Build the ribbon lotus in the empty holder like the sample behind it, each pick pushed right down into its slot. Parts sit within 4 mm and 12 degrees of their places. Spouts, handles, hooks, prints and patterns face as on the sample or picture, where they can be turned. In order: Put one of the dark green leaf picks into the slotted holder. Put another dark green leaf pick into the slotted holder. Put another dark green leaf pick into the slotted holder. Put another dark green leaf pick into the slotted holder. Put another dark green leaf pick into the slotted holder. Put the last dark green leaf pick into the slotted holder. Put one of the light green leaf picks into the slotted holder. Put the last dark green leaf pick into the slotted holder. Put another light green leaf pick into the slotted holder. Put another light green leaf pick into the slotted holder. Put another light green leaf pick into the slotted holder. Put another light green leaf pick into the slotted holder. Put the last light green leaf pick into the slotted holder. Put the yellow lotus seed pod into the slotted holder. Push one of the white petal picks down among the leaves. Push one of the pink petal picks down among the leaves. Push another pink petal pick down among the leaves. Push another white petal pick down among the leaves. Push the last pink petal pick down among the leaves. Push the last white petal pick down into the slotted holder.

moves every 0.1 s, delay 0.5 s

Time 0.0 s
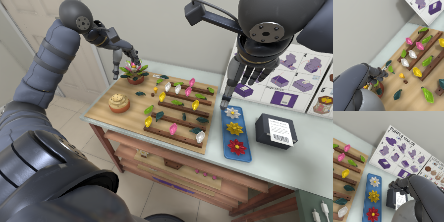C548 R546560319500600500557500582096t515488623i521606624m504606625r487607622l472604602e602515258 L468580373500600500443500418096t515512623i521394624m504394625r487393622l472396602e405583317 E535548

hold
R500497500 L500497500
R500490500e500491500 L500490500e500491500
R500482500e500482500 L500482500e500482500
R500476499e500477499 L500476499e500476500
R500474499e500477499 L500474499e499475501
R500476499e500478499 L500476500e500477501
R500481500e500480500 L501480500e500480500
R501486500e501483501 L501486500e501485498
Re501490501 Le501493498
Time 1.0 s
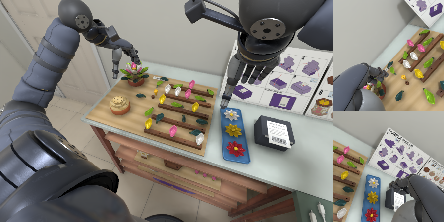C548 R546560319500600500557500582096t515488623i521606624m504606625r487607622l472604602e602516258 L468579373500600500443500418096t515512623i521394624m504394625r487393622l472396602e405583318 E535548

R500499500
hold
hold
hold
hold
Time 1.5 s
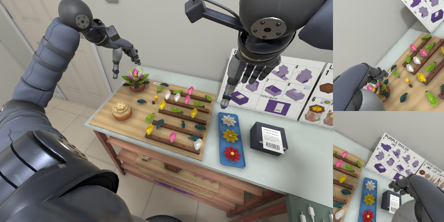C548 R546560319500600500557500582096t515488623i521606624m504606625r487607622l472604602e602516258 L468580373500600500443500418096t515512623i521394624m504394625r487393622l472396602e404583318 E535548

L500499499 B500500504
B500500511
B500500520
B500500528
L498500500 B500500535
B500500542
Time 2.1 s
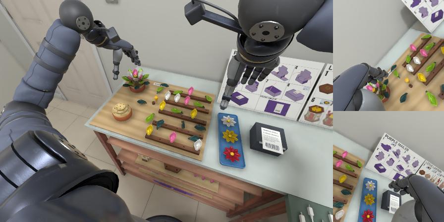C548 R546560319500600500557500582096t515488623i521606624m504606625r487607622l472604602e602515258 L468580373500600500443500418096t515512623i521394624m504394625r487393622l472396602e405583318 E535548

B500500548
R499500500 L499499500 B500500555
B500500561
B500500566
L499500499 B500500570
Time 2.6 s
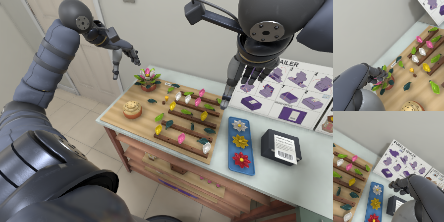C548 R546560319500600500557500582096t515488623i521606624m504606625r487607622l472604602e602515256 L468580373500600500443500418096t515512623i521394624m504394625r487393622l472396602e406583319 E535548

B500500574
B500500578
B500500580
B500500582
B500500583
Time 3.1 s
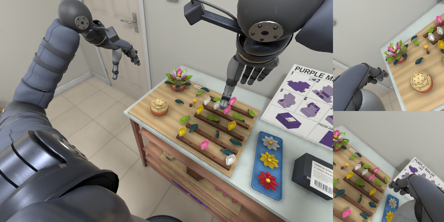C548 R546560319500600500557500582096t515488623i521606624m504606625r487607622l472604602e603515255 L468580373500600500443500418096t515512623i521394624m504394625r487393622l472396602e407583320 E535548

R499499499 B500500584
B500500583
B500500582
B500500580
B500500577
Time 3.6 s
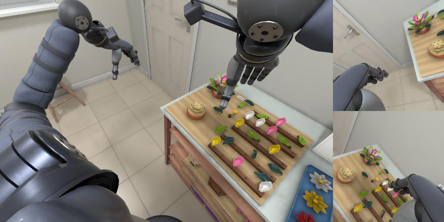C548 R546560319500600500557500582096t515488623i521606624m504606625r487607622l472604602e603515255 L468580373500600500443500418096t515512623i521394624m504394625r487393622l472396602e408583320 E535548

B500500573
B500500569
B500500564
R501500500 B500500559
B500500553
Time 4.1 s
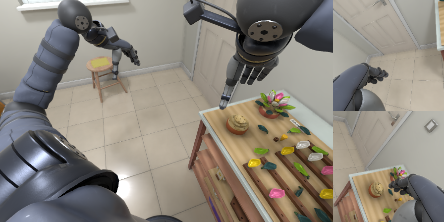C548 R545560319500600500557500582096t515488623i521606624m504606625r487607622l472604602e603515255 L468580373500600500443500418096t515512623i521394624m504394625r487393622l472396602e408583320 E535548

R501500499 B500500546
B500500539
B500500532
L502500500 B500500525
R502500500 B500500517
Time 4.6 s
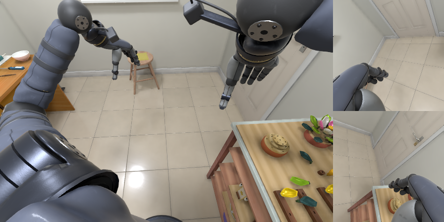C548 R545560319500600500557500582096t515488623i521606624m504606625r487607622l472604602e602515256 L468580373500600500443500418096t515512623i521394624m504394625r487393622l472396602e407583319 E535548

L502499500 B500500508
R502500499 B503500502
B513500500
B528500499
B541500499
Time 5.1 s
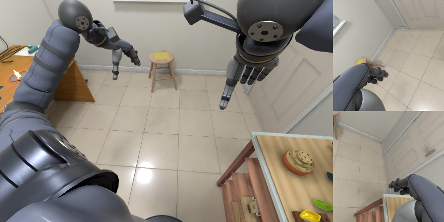C548 R546560319500600500557500582096t515488623i521606624m504606625r487607622l472604602e602515257 L468580373500600500443500418096t515512623i521394624m504394625r487393622l472396602e405583318 E535548

B551500499
B558500500
B561500500
B559500500
B553500500
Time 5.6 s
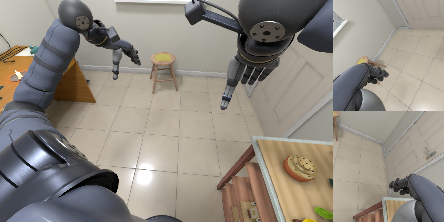C548 R546560320500600501557499582096t515488623i521606624m504606625r487607622l472604602e603516260 L468579373500600501443501418096t515512623i521394624m504394625r487393622l472396602e406583319 E535548

B544500500
B532500500
B518500500
B506500498
B500500491
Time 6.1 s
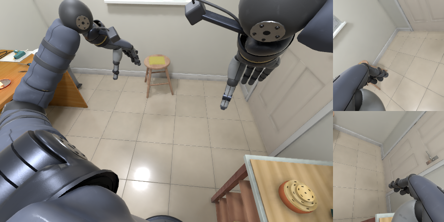C548 R546560319500600500557500582096t515488623i521606624m504606625r487607622l472604602e600515255 L468580373500600500443500418096t515512623i521394624m504394625r487393622l472396602e403583315 E535548

B499500479
B499500467
L504501502 B500500457
R503501501 B500500448
B500500440
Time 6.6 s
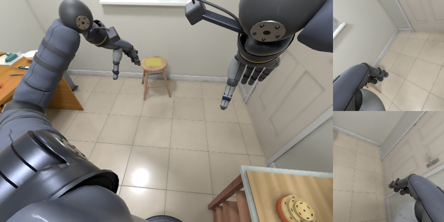C548 R546560319500600500557500582096t515488623i521606624m504606625r487607622l472604602e602515258 L468580373500600500443500418096t515512623i521394624m504394625r487393622l472396602e404582317 E535548

L500499498 B500500434
R501499498 L501499499 B500500429
B500500424
B500500421
B500500421
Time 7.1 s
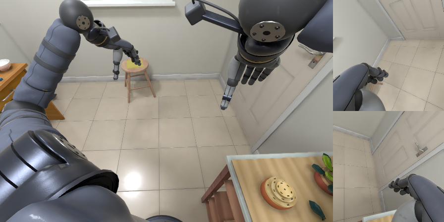C548 R546560319500600500557500582096t515488623i521606624m504606625r487607622l472604602e601515260 L468580373500600500443500418096t515512623i521394624m504394625r487393622l472396602e402582315 E535548

B500500423
B500500425
B500500429
B500500435
B500500443
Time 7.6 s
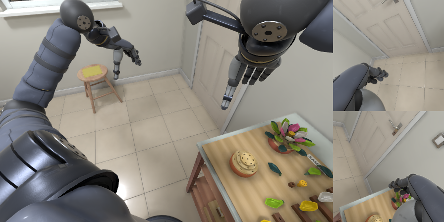C548 R546560319500600500557500582096t515488623i521606624m504606625r487607622l472604602e602515257 L469580373500600500443500418096t515512623i521394624m504394625r487393622l472396602e405582317 E535548

B500500452
L499500499 B500500462
R498500500 L498500499 B500500472
B500500483
R498500501 L498500500
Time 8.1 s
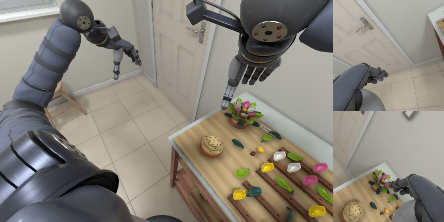C548 R546560319500600500557500582096t515488623i521606624m504606625r487607622l472604602e601515260 L469580373500600500443500418096t515512623i521394624m504394625r487393622l472396602e402582316 E535548

hold
hold
hold
hold
hold
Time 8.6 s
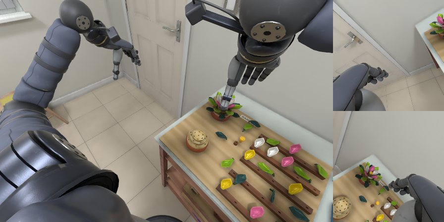C548 R546560319500600500557500582096t515488623i521606624m504606625r487607622l472604602e602515258 L468580373500600500443500418096t515512623i521394624m504394625r487393622l472396602e404582317 E535548

E490501
E465504
E431507
E401510
E385512
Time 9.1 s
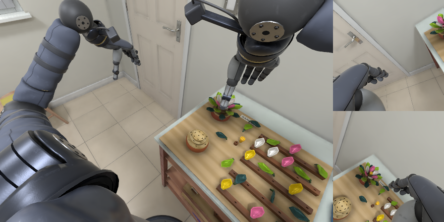C548 R546560319500600500557500582096t515488623i521606624m504606625r487607622l472604602e602515258 L468580373500600500443500418096t515512623i521394624m504394625r487393622l472396602e405583318 E535548

E388511
E411509
E445506
hold
hold
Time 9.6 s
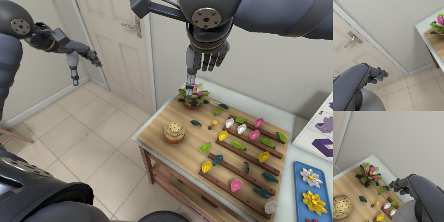C550 R518560327500600500530500595096t515488623i521606624m504606625r487607622l472604602e589515285 L428579356500600500470500405096t515512623i521394624m504394625r487393622l472396602e383582284 E518550

hold
hold
hold
hold
hold
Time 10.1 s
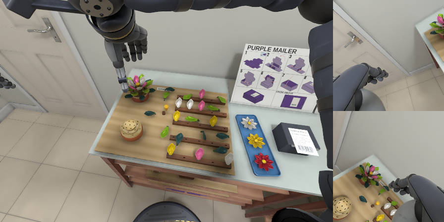C552 R481559325500600500493500600096t515488623i521606624m504606625r487607622l472604602e563514312 L387578318500600500507500400096t515512623i521394624m504394625r487393622l472396602e372581235 E496552

Ri499500500m500491500r500498500
Ri497500500m500470494r500475500l501490505
Ri495500500m501447474r501445484l504460505
Ri495500500m502448453r502440459l507437484
Rm502468456r503460446l506447458
Rr501486460l503474456
Rr501498482l501496471
hold
Rm500500499r500500498
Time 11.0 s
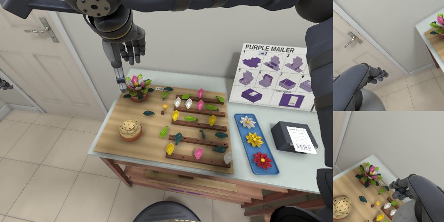C552 R480559325500600500492500600093t515488623i519606624m504587623r487593622l472599605e563514313 L386578318500600500508500400096t515512623i521394624m504394625r487393622l472396602e372581235 E496552

Rr500500499l500500498
hold
hold
hold
hold
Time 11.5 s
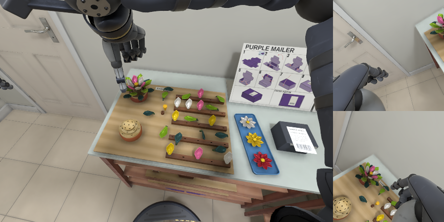C552 R480559325500600500492500600072t515488623i515605624m506544575r490540567l479539563e563514313 L386578318500600500508500400096t515512623i521394624m504394625r487393622l472396602e372581235 E496552

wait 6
Li501500500r500505501
Lm501500500r500528499l501515506
Li502500500m502500500r501560478l505546502
Lr502560452l507564478
Lr503537447l506549454
Lr502509465l503521458
Lr500500487l500501478
Ll500499493
Lr500500499l500499497
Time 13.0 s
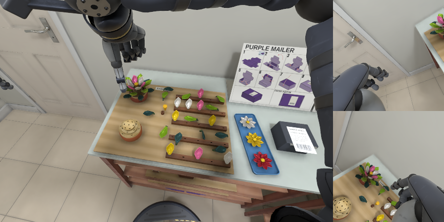C552 R480559325500600500492500600072t515488623i515605624m506544574r490540566l478539560e563514313 L386578318500600500508500400096t515512623i522395624m505394625r486423620l473413609e372581235 E496552

Lr500500499l501500498
Ll501500498
Ll501500499
hold
hold
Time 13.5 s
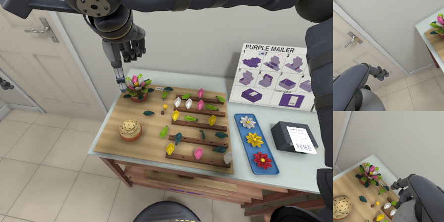C552 R480559325500600500492500600072t515488623i515605624m506544574r490540566l478539560e563514313 L386578318500600500508500400096t515512623i523394624m506394625r490460567l478461563e372581235 E496552

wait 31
R501514507500501499500t500508502i500486502
R502530514500501497500t500512502i500483502
R502544521500501497500t500511501i500484501
R503551526501502497500t500511500i500489500
R504556528501502496500t500509500i500489500e495525510
R504557528501502496500t500510500i500489500e493526509
R503557527501502496500t500511500i500489500e491528508
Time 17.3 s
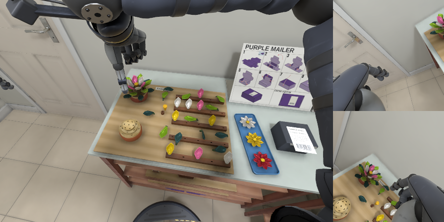C552 R481563327501600500493500600065t515491624i515598625m506544574r490540566l478539560e563515314 L386578318500600500508500400096t515512623i523394624m506394625r490460566l479461560e372581235 E496552

R503557527501502496500t500509500i500488500
R503557528501502496500t500509500i500489500
R504557528501502497500t500509500i500494500
R504557528501502497500t500510500i500496500e487532503
R504557526501502496500t500511500e485533501
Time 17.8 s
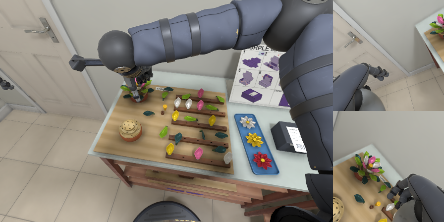C552 R483592341509600500496500600038t515508625i515578626m506544574r490540566l478539560e560529319 L386579318500600500508500400096t515512623i523394624m506394625r490460566l479461560e372581235 E496552

R504553523501502497500t500508498i501488497m500500499r500500499l500501499e485532499
R503547519501502498500t500503500i500499500m500500501r500501500e489536498
R503537514501501498500t500502500m500500501r500500501l501500500e494535497
R504528508501501498500m500500501r500500501e498530496
R503515504t500501500e498518498
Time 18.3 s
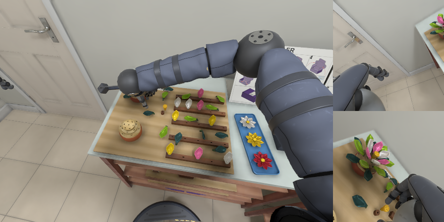C552 R484620355515599501500499600020t515521625i515567626m506544574r490540566l478539560e554546322 L386578318500600500508500400096t515512623i523394624m506394625r490460566l479461560e372581235 E496552

R501504501
hold
hold
R502506500
R503513500
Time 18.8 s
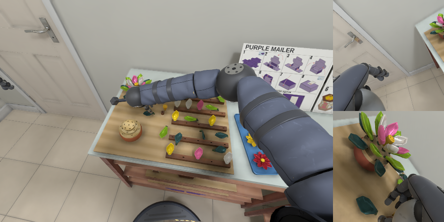C552 R487643364521598501503498600011t515528625i516565626m506544575r490540566l479539560e549565321 L386579318500600500508500400096t515512623i523394624m506394625r490460566l479461560e372581235 E496552

R503516500
R503514500
R503511500
R502508500t500505500i500495500
R501505500i500494500
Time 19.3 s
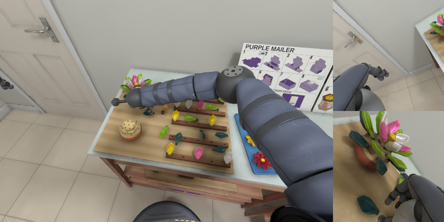C552 R487646365521598501503498600011t515528624i516565626m506544575r490540566l479539560e549566321 L386578318500600500508500400096t515512623i523394624m506394625r490460566l479461560e372581235 E496552

R501503500t499505500i500493500
Rt500505500i501493500
Rt500505500i501493500
R500499500t500505500i501493500
Rt500502499i500496498m500500499r500500499
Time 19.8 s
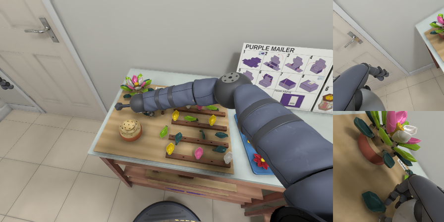C552 R489652365521598502503498600010t515529625i516564626m506544575r490540566l479539560e549571320 L386578318500600500508500400096t515512623i523394624m506394625r490460566l479461560e372581235 E496552

Ri500496498m500500498r500500498l500500499
Rm500500497l500500498
R500498500i500500499r500500498
R500495500
R500491500
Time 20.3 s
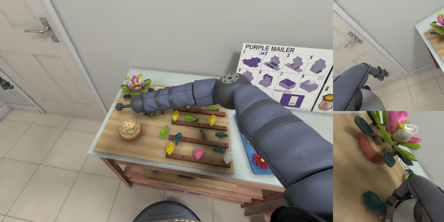C552 R489653365521598502503498600000t515535625i516556627m506544575r490540566l479539560e549571320 L386578318500600500508500400096t515512623i523394624m506394625r490460566l479461560e372581235 E496552

R500488500
R501486500
R501485500
R500490500e499491502
hold
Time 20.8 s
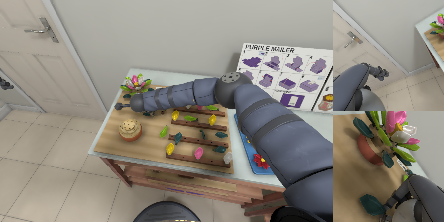C552 R489651365521598502503498600001t514532625i516553626m506544572r490540564l479539558e549570320 L386578318500600500508500400096t515512623i523394624m506394625r490460566l479461560e372581235 E496552

hold
hold
R501493495501501507500 L510504504497494497500t500496501i501507501m500504500
R503485490502503515500 L521509509494488494500t500488501i501515501m500512500
R505479486502504521500 L530513514493484493500t500489501i500514501m500512500e496482515
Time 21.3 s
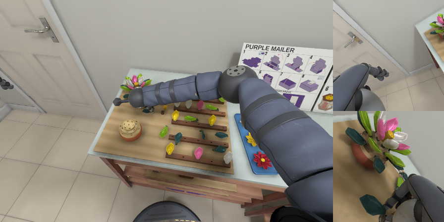C552 R489645365521598502503498600001t514532625i516553626m506544572r490540564l479539558e551566321 L386578318500600500508500400096t515512623i523394624m506394625r490460566l479461560e372581235 E496552

R505476483501504524500 L537517517492483492500t500487500i500512500m500512500e502495529
R504473482501505525500 L542520519491481491500t500488500i500511500m500512500
R504473482502505526500 L546523522490479490500t500487500i500511500m500512500e513510548
R503477484502504523500 L549524523490478489500t500486500i500511500m500512500e514503546
R503483487501504519500 L550524522490478489500t500488500i500512500m501512500e515498542
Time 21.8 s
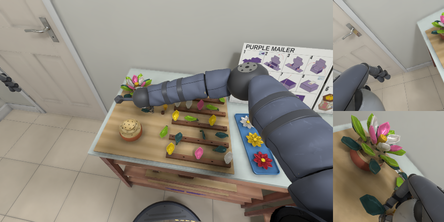C552 R489641362507600503506496600001t514532625i516553626m506544572r490540564l479539558e557565322 L393581320506600494519493402087t515505624i524405626m506401625r490460566l479461560e371577236 E496552

R502490492500502512500 L550524521490478490500t500490500i500512500m501512500e516495540
L549525521489477489500t500491500i500508500m500512500e517494538
R499500499 L548525522489477489500t500491500i500506500m500505500e518493536
L548525521490477489500t500497500i500504500m500505500e524502535
L549525520490477489500t500497500m500503500e530513533
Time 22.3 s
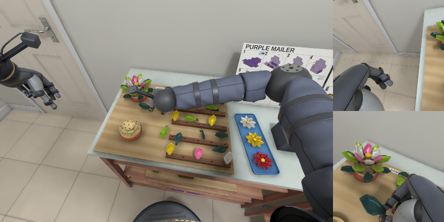C552 R489627353463593508516498599001t514532625i516553626m506544572r490540564l479539558e580565320 L417593331528594483550471419050t515486624i524422626m506419625r490460566l479461560e375578257 E496552

L550525519490478489500i500502499m500502499
L548524517490479490500t501490497i499505498m500505498r500500498l500500498
L545522515491480491500t500499500i500500499m500501500r500499500l500500499
L537518510492483492500t500493499i500503500m500503500r500500499
L528514506494487494500t501490497i499505499m499505498r500499497l500499498
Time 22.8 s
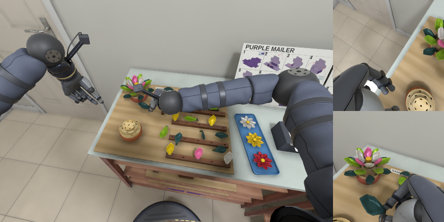C552 R489626351456590508517500599001t514532625i516553626m506544572r490540564l479539558e585566318 L445606343554583483569445453027t515475624i524434626m507432625r490460566l479461560e386576278 E496552

L517508502497492496500t500502501i500498501m500499501r500500499l501500500
L507503500r500500502l500500501
Lt499508502r500500502
L499500500500500500500r500500502l500500501
hold
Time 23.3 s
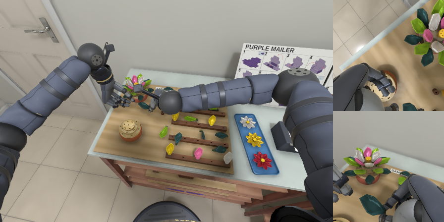C552 R489626351457590508517500599001t514532625i516553626m506544572r490540564l479539558e584566318 L467616351570571491569429487019t515470624i523437624m506435625r490460565l478461559e403586291 E496552

L504502499
L509504498501500499500
L513506498
L515507499501500499500
L515507499
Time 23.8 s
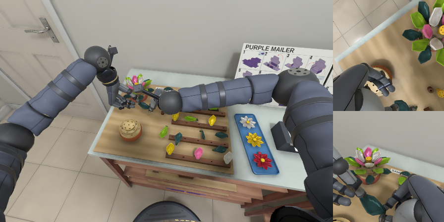C552 R489626351457590508517499599001t514532625i516553626m506544572r490540564l479539558e585566318 L472618352573568495568427495022t515471624i523435625m506435626r490460566l478461559e406588292 E496552

L513506499
L511505499
L508503499t500499500i500502500m500503499
L505502499t500495500i500505500m500506499
Lm500506500
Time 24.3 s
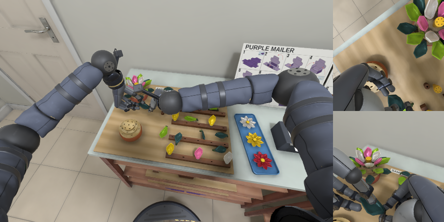C552 R489626351457590508517499599001t514532625i516553626m506544572r490540564l479539558e585566318 L477621351574567495567426494022t515471624i523435625m506435626r490460566l479461559e408590292 E496552

L501500500i500505500m500505500
Lt500497500i500505500m500505500
Lt500497500i500505500m500505500
Lt500497500i500505500m500505500
Lt500501500i500506500m500501500
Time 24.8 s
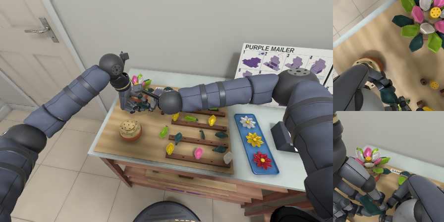C552 R489626351457590508517499599001t514532625i516553626m506544572r490540564l479539558e584566318 L482623351574567496567426494016t515469624i524438625m506438625r490460566l479461559e411592293 E496552

Li500506500m500499500
Lt500494499i500502499m500503499r500500499
Lt501487497i499502498m499506498r500500497l500500498
Rt502505499 Lt501485495i499502497m499507497l501500497
Rt501502499 Lt501489497i499503498m499505498r500500497
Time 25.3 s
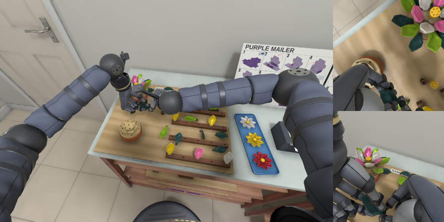C552 R489626351457590508517499599001t514532625i516553626m506544572r490540564l479539558e585566318 L482623351574567496567426494006t515466624i524445626m507445626r490460566l479461559e412592293 E496552

R501499500t500499500 Lt501491497i499505498m500505497r500500497l501499497
Rt500498500i500502501 Lr500500497
Rt499497500i499504501 Lt501490497r500500497l500500498
R501497500t500496500i499506501 Lr500500497l500500498
R502494499t500493499i498515499m500500501r500500501l500500501 Ll500500498
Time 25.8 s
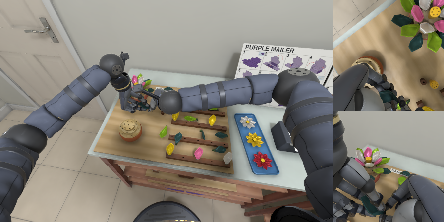C552 R489626351457590508517499599001t515532625i516553626m506544572r490540564l479539558e584566318 L483623351574567496566426494003t515464624i524445625m506445626r490460564l479461557e412592293 E496552

R504491499t501497499i499513499m500500502 Lt500489496r500499497l500499498
R506488499t500501500i499509499r500500502 Ll500499498
R507486499t500504500i500503499l500500501
R507486498m500500501 Lt501488496i498505498r500499499l500499499
R505491499 Lm499505498
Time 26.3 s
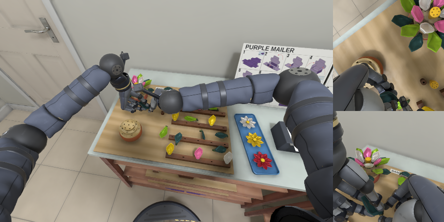C552 R489625351457590508517499599007t514527625i516555626m506544572r490540564l479539558e585566318 L482623351574567496567426494003t516464624i524446625m506446625r490460559l479460554e412592293 E496552

Li498506498r499499499
R500499500 Lr499499499
hold
Lt500487496m500506498r500499499
R502502497502496497500 L491503498500501498500
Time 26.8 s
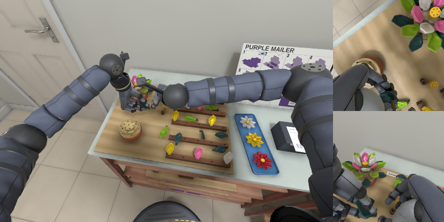C552 R493618351457590508517499599012t515528624i515565625m506544574r490540566l479539559e589563318 L482623351574567496567426494003t516464624i524446625m506446625r490459557l478459551e411592293 E496552

R504505492504489492500e504491500 L479506495500503494500
R507509484505480487500e505487499 L466510491500504491500
R510513475507474484500e510488497 L457512489501505489500
R514516471508471482500e509487497 L452513488501505488500
R515517469508470480500 L452514488501505488500e468500465
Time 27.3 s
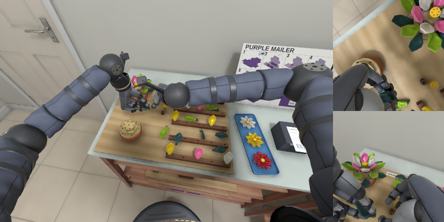C552 R493618351457590508516499599011t515528624i515565625m506544574r490540566l478539559e589562317 L482623351574567495566425493003t516464624i523446625m506446625r490458556l478458551e411592293 E496552

R515517469508469479500 L456515489500505489500
R515517469509468480500 L461515490500504490500
R516520468509469480500 L474519490500504491500
R516520469508469480500 L487519494501503493500
R516522472508470480500 L497515496500502496500
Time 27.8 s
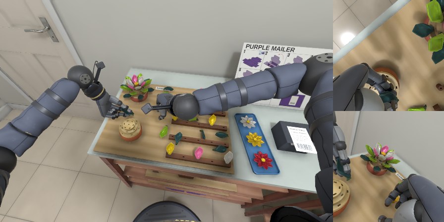C552 R499624339481598506471488595011t515528624i515565625m506544574r490540566l478539559e593555317 L462628345585552490551415488003t515464624i523446625m506446625r490457556l478458551e397594279 E496552

R515523476508472482500e495505502
R512521484506477485500e502516500 L500501500500500500500
R509518492504483489500e505518498 Le500501500
R505512498503490493500e503512499
R502505500501496497500
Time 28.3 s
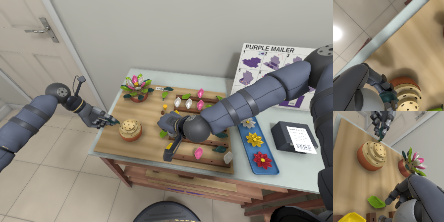C552 R509635323511597521420496560011t515528624i515565625m506544574r490540566l478539559e593550317 L447638340591537484535408484003t515464624i523446625m506446625r490457556l478458551e388596267 E496552

hold
R499500500
hold
R501504502498500499500e501504499 L502501500499500500500
R502509505496500498500e505507498 L504502500497501500500
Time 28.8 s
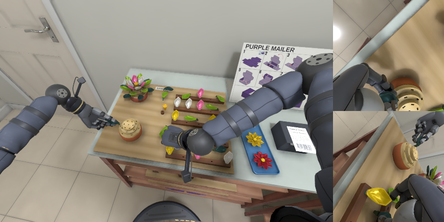C552 R514644318523591536406511532011t515528624i515565625m506544574r490540566l478539559e592556317 L447638340591537483534407484003t515464624i523446625m506446625r490457556l478458551e388597266 E496552

R503513506496500498500e502509498 L503503500497501499500
R503513505e501510498 L501503500
R503512504 L500504500
R503508503t500501500 L500504500500500501500
R502505501t500505500i500496500 L500503500501500505500t499487496
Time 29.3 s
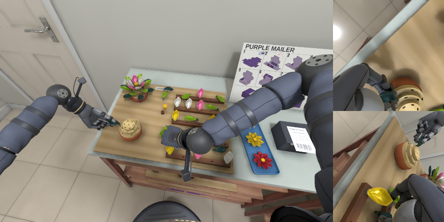C552 R514645318524591534406513531011t515528624i515565625m506544574r490540566l478539559e593556317 L448638340591537483534407485003t515464624i523446625m506446625r490457556l478458551e389597266 E496552

R501503501 L501502500502500511500
Rt500505500 L502502500503500515500
Rt500505500i500496500 L502503499503500515500
Rt500504500i500496500 L502505499501500511500
Rt500504500i500496500 L501505499500500506500
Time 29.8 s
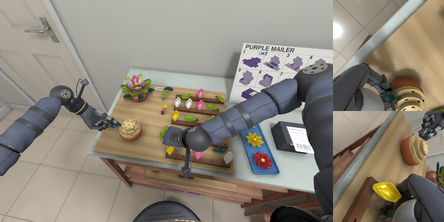C552 R516651321525592531406515531011t515529624i515565625m506544574r490540566l478539559e594561316 L448641340591537481535407487003t515464624i523446625m506446625r490457556l478458551e390598268 E496552

Rt500505500i501495500 L501505499
Rt500502499i500498499m500500499
R500498500m500500498r500500499l500500499
R500496500r500501498
R500492500m500500498l501501498
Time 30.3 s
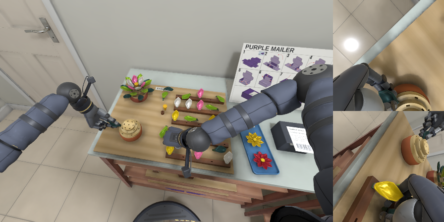C552 R516652321525592531406515531001t515536625i516560625m506544574r490540566l478539559e594562316 L448642340581556483554417483003t514464624i523446625m506446626r490457556l478458551e390596270 E496552

R500489500i500499500
R500487500
R500485501
R500489501r500500499
hold
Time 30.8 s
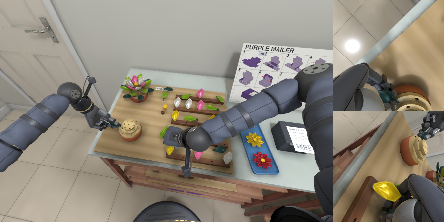C552 R516651321525592532406515531000t515536624i516559625m506544573r490540565l478539559e594561316 L448643340580557483555418483003t514464624i523446625m506446626r490457556l478458551e390596270 E496552

hold
Rm500500499
hold
R499497500500499499500 Lt500491497i500503499m500504497
R496487500501494497500 L500502500t500498500i500501500m500501500
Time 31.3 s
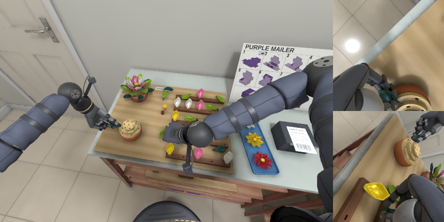C552 R516644321525592532406515531000t515536624i516559625m506544572r490541564l479540557e595556316 L448643341580557483555418483003t514464624i523446625m506446626r490457556l478458551e390596270 E496552

R490476500502488495500e485467506 L500501500t500501500i500499500m500499500
R481467501501482494500 L500500499t500502500i500498500m500498500
R473462502500477494500 L497500500t500503500i500496500m500496500
R467463502498473495500t501501500 L490497502t500505500i500493500m500493500r500500501l500500501
R463468503497470497500 L482494503t500505500m500493500r500501502
R464478503496470500500e470465495 L477490504500501499500t501505500i500493500m500493500r500502506l500500503
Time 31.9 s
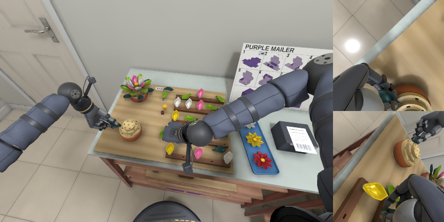C552 R516643321525591532406516529000t515536624i516559625m506544571r490541563l479540557e594553316 L448643340580557483555418483004t514465624i523446625m506446626r490457556l478458551e390596270 E496552

R469486503496474503500t500502500e481484497 L480485505500504498500t501502500r500501505l501502505
R478493503497480505500e494501501 L494473506498509497500t501500500r500501503l501501503
R488497503498486505500e505513504 L510463506497514496500t500499500r500500502l501503504
R496500502499493503500i500498499 L528458505496518495500m500500499r500500502
Rt500502499 L542462504495521493500r500500502l501501503
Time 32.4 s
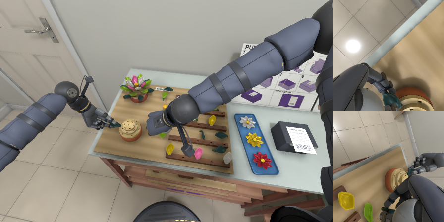C552 R500624322516589542405525484001t515536624i516559625m506544571r490541563l479540557e578526316 L444642341580557483555418483016t514470625i523439625m506439626r490458557l478458552e389595269 E496552

L551471504495523492500r500500502e530489540
L556483502495523492500r500500502e532485539
L555495500495522493500r500500502l500500501e534487534
L549504496496519494500e534495526
L537507491497514495500r500501501
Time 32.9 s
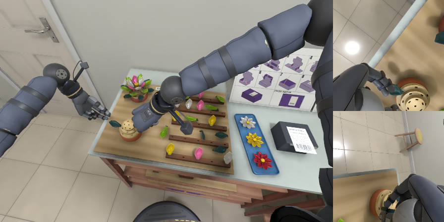C552 R489620323497591541414518453000t515536625i516559625m506544571r490541563l479540557e575525317 L444626343579551465545414477022t515472625i523435625m506435626r490459562l479461557e391589277 E496552

L524507489498509496500
L511504493499505498500
R499500499
hold
hold
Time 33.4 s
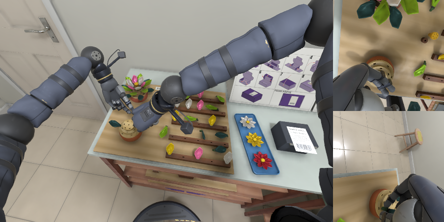C552 R489620323497591541414518453000t515536624i516559625m506544571r490541563l479540557e575525317 L470617343565537434524407471022t515472625i523435625m506435625r490459565l479461559e409584296 E496552

L503502495496499502500e500497502
L507504490493499503500e501495503
L509503488495499502500e500498501
L510500488e498502498
L509500487e497504497
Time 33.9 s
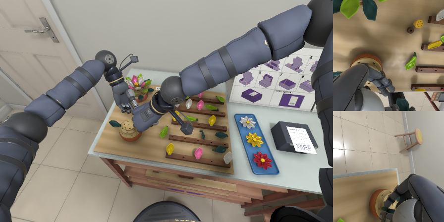C552 R489620323497591541414518453000t515536624i516559625m506544571r490541563l479540557e575525317 L478619339558532425516405472022t515472625i523435625m506435625r490460566l479461559e414586298 E496552

L508499488
L506500491
L505500494t500495500i500504500m500504500
L503500497t500494500i500505500
Lt500494500i500505500m500504500
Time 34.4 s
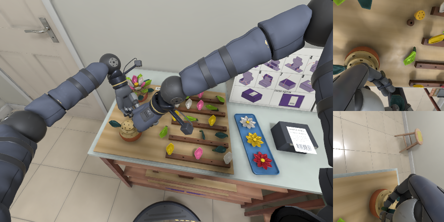C552 R489620323497591541414518453000t515536624i516559625m506544571r490541563l479540557e575525317 L482620334558529424519404478022t515472625i523435625m506435625r490460566l479461559e413585298 E496552

L500500499t500495500i500506500m500504500
Lt500495500i500505500m500504500
Lt500495500i500506500m500504500
Lt500500499i500503499m500505500
Lt500500499i500501499m500505500
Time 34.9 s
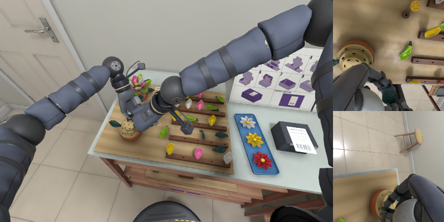C552 R489620323497591541414518453000t515536624i516559625m506544571r490541563l479540557e575525317 L485620330558529424519404478016t515469625i523438626m506437625r490460566l479461559e412586297 E496552

Lt500494498i500503499m500500499
Lt501487497i499505499m500500499r500499499l500499499
Lt502482495i499507498m500502498r500500497l501500497
Ri500499500 Lt502483495i498509497m500506497
Rt500501500 Lm500507497r500500497l501500497
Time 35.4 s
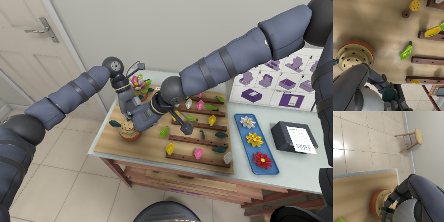C552 R489620323497591541414518453000t515536624i516559625m506544571r490541563l479540557e575525317 L485620330558529424519404478007t515465625i524444626m506443625r490460566l479461559e412586297 E496552

R500499499t500499500i500501500 Lr500500497l501500497
R500498499t500497500i500502500 Lm499507497
R500498499t500496500i500503500 Lr500500497l500500498
R501496499t500493500i499505500
R501494497m500500502r500500501l500500501 Lr500499497l500499498
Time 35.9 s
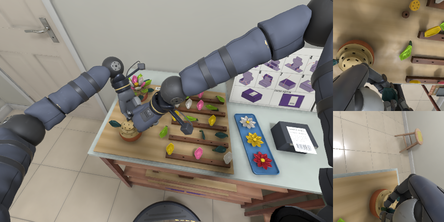C552 R489620323497591541414518453000t515536624i516559625m506544571r490541563l479540557e575525317 L485620330558529424519404478004t515462624i524444626m506442625r490460563l479461557e412586297 E496552

R501490495r500500502
R500487494l500500502
R500486494i500501500m500500502 Lt503484494r499499498l500499499
R500487494r500499501l500499501
R501492496
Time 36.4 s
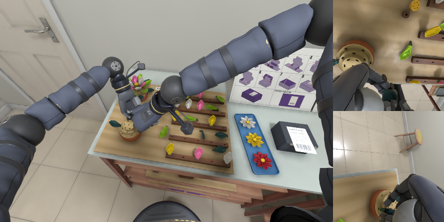C552 R489619323497591541414518453006t515532624i516562625m506544571r490541563l479540557e575525316 L485620330558529424519404478003t514463625i524445626m506443625r490460560l479461554e412586297 E496552

Lr500498499l500499499
hold
hold
R512504501500495500500 L492503508501501501500
R526508503500491501500 L482508517502501502500
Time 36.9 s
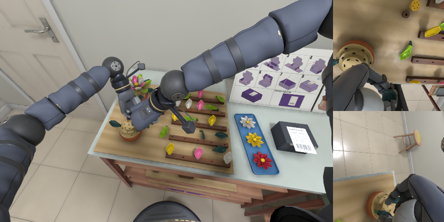C552 R489613320497591541414518453011t515528624i515565625m507544574r490541565l479540559e577521315 L485620330558529424519404478003t514462625i524445626m506443625r490459557l479459552e412586297 E496552

R540512504499489501500e547525494 L475511525502501504500
R550515505499487501500e554530488 L471513529503501505500
R554516505500486501500 L467515532504502505500
R556516505500486501500 L464516533504502505500
R557516505500485500500e550530471 L466517530504501504500
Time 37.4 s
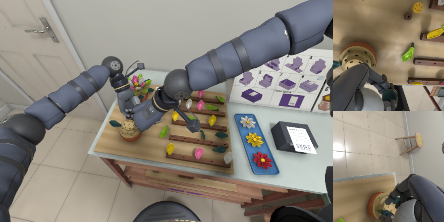C552 R493613320495591541416518449011t515528624i515565625m507544574r490540566l479539559e580522315 L483621333557530424520405477003t514462625i524445626m506443625r490457556l478458551e413586298 E496552

R557516506500485500500e541525470 L472519524504501504500
R556517506500485501500e534520470 L481520513504501504500
R556517506500485501500e529516471 L490518503
R556517506501485500500e522512475 L496511499
R556517506501485500500e517510478 L499504500501500501500
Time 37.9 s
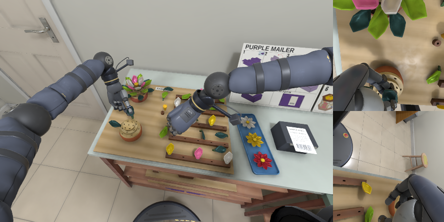C552 R520621323484591537430516430011t515528624i515565625m507544574r490540566l479539559e609539306 L465629349552539424527408471003t514462625i524445626m506443625r490457556l478458551e417581302 E496552

R556519507500486500500e512511484
R554519508500486500500e508508488
R551520508500486500500e503505494
R545521507500487500500
R531520507500489500500
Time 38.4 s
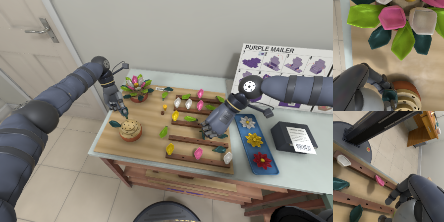C552 R550631326472591531452515414011t515528624i515565625m507544574r490540566l479539559e627550290 L457638354550544425530410467003t514462625i524445626m506443625r490457556l478458551e422580304 E496552

R518518507501491499500
R507511504501495499500
hold
R499500500 Lt504484495
hold
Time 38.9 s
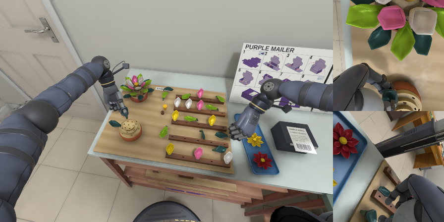C552 R577641329463590523474514404011t515528624i515565625m507544574r490540566l479539559e632554284 L457638354550545425531411467003t514462625i524445626m506443625r490457556l478458551e422580304 E496552

L500500499
R497505502501500498500 L501501498499500499500
R494511503502500497500 L501502496498499498500
R493513503502500498500 L500503497
R494513503 L499504499
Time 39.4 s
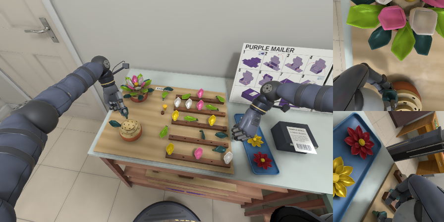C552 R580645330463590521480514403011t515528624i515565625m507544574r490540566l479539559e630556286 L457638354550545426531411467003t515463625i524445626m506443625r490457556l478458551e422580304 E496552

R496510503 L500504500
R497508501t500504500i500497500 L501504500501500501500
R498505501t500505500i500496500 L500503500507500503500
Ri500496500 L500503499512500504500
Rt500504500i501496500 L500503497514500505500
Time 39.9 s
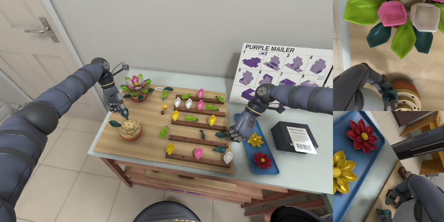C552 R578649331465591523481517403011t515528624i515565625m507544574r490540566l479539559e629557288 L458639352551542425529410469003t515463625i524445626m506444625r490457556l478458551e421581304 E496552

Rt500504500i501496500 L500503498514500505500
Rt500504500i501496500 L500504499509500503500
Rt500504500i500496500 L500506500
Rt500501500i500499500 L500505500501500501500
Rt500501499i500498499m500500499r500500499l500500499 L500504500
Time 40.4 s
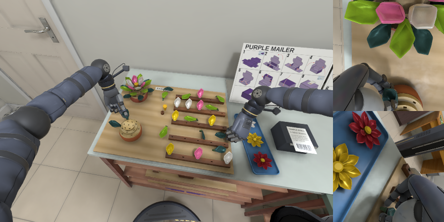C552 R576652332465591523481517403005t515533624i515562625m507544574r490540566l479539559e627559290 L458641353549553431533415458004t515463625i524445626m506444625r490457556l478458551e416583301 E496552

R500498500m500500498
R500495500r500501498l500501498
R500491501t500503500m500500498
R500488501
R500486501
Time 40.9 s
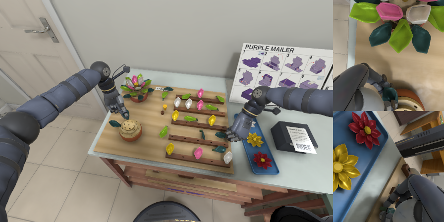C552 R576652332465591523481517403001t515536625i516559626m507544574r490540566l479539559e627559290 L458642353546563437536422449004t515463625i524445626m506444625r490457556l478458551e410584297 E496552

R500486500i500498500
R499491500
hold
R500500501
hold
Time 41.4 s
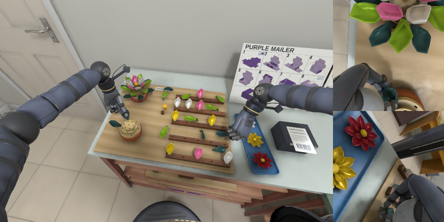C552 R577648332465591523481517403000t515536625i516558625m507544572r490541564l478540557e628558289 L458642353546562437536422449004t515464625i524445626m506444625r490457556l478458551e410584297 E496552

hold
hold
R489499502504506501500 L500502500t501491498i499504499m500502499
R477496504508512503500 L500501500t499500500i500501500m500501500
R464493507511516505500 L499501500t500502500i500499500m500499500
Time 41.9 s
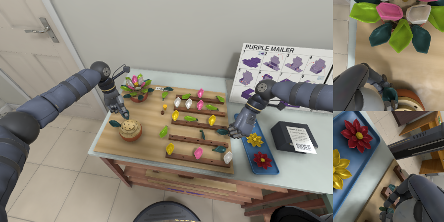C552 R576645332465591523481517403000t515536625i516559626m507544572r491541564l478540557e629557288 L458642353546562437536422449004t515464625i524445626m506444625r490457556l478458551e410584297 E496552

R454491509514518506500e503496496 L498501501t500503500i500497500m500497500
R448490510515520506500e498495503 L495498507t501503500i500496500m500496500
R446490511515520506500e493494511 L492495512t500498500i500500499m500500499
R454491509513517506500 L492493513t500506499i500493499m500493500r500501502l500501501
R464493507511514505500 L493493512i500493499m500494500r500503503l501503503
R470494505509512504500 L493492511501501499500t500505499r500502506l501502505
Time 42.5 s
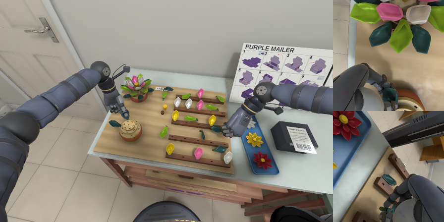C552 R567643334466586538466526410000t515536625i516559626m507544572r491541564l478540557e631557285 L458642353546563437537422449007t515465626i524444626m506444625r490457556l478458551e410584297 E496552

R470495504508511504500e489509513 L494491509501502499500r500501504e503497502
R468495505509511504500e492528507 L499485509502503499500l500500502e503489506
R467495506509512504500e492541504 L503477509502505498500r500500502l500500503
R467494508510514504500e487543506 L505473509503506497500r500500502
R460493510512516504500 L512468509504508496500
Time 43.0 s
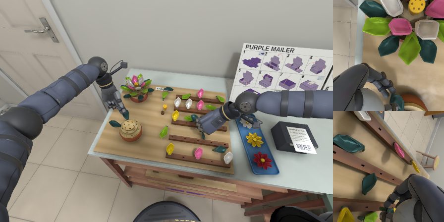C552 R545639340475572565438540432000t515536625i516559626m507544572r491541564l478540557e627554291 L455640357546563437537422449014t515469625i524440625m506439625r490458557l478459551e413581300 E496552

R449491512515519505500 L522458510505512494500r500500502l500500502
R445490513516521506500 L532457511506515493500r500500502
R448491513515521507500 L540461512507515492500r500500502
R458493510513518506500 L549473512507516492500
R470495506511514504500 L554487511507517492500
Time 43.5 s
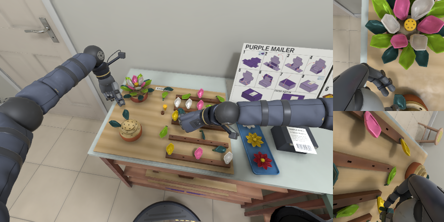C552 R526635344488557581421544457000t515536625i516559626m507544572r491541564l478540557e620568296 L454630363544563436530423444023t515472624i524434625m506435625r490459563l478461557e415575303 E496552

R483497504507509502500 L552504507507516492500
R494499502503504501500 L545518503507514493500
R499500500 L531524497506511494500e513511501
L519522492504508495500e500513497
L508514492502505497500
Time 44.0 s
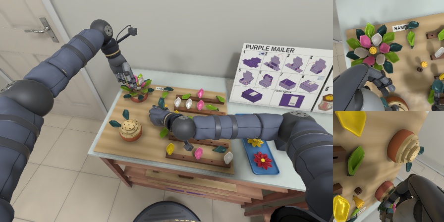C552 R501629351514535593409540499000t515536625i516559626m507544572r491541564l478540557e594593305 L472610369535566433503428430023t515472624i524434625m506435625r490459565l478461559e427567309 E496552

L502506496
hold
hold
hold
hold
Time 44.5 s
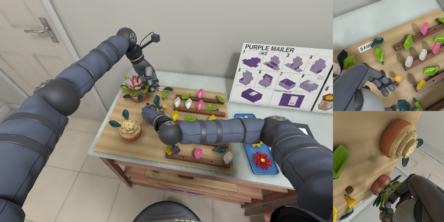C552 R496628351521530593408538509000t515536625i516559626m507544572r491541564l478540557e586598305 L492618369526569433477437426023t515472624i524434625m506435625r490459566l478461559e438571311 E496552

L501502494501501499500
L503505489502503499500
L503507486
L503508486
L503508486
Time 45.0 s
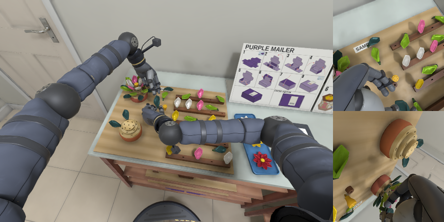C552 R496629352521530593408538509000t515536625i516559626m507544572r491541564l478540557e586598305 L493620368526570433475438426023t515472624i524434625m506435625r490459566l478461559e438572311 E496552

L502507488
L501505491
L501504493t500495500i499503500m500503500
L501502496i499504500m500504500
L500500498t500495500m500504500
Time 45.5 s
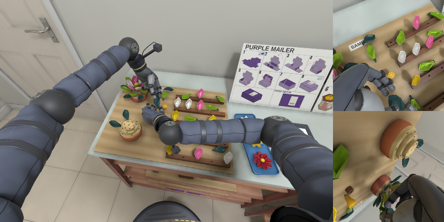C552 R496629352521530593408538509000t515536625i516559626m507544572r491541564l478540557e586598305 L494622363525571434473440425023t515472624i524434625m506435625r490459566l478461559e433576309 E496552

R500500500 L500500499t500495500i500504500m500504500
Lt500495500i500504500m500504500
Lt500495500m500504500
Lt500495500i500504500m500504500
Lt500500499i500504500m501500500
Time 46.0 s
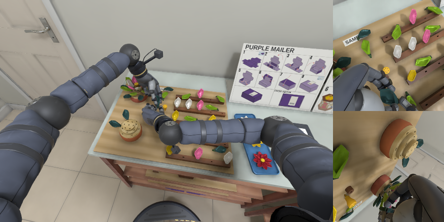C552 R496629352521530593408538509000t515536625i516559626m507544572r491541564l478540557e586598305 L495625359525571434473439425017t515469625i524436625m506437625r490459566l478461559e429580307 E496552

Lt500500499i500504500m500499500
Lt500494498i500500499m500502499
Lt501487497i499502499m499505498r500500498l501500498
Rt500501499 Lt502483495i499504498m499508497r500500497
R500500499t500501500i500499500 Li499506498l501499497
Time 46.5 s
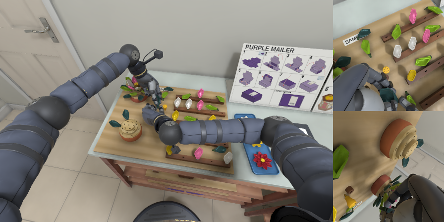C552 R496629352521530593408538509000t515536625i516559626m507544572r491541564l478540557e586598305 L495625358525571434473439425007t515463625i523441625m506442625r490459566l478461559e429580307 E496552

Rt500499500i500501500 Li499507497m500507497r500500497
R500499498t500498500i500502500 Lr500500497l501500498
R499499498t500496500i500504500 Lt501486495l500500498
R499499497t500492500i499507500m500500501r500500501l500500501 Lr500500497l500500498
R499498494
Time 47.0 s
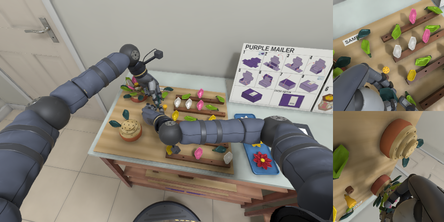C552 R496629352521530593408538509000t515536625i516559626m507544572r491541564l478540557e586598305 L495625358525571434473439425004t515461624i523442625m506442625r490459564l479461558e429580307 E496552

R498497490t500496500i499503500m500500502r500500502 Lr500499497l500499498
R497496486l500500501
R496495485
R496495487e495500502 Lr499499498l500499498
R498497492l501499501
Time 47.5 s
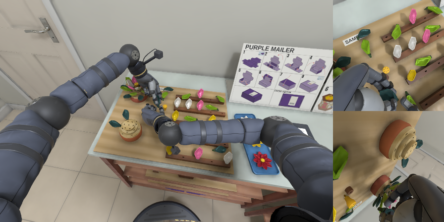C552 R496628351521530593408538509004t515533625i516561626m507544572r491541564l478540557e586598305 L495625358525571434473439425003t516461624i524443625m506443625r490459560l479460555e429580307 E496552

hold
hold
hold
R509502497494501502500t500501500i500499500 L500501498501508502500
R520503493486502505500 L499502495500516505500
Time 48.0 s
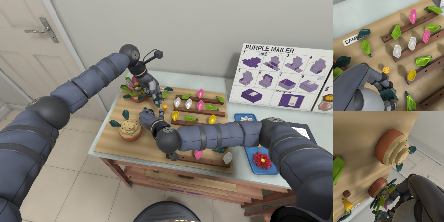C552 R494626344521530593408538509012t515528625i515565626m507544574r491541566l478540559e584599305 L495625358525571434473439425003t516461624i524443625m506443625r490458557l478459552e429580307 E496552

R533504489480503507500 L499503489500524508500
R543506486477504508500 L498505485500529510500
R548507484474504510500 L497506482500533511500
R550507483472504511500 L496506480499535511500
R552508483471505510500 L496506479499535511500e515493504
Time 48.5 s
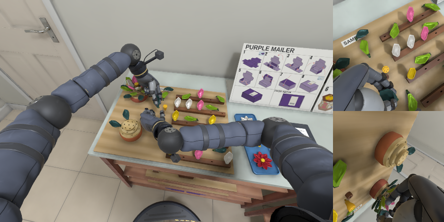C552 R497627342521536591407537507011t515528625i515565626m507544574r491541566l479539560e586599304 L495626358518571432468439427003t516461624i524443625m506443625r490458556l478458551e431579307 E496552

R551510484471505510500 L496506479500535511500
R547512487474504510500 L495507479500535511500
R542513491477504508500 L494508479499535511500
R531515496482503506500 L493509479499535511500
R520515500486502505500 L492510480500534511500
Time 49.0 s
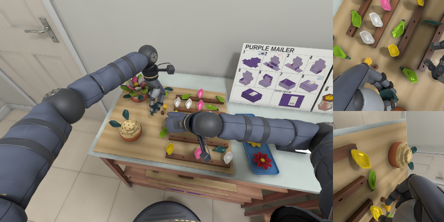C552 R521632333517576563402522500010t515529625i515565626m507544574r491541566l479539560e611590294 L491629349465569437445430454003t516461624i524443625m506443625r490458556l478458551e440576310 E496552

R510510501492501503500 L490512482500532510500e497499500
L490512486499528509500
L491511491499522507500
L493510495500516505500
L496506498500508503500t500486495r500499500
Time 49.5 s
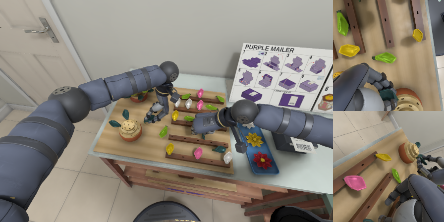C552 R542640327507597525400507501010t515529625i515565626m507544574r491541566l479539560e630577280 L486632339421556476444418493003t516461624i524443625m506443625r490458556l478458551e444575311 E496552

L499502499
L500500500500500500500
hold
R500501500 L499500500
R502506502 L498501500500500501500
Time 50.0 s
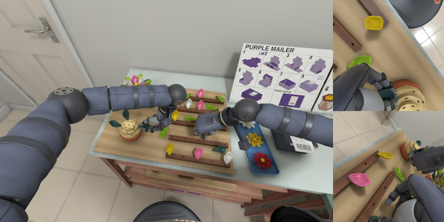C552 R544641327505598521400505501010t515529625i515565626m507544574r491541566l479539560e631577278 L481638335411544513457411515003t516461624i524443625m506443625r490458556l478458551e443575311 E496552

R505511503 L497502500499500502500
R506513503 L498503500
R506513503 L499504500
R504510503e500499501 L500504500
R503508502t500505500i501494500 L500504500500500498500
R502504501t500506500i501493500 L499503500499500493500
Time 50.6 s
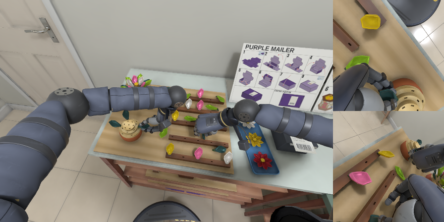C552 R544643327506598521400505501010t515529625i515565626m507544574r491541566l479539560e631577278 L480638335411543513459410515003t515461624i524443625m506443625r490457556l478458551e443576311 E496552

R501502500i501493500 L498502500498500488500
Rt500506500i501493500 L498502500498500485500
Rt500505500i501493500 L498503500498500485500
Rt500506500i501493499 L498505500498500490500
Rt500503499i500495498l500500499 L499506500
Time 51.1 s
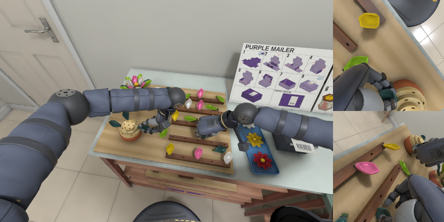C552 R547649329505598521400505501007t515531625i515562626m507544574r491541566l479539560e631578278 L480640335411545513457411516003t515461624i524443625m506443625r490457556l478458551e443577310 E496552

Ri500497498m500499499r499500499
Rm500499498r499500498l500501498
R500498501t501505498
R499496501
R499492501
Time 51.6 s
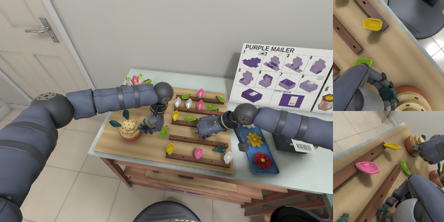C552 R547649329505598521400505501000t515535626i516555626m507544574r491541566l479539560e631578278 L480642335423563511440423519004t515462624i524443625m506443625r490457556l478458551e432578308 E496552

R500488500
R500486500
R499486501
R499490501
hold
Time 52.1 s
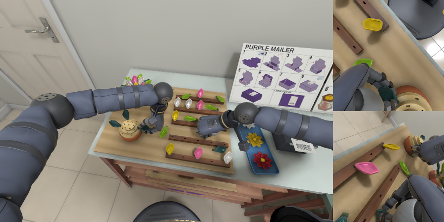C552 R547648329505598521400505501000t515533625i516552626m507543572r490541564l479540558e631577278 L480642335423563511440422519004t515462624i524443625m506443625r490457556l478458551e432578308 E496552

hold
hold
L500502500t500493498i499503500m500503499
L500501500t500499500i500501500m500501500
Lt500502500i500499500m500499500
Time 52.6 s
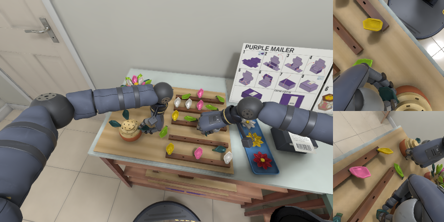C552 R547641329505598521400505501000t515533625i516552626m507543572r490541564l479540558e632575278 L480642335423563511440422519004t515462624i524443625m506443625r490457556l478458551e432578308 E496552

L501501500t500503500i500497500m500497500
L508498499t500503499i500496499m500496499
L516495497t500498500i500500499m500500499
L523492497t500507500i500494500m500495500r500501502l500501501
L525489498501501501500t500506500i500496501r500503503l500501503
L518483502503507502500r500502506
R499499501499501500500 L509479506504516502500m500498500r500501504l501502506e507482506
R496490509495507499500 L501481505506525504500m500499500r500500503l501501504
R491481519491513498500 L496486503507532507500i500499500r500500502l500500503
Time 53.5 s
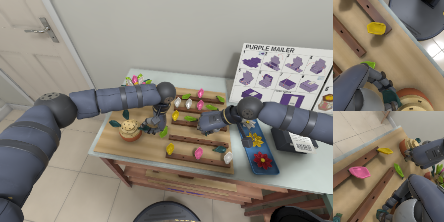C552 R547641329506598521400505501000t515533625i516552626m507543572r490541564l479540558e632575278 L483641335423563511439423519011t515466624i524439624m506440625r490457556l478458551e435578309 E496552

R481473529488520496500 L494490502507534509500r500500502l500500502
R471468536485525495500 L494492502507534510500r500500502
R462468540485528495500 L493493502507534512500r500500502
R455472539486530495500e449492551 L492493502506534513500r500500502l501500501
R450476535487532494500 L493494502505534514500r500500502
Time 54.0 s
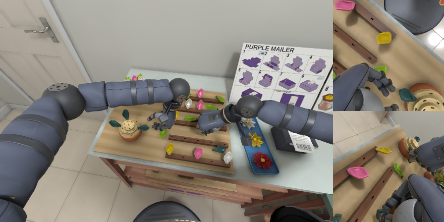C552 R546640330507598517400506505000t515533625i516552626m507543572r490541564l479540558e631575280 L491632337425559532448419527021t515471624i524435625m506435625r490460562l478461557e441572311 E496552

R448480531488532494500 L494494502506533515500
R447486526490531494500 L495494503506532516500e497478501
R449492521492530494500 L496495505505531517500e496478501
R460497512494525494500 L496495506505531519500
R474500505496519496500 L497496506506531519500
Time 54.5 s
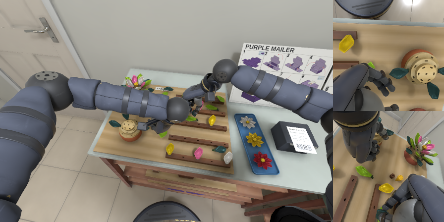C552 R530624348515598486413520546000t515533625i516552626m507543572r490541564l479540558e611574302 L489627340453538579488408537022t515472624i524434625m506435625r490460565l478461559e437563312 E496552

R488500502499510498500 L501496506507530520500
R497500500e496500500 L503497507507529521500e475520495
Re500496500 L505498509507528521500
L503500510507526520500e488501498
R499501500500500500500 L506499509507523518500e493499498
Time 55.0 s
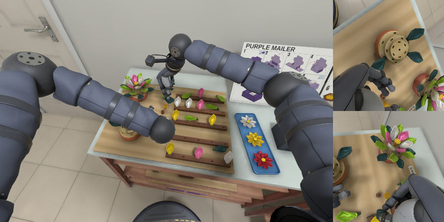C552 R504616359511591460452540578000t515533625i516552626m507543572r490541564l479540558e580569319 L488622343500521598537409520022t515472624i524434625m506435625r490460566l479461559e435551313 E496552

Re500502500 L507501507506518515500e488508496
L507500506505513511500e487511496
L505499505504509508500e490509497
L501500503502505504500e495505498
hold
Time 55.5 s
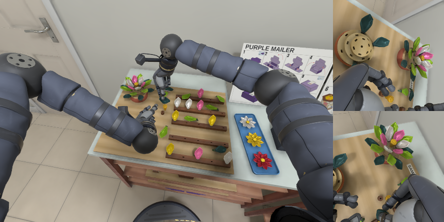C552 R500618360509590458460542582000t515533625i516552626m507543572r490541564l479540558e576569320 L492622347545518588569431479022t515472624i524434625m506435625r490460566l479461559e429553311 E496552

R501498500
hold
L501501500
L504501504503501501500
L508501509505503501500e503511500
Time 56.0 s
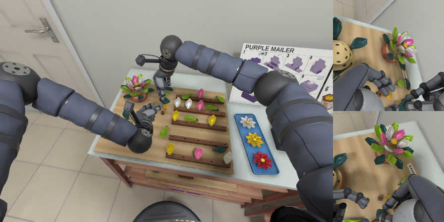C552 R500618360509590458460542582000t515533625i516552626m507543572r490541564l479540558e576569320 L495622350560522577574447458022t515472624i524434625m506435625r490460566l479461559e423556310 E496552

L512501510503503501500e501515499
L513501510e503512500
L513500508e509506502
L512500507e511501503
L509500506
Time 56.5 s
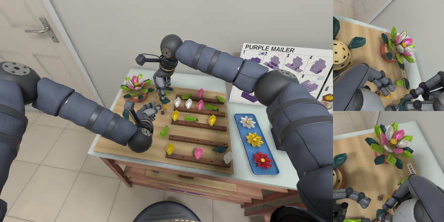C552 R500618360509590458460542582000t515533625i516552626m507543572r490541564l479540558e576569320 L496622351560520577573448456022t515472624i524434625m506435625r490460566l479461559e424557310 E496552

L506500504t500496500i500504500m500504500
L503500502t500495500i500505500m500505500
L501499501t500495500i500505500m500505500
Lt500495500i500501500m500505500
Lt500496500i500499500m500505500
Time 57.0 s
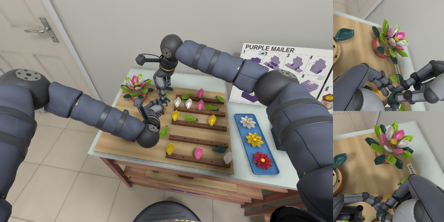C552 R500618360509590458460542582000t515533625i516552626m507543572r490541564l479540558e576569320 L502622355562519576573450453022t515472624i524434625m506435625r490460566l479461559e427561310 E496552

Lt500496500m500505500
Lt500495500m500505500
L500500500t500498499i500503499m500501499
Lt501493498i499506499m499503498r500500499l500500499
Lt501488496i499508498m499505497r500500497l500500497
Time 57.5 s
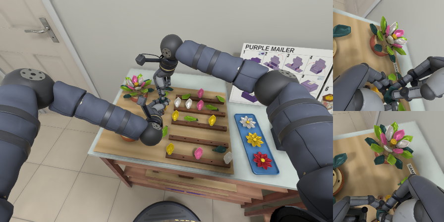C552 R500618360509590458460542582000t515533625i517552626m507543572r490541564l479540558e576569320 L504623357562519576573450453013t515467624i524438626m506440625r490460566l479461559e429561311 E496552

Lt501490497i499505499l501500497
Rt501505499 Lm500506498r500500497
R500500500t500501500 Lt500491497r500500497l501499498
R500500501t500499500i500501500 Lm500507497l500500498
R500499501t500498500i499503501 Lr500500497l500500498
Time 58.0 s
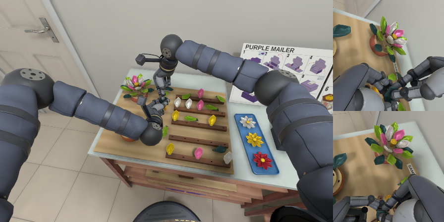C552 R500618360509590458460542582000t515533625i517552626m507543572r490541564l479540558e576569320 L504623357562519576573450453008t515464625i524438625m506443625r490460566l479461559e429561311 E496552

R499498501t500497499i499505501 Lr500500497l500500498
R499497502t500497499i499506501
R498495504t501494499i498517500m500500501r500500501l500500501 L500500500r500499497l500499498
R497492507t501498500i498516501m500500502
R496490509t501501500i499510499r500500502
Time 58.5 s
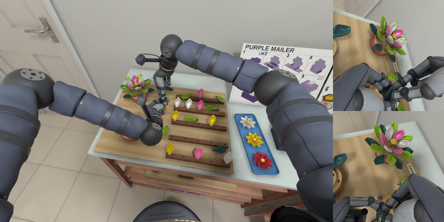C552 R500618360509590458460542582001t514531626i517551625m507543572r490541564l479540558e575569320 L504623357562519576573450453005t515462624i523441625m506444626r490460561l479460555e429561311 E496552

R496489509t500503500i500501499l500499501 Lt499491497m499505498r500499499l500499499
R496490509
R498493505
R499497501t500501500l501500500 Li501501500r499499499
hold
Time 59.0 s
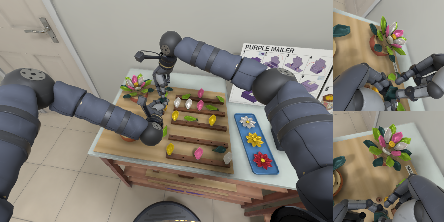C552 R499616362509590458460542582010t515526624i515560627m507543572r490541564l479540558e574567320 L504622357562519576573450453004t516462624i523441625m506445625r490460558l479460553e429561311 E496552

hold
R510501491t500502499i500496499
R522501480m500500499r500500499l500500499
R533502470501500500500m499500500r500499500l501500500
R539504463502501500500t500501500i500499500m499500499r500500499l500500499 L501499499500499499500
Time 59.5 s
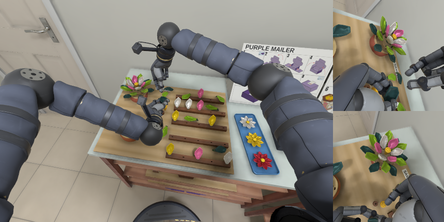C552 R498611365509590458460542582010t515529624i515565626m507543574r490541566l478539559e570565321 L504623357562519576573450453004t516462624i523441625m506445625r490458557l478459551e429561311 E496552

R541507459506501499500r500500499e556504479 L498500496498494496500t498491497i499502499r500499500l500500499
R542509458510502498500m500500498r500500498l500500499 L495500492495489492500
R542513457512502498500i500499500l500500499 L491501485493483487500
R541516457513502498500i500501500m500500502r500500501l500500501 L486501479491478484500
R540519458515503497500r500500502 L484501476491474483500
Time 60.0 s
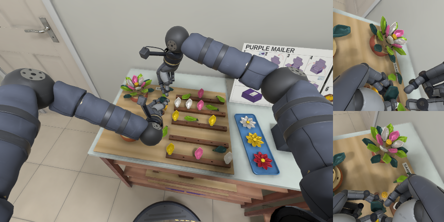C552 R506612358509591459460541582006t515531624i515561625m507543573r490540566l479539559e582567319 L504623357562519576573450453004t516462624i524440625m506445625r490458556l478458551e429561311 E496552

R540523459515503497500 L483502475492471483500
R538528461515503497500 L483503474492470483500t498489496i500503499m500506497
R536531463516503497500 L484503475493469484500t498488496i500504499m500507497
R531534468515502497500 L484504476495468486500t498487495e507519496
R526535475513502497500 L483506476495468487500e509507500
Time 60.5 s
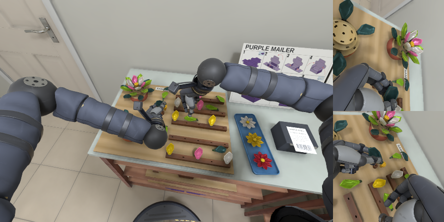C552 R527617339510596474464528589005t515532624i516561625m506543572r490540564l478539558e611570304 L500623353549517586572436473004t515462624i523441625m506445625r490457556l478458551e428568310 E496552

R518532484511502498500 L483507477496467488500t499489496i499503499e509498503
R511525492508501499500 L483508478497466490500t499488495m500508496e509494504
R505514498505500499500 L483510480498466492500e507493504
R502505500 L482513481498466494500t498490496m500507497e504493503
L483516485498467496500t498492498i500501500m499505498e504491504
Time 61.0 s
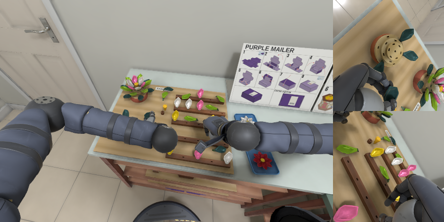C552 R549634317514599505471499596006t515532624i516562625m506543574r490540566l478539559e630576281 L488625338497524597546414522004t515462624i524441625m506445625r490457556l478458551e429580307 E496552

L486518490499471497500t498492497e504490504
L490517496500477498500t498491497e505490504
L493514501500483499500e505492503
L496508502500491500500
L499503501
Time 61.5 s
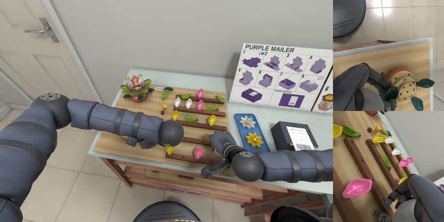C552 R555645313516597517472488595006t515531624i516562625m506543574r490540566l478539559e632580273 L477630325446533577509411545004t515462624i523441625m507445625r490457556l478458551e433578308 E496552

hold
hold
R501506501 L500500502499501500500
R502513502499500499500 L499501503498501500500
R502515503 L499502502
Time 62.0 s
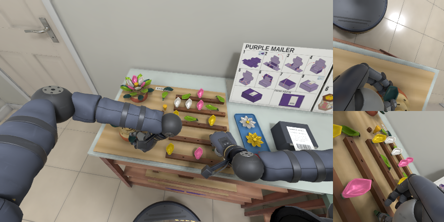C552 R555644313517597517472488595006t515531624i516562625m506543574r490540566l478539559e632579273 L471638322422535552490411545004t515462624i523440625m506445625r490457556l478458551e435574310 E496552

R502514502 L499503501
R501511501e499501502 L500504500
R501508501t500502500i500497500 L500504500499500500500
R501505501t500503500i500496500 L500504500494501498500
R501503500i500496500 L499503500488501496500
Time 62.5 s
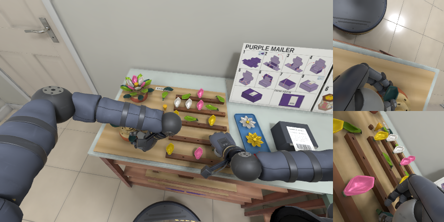C552 R556648314517597517472489595006t515531624i516562625m506543574r490540566l478539559e632580273 L471638323422536551490412546004t515462624i523440625m506445625r490457556l478458551e435574310 E496552

Rt500503500i501496500 L499503501486500494500
Ri501496500 L499504502486500494500t498490497i500504499m500506497
Rt500499500i500499500 L499504502491500496500t498489496i499505498m500507496
Rt500501500i500499499m500500499r500500499l501500499 L499505501496500499500t498487495i499506498
Rm500500498r500500498
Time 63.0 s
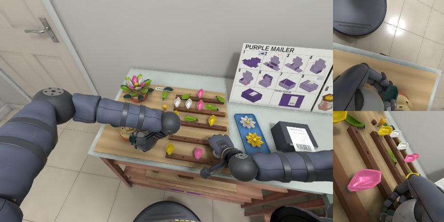C552 R556653314517597517472489595004t515533624i516560625m506543574r490540566l478539559e631582274 L471640323423539550489414550004t515462624i523440625m506445625r490457556l478458551e435575310 E496552

Rt500503500i500498500 Lm500506497
R499498501i500498500m500500498l500500499 Lt497487495
R499495501r500500499
R500491500i500497499
R500488500m500500499
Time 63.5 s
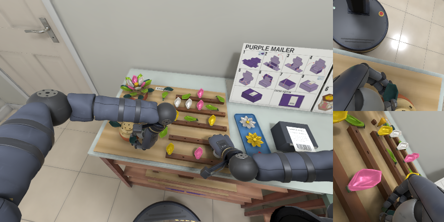C552 R557653314517597517472489595002t515533624i516558625m506543574r490540566l479539559e631582274 L471642323426553542484426565004t516462624i523440625m506446625r490457556l478458551e432576309 E496552

R500486500
R500486500
R500491500
R500497501
hold
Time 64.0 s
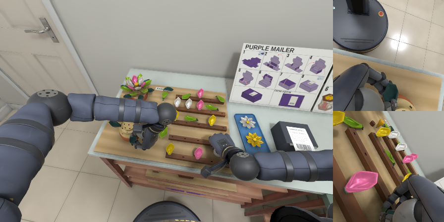C552 R557650314517597517472489595001t515534625i516557626m506543572r490540564l478539558e632581274 L471642323426553542484425565004t516462624i523440625m506446625r490457556l478458551e432576309 E496552

hold
R499500500 Lt497490497i500504499m500504498
L500501500t499497499i500501499m500501499
Lt500501500i500499500m500499500
R500500500 L502500499t500502500i500498500m500498500
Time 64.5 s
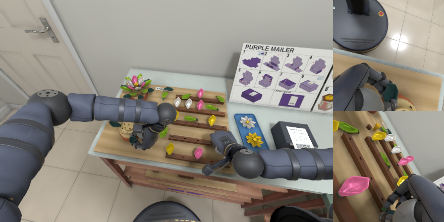C552 R557645315517597517472489595001t515534625i516557626m506543571r490540564l478539558e633579273 L471642323426553542484425565004t516462624i523440625m506446625r490457556l478458551e432576309 E496552

L507498495t499503500i500497500m500497500
L513496491t499499500i500499500m500499500
L519494488501497500500t499504500i500495500m500495500
L521492489501492501500t500505500m500493500r500500503l500501501e520493505
L519487496501483502500i500498500m500493500r500501504l501502505e522485507
L516481505502473503500t500504500r501504505l501501504e522477508
L515479512503466503500m500498501r500502506l501501506e517484505
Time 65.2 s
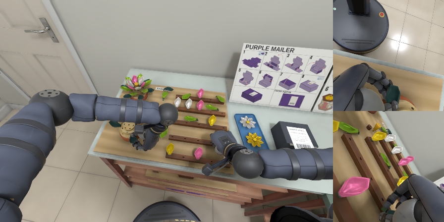C552 R556645314517597517472489595001t515534625i516557626m506543571r490540564l478539558e633579273 L473642322426553542483426565011t516466624i524437625m507443625r490457556l478458551e433576309 E496552

R498499500500499500500 L513480518503463504500r500500504e515489503
R492493502498493496500 L509483521502463504500r500499503l500501504e514486503
R483485504496485492500 L508484523503464504500r500500502l500500502e512488502
R470479507494477488500 L507486525503464504500e509496500
R459477509492472485500e472495547 L506489526503463504500l501500501e508503500
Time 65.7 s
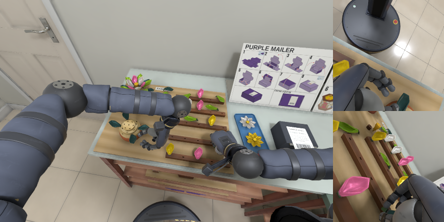C552 R556645314517597517472489595001t515534625i516557626m506543571r490540564l478539558e633579273 L482636319417550523470424557020t516470624i524434625m507436625r490459560l478460554e443571312 E496552

R452478511491469484500e460491556 L505492527503463504500r500500501
R449480511491467483500 L504494527503464504500
R448484510491466483500 L504496526503464504500
R449487509491466483500 L504498525503464504500
R448490509491467483500 L504500524503464504500
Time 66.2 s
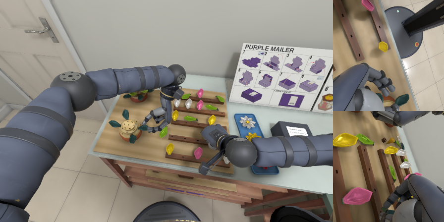C552 R547639317526595516447501585001t515534625i516557626m506543571r490540564l478539558e629578281 L488625329419543460446418519022t515472624i524435625m507435626r490460565l478461559e450565313 E496552

R447492509492467483500 L504502523503464504500
R449495509492468484500 L503506518503466504500
R454497508492470485500 L502508510503470504500
R466499506494476488500 L501506501502477503500e465501501
R479500503495482491500 L500503495502483502500e463497500
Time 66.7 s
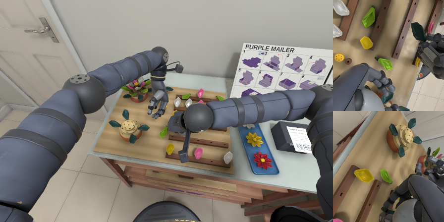C552 R520629322545586523414535537001t515534625i516557626m506543571r490540564l478539558e602571309 L492623342460542418454414478022t515472624i524435625m507435626r490460566l479461560e456567313 E496552

R491500501 L501501494501491501500e476499499
R498499500500497499500 L501500497500497500500
hold
hold
L500500494501502498500
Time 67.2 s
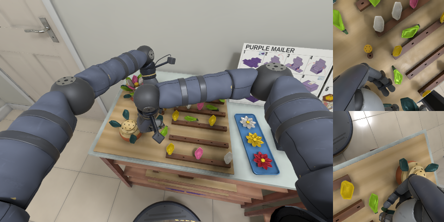C552 R498627327552577538421560486001t515534625i516557626m506543571r490540564l478539558e571565321 L496626347505544411478413456022t515472624i524435625m507435626r490460566l479461560e449569312 E496552

L501500488502504497500
L500500484
R500500500 L500500483
L500500484
L500500487
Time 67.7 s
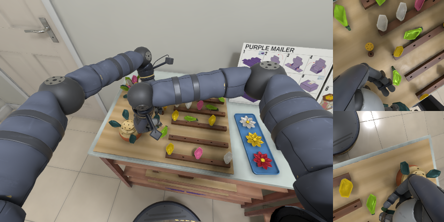C552 R496627327552576540424562481001t515534625i516557626m506543571r490540564l478539558e566564322 L496626346510545411481413454022t515472624i524435625m507435626r490460566l479461560e442568312 E496552

L499500490
L499500492t500496500i500504500m500505500
L500500495i500505500m500506500
Lt500496500i500505500m500506500
Lt499496500i500505500m500506499
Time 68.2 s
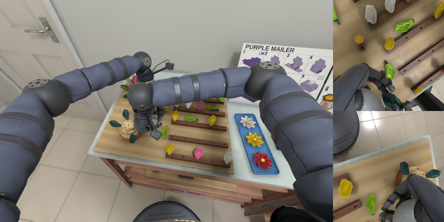C552 R496627328551576540424562481001t515534625i516557626m506543571r490540564l478539558e566564322 L496626338508546412477415453022t515472624i524435625m507435626r490460566l479461560e433569311 E496552

Lt499496500i500505500m500506499
L500500499i500505500m500506500
Lt500501500i500505500m499500500
Li500505500m500499500
Lt500498500i500501500m500502499
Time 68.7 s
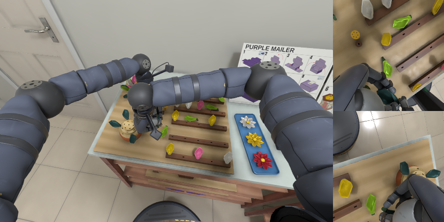C552 R496627328551576540424562481001t515534625i516557626m506543571r490540564l478539558e566564322 L496626335508546412477415453013t516468624i524439625m507440626r490460566l479461560e430569310 E496552

Lt501492498i499502499m500506498r500500499l500500499
Lt501486496i498504497m499508497r500500497l500500497
Ri500499499 L500500500t502484495i498506497m499508497
Rt500501500i500499500 Lr500500497l501500497
R499499499t500499500i500501500 Lr500500497l501499497
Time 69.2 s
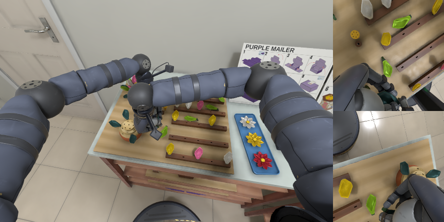C552 R496627328551576540424562481001t515534625i516557626m506543571r490540564l478539558e566564322 L496626335508546412477415453007t515467624i524446626m506444626r490460566l479461560e430569310 E496552

Rt500498500i500502500 Lt501486495
R499498499t500496500i499504500 Lr500500497l500500498
R498497498t500494500i499508500m500500501r500500501l500500501 Lr500500497l500500498
R497495497m500500502
R495492496t500498500m500500502r500500502e495493501 Lr500499497l500499498
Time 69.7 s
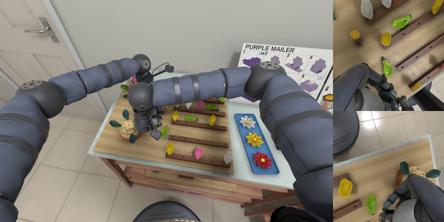C552 R496627328551576540424562481001t515534625i516557625m506543571r490540564l478539558e566564322 L496626335508546412477415453004t515465624i523447625m506446625r490460563l479461557e430569310 E496552

R493489495m500500502l501500501
R492488494
R493489494
R495493496 Lt500486495m500507496r499499499l500499499
hold
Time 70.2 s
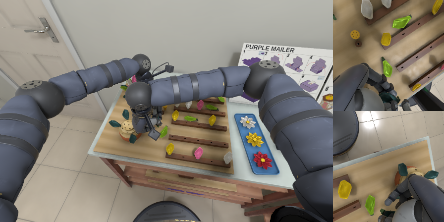C552 R495625327551576540424562481011t515528625i515564625m506543573r490540565l478539558e565564322 L496626335508546412477415453003t515465624i523446625m506446625r490460559l479460553e430569310 E496552

hold
hold
R515500503 L496502504501507501500
R531499506 L492504509502516503500
R545497510 L489506516503524504500
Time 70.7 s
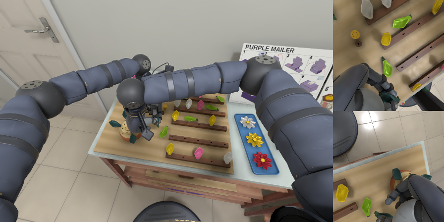C552 R491620324551576540424562481011t515528625i515565625m506543574r490540566l479539559e562560322 L496627335508546412477415453003t515465624i523446625m506447625r490458557l478459551e430569310 E496552

R553496512 L485508520503529505500
R556495514500503502500 L481509522504532507500
R555495515500507503500e557492482 L479510521504533507500
R551495515501510504500 L479512517504532506500
R547494515501513505500 L480513513503529506500
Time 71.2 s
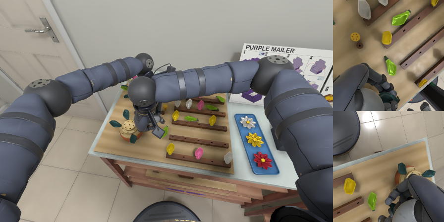C552 R500620326551576540424562481011t515528625i515565625m506543574r490540566l479539559e569560322 L493628338493548413472415456003t515465624i523446625m507447625r490458556l478458551e434569311 E496552

R549493517502517507500 L484514506503524504500t499486495i500505498r500499499
R553493520502520508500 L489515499502518503500e494510498
R555492522503522509500 L494510498501510502500
R555491524503524510500
R554489528503526511500 Li499503499
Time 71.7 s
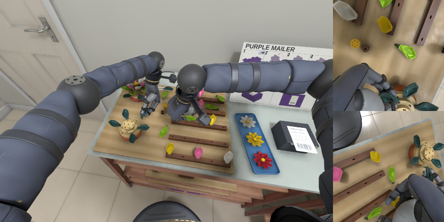C552 R529616334551579535419557490011t515528625i515565625m506543574r490540566l479539559e598557314 L480633349442549435460413470003t515465624i523446625m507447625r490458556l478458551e452568313 E496552

R550487532504527512500
R534487534504528513500
R517486533503528512500
R498489524503523510500 L499500500
R486493513503517507500e494496509
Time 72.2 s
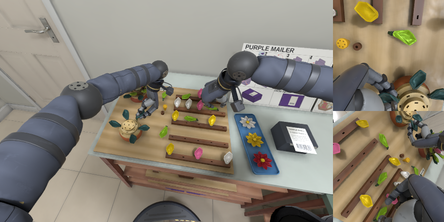C552 R558613345547586518413542527011t515528625i515565625m506543574r490540566l479539559e623557295 L475638350427547451458412478003t515465624i524447625m507446625r490457556l478458551e453572312 E496552

R488497505502509504500e495496507
Re498500502
R500500499500500500500
hold
hold
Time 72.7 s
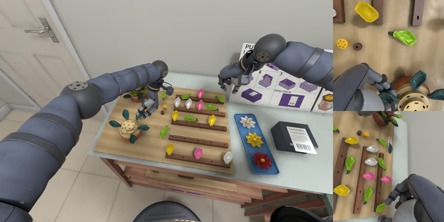C552 R568607360533594503430522568011t515528625i515565625m506543574r490540566l479539559e629557288 L475638350427547451458412478003t515465624i524446625m507446625r490457556l478458551e452572312 E496552

hold
hold
L499499500
hold
hold
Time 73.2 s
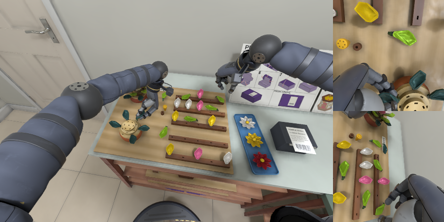C552 R566608361531595503433520572011t515528625i515565625m506543574r490540566l479539559e627557290 L475639350427547451458412478003t515465624i524446625m507446625r490457556l478458551e453572312 E496552

hold
L499501499
L498502498501500501500
L499503498
L500504499
L500504500
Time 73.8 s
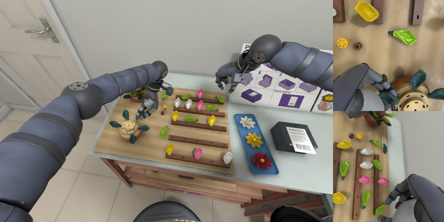C552 R566607361531595503433520571011t515528625i515565625m506543574r490540566l479539559e628557290 L475639350427548451458412478003t515465624i524446625m507446625r490457556l478458551e453572312 E496552

L500504500501500499500
L499504500505500496500
L499503499509500492500
L498502498512500490500
L498503498512500491500m498509496
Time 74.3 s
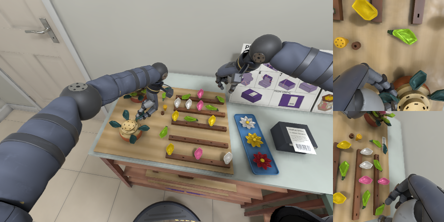C552 R566607361531595503433520571011t515528625i515565625m506543574r490540566l479539559e628557290 L475640350427547451459412477003t515465624i524446625m507446625r490457556l478458551e452573312 E496552

L499504499507500494500
L500505500503500497500
hold
L500503500
hold
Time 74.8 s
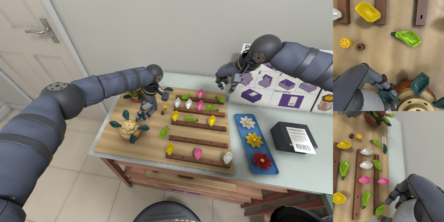C552 R566607361531595503433520571011t515528625i515565625m506543574r490540566l479539559e628557290 L475642350433562459449421465004t514464624i524447625m507445625r490457556l478458551e441572311 E496552

Lt502485496i499502500
Lt502489497m500507497
L500502500t500496499i500501500m500503499
L500501500t500501500i500499500m500499500
Lt500502500i500498500m500498500
L501500501t500503500i500496500m500496500
L507498505t500504500i501495500m500496500
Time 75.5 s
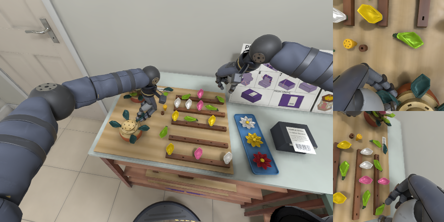C552 R566607361531595503433520571011t515528625i515565625m506543574r490540566l479539559e628557290 L475643350435566462446425461004t513465624i524447625m505445626r490457556l478458551e435572311 E496552

R498500501t500497500i500503500 L513495509t500502500i500495500m500495500r500501502l500501501
R488500507502500500500t500488500i500512500 L518491512501499500500t501506500i500492500m500493499r500501504l500501504
R476502513504501499500t500486500i500514500 L517486513t502502500m501494499r500502507l500501503
R463504519505501499500 L504474510502498499500i500495500l501501505
R455506523505501499500 L488463506504495498500t501499500
R450509525505501499500i500501500e462504534 L470457502505494497500r500500502l500500503
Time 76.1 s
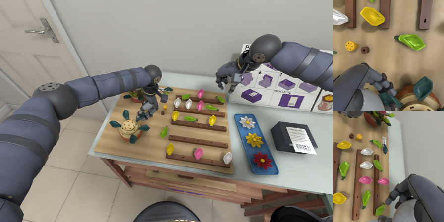C552 R566607361531595503433520571011t515528625i515565625m506543574r490540566l479539559e628557290 L477643351435566462446425462013t513470624i524442625m505441626r490457556l478458551e437572311 E496552

R449513526506501499500 L459457498505494496500r500500502l500500502e448475493
R450516526507501499500 L451461495505493497500r500500502e444475487
R452520525507501499500 L448466494505492497500r500500502
R454525524506502500500 L445473493505492497500l501500501
R456529524506502500500e453515517 L442478493505493497500r500500501
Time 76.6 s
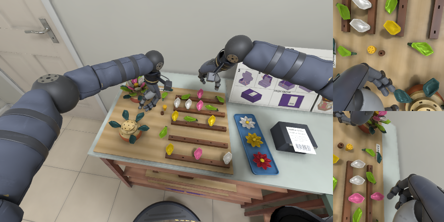C552 R549610370532594509434515574032t515514625i515580625m506543574r490540566l479539559e617559301 L478629356438569462447428455023t515472624i524435625m506434625r490460563l479460557e439567312 E496552

R459535523506501499500e454517512 L442485493504493497500
R462538521507500499500e455521508 L446489493504493497500l500501501
R469541518506501500500e459525503 L455494494504494498500
R478540516505501500500e464523500 L467496496504495498500
R488535512504500500500 L483498498
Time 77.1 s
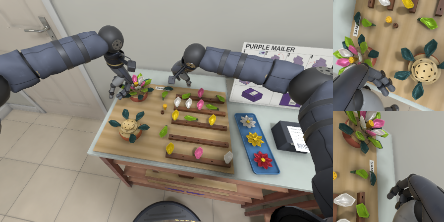C552 R523619384534592518436508577032t515514625i515579625m506543574r490540566l479539559e593563315 L451610353448577462449437441023t515472624i524435625m506434625r490460565l479460559e410554304 E496552

R496527509504500500500 L495500500
R501516505
R501506501
hold
hold
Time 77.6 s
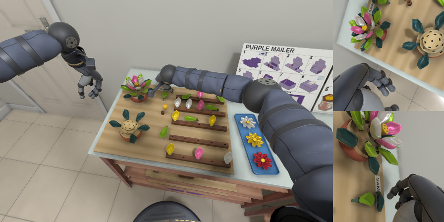C552 R506640395536590526438502578032t515514625i515579625m506543574r490540566l479539559e570575319 L428606350457582463453445431023t515472624i524435625m506434625r490460566l478461560e391553289 E496552

hold
hold
R501500501 L501500500
hold
R501500500
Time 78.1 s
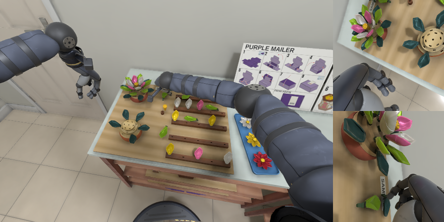C552 R505646396535589528438500578032t515514625i515579625m506543574r490540566l479539559e565579318 L427607350456582463453444431023t515472624i524435625m506434625r490460566l478461560e390553288 E496552

hold
hold
L501500500
R501503501
R503508502
R505512503
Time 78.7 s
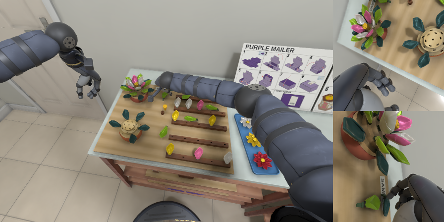C552 R505646397535589528438500578032t515514625i515579625m506543574r490540566l479539559e566579318 L427607350456582463453444431023t515472624i524435625m506434625r490460566l478461560e390553288 E496552

R505513504
R504510503
R503506502
R501503503
R498501505
R496500508
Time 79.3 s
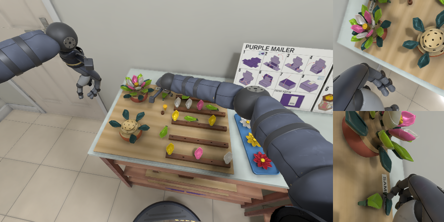C552 R507649397536589528438500578032t515514625i515579625m506543574r490540566l479539559e565581318 L427607350456582463453444431023t515472624i524435625m506434625r490460566l478461560e390553288 E496552

R496500509
R498499506
R499498500
R500495497
R498491496
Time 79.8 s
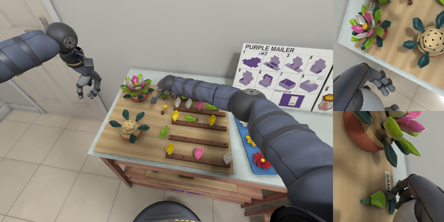C552 R508652400536589528438500578032t515514625i515579625m506543574r490540566l479539559e563582317 L427607350456582463453444431023t515472624i524435625m506434625r490460566l478461560e390553288 E496552

R496487495
R493485495
R495488496
R498494498
hold
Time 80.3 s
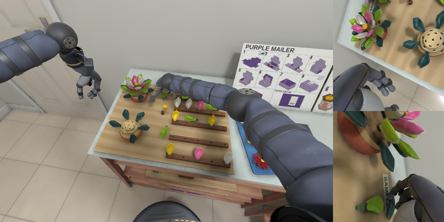C552 R506651401535589528438500578032t515514625i515579625m506543574r490540566l479539559e560582317 L427607350456582463453444431023t515472624i524435625m506434625r490460566l478461560e390553288 E496552

R500500500
hold
hold
hold
R499500499e499496501
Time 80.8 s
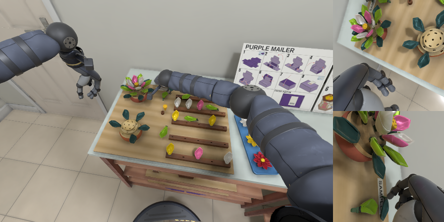C552 R504645399536589528438500578032t515514625i515579625m506543574r490540566l479539559e562580318 L427607350456582463453444431023t515472624i524435625m506434625r490460566l478461560e390553288 E496552

hold
hold
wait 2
R503500500500501500500 B500500501
R505500500 L499500499 B500500504
R507500500500501500500 L496500497500499500500 B500500509
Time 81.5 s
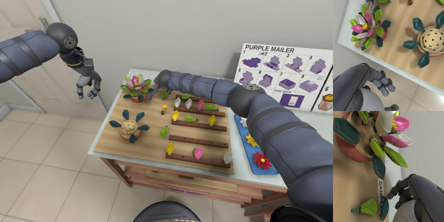C552 R504646399536589528438500578032t515514625i515579625m506543574r490540566l479539559e562579318 L427607350456582463453444431023t515472624i524435625m506434625r490460566l478461560e390553288 E496552

R507500500500501500500 L492500495500498500500 B500500514
R509499500500502500500 L490499494500498500500 B500500517
R512499499500502500500 L491499494500498500500 B500500519
R517500499500503500500 L494500496 B500500520
R521500500500503500500 L497500498 B500500520
R522500500500503500500 B500500518
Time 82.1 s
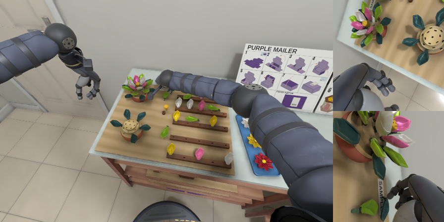C552 R506646399536589528439500579032t515514625i515579625m506543574r490540566l479539559e564579318 L426607349456582463454444431023t515472624i524435625m506434625r490460566l478461560e389553288 E496552

R521500499500503500500 L502500501 B500500515
R519500498500503500500 L504500503 B500500511
R517500499500503500500 L507500504500501500500 B500500507
R514500499500503500500 L509499505500502500500
R512500499 L509499505500502500500
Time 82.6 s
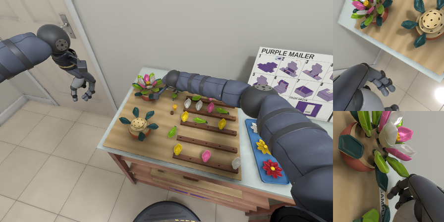C552 R515646399537589526443500582032t515514625i515579625m506543574r490540566l479539559e570579318 L423607347457582462456444430023t515472624i524435625m506434625r490460566l478461560e387553286 E496552

R509500499499501500500 L507500504
R507500499e504496501 L504500502500501500500
hold
hold
hold
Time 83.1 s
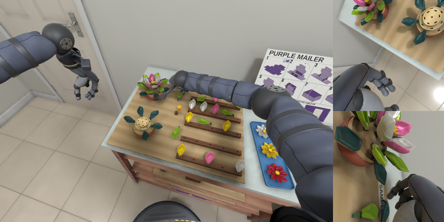C552 R524646398538589524447500585032t515514625i515579625m506543574r490540566l479539559e577579317 L426607349457582463454444431023t515472624i524435625m506434625r490460566l478461560e388553287 E496552

hold
R500499504500506504500t500502500i500498500
R500497508499513508500t500511500i500490500
R500496512498519511500t500513500i500488500
R500495515498523514500t500512500i500489500
R500494518498526516500t500503499i500497499m500500499r500500499
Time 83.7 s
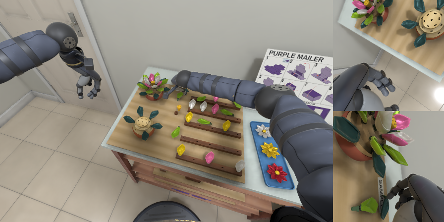C552 R526646398539589523448500585032t515514625i515579625m506543574r490540566l479539559e579578317 L427607350456582463454444431023t515472624i524435625m506434625r490460566l478461560e390553288 E496552

R501494518498527516500t500502500i500497500m500500501r500500501
R500496517498526515500t500502499i500497499m500500499r500500499
R500499515499523514500i500497500m500500499l500500499
R500502510499518511500i500499500m500501500r500501500l500500501
R501504506499513508500t500501500m500500499r500500499l500500499
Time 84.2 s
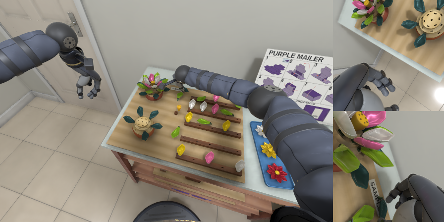C552 R526644403528595512472496596015t515525625i515569626m506543574r490540566l479539559e574580317 L427607350456582463454444431023t515472624i524435625m506434625r490460566l478461560e390553288 E496552

R501503503500507504500i500499500m500500501r500500501l500500501
Rm500500499r500500499l500500499
Rt500499500i499500500m500500501r500500501l500500501
R500500499500500500500
hold
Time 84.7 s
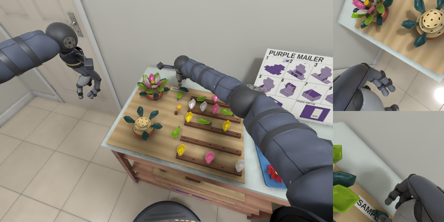C552 R525643411504600501517499598010t515529624i515565625m506543573r490540565l479539559e561580318 L427607350456582463454444431023t515472624i524435625m506434625r490460566l478461560e390553288 E496552

R500501500
R500506501
R499512500500501500500
R500515500
R500514500
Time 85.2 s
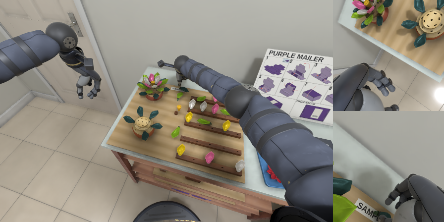C552 R525644411500600500524500597011t515528624i515565625m506543574r490540566l478539560e559580318 L427607350456582463454444431023t515472624i524435625m506434625r490460566l478461560e390553288 E496552

R500512500
R500509500t500503500i501496500
R500505500t500504500i501495500
R500502500
Rt500503500i500495500
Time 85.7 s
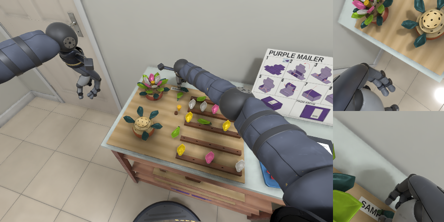C552 R525649411500600500525500597011t515528624i515565625m506543574r490540566l478539560e555581317 L427607350456582463454444431023t515472624i524435625m506434625r490460566l478461560e390553288 E496552

Rt500503500i500495500
Rt500503500i500495500
Rt500503500i501495500
Rt500501500
Ri500498499m500500499r500500499l501500499
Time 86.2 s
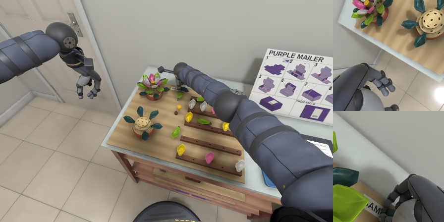C552 R525653411500600500525500597005t515532624i516561625m506543574r490540566l478539560e551582316 L427607350456582463454444431023t515472624i524435625m506434625r490460566l478461560e390553288 E496552

R500498500r500500498
R500495500m500500498l500500498
R500491500t500503499i500498499r500500498
R501488500i500498500
R501485500m500500499
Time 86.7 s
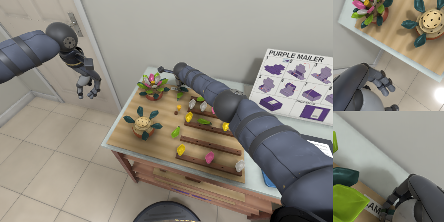C552 R525653411500600500525500597001t515534624i516556626m506543574r490540566l478539560e551582316 L427607350456582463454444431023t515472624i524435625m506434625r490460566l478461560e390553288 E496552

R500485500
R500490500e506494503
Re503495502
hold
hold
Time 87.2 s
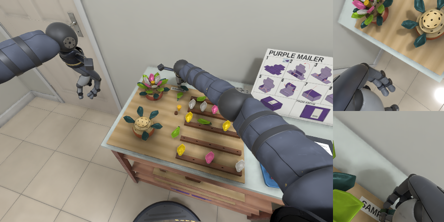C552 R525649412500600500525500597001t515534624i516556626m506544572r490540564l478539558e554581317 L427607350456582463454444431023t515472624i524435625m506434625r490460566l478461560e390553288 E496552

R500499496496493499500
R499497490493485497500
R498494482490477496500
R496492474489470496500
R496491468489466497500
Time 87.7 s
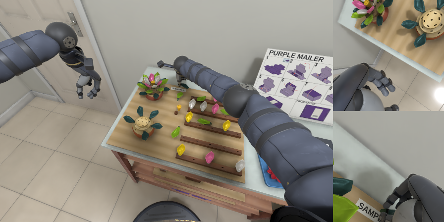C552 R525645411500600500525500597001t515534624i516556626m506544571r490540564l478539558e557579318 L427606350456582463454444431023t515472624i524435625m506434625r490460566l478461560e390553288 E496552

R495491465490464498500
R495490464492462499500
R495491464494462500500e528498495
R495491464496462501500
R496490465498462503500 L502500500500499500500
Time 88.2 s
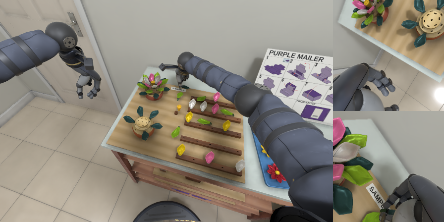C552 R524642402509599487487514598001t515534624i516556626m506544571r490540564l478539558e566579318 L427606350456582463454444431023t515472624i524435625m506434625r490460566l478461560e390553288 E496552

R497491465500462504500 L511502501498492499500
R497491465502462505500 L523504502495484499500
R497492465504462507500 L539507504493476498500
R499492466505462508500 L551509505492471497500
R499492466506463509500 L557510505491469497500e537506527
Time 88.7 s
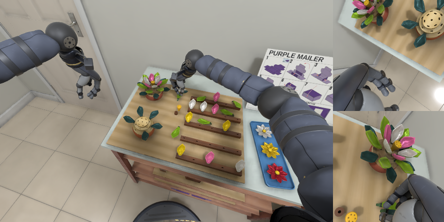C552 R522637383521597488427524564001t515534624i516556626m506544571r490540564l478539558e581579316 L427607350457582463454444431023t515472624i524435625m506434625r490460566l478461560e390553288 E496552

R499491465508464510500e521504487 L558510504491468497500
R499491465510465511500 L558509504491466497500
R499491466511466512500 L558510503491466497500
R500494466511467514500 L558512501491466497500
R500493467512467515500 L558511501491466497500
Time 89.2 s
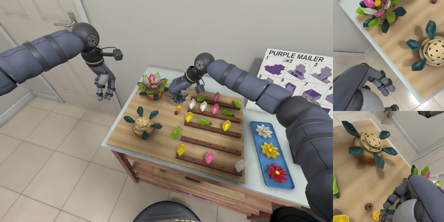C552 R520632365512599508401512502001t515534624i516556626m506544571r490540564l478539558e594582310 L447610351479578441480437425023t515472624i524435625m506434625r490460566l478461560e400556297 E496552

R500494470513470515500 L555511499492468497500
R500495475512474514500 L550511496493471498500
R501497483510479512500 L539509492494476498500
R500498490507485509500 L528507490495482498500e504507500
R500500496503492505500 L514504494497490499500
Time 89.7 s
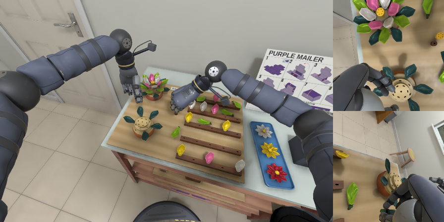C552 R518628347478594526419497442001t515534624i516556626m506544571r490540564l478539558e605586302 L481615352526566429521425438023t515472624i524435625m506434625r490460566l478461560e420561308 E496552

L504501498
R499500500
hold
hold
hold
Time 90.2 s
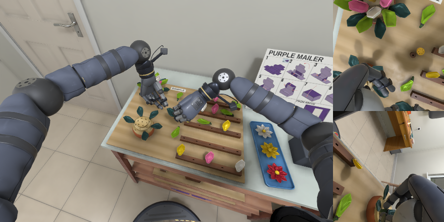C552 R517625337448581528448496414001t515534624i516556626m506544571r490540564l478539558e610591295 L503620350557556440541417461023t515472624i524435625m506434625r490460566l478461560e429568310 E496552

L499500500
hold
L499500499
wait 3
L505501497501501501500
L509502492502502502500
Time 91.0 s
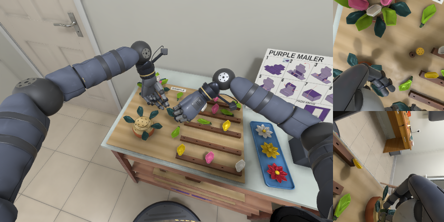C552 R517625337447580527449496414001t515534624i516556626m506544571r490540564l478539558e610591295 L504620350558556441541417462023t515472624i524435625m506434625r490460566l478461560e430568310 E496552

L512503489
R501500500501500500500 L512504488
L510505489
L509504491
L507503493
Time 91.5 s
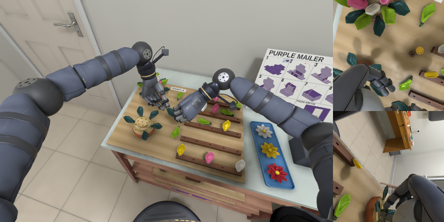C552 R517625337447580527449496414001t515534624i516556626m506544571r490540564l478539558e610591295 L505620348557557441542418461023t515472624i524435625m506434625r490460566l478461560e430568310 E496552

L505502494t500496500i500504500m500504500
L503501496t500495500m500505500
Lt500495500i500505500m500505500
Lt500495500i500505500m500505500
L500500500t500496500i500505500m500505500
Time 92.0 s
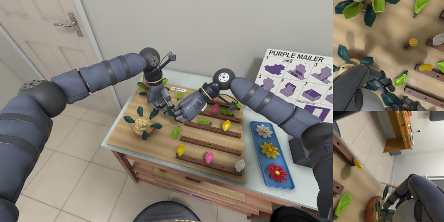C552 R518625337447580528449496414001t515534624i516556626m506544571r490540564l478539558e610591295 L510622343556558441542419460023t515472624i524435625m506434625r490460566l478461560e431569310 E496552

Lt500496500i500505500m500505500
Lt500496500i500505500m500506500
Lt500500499i500505500m500501500
Lt500498499i500501500m500502499
Lt501492498i499502499m500503498r500500499l500500499
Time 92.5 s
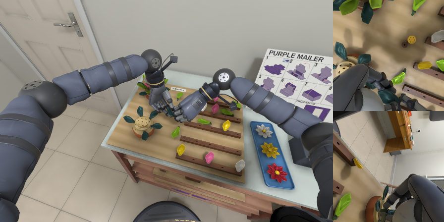C552 R518625337447580528449496414001t515534624i516556626m506544571r490540564l478539558e610591295 L511623342556558441542419460010t515466624i524441625m506441626r490460566l478461560e431570310 E496552

Lt501485496i498504498m500506497r500500497l501500497
Rt501501500 Lt502483494i498506497m500507496
R500499499t500501500i500499500 Lt502485495r500500497l501499497
Rt500499500i500501500 Lt502485495i499507497m499508496r500500497l501499497
R501498499t500498500i500503500
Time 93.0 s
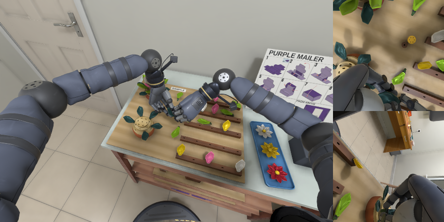C552 R518625337447580528449496414001t515534624i516556626m506544571r490540564l478539558e610591295 L511623342556558441542419460006t515466625i524446626m506444626r490460566l478461560e431570310 E496552

Rt500497500i500504500e502496501 Lr500500497l500500498
R502497499t500496500i499505500 Lt501485495m499507497r500499497l500500498
R503495498t500496500i499508500m500500501r500500501l500500501
R505491497t500498500m500500502r500500502 Lr500499497l500499498
R508488496i500504500
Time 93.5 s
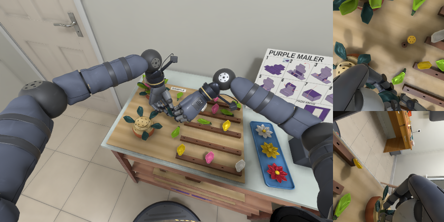C552 R518625337447580528449496414002t515533624i516557626m506544571r490540564l478539558e611591295 L512623342556558441542419460003t515463624i524445625m507445625r490460561l479460555e431570310 E496552

R509487496m500500502l501500501
R507489496r500500501 Lr500499499l500499499
R504493497
hold
Lr499499499
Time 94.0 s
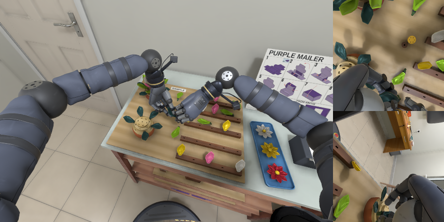C552 R519622336447580528449496414011t515528624i515565626m506544573r490540565l478539559e612589294 L512623342556558441542419460003t515463624i524445625m506445625r490459558l479460552e431570310 E496552

hold
R500501500499501500500 L498499499
R499503501497507499500 L488497497502501501500
R498507502495516498500 L475493494504502502500
R496512502493524497500 L462490491505503502500
R496516503492529497500 L454488490505504502500e458488486
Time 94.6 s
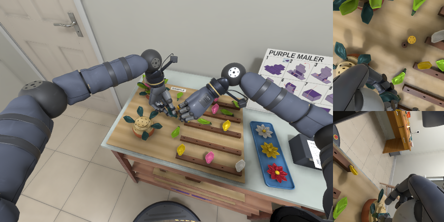C552 R522618335447580528449496414011t515528624i515565626m507544574r490540566l479539559e615587293 L512623342556558441542419460003t515463624i524445625m506445625r490458556l478459551e431570310 E496552

R495518504491532497500 L450487489505504502500e455485482
R495519506490535496500 L448487488505505502500
R495520506490536496500 L447487488505505503500
R495519506490535497500 L447486488505505503500
R495519506490535497500 L447486488506504502500
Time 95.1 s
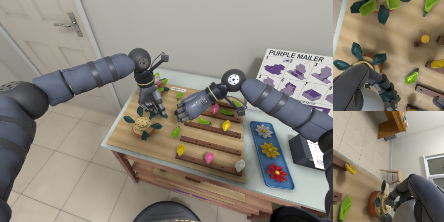C552 R521622336458585534428491432011t515528624i515565626m507544574r490540566l479539559e617588290 L499620339552563443543422454003t515463624i524445625m506445625r490457556l478458551e421568307 E496552

R496520507490535496500 L447486488506504502500
R496520507491533496500 L449487489505504503500
R498519507492530497500 L454489490504504503500
R500517506493525497500 L463491492504504502500t500485495m500506498e479491473
R501514504495518498500 L472493493503503501500
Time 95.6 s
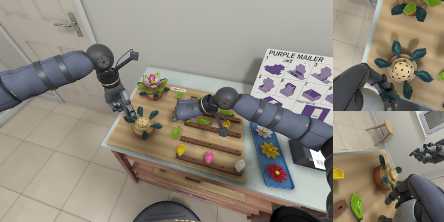C552 R520633339488593534401490491011t515528624i515565626m507544574r490540566l479539559e618590288 L470613332545571446542430442003t515463624i524445625m506445625r490457556l478458551e398562295 E496552

R500507502498509499500 L485495496502502501500
hold
R501500501500501500500
hold
hold
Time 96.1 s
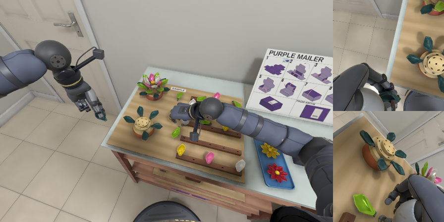C552 R520643342508598520410499544011t515528624i515565626m507544574r490540566l479539559e610599288 L446607327538578450540437433003t515463624i524445625m506445625r490457556l478458551e381557278 E496552

R500507501500499499500
R501514502499499499500
R501516502
R501514502
R501511502
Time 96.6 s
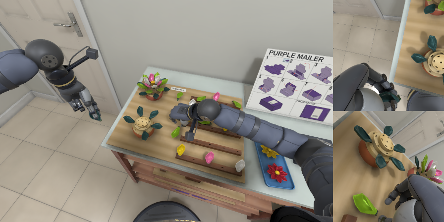C552 R520644343510598518413499549011t515528624i515565626m507544574r490540566l479539559e608601288 L443606326537578450540438432003t515463624i524445625m506445626r490457556l478458551e379556274 E496552

R501509501t500504500i500494500
R500505500t500505500i500493500
R500502500i500493499
Rt500504500i501492499
Rt500504500i501493500
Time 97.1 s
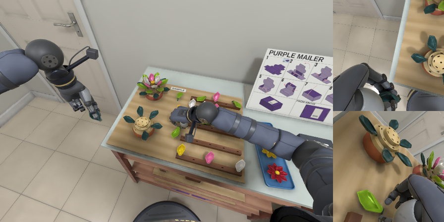C552 R520651344510598517412501548011t515528624i515565626m507544574r490540566l479539559e607603287 L443606326537578450540438432003t515463624i524445625m506445626r490457556l478458551e379556274 E496552

Rt500504500
R501501500t500502499i500498499
Rm500500498r500500499l500500499
Rr500500498
R501498500m500500498l500501498
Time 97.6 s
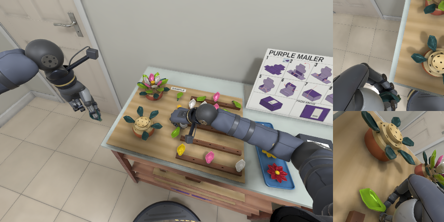C552 R520653344510598518412501548002t515533624i516558626m506544574r490540566l479539559e607604287 L443606327537578450540438432003t515463624i524445625m506445626r490457556l478458551e379556275 E496552

R501495500i500497499 L500500500
R500491500
R499488500
R499485500
R500485500
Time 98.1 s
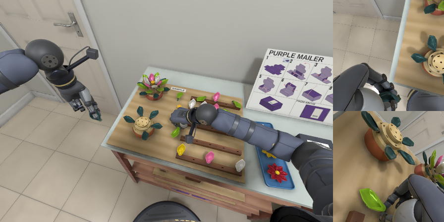C552 R520653344510598518412501548001t515534624i516557626m507544573r490540565l479539558e607604287 L443607327537578450540438432003t515463624i524445625m506445626r490457556l478458551e379556275 E496552

R500490500
hold
hold
Lt502485495
L502501500501499500500
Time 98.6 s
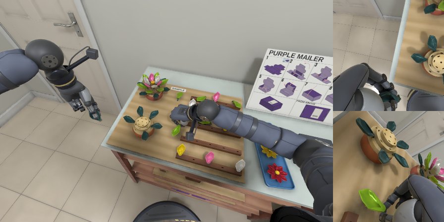C552 R521647344510598518412501548001t515534624i516556626m507544572r490540564l479540557e608602288 L443607327537578450540438432003t515463624i524445625m506445626r490457556l478458551e379556274 E496552

L511505498506496500500
L522510496512491500500
L535516493518487499500
L546521491521485499500
L553523490523484499500
L556523491525483499500
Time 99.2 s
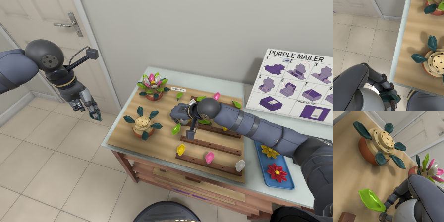C552 R520646344510598518412501548001t515534624i516556626m507544572r490540564l479540557e608601289 L444607327537579451540439432003t515463624i524445625m506445626r490457556l478458551e379556274 E496552

L557524491526483499500e546536543
L557525491526482498500e562546544
L556528492527481498500e575560535
L553531493527481498500e579575512
L541534493525483498500e564576487
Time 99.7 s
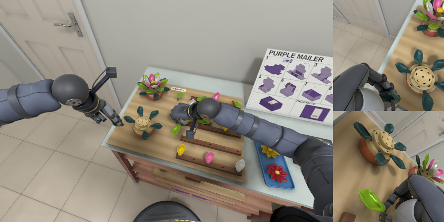C552 R521646344511598518412501548001t515534624i516556626m507544572r490540564l479540557e608601289 L464616325545589489556462426003t515463624i524445625m506445626r490457556l478458551e383563279 E496552

L527537494521486498500e544569466
L513534496515490499500e524552463
L503527498510493500500e511532470
L499516500e503515484
L499506501502499500500
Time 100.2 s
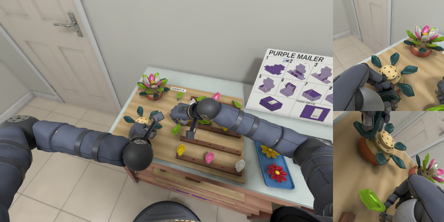C552 R520646344511598518412501548001t515534624i516556626m507544572r490540564l479540557e608601288 L494631322541579545579494438003t515463624i524445625m506445626r490457556l478458551e416592296 E496552

hold
hold
L499507500e499505492
R500500500 L499512501e498510485
L499513500e499510485
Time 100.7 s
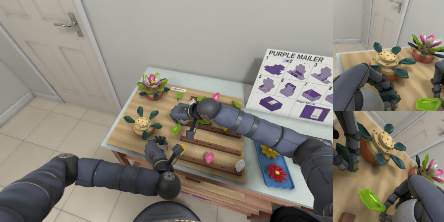C552 R520646344510598518412501548001t515534624i516556626m507544572r490540564l479540557e608601289 L502646321533565569588506453003t515463624i524445625m506445626r490457556l478458551e430616282 E496552

L500510500e499508489
L500507500e500506491
L500505500t501489496i499505498m500505497e500505492
Lt500496499i500502499m500502499e500503495
Lt500501500i500499500m500499500
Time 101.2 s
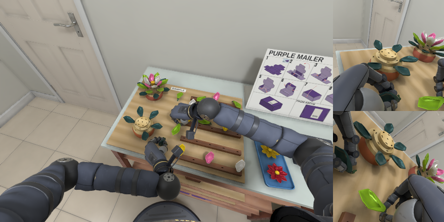C552 R520646344510598518412501548001t515534624i516556626m507544572r490540564l479540557e608601289 L501649321532564570588507453003t515463624i524445625m506445626r489457556l478458551e430618278 E496552

Lt500502500i500497500m500498500
Lt500503500i500496500m500496500
Lt500504500i500495500m500495500
Lt500505500i500493500m500492500r500500503l500500503
Lm500494500r500501504l500501503
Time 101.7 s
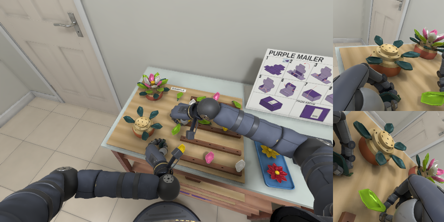C552 R520646344510598518412501548001t515534624i516556626m507544572r490540564l479540557e608601289 L501652321532564570588507453004t515464624i524445625m507445625r490457556l478458551e430621274 E496552

Lm500497500r500502507l501502506
Lr500501504
L499500499r500499504l500500503
L498498497r500500502l500500502
L497495495r500500502e497504493
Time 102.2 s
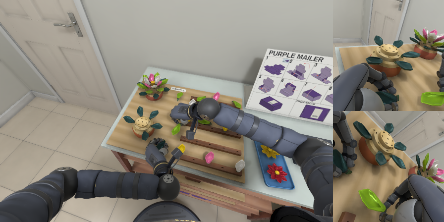C552 R520646344510598518412501548001t515534624i516556626m507544572r490540564l479540557e608601289 L501652321532564569588507453015t515469625i524439625m507439625r490457556l478458551e429621274 E496552

L497493492l501501502e497506489
L496492490r500500501e496505489
L495490490r500501501e496505487
L494489489e495507483
L494489488r500501501e496508481
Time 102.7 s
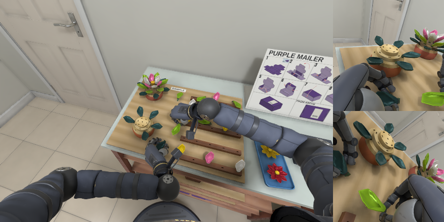C552 R520646344510598518412501548001t515534624i516556626m507544572r490540564l479540557e608601289 L501652321532564569588507453020t515471625i524436625m507436625r490458564l478460557e429621274 E496552

L495490489e497507482
L497493493e499504489
hold
hold
hold
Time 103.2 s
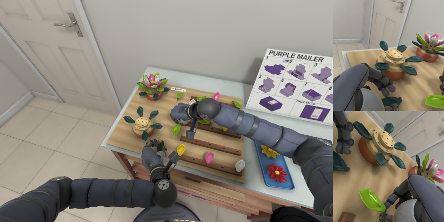C552 R520646344510598518412501548001t515534624i516556626m507544572r490540564l479540557e608601289 L498647316533564569588506453020t515471625i524436625m507436625r490459565l479461559e427624266 E496552

hold
L498488503t500501500i499499501m500499500e501501498
L496474508
L493465514499500500500
R500498501 L488463522498500501500
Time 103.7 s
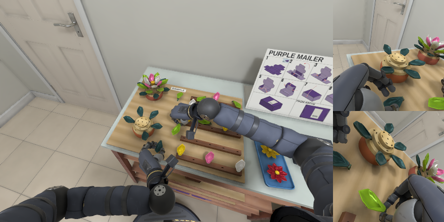C552 R520646344510598518412501548001t515534624i516556626m507544572r490540564l479540557e608601289 L497644312532564569588507453020t515471625i524436625m507436625r490460566l479461559e426626262 E496552

R498490502502504505500 L480472533491499501500e492486522
R495481503504510511500 L473484543485498500500e489484523
R490473505505514516500 L469490548481497496500e488484519
R486467508506517520500 L468490549479497492500e490485517
R482467510507520522500 L470486548478498485500e492485516
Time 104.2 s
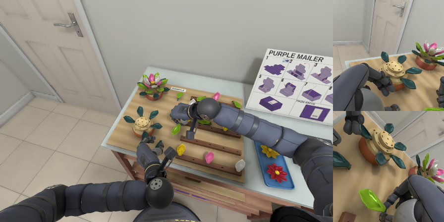C552 R520646344510598518412501548001t515534624i516556626m507544572r490540564l479540557e608601289 L496637315533564569588506453022t515472625i523435626m507435625r490460566l479461559e426625263 E496552

R478471511508521524500 L474482545479498479500e496486517
R474475513508521525500 L485479537483500476500
R473480514508521524500 L496479526488501477500
R474486513508520522500 L506482513493501481500
R475492512507518520500e447533472 L512486504496501486500
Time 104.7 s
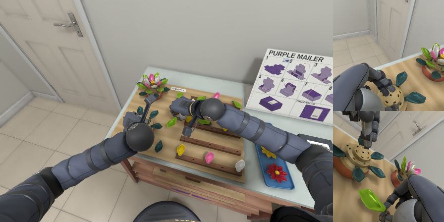C552 R516634347492597524426478563001t515534624i516556626m507544572r490540564l479540557e608605284 L481625338534580550589489456022t515472625i523435626m507435625r490460566l479461559e420618274 E496552

R481497509506515516500e454524474 L509493500498501492500
R487500505504511512500
R494501503502506507500
R498500501 L500500500
R500500500501501500500
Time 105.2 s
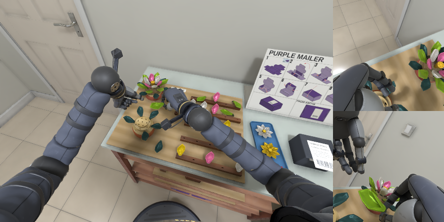C552 R502621355465582545472445578001t515534624i516556626m507544572r490540564l479540557e589624272 L476615354565571527575444465022t515472625i523435626m507435625r490460566l479461559e422613281 E496552

hold
hold
L505503501501502499500
L511507502502503499500
L514509502502502499500
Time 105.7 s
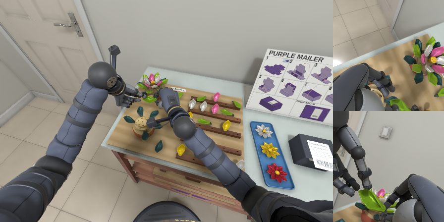C552 R496620358459572556496437578001t515534624i516556626m507544572r490540564l479540557e574631264 L479613354570566526571438466022t515472625i523435626m507435625r490460566l479461559e424613282 E496552

L515508502
L514507502
L513506501
L510504501
L507503501t500495500i500506500m500505500
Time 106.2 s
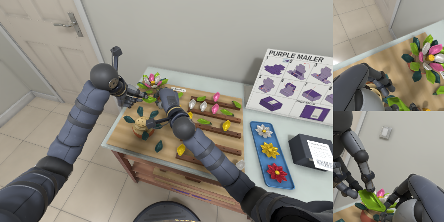C552 R495620358459572557497437577001t515534624i516556626m507544572r490540564l479540557e574631263 L481614355571565525569438463022t515472625i523435626m507435625r490460566l479461559e424614281 E496552

Lt500494500i500507500
L501501500t500494500i500507500m500506500
Lt500495500i500508500m500506500
Lt500495500i500507500m500506500
Lt500495500i500507499m500506500
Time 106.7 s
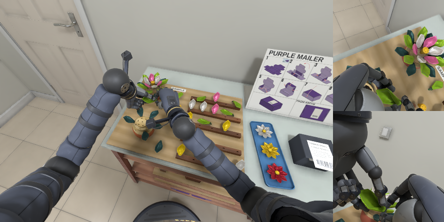C552 R495620358459572557497437577001t515534624i516556626m507544572r490540564l479540557e573631263 L488618356572565525569438462022t515472625i523435626m507435625r490460566l479461559e429615281 E496552

Lt500499500i500504499m500506500
R500499500 Lt501494498i499505498m499502499
Lt501488496i499506498m499503498r500499498l500500498
Lt502482493i498508497m499504496r500500497l501500497
Lm500505497
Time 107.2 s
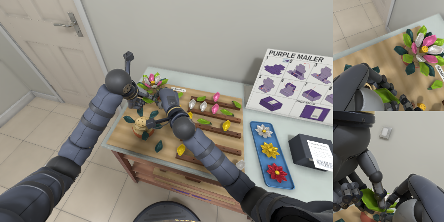C552 R495620358459572557497437577001t515534624i516556626m507544572r490540564l479540557e573631263 L489619356572565525569438462006t515465625i524445627m507443626r490460566l479461559e429616281 E496552

Rm500500499r500500499 Li497509497m500507497r500500497l501499497
Rt500501500i500499500r500500499 Lt502484495r500500497
R501499499t500499500i500501500m500500501r500500501 Ll500500498
Rt500498500i500503500m500500501r500500501 Lm499506497r500500497l500500498
R501499499t500497500i500504500
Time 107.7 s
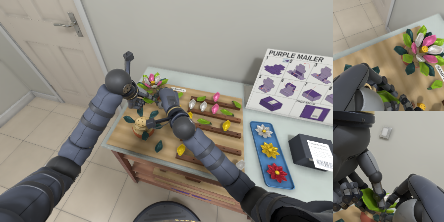C552 R495620358459572557497437577001t515534624i516556626m507544572r490540564l479540557e573631263 L489619356572565525569438462002t515464625i524448626m506446625r490459564l479461558e429616281 E496552

R502497498t500496500i499505500 Lm499505497r500499497l500499498
R503495496t500495500i499507500m500500501l500500501
R504492493t500498500r500500501
R505490492 Lr500499498l500499498
R506489491m500500501r500500501l500500501
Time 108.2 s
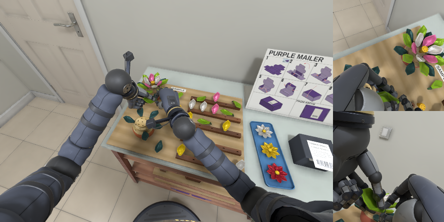C552 R496620358459572557497437577003t515532624i516557626m507544572r490540564l479540557e574631263 L489619356572565525569438462002t515464625i523448626m507447625r490460560l479461554e429616281 E496552

R506490492
R504494495
Rl500499501 Lr500498499
hold
hold
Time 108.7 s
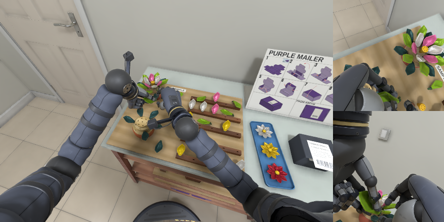C552 R497617355460572557497437577011t515528624i515565626m507544573r490540565l478540558e575631263 L489619356572565525569438462002t515464625i523448626m506447625r490459557l478459552e429616281 E496552

Rl501500500
R499500499500499499500 L500500500500501501500
R499505493500495493500 L498504500498506502500
R499510486501491485500 L495509501497513503500
R498517476502487477500 L494508504495521506500
R496523468502484472500 L496505505493528508500
R495527464502481469500e527485516 L498504504492532509500
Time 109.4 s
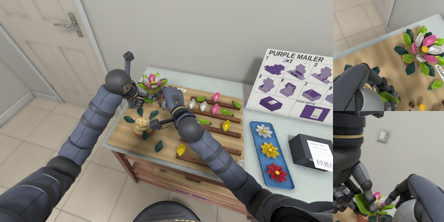C552 R499614353460572557497437577011t515528624i515565626m507544574r490540566l478539560e577631262 L489619356572565525569438462002t515464625i523448626m506447625r490457555l478459551e429616281 E496552

R496528463502480468500e522484519 L499504504492533509500
R496528463503480468500e514486518 L499504504492533509500
R496529464503479468500 L500504504492533510500
R497530468502480470500 L501504503493533510500e511472524
R498529474502482473500 L502505503492534509500e509465524
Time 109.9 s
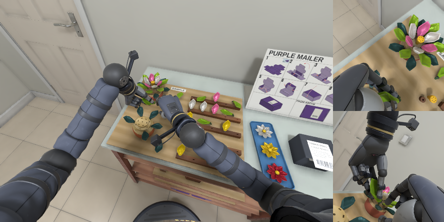C552 R498621343474581553463441572011t515528624i515565626m507544574r490540566l479539559e587627266 L487622356570572498560440447002t515464625i523448626m506446625r490457555l478459551e426610286 E496552

R499526485501485478500 L501505502492533509500e510461524
R500521495500489484500 L501505502493533509500e515461522
R501511500500494492500 L501506501493533509500e522464520
R500503500 L502506501493533509500e529473514
L502506500493531509500
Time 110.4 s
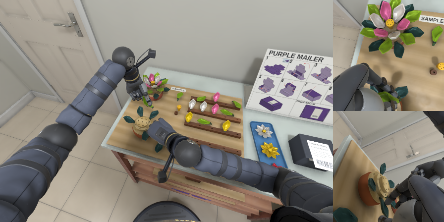C552 R498637324505584554414476545011t515528624i515565626m507544574r490540566l479539559e594621275 L486625356539578451531439427002t515464625i523448626m506446625r490457555l478459551e429596299 E496552

R500500499 L501507498493528508500
L498512497496520506500
L495516496498511503500
L496512496
hold
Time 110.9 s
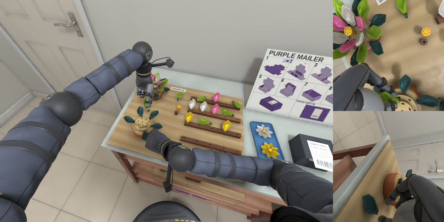C552 R498646320516581557404498529011t515528624i515565626m507544574r490540566l479539559e592619280 L485628356488571430496429429002t515464625i523448626m506446625r490457555l478459551e440577310 E496552

hold
Lt502483494m500504498
L500500500
hold
R500503502500499500500 L499501499
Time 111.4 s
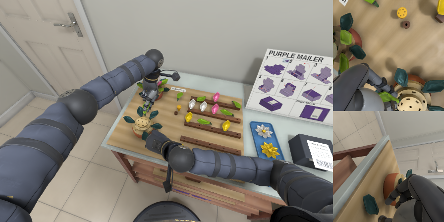C552 R498646320516581557404498529011t515528624i515565626m507544574r490540566l479539559e592619279 L482633355460563433482423439002t515464625i523448626m506446625r490457555l478459551e448577310 E496552

R501508506 L499504498500501500500
R502511509 L499505498
R502512509 L500504499
R502511507 L500504500
R502508505500500501500 L500504499501500500500
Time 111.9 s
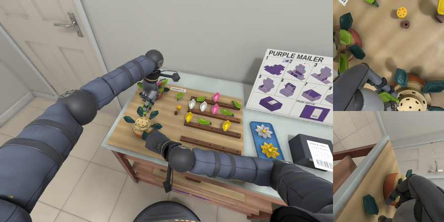C552 R498646320516581557404498530011t515528624i515565626m507544574r490540566l479539559e592619279 L482634355460563433482423438002t514463625i523448626m506446625r490457555l478459551e448577310 E496552

R502505504t500505500i500494500 L500504499505500500500
R501503502 L500503498511500499500
Rt500505500i500494500 L500503497515500499500
Rt500505500i501494500 L499504497516500499500
Rt500504500i501494500 L500505498513500499500
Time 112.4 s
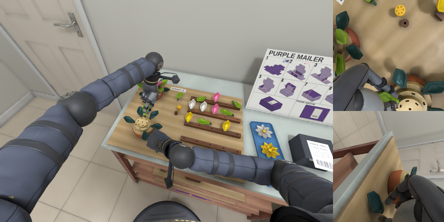C552 R499652324515581557404498529011t515528624i515565626m507544574r490540566l479539559e594618279 L482636354460563434481423439002t514463625i523448626m506446625r490457555l478459551e447578310 E496552

Rt500504500i501494500 L501506499
Rt500502499i500496498 L500507499
Ri500497498m500500498r500500499l500500499 L500506500t506482494m499506497
R500499501
R499497501r500500498l500500498
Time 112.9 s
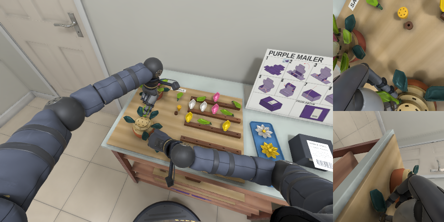C552 R499653325515581557404497529002t515534624i516559626m507544574r490540566l479539559e594618279 L482638354460576448480438424002t513464625i523449626m506445625r490457555l478459551e437582308 E496552

R500493501 Lt508482494i499506498
R500490501
R500487501
R500485501
R499488500 Lt509482494
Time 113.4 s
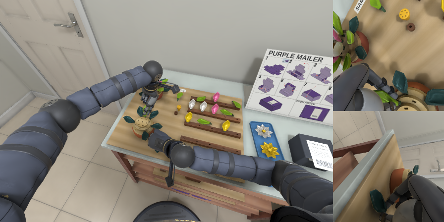C552 R499653325515581557404497529001t515534624i516556625m507544573r490540565l479539559e594618279 L482638354460578452480442421002t511464624i523450626m506445625r490457555l478459551e435583307 E496552

hold
R500499501
L500504500501500499500
hold
hold
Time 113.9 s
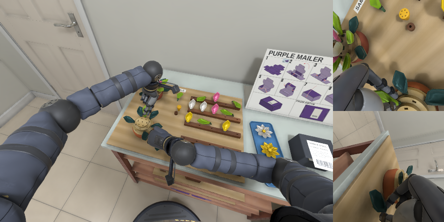C552 R499647325514581557404497529001t515534624i516556625m507544572r490540564l479539557e594617281 L482639354460578452480442421002t512464624i524450626m506445625r490457555l478459551e435583307 E496552

Lt510482494i498507497
hold
R500501501
hold
hold
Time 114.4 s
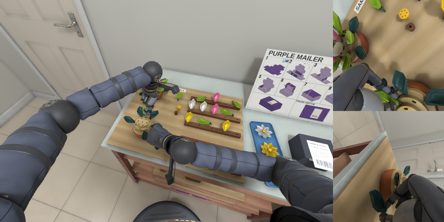C552 R499646325515581557404497529001t515534624i516556625m507544572r490540564l479539557e594617282 L482639354461579452480442421002t512464624i524450626m506445625r490457555l478459551e434583307 E496552

R499500501 L500502500500500500500t507486496i498506498m500505498
R500498502499501500500 L500501500t502495499i499502499m500502499
R500489504498507500500 L500501501t500501500i500499500m500499500
R501478505496515501500 L501500502t500502500i500498500m500498500
R502467509494522502500 L504496506t500503500i500497500m500497500
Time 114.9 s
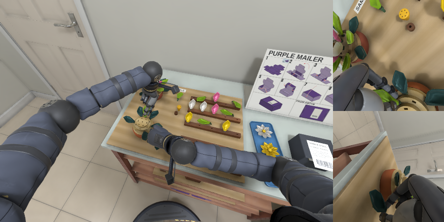C552 R499646325515581557404497529001t515534624i516556625m507544572r490540564l479539557e594617282 L482639354461579452480442421001t513464624i524449626m506445625r490457555l478459551e434583307 E496552

R504461513493527502500 L507492512t501504500i500496500m500496500
R506460517492531502500e456499521 L511488516t502507499i500488500m500494499r500502504l500500503
R508463520491533502500 L513484517t502502500i500493500m500498500r500501504l500501503e520484508
R510468523491534502500 L511475511500499500500t501504500i500491500m500494500r500502507l501502506
R510474525492532502500e475475531 L508469504499497500500t501501500l500501503
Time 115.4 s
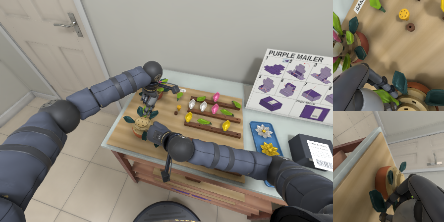C552 R499641326520583552408497539001t515534624i516556625m507544572r490540564l479539557e590618283 L482639354460579452480442421005t512466625i524448626m506444626r490457555l478459551e435583307 E496552

R509485521494525501500e506450548 L504476498497491498500r499500504l500500503
R509495517496519500500e517450542 L500486497495485497500r500500502l500500502
R510501515496516501500e512463526 L499492497494483497500r500500502
R507502513496514502500e507473517 L498491497493481496500l501500502
R506503511496514501500e504478513 L497490494491475495500r500500502e494495501
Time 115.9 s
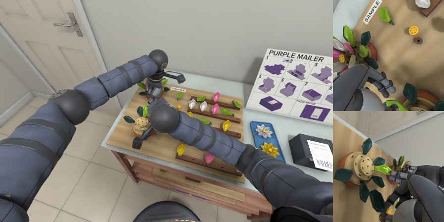C552 R504621334537590522444504582001t515534624i516556625m507544572r490540564l479539557e567617292 L488630361461579452480442421018t514471624i524438626m506438626r490458560l478460554e443576310 E496552

R505505508496514501500e501484510 L495491492489468494500r500501501e487491500
R502504505e500491505 L494492491488465493500r500501501l500501501e479492500
L494495489488465493500e474498497
R500500500500500500500 L495497488488466493500e470502494
L496499487488465493500e468508491
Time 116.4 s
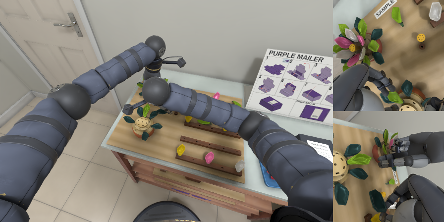C552 R508619343539592499477511597001t515534624i516556625m507544572r490540564l479539557e571596310 L489622359480575437498435424023t515472624i524434626m506434626r490459564l478460558e444573311 E496552

L496502487488465493500e466515487
L497504487488465493500
L498506487488465493500
L500507488488466493500
L502507489489469493500
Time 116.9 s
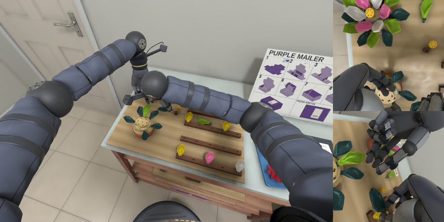C552 R510620345538592490489515598001t515534624i516556625m507544572r490540564l479539557e571591312 L489618354528561426528421445023t515472624i524434626m506434626r490460566l478461559e433570310 E496552

L504506491490472494500
L505504493492478496500
L505503496494485497500
L503501498497493498500
hold
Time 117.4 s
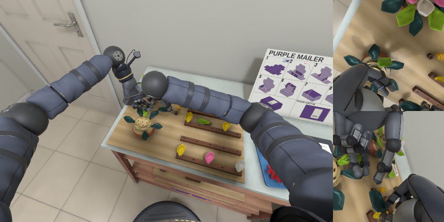C552 R510620345538592490489515598001t515534624i516556625m507544572r490540564l479539557e572591312 L490619348581538454538408492023t515472624i524434626m506434626r490460566l478461560e415581301 E496552

L500500500500500500500
hold
hold
hold
R500500499
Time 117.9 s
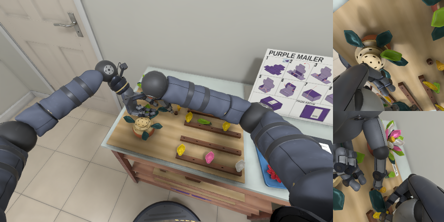C552 R510620345538592490489515598001t515534624i516556625m507544572r490540564l479539557e571591313 L492621346595527482530406516023t515472624i524434626m506434626r490460566l478461560e407588293 E496552

R499500499
hold
L500500500
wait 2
L504500499501499500500
L509500498502498500500
L513500497
L516499497
L516499498
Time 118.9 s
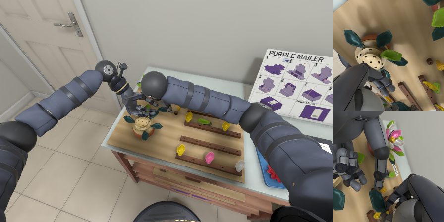C552 R510620345538592490489515598001t515534624i516556625m507544572r490540564l479539557e571591312 L492621346595527482530406516023t515472624i524434626m506434626r490460566l478461560e407588293 E496552

L515499498
L512499499
L509499499i499503500m500501500
L506500499t500495501i499507500m500505500
L503500500t500495501
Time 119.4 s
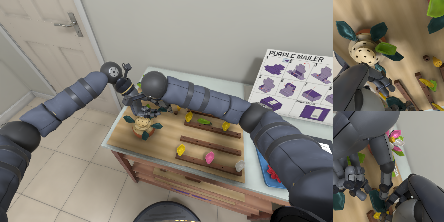C552 R510620345538592490489515598001t515534624i516556625m507544572r490540564l479539557e571591313 L498621345595527484530406515023t515472624i524434626m506434626r490460566l478461560e409589294 E496552

L501500500t500495500i500507500m500506500
Lt500493499i500507499m500506499
Lt500493499i500507499m500506499
Lt500495500i500506500m500505500
Lt500499500i500501500m501500500
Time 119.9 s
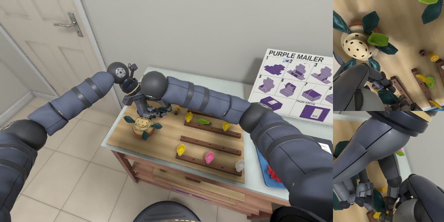C552 R510620345538592490489515598001t515534624i516556625m507544572r490540564l479539557e571591313 L503620344595527484530406515018t515470625i523439626m506437626r490460566l478461560e412590295 E496552

Lt501493497i499503498m500502498r500500499l501500499
Lt501487495i498506496m500503497r500500497l501500497
Lt502484494m499505497
Rt501503500i500498500m500500499 Li499506497r500500497
Rt500501500i500499500 Lm500506498r500500497l501500497
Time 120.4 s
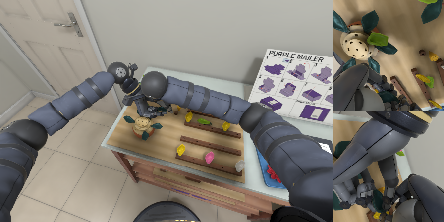C552 R510620345538592490489515598001t515534624i516556625m507544572r490540564l479539557e571591312 L504620344595527484530406515006t515465625i524446627m506444626r490460566l478461560e412590295 E496552

R500498499t500499500i500500499m500500501 Lt502487496i498508497
Rt500498500i500501500m500500501 Lr500500497
R500498500t500497500i500503500 Lr500500497l500500498
R499497500t500495500i500504500e501494503
R498495500t500495500i499507500r500500501l500500501e500491505
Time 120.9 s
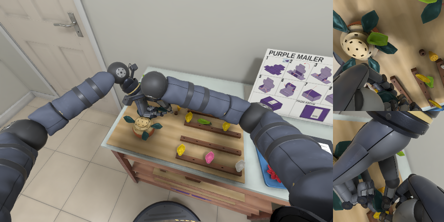C552 R509620345538592490489515598001t515534624i516557626m507544572r490540564l479539557e571591312 L504620344595527484530406515003t515463624i524446625m506444624r490460563l479461557e412590295 E496552

R497492501t500497500m500500501e499488506 Lr499499498l500499499
R495488501i499504500r500500502l500500502e497483508
R494486501e496482508
R494486501e496484507 Lr500499499l500499499
R496490501e497488505
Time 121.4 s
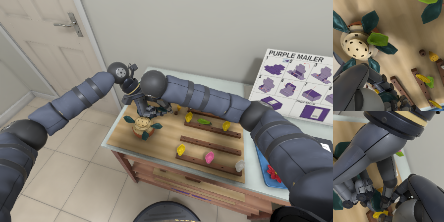C552 R509619345538592491489514598007t515530624i516560626m507544573r490540564l479539557e571590313 L504620344595527484530406515003t515463624i523446625m507444625r491460559l479461553e412590295 E496552

hold
Lr500499499l500499499
hold
hold
R501503504500496501500e508495501 L493502497500497501500
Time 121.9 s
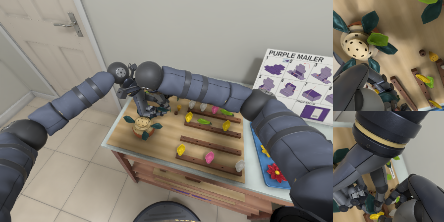C552 R507612345538592491489514598011t515528624i515565626m507544574r490540566l479539559e570582317 L504620344595527484530406515003t515463624i523446625m507444625r490459557l478460552e412590295 E496552

R504508511501488503500e519495499 L482506492501491502500
R509514522501481504500 L469510485502487504500
R513521530501475506500 L460512480503484505500
R516526537501471507500 L454514478504481505500
R518529541501468508500 L451516477504480506500
R518530543501466508500 L454517479503481506500
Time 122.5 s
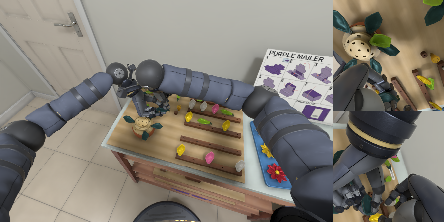C552 R507613347537593492484514598011t515528624i515565626m507544574r490540566l479539559e570580317 L501621343595528487530406516003t515463624i523446625m507444625r490458556l478458551e411590294 E496552

R518531543501466508500 L459518482502483505500
R517530541502468508500 L470519488502486504500
R516529536502472508500 L483520495502489503500
R512527529502477506500 L493516499501492502500
R508524520501483505500
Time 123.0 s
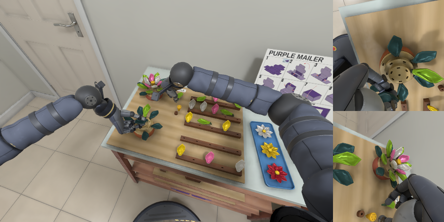C552 R514626366526596510437509577011t515528624i515565626m507544574r490540566l479539559e589582312 L478629334590537521533408520003t515463624i523446625m507444625r490458556l478458551e389590275 E496552

R504517511501489503500 L500502500
R501508504
hold
hold
hold
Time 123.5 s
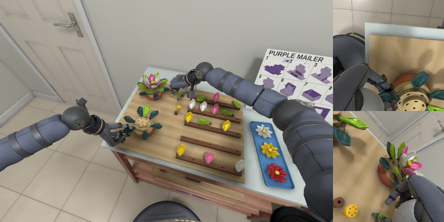C552 R520641385506598520407499536011t515528624i515565626m507544574r490540566l479539559e593585309 L466638330581541541534409525003t515463624i523446625m507444625r490458556l478458551e381588261 E496552

R501507501 L501501501502501503500
R501513502 L502502501504501504500
R500515503500499500500 L502502501504501503500
R500514503 L501503500
R500511502 L500503500500500500500
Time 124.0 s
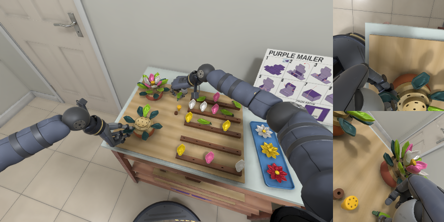C552 R521645387503598521405497530011t515528624i515565626m507544574r490540566l479539559e590587310 L466638330581541541534409525003t515463624i523446625m507444625r490458556l478458551e381588261 E496552

R500508501t500505500i501495500 L500504500499500501500
R501505501t500506500 L501503500495500505500
Rt500506500i501494500 L501503501491500509500
Rt500505500i501494500 L501503501489500511500
Rt500505500i500495500 L501503501490500511500
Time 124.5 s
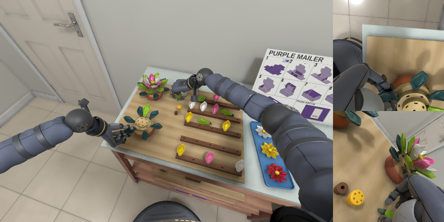C552 R521651388503598521404497529011t515528624i515565626m507544574r490540566l479539559e587590309 L467640331580543542538410520003t515463624i523446625m507444625r490458556l478458551e382589261 E496552

Rt499505500i500494500 L500504501493500507500
Rt500502499i500497499 L500505500
Rm500499499r500500499l500500499 L500505499499500501500
Rm500499498l500500498
R500498501r500501498 L500503500
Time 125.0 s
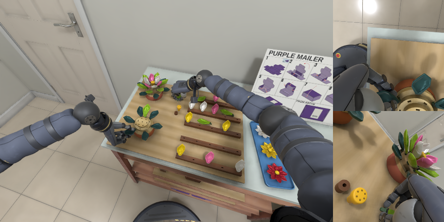C552 R521653389503598521404497529002t515535625i516559626m507544574r490540566l479539559e586591309 L467642331575556536547417530003t515463624i523446625m507444625r490458556l478458551e385590268 E496552

R500495501
R500491501e504493502
R500489500
R500486500
R500486500
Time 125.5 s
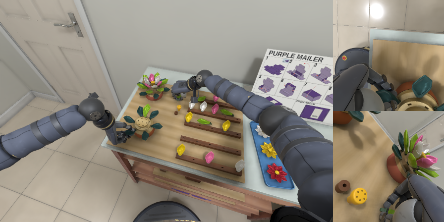C552 R521653389503598521404497529000t515535624i516557626m507543573r490540565l478539558e586591310 L467643331571562533552422534004t515463624i523447625m507444625r490458556l478458551e388591272 E496552

R500491501
R500497501
hold
hold
R496495488 L500502500t503490497i499505498m499505498r500499500
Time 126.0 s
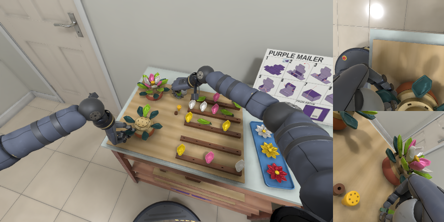C552 R521647389503598521404497529000t515535624i516557626m507543572r490541564l478539558e588588310 L467643331571562533552422534004t514463624i523447625m507443625r490458556l478458551e388591272 E496552

R491489476501499500500 L500501500t501497499i500502499m500502499
R490485468507491502500 L499501499t500501500i500499500m500499500r500501500
R489484464513481503500 L498500499t500502500i500498500m500498500r500501500
R490486464517475504500 L493498496t500503500i500496500m500496500
R491487468519472505500e524503483 L486495492t500499500i500499500m500500499
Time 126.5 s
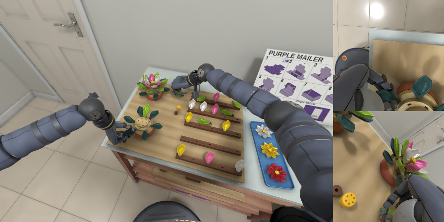C552 R521645388503598521404497529000t515535624i516557626m507543572r490541564l478539558e588587310 L467643331571562533552422534004t514464624i523447625m507444625r490458556l478458551e388591272 E496552

R493488471520471505500 L480491490501503500500t500503500i500495500m500496500
R493489472520470504500 L480486492501507500500t501505500i500492500m500494500r500502503l500501501
R494490473520470504500 L491477503501514501500t501505500i500492500r500501506l501502505
R495491475520471505500 L505469516502522502500r500501505l500501504
R496492478519473505500 L519467530503529503500r500500503l501501506e520490540
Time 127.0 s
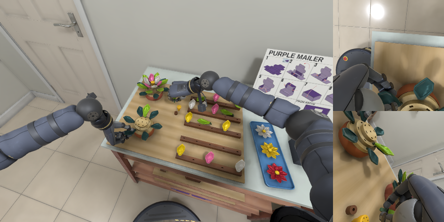C552 R515637371489591540401489499000t515535624i516557626m507543572r490541564l478539558e601588303 L465642330571563532553422535010t514467624i524444625m507440625r490459556l478458551e387590270 E496552

R496492481517475504500 L529468539503534503500r500500502
R496494487514480503500 L535473544503536504500r500500502l501501504
R497497492510485502500 L538478545503537504500r500500502l500500502
R499499496506492501500 L541483545503538503500r500500502
R500500498502497501500 L543488545504537503500r500500502l500500501
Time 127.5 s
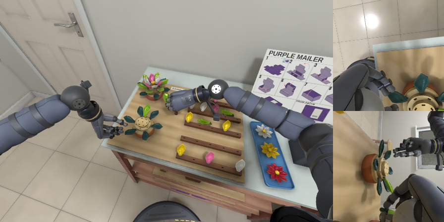C552 R511630357455570556418493444000t515535624i516557626m507543572r490541564l478539558e610592295 L461631331576563515561423518022t515471624i524435625m507434625r490460561l478460555e383584270 E496552

L543494541504535503500
L540498534504532503500
L532503519503526503500r500500501
L523506506503518502500
L511506501502509501500
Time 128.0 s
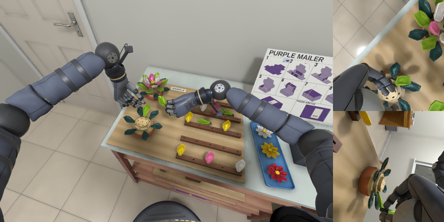C552 R508627351437556554437503423000t515535624i516557626m507543572r490541564l478539558e610595292 L480618353566568467561427470022t515472624i524435625m507434625r490460564l479461559e408577298 E496552

L502503500501503500500
hold
hold
hold
hold
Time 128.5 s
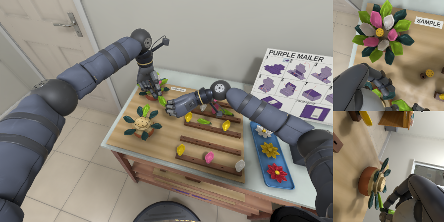C552 R508627351437556553437502423000t515535624i516557626m507543572r490541564l478539558e609596292 L496618364540572444542431441022t515472624i524435625m507434625r490460566l479461560e437570311 E496552

L505501495501498504500
L509503490501497508500
L511505487501498506500e503498501
L509507487
L507508489
L505508490
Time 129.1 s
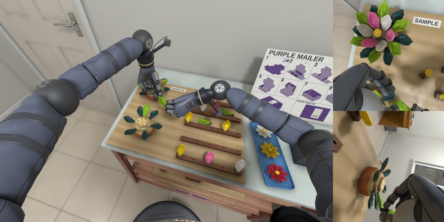C552 R508627351437556553437502423000t515535624i516557626m507543572r490541564l478539558e609596292 L497619364540573444541431440022t515472624i524435625m507434625r490460566l479461560e438570312 E496552

L505506492
L504504495t500496500i500504500m500504500
L503502497t500495500m500505500
L501501498i500505500m500505500
Lt500496500i500505500m500505500
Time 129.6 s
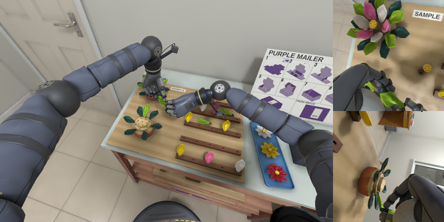C552 R508628351437556553437502423000t515535624i516557626m507543572r490541564l478539558e609596292 L501622358536576446548436441022t515472624i524435625m507434625r490460566l479461560e439571311 E496552

Lt500496500i500505500m500505500
Lt500496500i500505500m500505500
Lt500496500i500505500m500505500
Li500505500m500506500
Lt500499500i500502500m499501500
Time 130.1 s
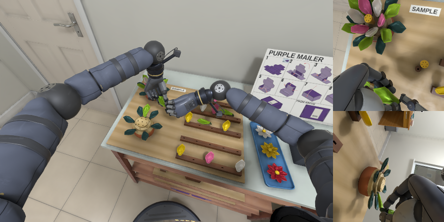C552 R508628351437556553437502423000t515535624i516557626m507543572r490541564l478539558e609596292 L503624356536576446548435441014t515468624i524439625m507439625r490460566l479461560e438572311 E496552

Lt500493497i499502498m499502498r500500499l500500499
Lt501487495i498504498m499504497r500500497l500500497
Rt500502500i500499500 Lt502484494i498506497m500506496l501500497
Rt500501500 Lr500500497
R501499500t500499500i500501500 L500500500t501487496r500500497l501499498
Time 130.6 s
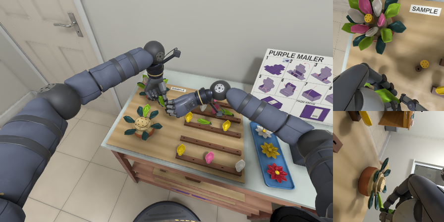C552 R508628351437556553437502423000t515535624i516557626m507543572r490541564l478539558e609596292 L503624356536576446548435441005t515465625i524445626m507445626r490460566l479461560e438572311 E496552

R501499499t500498500i500502500 Ll500500498
R501499499t500496500i499503500 Lr500500497l500500498
R502498498t500495500i499506500 Lm499505498r500500497l500500498
R504496496t500495500i499506500m500500501r500500501l500500501
R507494494m500500502r500500502 Lr500499498l500499498
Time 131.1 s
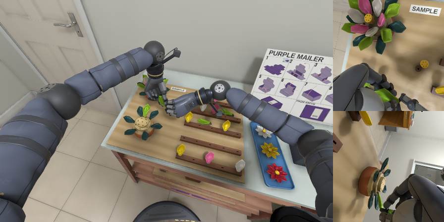C552 R508628351437556553437502423001t515535625i516558626m507543572r490541564l478539558e609596292 L503624356536576446548435441002t515463624i523445625m506446625r490460563l479461557e438572311 E496552

R509492492l500500502
R509491491r500499501
R509492492 Lr499499498l500499498
R505495495l501500500
hold
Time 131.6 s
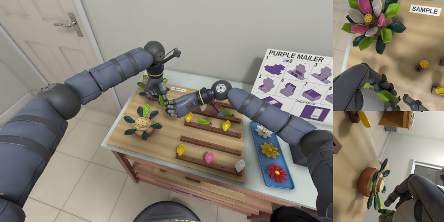C552 R509627350437556553437502423008t515530625i515563626m507543572r490541564l478539558e611595291 L503624356536576446548435441002t515463624i523446625m506446625r491460559l479460554e439572311 E496552

Lr500498499
Rr500500501
R502500501500501499500 L498500500
R512499504498503498500e506492499 L486499500499501500500
R523499509495506497500e511488497 L471499499497501499500
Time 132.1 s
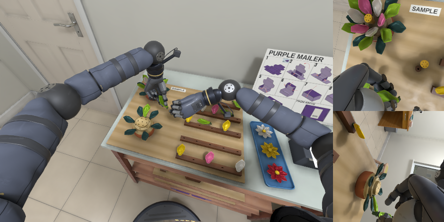C552 R514623347437556553437502423011t515528625i515565626m507543574r490540566l478539560e615593288 L503624356536576446548435441002t515462624i523446625m506446625r490459557l478459551e438572311 E496552

R535500514494508495500e514486494 L457497500496501498500
R543501517494509494500e515486492 L448496501495501498500
R548502519493510495500e515486491 L444496501495502498500
R551503520493511495500 L445500499495502498500
R552504521493511494500 L460511495495502498500
R551505520492511493500 L478523492496502498500
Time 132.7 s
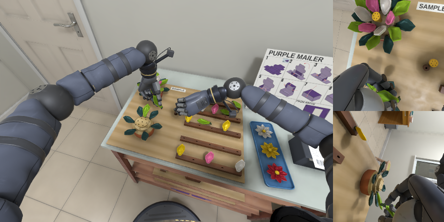C552 R521623349442561554432501427011t515528625i515565626m507543574r491540566l479539559e618590288 L495624355536574444547433442002t515462624i523446625m506446625r490457556l478459551e434573310 E496552

R551507520492511494500 L494526491497501499500
R551509521493511494500 L502522493498500500500
R550511521493510494500e500492504 L505512495
R550512521493510494500e498492508 L502504498
R549515520493511493500
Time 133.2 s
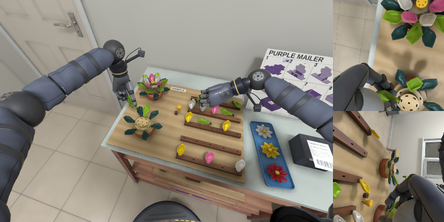C552 R549625360460573555419500441011t515528625i515565626m507543574r491540566l479539559e625583284 L469626354537567436542427447002t515462624i523446625m506446625r490457556l478459551e417573305 E496552

R546519520493511493500
R541522520493510494500
R535523518494509495500
R524523514495507496500
R514519511497505496500
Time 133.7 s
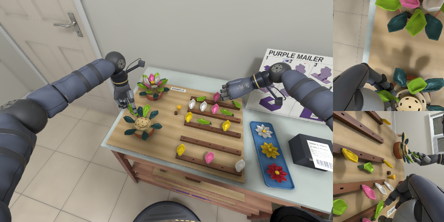C552 R577631371479584550409503458011t515528625i515565626m507543574r491540566l479539559e626579285 L469633351537566434541425448002t515462624i523446625m506446625r490457556l478459551e416578303 E496552

R505511506498503497500
R501503502
hold
hold
hold
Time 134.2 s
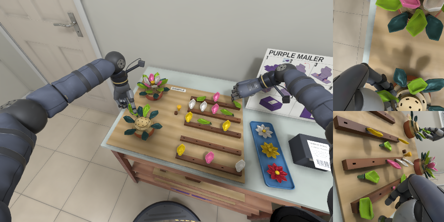C552 R596643380494591542404507472011t515528625i515565626m507543574r491540566l479539559e618581293 L469633351537566435542425448002t515462624i523446625m506446625r490457556l478459551e416578303 E496552

R500506503 L501502499501502499500t500487495
R499512506501500500500 L502505498501504498500
R498514507 L501505499501503498500
R499514506 L500504500
R500511505 L500504500
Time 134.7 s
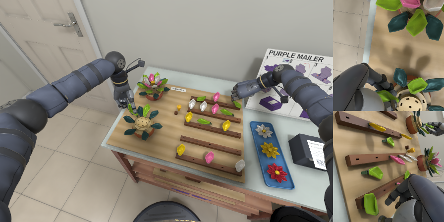C552 R597645381497591541404508474011t515528625i515565626m507543574r491540566l479539559e615581296 L469633351537566435542425448002t515462624i523446625m506446625r490457556l478459551e416578303 E496552

R500507503t501505500i501494500 L500504499501500502500
R500504502t500506500i501493500 L501504499504500507500
Rt500506500i501493500 L502503499508500511500
Rt500505500i501493500 L503503499509500513500
R500500500t500505500i501493500 L503503498509500513500e503493504
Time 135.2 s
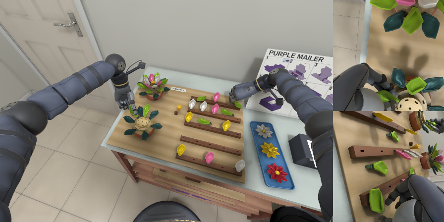C552 R597651384497591541404508474011t515528625i515565626m507543574r491540566l479539559e610584299 L470635351536566434538425446002t515462624i523446625m506446625r490457556l478459551e416579302 E496552

Rt500502499 L502505499506500509500
Rt500503499i500496498m499500499r500500499 L500506499
Rr500501498l500500499 L499505500
Rt501503499m500500498l500500498
R500498500r499501498
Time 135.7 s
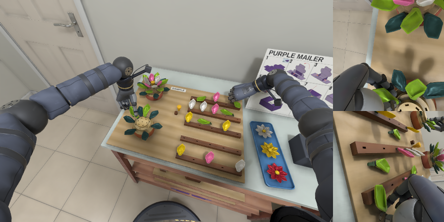C552 R597653385497591542404508474001t515534625i516557627m507543574r491540566l479539559e607584302 L470637351524578442549439438002t514462624i523446625m506445625r490457556l478459551e416578303 E496552

R500495500 L500503499t503486496
R500491500
R500488500
R500486501
R500486501
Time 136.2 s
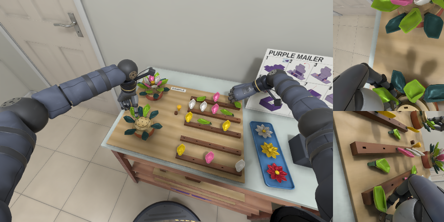C552 R597653385497591542404508474001t515534625i516556626m506543573r491541565l479539558e607584302 L470638351520581445552444436002t513463624i523446625m506445625r490457556l478459551e417577304 E496552

R500491500
hold
Lt504487495
hold
hold
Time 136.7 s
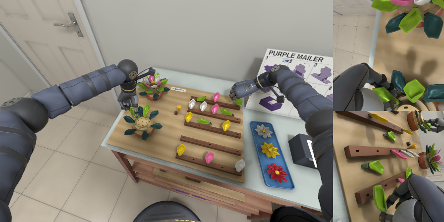C552 R597647385497591542404508474001t515534625i516556626m507543572r490541564l479539558e610583300 L470638351520581445552444436002t513463624i523446625m506445625r490457556l478459551e417577304 E496552

hold
L500502500t502493498i500503499m500504498
L500501500t500500501i500500501m500501500
Lt500501500i500498500m500498500
L499500502t500503500i500497500m500497500
L497496506t500503499i500496499m500496499
L494491512t501505500i500493500m500494500r500501502l500501501
L492487517t501505500m500495500r500503503l500502505
L492485518500502500500i500494500m500495500r500502506
L498483515501511504500t501502500i500496500r500501504
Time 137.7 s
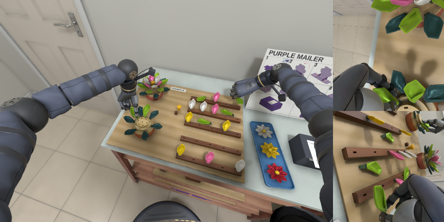C552 R597646385497591542404508474001t515534625i516556626m507543572r490541564l479539558e611582300 L470638351520581445552444436005t513464624i523445626m506444626r490457556l478459551e417577303 E496552

L505482510501521508500m500498500r500500503
L515481503500529511500r500500502l501500502
L523481498500534512500r500500502
L527484493500535512500r500500502e523483509
R498498500 L528487490500535512500r500500502l500500502e521484507
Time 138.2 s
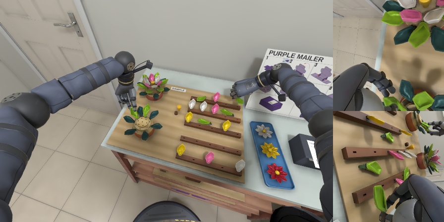C552 R597645385497591542404508474001t515534625i516556626m507543572r490541564l479539558e611582299 L467633358520581445552443436018t514471624i523438625m506437625r490460559l478461554e419574305 E496552

R488491502498497499500 L529490489500535512500r500500502e522488506
R477482503497494497500 L529492488500535512500r500500502l500500502e521489505
R464475501497491495500e498486508 L529494487500535512500
R454472498497490494500 L528496486500535512500
R448472495498490494500 L528497484500535512500
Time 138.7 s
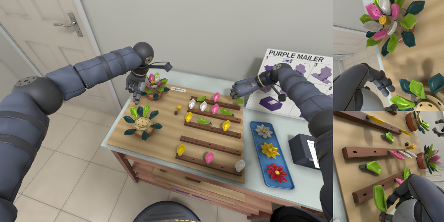C552 R597646385497591542404508474001t515534625i516556626m507543572r490541564l479539558e611582299 L474624359474581447521451415021t515471624i523435625m506435625r490460563l479461557e431566311 E496552

R445475493499490493500 L527498484501534512500
R444479491500490493500 L526499485500534512500
R442482490500490493500e485491512 L526501485500535512500
R442485487501491493500e484491513 L525503485500535512500e511501500
R442487485503491493500e483494512 L525504485500535512500e506519498
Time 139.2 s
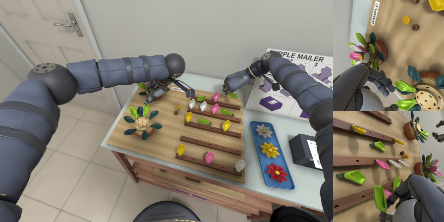C552 R582636385498593537408513462001t515534625i516556626m507543572r490541564l479539557e609577303 L488619354430569480474450417021t515471624i523435625m506435625r490460566l478461560e442560313 E496552

R442491483505491493500e482497511 L524506486499534512500e501533496
R442494481505492494500e479497511 L523507488500534512500e500529497
R443498479506492495500e478499511 L518508492500532511500
R444502477507492495500e477501510 L513509496500528510500
R448505476508493496500e478503508 L505507502500522507500
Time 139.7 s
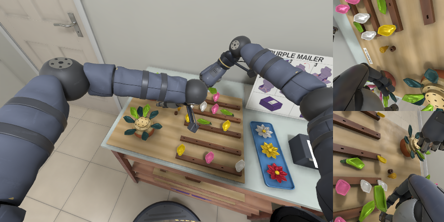C552 R552625380504593538419525447001t515534625i516556626m507543572r490541564l479539557e603572309 L502618348420550533441440446021t515471624i523435625m506435625r490460566l478461560e450557314 E496552

R454508477508494498500e480505506 L499506504500516505500
R465510479507495499500 L497503504500509503500
R476511482506496499500
R488506490504497500500
R497502497
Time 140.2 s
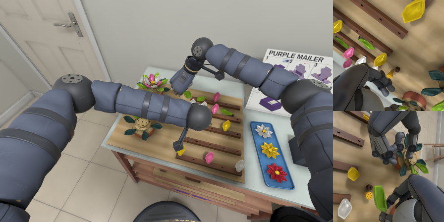C552 R521622370508587548432540439001t515534625i516556626m507543572r490541564l479539557e591571315 L514622344444535575434426486021t515471624i523435625m506435625r490460566l478461560e451566313 E496552

R500500500
hold
hold
L496499505499500499500
L493500510498500499500
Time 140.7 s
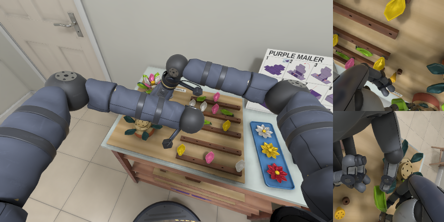C552 R504626360506580559439550439001t515534625i516556626m507543572r490541564l479539557e584574317 L514623346455533583437423496021t515471624i523435625m506435625r490460566l478461560e448565313 E496552

L491501513
L491503514
L491503513
L492503511
L494502508
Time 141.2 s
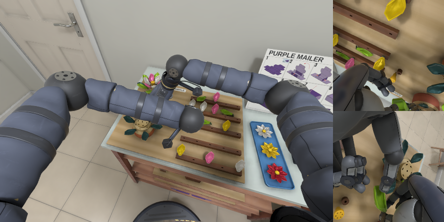C552 R504627360505580559439550438001t515534625i516556626m507543572r490541564l479539557e584574317 L514623346455533583436423496021t515471624i523435625m506435625r490460566l478461560e447565313 E496552

L496501506t500497500i500503500m500504500
L497501503m500505500
Li500504500m500505500
L500500500t500497500i500504500m500505500
Li500504500m500505500
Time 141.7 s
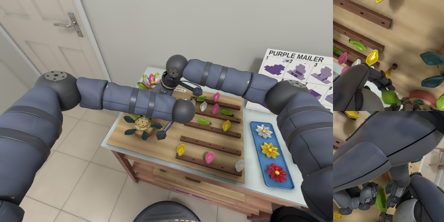C552 R504627360505580559439550438001t515534625i516556626m507543572r490541564l479539557e584574316 L509625354455535582436423497021t515471624i523435625m506435625r490460566l478461560e442565313 E496552

Lt500497500i500504500m500505500
L500500500t500497501i500504501m500505500
Li500504501m500505500
Lt500496500i500505500m500505500
Lt500498499i500503499m500501499
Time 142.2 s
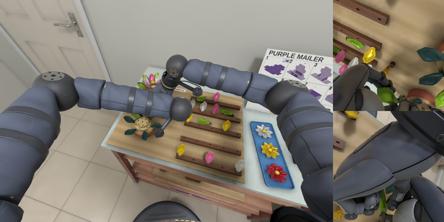C552 R504627360505580559439550438001t515534625i516556626m507543572r490541564l479539557e584574316 L508625355455535582436423497014t515468624i523438625m506440625r490460566l478461560e441565313 E496552

Lt501492497i500503498m499503498r500500499l500500499
Ri500498499 Lt501487496i499505498m499505497r500500497l501500497
Rt500501500i500499500 Lt502485495i499506498m499507497
R500499499t500499500i500501500 Lm500507496r500500497
Rt500497500i500502500 Li498507497m500508496r500500497l501500498
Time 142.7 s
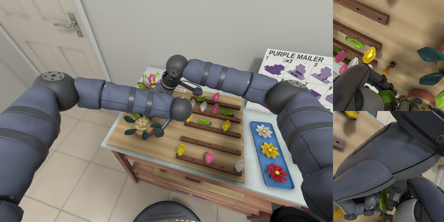C552 R504627360505580559439550438001t515534625i516556626m507543572r490541564l479539558e584574317 L508625355455535582436423497005t515465625i524445626m507447626r490460566l478461560e441565313 E496552

R500498499t500496500i500503500 Ll501500498
R500497498t500495500i499505500 Lr500500497l500500498
R500495496t500495500i499508500m500500501r500500501l500500501 Lr500500497l500500498
R499491493t500498500m500500502r500500502
R499488491l500500502 Lr499499497l500499498
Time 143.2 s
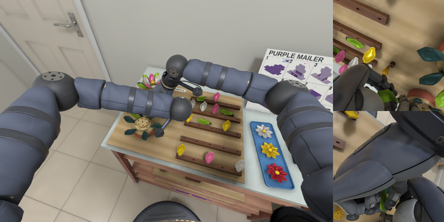C552 R504626360505580559439550438001t515534625i516557626m507543572r490541564l479539557e584574316 L508625355455535582436423497002t515463624i524446626m506447625r490460563l479461557e441565313 E496552

R499488491
R499489492
R499493495 Lr500499499l500499499
R500497498r500499500
hold
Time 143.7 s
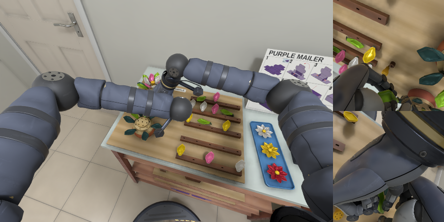C552 R503624358505580559439550438011t515528625i515564626m507543573r490541565l478539558e585573316 L508625355455535582436423497002t515463624i523446625m507448625r491460559l479461554e441565313 E496552

Lt501486495i499506498r500498499l500499499
R500498502
R499489510
R498478519
R497468527
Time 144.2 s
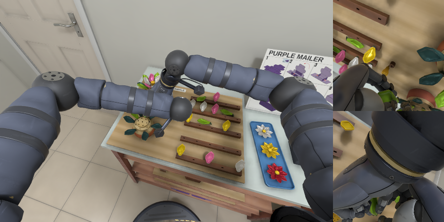C552 R503620355505580559439550438011t515528625i515566626m507543574r490540566l478539560e586571317 L508625355455535582436423497002t515463624i523446625m507448625r490458556l478459552e441565313 E496552

R497463532
R498466529
R498473522
R499485512
R500495504
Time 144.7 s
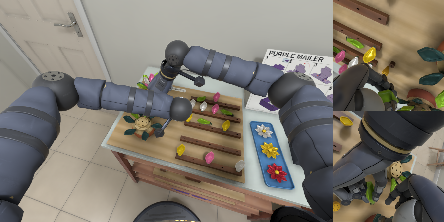C552 R503613361505580559439550438011t515528625i515566626m507543574r490540566l478539560e584569318 L508625355455535582436423497002t516463624i524446625m507447625r490457556l478458551e441565313 E496552

hold
hold
R508501498500507502500
R518502497499515505500e522503495 L499500500499499500500
R532503495498521507500e538503489 L498500499495494500500
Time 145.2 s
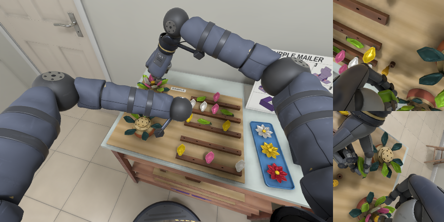C552 R502600372505581559439549438011t515528625i515566626m507543574r490540566l478539560e577561321 L508625355455535582436423497002t516463624i524446625m507447625r490457556l478458551e441565313 E496552

R544505492497526509500e546508484 L497501497491488500500
R551505491497529510500e551510478 L494502495487483500500
R553505491497531511500 L490502494483480500500
R553505491497532511500 L487502493481477500500
R552506491497532511500 L485504492480475501500
R553505491497532511500 L485505493479474501500
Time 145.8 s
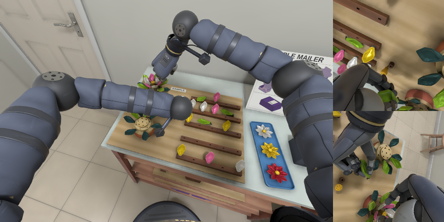C552 R510600371512582556425545451011t515528625i515566626m507543574r490540566l478539560e586562318 L507625355452537579436423497002t516463624i524446625m507447625r490457556l478458551e442565313 E496552

R554505491496532511500 L486505494479475500500
R551505492496530510500 L486507495481477500500
R544505493497527509500 L487509496484479500500
R532503494498521507500 L489510498487483500500
R521501497499516505500 L492509499490488501500
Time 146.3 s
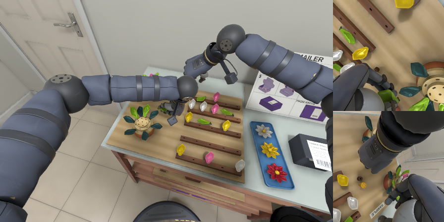C552 R538603366523588541403525500011t515528625i515566626m507543574r490540566l478539560e613567303 L500627350428556541437422497002t516463624i524446625m507447625r490457556l478458551e446567313 E496552

R510501499499509502500 L496505499495494500500
L498501500
R500500500 L499500501500500500500
hold
hold
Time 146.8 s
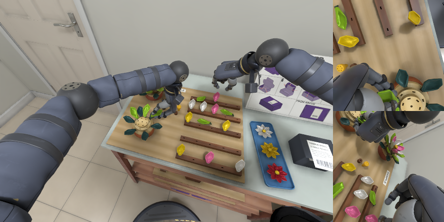C552 R563606361523594524413509548011t515528625i515566626m507543574r490540566l478539560e630567285 L493632346422562489438421497002t516463624i524446625m507447625r490457556l478458551e450573312 E496552

L498502499
L496504499
L497505500501499500500
L499504500
L500504500500500499500
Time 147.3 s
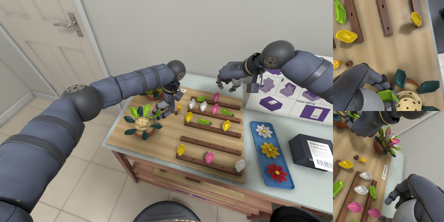C552 R566606361523595521417508555011t515528625i515566626m507543574r490540566l478539560e631566283 L492633346423561481439421498002t516463624i524446625m507447625r490457556l478458551e452574311 E496552

L500504500500500498500
L499504499503500493500
L498503499506500488500e470501499
Re501495500 L497503499507500485500
L497503498507500486500
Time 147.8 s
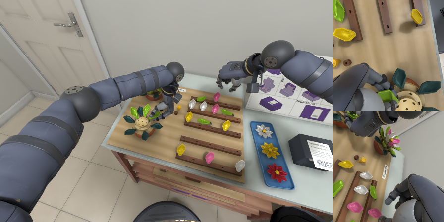C552 R566606361523595521417508555011t515528625i515566626m507543574r490540566l478539560e631566283 L491635345423561481439421497002t516463624i524446625m507447625r490457556l478458551e451575311 E496552

L498504498504500491500
L500505500
L501505500500500499500
hold
hold
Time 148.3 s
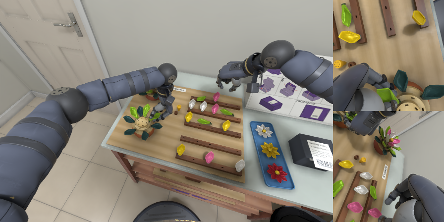C552 R566606361523595521417508555011t515528625i515566626m507543574r490540566l478539560e631565283 L491637345433573486427432492002t516463624i524446625m507447625r490457556l478458551e440576310 E496552

hold
R497510511497504501500t500503499i500496499 L500502500t500493498i499503499m499504498
R494520524493507501500m500500499r500501499l501500499 L500501500t500501500i500501500m500501500
R491530536490510501500i500497499m499500500r500501500l501500500 L501501501500500500500t500502500i500498500m500499500
R489535544489512502500i500499500m500500499r500500499l501500499 L502500501t500503500i500497500m500497500
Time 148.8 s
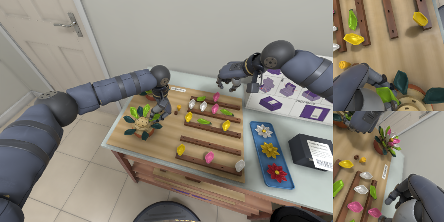C552 R566606361523595521417508555011t515528625i515566626m507543574r490540566l478539560e631565283 L491638345439579489422438489002t515464624i524446625m507447625r490457556l478458551e435577309 E496552

R488539547488513502500m500500499r500500499l500500499 L507495501t500503500i500496500m500496500
R489540547488513501500m500500498 L513490502t500499500i500499500m500499500
R491539542490512501500r500500499l500500499 L518487503t500506500i500492500m500489500r500502502l500501502
R492536536491511501500t500501500r500500499 L519485504t500504500m500491499r500501504l500501503
R495532525493509501500 L510477503501498500500m499492499r500502507l501502506
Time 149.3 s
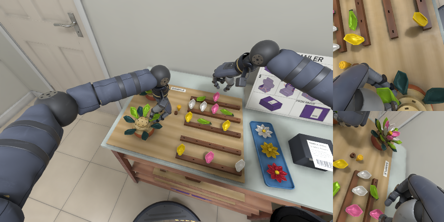C552 R564614369523597510422512562007t515530624i515562625m506543573r490540565l479539559e624569292 L491638345439579489422438489005t515466624i524445626m507447626r490457556l478458551e435577309 E496552

R498528514495507500500t500499501m500500503r500500502l500500502 L497467503502495499500l501501504
R501519506497504500500t500500501i500499500m500500502r500500502l500500501 L478461503503493498500r500500504l500500502
R500507502m500500501r500500501 L462459502503492497500r500500502l500500502
Ri500501500m500500501r500500501l501500501 L450463502503492497500r500500502
Ri500501500 L444469503503491497500e448484487
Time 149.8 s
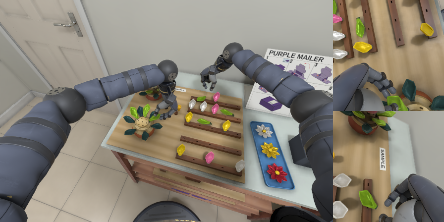C552 R558635391519597483437526574006t515531624i515562625m506543572r490540564l479539558e597576311 L499633347439579489422438489018t515471624i524438625m507437626r490458557l478459552e442575311 E496552

L440475503503491498500r500500502l500500501
L438480503503491498500r500501501
L437487502503491497500r500501501
L436492502503491497500l501500501
L437497502503491498500l501501501
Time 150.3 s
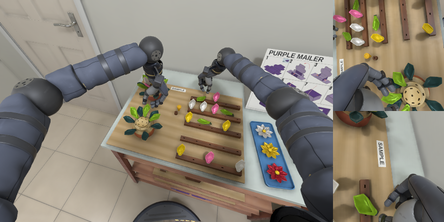C552 R558643395517596476442529576006t515531625i515561625m506543573r490540565l478539559e587578314 L485614348444582487422443476022t515472624i524435626m506435625r490459564l478460557e426567309 E496552

L440501502503491498500e465499469
L449504502503492498500e472497473
L461507501503493498500e480499479
L477506501e489502487
L491502500
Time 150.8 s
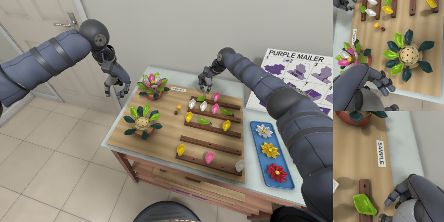C552 R558643395518596477442529576006t515531625i516562625m506543574r490540566l479539560e587578314 L452604349452586483424449459022t515472624i524435626m506435625r490460566l478460559e400563296 E496552

hold
hold
L501500500500499500500
hold
R500502499
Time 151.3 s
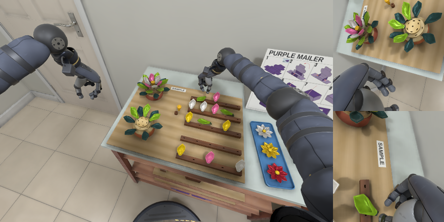C552 R558643395518596477442529576006t515531625i516562625m506543574r490540566l479539560e587578315 L428607350457588481428454447022t515472624i524435626m506435625r490460566l479461559e387563284 E496552

R502508498499501500500
R503513497
R502515496
R502514496
R502510497
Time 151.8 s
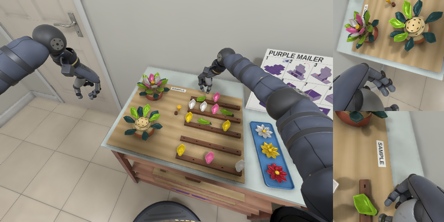C552 R558644395518596477442529576006t515531625i516562625m506543574r490540566l479539560e587579314 L427607350457588481429454447022t515472624i524435626m506435625r490460566l479461559e386563283 E496552

R502507498t500506500i500496501
R501505499
Rt500506500i500495500
R500500500t500501499i501495499
Rt500503499m500500499r500500499l500500499
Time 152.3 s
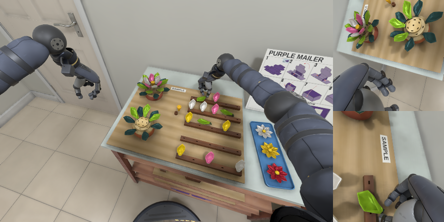C552 R559650393518595476443530576006t515531625i516562625m506543574r490540566l479539560e586581313 L427607350457588481429454447022t515472624i524435626m506435625r490460566l479461559e386563283 E496552

Rm500500498r500500498l500500498
hold
Rm500500498r500500498
Rl500500499
R500497500
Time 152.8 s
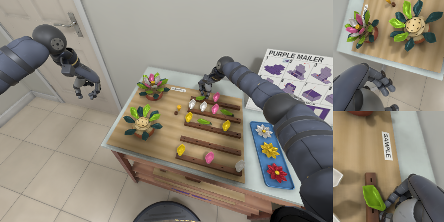C552 R559652393517595476443530576000t515536625i516559626m506543574r490540566l479539560e586582313 L427607350457588481429454447022t515472624i524435626m506435625r490460566l479461559e386563283 E496552

R500494500
R500490500
R500488499
R500486499
R500486500
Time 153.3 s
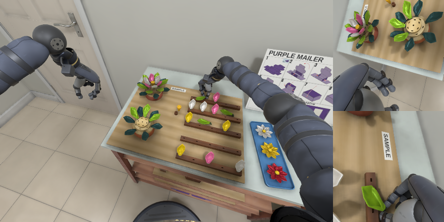C552 R559652393517595476443530576000t515536625i516558626m506543572r490540564l479539558e586582313 L427607350457588481429454447022t515472624i524435626m506435625r490460566l479461559e386563283 E496552

R500491500
hold
hold
R493490495501505502500e514495496 L505500502498492500500
R484479488503510504500 L513501505497483499500
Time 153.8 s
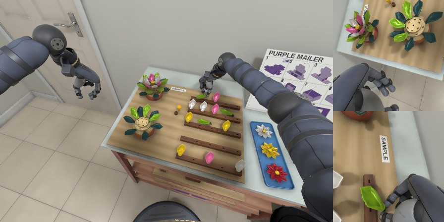C552 R559647393518595476443530576000t515536625i516558626m506543572r490540564l479539557e589581313 L427607350457588481429454447022t515472624i524435626m506435625r490460566l479461559e386563283 E496552

R475473479504514506500 L524503507495475499500
R466473472505517508500t501503499 L532504509494469499500
R459475469506520509500 L537505511493465498500
R454477467506521509500 L538505512493463498500
R452481465506520509500 L537505512493462498500
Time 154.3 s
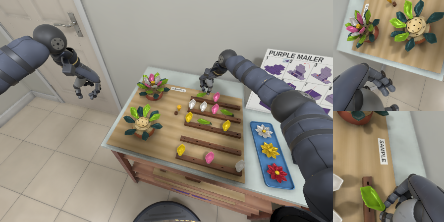C552 R558643392516596476445529578000t515536625i516558626m506543572r490540564l479539557e592579312 L428607350458588478431454444022t515472624i524435626m506435625r490460566l479461559e387563284 E496552

R452486463506520509500 L536505511493462498500e526500518
R453490464505520509500 L537506510493462498500
R456493467505519509500 L537505510493462498500
R465496474504516508500 L537506508493462498500
R474499481503512506500 L537506508493462498500
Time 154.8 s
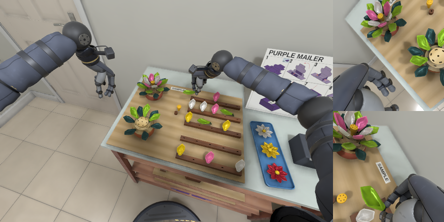C552 R538629378496599485470513594000t515536624i516558626m506543572r490540564l479539557e605578306 L446609354483585450471447420022t515472624i524435626m506435625r490460566l479461559e399565296 E496552

R486500490502507503500 L538507507493462498500
Re497499502 L538507505493463498500
L537507503494465498500
R501500500 L534507502494468498500
L526507499495474498500e511507502
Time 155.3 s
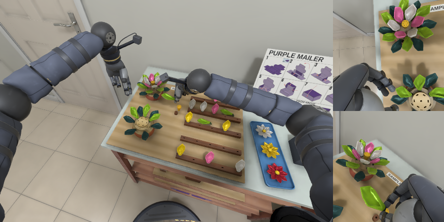C552 R515624361477597500503501600000t515536624i516558626m506543572r490540564l479539557e600586305 L468611360527577442525436427022t515472624i524435626m506435625r490460566l479461559e414567304 E496552

L518506497496481499500e506504501
L509504497498490500500
L503501499
hold
hold
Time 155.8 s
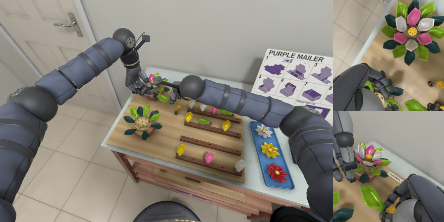C552 R511624358475597503509499600000t515536624i516558626m506543572r490540564l479539557e597588306 L489615363562569463560427466022t515472624i524435626m506435625r490460566l479461559e425573308 E496552

L505504500498501496500
L510508499497502493500
L513509497498502495500
L514507495
L513506494
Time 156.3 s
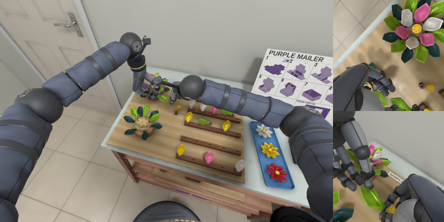C552 R511624358475597503509499600000t515536624i516558626m506543572r490540564l479539557e597588306 L494617363569567472564426479022t515472624i524435626m506435625r490460566l479461559e427574308 E496552

L512504494
L510503496
L507502497t500496500i500505500m500503500
L503502498m500504500
L501501499t500496500i500506500
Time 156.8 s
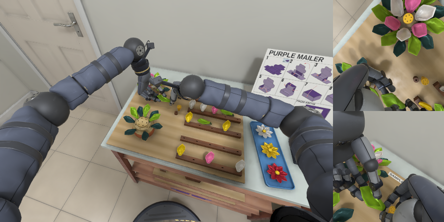C552 R511624358475597503509499600000t515536624i516558626m506543572r490540564l479539557e597587306 L500620361572562469558421480022t515472624i524435626m506435625r490460566l479461559e430577308 E496552

Lt500496500i500506500m500504500
Lt500496500i500506500m500504500
Lt500496500i500506499m500504500
Lt500496500i500506499m500504500
Lt500501500i500502500m500504500
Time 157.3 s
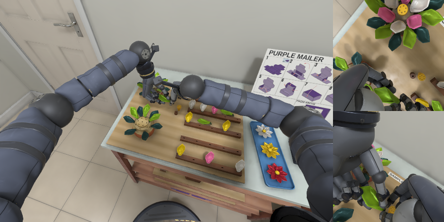C552 R511624358475597503509499600000t515536624i516558626m506543572r490540564l479539557e597587306 L504622359572562469559421480015t515469624i524439626m506438625r490460566l479461559e432578308 E496552

Li499500500m500504500
Lm500505500
Lm500505500
Rt501502499i500498499 Lt500494499i499504499m500501499
R500499500t500501500i500499500 Lt501488497i499506498m500501498r500500497l500500498
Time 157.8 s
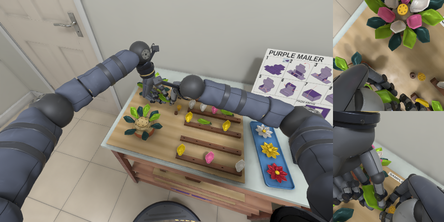C552 R511624358475597503509499600000t515536624i516558626m506543572r490540564l479539557e597588306 L504622359572562469559421480005t515465625i525446626m506443625r490460566l479461559e432578308 E496552

Rt500499500i500501500 Lt501485495i499507497m499502497
R500498500t500498500i500502500 Li499507498m499504498r500500497l501500497
Rt500497500i500504500 Lm499506498r500500497l501499497
R501496499t500495500i499505500 Lt502488496i498508497m500506497r500500497
R502494499t500494500i499506500m500500501r500500501l500500501 Lr500500497l500500498
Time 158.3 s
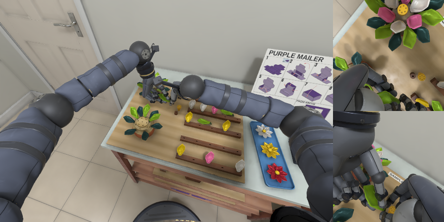C552 R511624358475597503509499600000t515536624i516558626m506543572r490540564l479539557e597588306 L504622359572562469559421480004t515466624i523447625m506447625r490460566l479461559e432578308 E496552

R503489500m500500502r500500502 Lt502487496r500500497l500500498
R504486500l500500502 Lt502486496l500500498
R504485499 Lr500499497l500499498
R503487499 Ll500499498
R502491499
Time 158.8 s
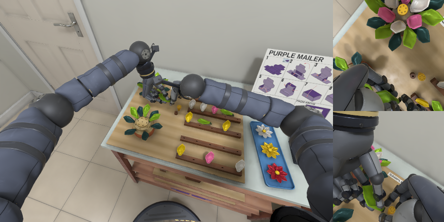C552 R511622358475597503509499600006t515532624i516563626m506543572r490540564l479539557e598587306 L504622359572562469559421480002t515464624i524448625m506447625r490460561l479460555e432578308 E496552

Lr499499499l500499499
hold
Rm500500501
R501501500500499499500t500497500i500503500 L498500499r500498499
R508506499500493495500t500489500i500511500 L488500493499496500500
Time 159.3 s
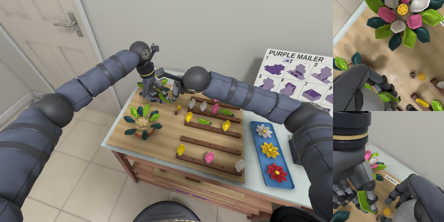C552 R513616358475597503509499600011t515528624i515566626m506543574r490540566l478539559e599584307 L504622359572562469559421480002t515464624i524448625m506447624r491459557l479459552e432578308 E496552

R517513498499486489500t500487500i500513500 L475501486499491500500
R528521496499480483500 L462502479499488500500
R536527494499475479500 L453502475499486500500
R541531493499472477500e524487488 L448505472498485500500e445506468
R542532493498470476500t500499500 L448508471498485500500
R541533494498471477500 L452512473498486500500
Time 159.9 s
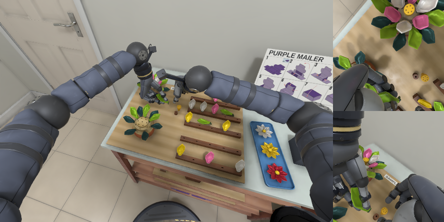C552 R516617358480598501502499600020t515522624i515572626m507543575r490540566l478539559e600584306 L501622357573562471559421483002t515464624i524448625m506447624r490457556l478458551e429579307 E496552

R537533494499474479500 L459516477498487499500
R529529496499480484500 L474520484498489499500
R520524498499485488500 L488520491498492500500
R510514500500492493500 L496513496t503486495i498508497m499505498
R503505500 L499505499
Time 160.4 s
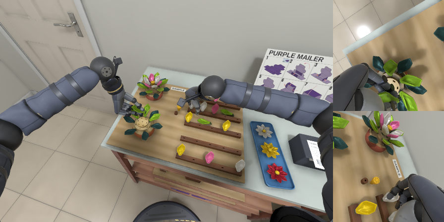C552 R538633355522598499456511589031t515515624i515579626m507543575r490540566l478539559e612578301 L475625344578561491562421501002t515464624i524448625m506447624r490457556l478458551e402583292 E496552

R500500500500500500500
hold
R500500500
R502506500 L502502501500499501500
R505512501 L503505501
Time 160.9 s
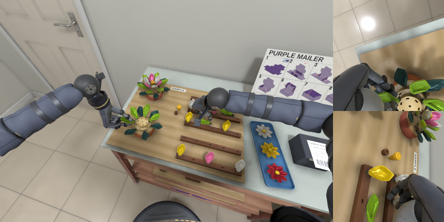C552 R550645354542590507436524573032t515514624i515579626m507543575r490540566l478539559e616578297 L465633338579561501560421513002t515464624i524448625m506447624r490457556l478458551e391587279 E496552

R507513501 L502505500
R506511500 L501504499
R503508500 L500504499
R502505500 L500504500499500502500
R500502496 L501504501496500507500
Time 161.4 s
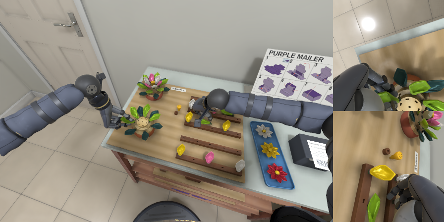C552 R551646354542590507436524573032t515514624i515579626m507543575r490540566l478539559e616578297 L466634338579561502561422513002t515464624i524448625m506447625r490457556l478458551e392587279 E496552

R500501492 L502503501494500512500
R500500491 L503503501493500515500
R499500492 L503503501493500515500
L501504501496499509500
R499498501e500496502 L500506501
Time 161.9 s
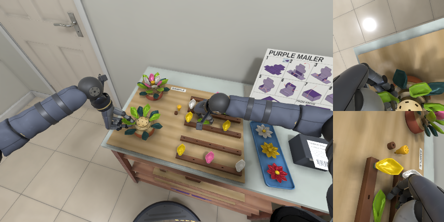C552 R553651354542590507436524573032t515514624i515579626m507543575r490540566l478539559e616580296 L466636338577563501563423514002t515464624i524448625m506447625r490457556l478458551e393588280 E496552

R497493502 L500505500500500501500t504486495i497509496
R494489501
R493486500
R494485499
R496490499
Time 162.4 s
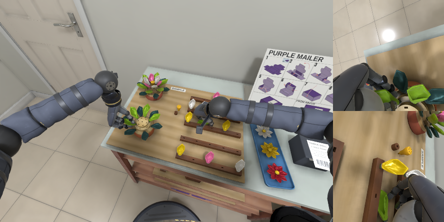C552 R552651350542590507436524573032t515514624i515579626m507543575r490540566l478539559e617581295 L466638339563578495577439521002t514464624i524448625m506446625r490457556l478458551e400586289 E496552

hold
hold
hold
hold
Lt506485496i498508497
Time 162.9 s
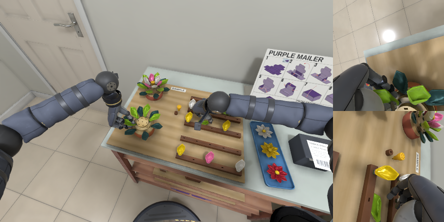C552 R550645350542590508436524573032t515514624i515579626m507543575r490540566l478539559e617578297 L466639339562578495577440521002t514464624i524449625m505446625r490457556l478458551e401586289 E496552

R500501501
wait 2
R500500501
hold
R501500501500501501500t500505500i500495499 L500503500t504489497i498507498m500504498
R504499502500507505500t500512500i500487499 L500502500t502496499i499502499m500502499
R509498503500514509500t500512500i500487500 L500501500t500501500i500499500m500499500
R514498503501521514500t500501500i500499500 Lt500502500i500498500m500498500
R517497504502526517500t500501500i500499500m500500498r500500499l501500499 L499500500t500503500i500496500m500496500
R519497504501528518500t500501500i500499500m499500500r500500501l501500500 L494495500t501504500i500495500m500496500
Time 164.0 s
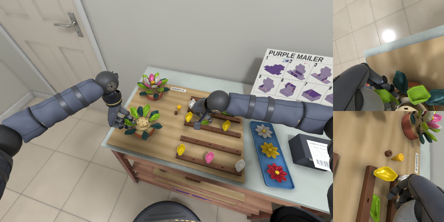C552 R550644351542590507436524573032t515514624i515579626m507543575r490540566l478539559e616578297 L466638339562578495577440521002t514464624i524448625m505446625r490457556l478458551e401586290 E496552

R518498503501527517500i500495500m500500499r500500499l501500499e514498483 L487490500t501506500i500491500m500493500r500502504l500501502
R513501502501522514500m500500499l500500499 L482487500t501503500i500492500r500501504l500502505e487488495
R508504501501516510500t500502500i500498500m500500501r500500501l500500501 L479484501501501500500t501500500r500502507l500501504e486487494
R504503500501509505500t500503499i500498499m500500499r500501500l500501500 L476481503503508502500t501500500i500496500m501496500
Rt500503500i499500500m500500501r500500501l500500501 L473478505506516504500i500497500r500500504l501501503
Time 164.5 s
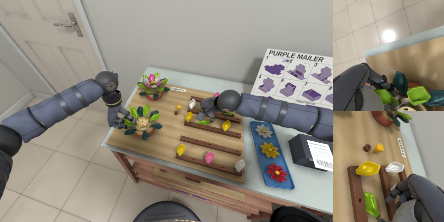C552 R555643352521598498462511592019t515523625i515570625m507543574r490540565l479539559e622579290 L466638339562578494577440521008t513468624i524446625m506443625r490457556l478458551e401586289 E496552

R500500500500500500500i500498500m500501500r500500499 L469474509509524507500r500500502
Rm500500499r500500499l500500499 L467471513511530509500r500500502l501501503
Ri500499500m500500501r500500501l500500501 L467470514512532509500
Ri500501500r500500501 L467470514512532509500r500500502
Rl500500501 L469471514512531509500l500500501
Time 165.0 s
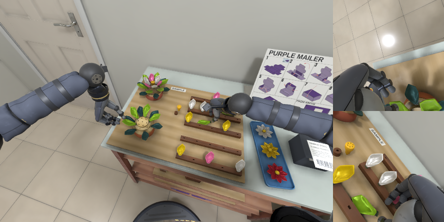C552 R560644352500600495490505599013t515526624i515565625m506543574r490540566l479539559e627579284 L456631339561579493579441516019t515471624i524437625m506437625r490459562l478460556e395581286 E496552

L471473513511529508500
L478479509509524507500e487486486
L485486506507517505500e491488490
R500500500 L493494503503509503500e495495494
L498498501501503501500
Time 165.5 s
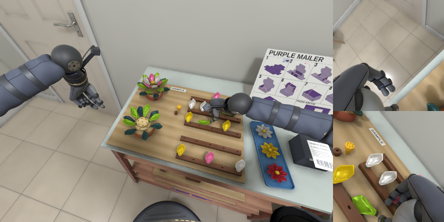C552 R560644352500600495490505599010t515528624i515565625m506543574r490540566l478539560e627579284 L436614346539590482579458456022t515471624i524435625m507434625r490459566l479461559e387570282 E496552

hold
hold
hold
hold
hold
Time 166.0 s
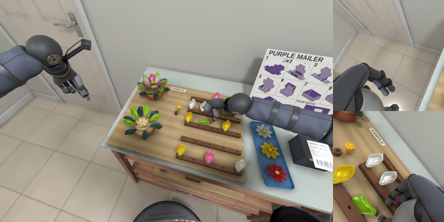C552 R560644352500600495490505599011t515528625i515565625m506543574r490540566l478539560e627579284 L427607350524596483563471428022t515471624i524435625m507434625r490459566l479461560e381564277 E496552

R500500499
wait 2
R500499500
hold
R500503499502501500500t500503499i500498499
R501510497506503500500m500500498r500500499l501500499
R501515496507503501500t500502500i500499500m500501500r499500500l501500500
R500515498t500501500i500499500m500500499r500500499l501500499
R500513500m500500499r500500499l500500499
R499511500m500500498r500500498l500500498
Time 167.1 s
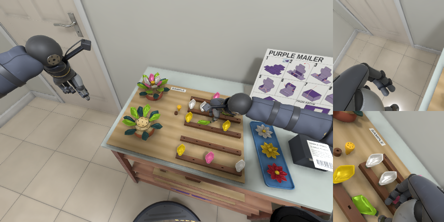C552 R560644352500600495490505599011t515528625i515565625m506543574r490540566l478539560e627579284 L427607350524596483563471428022t515471624i524435625m507434625r490459566l479461560e381564276 E496552

R500507500t500503500i500497500m500500501r500500501l500500501
R500503500
R500501500t500503501
Rt500503500i500497500
Rt499504500
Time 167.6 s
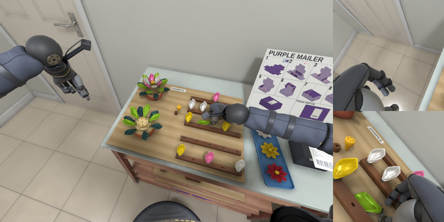C552 R560651352500600503493497600007t515531624i516563625m507543573r490540565l479539559e627583282 L427607350524596483563472428022t515471624i524435625m507434625r490459566l479461560e381564277 E496552

Rt499505500i500497501
Ri500500501
Rt500501499i500498499m500500499r500500499l500500499
R501499500t501500499m500500498r500500498l500500498
R501497500
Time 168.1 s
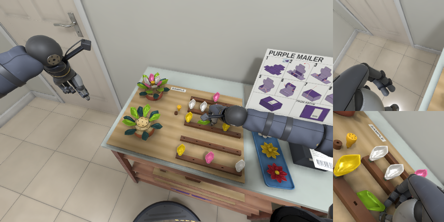C552 R560653352500600503493497600002t515534625i516560625m507543574r490540566l479539560e626584282 L427607350524596483563472428022t515471624i524435625m507434625r490459566l479461560e381564276 E496552

R500493500
R500489500t500502500i500499500m500500499r500501499
R500487500
R500485500
R500488500l501500499
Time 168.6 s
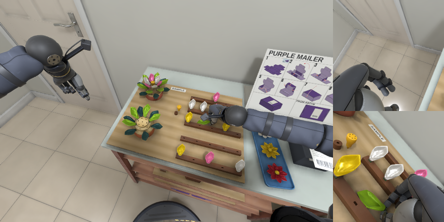C552 R560653352500600503493497600000t515536624i516559625m507544573r490540565l478539559e626583281 L427607350524596483563472428022t515471624i524435625m507434625r490459566l479461560e381564276 E496552

R500494500t500503499i500498499
hold
hold
Ri500498500
L502500499499504500500
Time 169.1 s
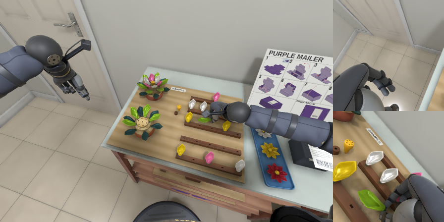C552 R560647352500600503493497600001t515536625i516559625m507544572r490541564l478539558e628581281 L427607350524596483563471428022t515471624i524435625m507434625r490459566l479461560e381564276 E496552

Rt500502500 L506500498497511501500
L514500496495519503500
L523501493494527504500
L531501489493532504500
L536500487493535504500
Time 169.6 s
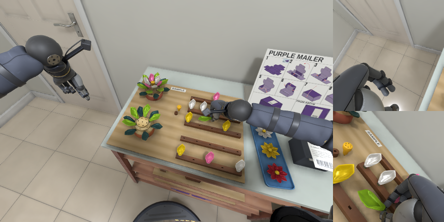C552 R560646352500600503493497600000t515537624i516559625m507544572r490541564l479539557e628581281 L427607350524596483563471428022t515471624i524435625m507434625r490459566l479461560e381564276 E496552

L538500485493536505500
L538500485493536505500e516497519
L538500485494536505500e517497519
L538500484494537504500e519499519
L537501483494537504500e521500519
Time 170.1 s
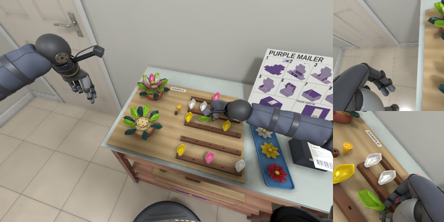C552 R560646352500600503493497600000t515536625i516559626m507544572r490541564l479539557e628581281 L435607346509594467533466412022t515471624i524435625m507434625r490459566l479461560e384564281 E496552

L536501483495536505500e522498519
L536501483495536505500
L536500483495536504500
R497498499499496501500 L536500482495537504500
R492495496497489504500 L535501482495537504500
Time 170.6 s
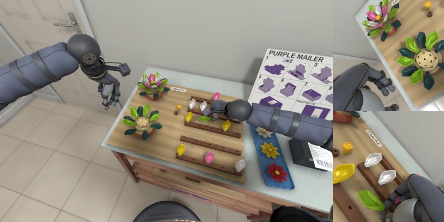C552 R560646352500600503493497600000t515536625i516559626m507544572r490541564l479539557e628581281 L455607338475589462474455414022t515471624i524435625m507434625r490459566l479461560e394563292 E496552

R485492493494480507500 L535501482495536504500
R477488489491473510500 L535500482496536503500
R470484487490468512500 L534501482496537503500
R466483486489466513500 L533501482496537504500e534497512
R464482486489465513500 L533501482496536504500e537494511
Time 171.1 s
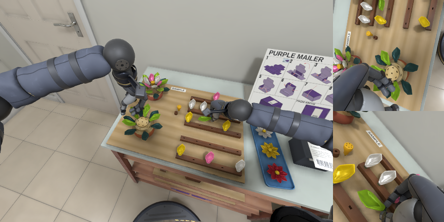C552 R560645352499600502492498600000t515536625i516559626m507544572r490541564l479539557e628580281 L472607330448583479434446449022t515471624i524435625m507434625r490459566l479461560e408562302 E496552

R464482486489465514500 L534501482495536504500
R464482486489464514500 L534502483495537503500
R464482486489464514500 L533502484495537503500
R463483485489464514500 L529503487495535503500
R462483485489465514500 L525504491496532503500
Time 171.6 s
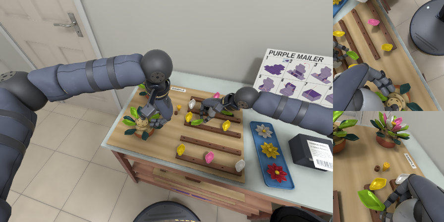C552 R546639345485597482443507582000t515536625i516559626m507544572r490541564l479539557e628575284 L492607321439578517423437512022t515471624i524435625m507434625r490459566l479461560e426562310 E496552

R462483485490466513500e448510532 L517505496497526503500e520488501
R464484486491467512500e445506530 L508505500497520502500e509485500
R471487488492472510500 L502504503498513501500e503493500
R480492491493478507500 Le500500500
R489495495495486505500
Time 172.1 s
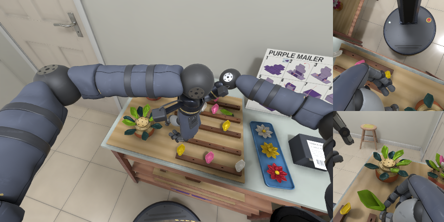C552 R526629336484586452404498528000t515536625i516559626m507544572r490541564l479539557e612581299 L511608313457577547455436562022t515471624i524435625m507434625r490459566l479461560e445561314 E496552

R497499498498494502500
hold
hold
hold
hold
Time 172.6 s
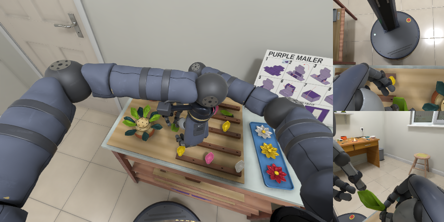C552 R511621329500575433405478476000t515536625i516559626m507544572r490541564l479539557e586585312 L517611314471578556479438575022t515471624i524435625m507434625r490459566l479461560e452558314 E496552

hold
R500501500
hold
hold
hold
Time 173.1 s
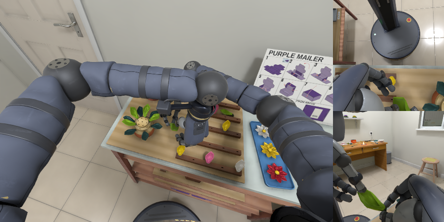C552 R509620328502573432407476471000t515536625i516559626m507544572r490541564l479539557e582585313 L516611314471578556479438575022t515471624i524435625m507434625r490459566l479461560e451557314 E496552

L497505503501501499500
L494509508503501499500
L493510511
L494509512
L495508512
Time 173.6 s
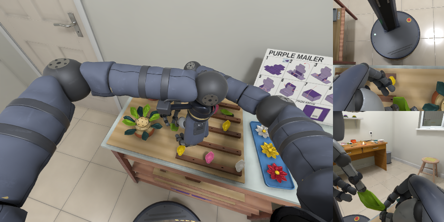C552 R510621328502573432407476471000t515536625i516559626m507544572r490541564l479539557e582585313 L516611314470578556479438575022t515471624i524435625m507434625r490459566l479461560e451557314 E496552

L495507511
L496506509
L498504506t500496500i500504500m500504500
L499502503t500495500i500505500m500505500
Lt500495500i500505500
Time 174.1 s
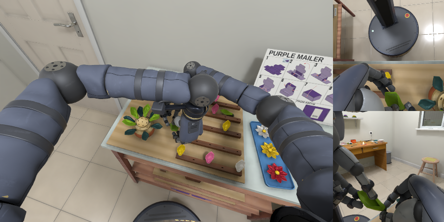C552 R510621328502573432407476471000t515536625i516559626m507544572r490541564l479539557e582585313 L513615319472576558479436574022t515471624i524435625m507434625r490459566l479461560e448559314 E496552

Lt500495500i500505500m500505500
L500500500t500496500i500505500m500505500
Lt500495500i500505500m500505500
Lt500495500i500506500m500505500
Lt499500500i500506500m500505500
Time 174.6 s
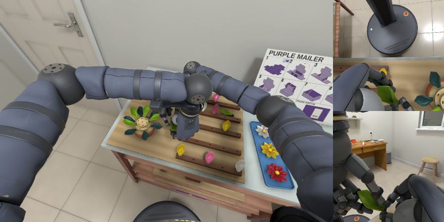C552 R510621328502573432407476471000t515536625i516559626m507544572r490541564l479539557e582585313 L512617322472576558479436574015t515468624i524438625m507438625r490459566l479461560e446560314 E496552

Lt500496498i499502499m500501499
Lt501490496i499503498m499502498r500500498l500500498
Lt502483494i498504497m499504497r500500497l501500497
Rt501502499 Li499506497
Rt500501500i500499500 Lm500506497r500500497l501499497
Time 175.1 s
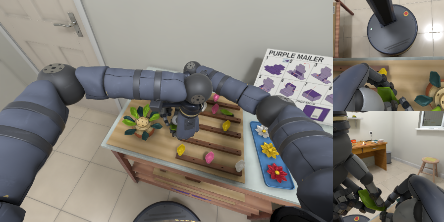C552 R510621328502573432407476471000t515536625i516559626m507544572r490541564l479539557e582585313 L512617322472576558479436574005t515464625i524444626m507444626r490459566l479461560e446560314 E496552

R500499501t500499500i500501500 Lr500500497
Rt500498500i500502500 Ll500500498
R499498501t500496500i500504500 Lr500500497l500500498
R499497502t500495500i500505500
R500495504t500493500i499505500m500500501r500500501l500500501 Li498506498r500500497l500499498
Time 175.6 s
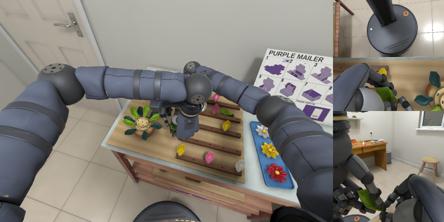C552 R509621328502573432407476471000t515536625i516559626m507544572r490541564l479539557e582585313 L512617322472576558479436574002t515462624i524445625m506445625r490459564l479461557e446560314 E496552

R500492507i499503500m500500502r500500502l500500502
R499489510t500497500
R499488511 Lr500499498l500499498
R500490509r500499501
R500494505
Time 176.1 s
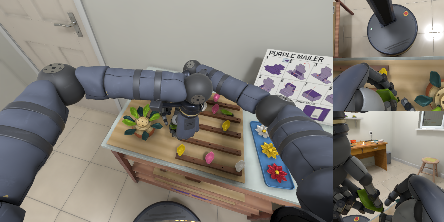C552 R509620329502573432407476471007t515532625i516564626m507544572r490541564l479539557e582585314 L512617322472576558479436574002t515462624i524445625m507445625r490459560l479460554e446560314 E496552

Lr499499499l500499500
hold
R500500500
R502500500500501499500t500498500i500503500 L498501501
R510503502499507497500t500489500i500511500 L490505504502496500500
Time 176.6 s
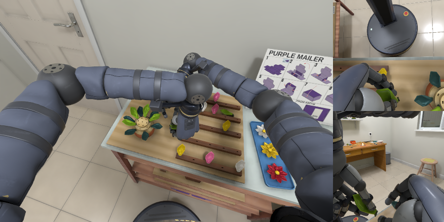C552 R509614334502573432407476471012t515528625i515566626m507544574r490540566l479539559e579582316 L512617322472576558479436574002t515462624i524445625m507445625r491459557l478459551e446560314 E496552

R521506505499513494500t500487500i500513500 L481510507504491500500
R535510509498519491500 L471515511506486501500
R546513512498523490500e548497482 L465518514507484501500
R553515514497525489500e549495478 L465521515507484500500
R556515514497525488500e546493476 L468522514506486501500
R556515514498526488500e542493475 L476521511504489501500
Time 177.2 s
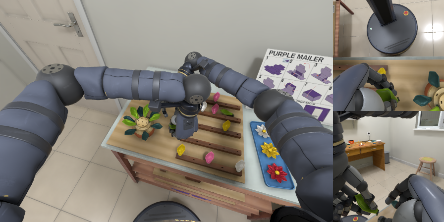C552 R511615334501573432406478475016t515525625i515569626m507544574r490540566l479539559e581581315 L510618323470576558477435573002t515462624i524445625m507445625r490458556l478458551e445561313 E496552

R557515514498526488500e538492473 L486517509503492500500
R557515513497527488500e534491474 L494510505
R556515513497527488500e530490475
R556515513498526487500e525490478 L500500499
R555516513498526487500e522490477
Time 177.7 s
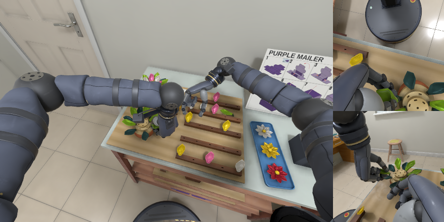C552 R535621341486571431402497517031t515515625i515579626m507544574r490540566l479539559e605580305 L492628330454568556460427556002t515462624i524445625m507445625r490458556l478458551e431565311 E496552

R555517513498526488500e518491480
R554517512497526488500
R551518511497525488500
R544519508498523489500
R530518503499519491500
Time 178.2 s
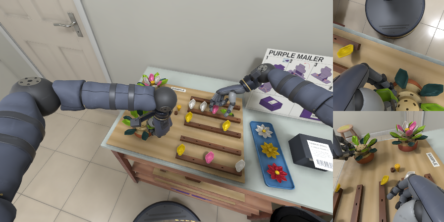C552 R565630349470573439424520562031t515515625i515579626m507544574r490540566l479539559e623575291 L488633332450567555457426551002t515462624i524445625m507445625r490458556l478458551e429567310 E496552

R517516500499514493500
R507509499499508496500
hold
R499500500
hold
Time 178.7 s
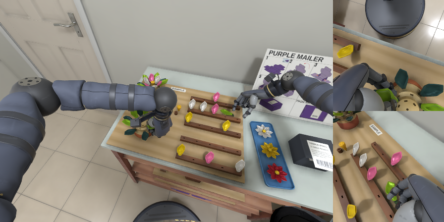C552 R593640356460578453467536587031t515515625i515579626m507544574r490540566l479539559e630572282 L488633332450567555457426551002t515462624i524445625m507445625r490458556l478458551e429567310 E496552

R499501499 L500500500
R497506496 L499502501501499500500
R494511493500500499500 L498505502
R494512493 L498505502501499500500
R495510494 L499504501
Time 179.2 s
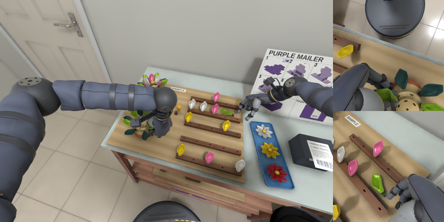C552 R597644356459581457482539590031t515515625i515579626m507544574r490540566l479539559e632571280 L488633332450567555457426551002t515462624i524445625m507445625r490458556l478458551e429567310 E496552

R496507496 L500504500
R497505498 L500504500499500499500
R496503502 L499504500496500494500
R495501506 L498503501492500488500
R493500508 L496503501491500486500
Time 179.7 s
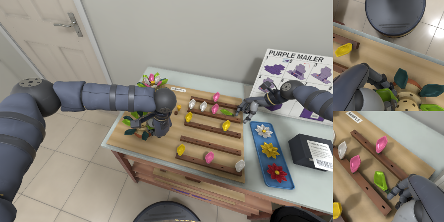C552 R595648354460581457482539590031t515515625i515579626m507544574r490540566l479539559e632572279 L488635333449566555456425550002t515462624i524445625m507445625r490458556l478458551e429568310 E496552

R494499508i500502500 L496504502491500487500
R499499504 L498505501494500492500
R502498500 L500506500
R505494501 L500505500
R506490504
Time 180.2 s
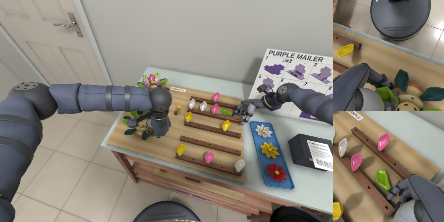C552 R593651354459581457482539590031t515515625i515578626m507544574r490540566l479539559e631574280 L488637333455574551450432554002t515462624i524445625m507445625r490458556l478458551e424570309 E496552

R506487507
R506487508e500492503
R504492505 Le499498500
R501497502500500500500
hold
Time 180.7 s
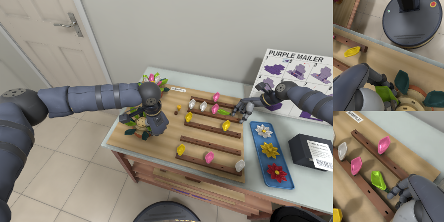C552 R593649356460581457482539590032t515514625i515580626m507544574r490540566l479539559e630574281 L487638333464582544442443559003t515462624i524445625m507445625r490458556l478458551e419572306 E496552

hold
R497500498499500500500 L499502500t502490497i499505498m499504498r500499500
R495500497498499500500 L500501500t501497499i500502499m500502499
Lt500501500i500499500m500499500r500501500
L501500498t500502500i500498500m500498500r500501500
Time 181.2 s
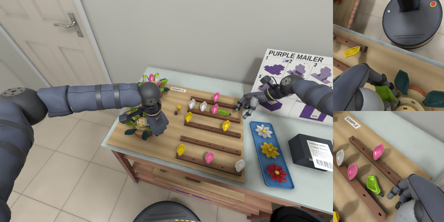C552 R595645359460581458482539591032t515514625i515580626m507544574r490540566l479539559e630571283 L487638333464582544442443558002t515462624i524445625m507445625r490458556l478458551e419572306 E496552

R500500500 L504495494t500503500i500496500m500497500
L509490489t500499500i500499500m500500499
L513485485t500504500i500495500m500495500
L513481484501498499500t500506500i500493500m500493500r500500503l500500503
L503473489502491497500r500501504l501502505
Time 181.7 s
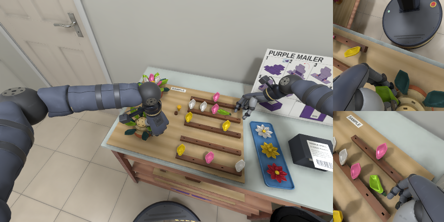C552 R594645357460580456481540590032t515514625i515580626m507544574r490540566l479539559e630571283 L488638333464582544442443559004t515463624i524444625m507444625r490458556l478458551e419571306 E496552

L490465497502483495500i500496500r500501507l501503504
L473461507502476493500l501502504
L460461514502473491500r500500504l500500503
L452465518503471490500r500500502l500500503e451484473
L448471520503470491500r500500502e453486469
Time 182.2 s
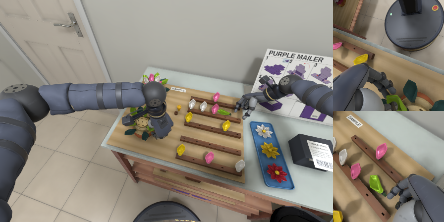C552 R594645357460580456481540590032t515514625i515580626m507544574r490540566l479539559e630571283 L492632327464582544441443558014t515468624i524439625m507438625r490458557l478458552e421569307 E496552

L445477522503469491500
L443483524503469490500
L442489525503469490500
L441493524503469491500
L443499523503471492500
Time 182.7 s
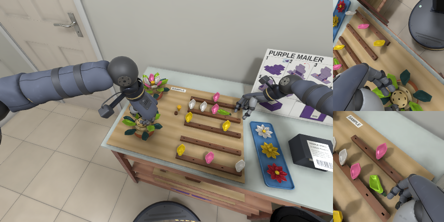C552 R594645357460580456481540590032t515514625i515580626m507544574r490540566l479539559e630571283 L477613331460586531415452523022t515471624i524435625m507435625r490459564l478460558e403561299 E496552

L448503521503473492500e483499474
L459506516503477493500
L472506511502482495500
L487504505501490497500
L496501502
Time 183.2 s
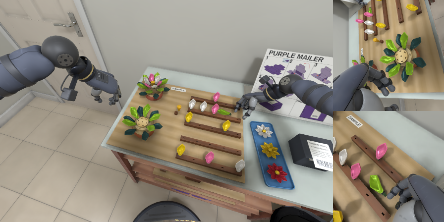C552 R594644357460580456481540590032t515514625i515580626m507544574r490540566l479539559e630571283 L446604343463592513410469468022t515471624i524435625m507435625r490460566l479461559e383559279 E496552

hold
hold
hold
hold
L501500499
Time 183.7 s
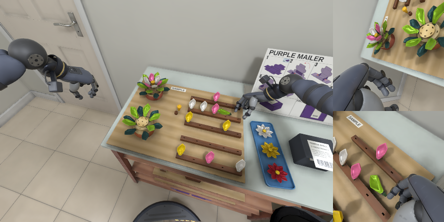C552 R594644357460580456481540590032t515514625i515580626m507544574r490540566l479539559e630571282 L427606350471596504426480436022t515471624i524435625m507435625r490460566l479461559e377560269 E496552

hold
L501500500
hold
hold
hold
R497505496
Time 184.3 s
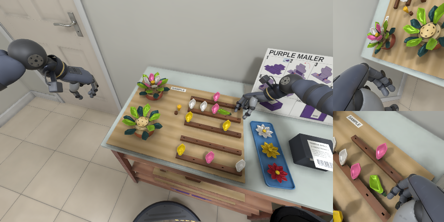C552 R594644357460580456481540590032t515514625i515580626m507544574r490540566l479539559e630571282 L427606350471596504426481436022t515471624i524435625m507435625r490460566l479461559e377560269 E496552

R494511493
R494513492
R495510494500501500500
R497507496
R497505498
R496502502
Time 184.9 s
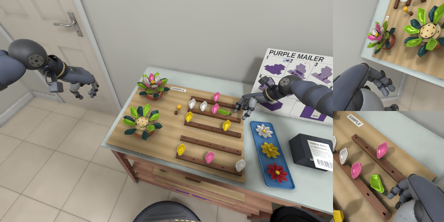C552 R594645357460580456481540590032t515514625i515580626m507544574r490540566l479539559e630571282 L427606350471596504426481436022t515471624i524435625m507435625r490460566l479461559e377560269 E496552

R494500505
R493500507
R493500507
R498499503
R503497500
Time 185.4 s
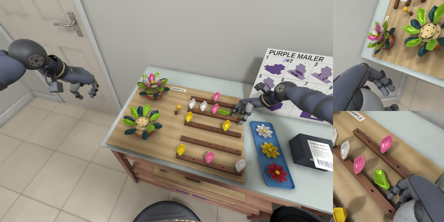C552 R591650354459580456482540590032t515514625i515579626m507544574r490540566l479539559e631573281 L427606350471596504426481436022t515471624i524435625m507435625r490460566l479461559e377560270 E496552

R505494501
R505490504
R506487506
R507487507
R505492505
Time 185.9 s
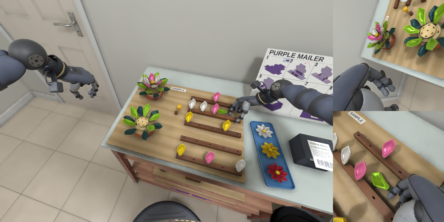C552 R589650357460580456482540590032t515514625i515580626m507544574r490540566l479539559e629573283 L427606350471596504426481436022t515471624i524435625m507435625r490460566l479461559e377560269 E496552

hold
hold
R498499502503504496500t500505500i500496500
R495498504507508492500t500513500i500488500
R494497506511511490500i500488500
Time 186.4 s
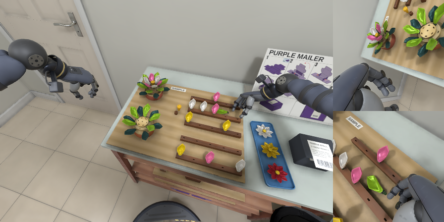C552 R592644359460580456482540590032t515514625i515580626m507544574r490540566l479539559e629572284 L427606350471596504426481436022t515471624i524435625m507435625r490460566l479461559e377560269 E496552

R492497508513514488500t500512500i500487500
R491497509513515488500t500503499i500496499r500500499
R491498508513514489500t500503499i500496499m500500499r500500498l500500499
R492501506511512491500i500497499m499500501r500501500l500500501
R494504504509509493500t500502500i500497500m499500499r500500499l500500499
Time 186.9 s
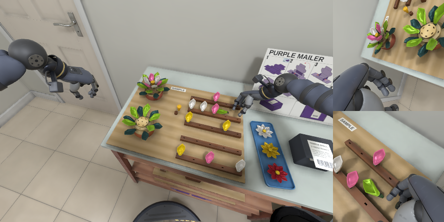C552 R591644361463586465492535593021t515522625i515573626m507544574r490540566l479539559e631570282 L427606350471596504426480436022t515471624i524435625m507435625r490460566l479461559e377560269 E496552

R497503502505505496500t500501500m500500499
Rm500500498
Rt500501500m500500501r500500501l500500501
Rt500501500m500500501r500501500l501500500
Ri500499500m500500502r500500501l500500501
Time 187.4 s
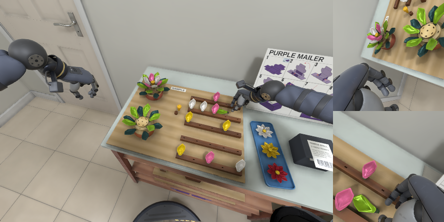C552 R587643366475596491519513597009t515529624i515564625m507544573r490540565l479539559e633568279 L427606350471596504426481436022t515471624i524435625m507435625r490460566l479461559e377560269 E496552

Rt500501500m500500499r500500499l500500499
hold
R501499500i500501500m500500501r500500501l500500501
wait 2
R500500500
hold
R499504500
R498510500
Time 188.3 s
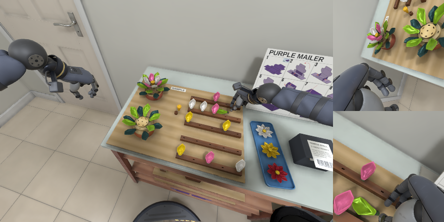C552 R587644367478597497523509597006t515532624i516562625m506543573r490540565l478539559e633568279 L427606350471596504426481436022t515471624i524435625m507435625r490460566l479461559e377560269 E496552

R497515499e496503505
R497516499
R497513500
R497510499
R498506499t500504500i500496500
R500503500
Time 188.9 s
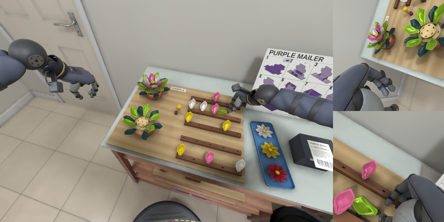C552 R586646367478597497523508597006t515532624i516563625m506543574r490540566l478539560e632569280 L427606350471596504426481436022t515471624i524435625m507435625r490460566l479461559e377560270 E496552

R500501500
Rt500504500i501496500
Ri501496500
Rt499500500i500499500
Rt500501499i500499499m500500499r500500499l501500499
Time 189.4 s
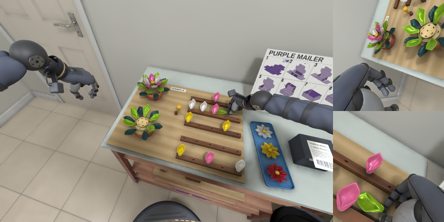C552 R585653366478597497523509597004t515533624i516561625m506543574r490540566l478539560e631572282 L427607350471596504426481436022t515471624i524435625m507435625r490460566l479461559e377560269 E496552

Rm500500498r500500498
R500499500t500504499i500497499l500500498
R500496500m500500498
R500492500l500500499
R500489500r500501499
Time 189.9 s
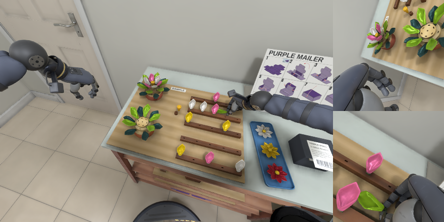C552 R585653366478597497523509597001t515535625i516558626m506543574r490540566l478539560e630572282 L427607350471596504426481436022t515471624i524435625m507435625r490460566l479461559e377560269 E496552

R501487500m500500499
R500486500t501502500
R499488500
R500494500
hold
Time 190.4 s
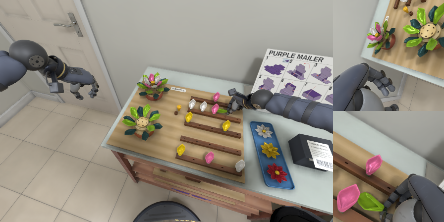C552 R585651366478597497523508597000t515536624i516558625m506544572r490540564l479539558e631571281 L427607350471596504426481436022t515471624i524435625m507435625r490460566l479461559e377560269 E496552

hold
R499491509495495498500 L504500498503507502500
R496480517490489497500 L510501496506515504500
R488473517487485497500 L519503493508522505500
R481472512486483498500 L526505491510527506500
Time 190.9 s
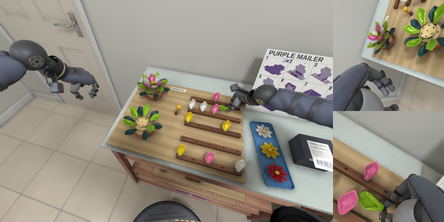C552 R585646367478597497523508597000t516536625i516558625m506544571r491541563l479539558e632569280 L427607350471596504426481436022t515471624i524435625m507435625r490460566l479461559e377560270 E496552

R470468508485478501500 L531505489512531507500
R460465503484473504500 L534505487512532508500
R453464496484470507500e468489534 L535505487512533508500
R449465490485469509500 L534506488513533507500
R448468486487469511500 L532506489513533507500
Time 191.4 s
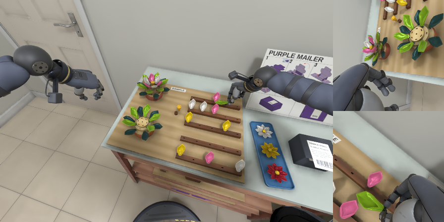C552 R582637372484596479507523597000t516536625i516558625m506544571r491541563l479539558e628567288 L433607348469593521413481454022t515471624i524435625m507435625r490460566l479461559e376561269 E496552

R447471483488470513500 L531505488512533508500
R446474480490471515500 L532505489512533508500e506502510
R445479478491472516500 L532506490512533508500e506501511
R445489478493477514500 L531505491513533507500e508501512
R444501481495483511500 L531505491513534507500e510505513
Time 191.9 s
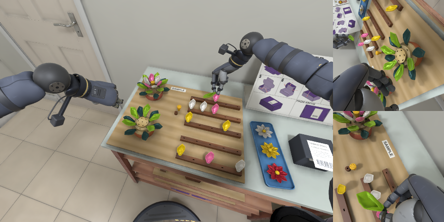C552 R559618369494584447456546577000t516536625i516558625m506544571r491541563l479539558e612562304 L452610343480579558404472506022t515471624i524435625m507435625r490460566l479461559e377563270 E496552

R446515485497491506500 L531506492512534508500e512505516
R452525489 L531506493512533508500e514503518
R464529493 L532505495513533508500e516502520
R476525496 L533505496513533508500e519502522
R488515498 L531505499511530507500
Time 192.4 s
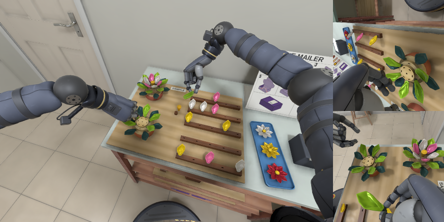C552 R532607358503575434417539540000t516536625i516558625m506544571r491541563l479539558e594564315 L469612339509563577425454548022t515471624i524435625m507435625r490460566l479461559e381565275 E496552

R497505499501500501500 L527504502510527506500
L520504504508522505500
L513503506506516504500
L506501504504508502500
hold
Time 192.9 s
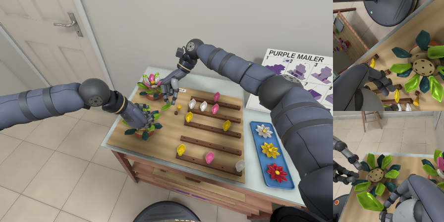C552 R509619352505573432413536532000t516536625i516558625m506544571r491541563l479539558e580571318 L490615335553549570477430567022t515471624i524435625m507435625r490460566l479461559e389567286 E496552

L500500500500500500500
hold
L500500500
L500500500
L503502504501499498500
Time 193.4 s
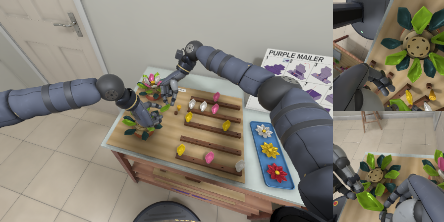C552 R509620352504573432412535532000t516536625i516558625m506544571r491541563l479539558e579572318 L498616337568546557501421562022t515471624i524435625m507435625r490460566l479461559e396567293 E496552

L507503508502499497500
L509503511501499498500
L511503512
L511503511500500499500
Rt499503499i500498500 L509502510
L506502508
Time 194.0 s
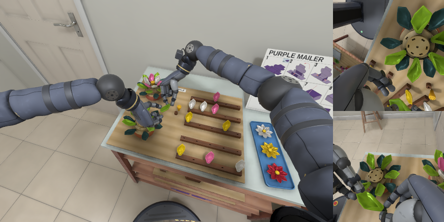C552 R509620352504573432412535532000t516536625i516558625m506544571r491541563l479539558e579572318 L498616338568545558500421562022t515471624i524435625m507435625r490460566l479461559e397568293 E496552

L505501505t500496500i500504500m500504500
L503501502m500505500
R500500500 L501500502t500496500i500505500
Lt500496500i500505500m500505500
Lt500496500i500505500m500505500
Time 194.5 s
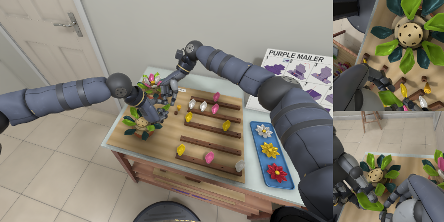C552 R509620352504573432412535532000t516536625i516558625m506544571r491541563l479539558e579572318 L503618343569543558498421561022t515471624i524435625m507435625r490460566l479461559e402570297 E496552

Li500505500m500505500
Lt500496500i500505500m500505500
Lt500496500i500505500m500505500
Lt500501500i500506500m500501500
Rt502502499 Lt501496499i499502499m499502499
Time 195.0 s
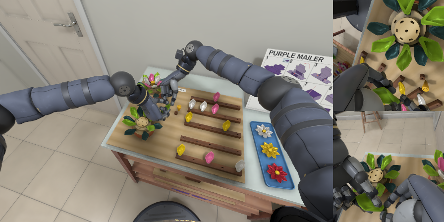C552 R509620353504573432412535533000t515536624i516559626m506544571r491541563l479539558e579572318 L505618346569543558498421561012t515467624i524440625m507440625r490460566l479461559e404571298 E496552

Lt501490496i498503498m499504497r500500498l500500499
Rt501502499 Lt502483494i498504497m499506497r500500497l501500497
Rt499501500i500499500 Lt502487496m500505498
R500499501t499499500i500501500 Li499506498m500505498r500500497
Rt499498500i500502500 Lr500500497l501499498
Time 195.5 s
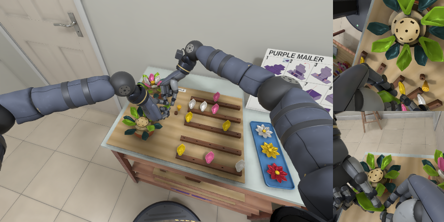C552 R509620353504573432412535532000t514536624i516559626m506544571r491541563l479539558e579572318 L505618346569543558498421561004t515465625i525446626m507445626r490460566l479461559e404571298 E496552

R500498501t500496500i500504500 Lt501488496l500500498
R500497502t500495500i500505500 Lm499506497r500500497l500500498
R500495504t500494500i499506499m500500501r500500501l500500501 Li498507497l500500498
R500492507m500500502r500500502 Lt501487496r500499497l500499498
R499489510i499502500l500500502 Ll500499498
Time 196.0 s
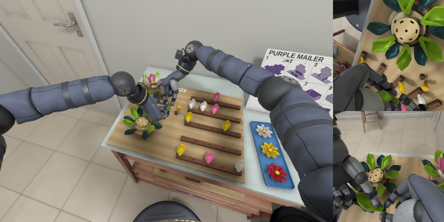C552 R509620353504573432412535532001t515536624i516559626m506544571r491541563l479539558e579572318 L505618346569543559498421561002t515463624i524445625m506446625r490460563l479461556e404571298 E496552

R499488511t501499500m500500502 Lr500499498l500499498
R499489509r500499501
R500494505
Lt501487495r499499499l500499499
hold
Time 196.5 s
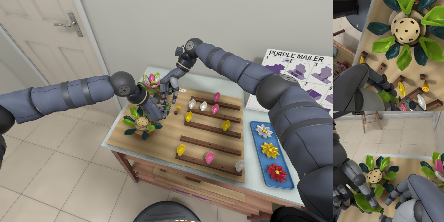C552 R509618354504573432412535532009t514530624i515564625m507544572r491541564l479539558e577571319 L505618346569543558498421561002t515463624i524446625m506446625r490460559l479460553e404571298 E496552

R500500500
R501501501501501500500t500496500i500503499 L499500499500500501500
R505507504508502500500t500495500i500505499 L491503494501500504500
R511514507517503499500t500495500i500505500 L482505488501500508500
R518523511525505499500e543503488 L472507482501500510500e484489491
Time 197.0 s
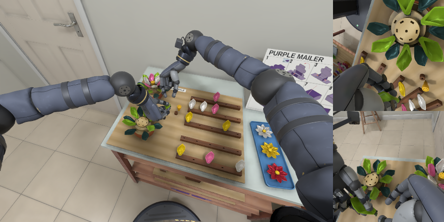C552 R509614358504573432412535532011t515528624i515566626m507544574r491540566l479539560e574568320 L505618346569543558498421561002t515463624i524446625m506446625r490458556l478459551e404571298 E496552

R523529515530506500500e547506484 L466509477501500512500
R524533515532506500500e546509480 L462510475502500514500
R520533513531505500500 L462511475502500514500
R513531508525504500500 L464514478501500513500
R507526503517503500500 L469516483501500512500
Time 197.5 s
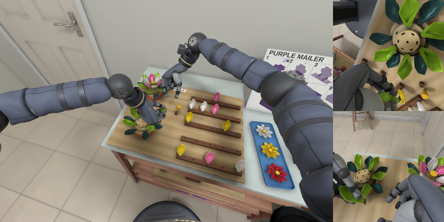C552 R512618361503584446414529541018t515523624i515570625m507544574r491540566l479539560e580569319 L500620342565548559504420560002t515463624i524446625m506446625r490458556l478458551e402569296 E496552

R502515501509502500500 L479517491501500509500
L489517498500500507500
L496511501
hold
hold
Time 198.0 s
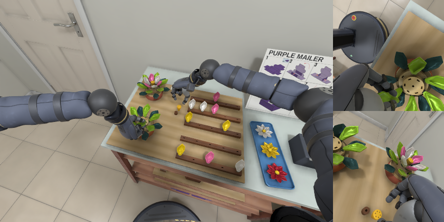C552 R521636370500600495418503558019t515523624i515571626m507544574r491540566l479539560e601574310 L479627330552560560524422557002t515463624i524446625m506446625r490458556l478458551e391565289 E496552

hold
hold
hold
R500507500 L501503502500501502500
R501513500500500501500 L501505504500503504500t500487496r500499500
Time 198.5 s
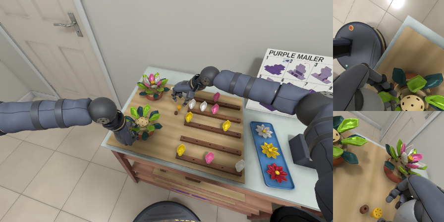C552 R522638370500600500419500559019t515523624i515571626m507544574r491540566l479539560e603576308 L475633328547564561530424557002t515463624i524446625m506446625r490458556l478458551e390566287 E496552

R501516500 L501505503
R501515500 L500504501
R499512499 L500504499
R499508500t500504500i500495500 L499504500498500500500
R500505500t500505500i500494500 L499504501492500501500
Rt500505500i500494500 L500504502486500501500
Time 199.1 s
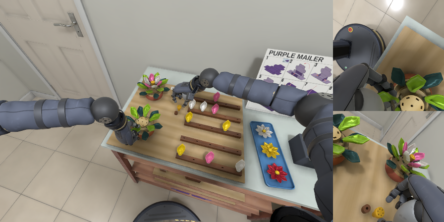C552 R522641370499600500419500559019t515523624i515571626m507544574r491540566l479539560e602577308 L475634329547565560533424556002t515463624i524446625m506446625r490458556l478458551e392566289 E496552

R500501500t500504500i501493500 L500504503484500502500
Rt500504500i501494500 L501504503484500501500
Ri501493500 L500504502490500500500
Rt500501500i500496499 L500506500
Rt501507498i501492497m500500499r499500499l500500499
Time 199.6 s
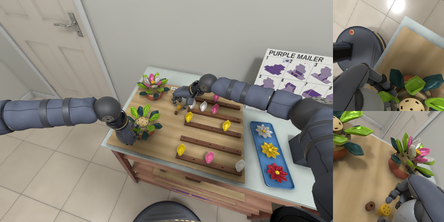C552 R522647370499600500419500559015t515525624i515568626m507544574r491540566l479539560e601580307 L475636330546569556534428560002t514463624i524446625m506446625r490457556l478458551e393566290 E496552

Rt501513496i502487495m500500497r500500497l500500497
R500498501t501515495i502487495l501500497 L500504501499500501500
R500495501t501515496i502486496m500500497r500500497
R500491501i502486495m500500497r500500497l501501498 Lt503486495i499505498m500508496
R500489500m500500497l500500498e503490502
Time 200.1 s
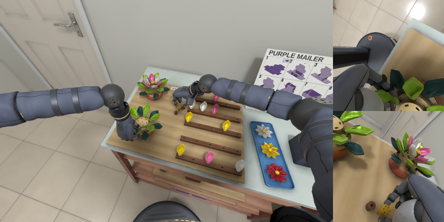C552 R522647370499600500419499559009t515528625i516562626m507544574r491540566l479539560e601580307 L475638330546579541535442573002t513463624i523447625m506445626r490457556l478458551e397567294 E496552

R500486501m500500497r500500497l500500498e503490502
R501486501m500500497r500500497l500500498
R501491501
R500497501m500500497r500501497l500501498
hold
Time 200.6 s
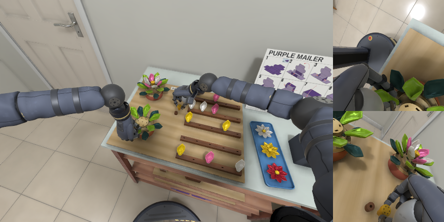C552 R522645370499600500419499559007t515530624i516561626m507544570r490540562l479540556e602579308 L475638330545579541535442573002t512463624i523447625m506445626r490457556l478458551e397567294 E496552

Rm500500497l500501498 L500503500t504486496
hold
Rm500501498r499501499l500501499
R500501501
hold
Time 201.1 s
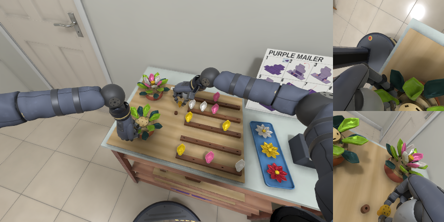C552 R522639370499600500419499559008t515529624i516560625m507544566r491540558l479540553e603576308 L475638330545579541535442573002t513463624i524447625m506445626r490457556l478458551e397567294 E496552

Rr500502499
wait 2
L500502500t502493498i499502499m500504498
L500501500t499500500i500501500m500501500
L500501500500500500500t500502500i500499500m500499500
R499498500 L499500498t500503500i500497500m500497500
R493488496500502500500 L495496494t500504500i500496500m500496500
R486477491500505500500 L491491489t500499500i500500499m500500499
R476468484500507499500 L487487485t501506500i500492500m500492500r500501502l500501501
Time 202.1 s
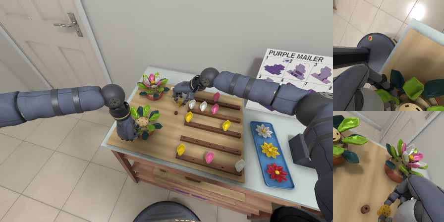C552 R522640370499600500419499559008t515529624i516560625m507545563r490543556l478542551e603576308 L475638330545579541535442573003t513463624i524446625m507444626r490457556l478458551e397566294 E496552

R467465479500508499500 L485485483500498500500t501505500m500493500r500501504l501503503e483488486
R459469474499509500500 L485487486500487500500t502505500i500492501l500501504
R455475471499510500500 L485489492501475500500r500501507l501501503
R452484470499510500500e466496516 L482490497501467499500r500501505l501501506
R451493470499510500500 L479489501500463499500i500499500m500500499r500501505
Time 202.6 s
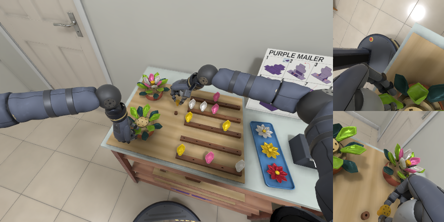C552 R518633368499600499422500563008t515529624i516560625m507545563r490543556l478542551e602574308 L472635326545579541536442573009t513466624i524444625m507441626r490457556l478458551e394565292 E496552

R454504471499510500500 L477489504500462498500r500500502
R460512474499509500500 L477490506500462498500
R472518482499507500500 L477491507500462497500r500500501
R485520490500505500500 L478491508500462496500e490494485
R494514495 L478491509500462496500
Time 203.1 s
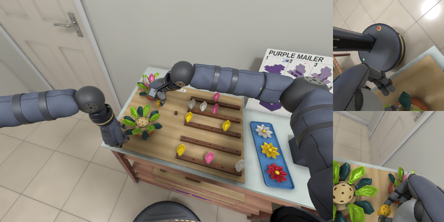C552 R494620353500600499434501575008t515529624i516560625m507545563r490543556l478542551e591570315 L462629322526579556504441581022t515472624i524435625m507434626r490459564l479461557e386562283 E496552

L478490510500462495500
L478491510500462494500
L477492511500462493500
L476491511500463493500
L476491511500463492500
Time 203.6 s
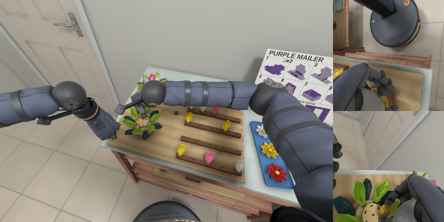C552 R479628343500600498445502583008t515529624i516560625m507545563r490543556l478542551e574576318 L448623326487578561447443563022t515472624i524435625m507434625r490459566l479461559e379560274 E496552

L476491512500463492500
L475491512501463491500e495496488
L475491512502463490500e494495486
L474491512502463490500e494496486
Rt502515496i502487496 L473490512502464489500e495496487
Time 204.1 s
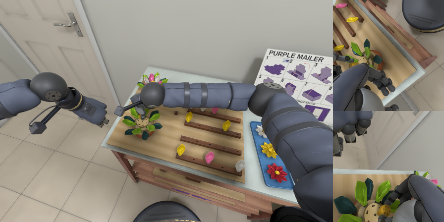C552 R478628342500600498445502583008t515529624i516560625m507545563r490543556l478542551e574577318 L434619331460582540413452511022t515472624i524435625m507434625r490459566l479461559e375559267 E496552

L473490512502464488500
L472491512503464488500
L471491511504465487500
L471490510505465486500
L471490510505465486500
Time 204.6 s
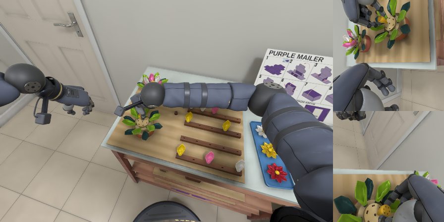C552 R478628343499600498445502583008t515529624i516560625m507545563r490543556l478542551e574577318 L420614337457590512420469449022t515472624i524435625m507434625r490459566l479461559e372557260 E496552

L474492509505468487500
L478493507506471488500
L484495504505477490500
L491497502504484492500
L496499501502491496500
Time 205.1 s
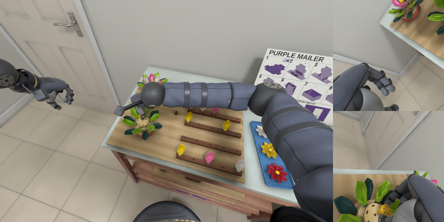C552 R478628342499600498445502583008t515530624i515561626m507545563r490543556l478542551e574577318 L407609342477597497459487410022t515472624i524435625m507434625r490459566l479461559e370556252 E496552

hold
hold
hold
hold
hold
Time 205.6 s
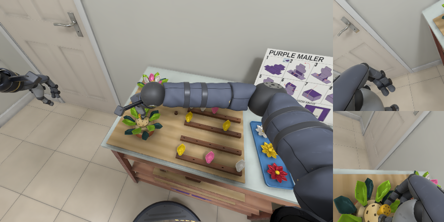C552 R478628343500600498445502583008t515530624i515561626m507545563r490543556l478542551e574577318 L397606345500600500507500400022t515472624i524435625m507434625r490459566l479461559e368556246 E496552

hold
R500499500
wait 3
R501502498501499501500
R501504498501498501500
R502505498
R501504500
R500504500
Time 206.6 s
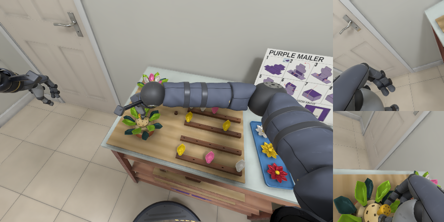C552 R478627342500600498445502583008t515530624i515561626m507545563r490543556l478542551e574577318 L397606345500600500507500400022t515472624i524435625m507434625r490459566l479461559e368556246 E496552

R500504500
R500505500
R500505500e500499500
R500505500
R501506500
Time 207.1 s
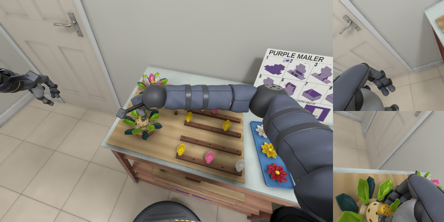C552 R479629342499600499443500582008t515530624i515561626m507545563r490543556l478542551e575578318 L397606345500600500507500400022t515472624i524435625m507434625r490459566l479461559e368556246 E496552

R501507500500500500500
R501508500
hold
hold
hold
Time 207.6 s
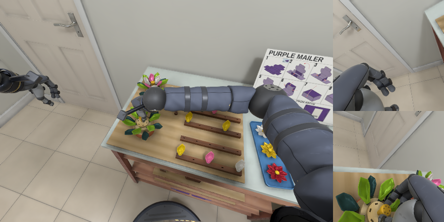C552 R479632342498600499443500582008t515530624i515561626m507545563r490543556l478542551e575579318 L397607345500600500507500400022t515472624i524435625m507434625r490459566l479461559e368556246 E496552

R500502500t500507498i501493498
R500501500t500501500i500499500
Rt500498500i500502500
R500499500t500497500i500503500
R501493500t500497500i499504500
R501484500t500501500i500499500
R503476500t500501500i500502500m500498503r500499504l501498502
R508472502t500502500m500499504r500499503l501498503
R523475505i500501499m499499508r500498507l501498506e523483500
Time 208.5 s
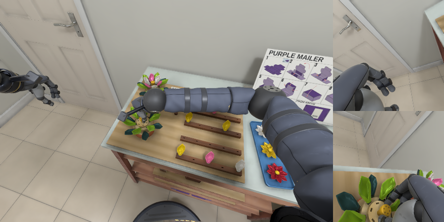C552 R479633342498600499443500582010t515529624i515562626m507545563r490543556l478542551e575580317 L397607345500600500507500400022t515472624i524435625m507434625r490459566l479461559e368556246 E496552

R539478508m499501505r500499504e537483495
R549482510m500500503l500499503e546486489
R553485511m500500502r500500502l500500502e549489484
R554487512m500500502r500500502l500500502e547488481
R554488512m500500502e545487478
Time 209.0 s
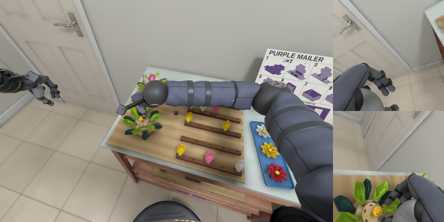C552 R480624342499600499443500582011t515528624i515565626m507544565r490542558l479540553e577575318 L397607345500600500507500400022t515472624i524435625m507434625r490459566l479461559e368556246 E496552

R553488512m500500502r500500502
R553489511m500500502l500500501
R552490511m500500502
R548490510m500500502r500499501
R539491509
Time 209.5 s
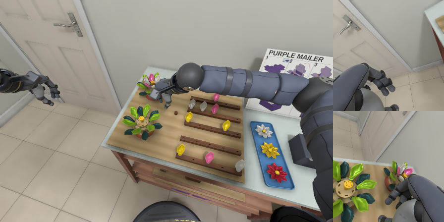C552 R505614348498600499443500582011t515528624i515565625m506544571r490541563l479539558e600568312 L397607345500600500507500400022t515472624i524435625m507434625r490459566l479461559e368556246 E496552

R529494506 L500500500
R515497504
R505499502
hold
hold
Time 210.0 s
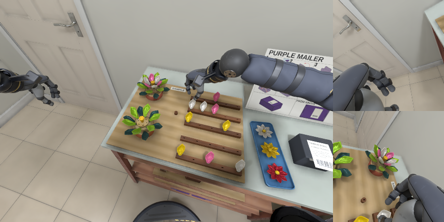C552 R534608354498600499443500582011t515528624i515565625m507543574r490541565l478539560e620563298 L397606345500600500507500400022t515472624i524435625m507434625r490459566l479461559e368556246 E496552

hold
Rt500495501i500506502m499500504
Rt499483503i501518503m499504521
Rt500470501i504530501m498525542
Rt500466498i506532498m498549546
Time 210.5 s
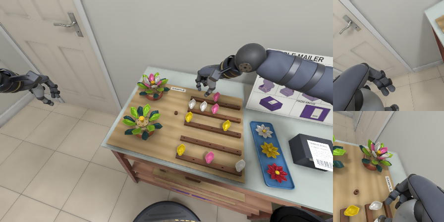C552 R542606356498600499443500582011t515528624i515565625m507543574r490540566l478539560e624561293 L397606345500600500507500400022t515472624i524435625m507434625r490459566l479461559e368556246 E496552

Rt501474496i506523496m500557529
Ri505512497m502536510
Rm502521500
hold
R500501501500501500500t500503501i501493501m501495500
R500506507497507500500t500511501i500484501m500488500e494497507
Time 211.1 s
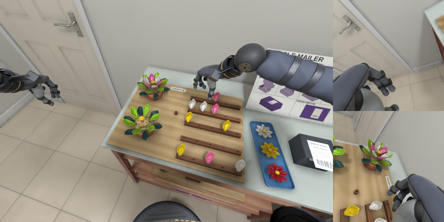C552 R542606356499600499443500582061t515502626i518594627m504563615r490540566l478539560e624561293 L397606345500600500507500400022t515472624i524435625m507434625r490459566l479461559e368556246 E496552

R500514515494514499500i500485501e487501514
R499523526491521498500t499513500i500488500m500488500e478506522
R499531535488526497500t499511500i500488500m500488500
R500534539487529497500t500513500i500488500m500488500
R500536539487530497500t500513500i500488500m500488500
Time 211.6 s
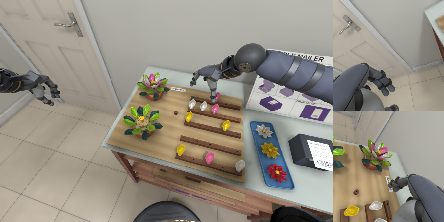C552 R542607356499600499444500583096t515488623i523604624m506604625r490540566l478539560e624562293 L397606345500600500507500400022t515472624i524435625m507434625r490459566l479461559e368556246 E496552

R500536535488529497500t500511500i500488500m500488500
R500534527489526497500t500510500i500488500m500488500
R499530514491520498500t500510500i500495500m500495500
R498523503494514498500t500510500i500496500m500494500
R499513499497508499500t500501500i500498500m500497500
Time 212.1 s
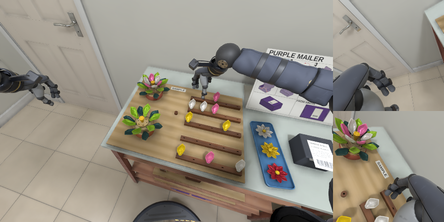C552 R542620370498598481481519596060t515507624i523581625m506583625r490540566l478539560e611565305 L397606345500600500507500400022t515472624i524435625m507434625r490459566l479461559e368556246 E496552

Rt501504499i500494499m500494499r500500498l501500498
Rt500501500i500499500m500499500r499500500l501500500
Rt500507499i500498499m500498499r500500499l500500499
Rt500502500i500502500m500501500r500500501l500500501
Rt500503500i500499500m500498500
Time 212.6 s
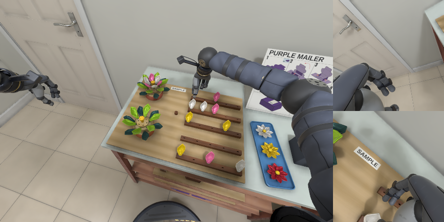C552 R541635381491593465520536591033t515521624i524568625m506570626r490540566l478539560e592571314 L397606345500600500507500400022t515472624i524435625m507434625r490459566l479461559e368556246 E496552

R499503498501500499500t500499501i500502501m500501501
R498507493501501499500m500501500
R498511490501501500500t500499500e504503498
R498512490e504502498
R498511492
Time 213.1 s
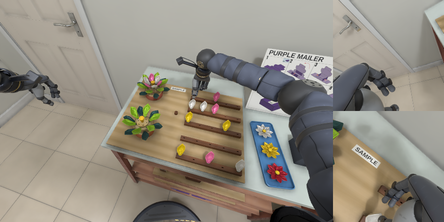C552 R541637381489593464525538589022t515528624i524564625m506565625r490540565l479539559e592572315 L397606345500600500507500400022t515472624i524435625m507434625r490459566l479461559e368556246 E496552

R498508494
R499505496t500505500i500494500m500496500
hold
R500501499i500494499m500496500
R500500499t500504500i500494499m500495500
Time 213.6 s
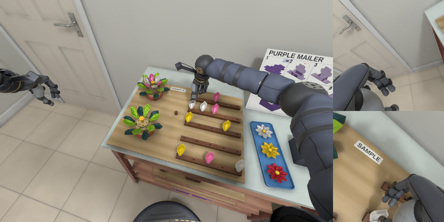C552 R540642378490593465526536590024t515527624i524566626m506567625r490540566l479539560e593573314 L397607345500600500507500400022t515472624i524435625m507434625r490459566l479461559e368556246 E496552

Rt500504500i500494500
Ri500496500m500495500
Rt500504500i500496500m500495500
Rt500502500i500494500m500495500
Rt500499500i500499500m500495500
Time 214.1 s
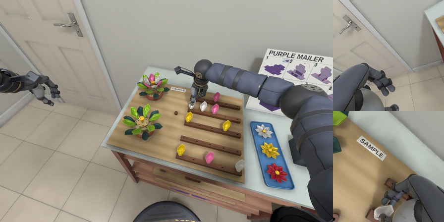C552 R539644376490593465526536590015t515532624i524561626m506563625r490540566l479539560e594575313 L397607345500600500507500400022t515472624i524435625m507434625r490459566l479461559e368556246 E496552

Rt500503499i499498499m500499499
R500499500t501510497i499498498m500498498r500500499l500500499
R500496500t501516495i499495498m500497498r500500497l501500497
R500492501t501516494i499494497m500495497
R500490501t501514495i498493497m500494497r500500497
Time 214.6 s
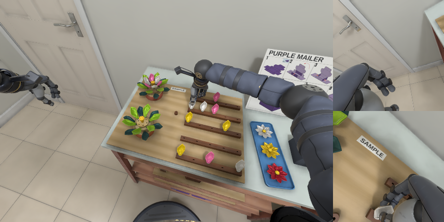C552 R539644376490593465526536590006t515535625i524555626m506556625r490540566l479539560e594575313 L397607345500600500507500400022t515472624i524435625m507434625r490459566l479461559e368556246 E496552

R500487501i498492497r500500497l501500497
R501485501
R501488501r500500497
Rr500500497l500500498
hold
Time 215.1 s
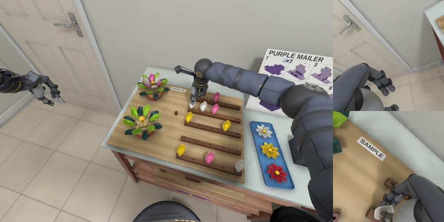C552 R539643376490593465526536590003t515537624i524555626m506556625r490540564l479539557e594574313 L397607345500600500507500400022t515472624i524435625m507434625r490459566l479461559e368556246 E496552

hold
R489495494500504500500r500501498l500501498
R477490488500508500500
R466484483499510500500
R459481480499511500500t502513496r499501499l500501499e479493510
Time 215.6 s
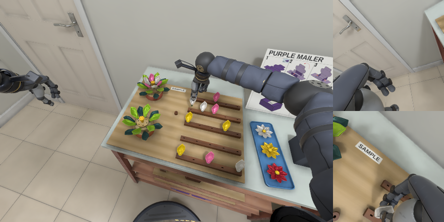C552 R539637376490593465526536590003t515537624i524554625m507556625r490540560l480539554e595572313 L397607345500600500507500400022t515472624i524435625m507434625r490459566l479461559e368556246 E496552

R454478478499512500500e474492511
R454477477499513500500e472493510
R453477476499513500500r500502499l500501500e467493510
R453477476499513500500e464493509
R452480476499513501500e463494507
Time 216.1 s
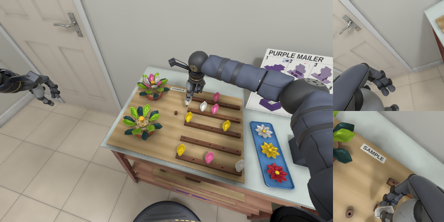C552 R530633372486593466534537586003t515537624i524554625m507556625r491540557l479540552e591571315 L397607345500600500507500400022t515472624i524435625m507434625r490459566l479461559e368556246 E496552

R453486476499514501500
R462500479499513500500
R473515484499511500500
R485522490499507501500
R493521495499504501500
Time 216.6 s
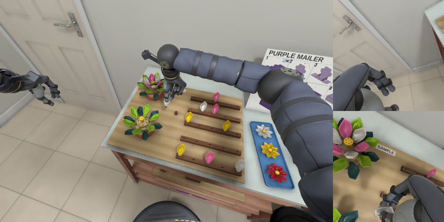C552 R505621359478593469554538575003t515537624i524554625m507555625r490542556l478542551e575567320 L397607345500600500507500400022t515472624i524435625m507434625r490459566l479461559e368556246 E496552

R499512498
R500504499
hold
hold
R501502500500498502500
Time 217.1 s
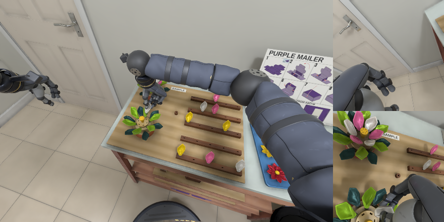C552 R487623350471592473568539562003t515537624i524554625m507555625r490543556l478542551e560570321 L397607345500600500507500400022t515472624i524435625m507434625r490459566l479461559e369556246 E496552

R501505500500496503500
R501505501
R501504500500499501500
R500504500
R500505500
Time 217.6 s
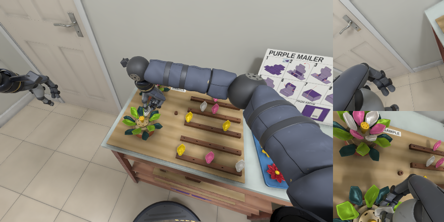C552 R486626349471592473569540561003t515537624i524554625m507555625r490543556l478542551e559572320 L397607345500600500507500400022t515472624i524435625m507434625r490459566l479461559e368556246 E496552

R499505499501500499500
R499505499502500497500
R499505498502500497500t503514495m499495498
R499506498502500498500
R499507499
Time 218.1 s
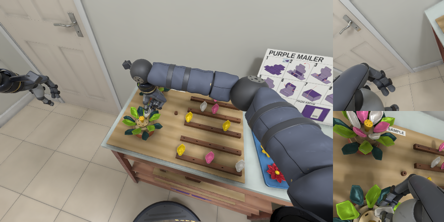C552 R486629349469591472565542563003t515537624i524554625m507555625r490543556l478542551e561574320 L397607345500600500507500400022t515472624i524435625m507434625r490459566l479461559e368556246 E496552

R499507499
hold
R499504499
hold
hold
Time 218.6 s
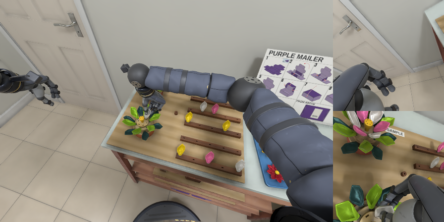C552 R486631349472593475567537564003t515537624i524554625m506555624r490543556l478542551e559574320 L397607345500600500507500400022t515472624i524435625m507434625r490459566l479461559e368556246 E496552

R500502499t502510497i499495498m500496499 L515503497498501500500t500501500i500499500
R500501500t501503499i500498499m500499499 L531506494497503500500
Rt500499500i500501500m500501500 L545508492497503501500
R501500500t500498500i500502500m500502500 L554509490496503501500
R504493503t500497500i500503500m500503500 L559510489496504500500e508504528
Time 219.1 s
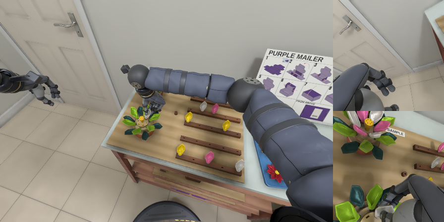C552 R486632349472593476567537564002t515537624i524554625m506555625r490543556l478542551e559575320 L397607345500600500507500400022t515472624i524435625m507434625r490459566l479461559e368556246 E496552

R509485507t500500499i499500500m500500499e507488503 L560510489496504500500e511503533
R517478510501499500500t500496500i500505500m500504500 L560510489496504501500e515504538
R526476511502498500500t500495500i500508500m500507500r500497503l500500503 L561510488496504500500
R541478510502496499500m500507501r500498506l500499504 L562510488496503500500
R553481508502495499500r500499505l501498506 L561510488495503501500
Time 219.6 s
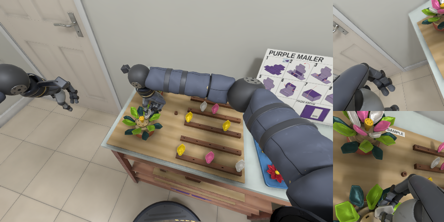C552 R486631349472593475567537564007t515535624i524556625m506557625r490543556l478542551e559575320 L418610341499600494503494400024t515473624i524434625m507434625r490459566l479461559e370558253 E496552

R560484507502495499500t500498500r500500503l500499503e555488491 L561510488495504501500
R562486506502494499500r500500502l500499502e554488487 L561510489496504500500
R561487505502494499500r500500502l500500502e552489483 L560510489496504500500
R561487504502494499500r500500502e550490479 L560510488496504500500
R561488504502494498500r500500502e547491476 L560510487496504500500
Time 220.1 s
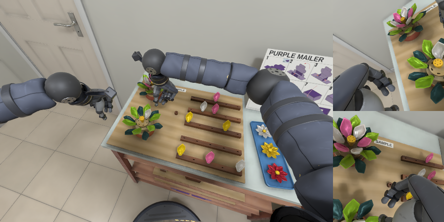C552 R501620354474594477564535568019t515530624i524564625m506564625r490540560l478541554e571568321 L451616334498599487496487401024t515473624i524434625m507434625r490459566l479461559e379561273 E496552

R561489505502494498500r500500502e545492473 L560510488496504500500e553509530
R560489505502494499500r500500502l500499501e541492471 L560511488496503500500e556508526
R556489504502495499500r500500502e537492470 L560511488496503500500
R546490503501496499500 L560511487496504501500
R535492503501496499500l501500501 L559511487497504500500
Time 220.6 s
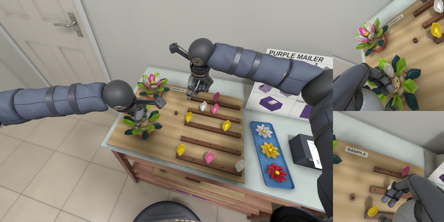C552 R535613358478595478557531576021t515528624i524565625m506565625r490541563l478540558e600562313 L484621328495598480489479403024t515473624i524434625m507434625r490459566l479461559e401567296 E496552

R518496502 L559512487497504500500
R505499500 L558513487496504500500e558506501
L555513486496503500500
L550514486497503500500
L538514486497503500500
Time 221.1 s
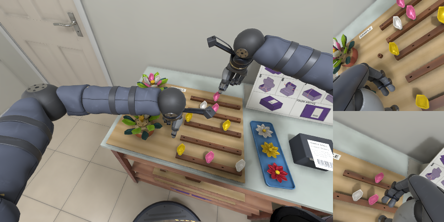C552 R563606360482596479550527582021t515528624i524565625m506565625r490540566l478539559e620558298 L517627321492596472482471406024t515473624i524434625m507434625r490459566l479461559e431572310 E496552

L524513488498502499500e523513491
L511508492499501499500e510511494
hold
hold
hold
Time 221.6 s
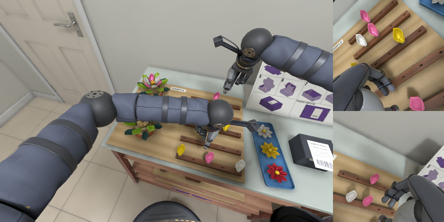C552 R567606360483596479549527583021t515528624i524565625m506565625r490540566l479539560e623558295 L546635313489593466477464410024t515473624i524434625m507434625r490459566l479461559e462577309 E496552

hold
L500500500
R500500500 L499503498
L497508494e497509497
L497512491e496519493
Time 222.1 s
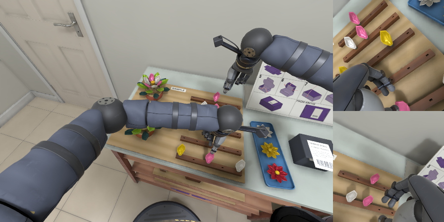C552 R567606360483596479549527583021t515528624i524565625m506565625r490540566l479539560e623558295 L551637311489593464475463410024t515473624i524434625m507434625r490459566l479461559e468581307 E496552

L497512490e497518493
L497510492e497512495
L498508494e498506497
L499506496t500494500i500505500m500504500
L499503497
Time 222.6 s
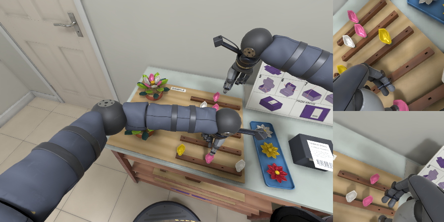C552 R567606360483596479549527583021t515528624i524565625m506565625r490540566l479539560e623558295 L550640309490593465475463410024t515473624i524434625m507434625r490459566l479461559e468582306 E496552

Lm500504500
Lt500495500i500505500m500504500
L500500500t500495500i500505500m500504500
Li500505500m500504500
Lt500495500i500505500m500505500
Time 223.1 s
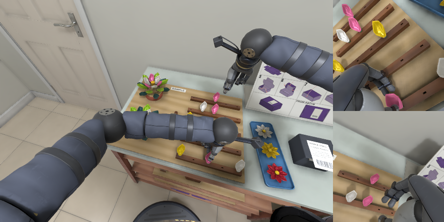C552 R567607360483596479549527583021t515528624i524565625m506565625r490540566l479539560e623558295 L549645306490593465475463410020t515470625i524436625m507436625r490459566l479461559e467589304 E496552

Lt500500499i500502500m500505500
Li500500499m500505500
Lt501494498i499503499m499501499
L500499500t501487496i499505498m499501498r500500498l500499498
L500496500t501486496m499501498r500500497l501500497
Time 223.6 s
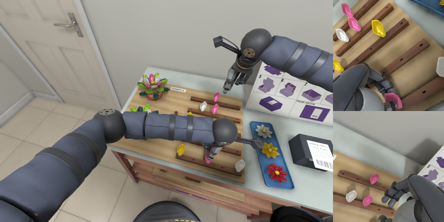C552 R567607360483596479549527583021t515528624i524565625m506565625r490540566l479539560e623558295 L549645306490593465475463410007t515464625i524442626m507441625r490459566l479461559e466589304 E496552

L500492500t501488497i499506498m500504498
L500489501r500500497l501500497
L500487501501500500500m500505498r500500497
L501485501i498506498l500500498
L501488501t502489496r500500497l500500498
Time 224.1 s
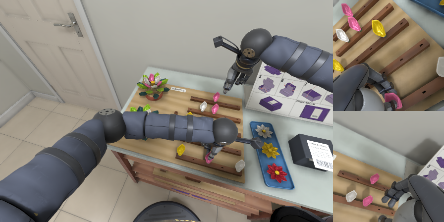C552 R567607360483596479549527583021t515528624i524565625m506565625r490540566l479539560e623558295 L549644306490593465475463410004t515463624i524444625m506443625r490459565l479461558e466589304 E496552

L500494500t502488496m499505498l500500498
Li499506498r500499497l500499498
Li499507498r500499497
Lm500506498l500499499
R500506504499498500500t500499500i500501500m500501500 L496495502500504500500t502487495m500506497r500499498l500499499
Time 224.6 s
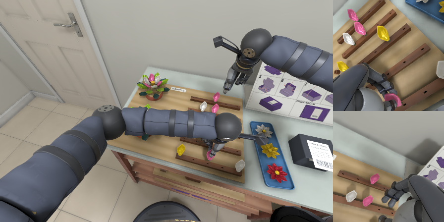C552 R567607360483596479549527583021t515528624i524565625m506565625r490540566l479539560e623558295 L549639306490593465475464410003t514462624i524445625m506443625r490460561l479461555e467586305 E496552

R502517511498495500500 L489486506500512500500i498507497
R503530518497492500500m500501500 L479477512500520500500r500499499l500499499
R503540525495490500500m500501500 L468472518499526501500t503486495r499499499l500499499
R503544527495489500500 L459471523499530501500
R503545524495489500500 L453474526500532501500t503485495
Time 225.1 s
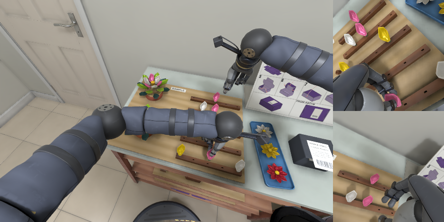C552 R567607361483596479549527583021t515528624i524565625m506565625r490540566l479539560e623558295 L549637306489593465475464410003t514462624i524445626m506444625r490459557l479460552e467586305 E496552

R501541514496491500500 L450479527500534501500e451479504
R499532503498493500500 L448484527500536501500
R499520497499496500500 L447490527500536501500
R499508497 L446497527500535501500
L448504527500534501500
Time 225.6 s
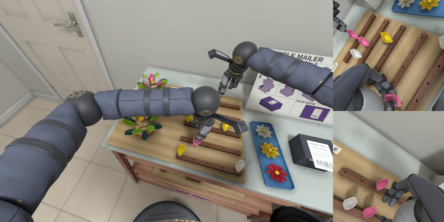C552 R568626372487594469534534588023t515527624i524566625m506566625r490540566l479539560e617564300 L533624315474593473439463430003t514462624i523445625m506444625r490457556l478458551e452578310 E496552

L452511525500532501500
L462516520500528501500
L474519513500522501500
L485516506500515501500
L494508502
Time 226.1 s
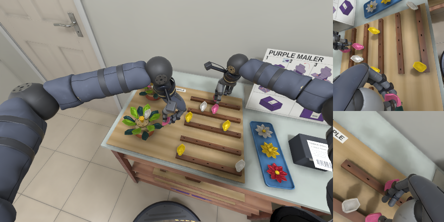C552 R568637373490593464526537589024t515527624i524566625m506566625r490540566l479539560e613570303 L504618331462593495409462481003t514462624i523445625m506444625r489457556l478458551e426570309 E496552

hold
R500500500
hold
R499503498500499500500 L500501500501500501500
R498508494501498501500 L500504499501500502500
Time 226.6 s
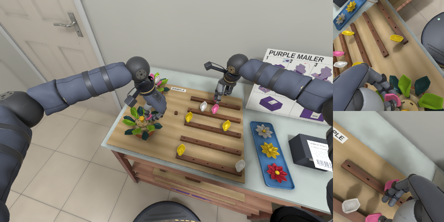C552 R568637373490593464526537589024t515527624i524566625m506566625r490540566l479539560e613570303 L488626339462592510410461519003t514462624i523445625m506444625r489457556l478458551e416573304 E496552

R498511491 L501505499
R498512490e504501496 L501504499
R497511491 L500504500
R497508493 L499505500
R499505495t500504500i499495500m500495500 L499505500500501499500t502486496i499508497m500505498r500499500
R500502498 L499504500500501498500
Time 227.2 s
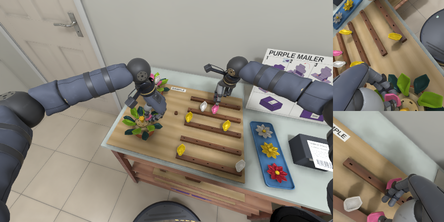C552 R568640371490593465524537590024t515527624i524566625m506566625r490540566l479539560e614571302 L488627339461591511410459518003t514462624i523445625m506444625r489457556l478458551e417573304 E496552

R500501499i500495500m500495500 L498505500499500497500
Rt500503501i500495500m500495500 L497506501499500497500
Rt500503500i500495500m500495500 L497507501499500497500
Rt500503500i500495500m500495500 L498507500
Rt500505500i500494500m500495500 L499507500
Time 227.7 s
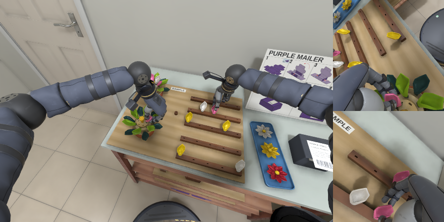C552 R567644368490593465524537590020t515529624i524564625m506564625r490540566l479539560e615572300 L488630339462592511410460519003t514462624i524445625m506444625r490457556l478458551e417574304 E496552

Ri500495500m500495500
Rt500499500i500495500m500495500
Rt500504499i499498499m500498499
R499499501t501510497i499496498m499497498r500500498l500500498
R500496501t502517494i498495497m499496497r500500497
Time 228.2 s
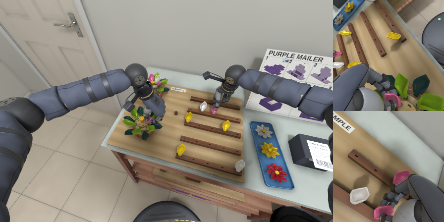C552 R567645368490593465524537590008t515534624i524556626m506557625r490540566l479539560e615572300 L488632339466593510409464519003t514462625i524445625m506444625r490457556l478458551e415576303 E496552

R500493501l501500497
R500490502t501515495i498492497m500493497r500500497l501500497
R500488502i498491497r500500497
R500486502r500500497l500500498
R500488502r500500497l500500498
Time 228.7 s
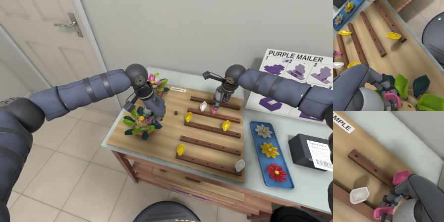C552 R567644368490593465524537590004t515535625i524553626m506554625r490540565l479539559e615572301 L488632339466593510409464519003t514462625i524445625m506444625r490457556l478458551e415577303 E496552

hold
R499499501r500501497l500501498
hold
hold
Rr499501498l500501498
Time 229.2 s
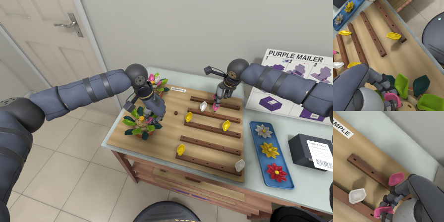C552 R567638368490593465524537590003t515536624i523553626m507554625r490540561l479539555e616570300 L488632339466593510409464519003t514462625i524445625m506444625r490457556l478458551e415577303 E496552

Lt503486495i497509497
R499501501
hold
Rr500502499
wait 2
L499503501t502493498i499504498m500503499
R497499502 L499501500t500499500i500501500m500501500
R487492505499497500500 Lt500501500i500498500m500498500
R475484507499494500500 L500500500t500503500i500497500m500497500
R460478507499493499500 L504494499t500504500i500496500m500496500
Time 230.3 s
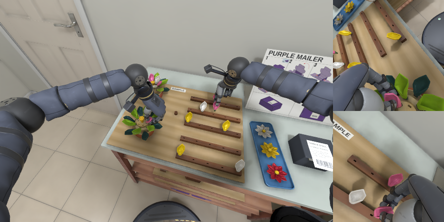C552 R567637369490593465524537590003t515536624i523553626m507553625r490543556l478541551e616570301 L488632339466593510409464519003t514462624i523445625m506444625r490457556l478458551e415577303 E496552

R448477505499493499500e470490524 L509486497t500499500i500501500m500501500
R441478503500492499500 L507477496501498499500t501506500i500493500m500493500r500501502l500501501e500488504
R440481501499491499500 L498472497501496499500m500494500r500502505l501502505
R438484499499491500500 L477472500501494499500r500501504l500501504
R437486496499492500500 L458475502501492499500r500502506l501502504
R437487494499492500500 L446480504501491498500r500501505l501501504
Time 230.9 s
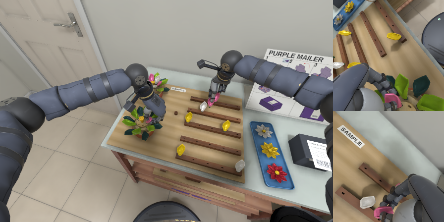C552 R557631370493593463518538591003t515536624i523553626m507553625r490543556l478541551e610568305 L489631339465593510409464519009t514466625i523442625m507441625r490457556l478458551e416576303 E496552

R437489491499491500500e454494513 L443484504501491498500l501501504
R438491488499491500500e453493510 L442487505501491499500l500499503
R439492486499492500500e451494507 L442488505501491499500r500500502l500500502
R440495483499492500500 L442490505501491498500
R443500479499492501500 L441492505501491498500
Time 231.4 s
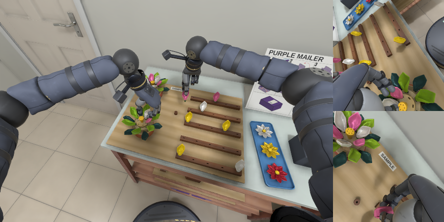C552 R524621370499592461504539592003t515536624i523553626m507553625r490543556l478541551e588564317 L481617338466594509407465511021t515471625i523435625m507435625r490458561l478460555e407569301 E496552

R453509477499492501500 L441494506501491499500e477491472
R467518477499493500500 L442495506500491499500
R484522482499494500500 L442495506501491499500
R496521487 L442496505501491499500
R501513493 L444497505501491499500
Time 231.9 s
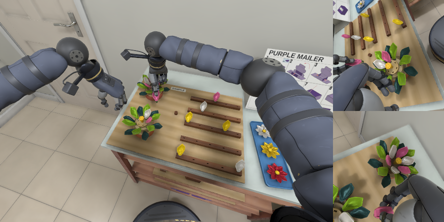C552 R491616364507591459489542590003t515536624i523553626m507553625r490543556l478541551e562562322 L450610341469595506405469494022t515472625i523435625m507435625r490459566l478461559e387566284 E496552

R501504498500499500500 L447499505501492499500
L456499504501493499500
L468500503501494499500
L483499501501496500500
hold
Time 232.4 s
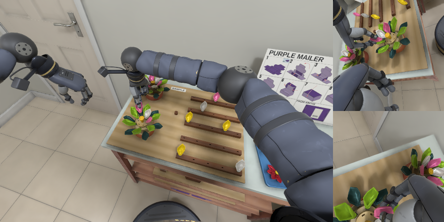C552 R476625353511590458479543588003t515536624i523553626m507553625r490543556l478541551e551567321 L418607343471596502407472477022t515472625i523435625m507435625r490459566l478461560e377562269 E496552

hold
L501500500
hold
hold
hold
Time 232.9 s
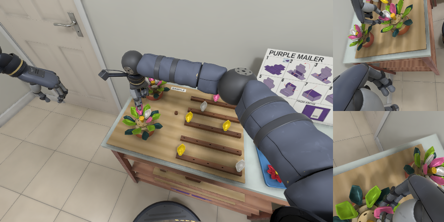C552 R476626352512590458478543587003t515536624i523553626m507553625r490543556l478541551e551568320 L398606345473596500410475465022t515472625i523435625m507435625r490459566l478461560e374562263 E496552

R501499499
Ri499493497l500501500
hold
hold
R500503500
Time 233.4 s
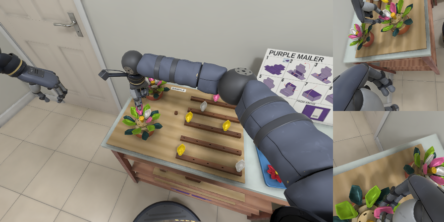C552 R476626352512590458478543587003t515536624i523553626m507553625r490543556l478541551e551568320 L397606345473596500410474465022t515472625i523435625m507435625r490459566l478461560e374562263 E496552

R500506500
R500506499
R501504499
R501503500 L500500500
R500504500501500501500
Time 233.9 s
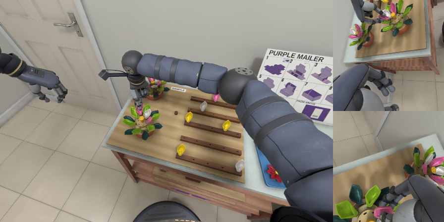C552 R476626352512590458478543588002t515535624i524553625m507553625r490543556l478542551e551568321 L397606345472596500410474465022t515472625i523435625m507435625r490459566l478461560e374562263 E496552

R500505499502500501500
R501505498503500501500
R501505498503500501500
R501506498503500501500e503500501
R500507498
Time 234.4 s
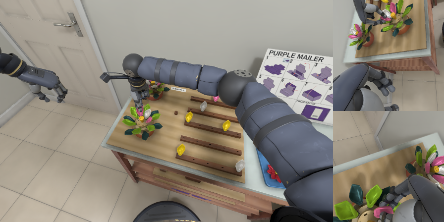C552 R476629352511590459478543588002t515535624i524553625m507553625r490543556l478542551e551569320 L397606345472596500410474465022t515472625i523435625m507435625r490459566l478461560e374562263 E496552

R500507498
hold
hold
R500503499t502511497i499496499m499495498
R500501500t501504499i499498499m500498499
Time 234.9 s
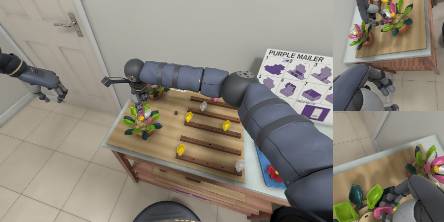C552 R476631352510592463477538590002t515536624i524553625m507554625r490543556l478542551e553570320 L397607345472596500410474465022t515472625i523435625m507435625r490459566l478461560e374562263 E496552

Rt500499500i500501500m500501500
R500500501t500498500i500502500m500502500
R499493504t500497500i500503500m500503500
R499486509t500501500i500500499m500500499
R504481515501502500500t500496500i500505500m500505500
R513481518500505500500t500493500i500511500m500510500r500499502l500500503
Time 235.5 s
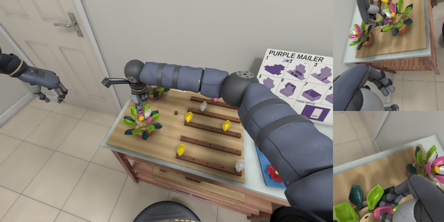C552 R476631352510593463477538590003t515535624i524553626m506554625r490543556l478542551e553570320 L397607345472596500410474465022t515472625i523435625m507435625r490459566l478461560e374562263 E496552

R531489519500507500500t500494500r500498506l501498505
R547498519500509501500t500497500r500498504l501497506
R556504518500510501500r500498506l500498503e544499500
R558506517500510500500r500499505l500500502
R558506516500510500500r500499505l500500502
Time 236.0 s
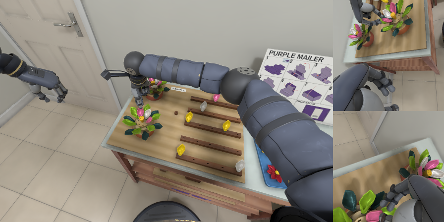C552 R476626356509593464478538590008t515533624i524555625m507556625r490543556l478542551e553568321 L397607345473596500410474465022t515472625i523435625m507435625r490459566l478461560e374562263 E496552

R558508515500510500500r500500502
R558509515500510500500r500500501
R558509514499510500500l501500501e534501490
R558509514500510500500i499500500r500500501e532500489
R557510513500510500500e530500488
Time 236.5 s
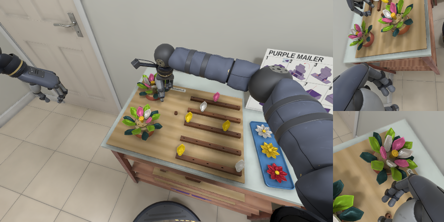C552 R503626367502593463495538593024t515527624i524566625m507566625r490540564l478540557e571566321 L397607345472596500410474465022t515472625i523435625m507435625r490459566l478461560e374562263 E496552

R554512511500509500500
R549513509500509500500
R536514503500508500500
R523514498500506500500
R510509497
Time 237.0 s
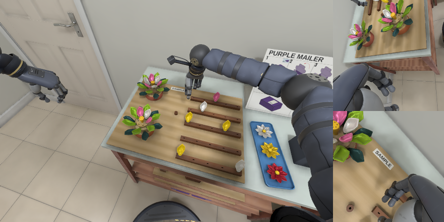C552 R535630375494593463513538592024t515527624i524566625m507566625r490540566l479539559e592568315 L397607345473596500410474465022t515472625i523435625m507435625r490459566l478461560e374562263 E496552

R503503499
hold
hold
R498504495501500499500
R497509490501501498500
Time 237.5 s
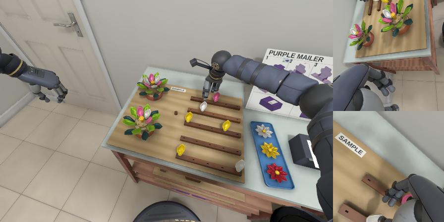C552 R554638377489592463525538589024t515527624i523566625m507566625r490540566l479540559e602571310 L397607345472596500410474465022t515472625i523435625m507435625r490459566l478461560e374562263 E496552

R497511489
R497511491501500499500
R498509493
R499507494500500500500t500505500i500497500m500496500
R500504496t500506500i500496500m500495500
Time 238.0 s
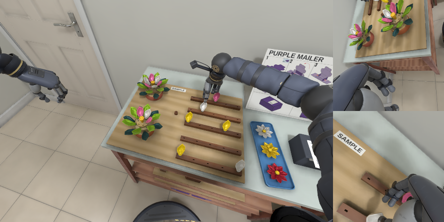C552 R554638377489593464525537589024t515527624i523566625m507566625r490540566l479540559e604571309 L397607345472596500410474465022t515472625i523435625m507435625r490459566l478461560e374562263 E496552

R499502498i500496500m500495500
Rt500505500i500496500m500495500
Rt500505500i500496500m500495500
Rt500505500i500495500m500495500
Rt500505500i500495500m500495500
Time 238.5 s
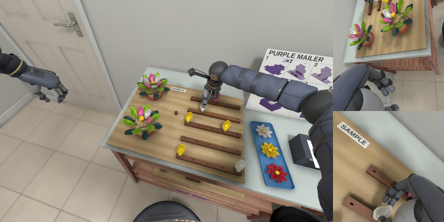C552 R553644372491593465527536589021t515529625i523565625m507564625r490540566l479540559e605573307 L397607345472596500410474465022t515472625i523435625m507435625r490459566l478461560e374562263 E496552

Rt500500499i500495500m500499500
Rt500500499i500495500
Rt500503499i500499500m500498499
Rt501510498i500499499m499495498r500500499
R500497500t502515496i499497498m499493497r500500497l500500498
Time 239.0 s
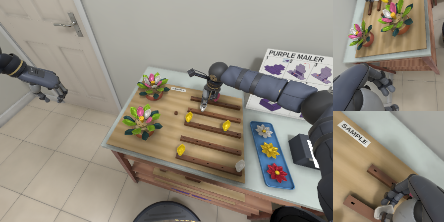C552 R553644372490593465527536589007t515536625i523558625m507557626r490540566l479540559e605574307 L397607345472596500410474465022t515472625i523435625m507435625r490459566l478461560e374562263 E496552

R501494500t502517494i499494497m499492496
R501490501i498493497r500500497l501500497
R500489501t501515495r500500497
R500487501r500500497l501501498e501491502
R500486501r500500497l500500498
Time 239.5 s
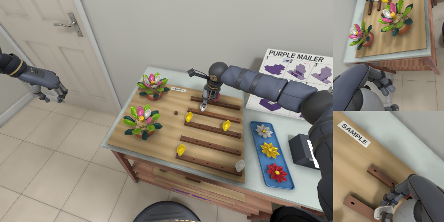C552 R553644372490593465527536589005t515536625i524556626m507556626r490540566l479540559e605574307 L397607345472596500410474465022t515472625i523435625m507435625r490459566l478461560e374562263 E496552

R501490501
Rm500493497r500500497l500500498
hold
R500500500
R498498499500499500500r500501498l500501498
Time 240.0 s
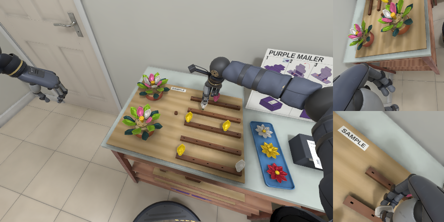C552 R553638372490593465527536589003t515538624i523556625m506555625r490540561l479540555e606571308 L397607345472596500410474465022t515472625i523435625m507435625r490459566l478461560e374562263 E496552

R492491497499494500500
R484482495499488500500
R472474493499484499500r499501499l500501499
R462469489498481499500
R454469487498479499500
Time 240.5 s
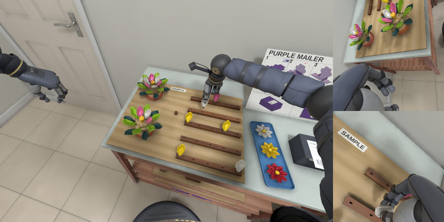C552 R553637372490593465526536589003t515538624i523556625m506555625r490540558l479540553e606570308 L397607345472596500410474465022t515472625i523435625m507435625r490459566l478461560e374562263 E496552

R450472486498478500500t500515495r500502499e475487515
R448476485498477500500e470487516
R448478484498477499500 Le500497501
R446481483498476499500
R445485483498476500500
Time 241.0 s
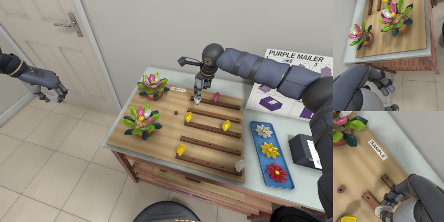C552 R540624368501592462502538592003t515538624i523556625m507555625r490541556l478542551e602566311 L397607345472596500410474465022t515472625i523435625m507435625r490459566l478461560e374562263 E496552

R444489483498476500500
R444491483498476499500
R444495482498475499500
R443500482498475500500
R445508482498475500500e449500498
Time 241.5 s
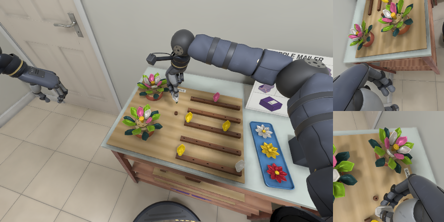C552 R514614360518591463467541585003t515538625i523556625m507555625r490543556l478542551e585560319 L397607345472596500410474465022t515472625i523435625m507435625r490459566l478461560e374561263 E496552

R450516482498475500500
R464525486499476499500
R480532490499480500500
R494530494499486500500
R501523497499491500500
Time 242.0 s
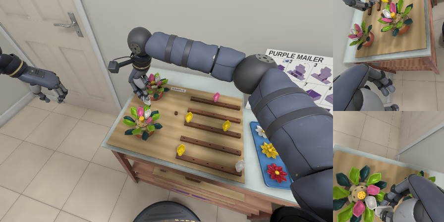C552 R481610350536589473430545556003t515538625i523556625m507555625r490543556l478542551e559560322 L397607345472596500410474465022t515472625i523435625m507435625r490459566l478461560e374561263 E496552

R503512499500495500500
R501504500
hold
hold
R501502500498498501500
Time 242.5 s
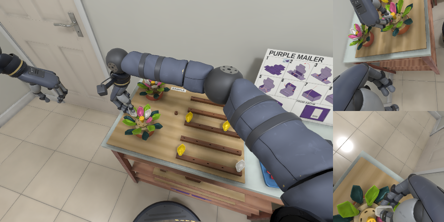C552 R468624344546588485416548526003t515538625i523556625m507555625r490543556l478542551e541565319 L397607345472596500410474465022t515472625i523435625m507435625r490459566l478461560e374561263 E496552

R501504500497496501500
R500505500498497500500
R500504499
R500504499
R500504500501500501500
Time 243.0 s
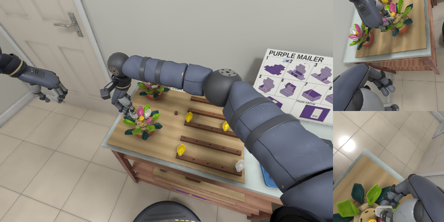C552 R469626345546588487415548523003t515538625i523556625m507555625r490543556l478542551e541567319 L397607345473596500410474465022t515472625i523435625m507435625r490459566l478461560e374561263 E496552

R501504500501500502500
R502505499501500503500
R502505499501500503500
R503506500500500503500
R502507500
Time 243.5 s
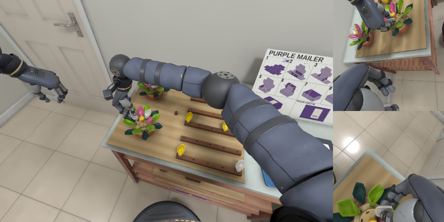C552 R469629344546588486414548519003t515538625i523556625m507555625r490543556l478542551e541569318 L397607345473596500410474465022t515472625i523435625m507435625r490459566l478461560e374561263 E496552

R502507500
hold
hold
R501503500t500511496i500496499m499495498
R500501500500500500500t500504499i500499500m500498500
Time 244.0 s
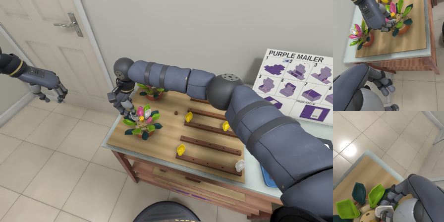C552 R469631344541590487412543519003t515538625i523556625m507555625r490543556l478542551e544571319 L397607345473596500410474465022t515472625i523435625m507435625r490459566l478461560e374561263 E496552

Rt500499500i500501500m500501500
R500500500t500498500i499502500m500502500
R496493501t500497500i500504500m500503500
R491485504500501500500t500501500i500500499m500500499
R492479512500506500500t500496500i500504500m500504500
R499478519500511500500t500492500i500508501m500508500r500499502l500499501
R517481529499517500500i500508501r500498506l501498505e508485504
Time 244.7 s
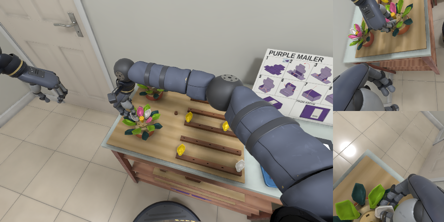C552 R469631344541590487412543519004t514537625i523556625m506556626r490543556l478542551e544571318 L397607345472596500410474465022t515472625i523435625m507435625r490459566l478461560e374561263 E496552

R536487537499521500500r500498505l500498504
R548492540500522500500t501498500m500502500r500498507l501498506
R552495538500522500500i501501500
R553498535500522500500r500500504l501500504
R553500533500522500500r500500502l500500502
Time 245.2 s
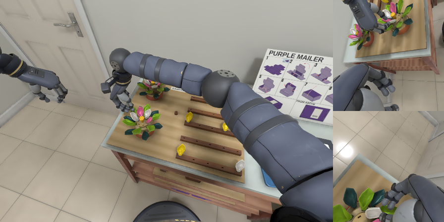C552 R466623349540590484414543527014t514532625i523561625m506561625r490543556l478542551e540567318 L398607345473596500410474465022t515472625i523435625m507435625r490459566l478461560e374561263 E496552

R554502531500522500500e532497501
R556503530500522499500r500500501
R557505527501522499500
R557507525501522499500
R558507523501521499500
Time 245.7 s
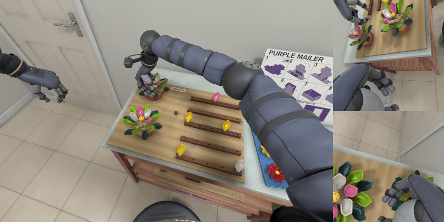C552 R490619369530590468431543558024t515527625i524566625m506566625r490540564l479539558e555564321 L397607345472596500410474465022t515472625i523435625m507435625r490459566l478461560e374561263 E496552

R558508521501521499500e525499496
R559510518501520499500
R560511516502520499500
R560513513502520499500
R559516510502520499500
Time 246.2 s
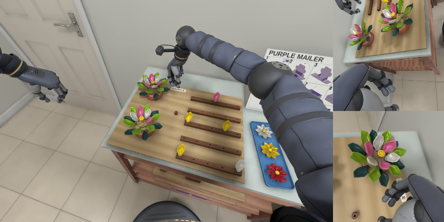C552 R520622384515590459462543582025t515527625i524567625m506566625r490540566l478539559e571564321 L397607345473596500410474465022t515472625i523435625m507435625r490459566l478461560e374561263 E496552

R555518507502518499500
R549520503502517499500
R536519496502515499500e520506492
R523516492502511499500e520503491
R510510493501506499500
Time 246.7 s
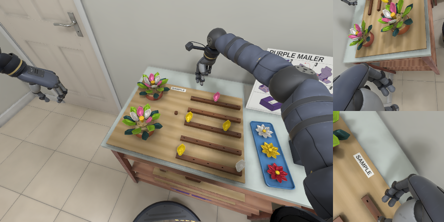C552 R551627394500591458496542591025t515527625i524567625m506566625r490540566l478539559e585565318 L397606345473596500410474465022t515472625i523435625m507435625r490459566l478461560e374561263 E496552

R503503497
hold
hold
R497504496501500500500
R496509492502500499500
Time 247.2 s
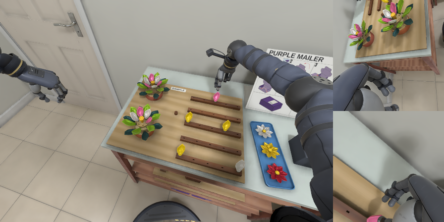C552 R574637394489592463524538589025t515527625i524567625m506566625r490540566l478539559e595569314 L397607345472596500410474465022t515472625i523435625m507435625r490459566l478461560e374561263 E496552

R497511490
R498511490
R498509493
R498507495t500506500i500495500m500496500
R499504497t500507500m500495500
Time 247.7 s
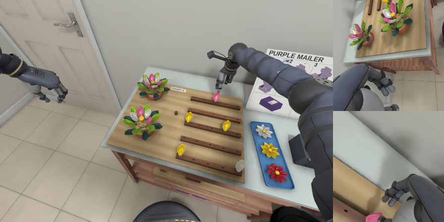C552 R574639393489593464526538589025t515527625i524567625m506566625r490540566l478539559e597570313 L397607345473596500410474465022t515472625i523435625m507435625r490459566l478461560e374561263 E496552

R500502498i500494500m500495500
R500500499t500506500i500494500m500495500
Rt500506500i500494500m500495500
Rt500506500i500494500m500495500
Rt500506500i500494500m500495500
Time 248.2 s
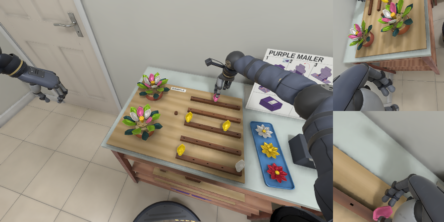C552 R573644389490593465526536589023t515528625i524566626m506566625r490540566l478539559e601572310 L397607345472596500410474465022t515472625i523435625m507435625r490459566l478461560e374561263 E496552

Rt500503499i499496500m500499500
Rt500508497i499497498m500497498r500500499
Rt501514495i498495497m499495497r500500497l501501498
R500500500t502518493i498494496m499493496
R500497500t502516494i498493497r500500497l501501497
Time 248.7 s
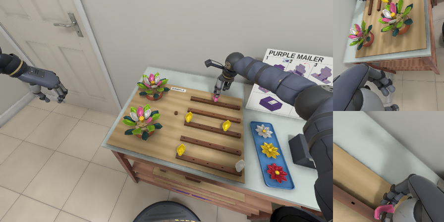C552 R573644388490593465526536589006t515536625i524557626m506558626r490540566l478539559e601572310 L397607345472596500410474465022t515472625i523435625m507435625r490459566l478461560e374561263 E496552

R500494501t502516494r500500497
R501490501i499492498m500493497l500500498
R501488501r500500497l500500498
R500486501
R500486501i498492497r500500497l500501498
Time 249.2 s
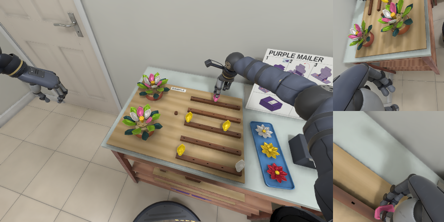C552 R573644388490593465526537589003t515538625i524556625m506557625r490540564l479540558e601572310 L397607345472596500410474465022t515472625i523435625m507435625r490459566l478461560e374561263 E496552

R501491501
Rr500501497l500501498
hold
hold
R492492496500491500500r499501499l500501499
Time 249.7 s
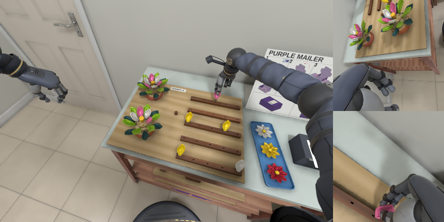C552 R573639389490593465526536589003t515538624i525555626m506557625r490540560l479540554e602570310 L397607345472596500410474465022t515472625i523435625m507435625r490459566l478461560e374561263 E496552

R482483491500482500500
R470475485500476500500
R459471479500472501500r500502499e505488499
R451470474500469501500e502486501
R448473472500467500500e496490504
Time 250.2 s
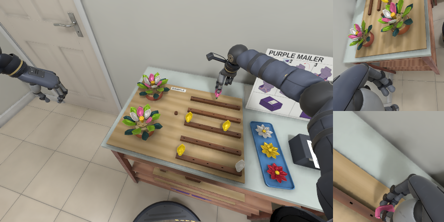C552 R573637389491593465525536590002t515538624i524555626m506557625r490541557l478541552e602569310 L397607345472596500410474465022t515472625i523435625m507435625r490459566l478461560e374561263 E496552

R446477471500467500500e490493507
R445479471500467500500e486492509
R444482470499466501500
R444484469499465500500
R443487469500465500500
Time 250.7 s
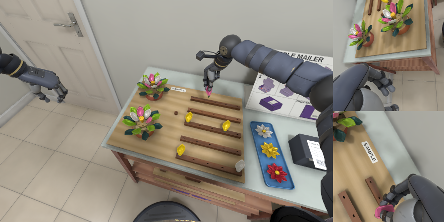C552 R553623378509593465478536591002t515538624i524555626m506557625r490543556l478542551e605564310 L397607345472596500410474465022t515472625i523435625m507435625r490459566l478461560e374561263 E496552

R443489469500465501500
R444492468499465501500e463498513
R444494468500465500500e459496512
R444498468500465500500e455499510
R444502468500464500500
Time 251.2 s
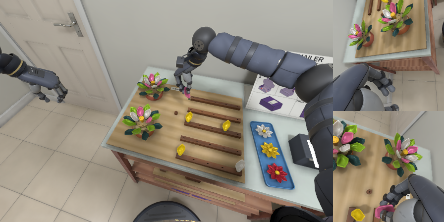C552 R523612362528593478427536559002t515538624i524555626m506557625r490543556l478542551e596561315 L397607345472596500410474465022t515472625i523435625m507435625r490459566l478461560e374561263 E496552

R445508468500463500500
R448514470500463501500
R461523477500465501500
R475530486500469500500
R490530495500477500500
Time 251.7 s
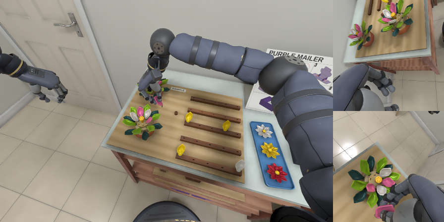C552 R493610346536593500407536501002t515538624i524555626m506557625r490543556l478542551e575560321 L397607345472596500410474465022t515472625i523435625m507435625r490459566l478461560e374561263 E496552

R499525500500485501500
R502515501500492501500e500505499
hold
hold
hold
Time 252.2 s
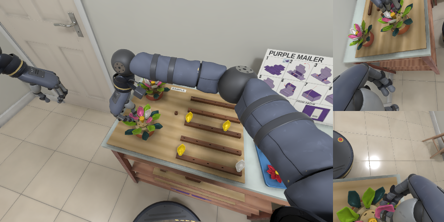C552 R472621334530593521425536445002t515538624i524555626m506557625r490543556l478542551e551566321 L398607345472596500410474465022t515472625i523435625m507435625r490459566l478461560e374561263 E496552

hold
hold
R501499501
hold
hold
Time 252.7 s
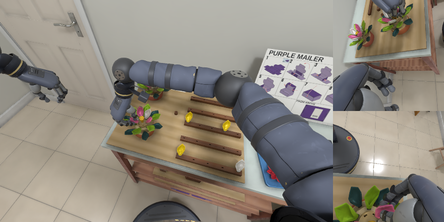C552 R472626334526593524431536437002t515538624i524555626m506557625r490543556l478542551e549569320 L397607345472596500410474465022t515472625i523435625m507435625r490459566l478461560e374561263 E496552

hold
R501503500499498499500
R501506500498497499500
R500506499
R500504499
R500504500
R500505500
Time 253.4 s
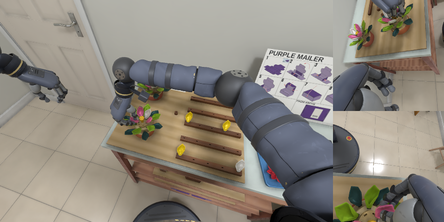C552 R472626335526593524431536437002t515538624i524555626m506557625r490543556l478542551e549569320 L397607345472596500410474465022t515472625i523435625m507435625r490459566l478461560e374561263 E496552

R501505500499500501500
R501505501498500502500
R502506502498500502500
R503507502498500502500
R503507502t502515495i498491496
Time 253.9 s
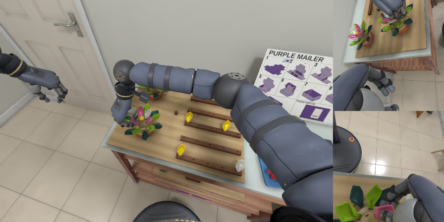C552 R472629335527594523432535435002t515538624i524555626m506557625r490543556l478542551e548571319 L397607345472596500410474465022t515472625i523435625m507435625r490459566l478461560e374561263 E496552

R502507501
hold
hold
hold
R501503501t501508498i499496499m500497499
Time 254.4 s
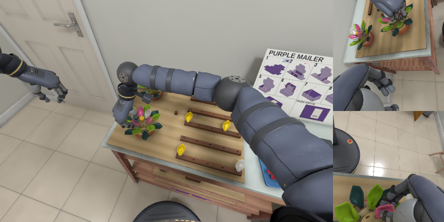C552 R472631335524595520432531434002t515538624i524555626m506557625r490543556l478542551e549573319 L397607345472596500410474465022t515472625i523435625m507435625r490459566l478461560e374561263 E496552

R501501500t500499500i500499500m500499500
Rt500499500i500502500m500502500
R500500500t500498500i500503500m500503500
R497494497t500497500i500504500m500504500
R495485492t500501500i500499500m500499500
R500480488t500492500i500507500m500507500r500499502l500499501
R510479486i499508500m500506500r500496504l501497503
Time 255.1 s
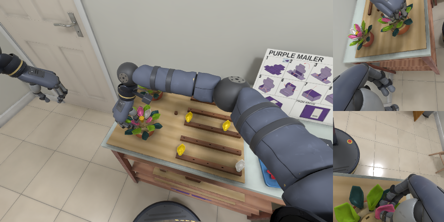C552 R472631335524595520432531434004t515537625i525555625m506557625r490543556l478542551e549573319 L397607345472596500410474465022t515472625i523435625m507435625r490459566l478461560e374561263 E496552

R530485485r500499505l500499503e535492505
R548492485500501500500r500499503l501498505
R557497486500509499500r500500506l501499504
R559499487500518498500l501499504
R559502488500527496500r500499505l500500502
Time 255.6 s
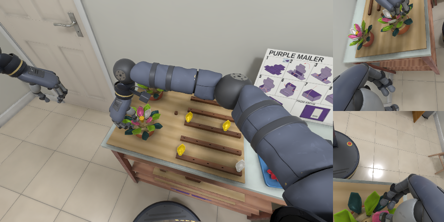C552 R472625331524595520432531434014t515532625i525560625m506562625r490543557l478542552e550571320 L397607345473596500410474465022t515472625i523435625m507435625r490459566l478461560e374561263 E496552

R557503488500533495500r500500502l500500502
R553504489500536494500e555495481
R551504491501537494500e549492479
R548504492501538494500
R547505492501538494500
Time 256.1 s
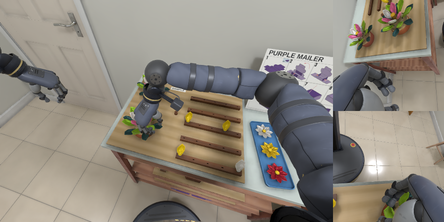C552 R498622323529594517421533448024t514527625i524566625m506566625r490540564l479539558e576570320 L397606345473596500410474465022t515472625i523435625m507435625r490459566l478461560e374561263 E496552

R546506492501537495500
R545506493501537495500
R544506493500537494500
R544507492500537494500
R543509492501537494500
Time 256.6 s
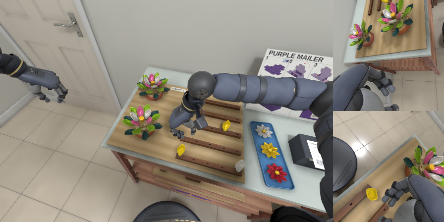C552 R525624318541591496409541503024t514527625i524566625m506566625r490540566l479539559e605568309 L397607345473596500410474465022t515472625i523435625m507435625r490459566l478461560e374561263 E496552

R543510491501537494500
R543511491501537495500
R542513490501537495500
R537514489501534495500
R530514489501530495500
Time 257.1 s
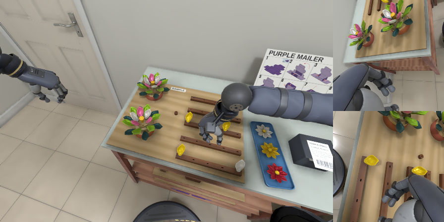C552 R552627312536587466441549565024t514527625i524566625m506566625r490540566l479539559e624566292 L397607345473596500410474465022t515472625i523435625m507435625r490459566l478461560e374561263 E496552

R520513491501524496500e506496487
R511510493500517497500
R504505496500509498500
R501502499
hold
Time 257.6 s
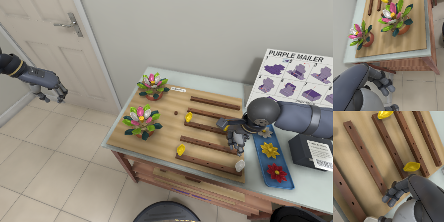C552 R573634306515586450499550586024t514527625i524566625m506566625r490540566l479539560e636564274 L397607345473596500410474465022t515472625i523435625m507435625r490459566l478461560e374561263 E496552

R500500500500500500500
hold
R500501499
R500505495
R501510491499500501500
R501512490
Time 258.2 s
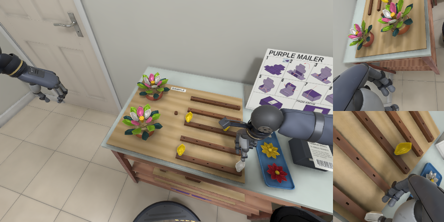C552 R577638304507585448520549585024t514527625i524566625m506566625r490540566l479539560e638564270 L397607345472596500410474465022t515472625i523435625m507435625r490459566l478461560e374561263 E496552

R501511490
R500509491
R499506494t501506500i500496500m500495500
R500504497t501507500i500495500
R500502499t500507500i500495500m500495500
Rt500506500i500495500m500494500
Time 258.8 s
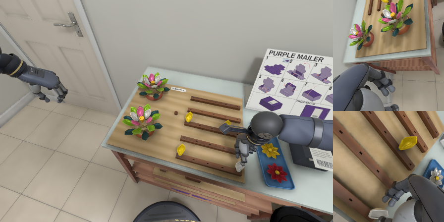C552 R577642300506585448519550584024t514527625i524566625m506566625r490540566l479539560e638564269 L397607345472596500410474465022t515472625i523435625m507435625r490459566l478461560e374561263 E496552

Rt500506500i500495500m500495500
Rt500506500i500495500m500494500
Rt500503500i500494500m500494500
Rt500501499i500494500m500499499
Rt500508498i499498499m500497498
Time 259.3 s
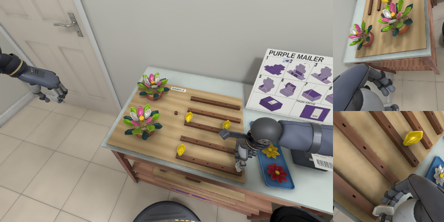C552 R577645298506585448519550584012t515534625i524561625m506561626r490540566l479539560e639565268 L397607345472596500410474465022t515472625i523435625m507435625r490459566l478461560e374561263 E496552

Rt501515495i499498498m500496497r500500499l500500499
Rt502520493i498496497m499493497r500500497l501500497
R500497500t502519493i498493497m499492496
R501494501r500500497
R501491501t501517494r500500497l501501497
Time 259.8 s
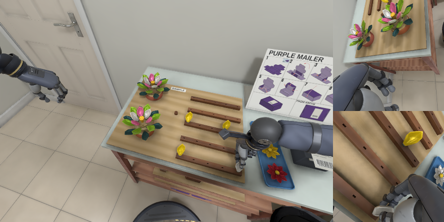C552 R577644298506585448519550584005t515535626i524555626m506556626r490540566l479539560e639565268 L397607345472596500410474465022t515472625i523435625m507435625r490459566l478461560e374561263 E496552

R501488501i499492497
R500486501
R500486501r500500497l500500498
R500491501
hold
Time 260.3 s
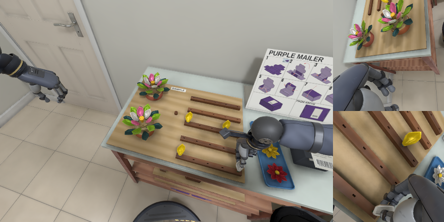C552 R577643298506585448519550584003t515539625i523557625m506557626r490540563l479539557e639565268 L397607345472596500410474465022t515472625i523435625m507435625r490459566l478461560e374561263 E496552

Rr500501498l500501498
hold
R500500499
Rr499501499l500501499
R499500500499496500500
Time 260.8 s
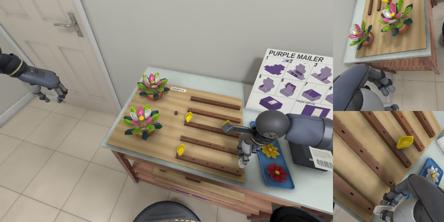C552 R577637299506585448519550584002t515539625i524556625m506556625r490540559l479540553e640563266 L397607345472596500410474465022t515472625i523435625m507435625r490459566l478461560e374561263 E496552

R496500501498488500500
R490499503496480500500r500502499
R483497505495472499500
R477496507494467499500e485505533
R473495508494464500500e481506535
R472494508494462500500e478507535
R471494506493462500500e476506535
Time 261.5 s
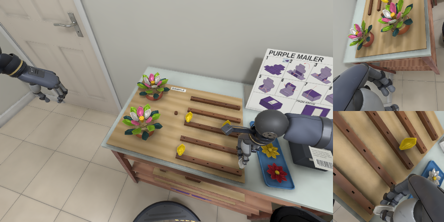C552 R576637299510584447512552585002t515539625i524556625m506556625r490542557l478542551e639563268 L397607345472596500410474465022t515472625i523435625m507435625r490459566l478461560e374561263 E496552

R471494506494462500500
R472493506495462501500
R472493506495461501500
R472493506495461501500
R473493505495462501500
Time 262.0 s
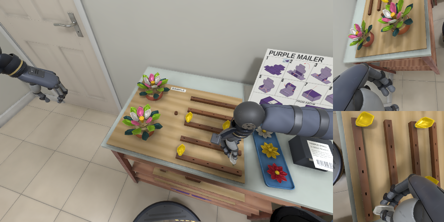C552 R565635302543578455463560571002t515539625i524556625m506556625r490543556l478542551e630567284 L397607345472596500410474465022t515472625i523435625m507435625r490459566l478461560e374561263 E496552

R474493505495462502500e473494522
R474492505495461502500e475494520
R475492506495461502500e476496517
R474492506495462503500e477495515
R474492506496462503500e479496513
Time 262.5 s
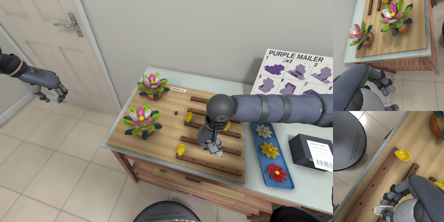C552 R551631307564576487428565522002t515539625i524556625m506556625r490543556l478542551e616569300 L397607345472596500410474465022t515472625i523435625m507435625r490459566l478461560e374561263 E496552

R475492506496462503500e479495512
R475492507496461503500e480494511
R474492508496461504500e482497509
R473492509496462504500e482498508
R473491510497462505500e481497507
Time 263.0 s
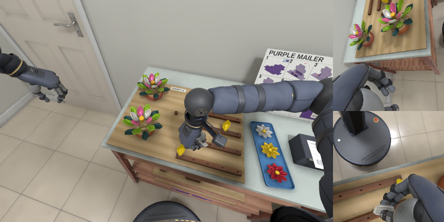C552 R536627311557578526431562462002t515539625i524556625m506556625r490543556l478542551e602566311 L397607345472596500410474465022t515472625i523435625m507435625r490459566l478461560e374561263 E496552

R471491511497461505500e479494508
R468491512497461505500
R465491514497462505500
R459491517498470504500
R452492519499484503500
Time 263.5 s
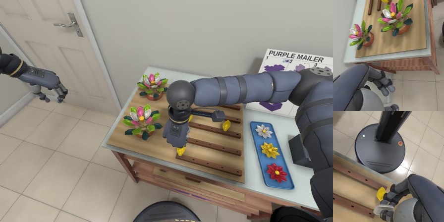C552 R520623316523584550472554421002t515539625i524556625m506556625r490543556l478542551e591564316 L397607345472596500410474465022t515472625i523435625m507435625r490459566l478461560e374561263 E496552

R452499518500494501500
R458510517500498500500
R471519514
R487522509
R498518505
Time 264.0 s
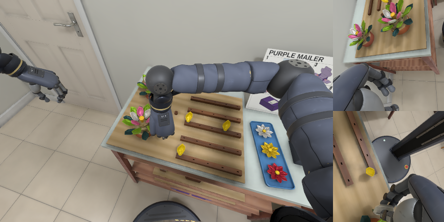C552 R500618323481587546524550417002t515539625i524556625m506556625r490543556l478542551e577562321 L397606345472596500410474465022t515472625i523435625m507435625r490459566l478461560e374561263 E496552

R501509501
hold
hold
hold
R500502501
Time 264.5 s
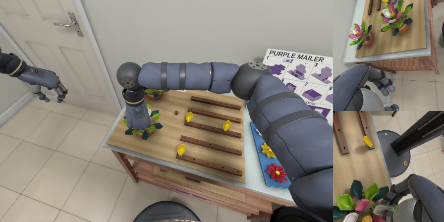C552 R482623331478587544529549418002t515539625i524556625m506556625r490543556l478542551e559565322 L398607345473596500410474465022t515472625i523435625m507435625r490459566l478461560e374561263 E496552

R500505501e499499500
R500505501
R500504500
R500504499499500500500
R500505500
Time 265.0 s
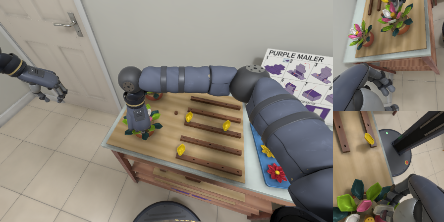C552 R481626332478587544528549418002t515539625i524556625m506556625r490543556l478542551e559566321 L397606345473596500410474465022t515472625i523435625m507435625r490459566l478461560e374561263 E496552

R500505501498500500500
R500505501497500500500
R500506503497500499500
R500508504497501499500
R501510504
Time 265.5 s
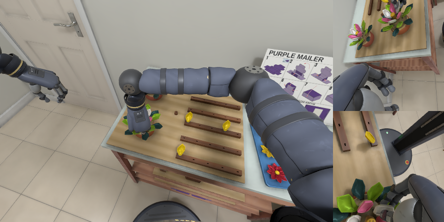C552 R481628332478587544528549417002t515539625i524556625m506556625r490543556l478542551e558567321 L397607345473596500410474465022t515472625i523435625m507435625r490459566l478461560e374561263 E496552

R502511504t504516495i498492498
hold
Rt506516495i499495498m499489495
R501503501
hold
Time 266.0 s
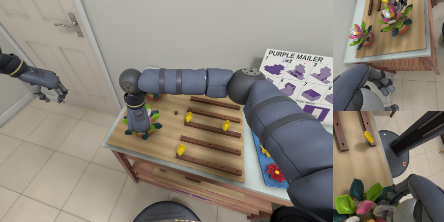C552 R480630332478589540528545415002t513539625i524555625m506557626r490543556l478542551e557568322 L397606345472596500410474465022t515472625i523435625m507435625r490459566l478461560e374561264 E496552

hold
R501500500
R501498499500500500500
R500496499
R500494499
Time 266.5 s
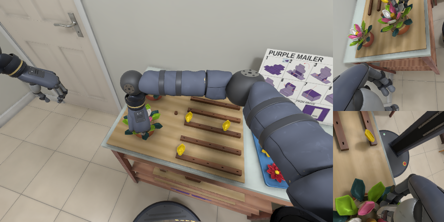C552 R481632333478589540528545415002t513539625i524554625m506558626r490543556l478542551e557569321 L397606345472596500410474465022t515472625i523435625m507435625r490459566l478461560e374561263 E496552

R500493499
R501494500t504516494i498492497
hold
R500499500
hold
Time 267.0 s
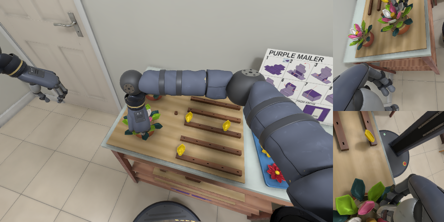C552 R481631332478589540528545415002t514540625i524555625m506558626r490543556l478542551e557569321 L397607345472596500410474465022t515472625i523435625m507435625r490459566l478461560e374561263 E496552

R500499500
R500498500
R501490498
R503480497501500501500
R510472500504498503500
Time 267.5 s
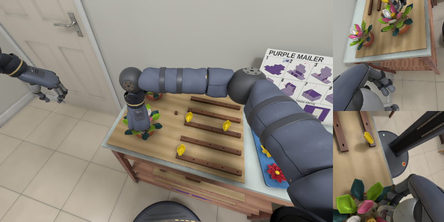C552 R481629332478589540528545415001t515539625i524555625m506556625r490543556l478542551e557568321 L397607345472596500410474465022t515472625i523435625m507435625r490459566l478461560e374561263 E496552

R521470504507495505500
R537476514510492508500e552486498
R549484523513491511500e566489492
R556494527514491512500
R557502528514490511500
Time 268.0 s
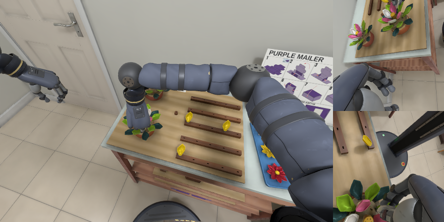C552 R482623332477588541528546416001t515539625i524555625m506556625r490543556l478542551e558566321 L397607345473596500410474465022t515472625i523435625m507435625r490459566l478461560e374561263 E496552

R553510527514491510500
R548515525513492510500
R538517519511493508500
R527516514509494506500
R514511507505497503500
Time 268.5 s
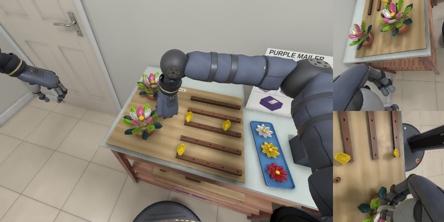C552 R504612342455572554529568433001t515539625i524555625m506556625r490543556l478542551e587560318 L397606345473596500410474465022t515472625i523435625m507435625r490459566l478461560e374561263 E496552

R505504502502499501500
hold
hold
hold
Rt502516494m500492496
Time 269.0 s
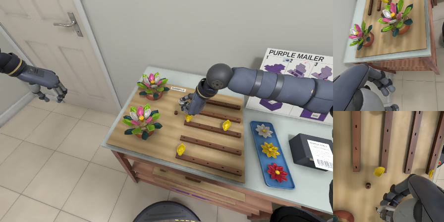C552 R524619353438552559525584453001t515539625i524555625m506556625r490543556l478542551e614566303 L397606345472596500410474465022t515472625i523435625m507435625r490459566l478461560e373561263 E496552

R498502500501499497500
R495504500505496491500
R492508501508493484500
R488512501511490479500e473495521
R486515501513489475500e465496524
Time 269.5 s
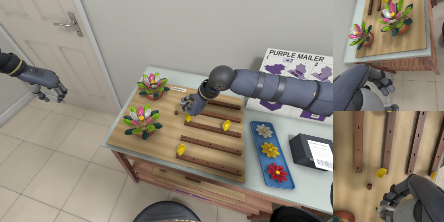C552 R524620354438551560525585454001t515539625i524555625m506556625r490543556l478542551e616567301 L397606345472596500410474465022t515472625i523435625m507435625r490459566l478461560e374561263 E496552

R484516501515488473500e457498525
R483517500515487472500
R484517500515487472500
R485518500515488472500
R485519500516487472500
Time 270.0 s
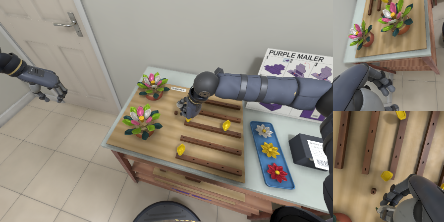C552 R521624354443557559547582467001t515539625i524555625m506556625r490543556l478542551e608566307 L397606345472596500410474465022t515472625i523435625m507435625r490459566l478461560e374561263 E496552

R486520500515488473500
R489520499513489476500
R492519499511491480500
R496516499508493484500
R498511499505496490500
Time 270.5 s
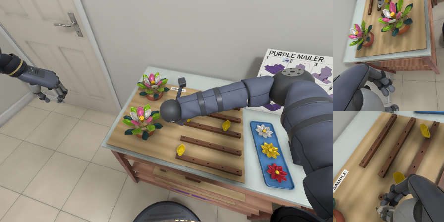C552 R513635354462565566589546507001t515539625i524555625m506556625r490543556l478542551e583567319 L397607345472596500410474465022t515472625i523435625m507435625r490459566l478461560e374561263 E496552

R499505500502498496500
hold
hold
hold
R501506500
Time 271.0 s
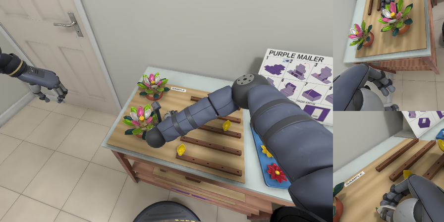C552 R508644355474562574596505529001t515539625i524555625m506556625r490543556l478542551e561572320 L397607345472596500410474465022t515472625i523435625m507435625r490459566l478461560e374561263 E496552

R501513500500501500500
R501513499
R501510500
R500507500
R500506499t502513496i498494498m500494497
Rt501504499i499498499m500498499
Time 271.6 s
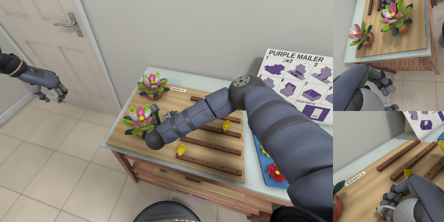C552 R508646355474562574595504530001t515539625i524555625m506556625r490543556l478542551e559573320 L397607345472596500410474465022t515472625i523435625m507435625r490459566l478461560e374561263 E496552

Rt500499500i500501500m500501500
Rt500498500i501502500m500502500
Rt500497500i500503500m500503500
Rt500496500i500504500m500504500
Rt500492499i500508500m500507500r500498503l500499504
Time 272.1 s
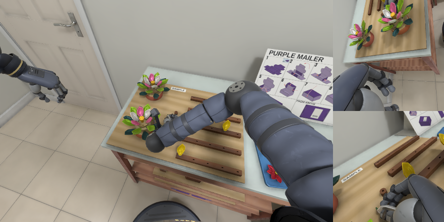C552 R509651355475562574596504529002t515539625i524555625m506556625r490543556l478542551e558577319 L397607345472596500410474465022t515472625i523435625m507435625r490459566l478461560e374561263 E496552

Ri500505500m500505500l500499503
Rt500496499r500498507l501498506
Ri500501500r500500504l500500503
Rr500499503l500500503
R501497497r500500502l500500502
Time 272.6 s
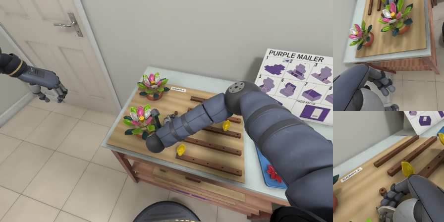C552 R509652355475562574596504529009t515535625i524559625m506559626r490543556l478542551e558577319 L397607345472596500410474465022t515472625i523435625m507435625r490459566l478461560e374561263 E496552

R502495494r500500502
R503493492r500500502
R504492490r500500502l500500501
R504491489
R504490488
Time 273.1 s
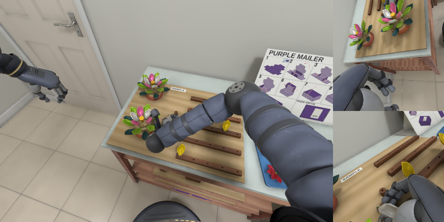C552 R509651355475562574596504529020t515529624i524564625m506564626r490541562l478540556e558577319 L397607345472596500410474465022t515472625i523435625m507435625r490459566l478461560e374561263 E496552

R504489487
R504490488l501499501
R503494493
hold
hold
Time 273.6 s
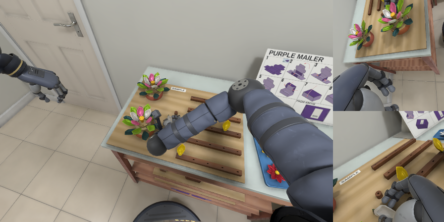C552 R510648350475562574596504529020t515529624i524564625m506564626r490541565l478540559e560575320 L397607345472596500410474465022t515472625i523435625m507435625r490459566l478461560e374561263 E496552

hold
hold
hold
R499500499
hold
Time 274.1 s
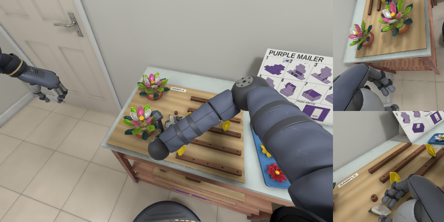C552 R512644345475562574596504529020t515529624i524564625m506564626r490541566l479539560e562573320 L397607345472596500410474465022t515472625i523435625m507435625r490459566l478461560e374561263 E496552

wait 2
Rt501499501i500502501m500499499
Rt500490502i499512503m499492494
Rt500476502i496527502m499481477
Rt500465500i493535499m499482462
Rt501468497i494529496m501490460
Ri495516496m501497472
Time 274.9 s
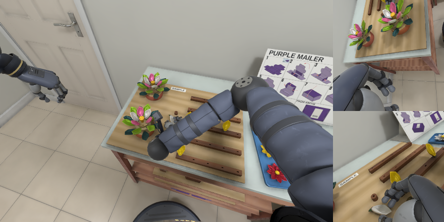C552 R512644345475562574596504529020t515529624i524564625m506564626r490541566l479539560e561573320 L397607345472596500410474465022t515472625i523435625m507435625r490459566l478461560e374561263 E496552

Rt500490497
Rt500493498m500499495
R499500499t500494498i499502499m500500498
Rt500494498
hold
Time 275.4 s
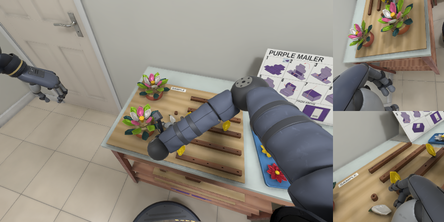C552 R512644345475562574596504529064t515494625i517601625m506544583r490541566l479539560e561573320 L397607345472596500410474465022t515472625i523435625m507435625r490459566l478461560e374561263 E496552

Rt500495498
hold
hold
hold
Rt500497499
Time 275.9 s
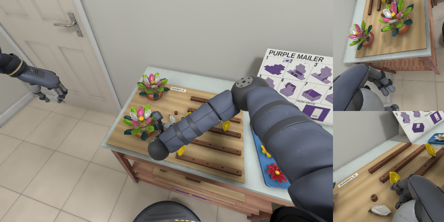C552 R512644345475562574596504529070t515489623i515603624m506544575r490541566l479539560e561573320 L397607345472596500410474465022t515472625i523435625m507435625r490459566l478461560e374561263 E496552

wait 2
Rt500498499
Rt502499499
Rt500510503i500495501
R499500500t499518503i500488501
R501500500t498517502i500489500
R503500500
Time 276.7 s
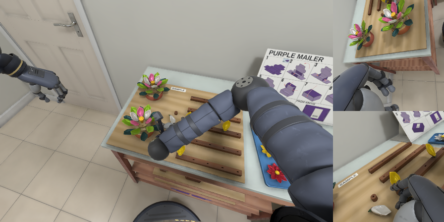C552 R512644345475562574596504529071t516487622i515603625m506544575r490541566l479539560e561573320 L397607345472596500410474465022t515472625i523435625m507435625r490459566l478461560e374561263 E496552

R504500501t500506499i500493499
R503500501t500510499i500488500
R503500501t500511500i500487500
R503500501t500511500i500488500
R503500501t500510500i500488500
Rt500509500i500488500
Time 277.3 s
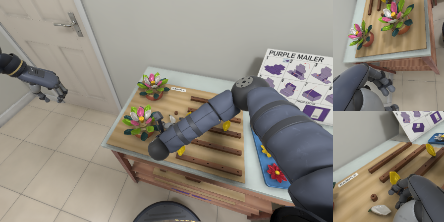C552 R512644345475562574596504529047t515505625i515590625m506544575r490541566l479539560e562573320 L397607345473596500410474465022t515472625i523435625m507435625r490459566l478461560e374561263 E496552

Rt500509500i500489500
R501500500t500510500i500494500
Rt500500499
Rt501505498i501493498m500500499r500500499l500500499
Rt500503500i500498500m501500500r500500501l500501500
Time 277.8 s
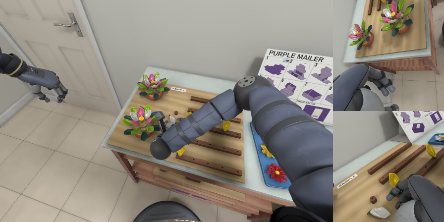C552 R514644346475562574596504529025t515518624i515574625m506544574r490541566l479539560e563573320 L397607345472596500410474465022t515472625i523435625m507435625r490459566l478461560e374561263 E496552

Rt500505500i500496499m500500499r500499500
Rt501508499i501494498m500500497r500500498l500500498
R500499500500501501500t500501500i500502500m499500500r500500501l500499500
R500498500498506505500t500502500i500498500r499500500
R500497500496511511500t499496501i499505502m500500502r500500502l500500501
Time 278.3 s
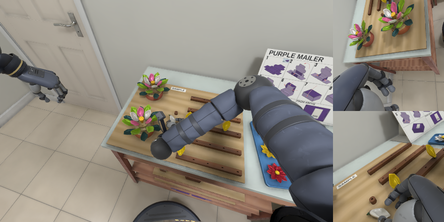C552 R514644346475562574596504529011t515527624i515564626m506544574r490541566l479539560e563573320 L397607345472596500410474465022t515472625i523435625m507435625r490459566l478461560e374561263 E496552

R499495500495517516500t500503499i500497499m501500500r500500499
R499493501494521519500t499498501i499503501m500500501r500500501
R499492502493524522500t500499501
R499491502492526524500r500500501
R499491502492526524500t500499500
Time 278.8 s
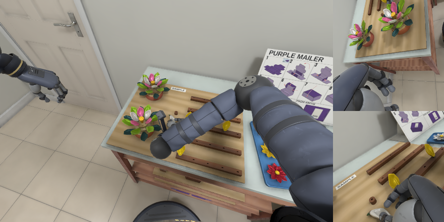C552 R514644346475562575596505528002t516534623i516559624m506544573r490540565l479539559e564573320 L397607345472596500410474465022t515472625i523435625m507435625r490459566l478461560e374561263 E496552

R500492502492526524500
R500492502492526524500
R499492503492526524500
R499493503492526524500
R500494503492526524500
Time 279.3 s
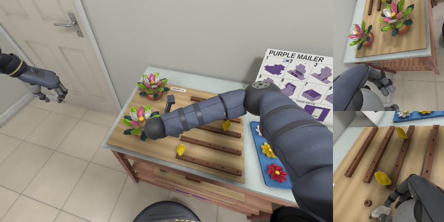C552 R514640347483564575589543484006t515532625i515562626m506544575r490540566l478539559e571577318 L397607345473596500410474465022t515472625i523435625m507435625r490459566l478461560e374561263 E496552

R500494503492526524500
R499494504493525524500
R499495505493525524500
R500497505492526524500
R500499505492526524500
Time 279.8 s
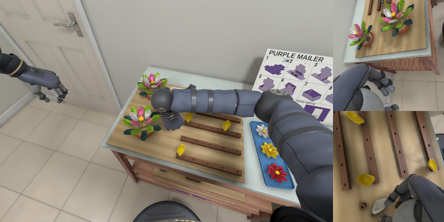C552 R513636348490569572543568440006t515531624i515562626m506544575r490540566l478539559e580582315 L397607345473596500410474465022t515472625i523435625m507435625r490459566l478461560e374561263 E496552

R500500505492526524500
R500502504492526524500
R500504504493526524500
R500506504493526524500
R500509505493525524500
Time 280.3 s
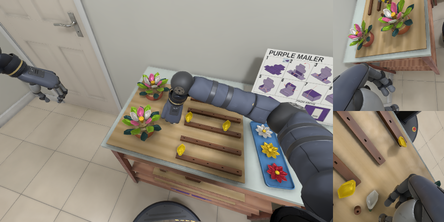C552 R513633350491576565477562425006t515531624i515562626m506544575r490540566l478539559e591589309 L397607345473596500410474465022t515472625i523435625m507435625r490459566l478461560e374561263 E496552

R499514506493522521500
R499520506495518517500
R498524507498511510500
R499524506
R499515503500500500500
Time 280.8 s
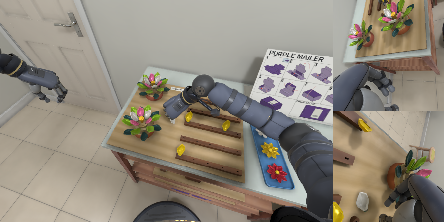C552 R513635352487580558422528444006t515531624i515562626m506544575r490540566l478539559e601598297 L397607345473596500410474465022t515472625i523435625m507435625r490459566l478461560e374561263 E496552

hold
R500500500
hold
hold
R499501501
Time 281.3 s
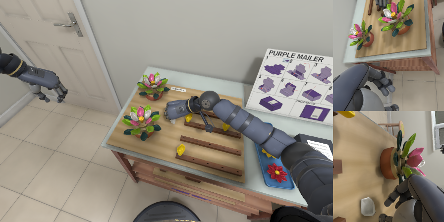C552 R512646356482581556406502467006t515531624i515562626m506544575r490540566l478539559e602607288 L397606345472596500410474465022t515472625i523435625m507435625r490459566l478461560e374561263 E496552

R498505504501499499500
R497510507502499498500
R497512509
R498511509
R498509507
R499507504t500504500i501495500
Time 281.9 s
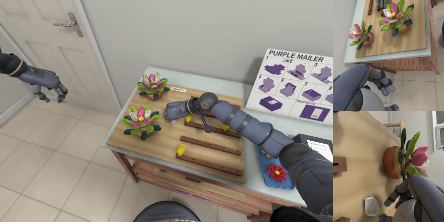C552 R512648356482581556406502466006t515531624i515562626m506544575r490540566l478539559e601608288 L397607345472596500410474465022t515472625i523435625m507435625r490459566l478461560e374561263 E496552

R500504502t500505500i501494500
R500502501t500505500i501493500
Rt500505500i501492499
Rt501502499i501495498m500500499r500500499
Rm500500498r500500498l501500499
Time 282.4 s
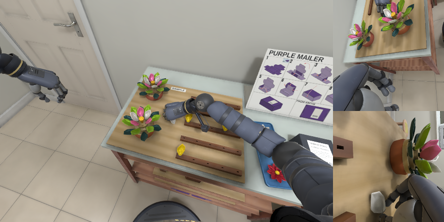C552 R510653360483580557406504466006t515531624i515562626m506544575r490540566l478539559e597609289 L397607345472596500410474465022t515472625i523435625m507435625r490459566l478461560e374561263 E496552

hold
Rt500502499m500500498r500500498l501500498
hold
R501500500
R501497500m500500499
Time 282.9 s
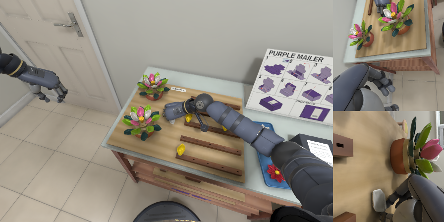C552 R510653361482580557406504465001t515535625i516558626m506544574r490540566l478539559e597609290 L397607345472596500410474465022t515472625i523435625m507435625r490459566l478461560e374561263 E496552

R501492500
R500488500
R500486500
R500485500
R501490500
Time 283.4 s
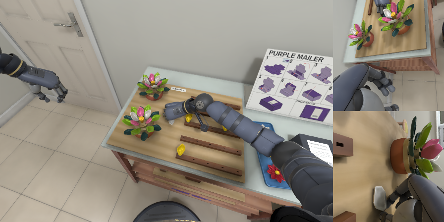C552 R510653361483580557406504466000t515535624i516557625m506544572r490540564l479539557e597609290 L397607345472596500410474465022t515472625i523435625m507435625r490459566l478461560e374561263 E496552

hold
hold
hold
L513500496499507501500
L527500490499514503500
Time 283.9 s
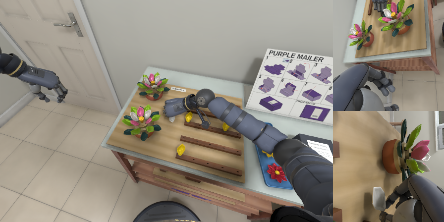C552 R510647361483580557406504466000t515535624i516557625m506544572r490540564l479539557e598607291 L397607345472596500410474465022t515472625i523435625m507435625r490459566l478461560e374561263 E496552

R500500500 L542500485499519504500
L552499481498521504500e505499511
L558499479498522503500e507498515
L559499478498522503500
L560499478498522504500
R500497499499499500500 L560499478498523504500
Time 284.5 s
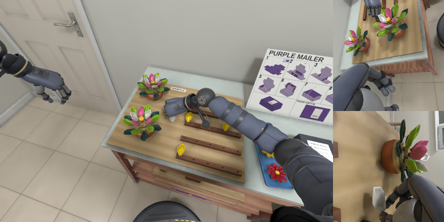C552 R511647361483580557406505466000t515535624i516557625m506544572r490540564l479539557e598607291 L403607343471596502407472475022t515472625i523435625m507435625r490459566l478461560e374562264 E496552

R499486495494497499500 L560499478498523504500
R498472490488494498500 L560499478497523504500
R496461481482491497500 L559499478497523504500e533500538
R494456471477489496500 L559499478498523503500
R491458461472487495500 L560499478498523503500
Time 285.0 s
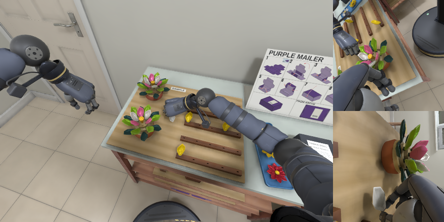C552 R510647361483580557406504466000t515535624i516557625m506544572r490540564l479539557e598607291 L433606333466593513408465514022t515472625i523435625m507435625r490459566l478461560e379562273 E496552

R490465454470485494500 L559500478498523504500
R489478451470485494500 L559501479498523504500
R489491451471486495500 L559501479498523503500
R491501460476488496500 L557502481498522503500e562497523
R493507473482491497500 L553504484498521503500
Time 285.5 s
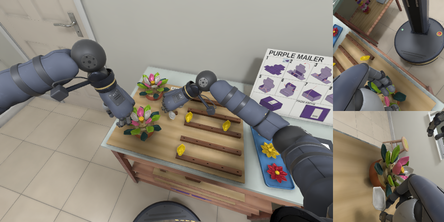C552 R509632352481592533411498454000t515535624i516557625m506544572r490540564l479539557e596599299 L466606321467591524426459553022t515472625i523435625m507435625r490459566l478461560e396563293 E496552

R496506486490495498500 L540507490499518503500
R498502496496499499500 L526509497499515502500
R499500499499500500500 L512506500499509501500
L503502500
hold
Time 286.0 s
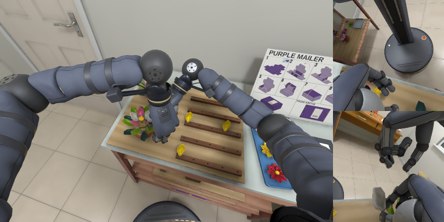C552 R504622325489597479425478438000t515535624i516557625m506544572r490540564l479539557e585597306 L498606310473590534459458580022t515472625i523435625m507435625r490459566l478461560e427564310 E496552

hold
L499504504499502503500e503493501
L499509508497504506500e509486502
L497511510498503505500e505492501
L495512510e499501500
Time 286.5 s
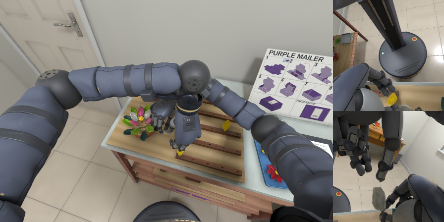C552 R503623321491595470427473437000t515535624i516557625m506544572r490540564l479539557e582598306 L511609308477590537479458588022t515472625i523435625m507435625r490459566l478461560e443564313 E496552

L494512510
L495510509
L497507507
R501500500 L498505504t500495500i500504500m500504500
L499503502t500494500i500505500m500505500
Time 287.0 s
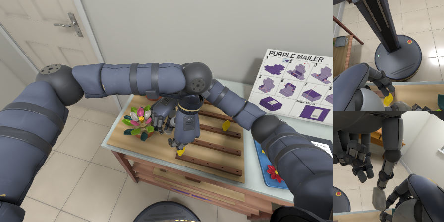C552 R503624322491595470427473437000t515535624i516557625m506544572r490540564l479539557e582598306 L510613311474589536485459590022t515472625i523435625m507435625r490459566l478461560e445561313 E496552

L499502501t500494500i500505500m500505500
Lt500494500i500505500m500505500
L500500500t500495500i500505500m500505500
Lt500495500i500505500m500505500
R500500500 Lt500499500i500506500m500501500
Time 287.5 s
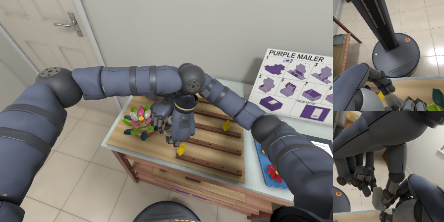C552 R503623322491595470427473437000t515535624i516557625m506544572r490540564l479539557e582598306 L508617315473589536485459590021t515471625i523436625m507435625r490459566l478461560e443563313 E496552

Lt500496498i500502499m500502499
Lt501490496i499503498m499504498r500500498l501499499
Lt502484494i499504497m499506497r500500497l501500497
Lt502483495i499506498m499507497
Ri500499500 Lt502485495i499507498r500500497l501500497
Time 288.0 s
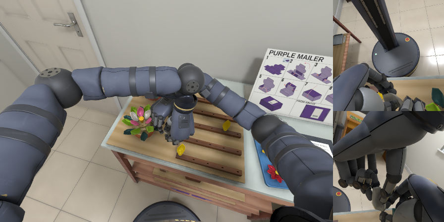C552 R503623322491595470427473437000t515535624i516557625m506544572r490540564l479539557e582598306 L508617315473589536485459590006t515464625i524443626m507442626r490459566l478461560e443563313 E496552

Rt500498500i499502500 Lr500500497l501499497
R500499500t500494501i499507501m500500502r500500501l500500502
Rt500492501i499510501r500500502 Li498507497r500500497l500500498
R500498500t500493501 Ll500500498
R500497501i499505500m500500501l500500501
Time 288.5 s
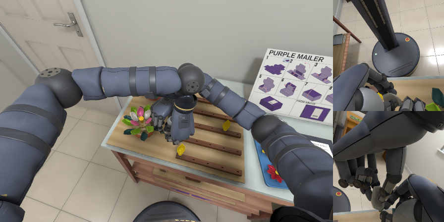C552 R503623322491595470427473437000t515537623i517555625m506544572r490540564l479539557e582598306 L508617315473589536485459590003t515462624i524444625m506443625r490460564l479461557e443563313 E496552

R501494502 Lr500499497l500499498
R501490503
R501486504i500501500
R501485505
R501486504 Lr500499499l500499499
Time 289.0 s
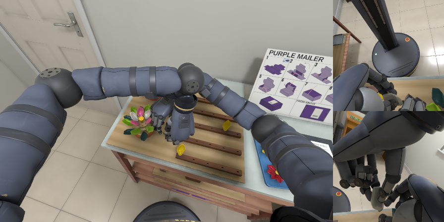C552 R503623322491595470427473437009t515530624i516563626m506544573r490540565l479539559e582598306 L508617315473589536485459590003t515461624i524444625m506443625r490460560l479460554e443563313 E496552

R501492502
hold
R500500500
hold
L500500498
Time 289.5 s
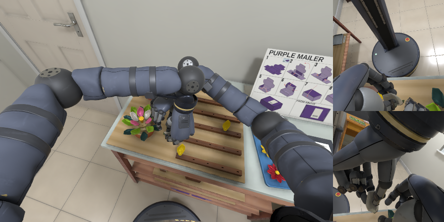C552 R503617324491595470427473437011t515528625i515565626m506544574r490540566l479539559e582595308 L508617315473589536485459590003t515461624i524444625m506443625r490459557l478460552e443563313 E496552

L501500490
L501500480
L502499471
L502499468
L502500471
L501500477
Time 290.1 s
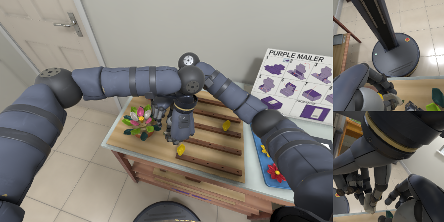C552 R503615324491595470427473437011t515528625i515565626m506544574r490540566l479539559e582594309 L508617315473589536485459590003t515461624i524444625m506443625r490458556l478459551e443563313 E496552

L501500487
hold
hold
hold
R513497503500506499500e517496496 L491500509500501497500
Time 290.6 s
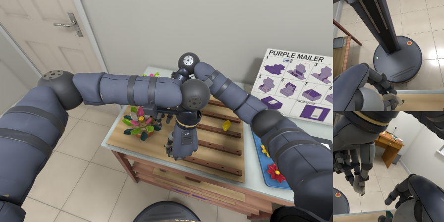C552 R503615324491595470427473437011t515528625i515565626m506544574r490540566l479539559e582594309 L509617301474589537485459590003t515461624i524444625m506443625r490458556l478459551e444565313 E496552

R529495505500512498500 L482499519500502495500
R543493508501516497500 L474496527501502493500
R552491510501519497500 L469494532502503491500e455493492
R557489511500521496500 L464493537502504490500
R558489510500521496500 L462493538502504490500
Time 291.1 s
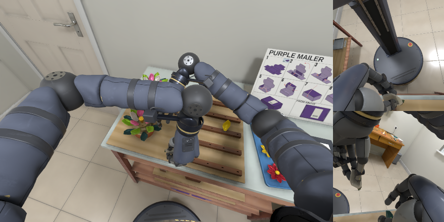C552 R503615324491595470427473437011t515528625i515565626m506544574r490540566l479539559e582594309 L509617298473589536485459590003t515461624i524444625m506443625r490458556l478459551e445565313 E496552

R557490511500520496500 L462497539502504490500
R553491510500519496500e539481471 L465504537502504490500
R543492508500517497500 L475515529502504492500
R532494506501513498500 L485525519501503494500
R517498503500507498500 L493526510501502496500
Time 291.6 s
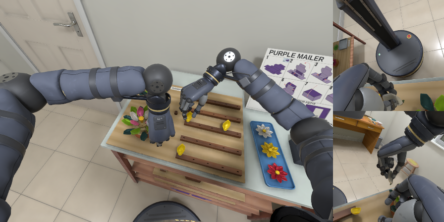C552 R530610330487596475408479466011t515528625i515565626m506544574r490540566l479539559e605591299 L493615315491591539484460590003t515461624i524444625m506443625r490458556l478459551e423563309 E496552

R505500501500502499500 L497520506501501497500
L499511502
L500504500
R500499500 Lt501487495i498508497r499499499
hold
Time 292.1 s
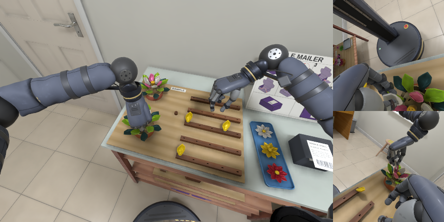C552 R553607335485597480401484496011t515528625i515565626m506544574r490540566l479539559e624584285 L480622331507591542483460590003t515461624i524444625m506443625r490458556l478459551e406568300 E496552

hold
hold
L499502500500502499500
L499505500501503499500
L499505500501502499500
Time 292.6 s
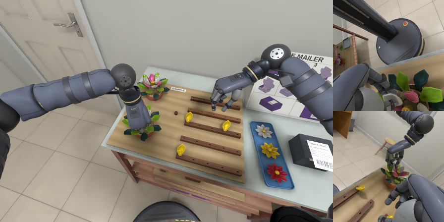C552 R554607335486597480401485496011t515528625i515565626m506544574r490540566l479539559e625583284 L480626332509590542483460590003t515462624i523444625m506443625r490458556l478459551e405571299 E496552

L500504500
L500504500
L500505500499500500500
L500505500498500500500
L500505501497500499500
L500505502497500499500
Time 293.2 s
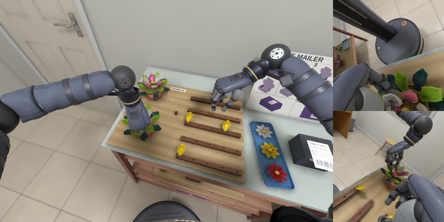C552 R553607335486597480401485496011t515528625i515565626m506544574r490540566l479539559e625583284 L480628332512590543485459590003t514462624i523445625m506444625r489457556l478458551e405572298 E496552

L499507503497500500500
L499508503
L500507502
hold
L499504501
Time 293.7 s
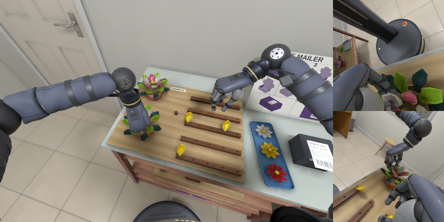C552 R553607335486597480401485496011t515528625i515565626m506544574r490540566l479539559e624583285 L480630332512591541485461591003t514462624i523445625m506444625r489457556l478458551e405573299 E496552

hold
hold
L500502501t501490497i499505498m500505498
L500501500t500497499i500502499m500502499
Lt500501500i500499500m500499500
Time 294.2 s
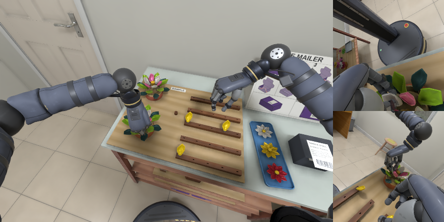C552 R553607335486597480401485496011t515528625i515565626m506544574r490540566l479539559e624583285 L480632332513592538485464592003t514462624i523445625m506444625r489457556l478458551e406574299 E496552

L499500500t500502500i500498500m500498500
L499494495t500503500i500496500m500496500
L498487490t500499500i500499500m500499500
L496479486t500504500i500495500m500496500r500500501
L492474483t501513500i500488500m500488500r500501502l500501501
L483469483t501522500i500479500m500479500r500502506l501502505e480482490
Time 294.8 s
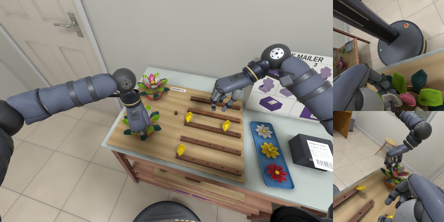C552 R553607335486597480401485496011t515528625i515565626m506544574r490540566l479539559e625583284 L480632332513592538485464592005t514463624i523444625m506443625r489457556l478458551e406574299 E496552

L472466485t501522500i500478500m500479500r500501504l500501504
L466466488l500501503
L465468491r501502503l501501505
L470474493t500503500r501502504l501501504
L478481494l501500504
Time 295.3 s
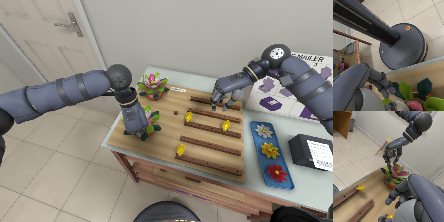C552 R553607335486597480401485496011t515528625i515565626m506544574r490540566l479539559e625583284 L478624326512592538485464592016t514468624i523438625m506437625r490458557l478459551e402571297 E496552

L488490497r500500502
L496497499
L500500500500500500500r499499501
hold
Lr500499501
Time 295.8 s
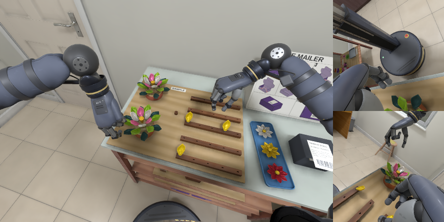C552 R554606335486597480401485496011t515528625i515565626m506544574r490540566l479539559e625583285 L461606320513591538485463592059t515490624i523416625m506416625r490461563l479461558e389561286 E496552

hold
hold
hold
hold
hold
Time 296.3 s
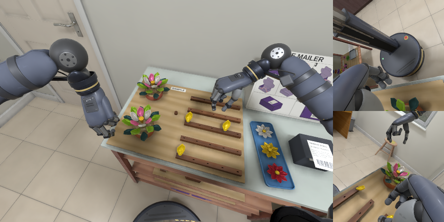C552 R553606335486597480401485496011t515528625i515565626m506544574r490540566l479539559e625583284 L458603319513591538485464592060t515491624i523416625m506416625r490460565l479461560e386560284 E496552

hold
hold
hold
hold
hold
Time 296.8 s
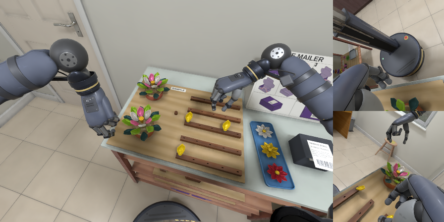C552 R553606335486597480401485496011t515528625i515565626m506544574r490540566l479539559e625583284 L458604319513591538485464592060t515491624i523416625m506416625r490460566l479461560e386560284 E496552

done
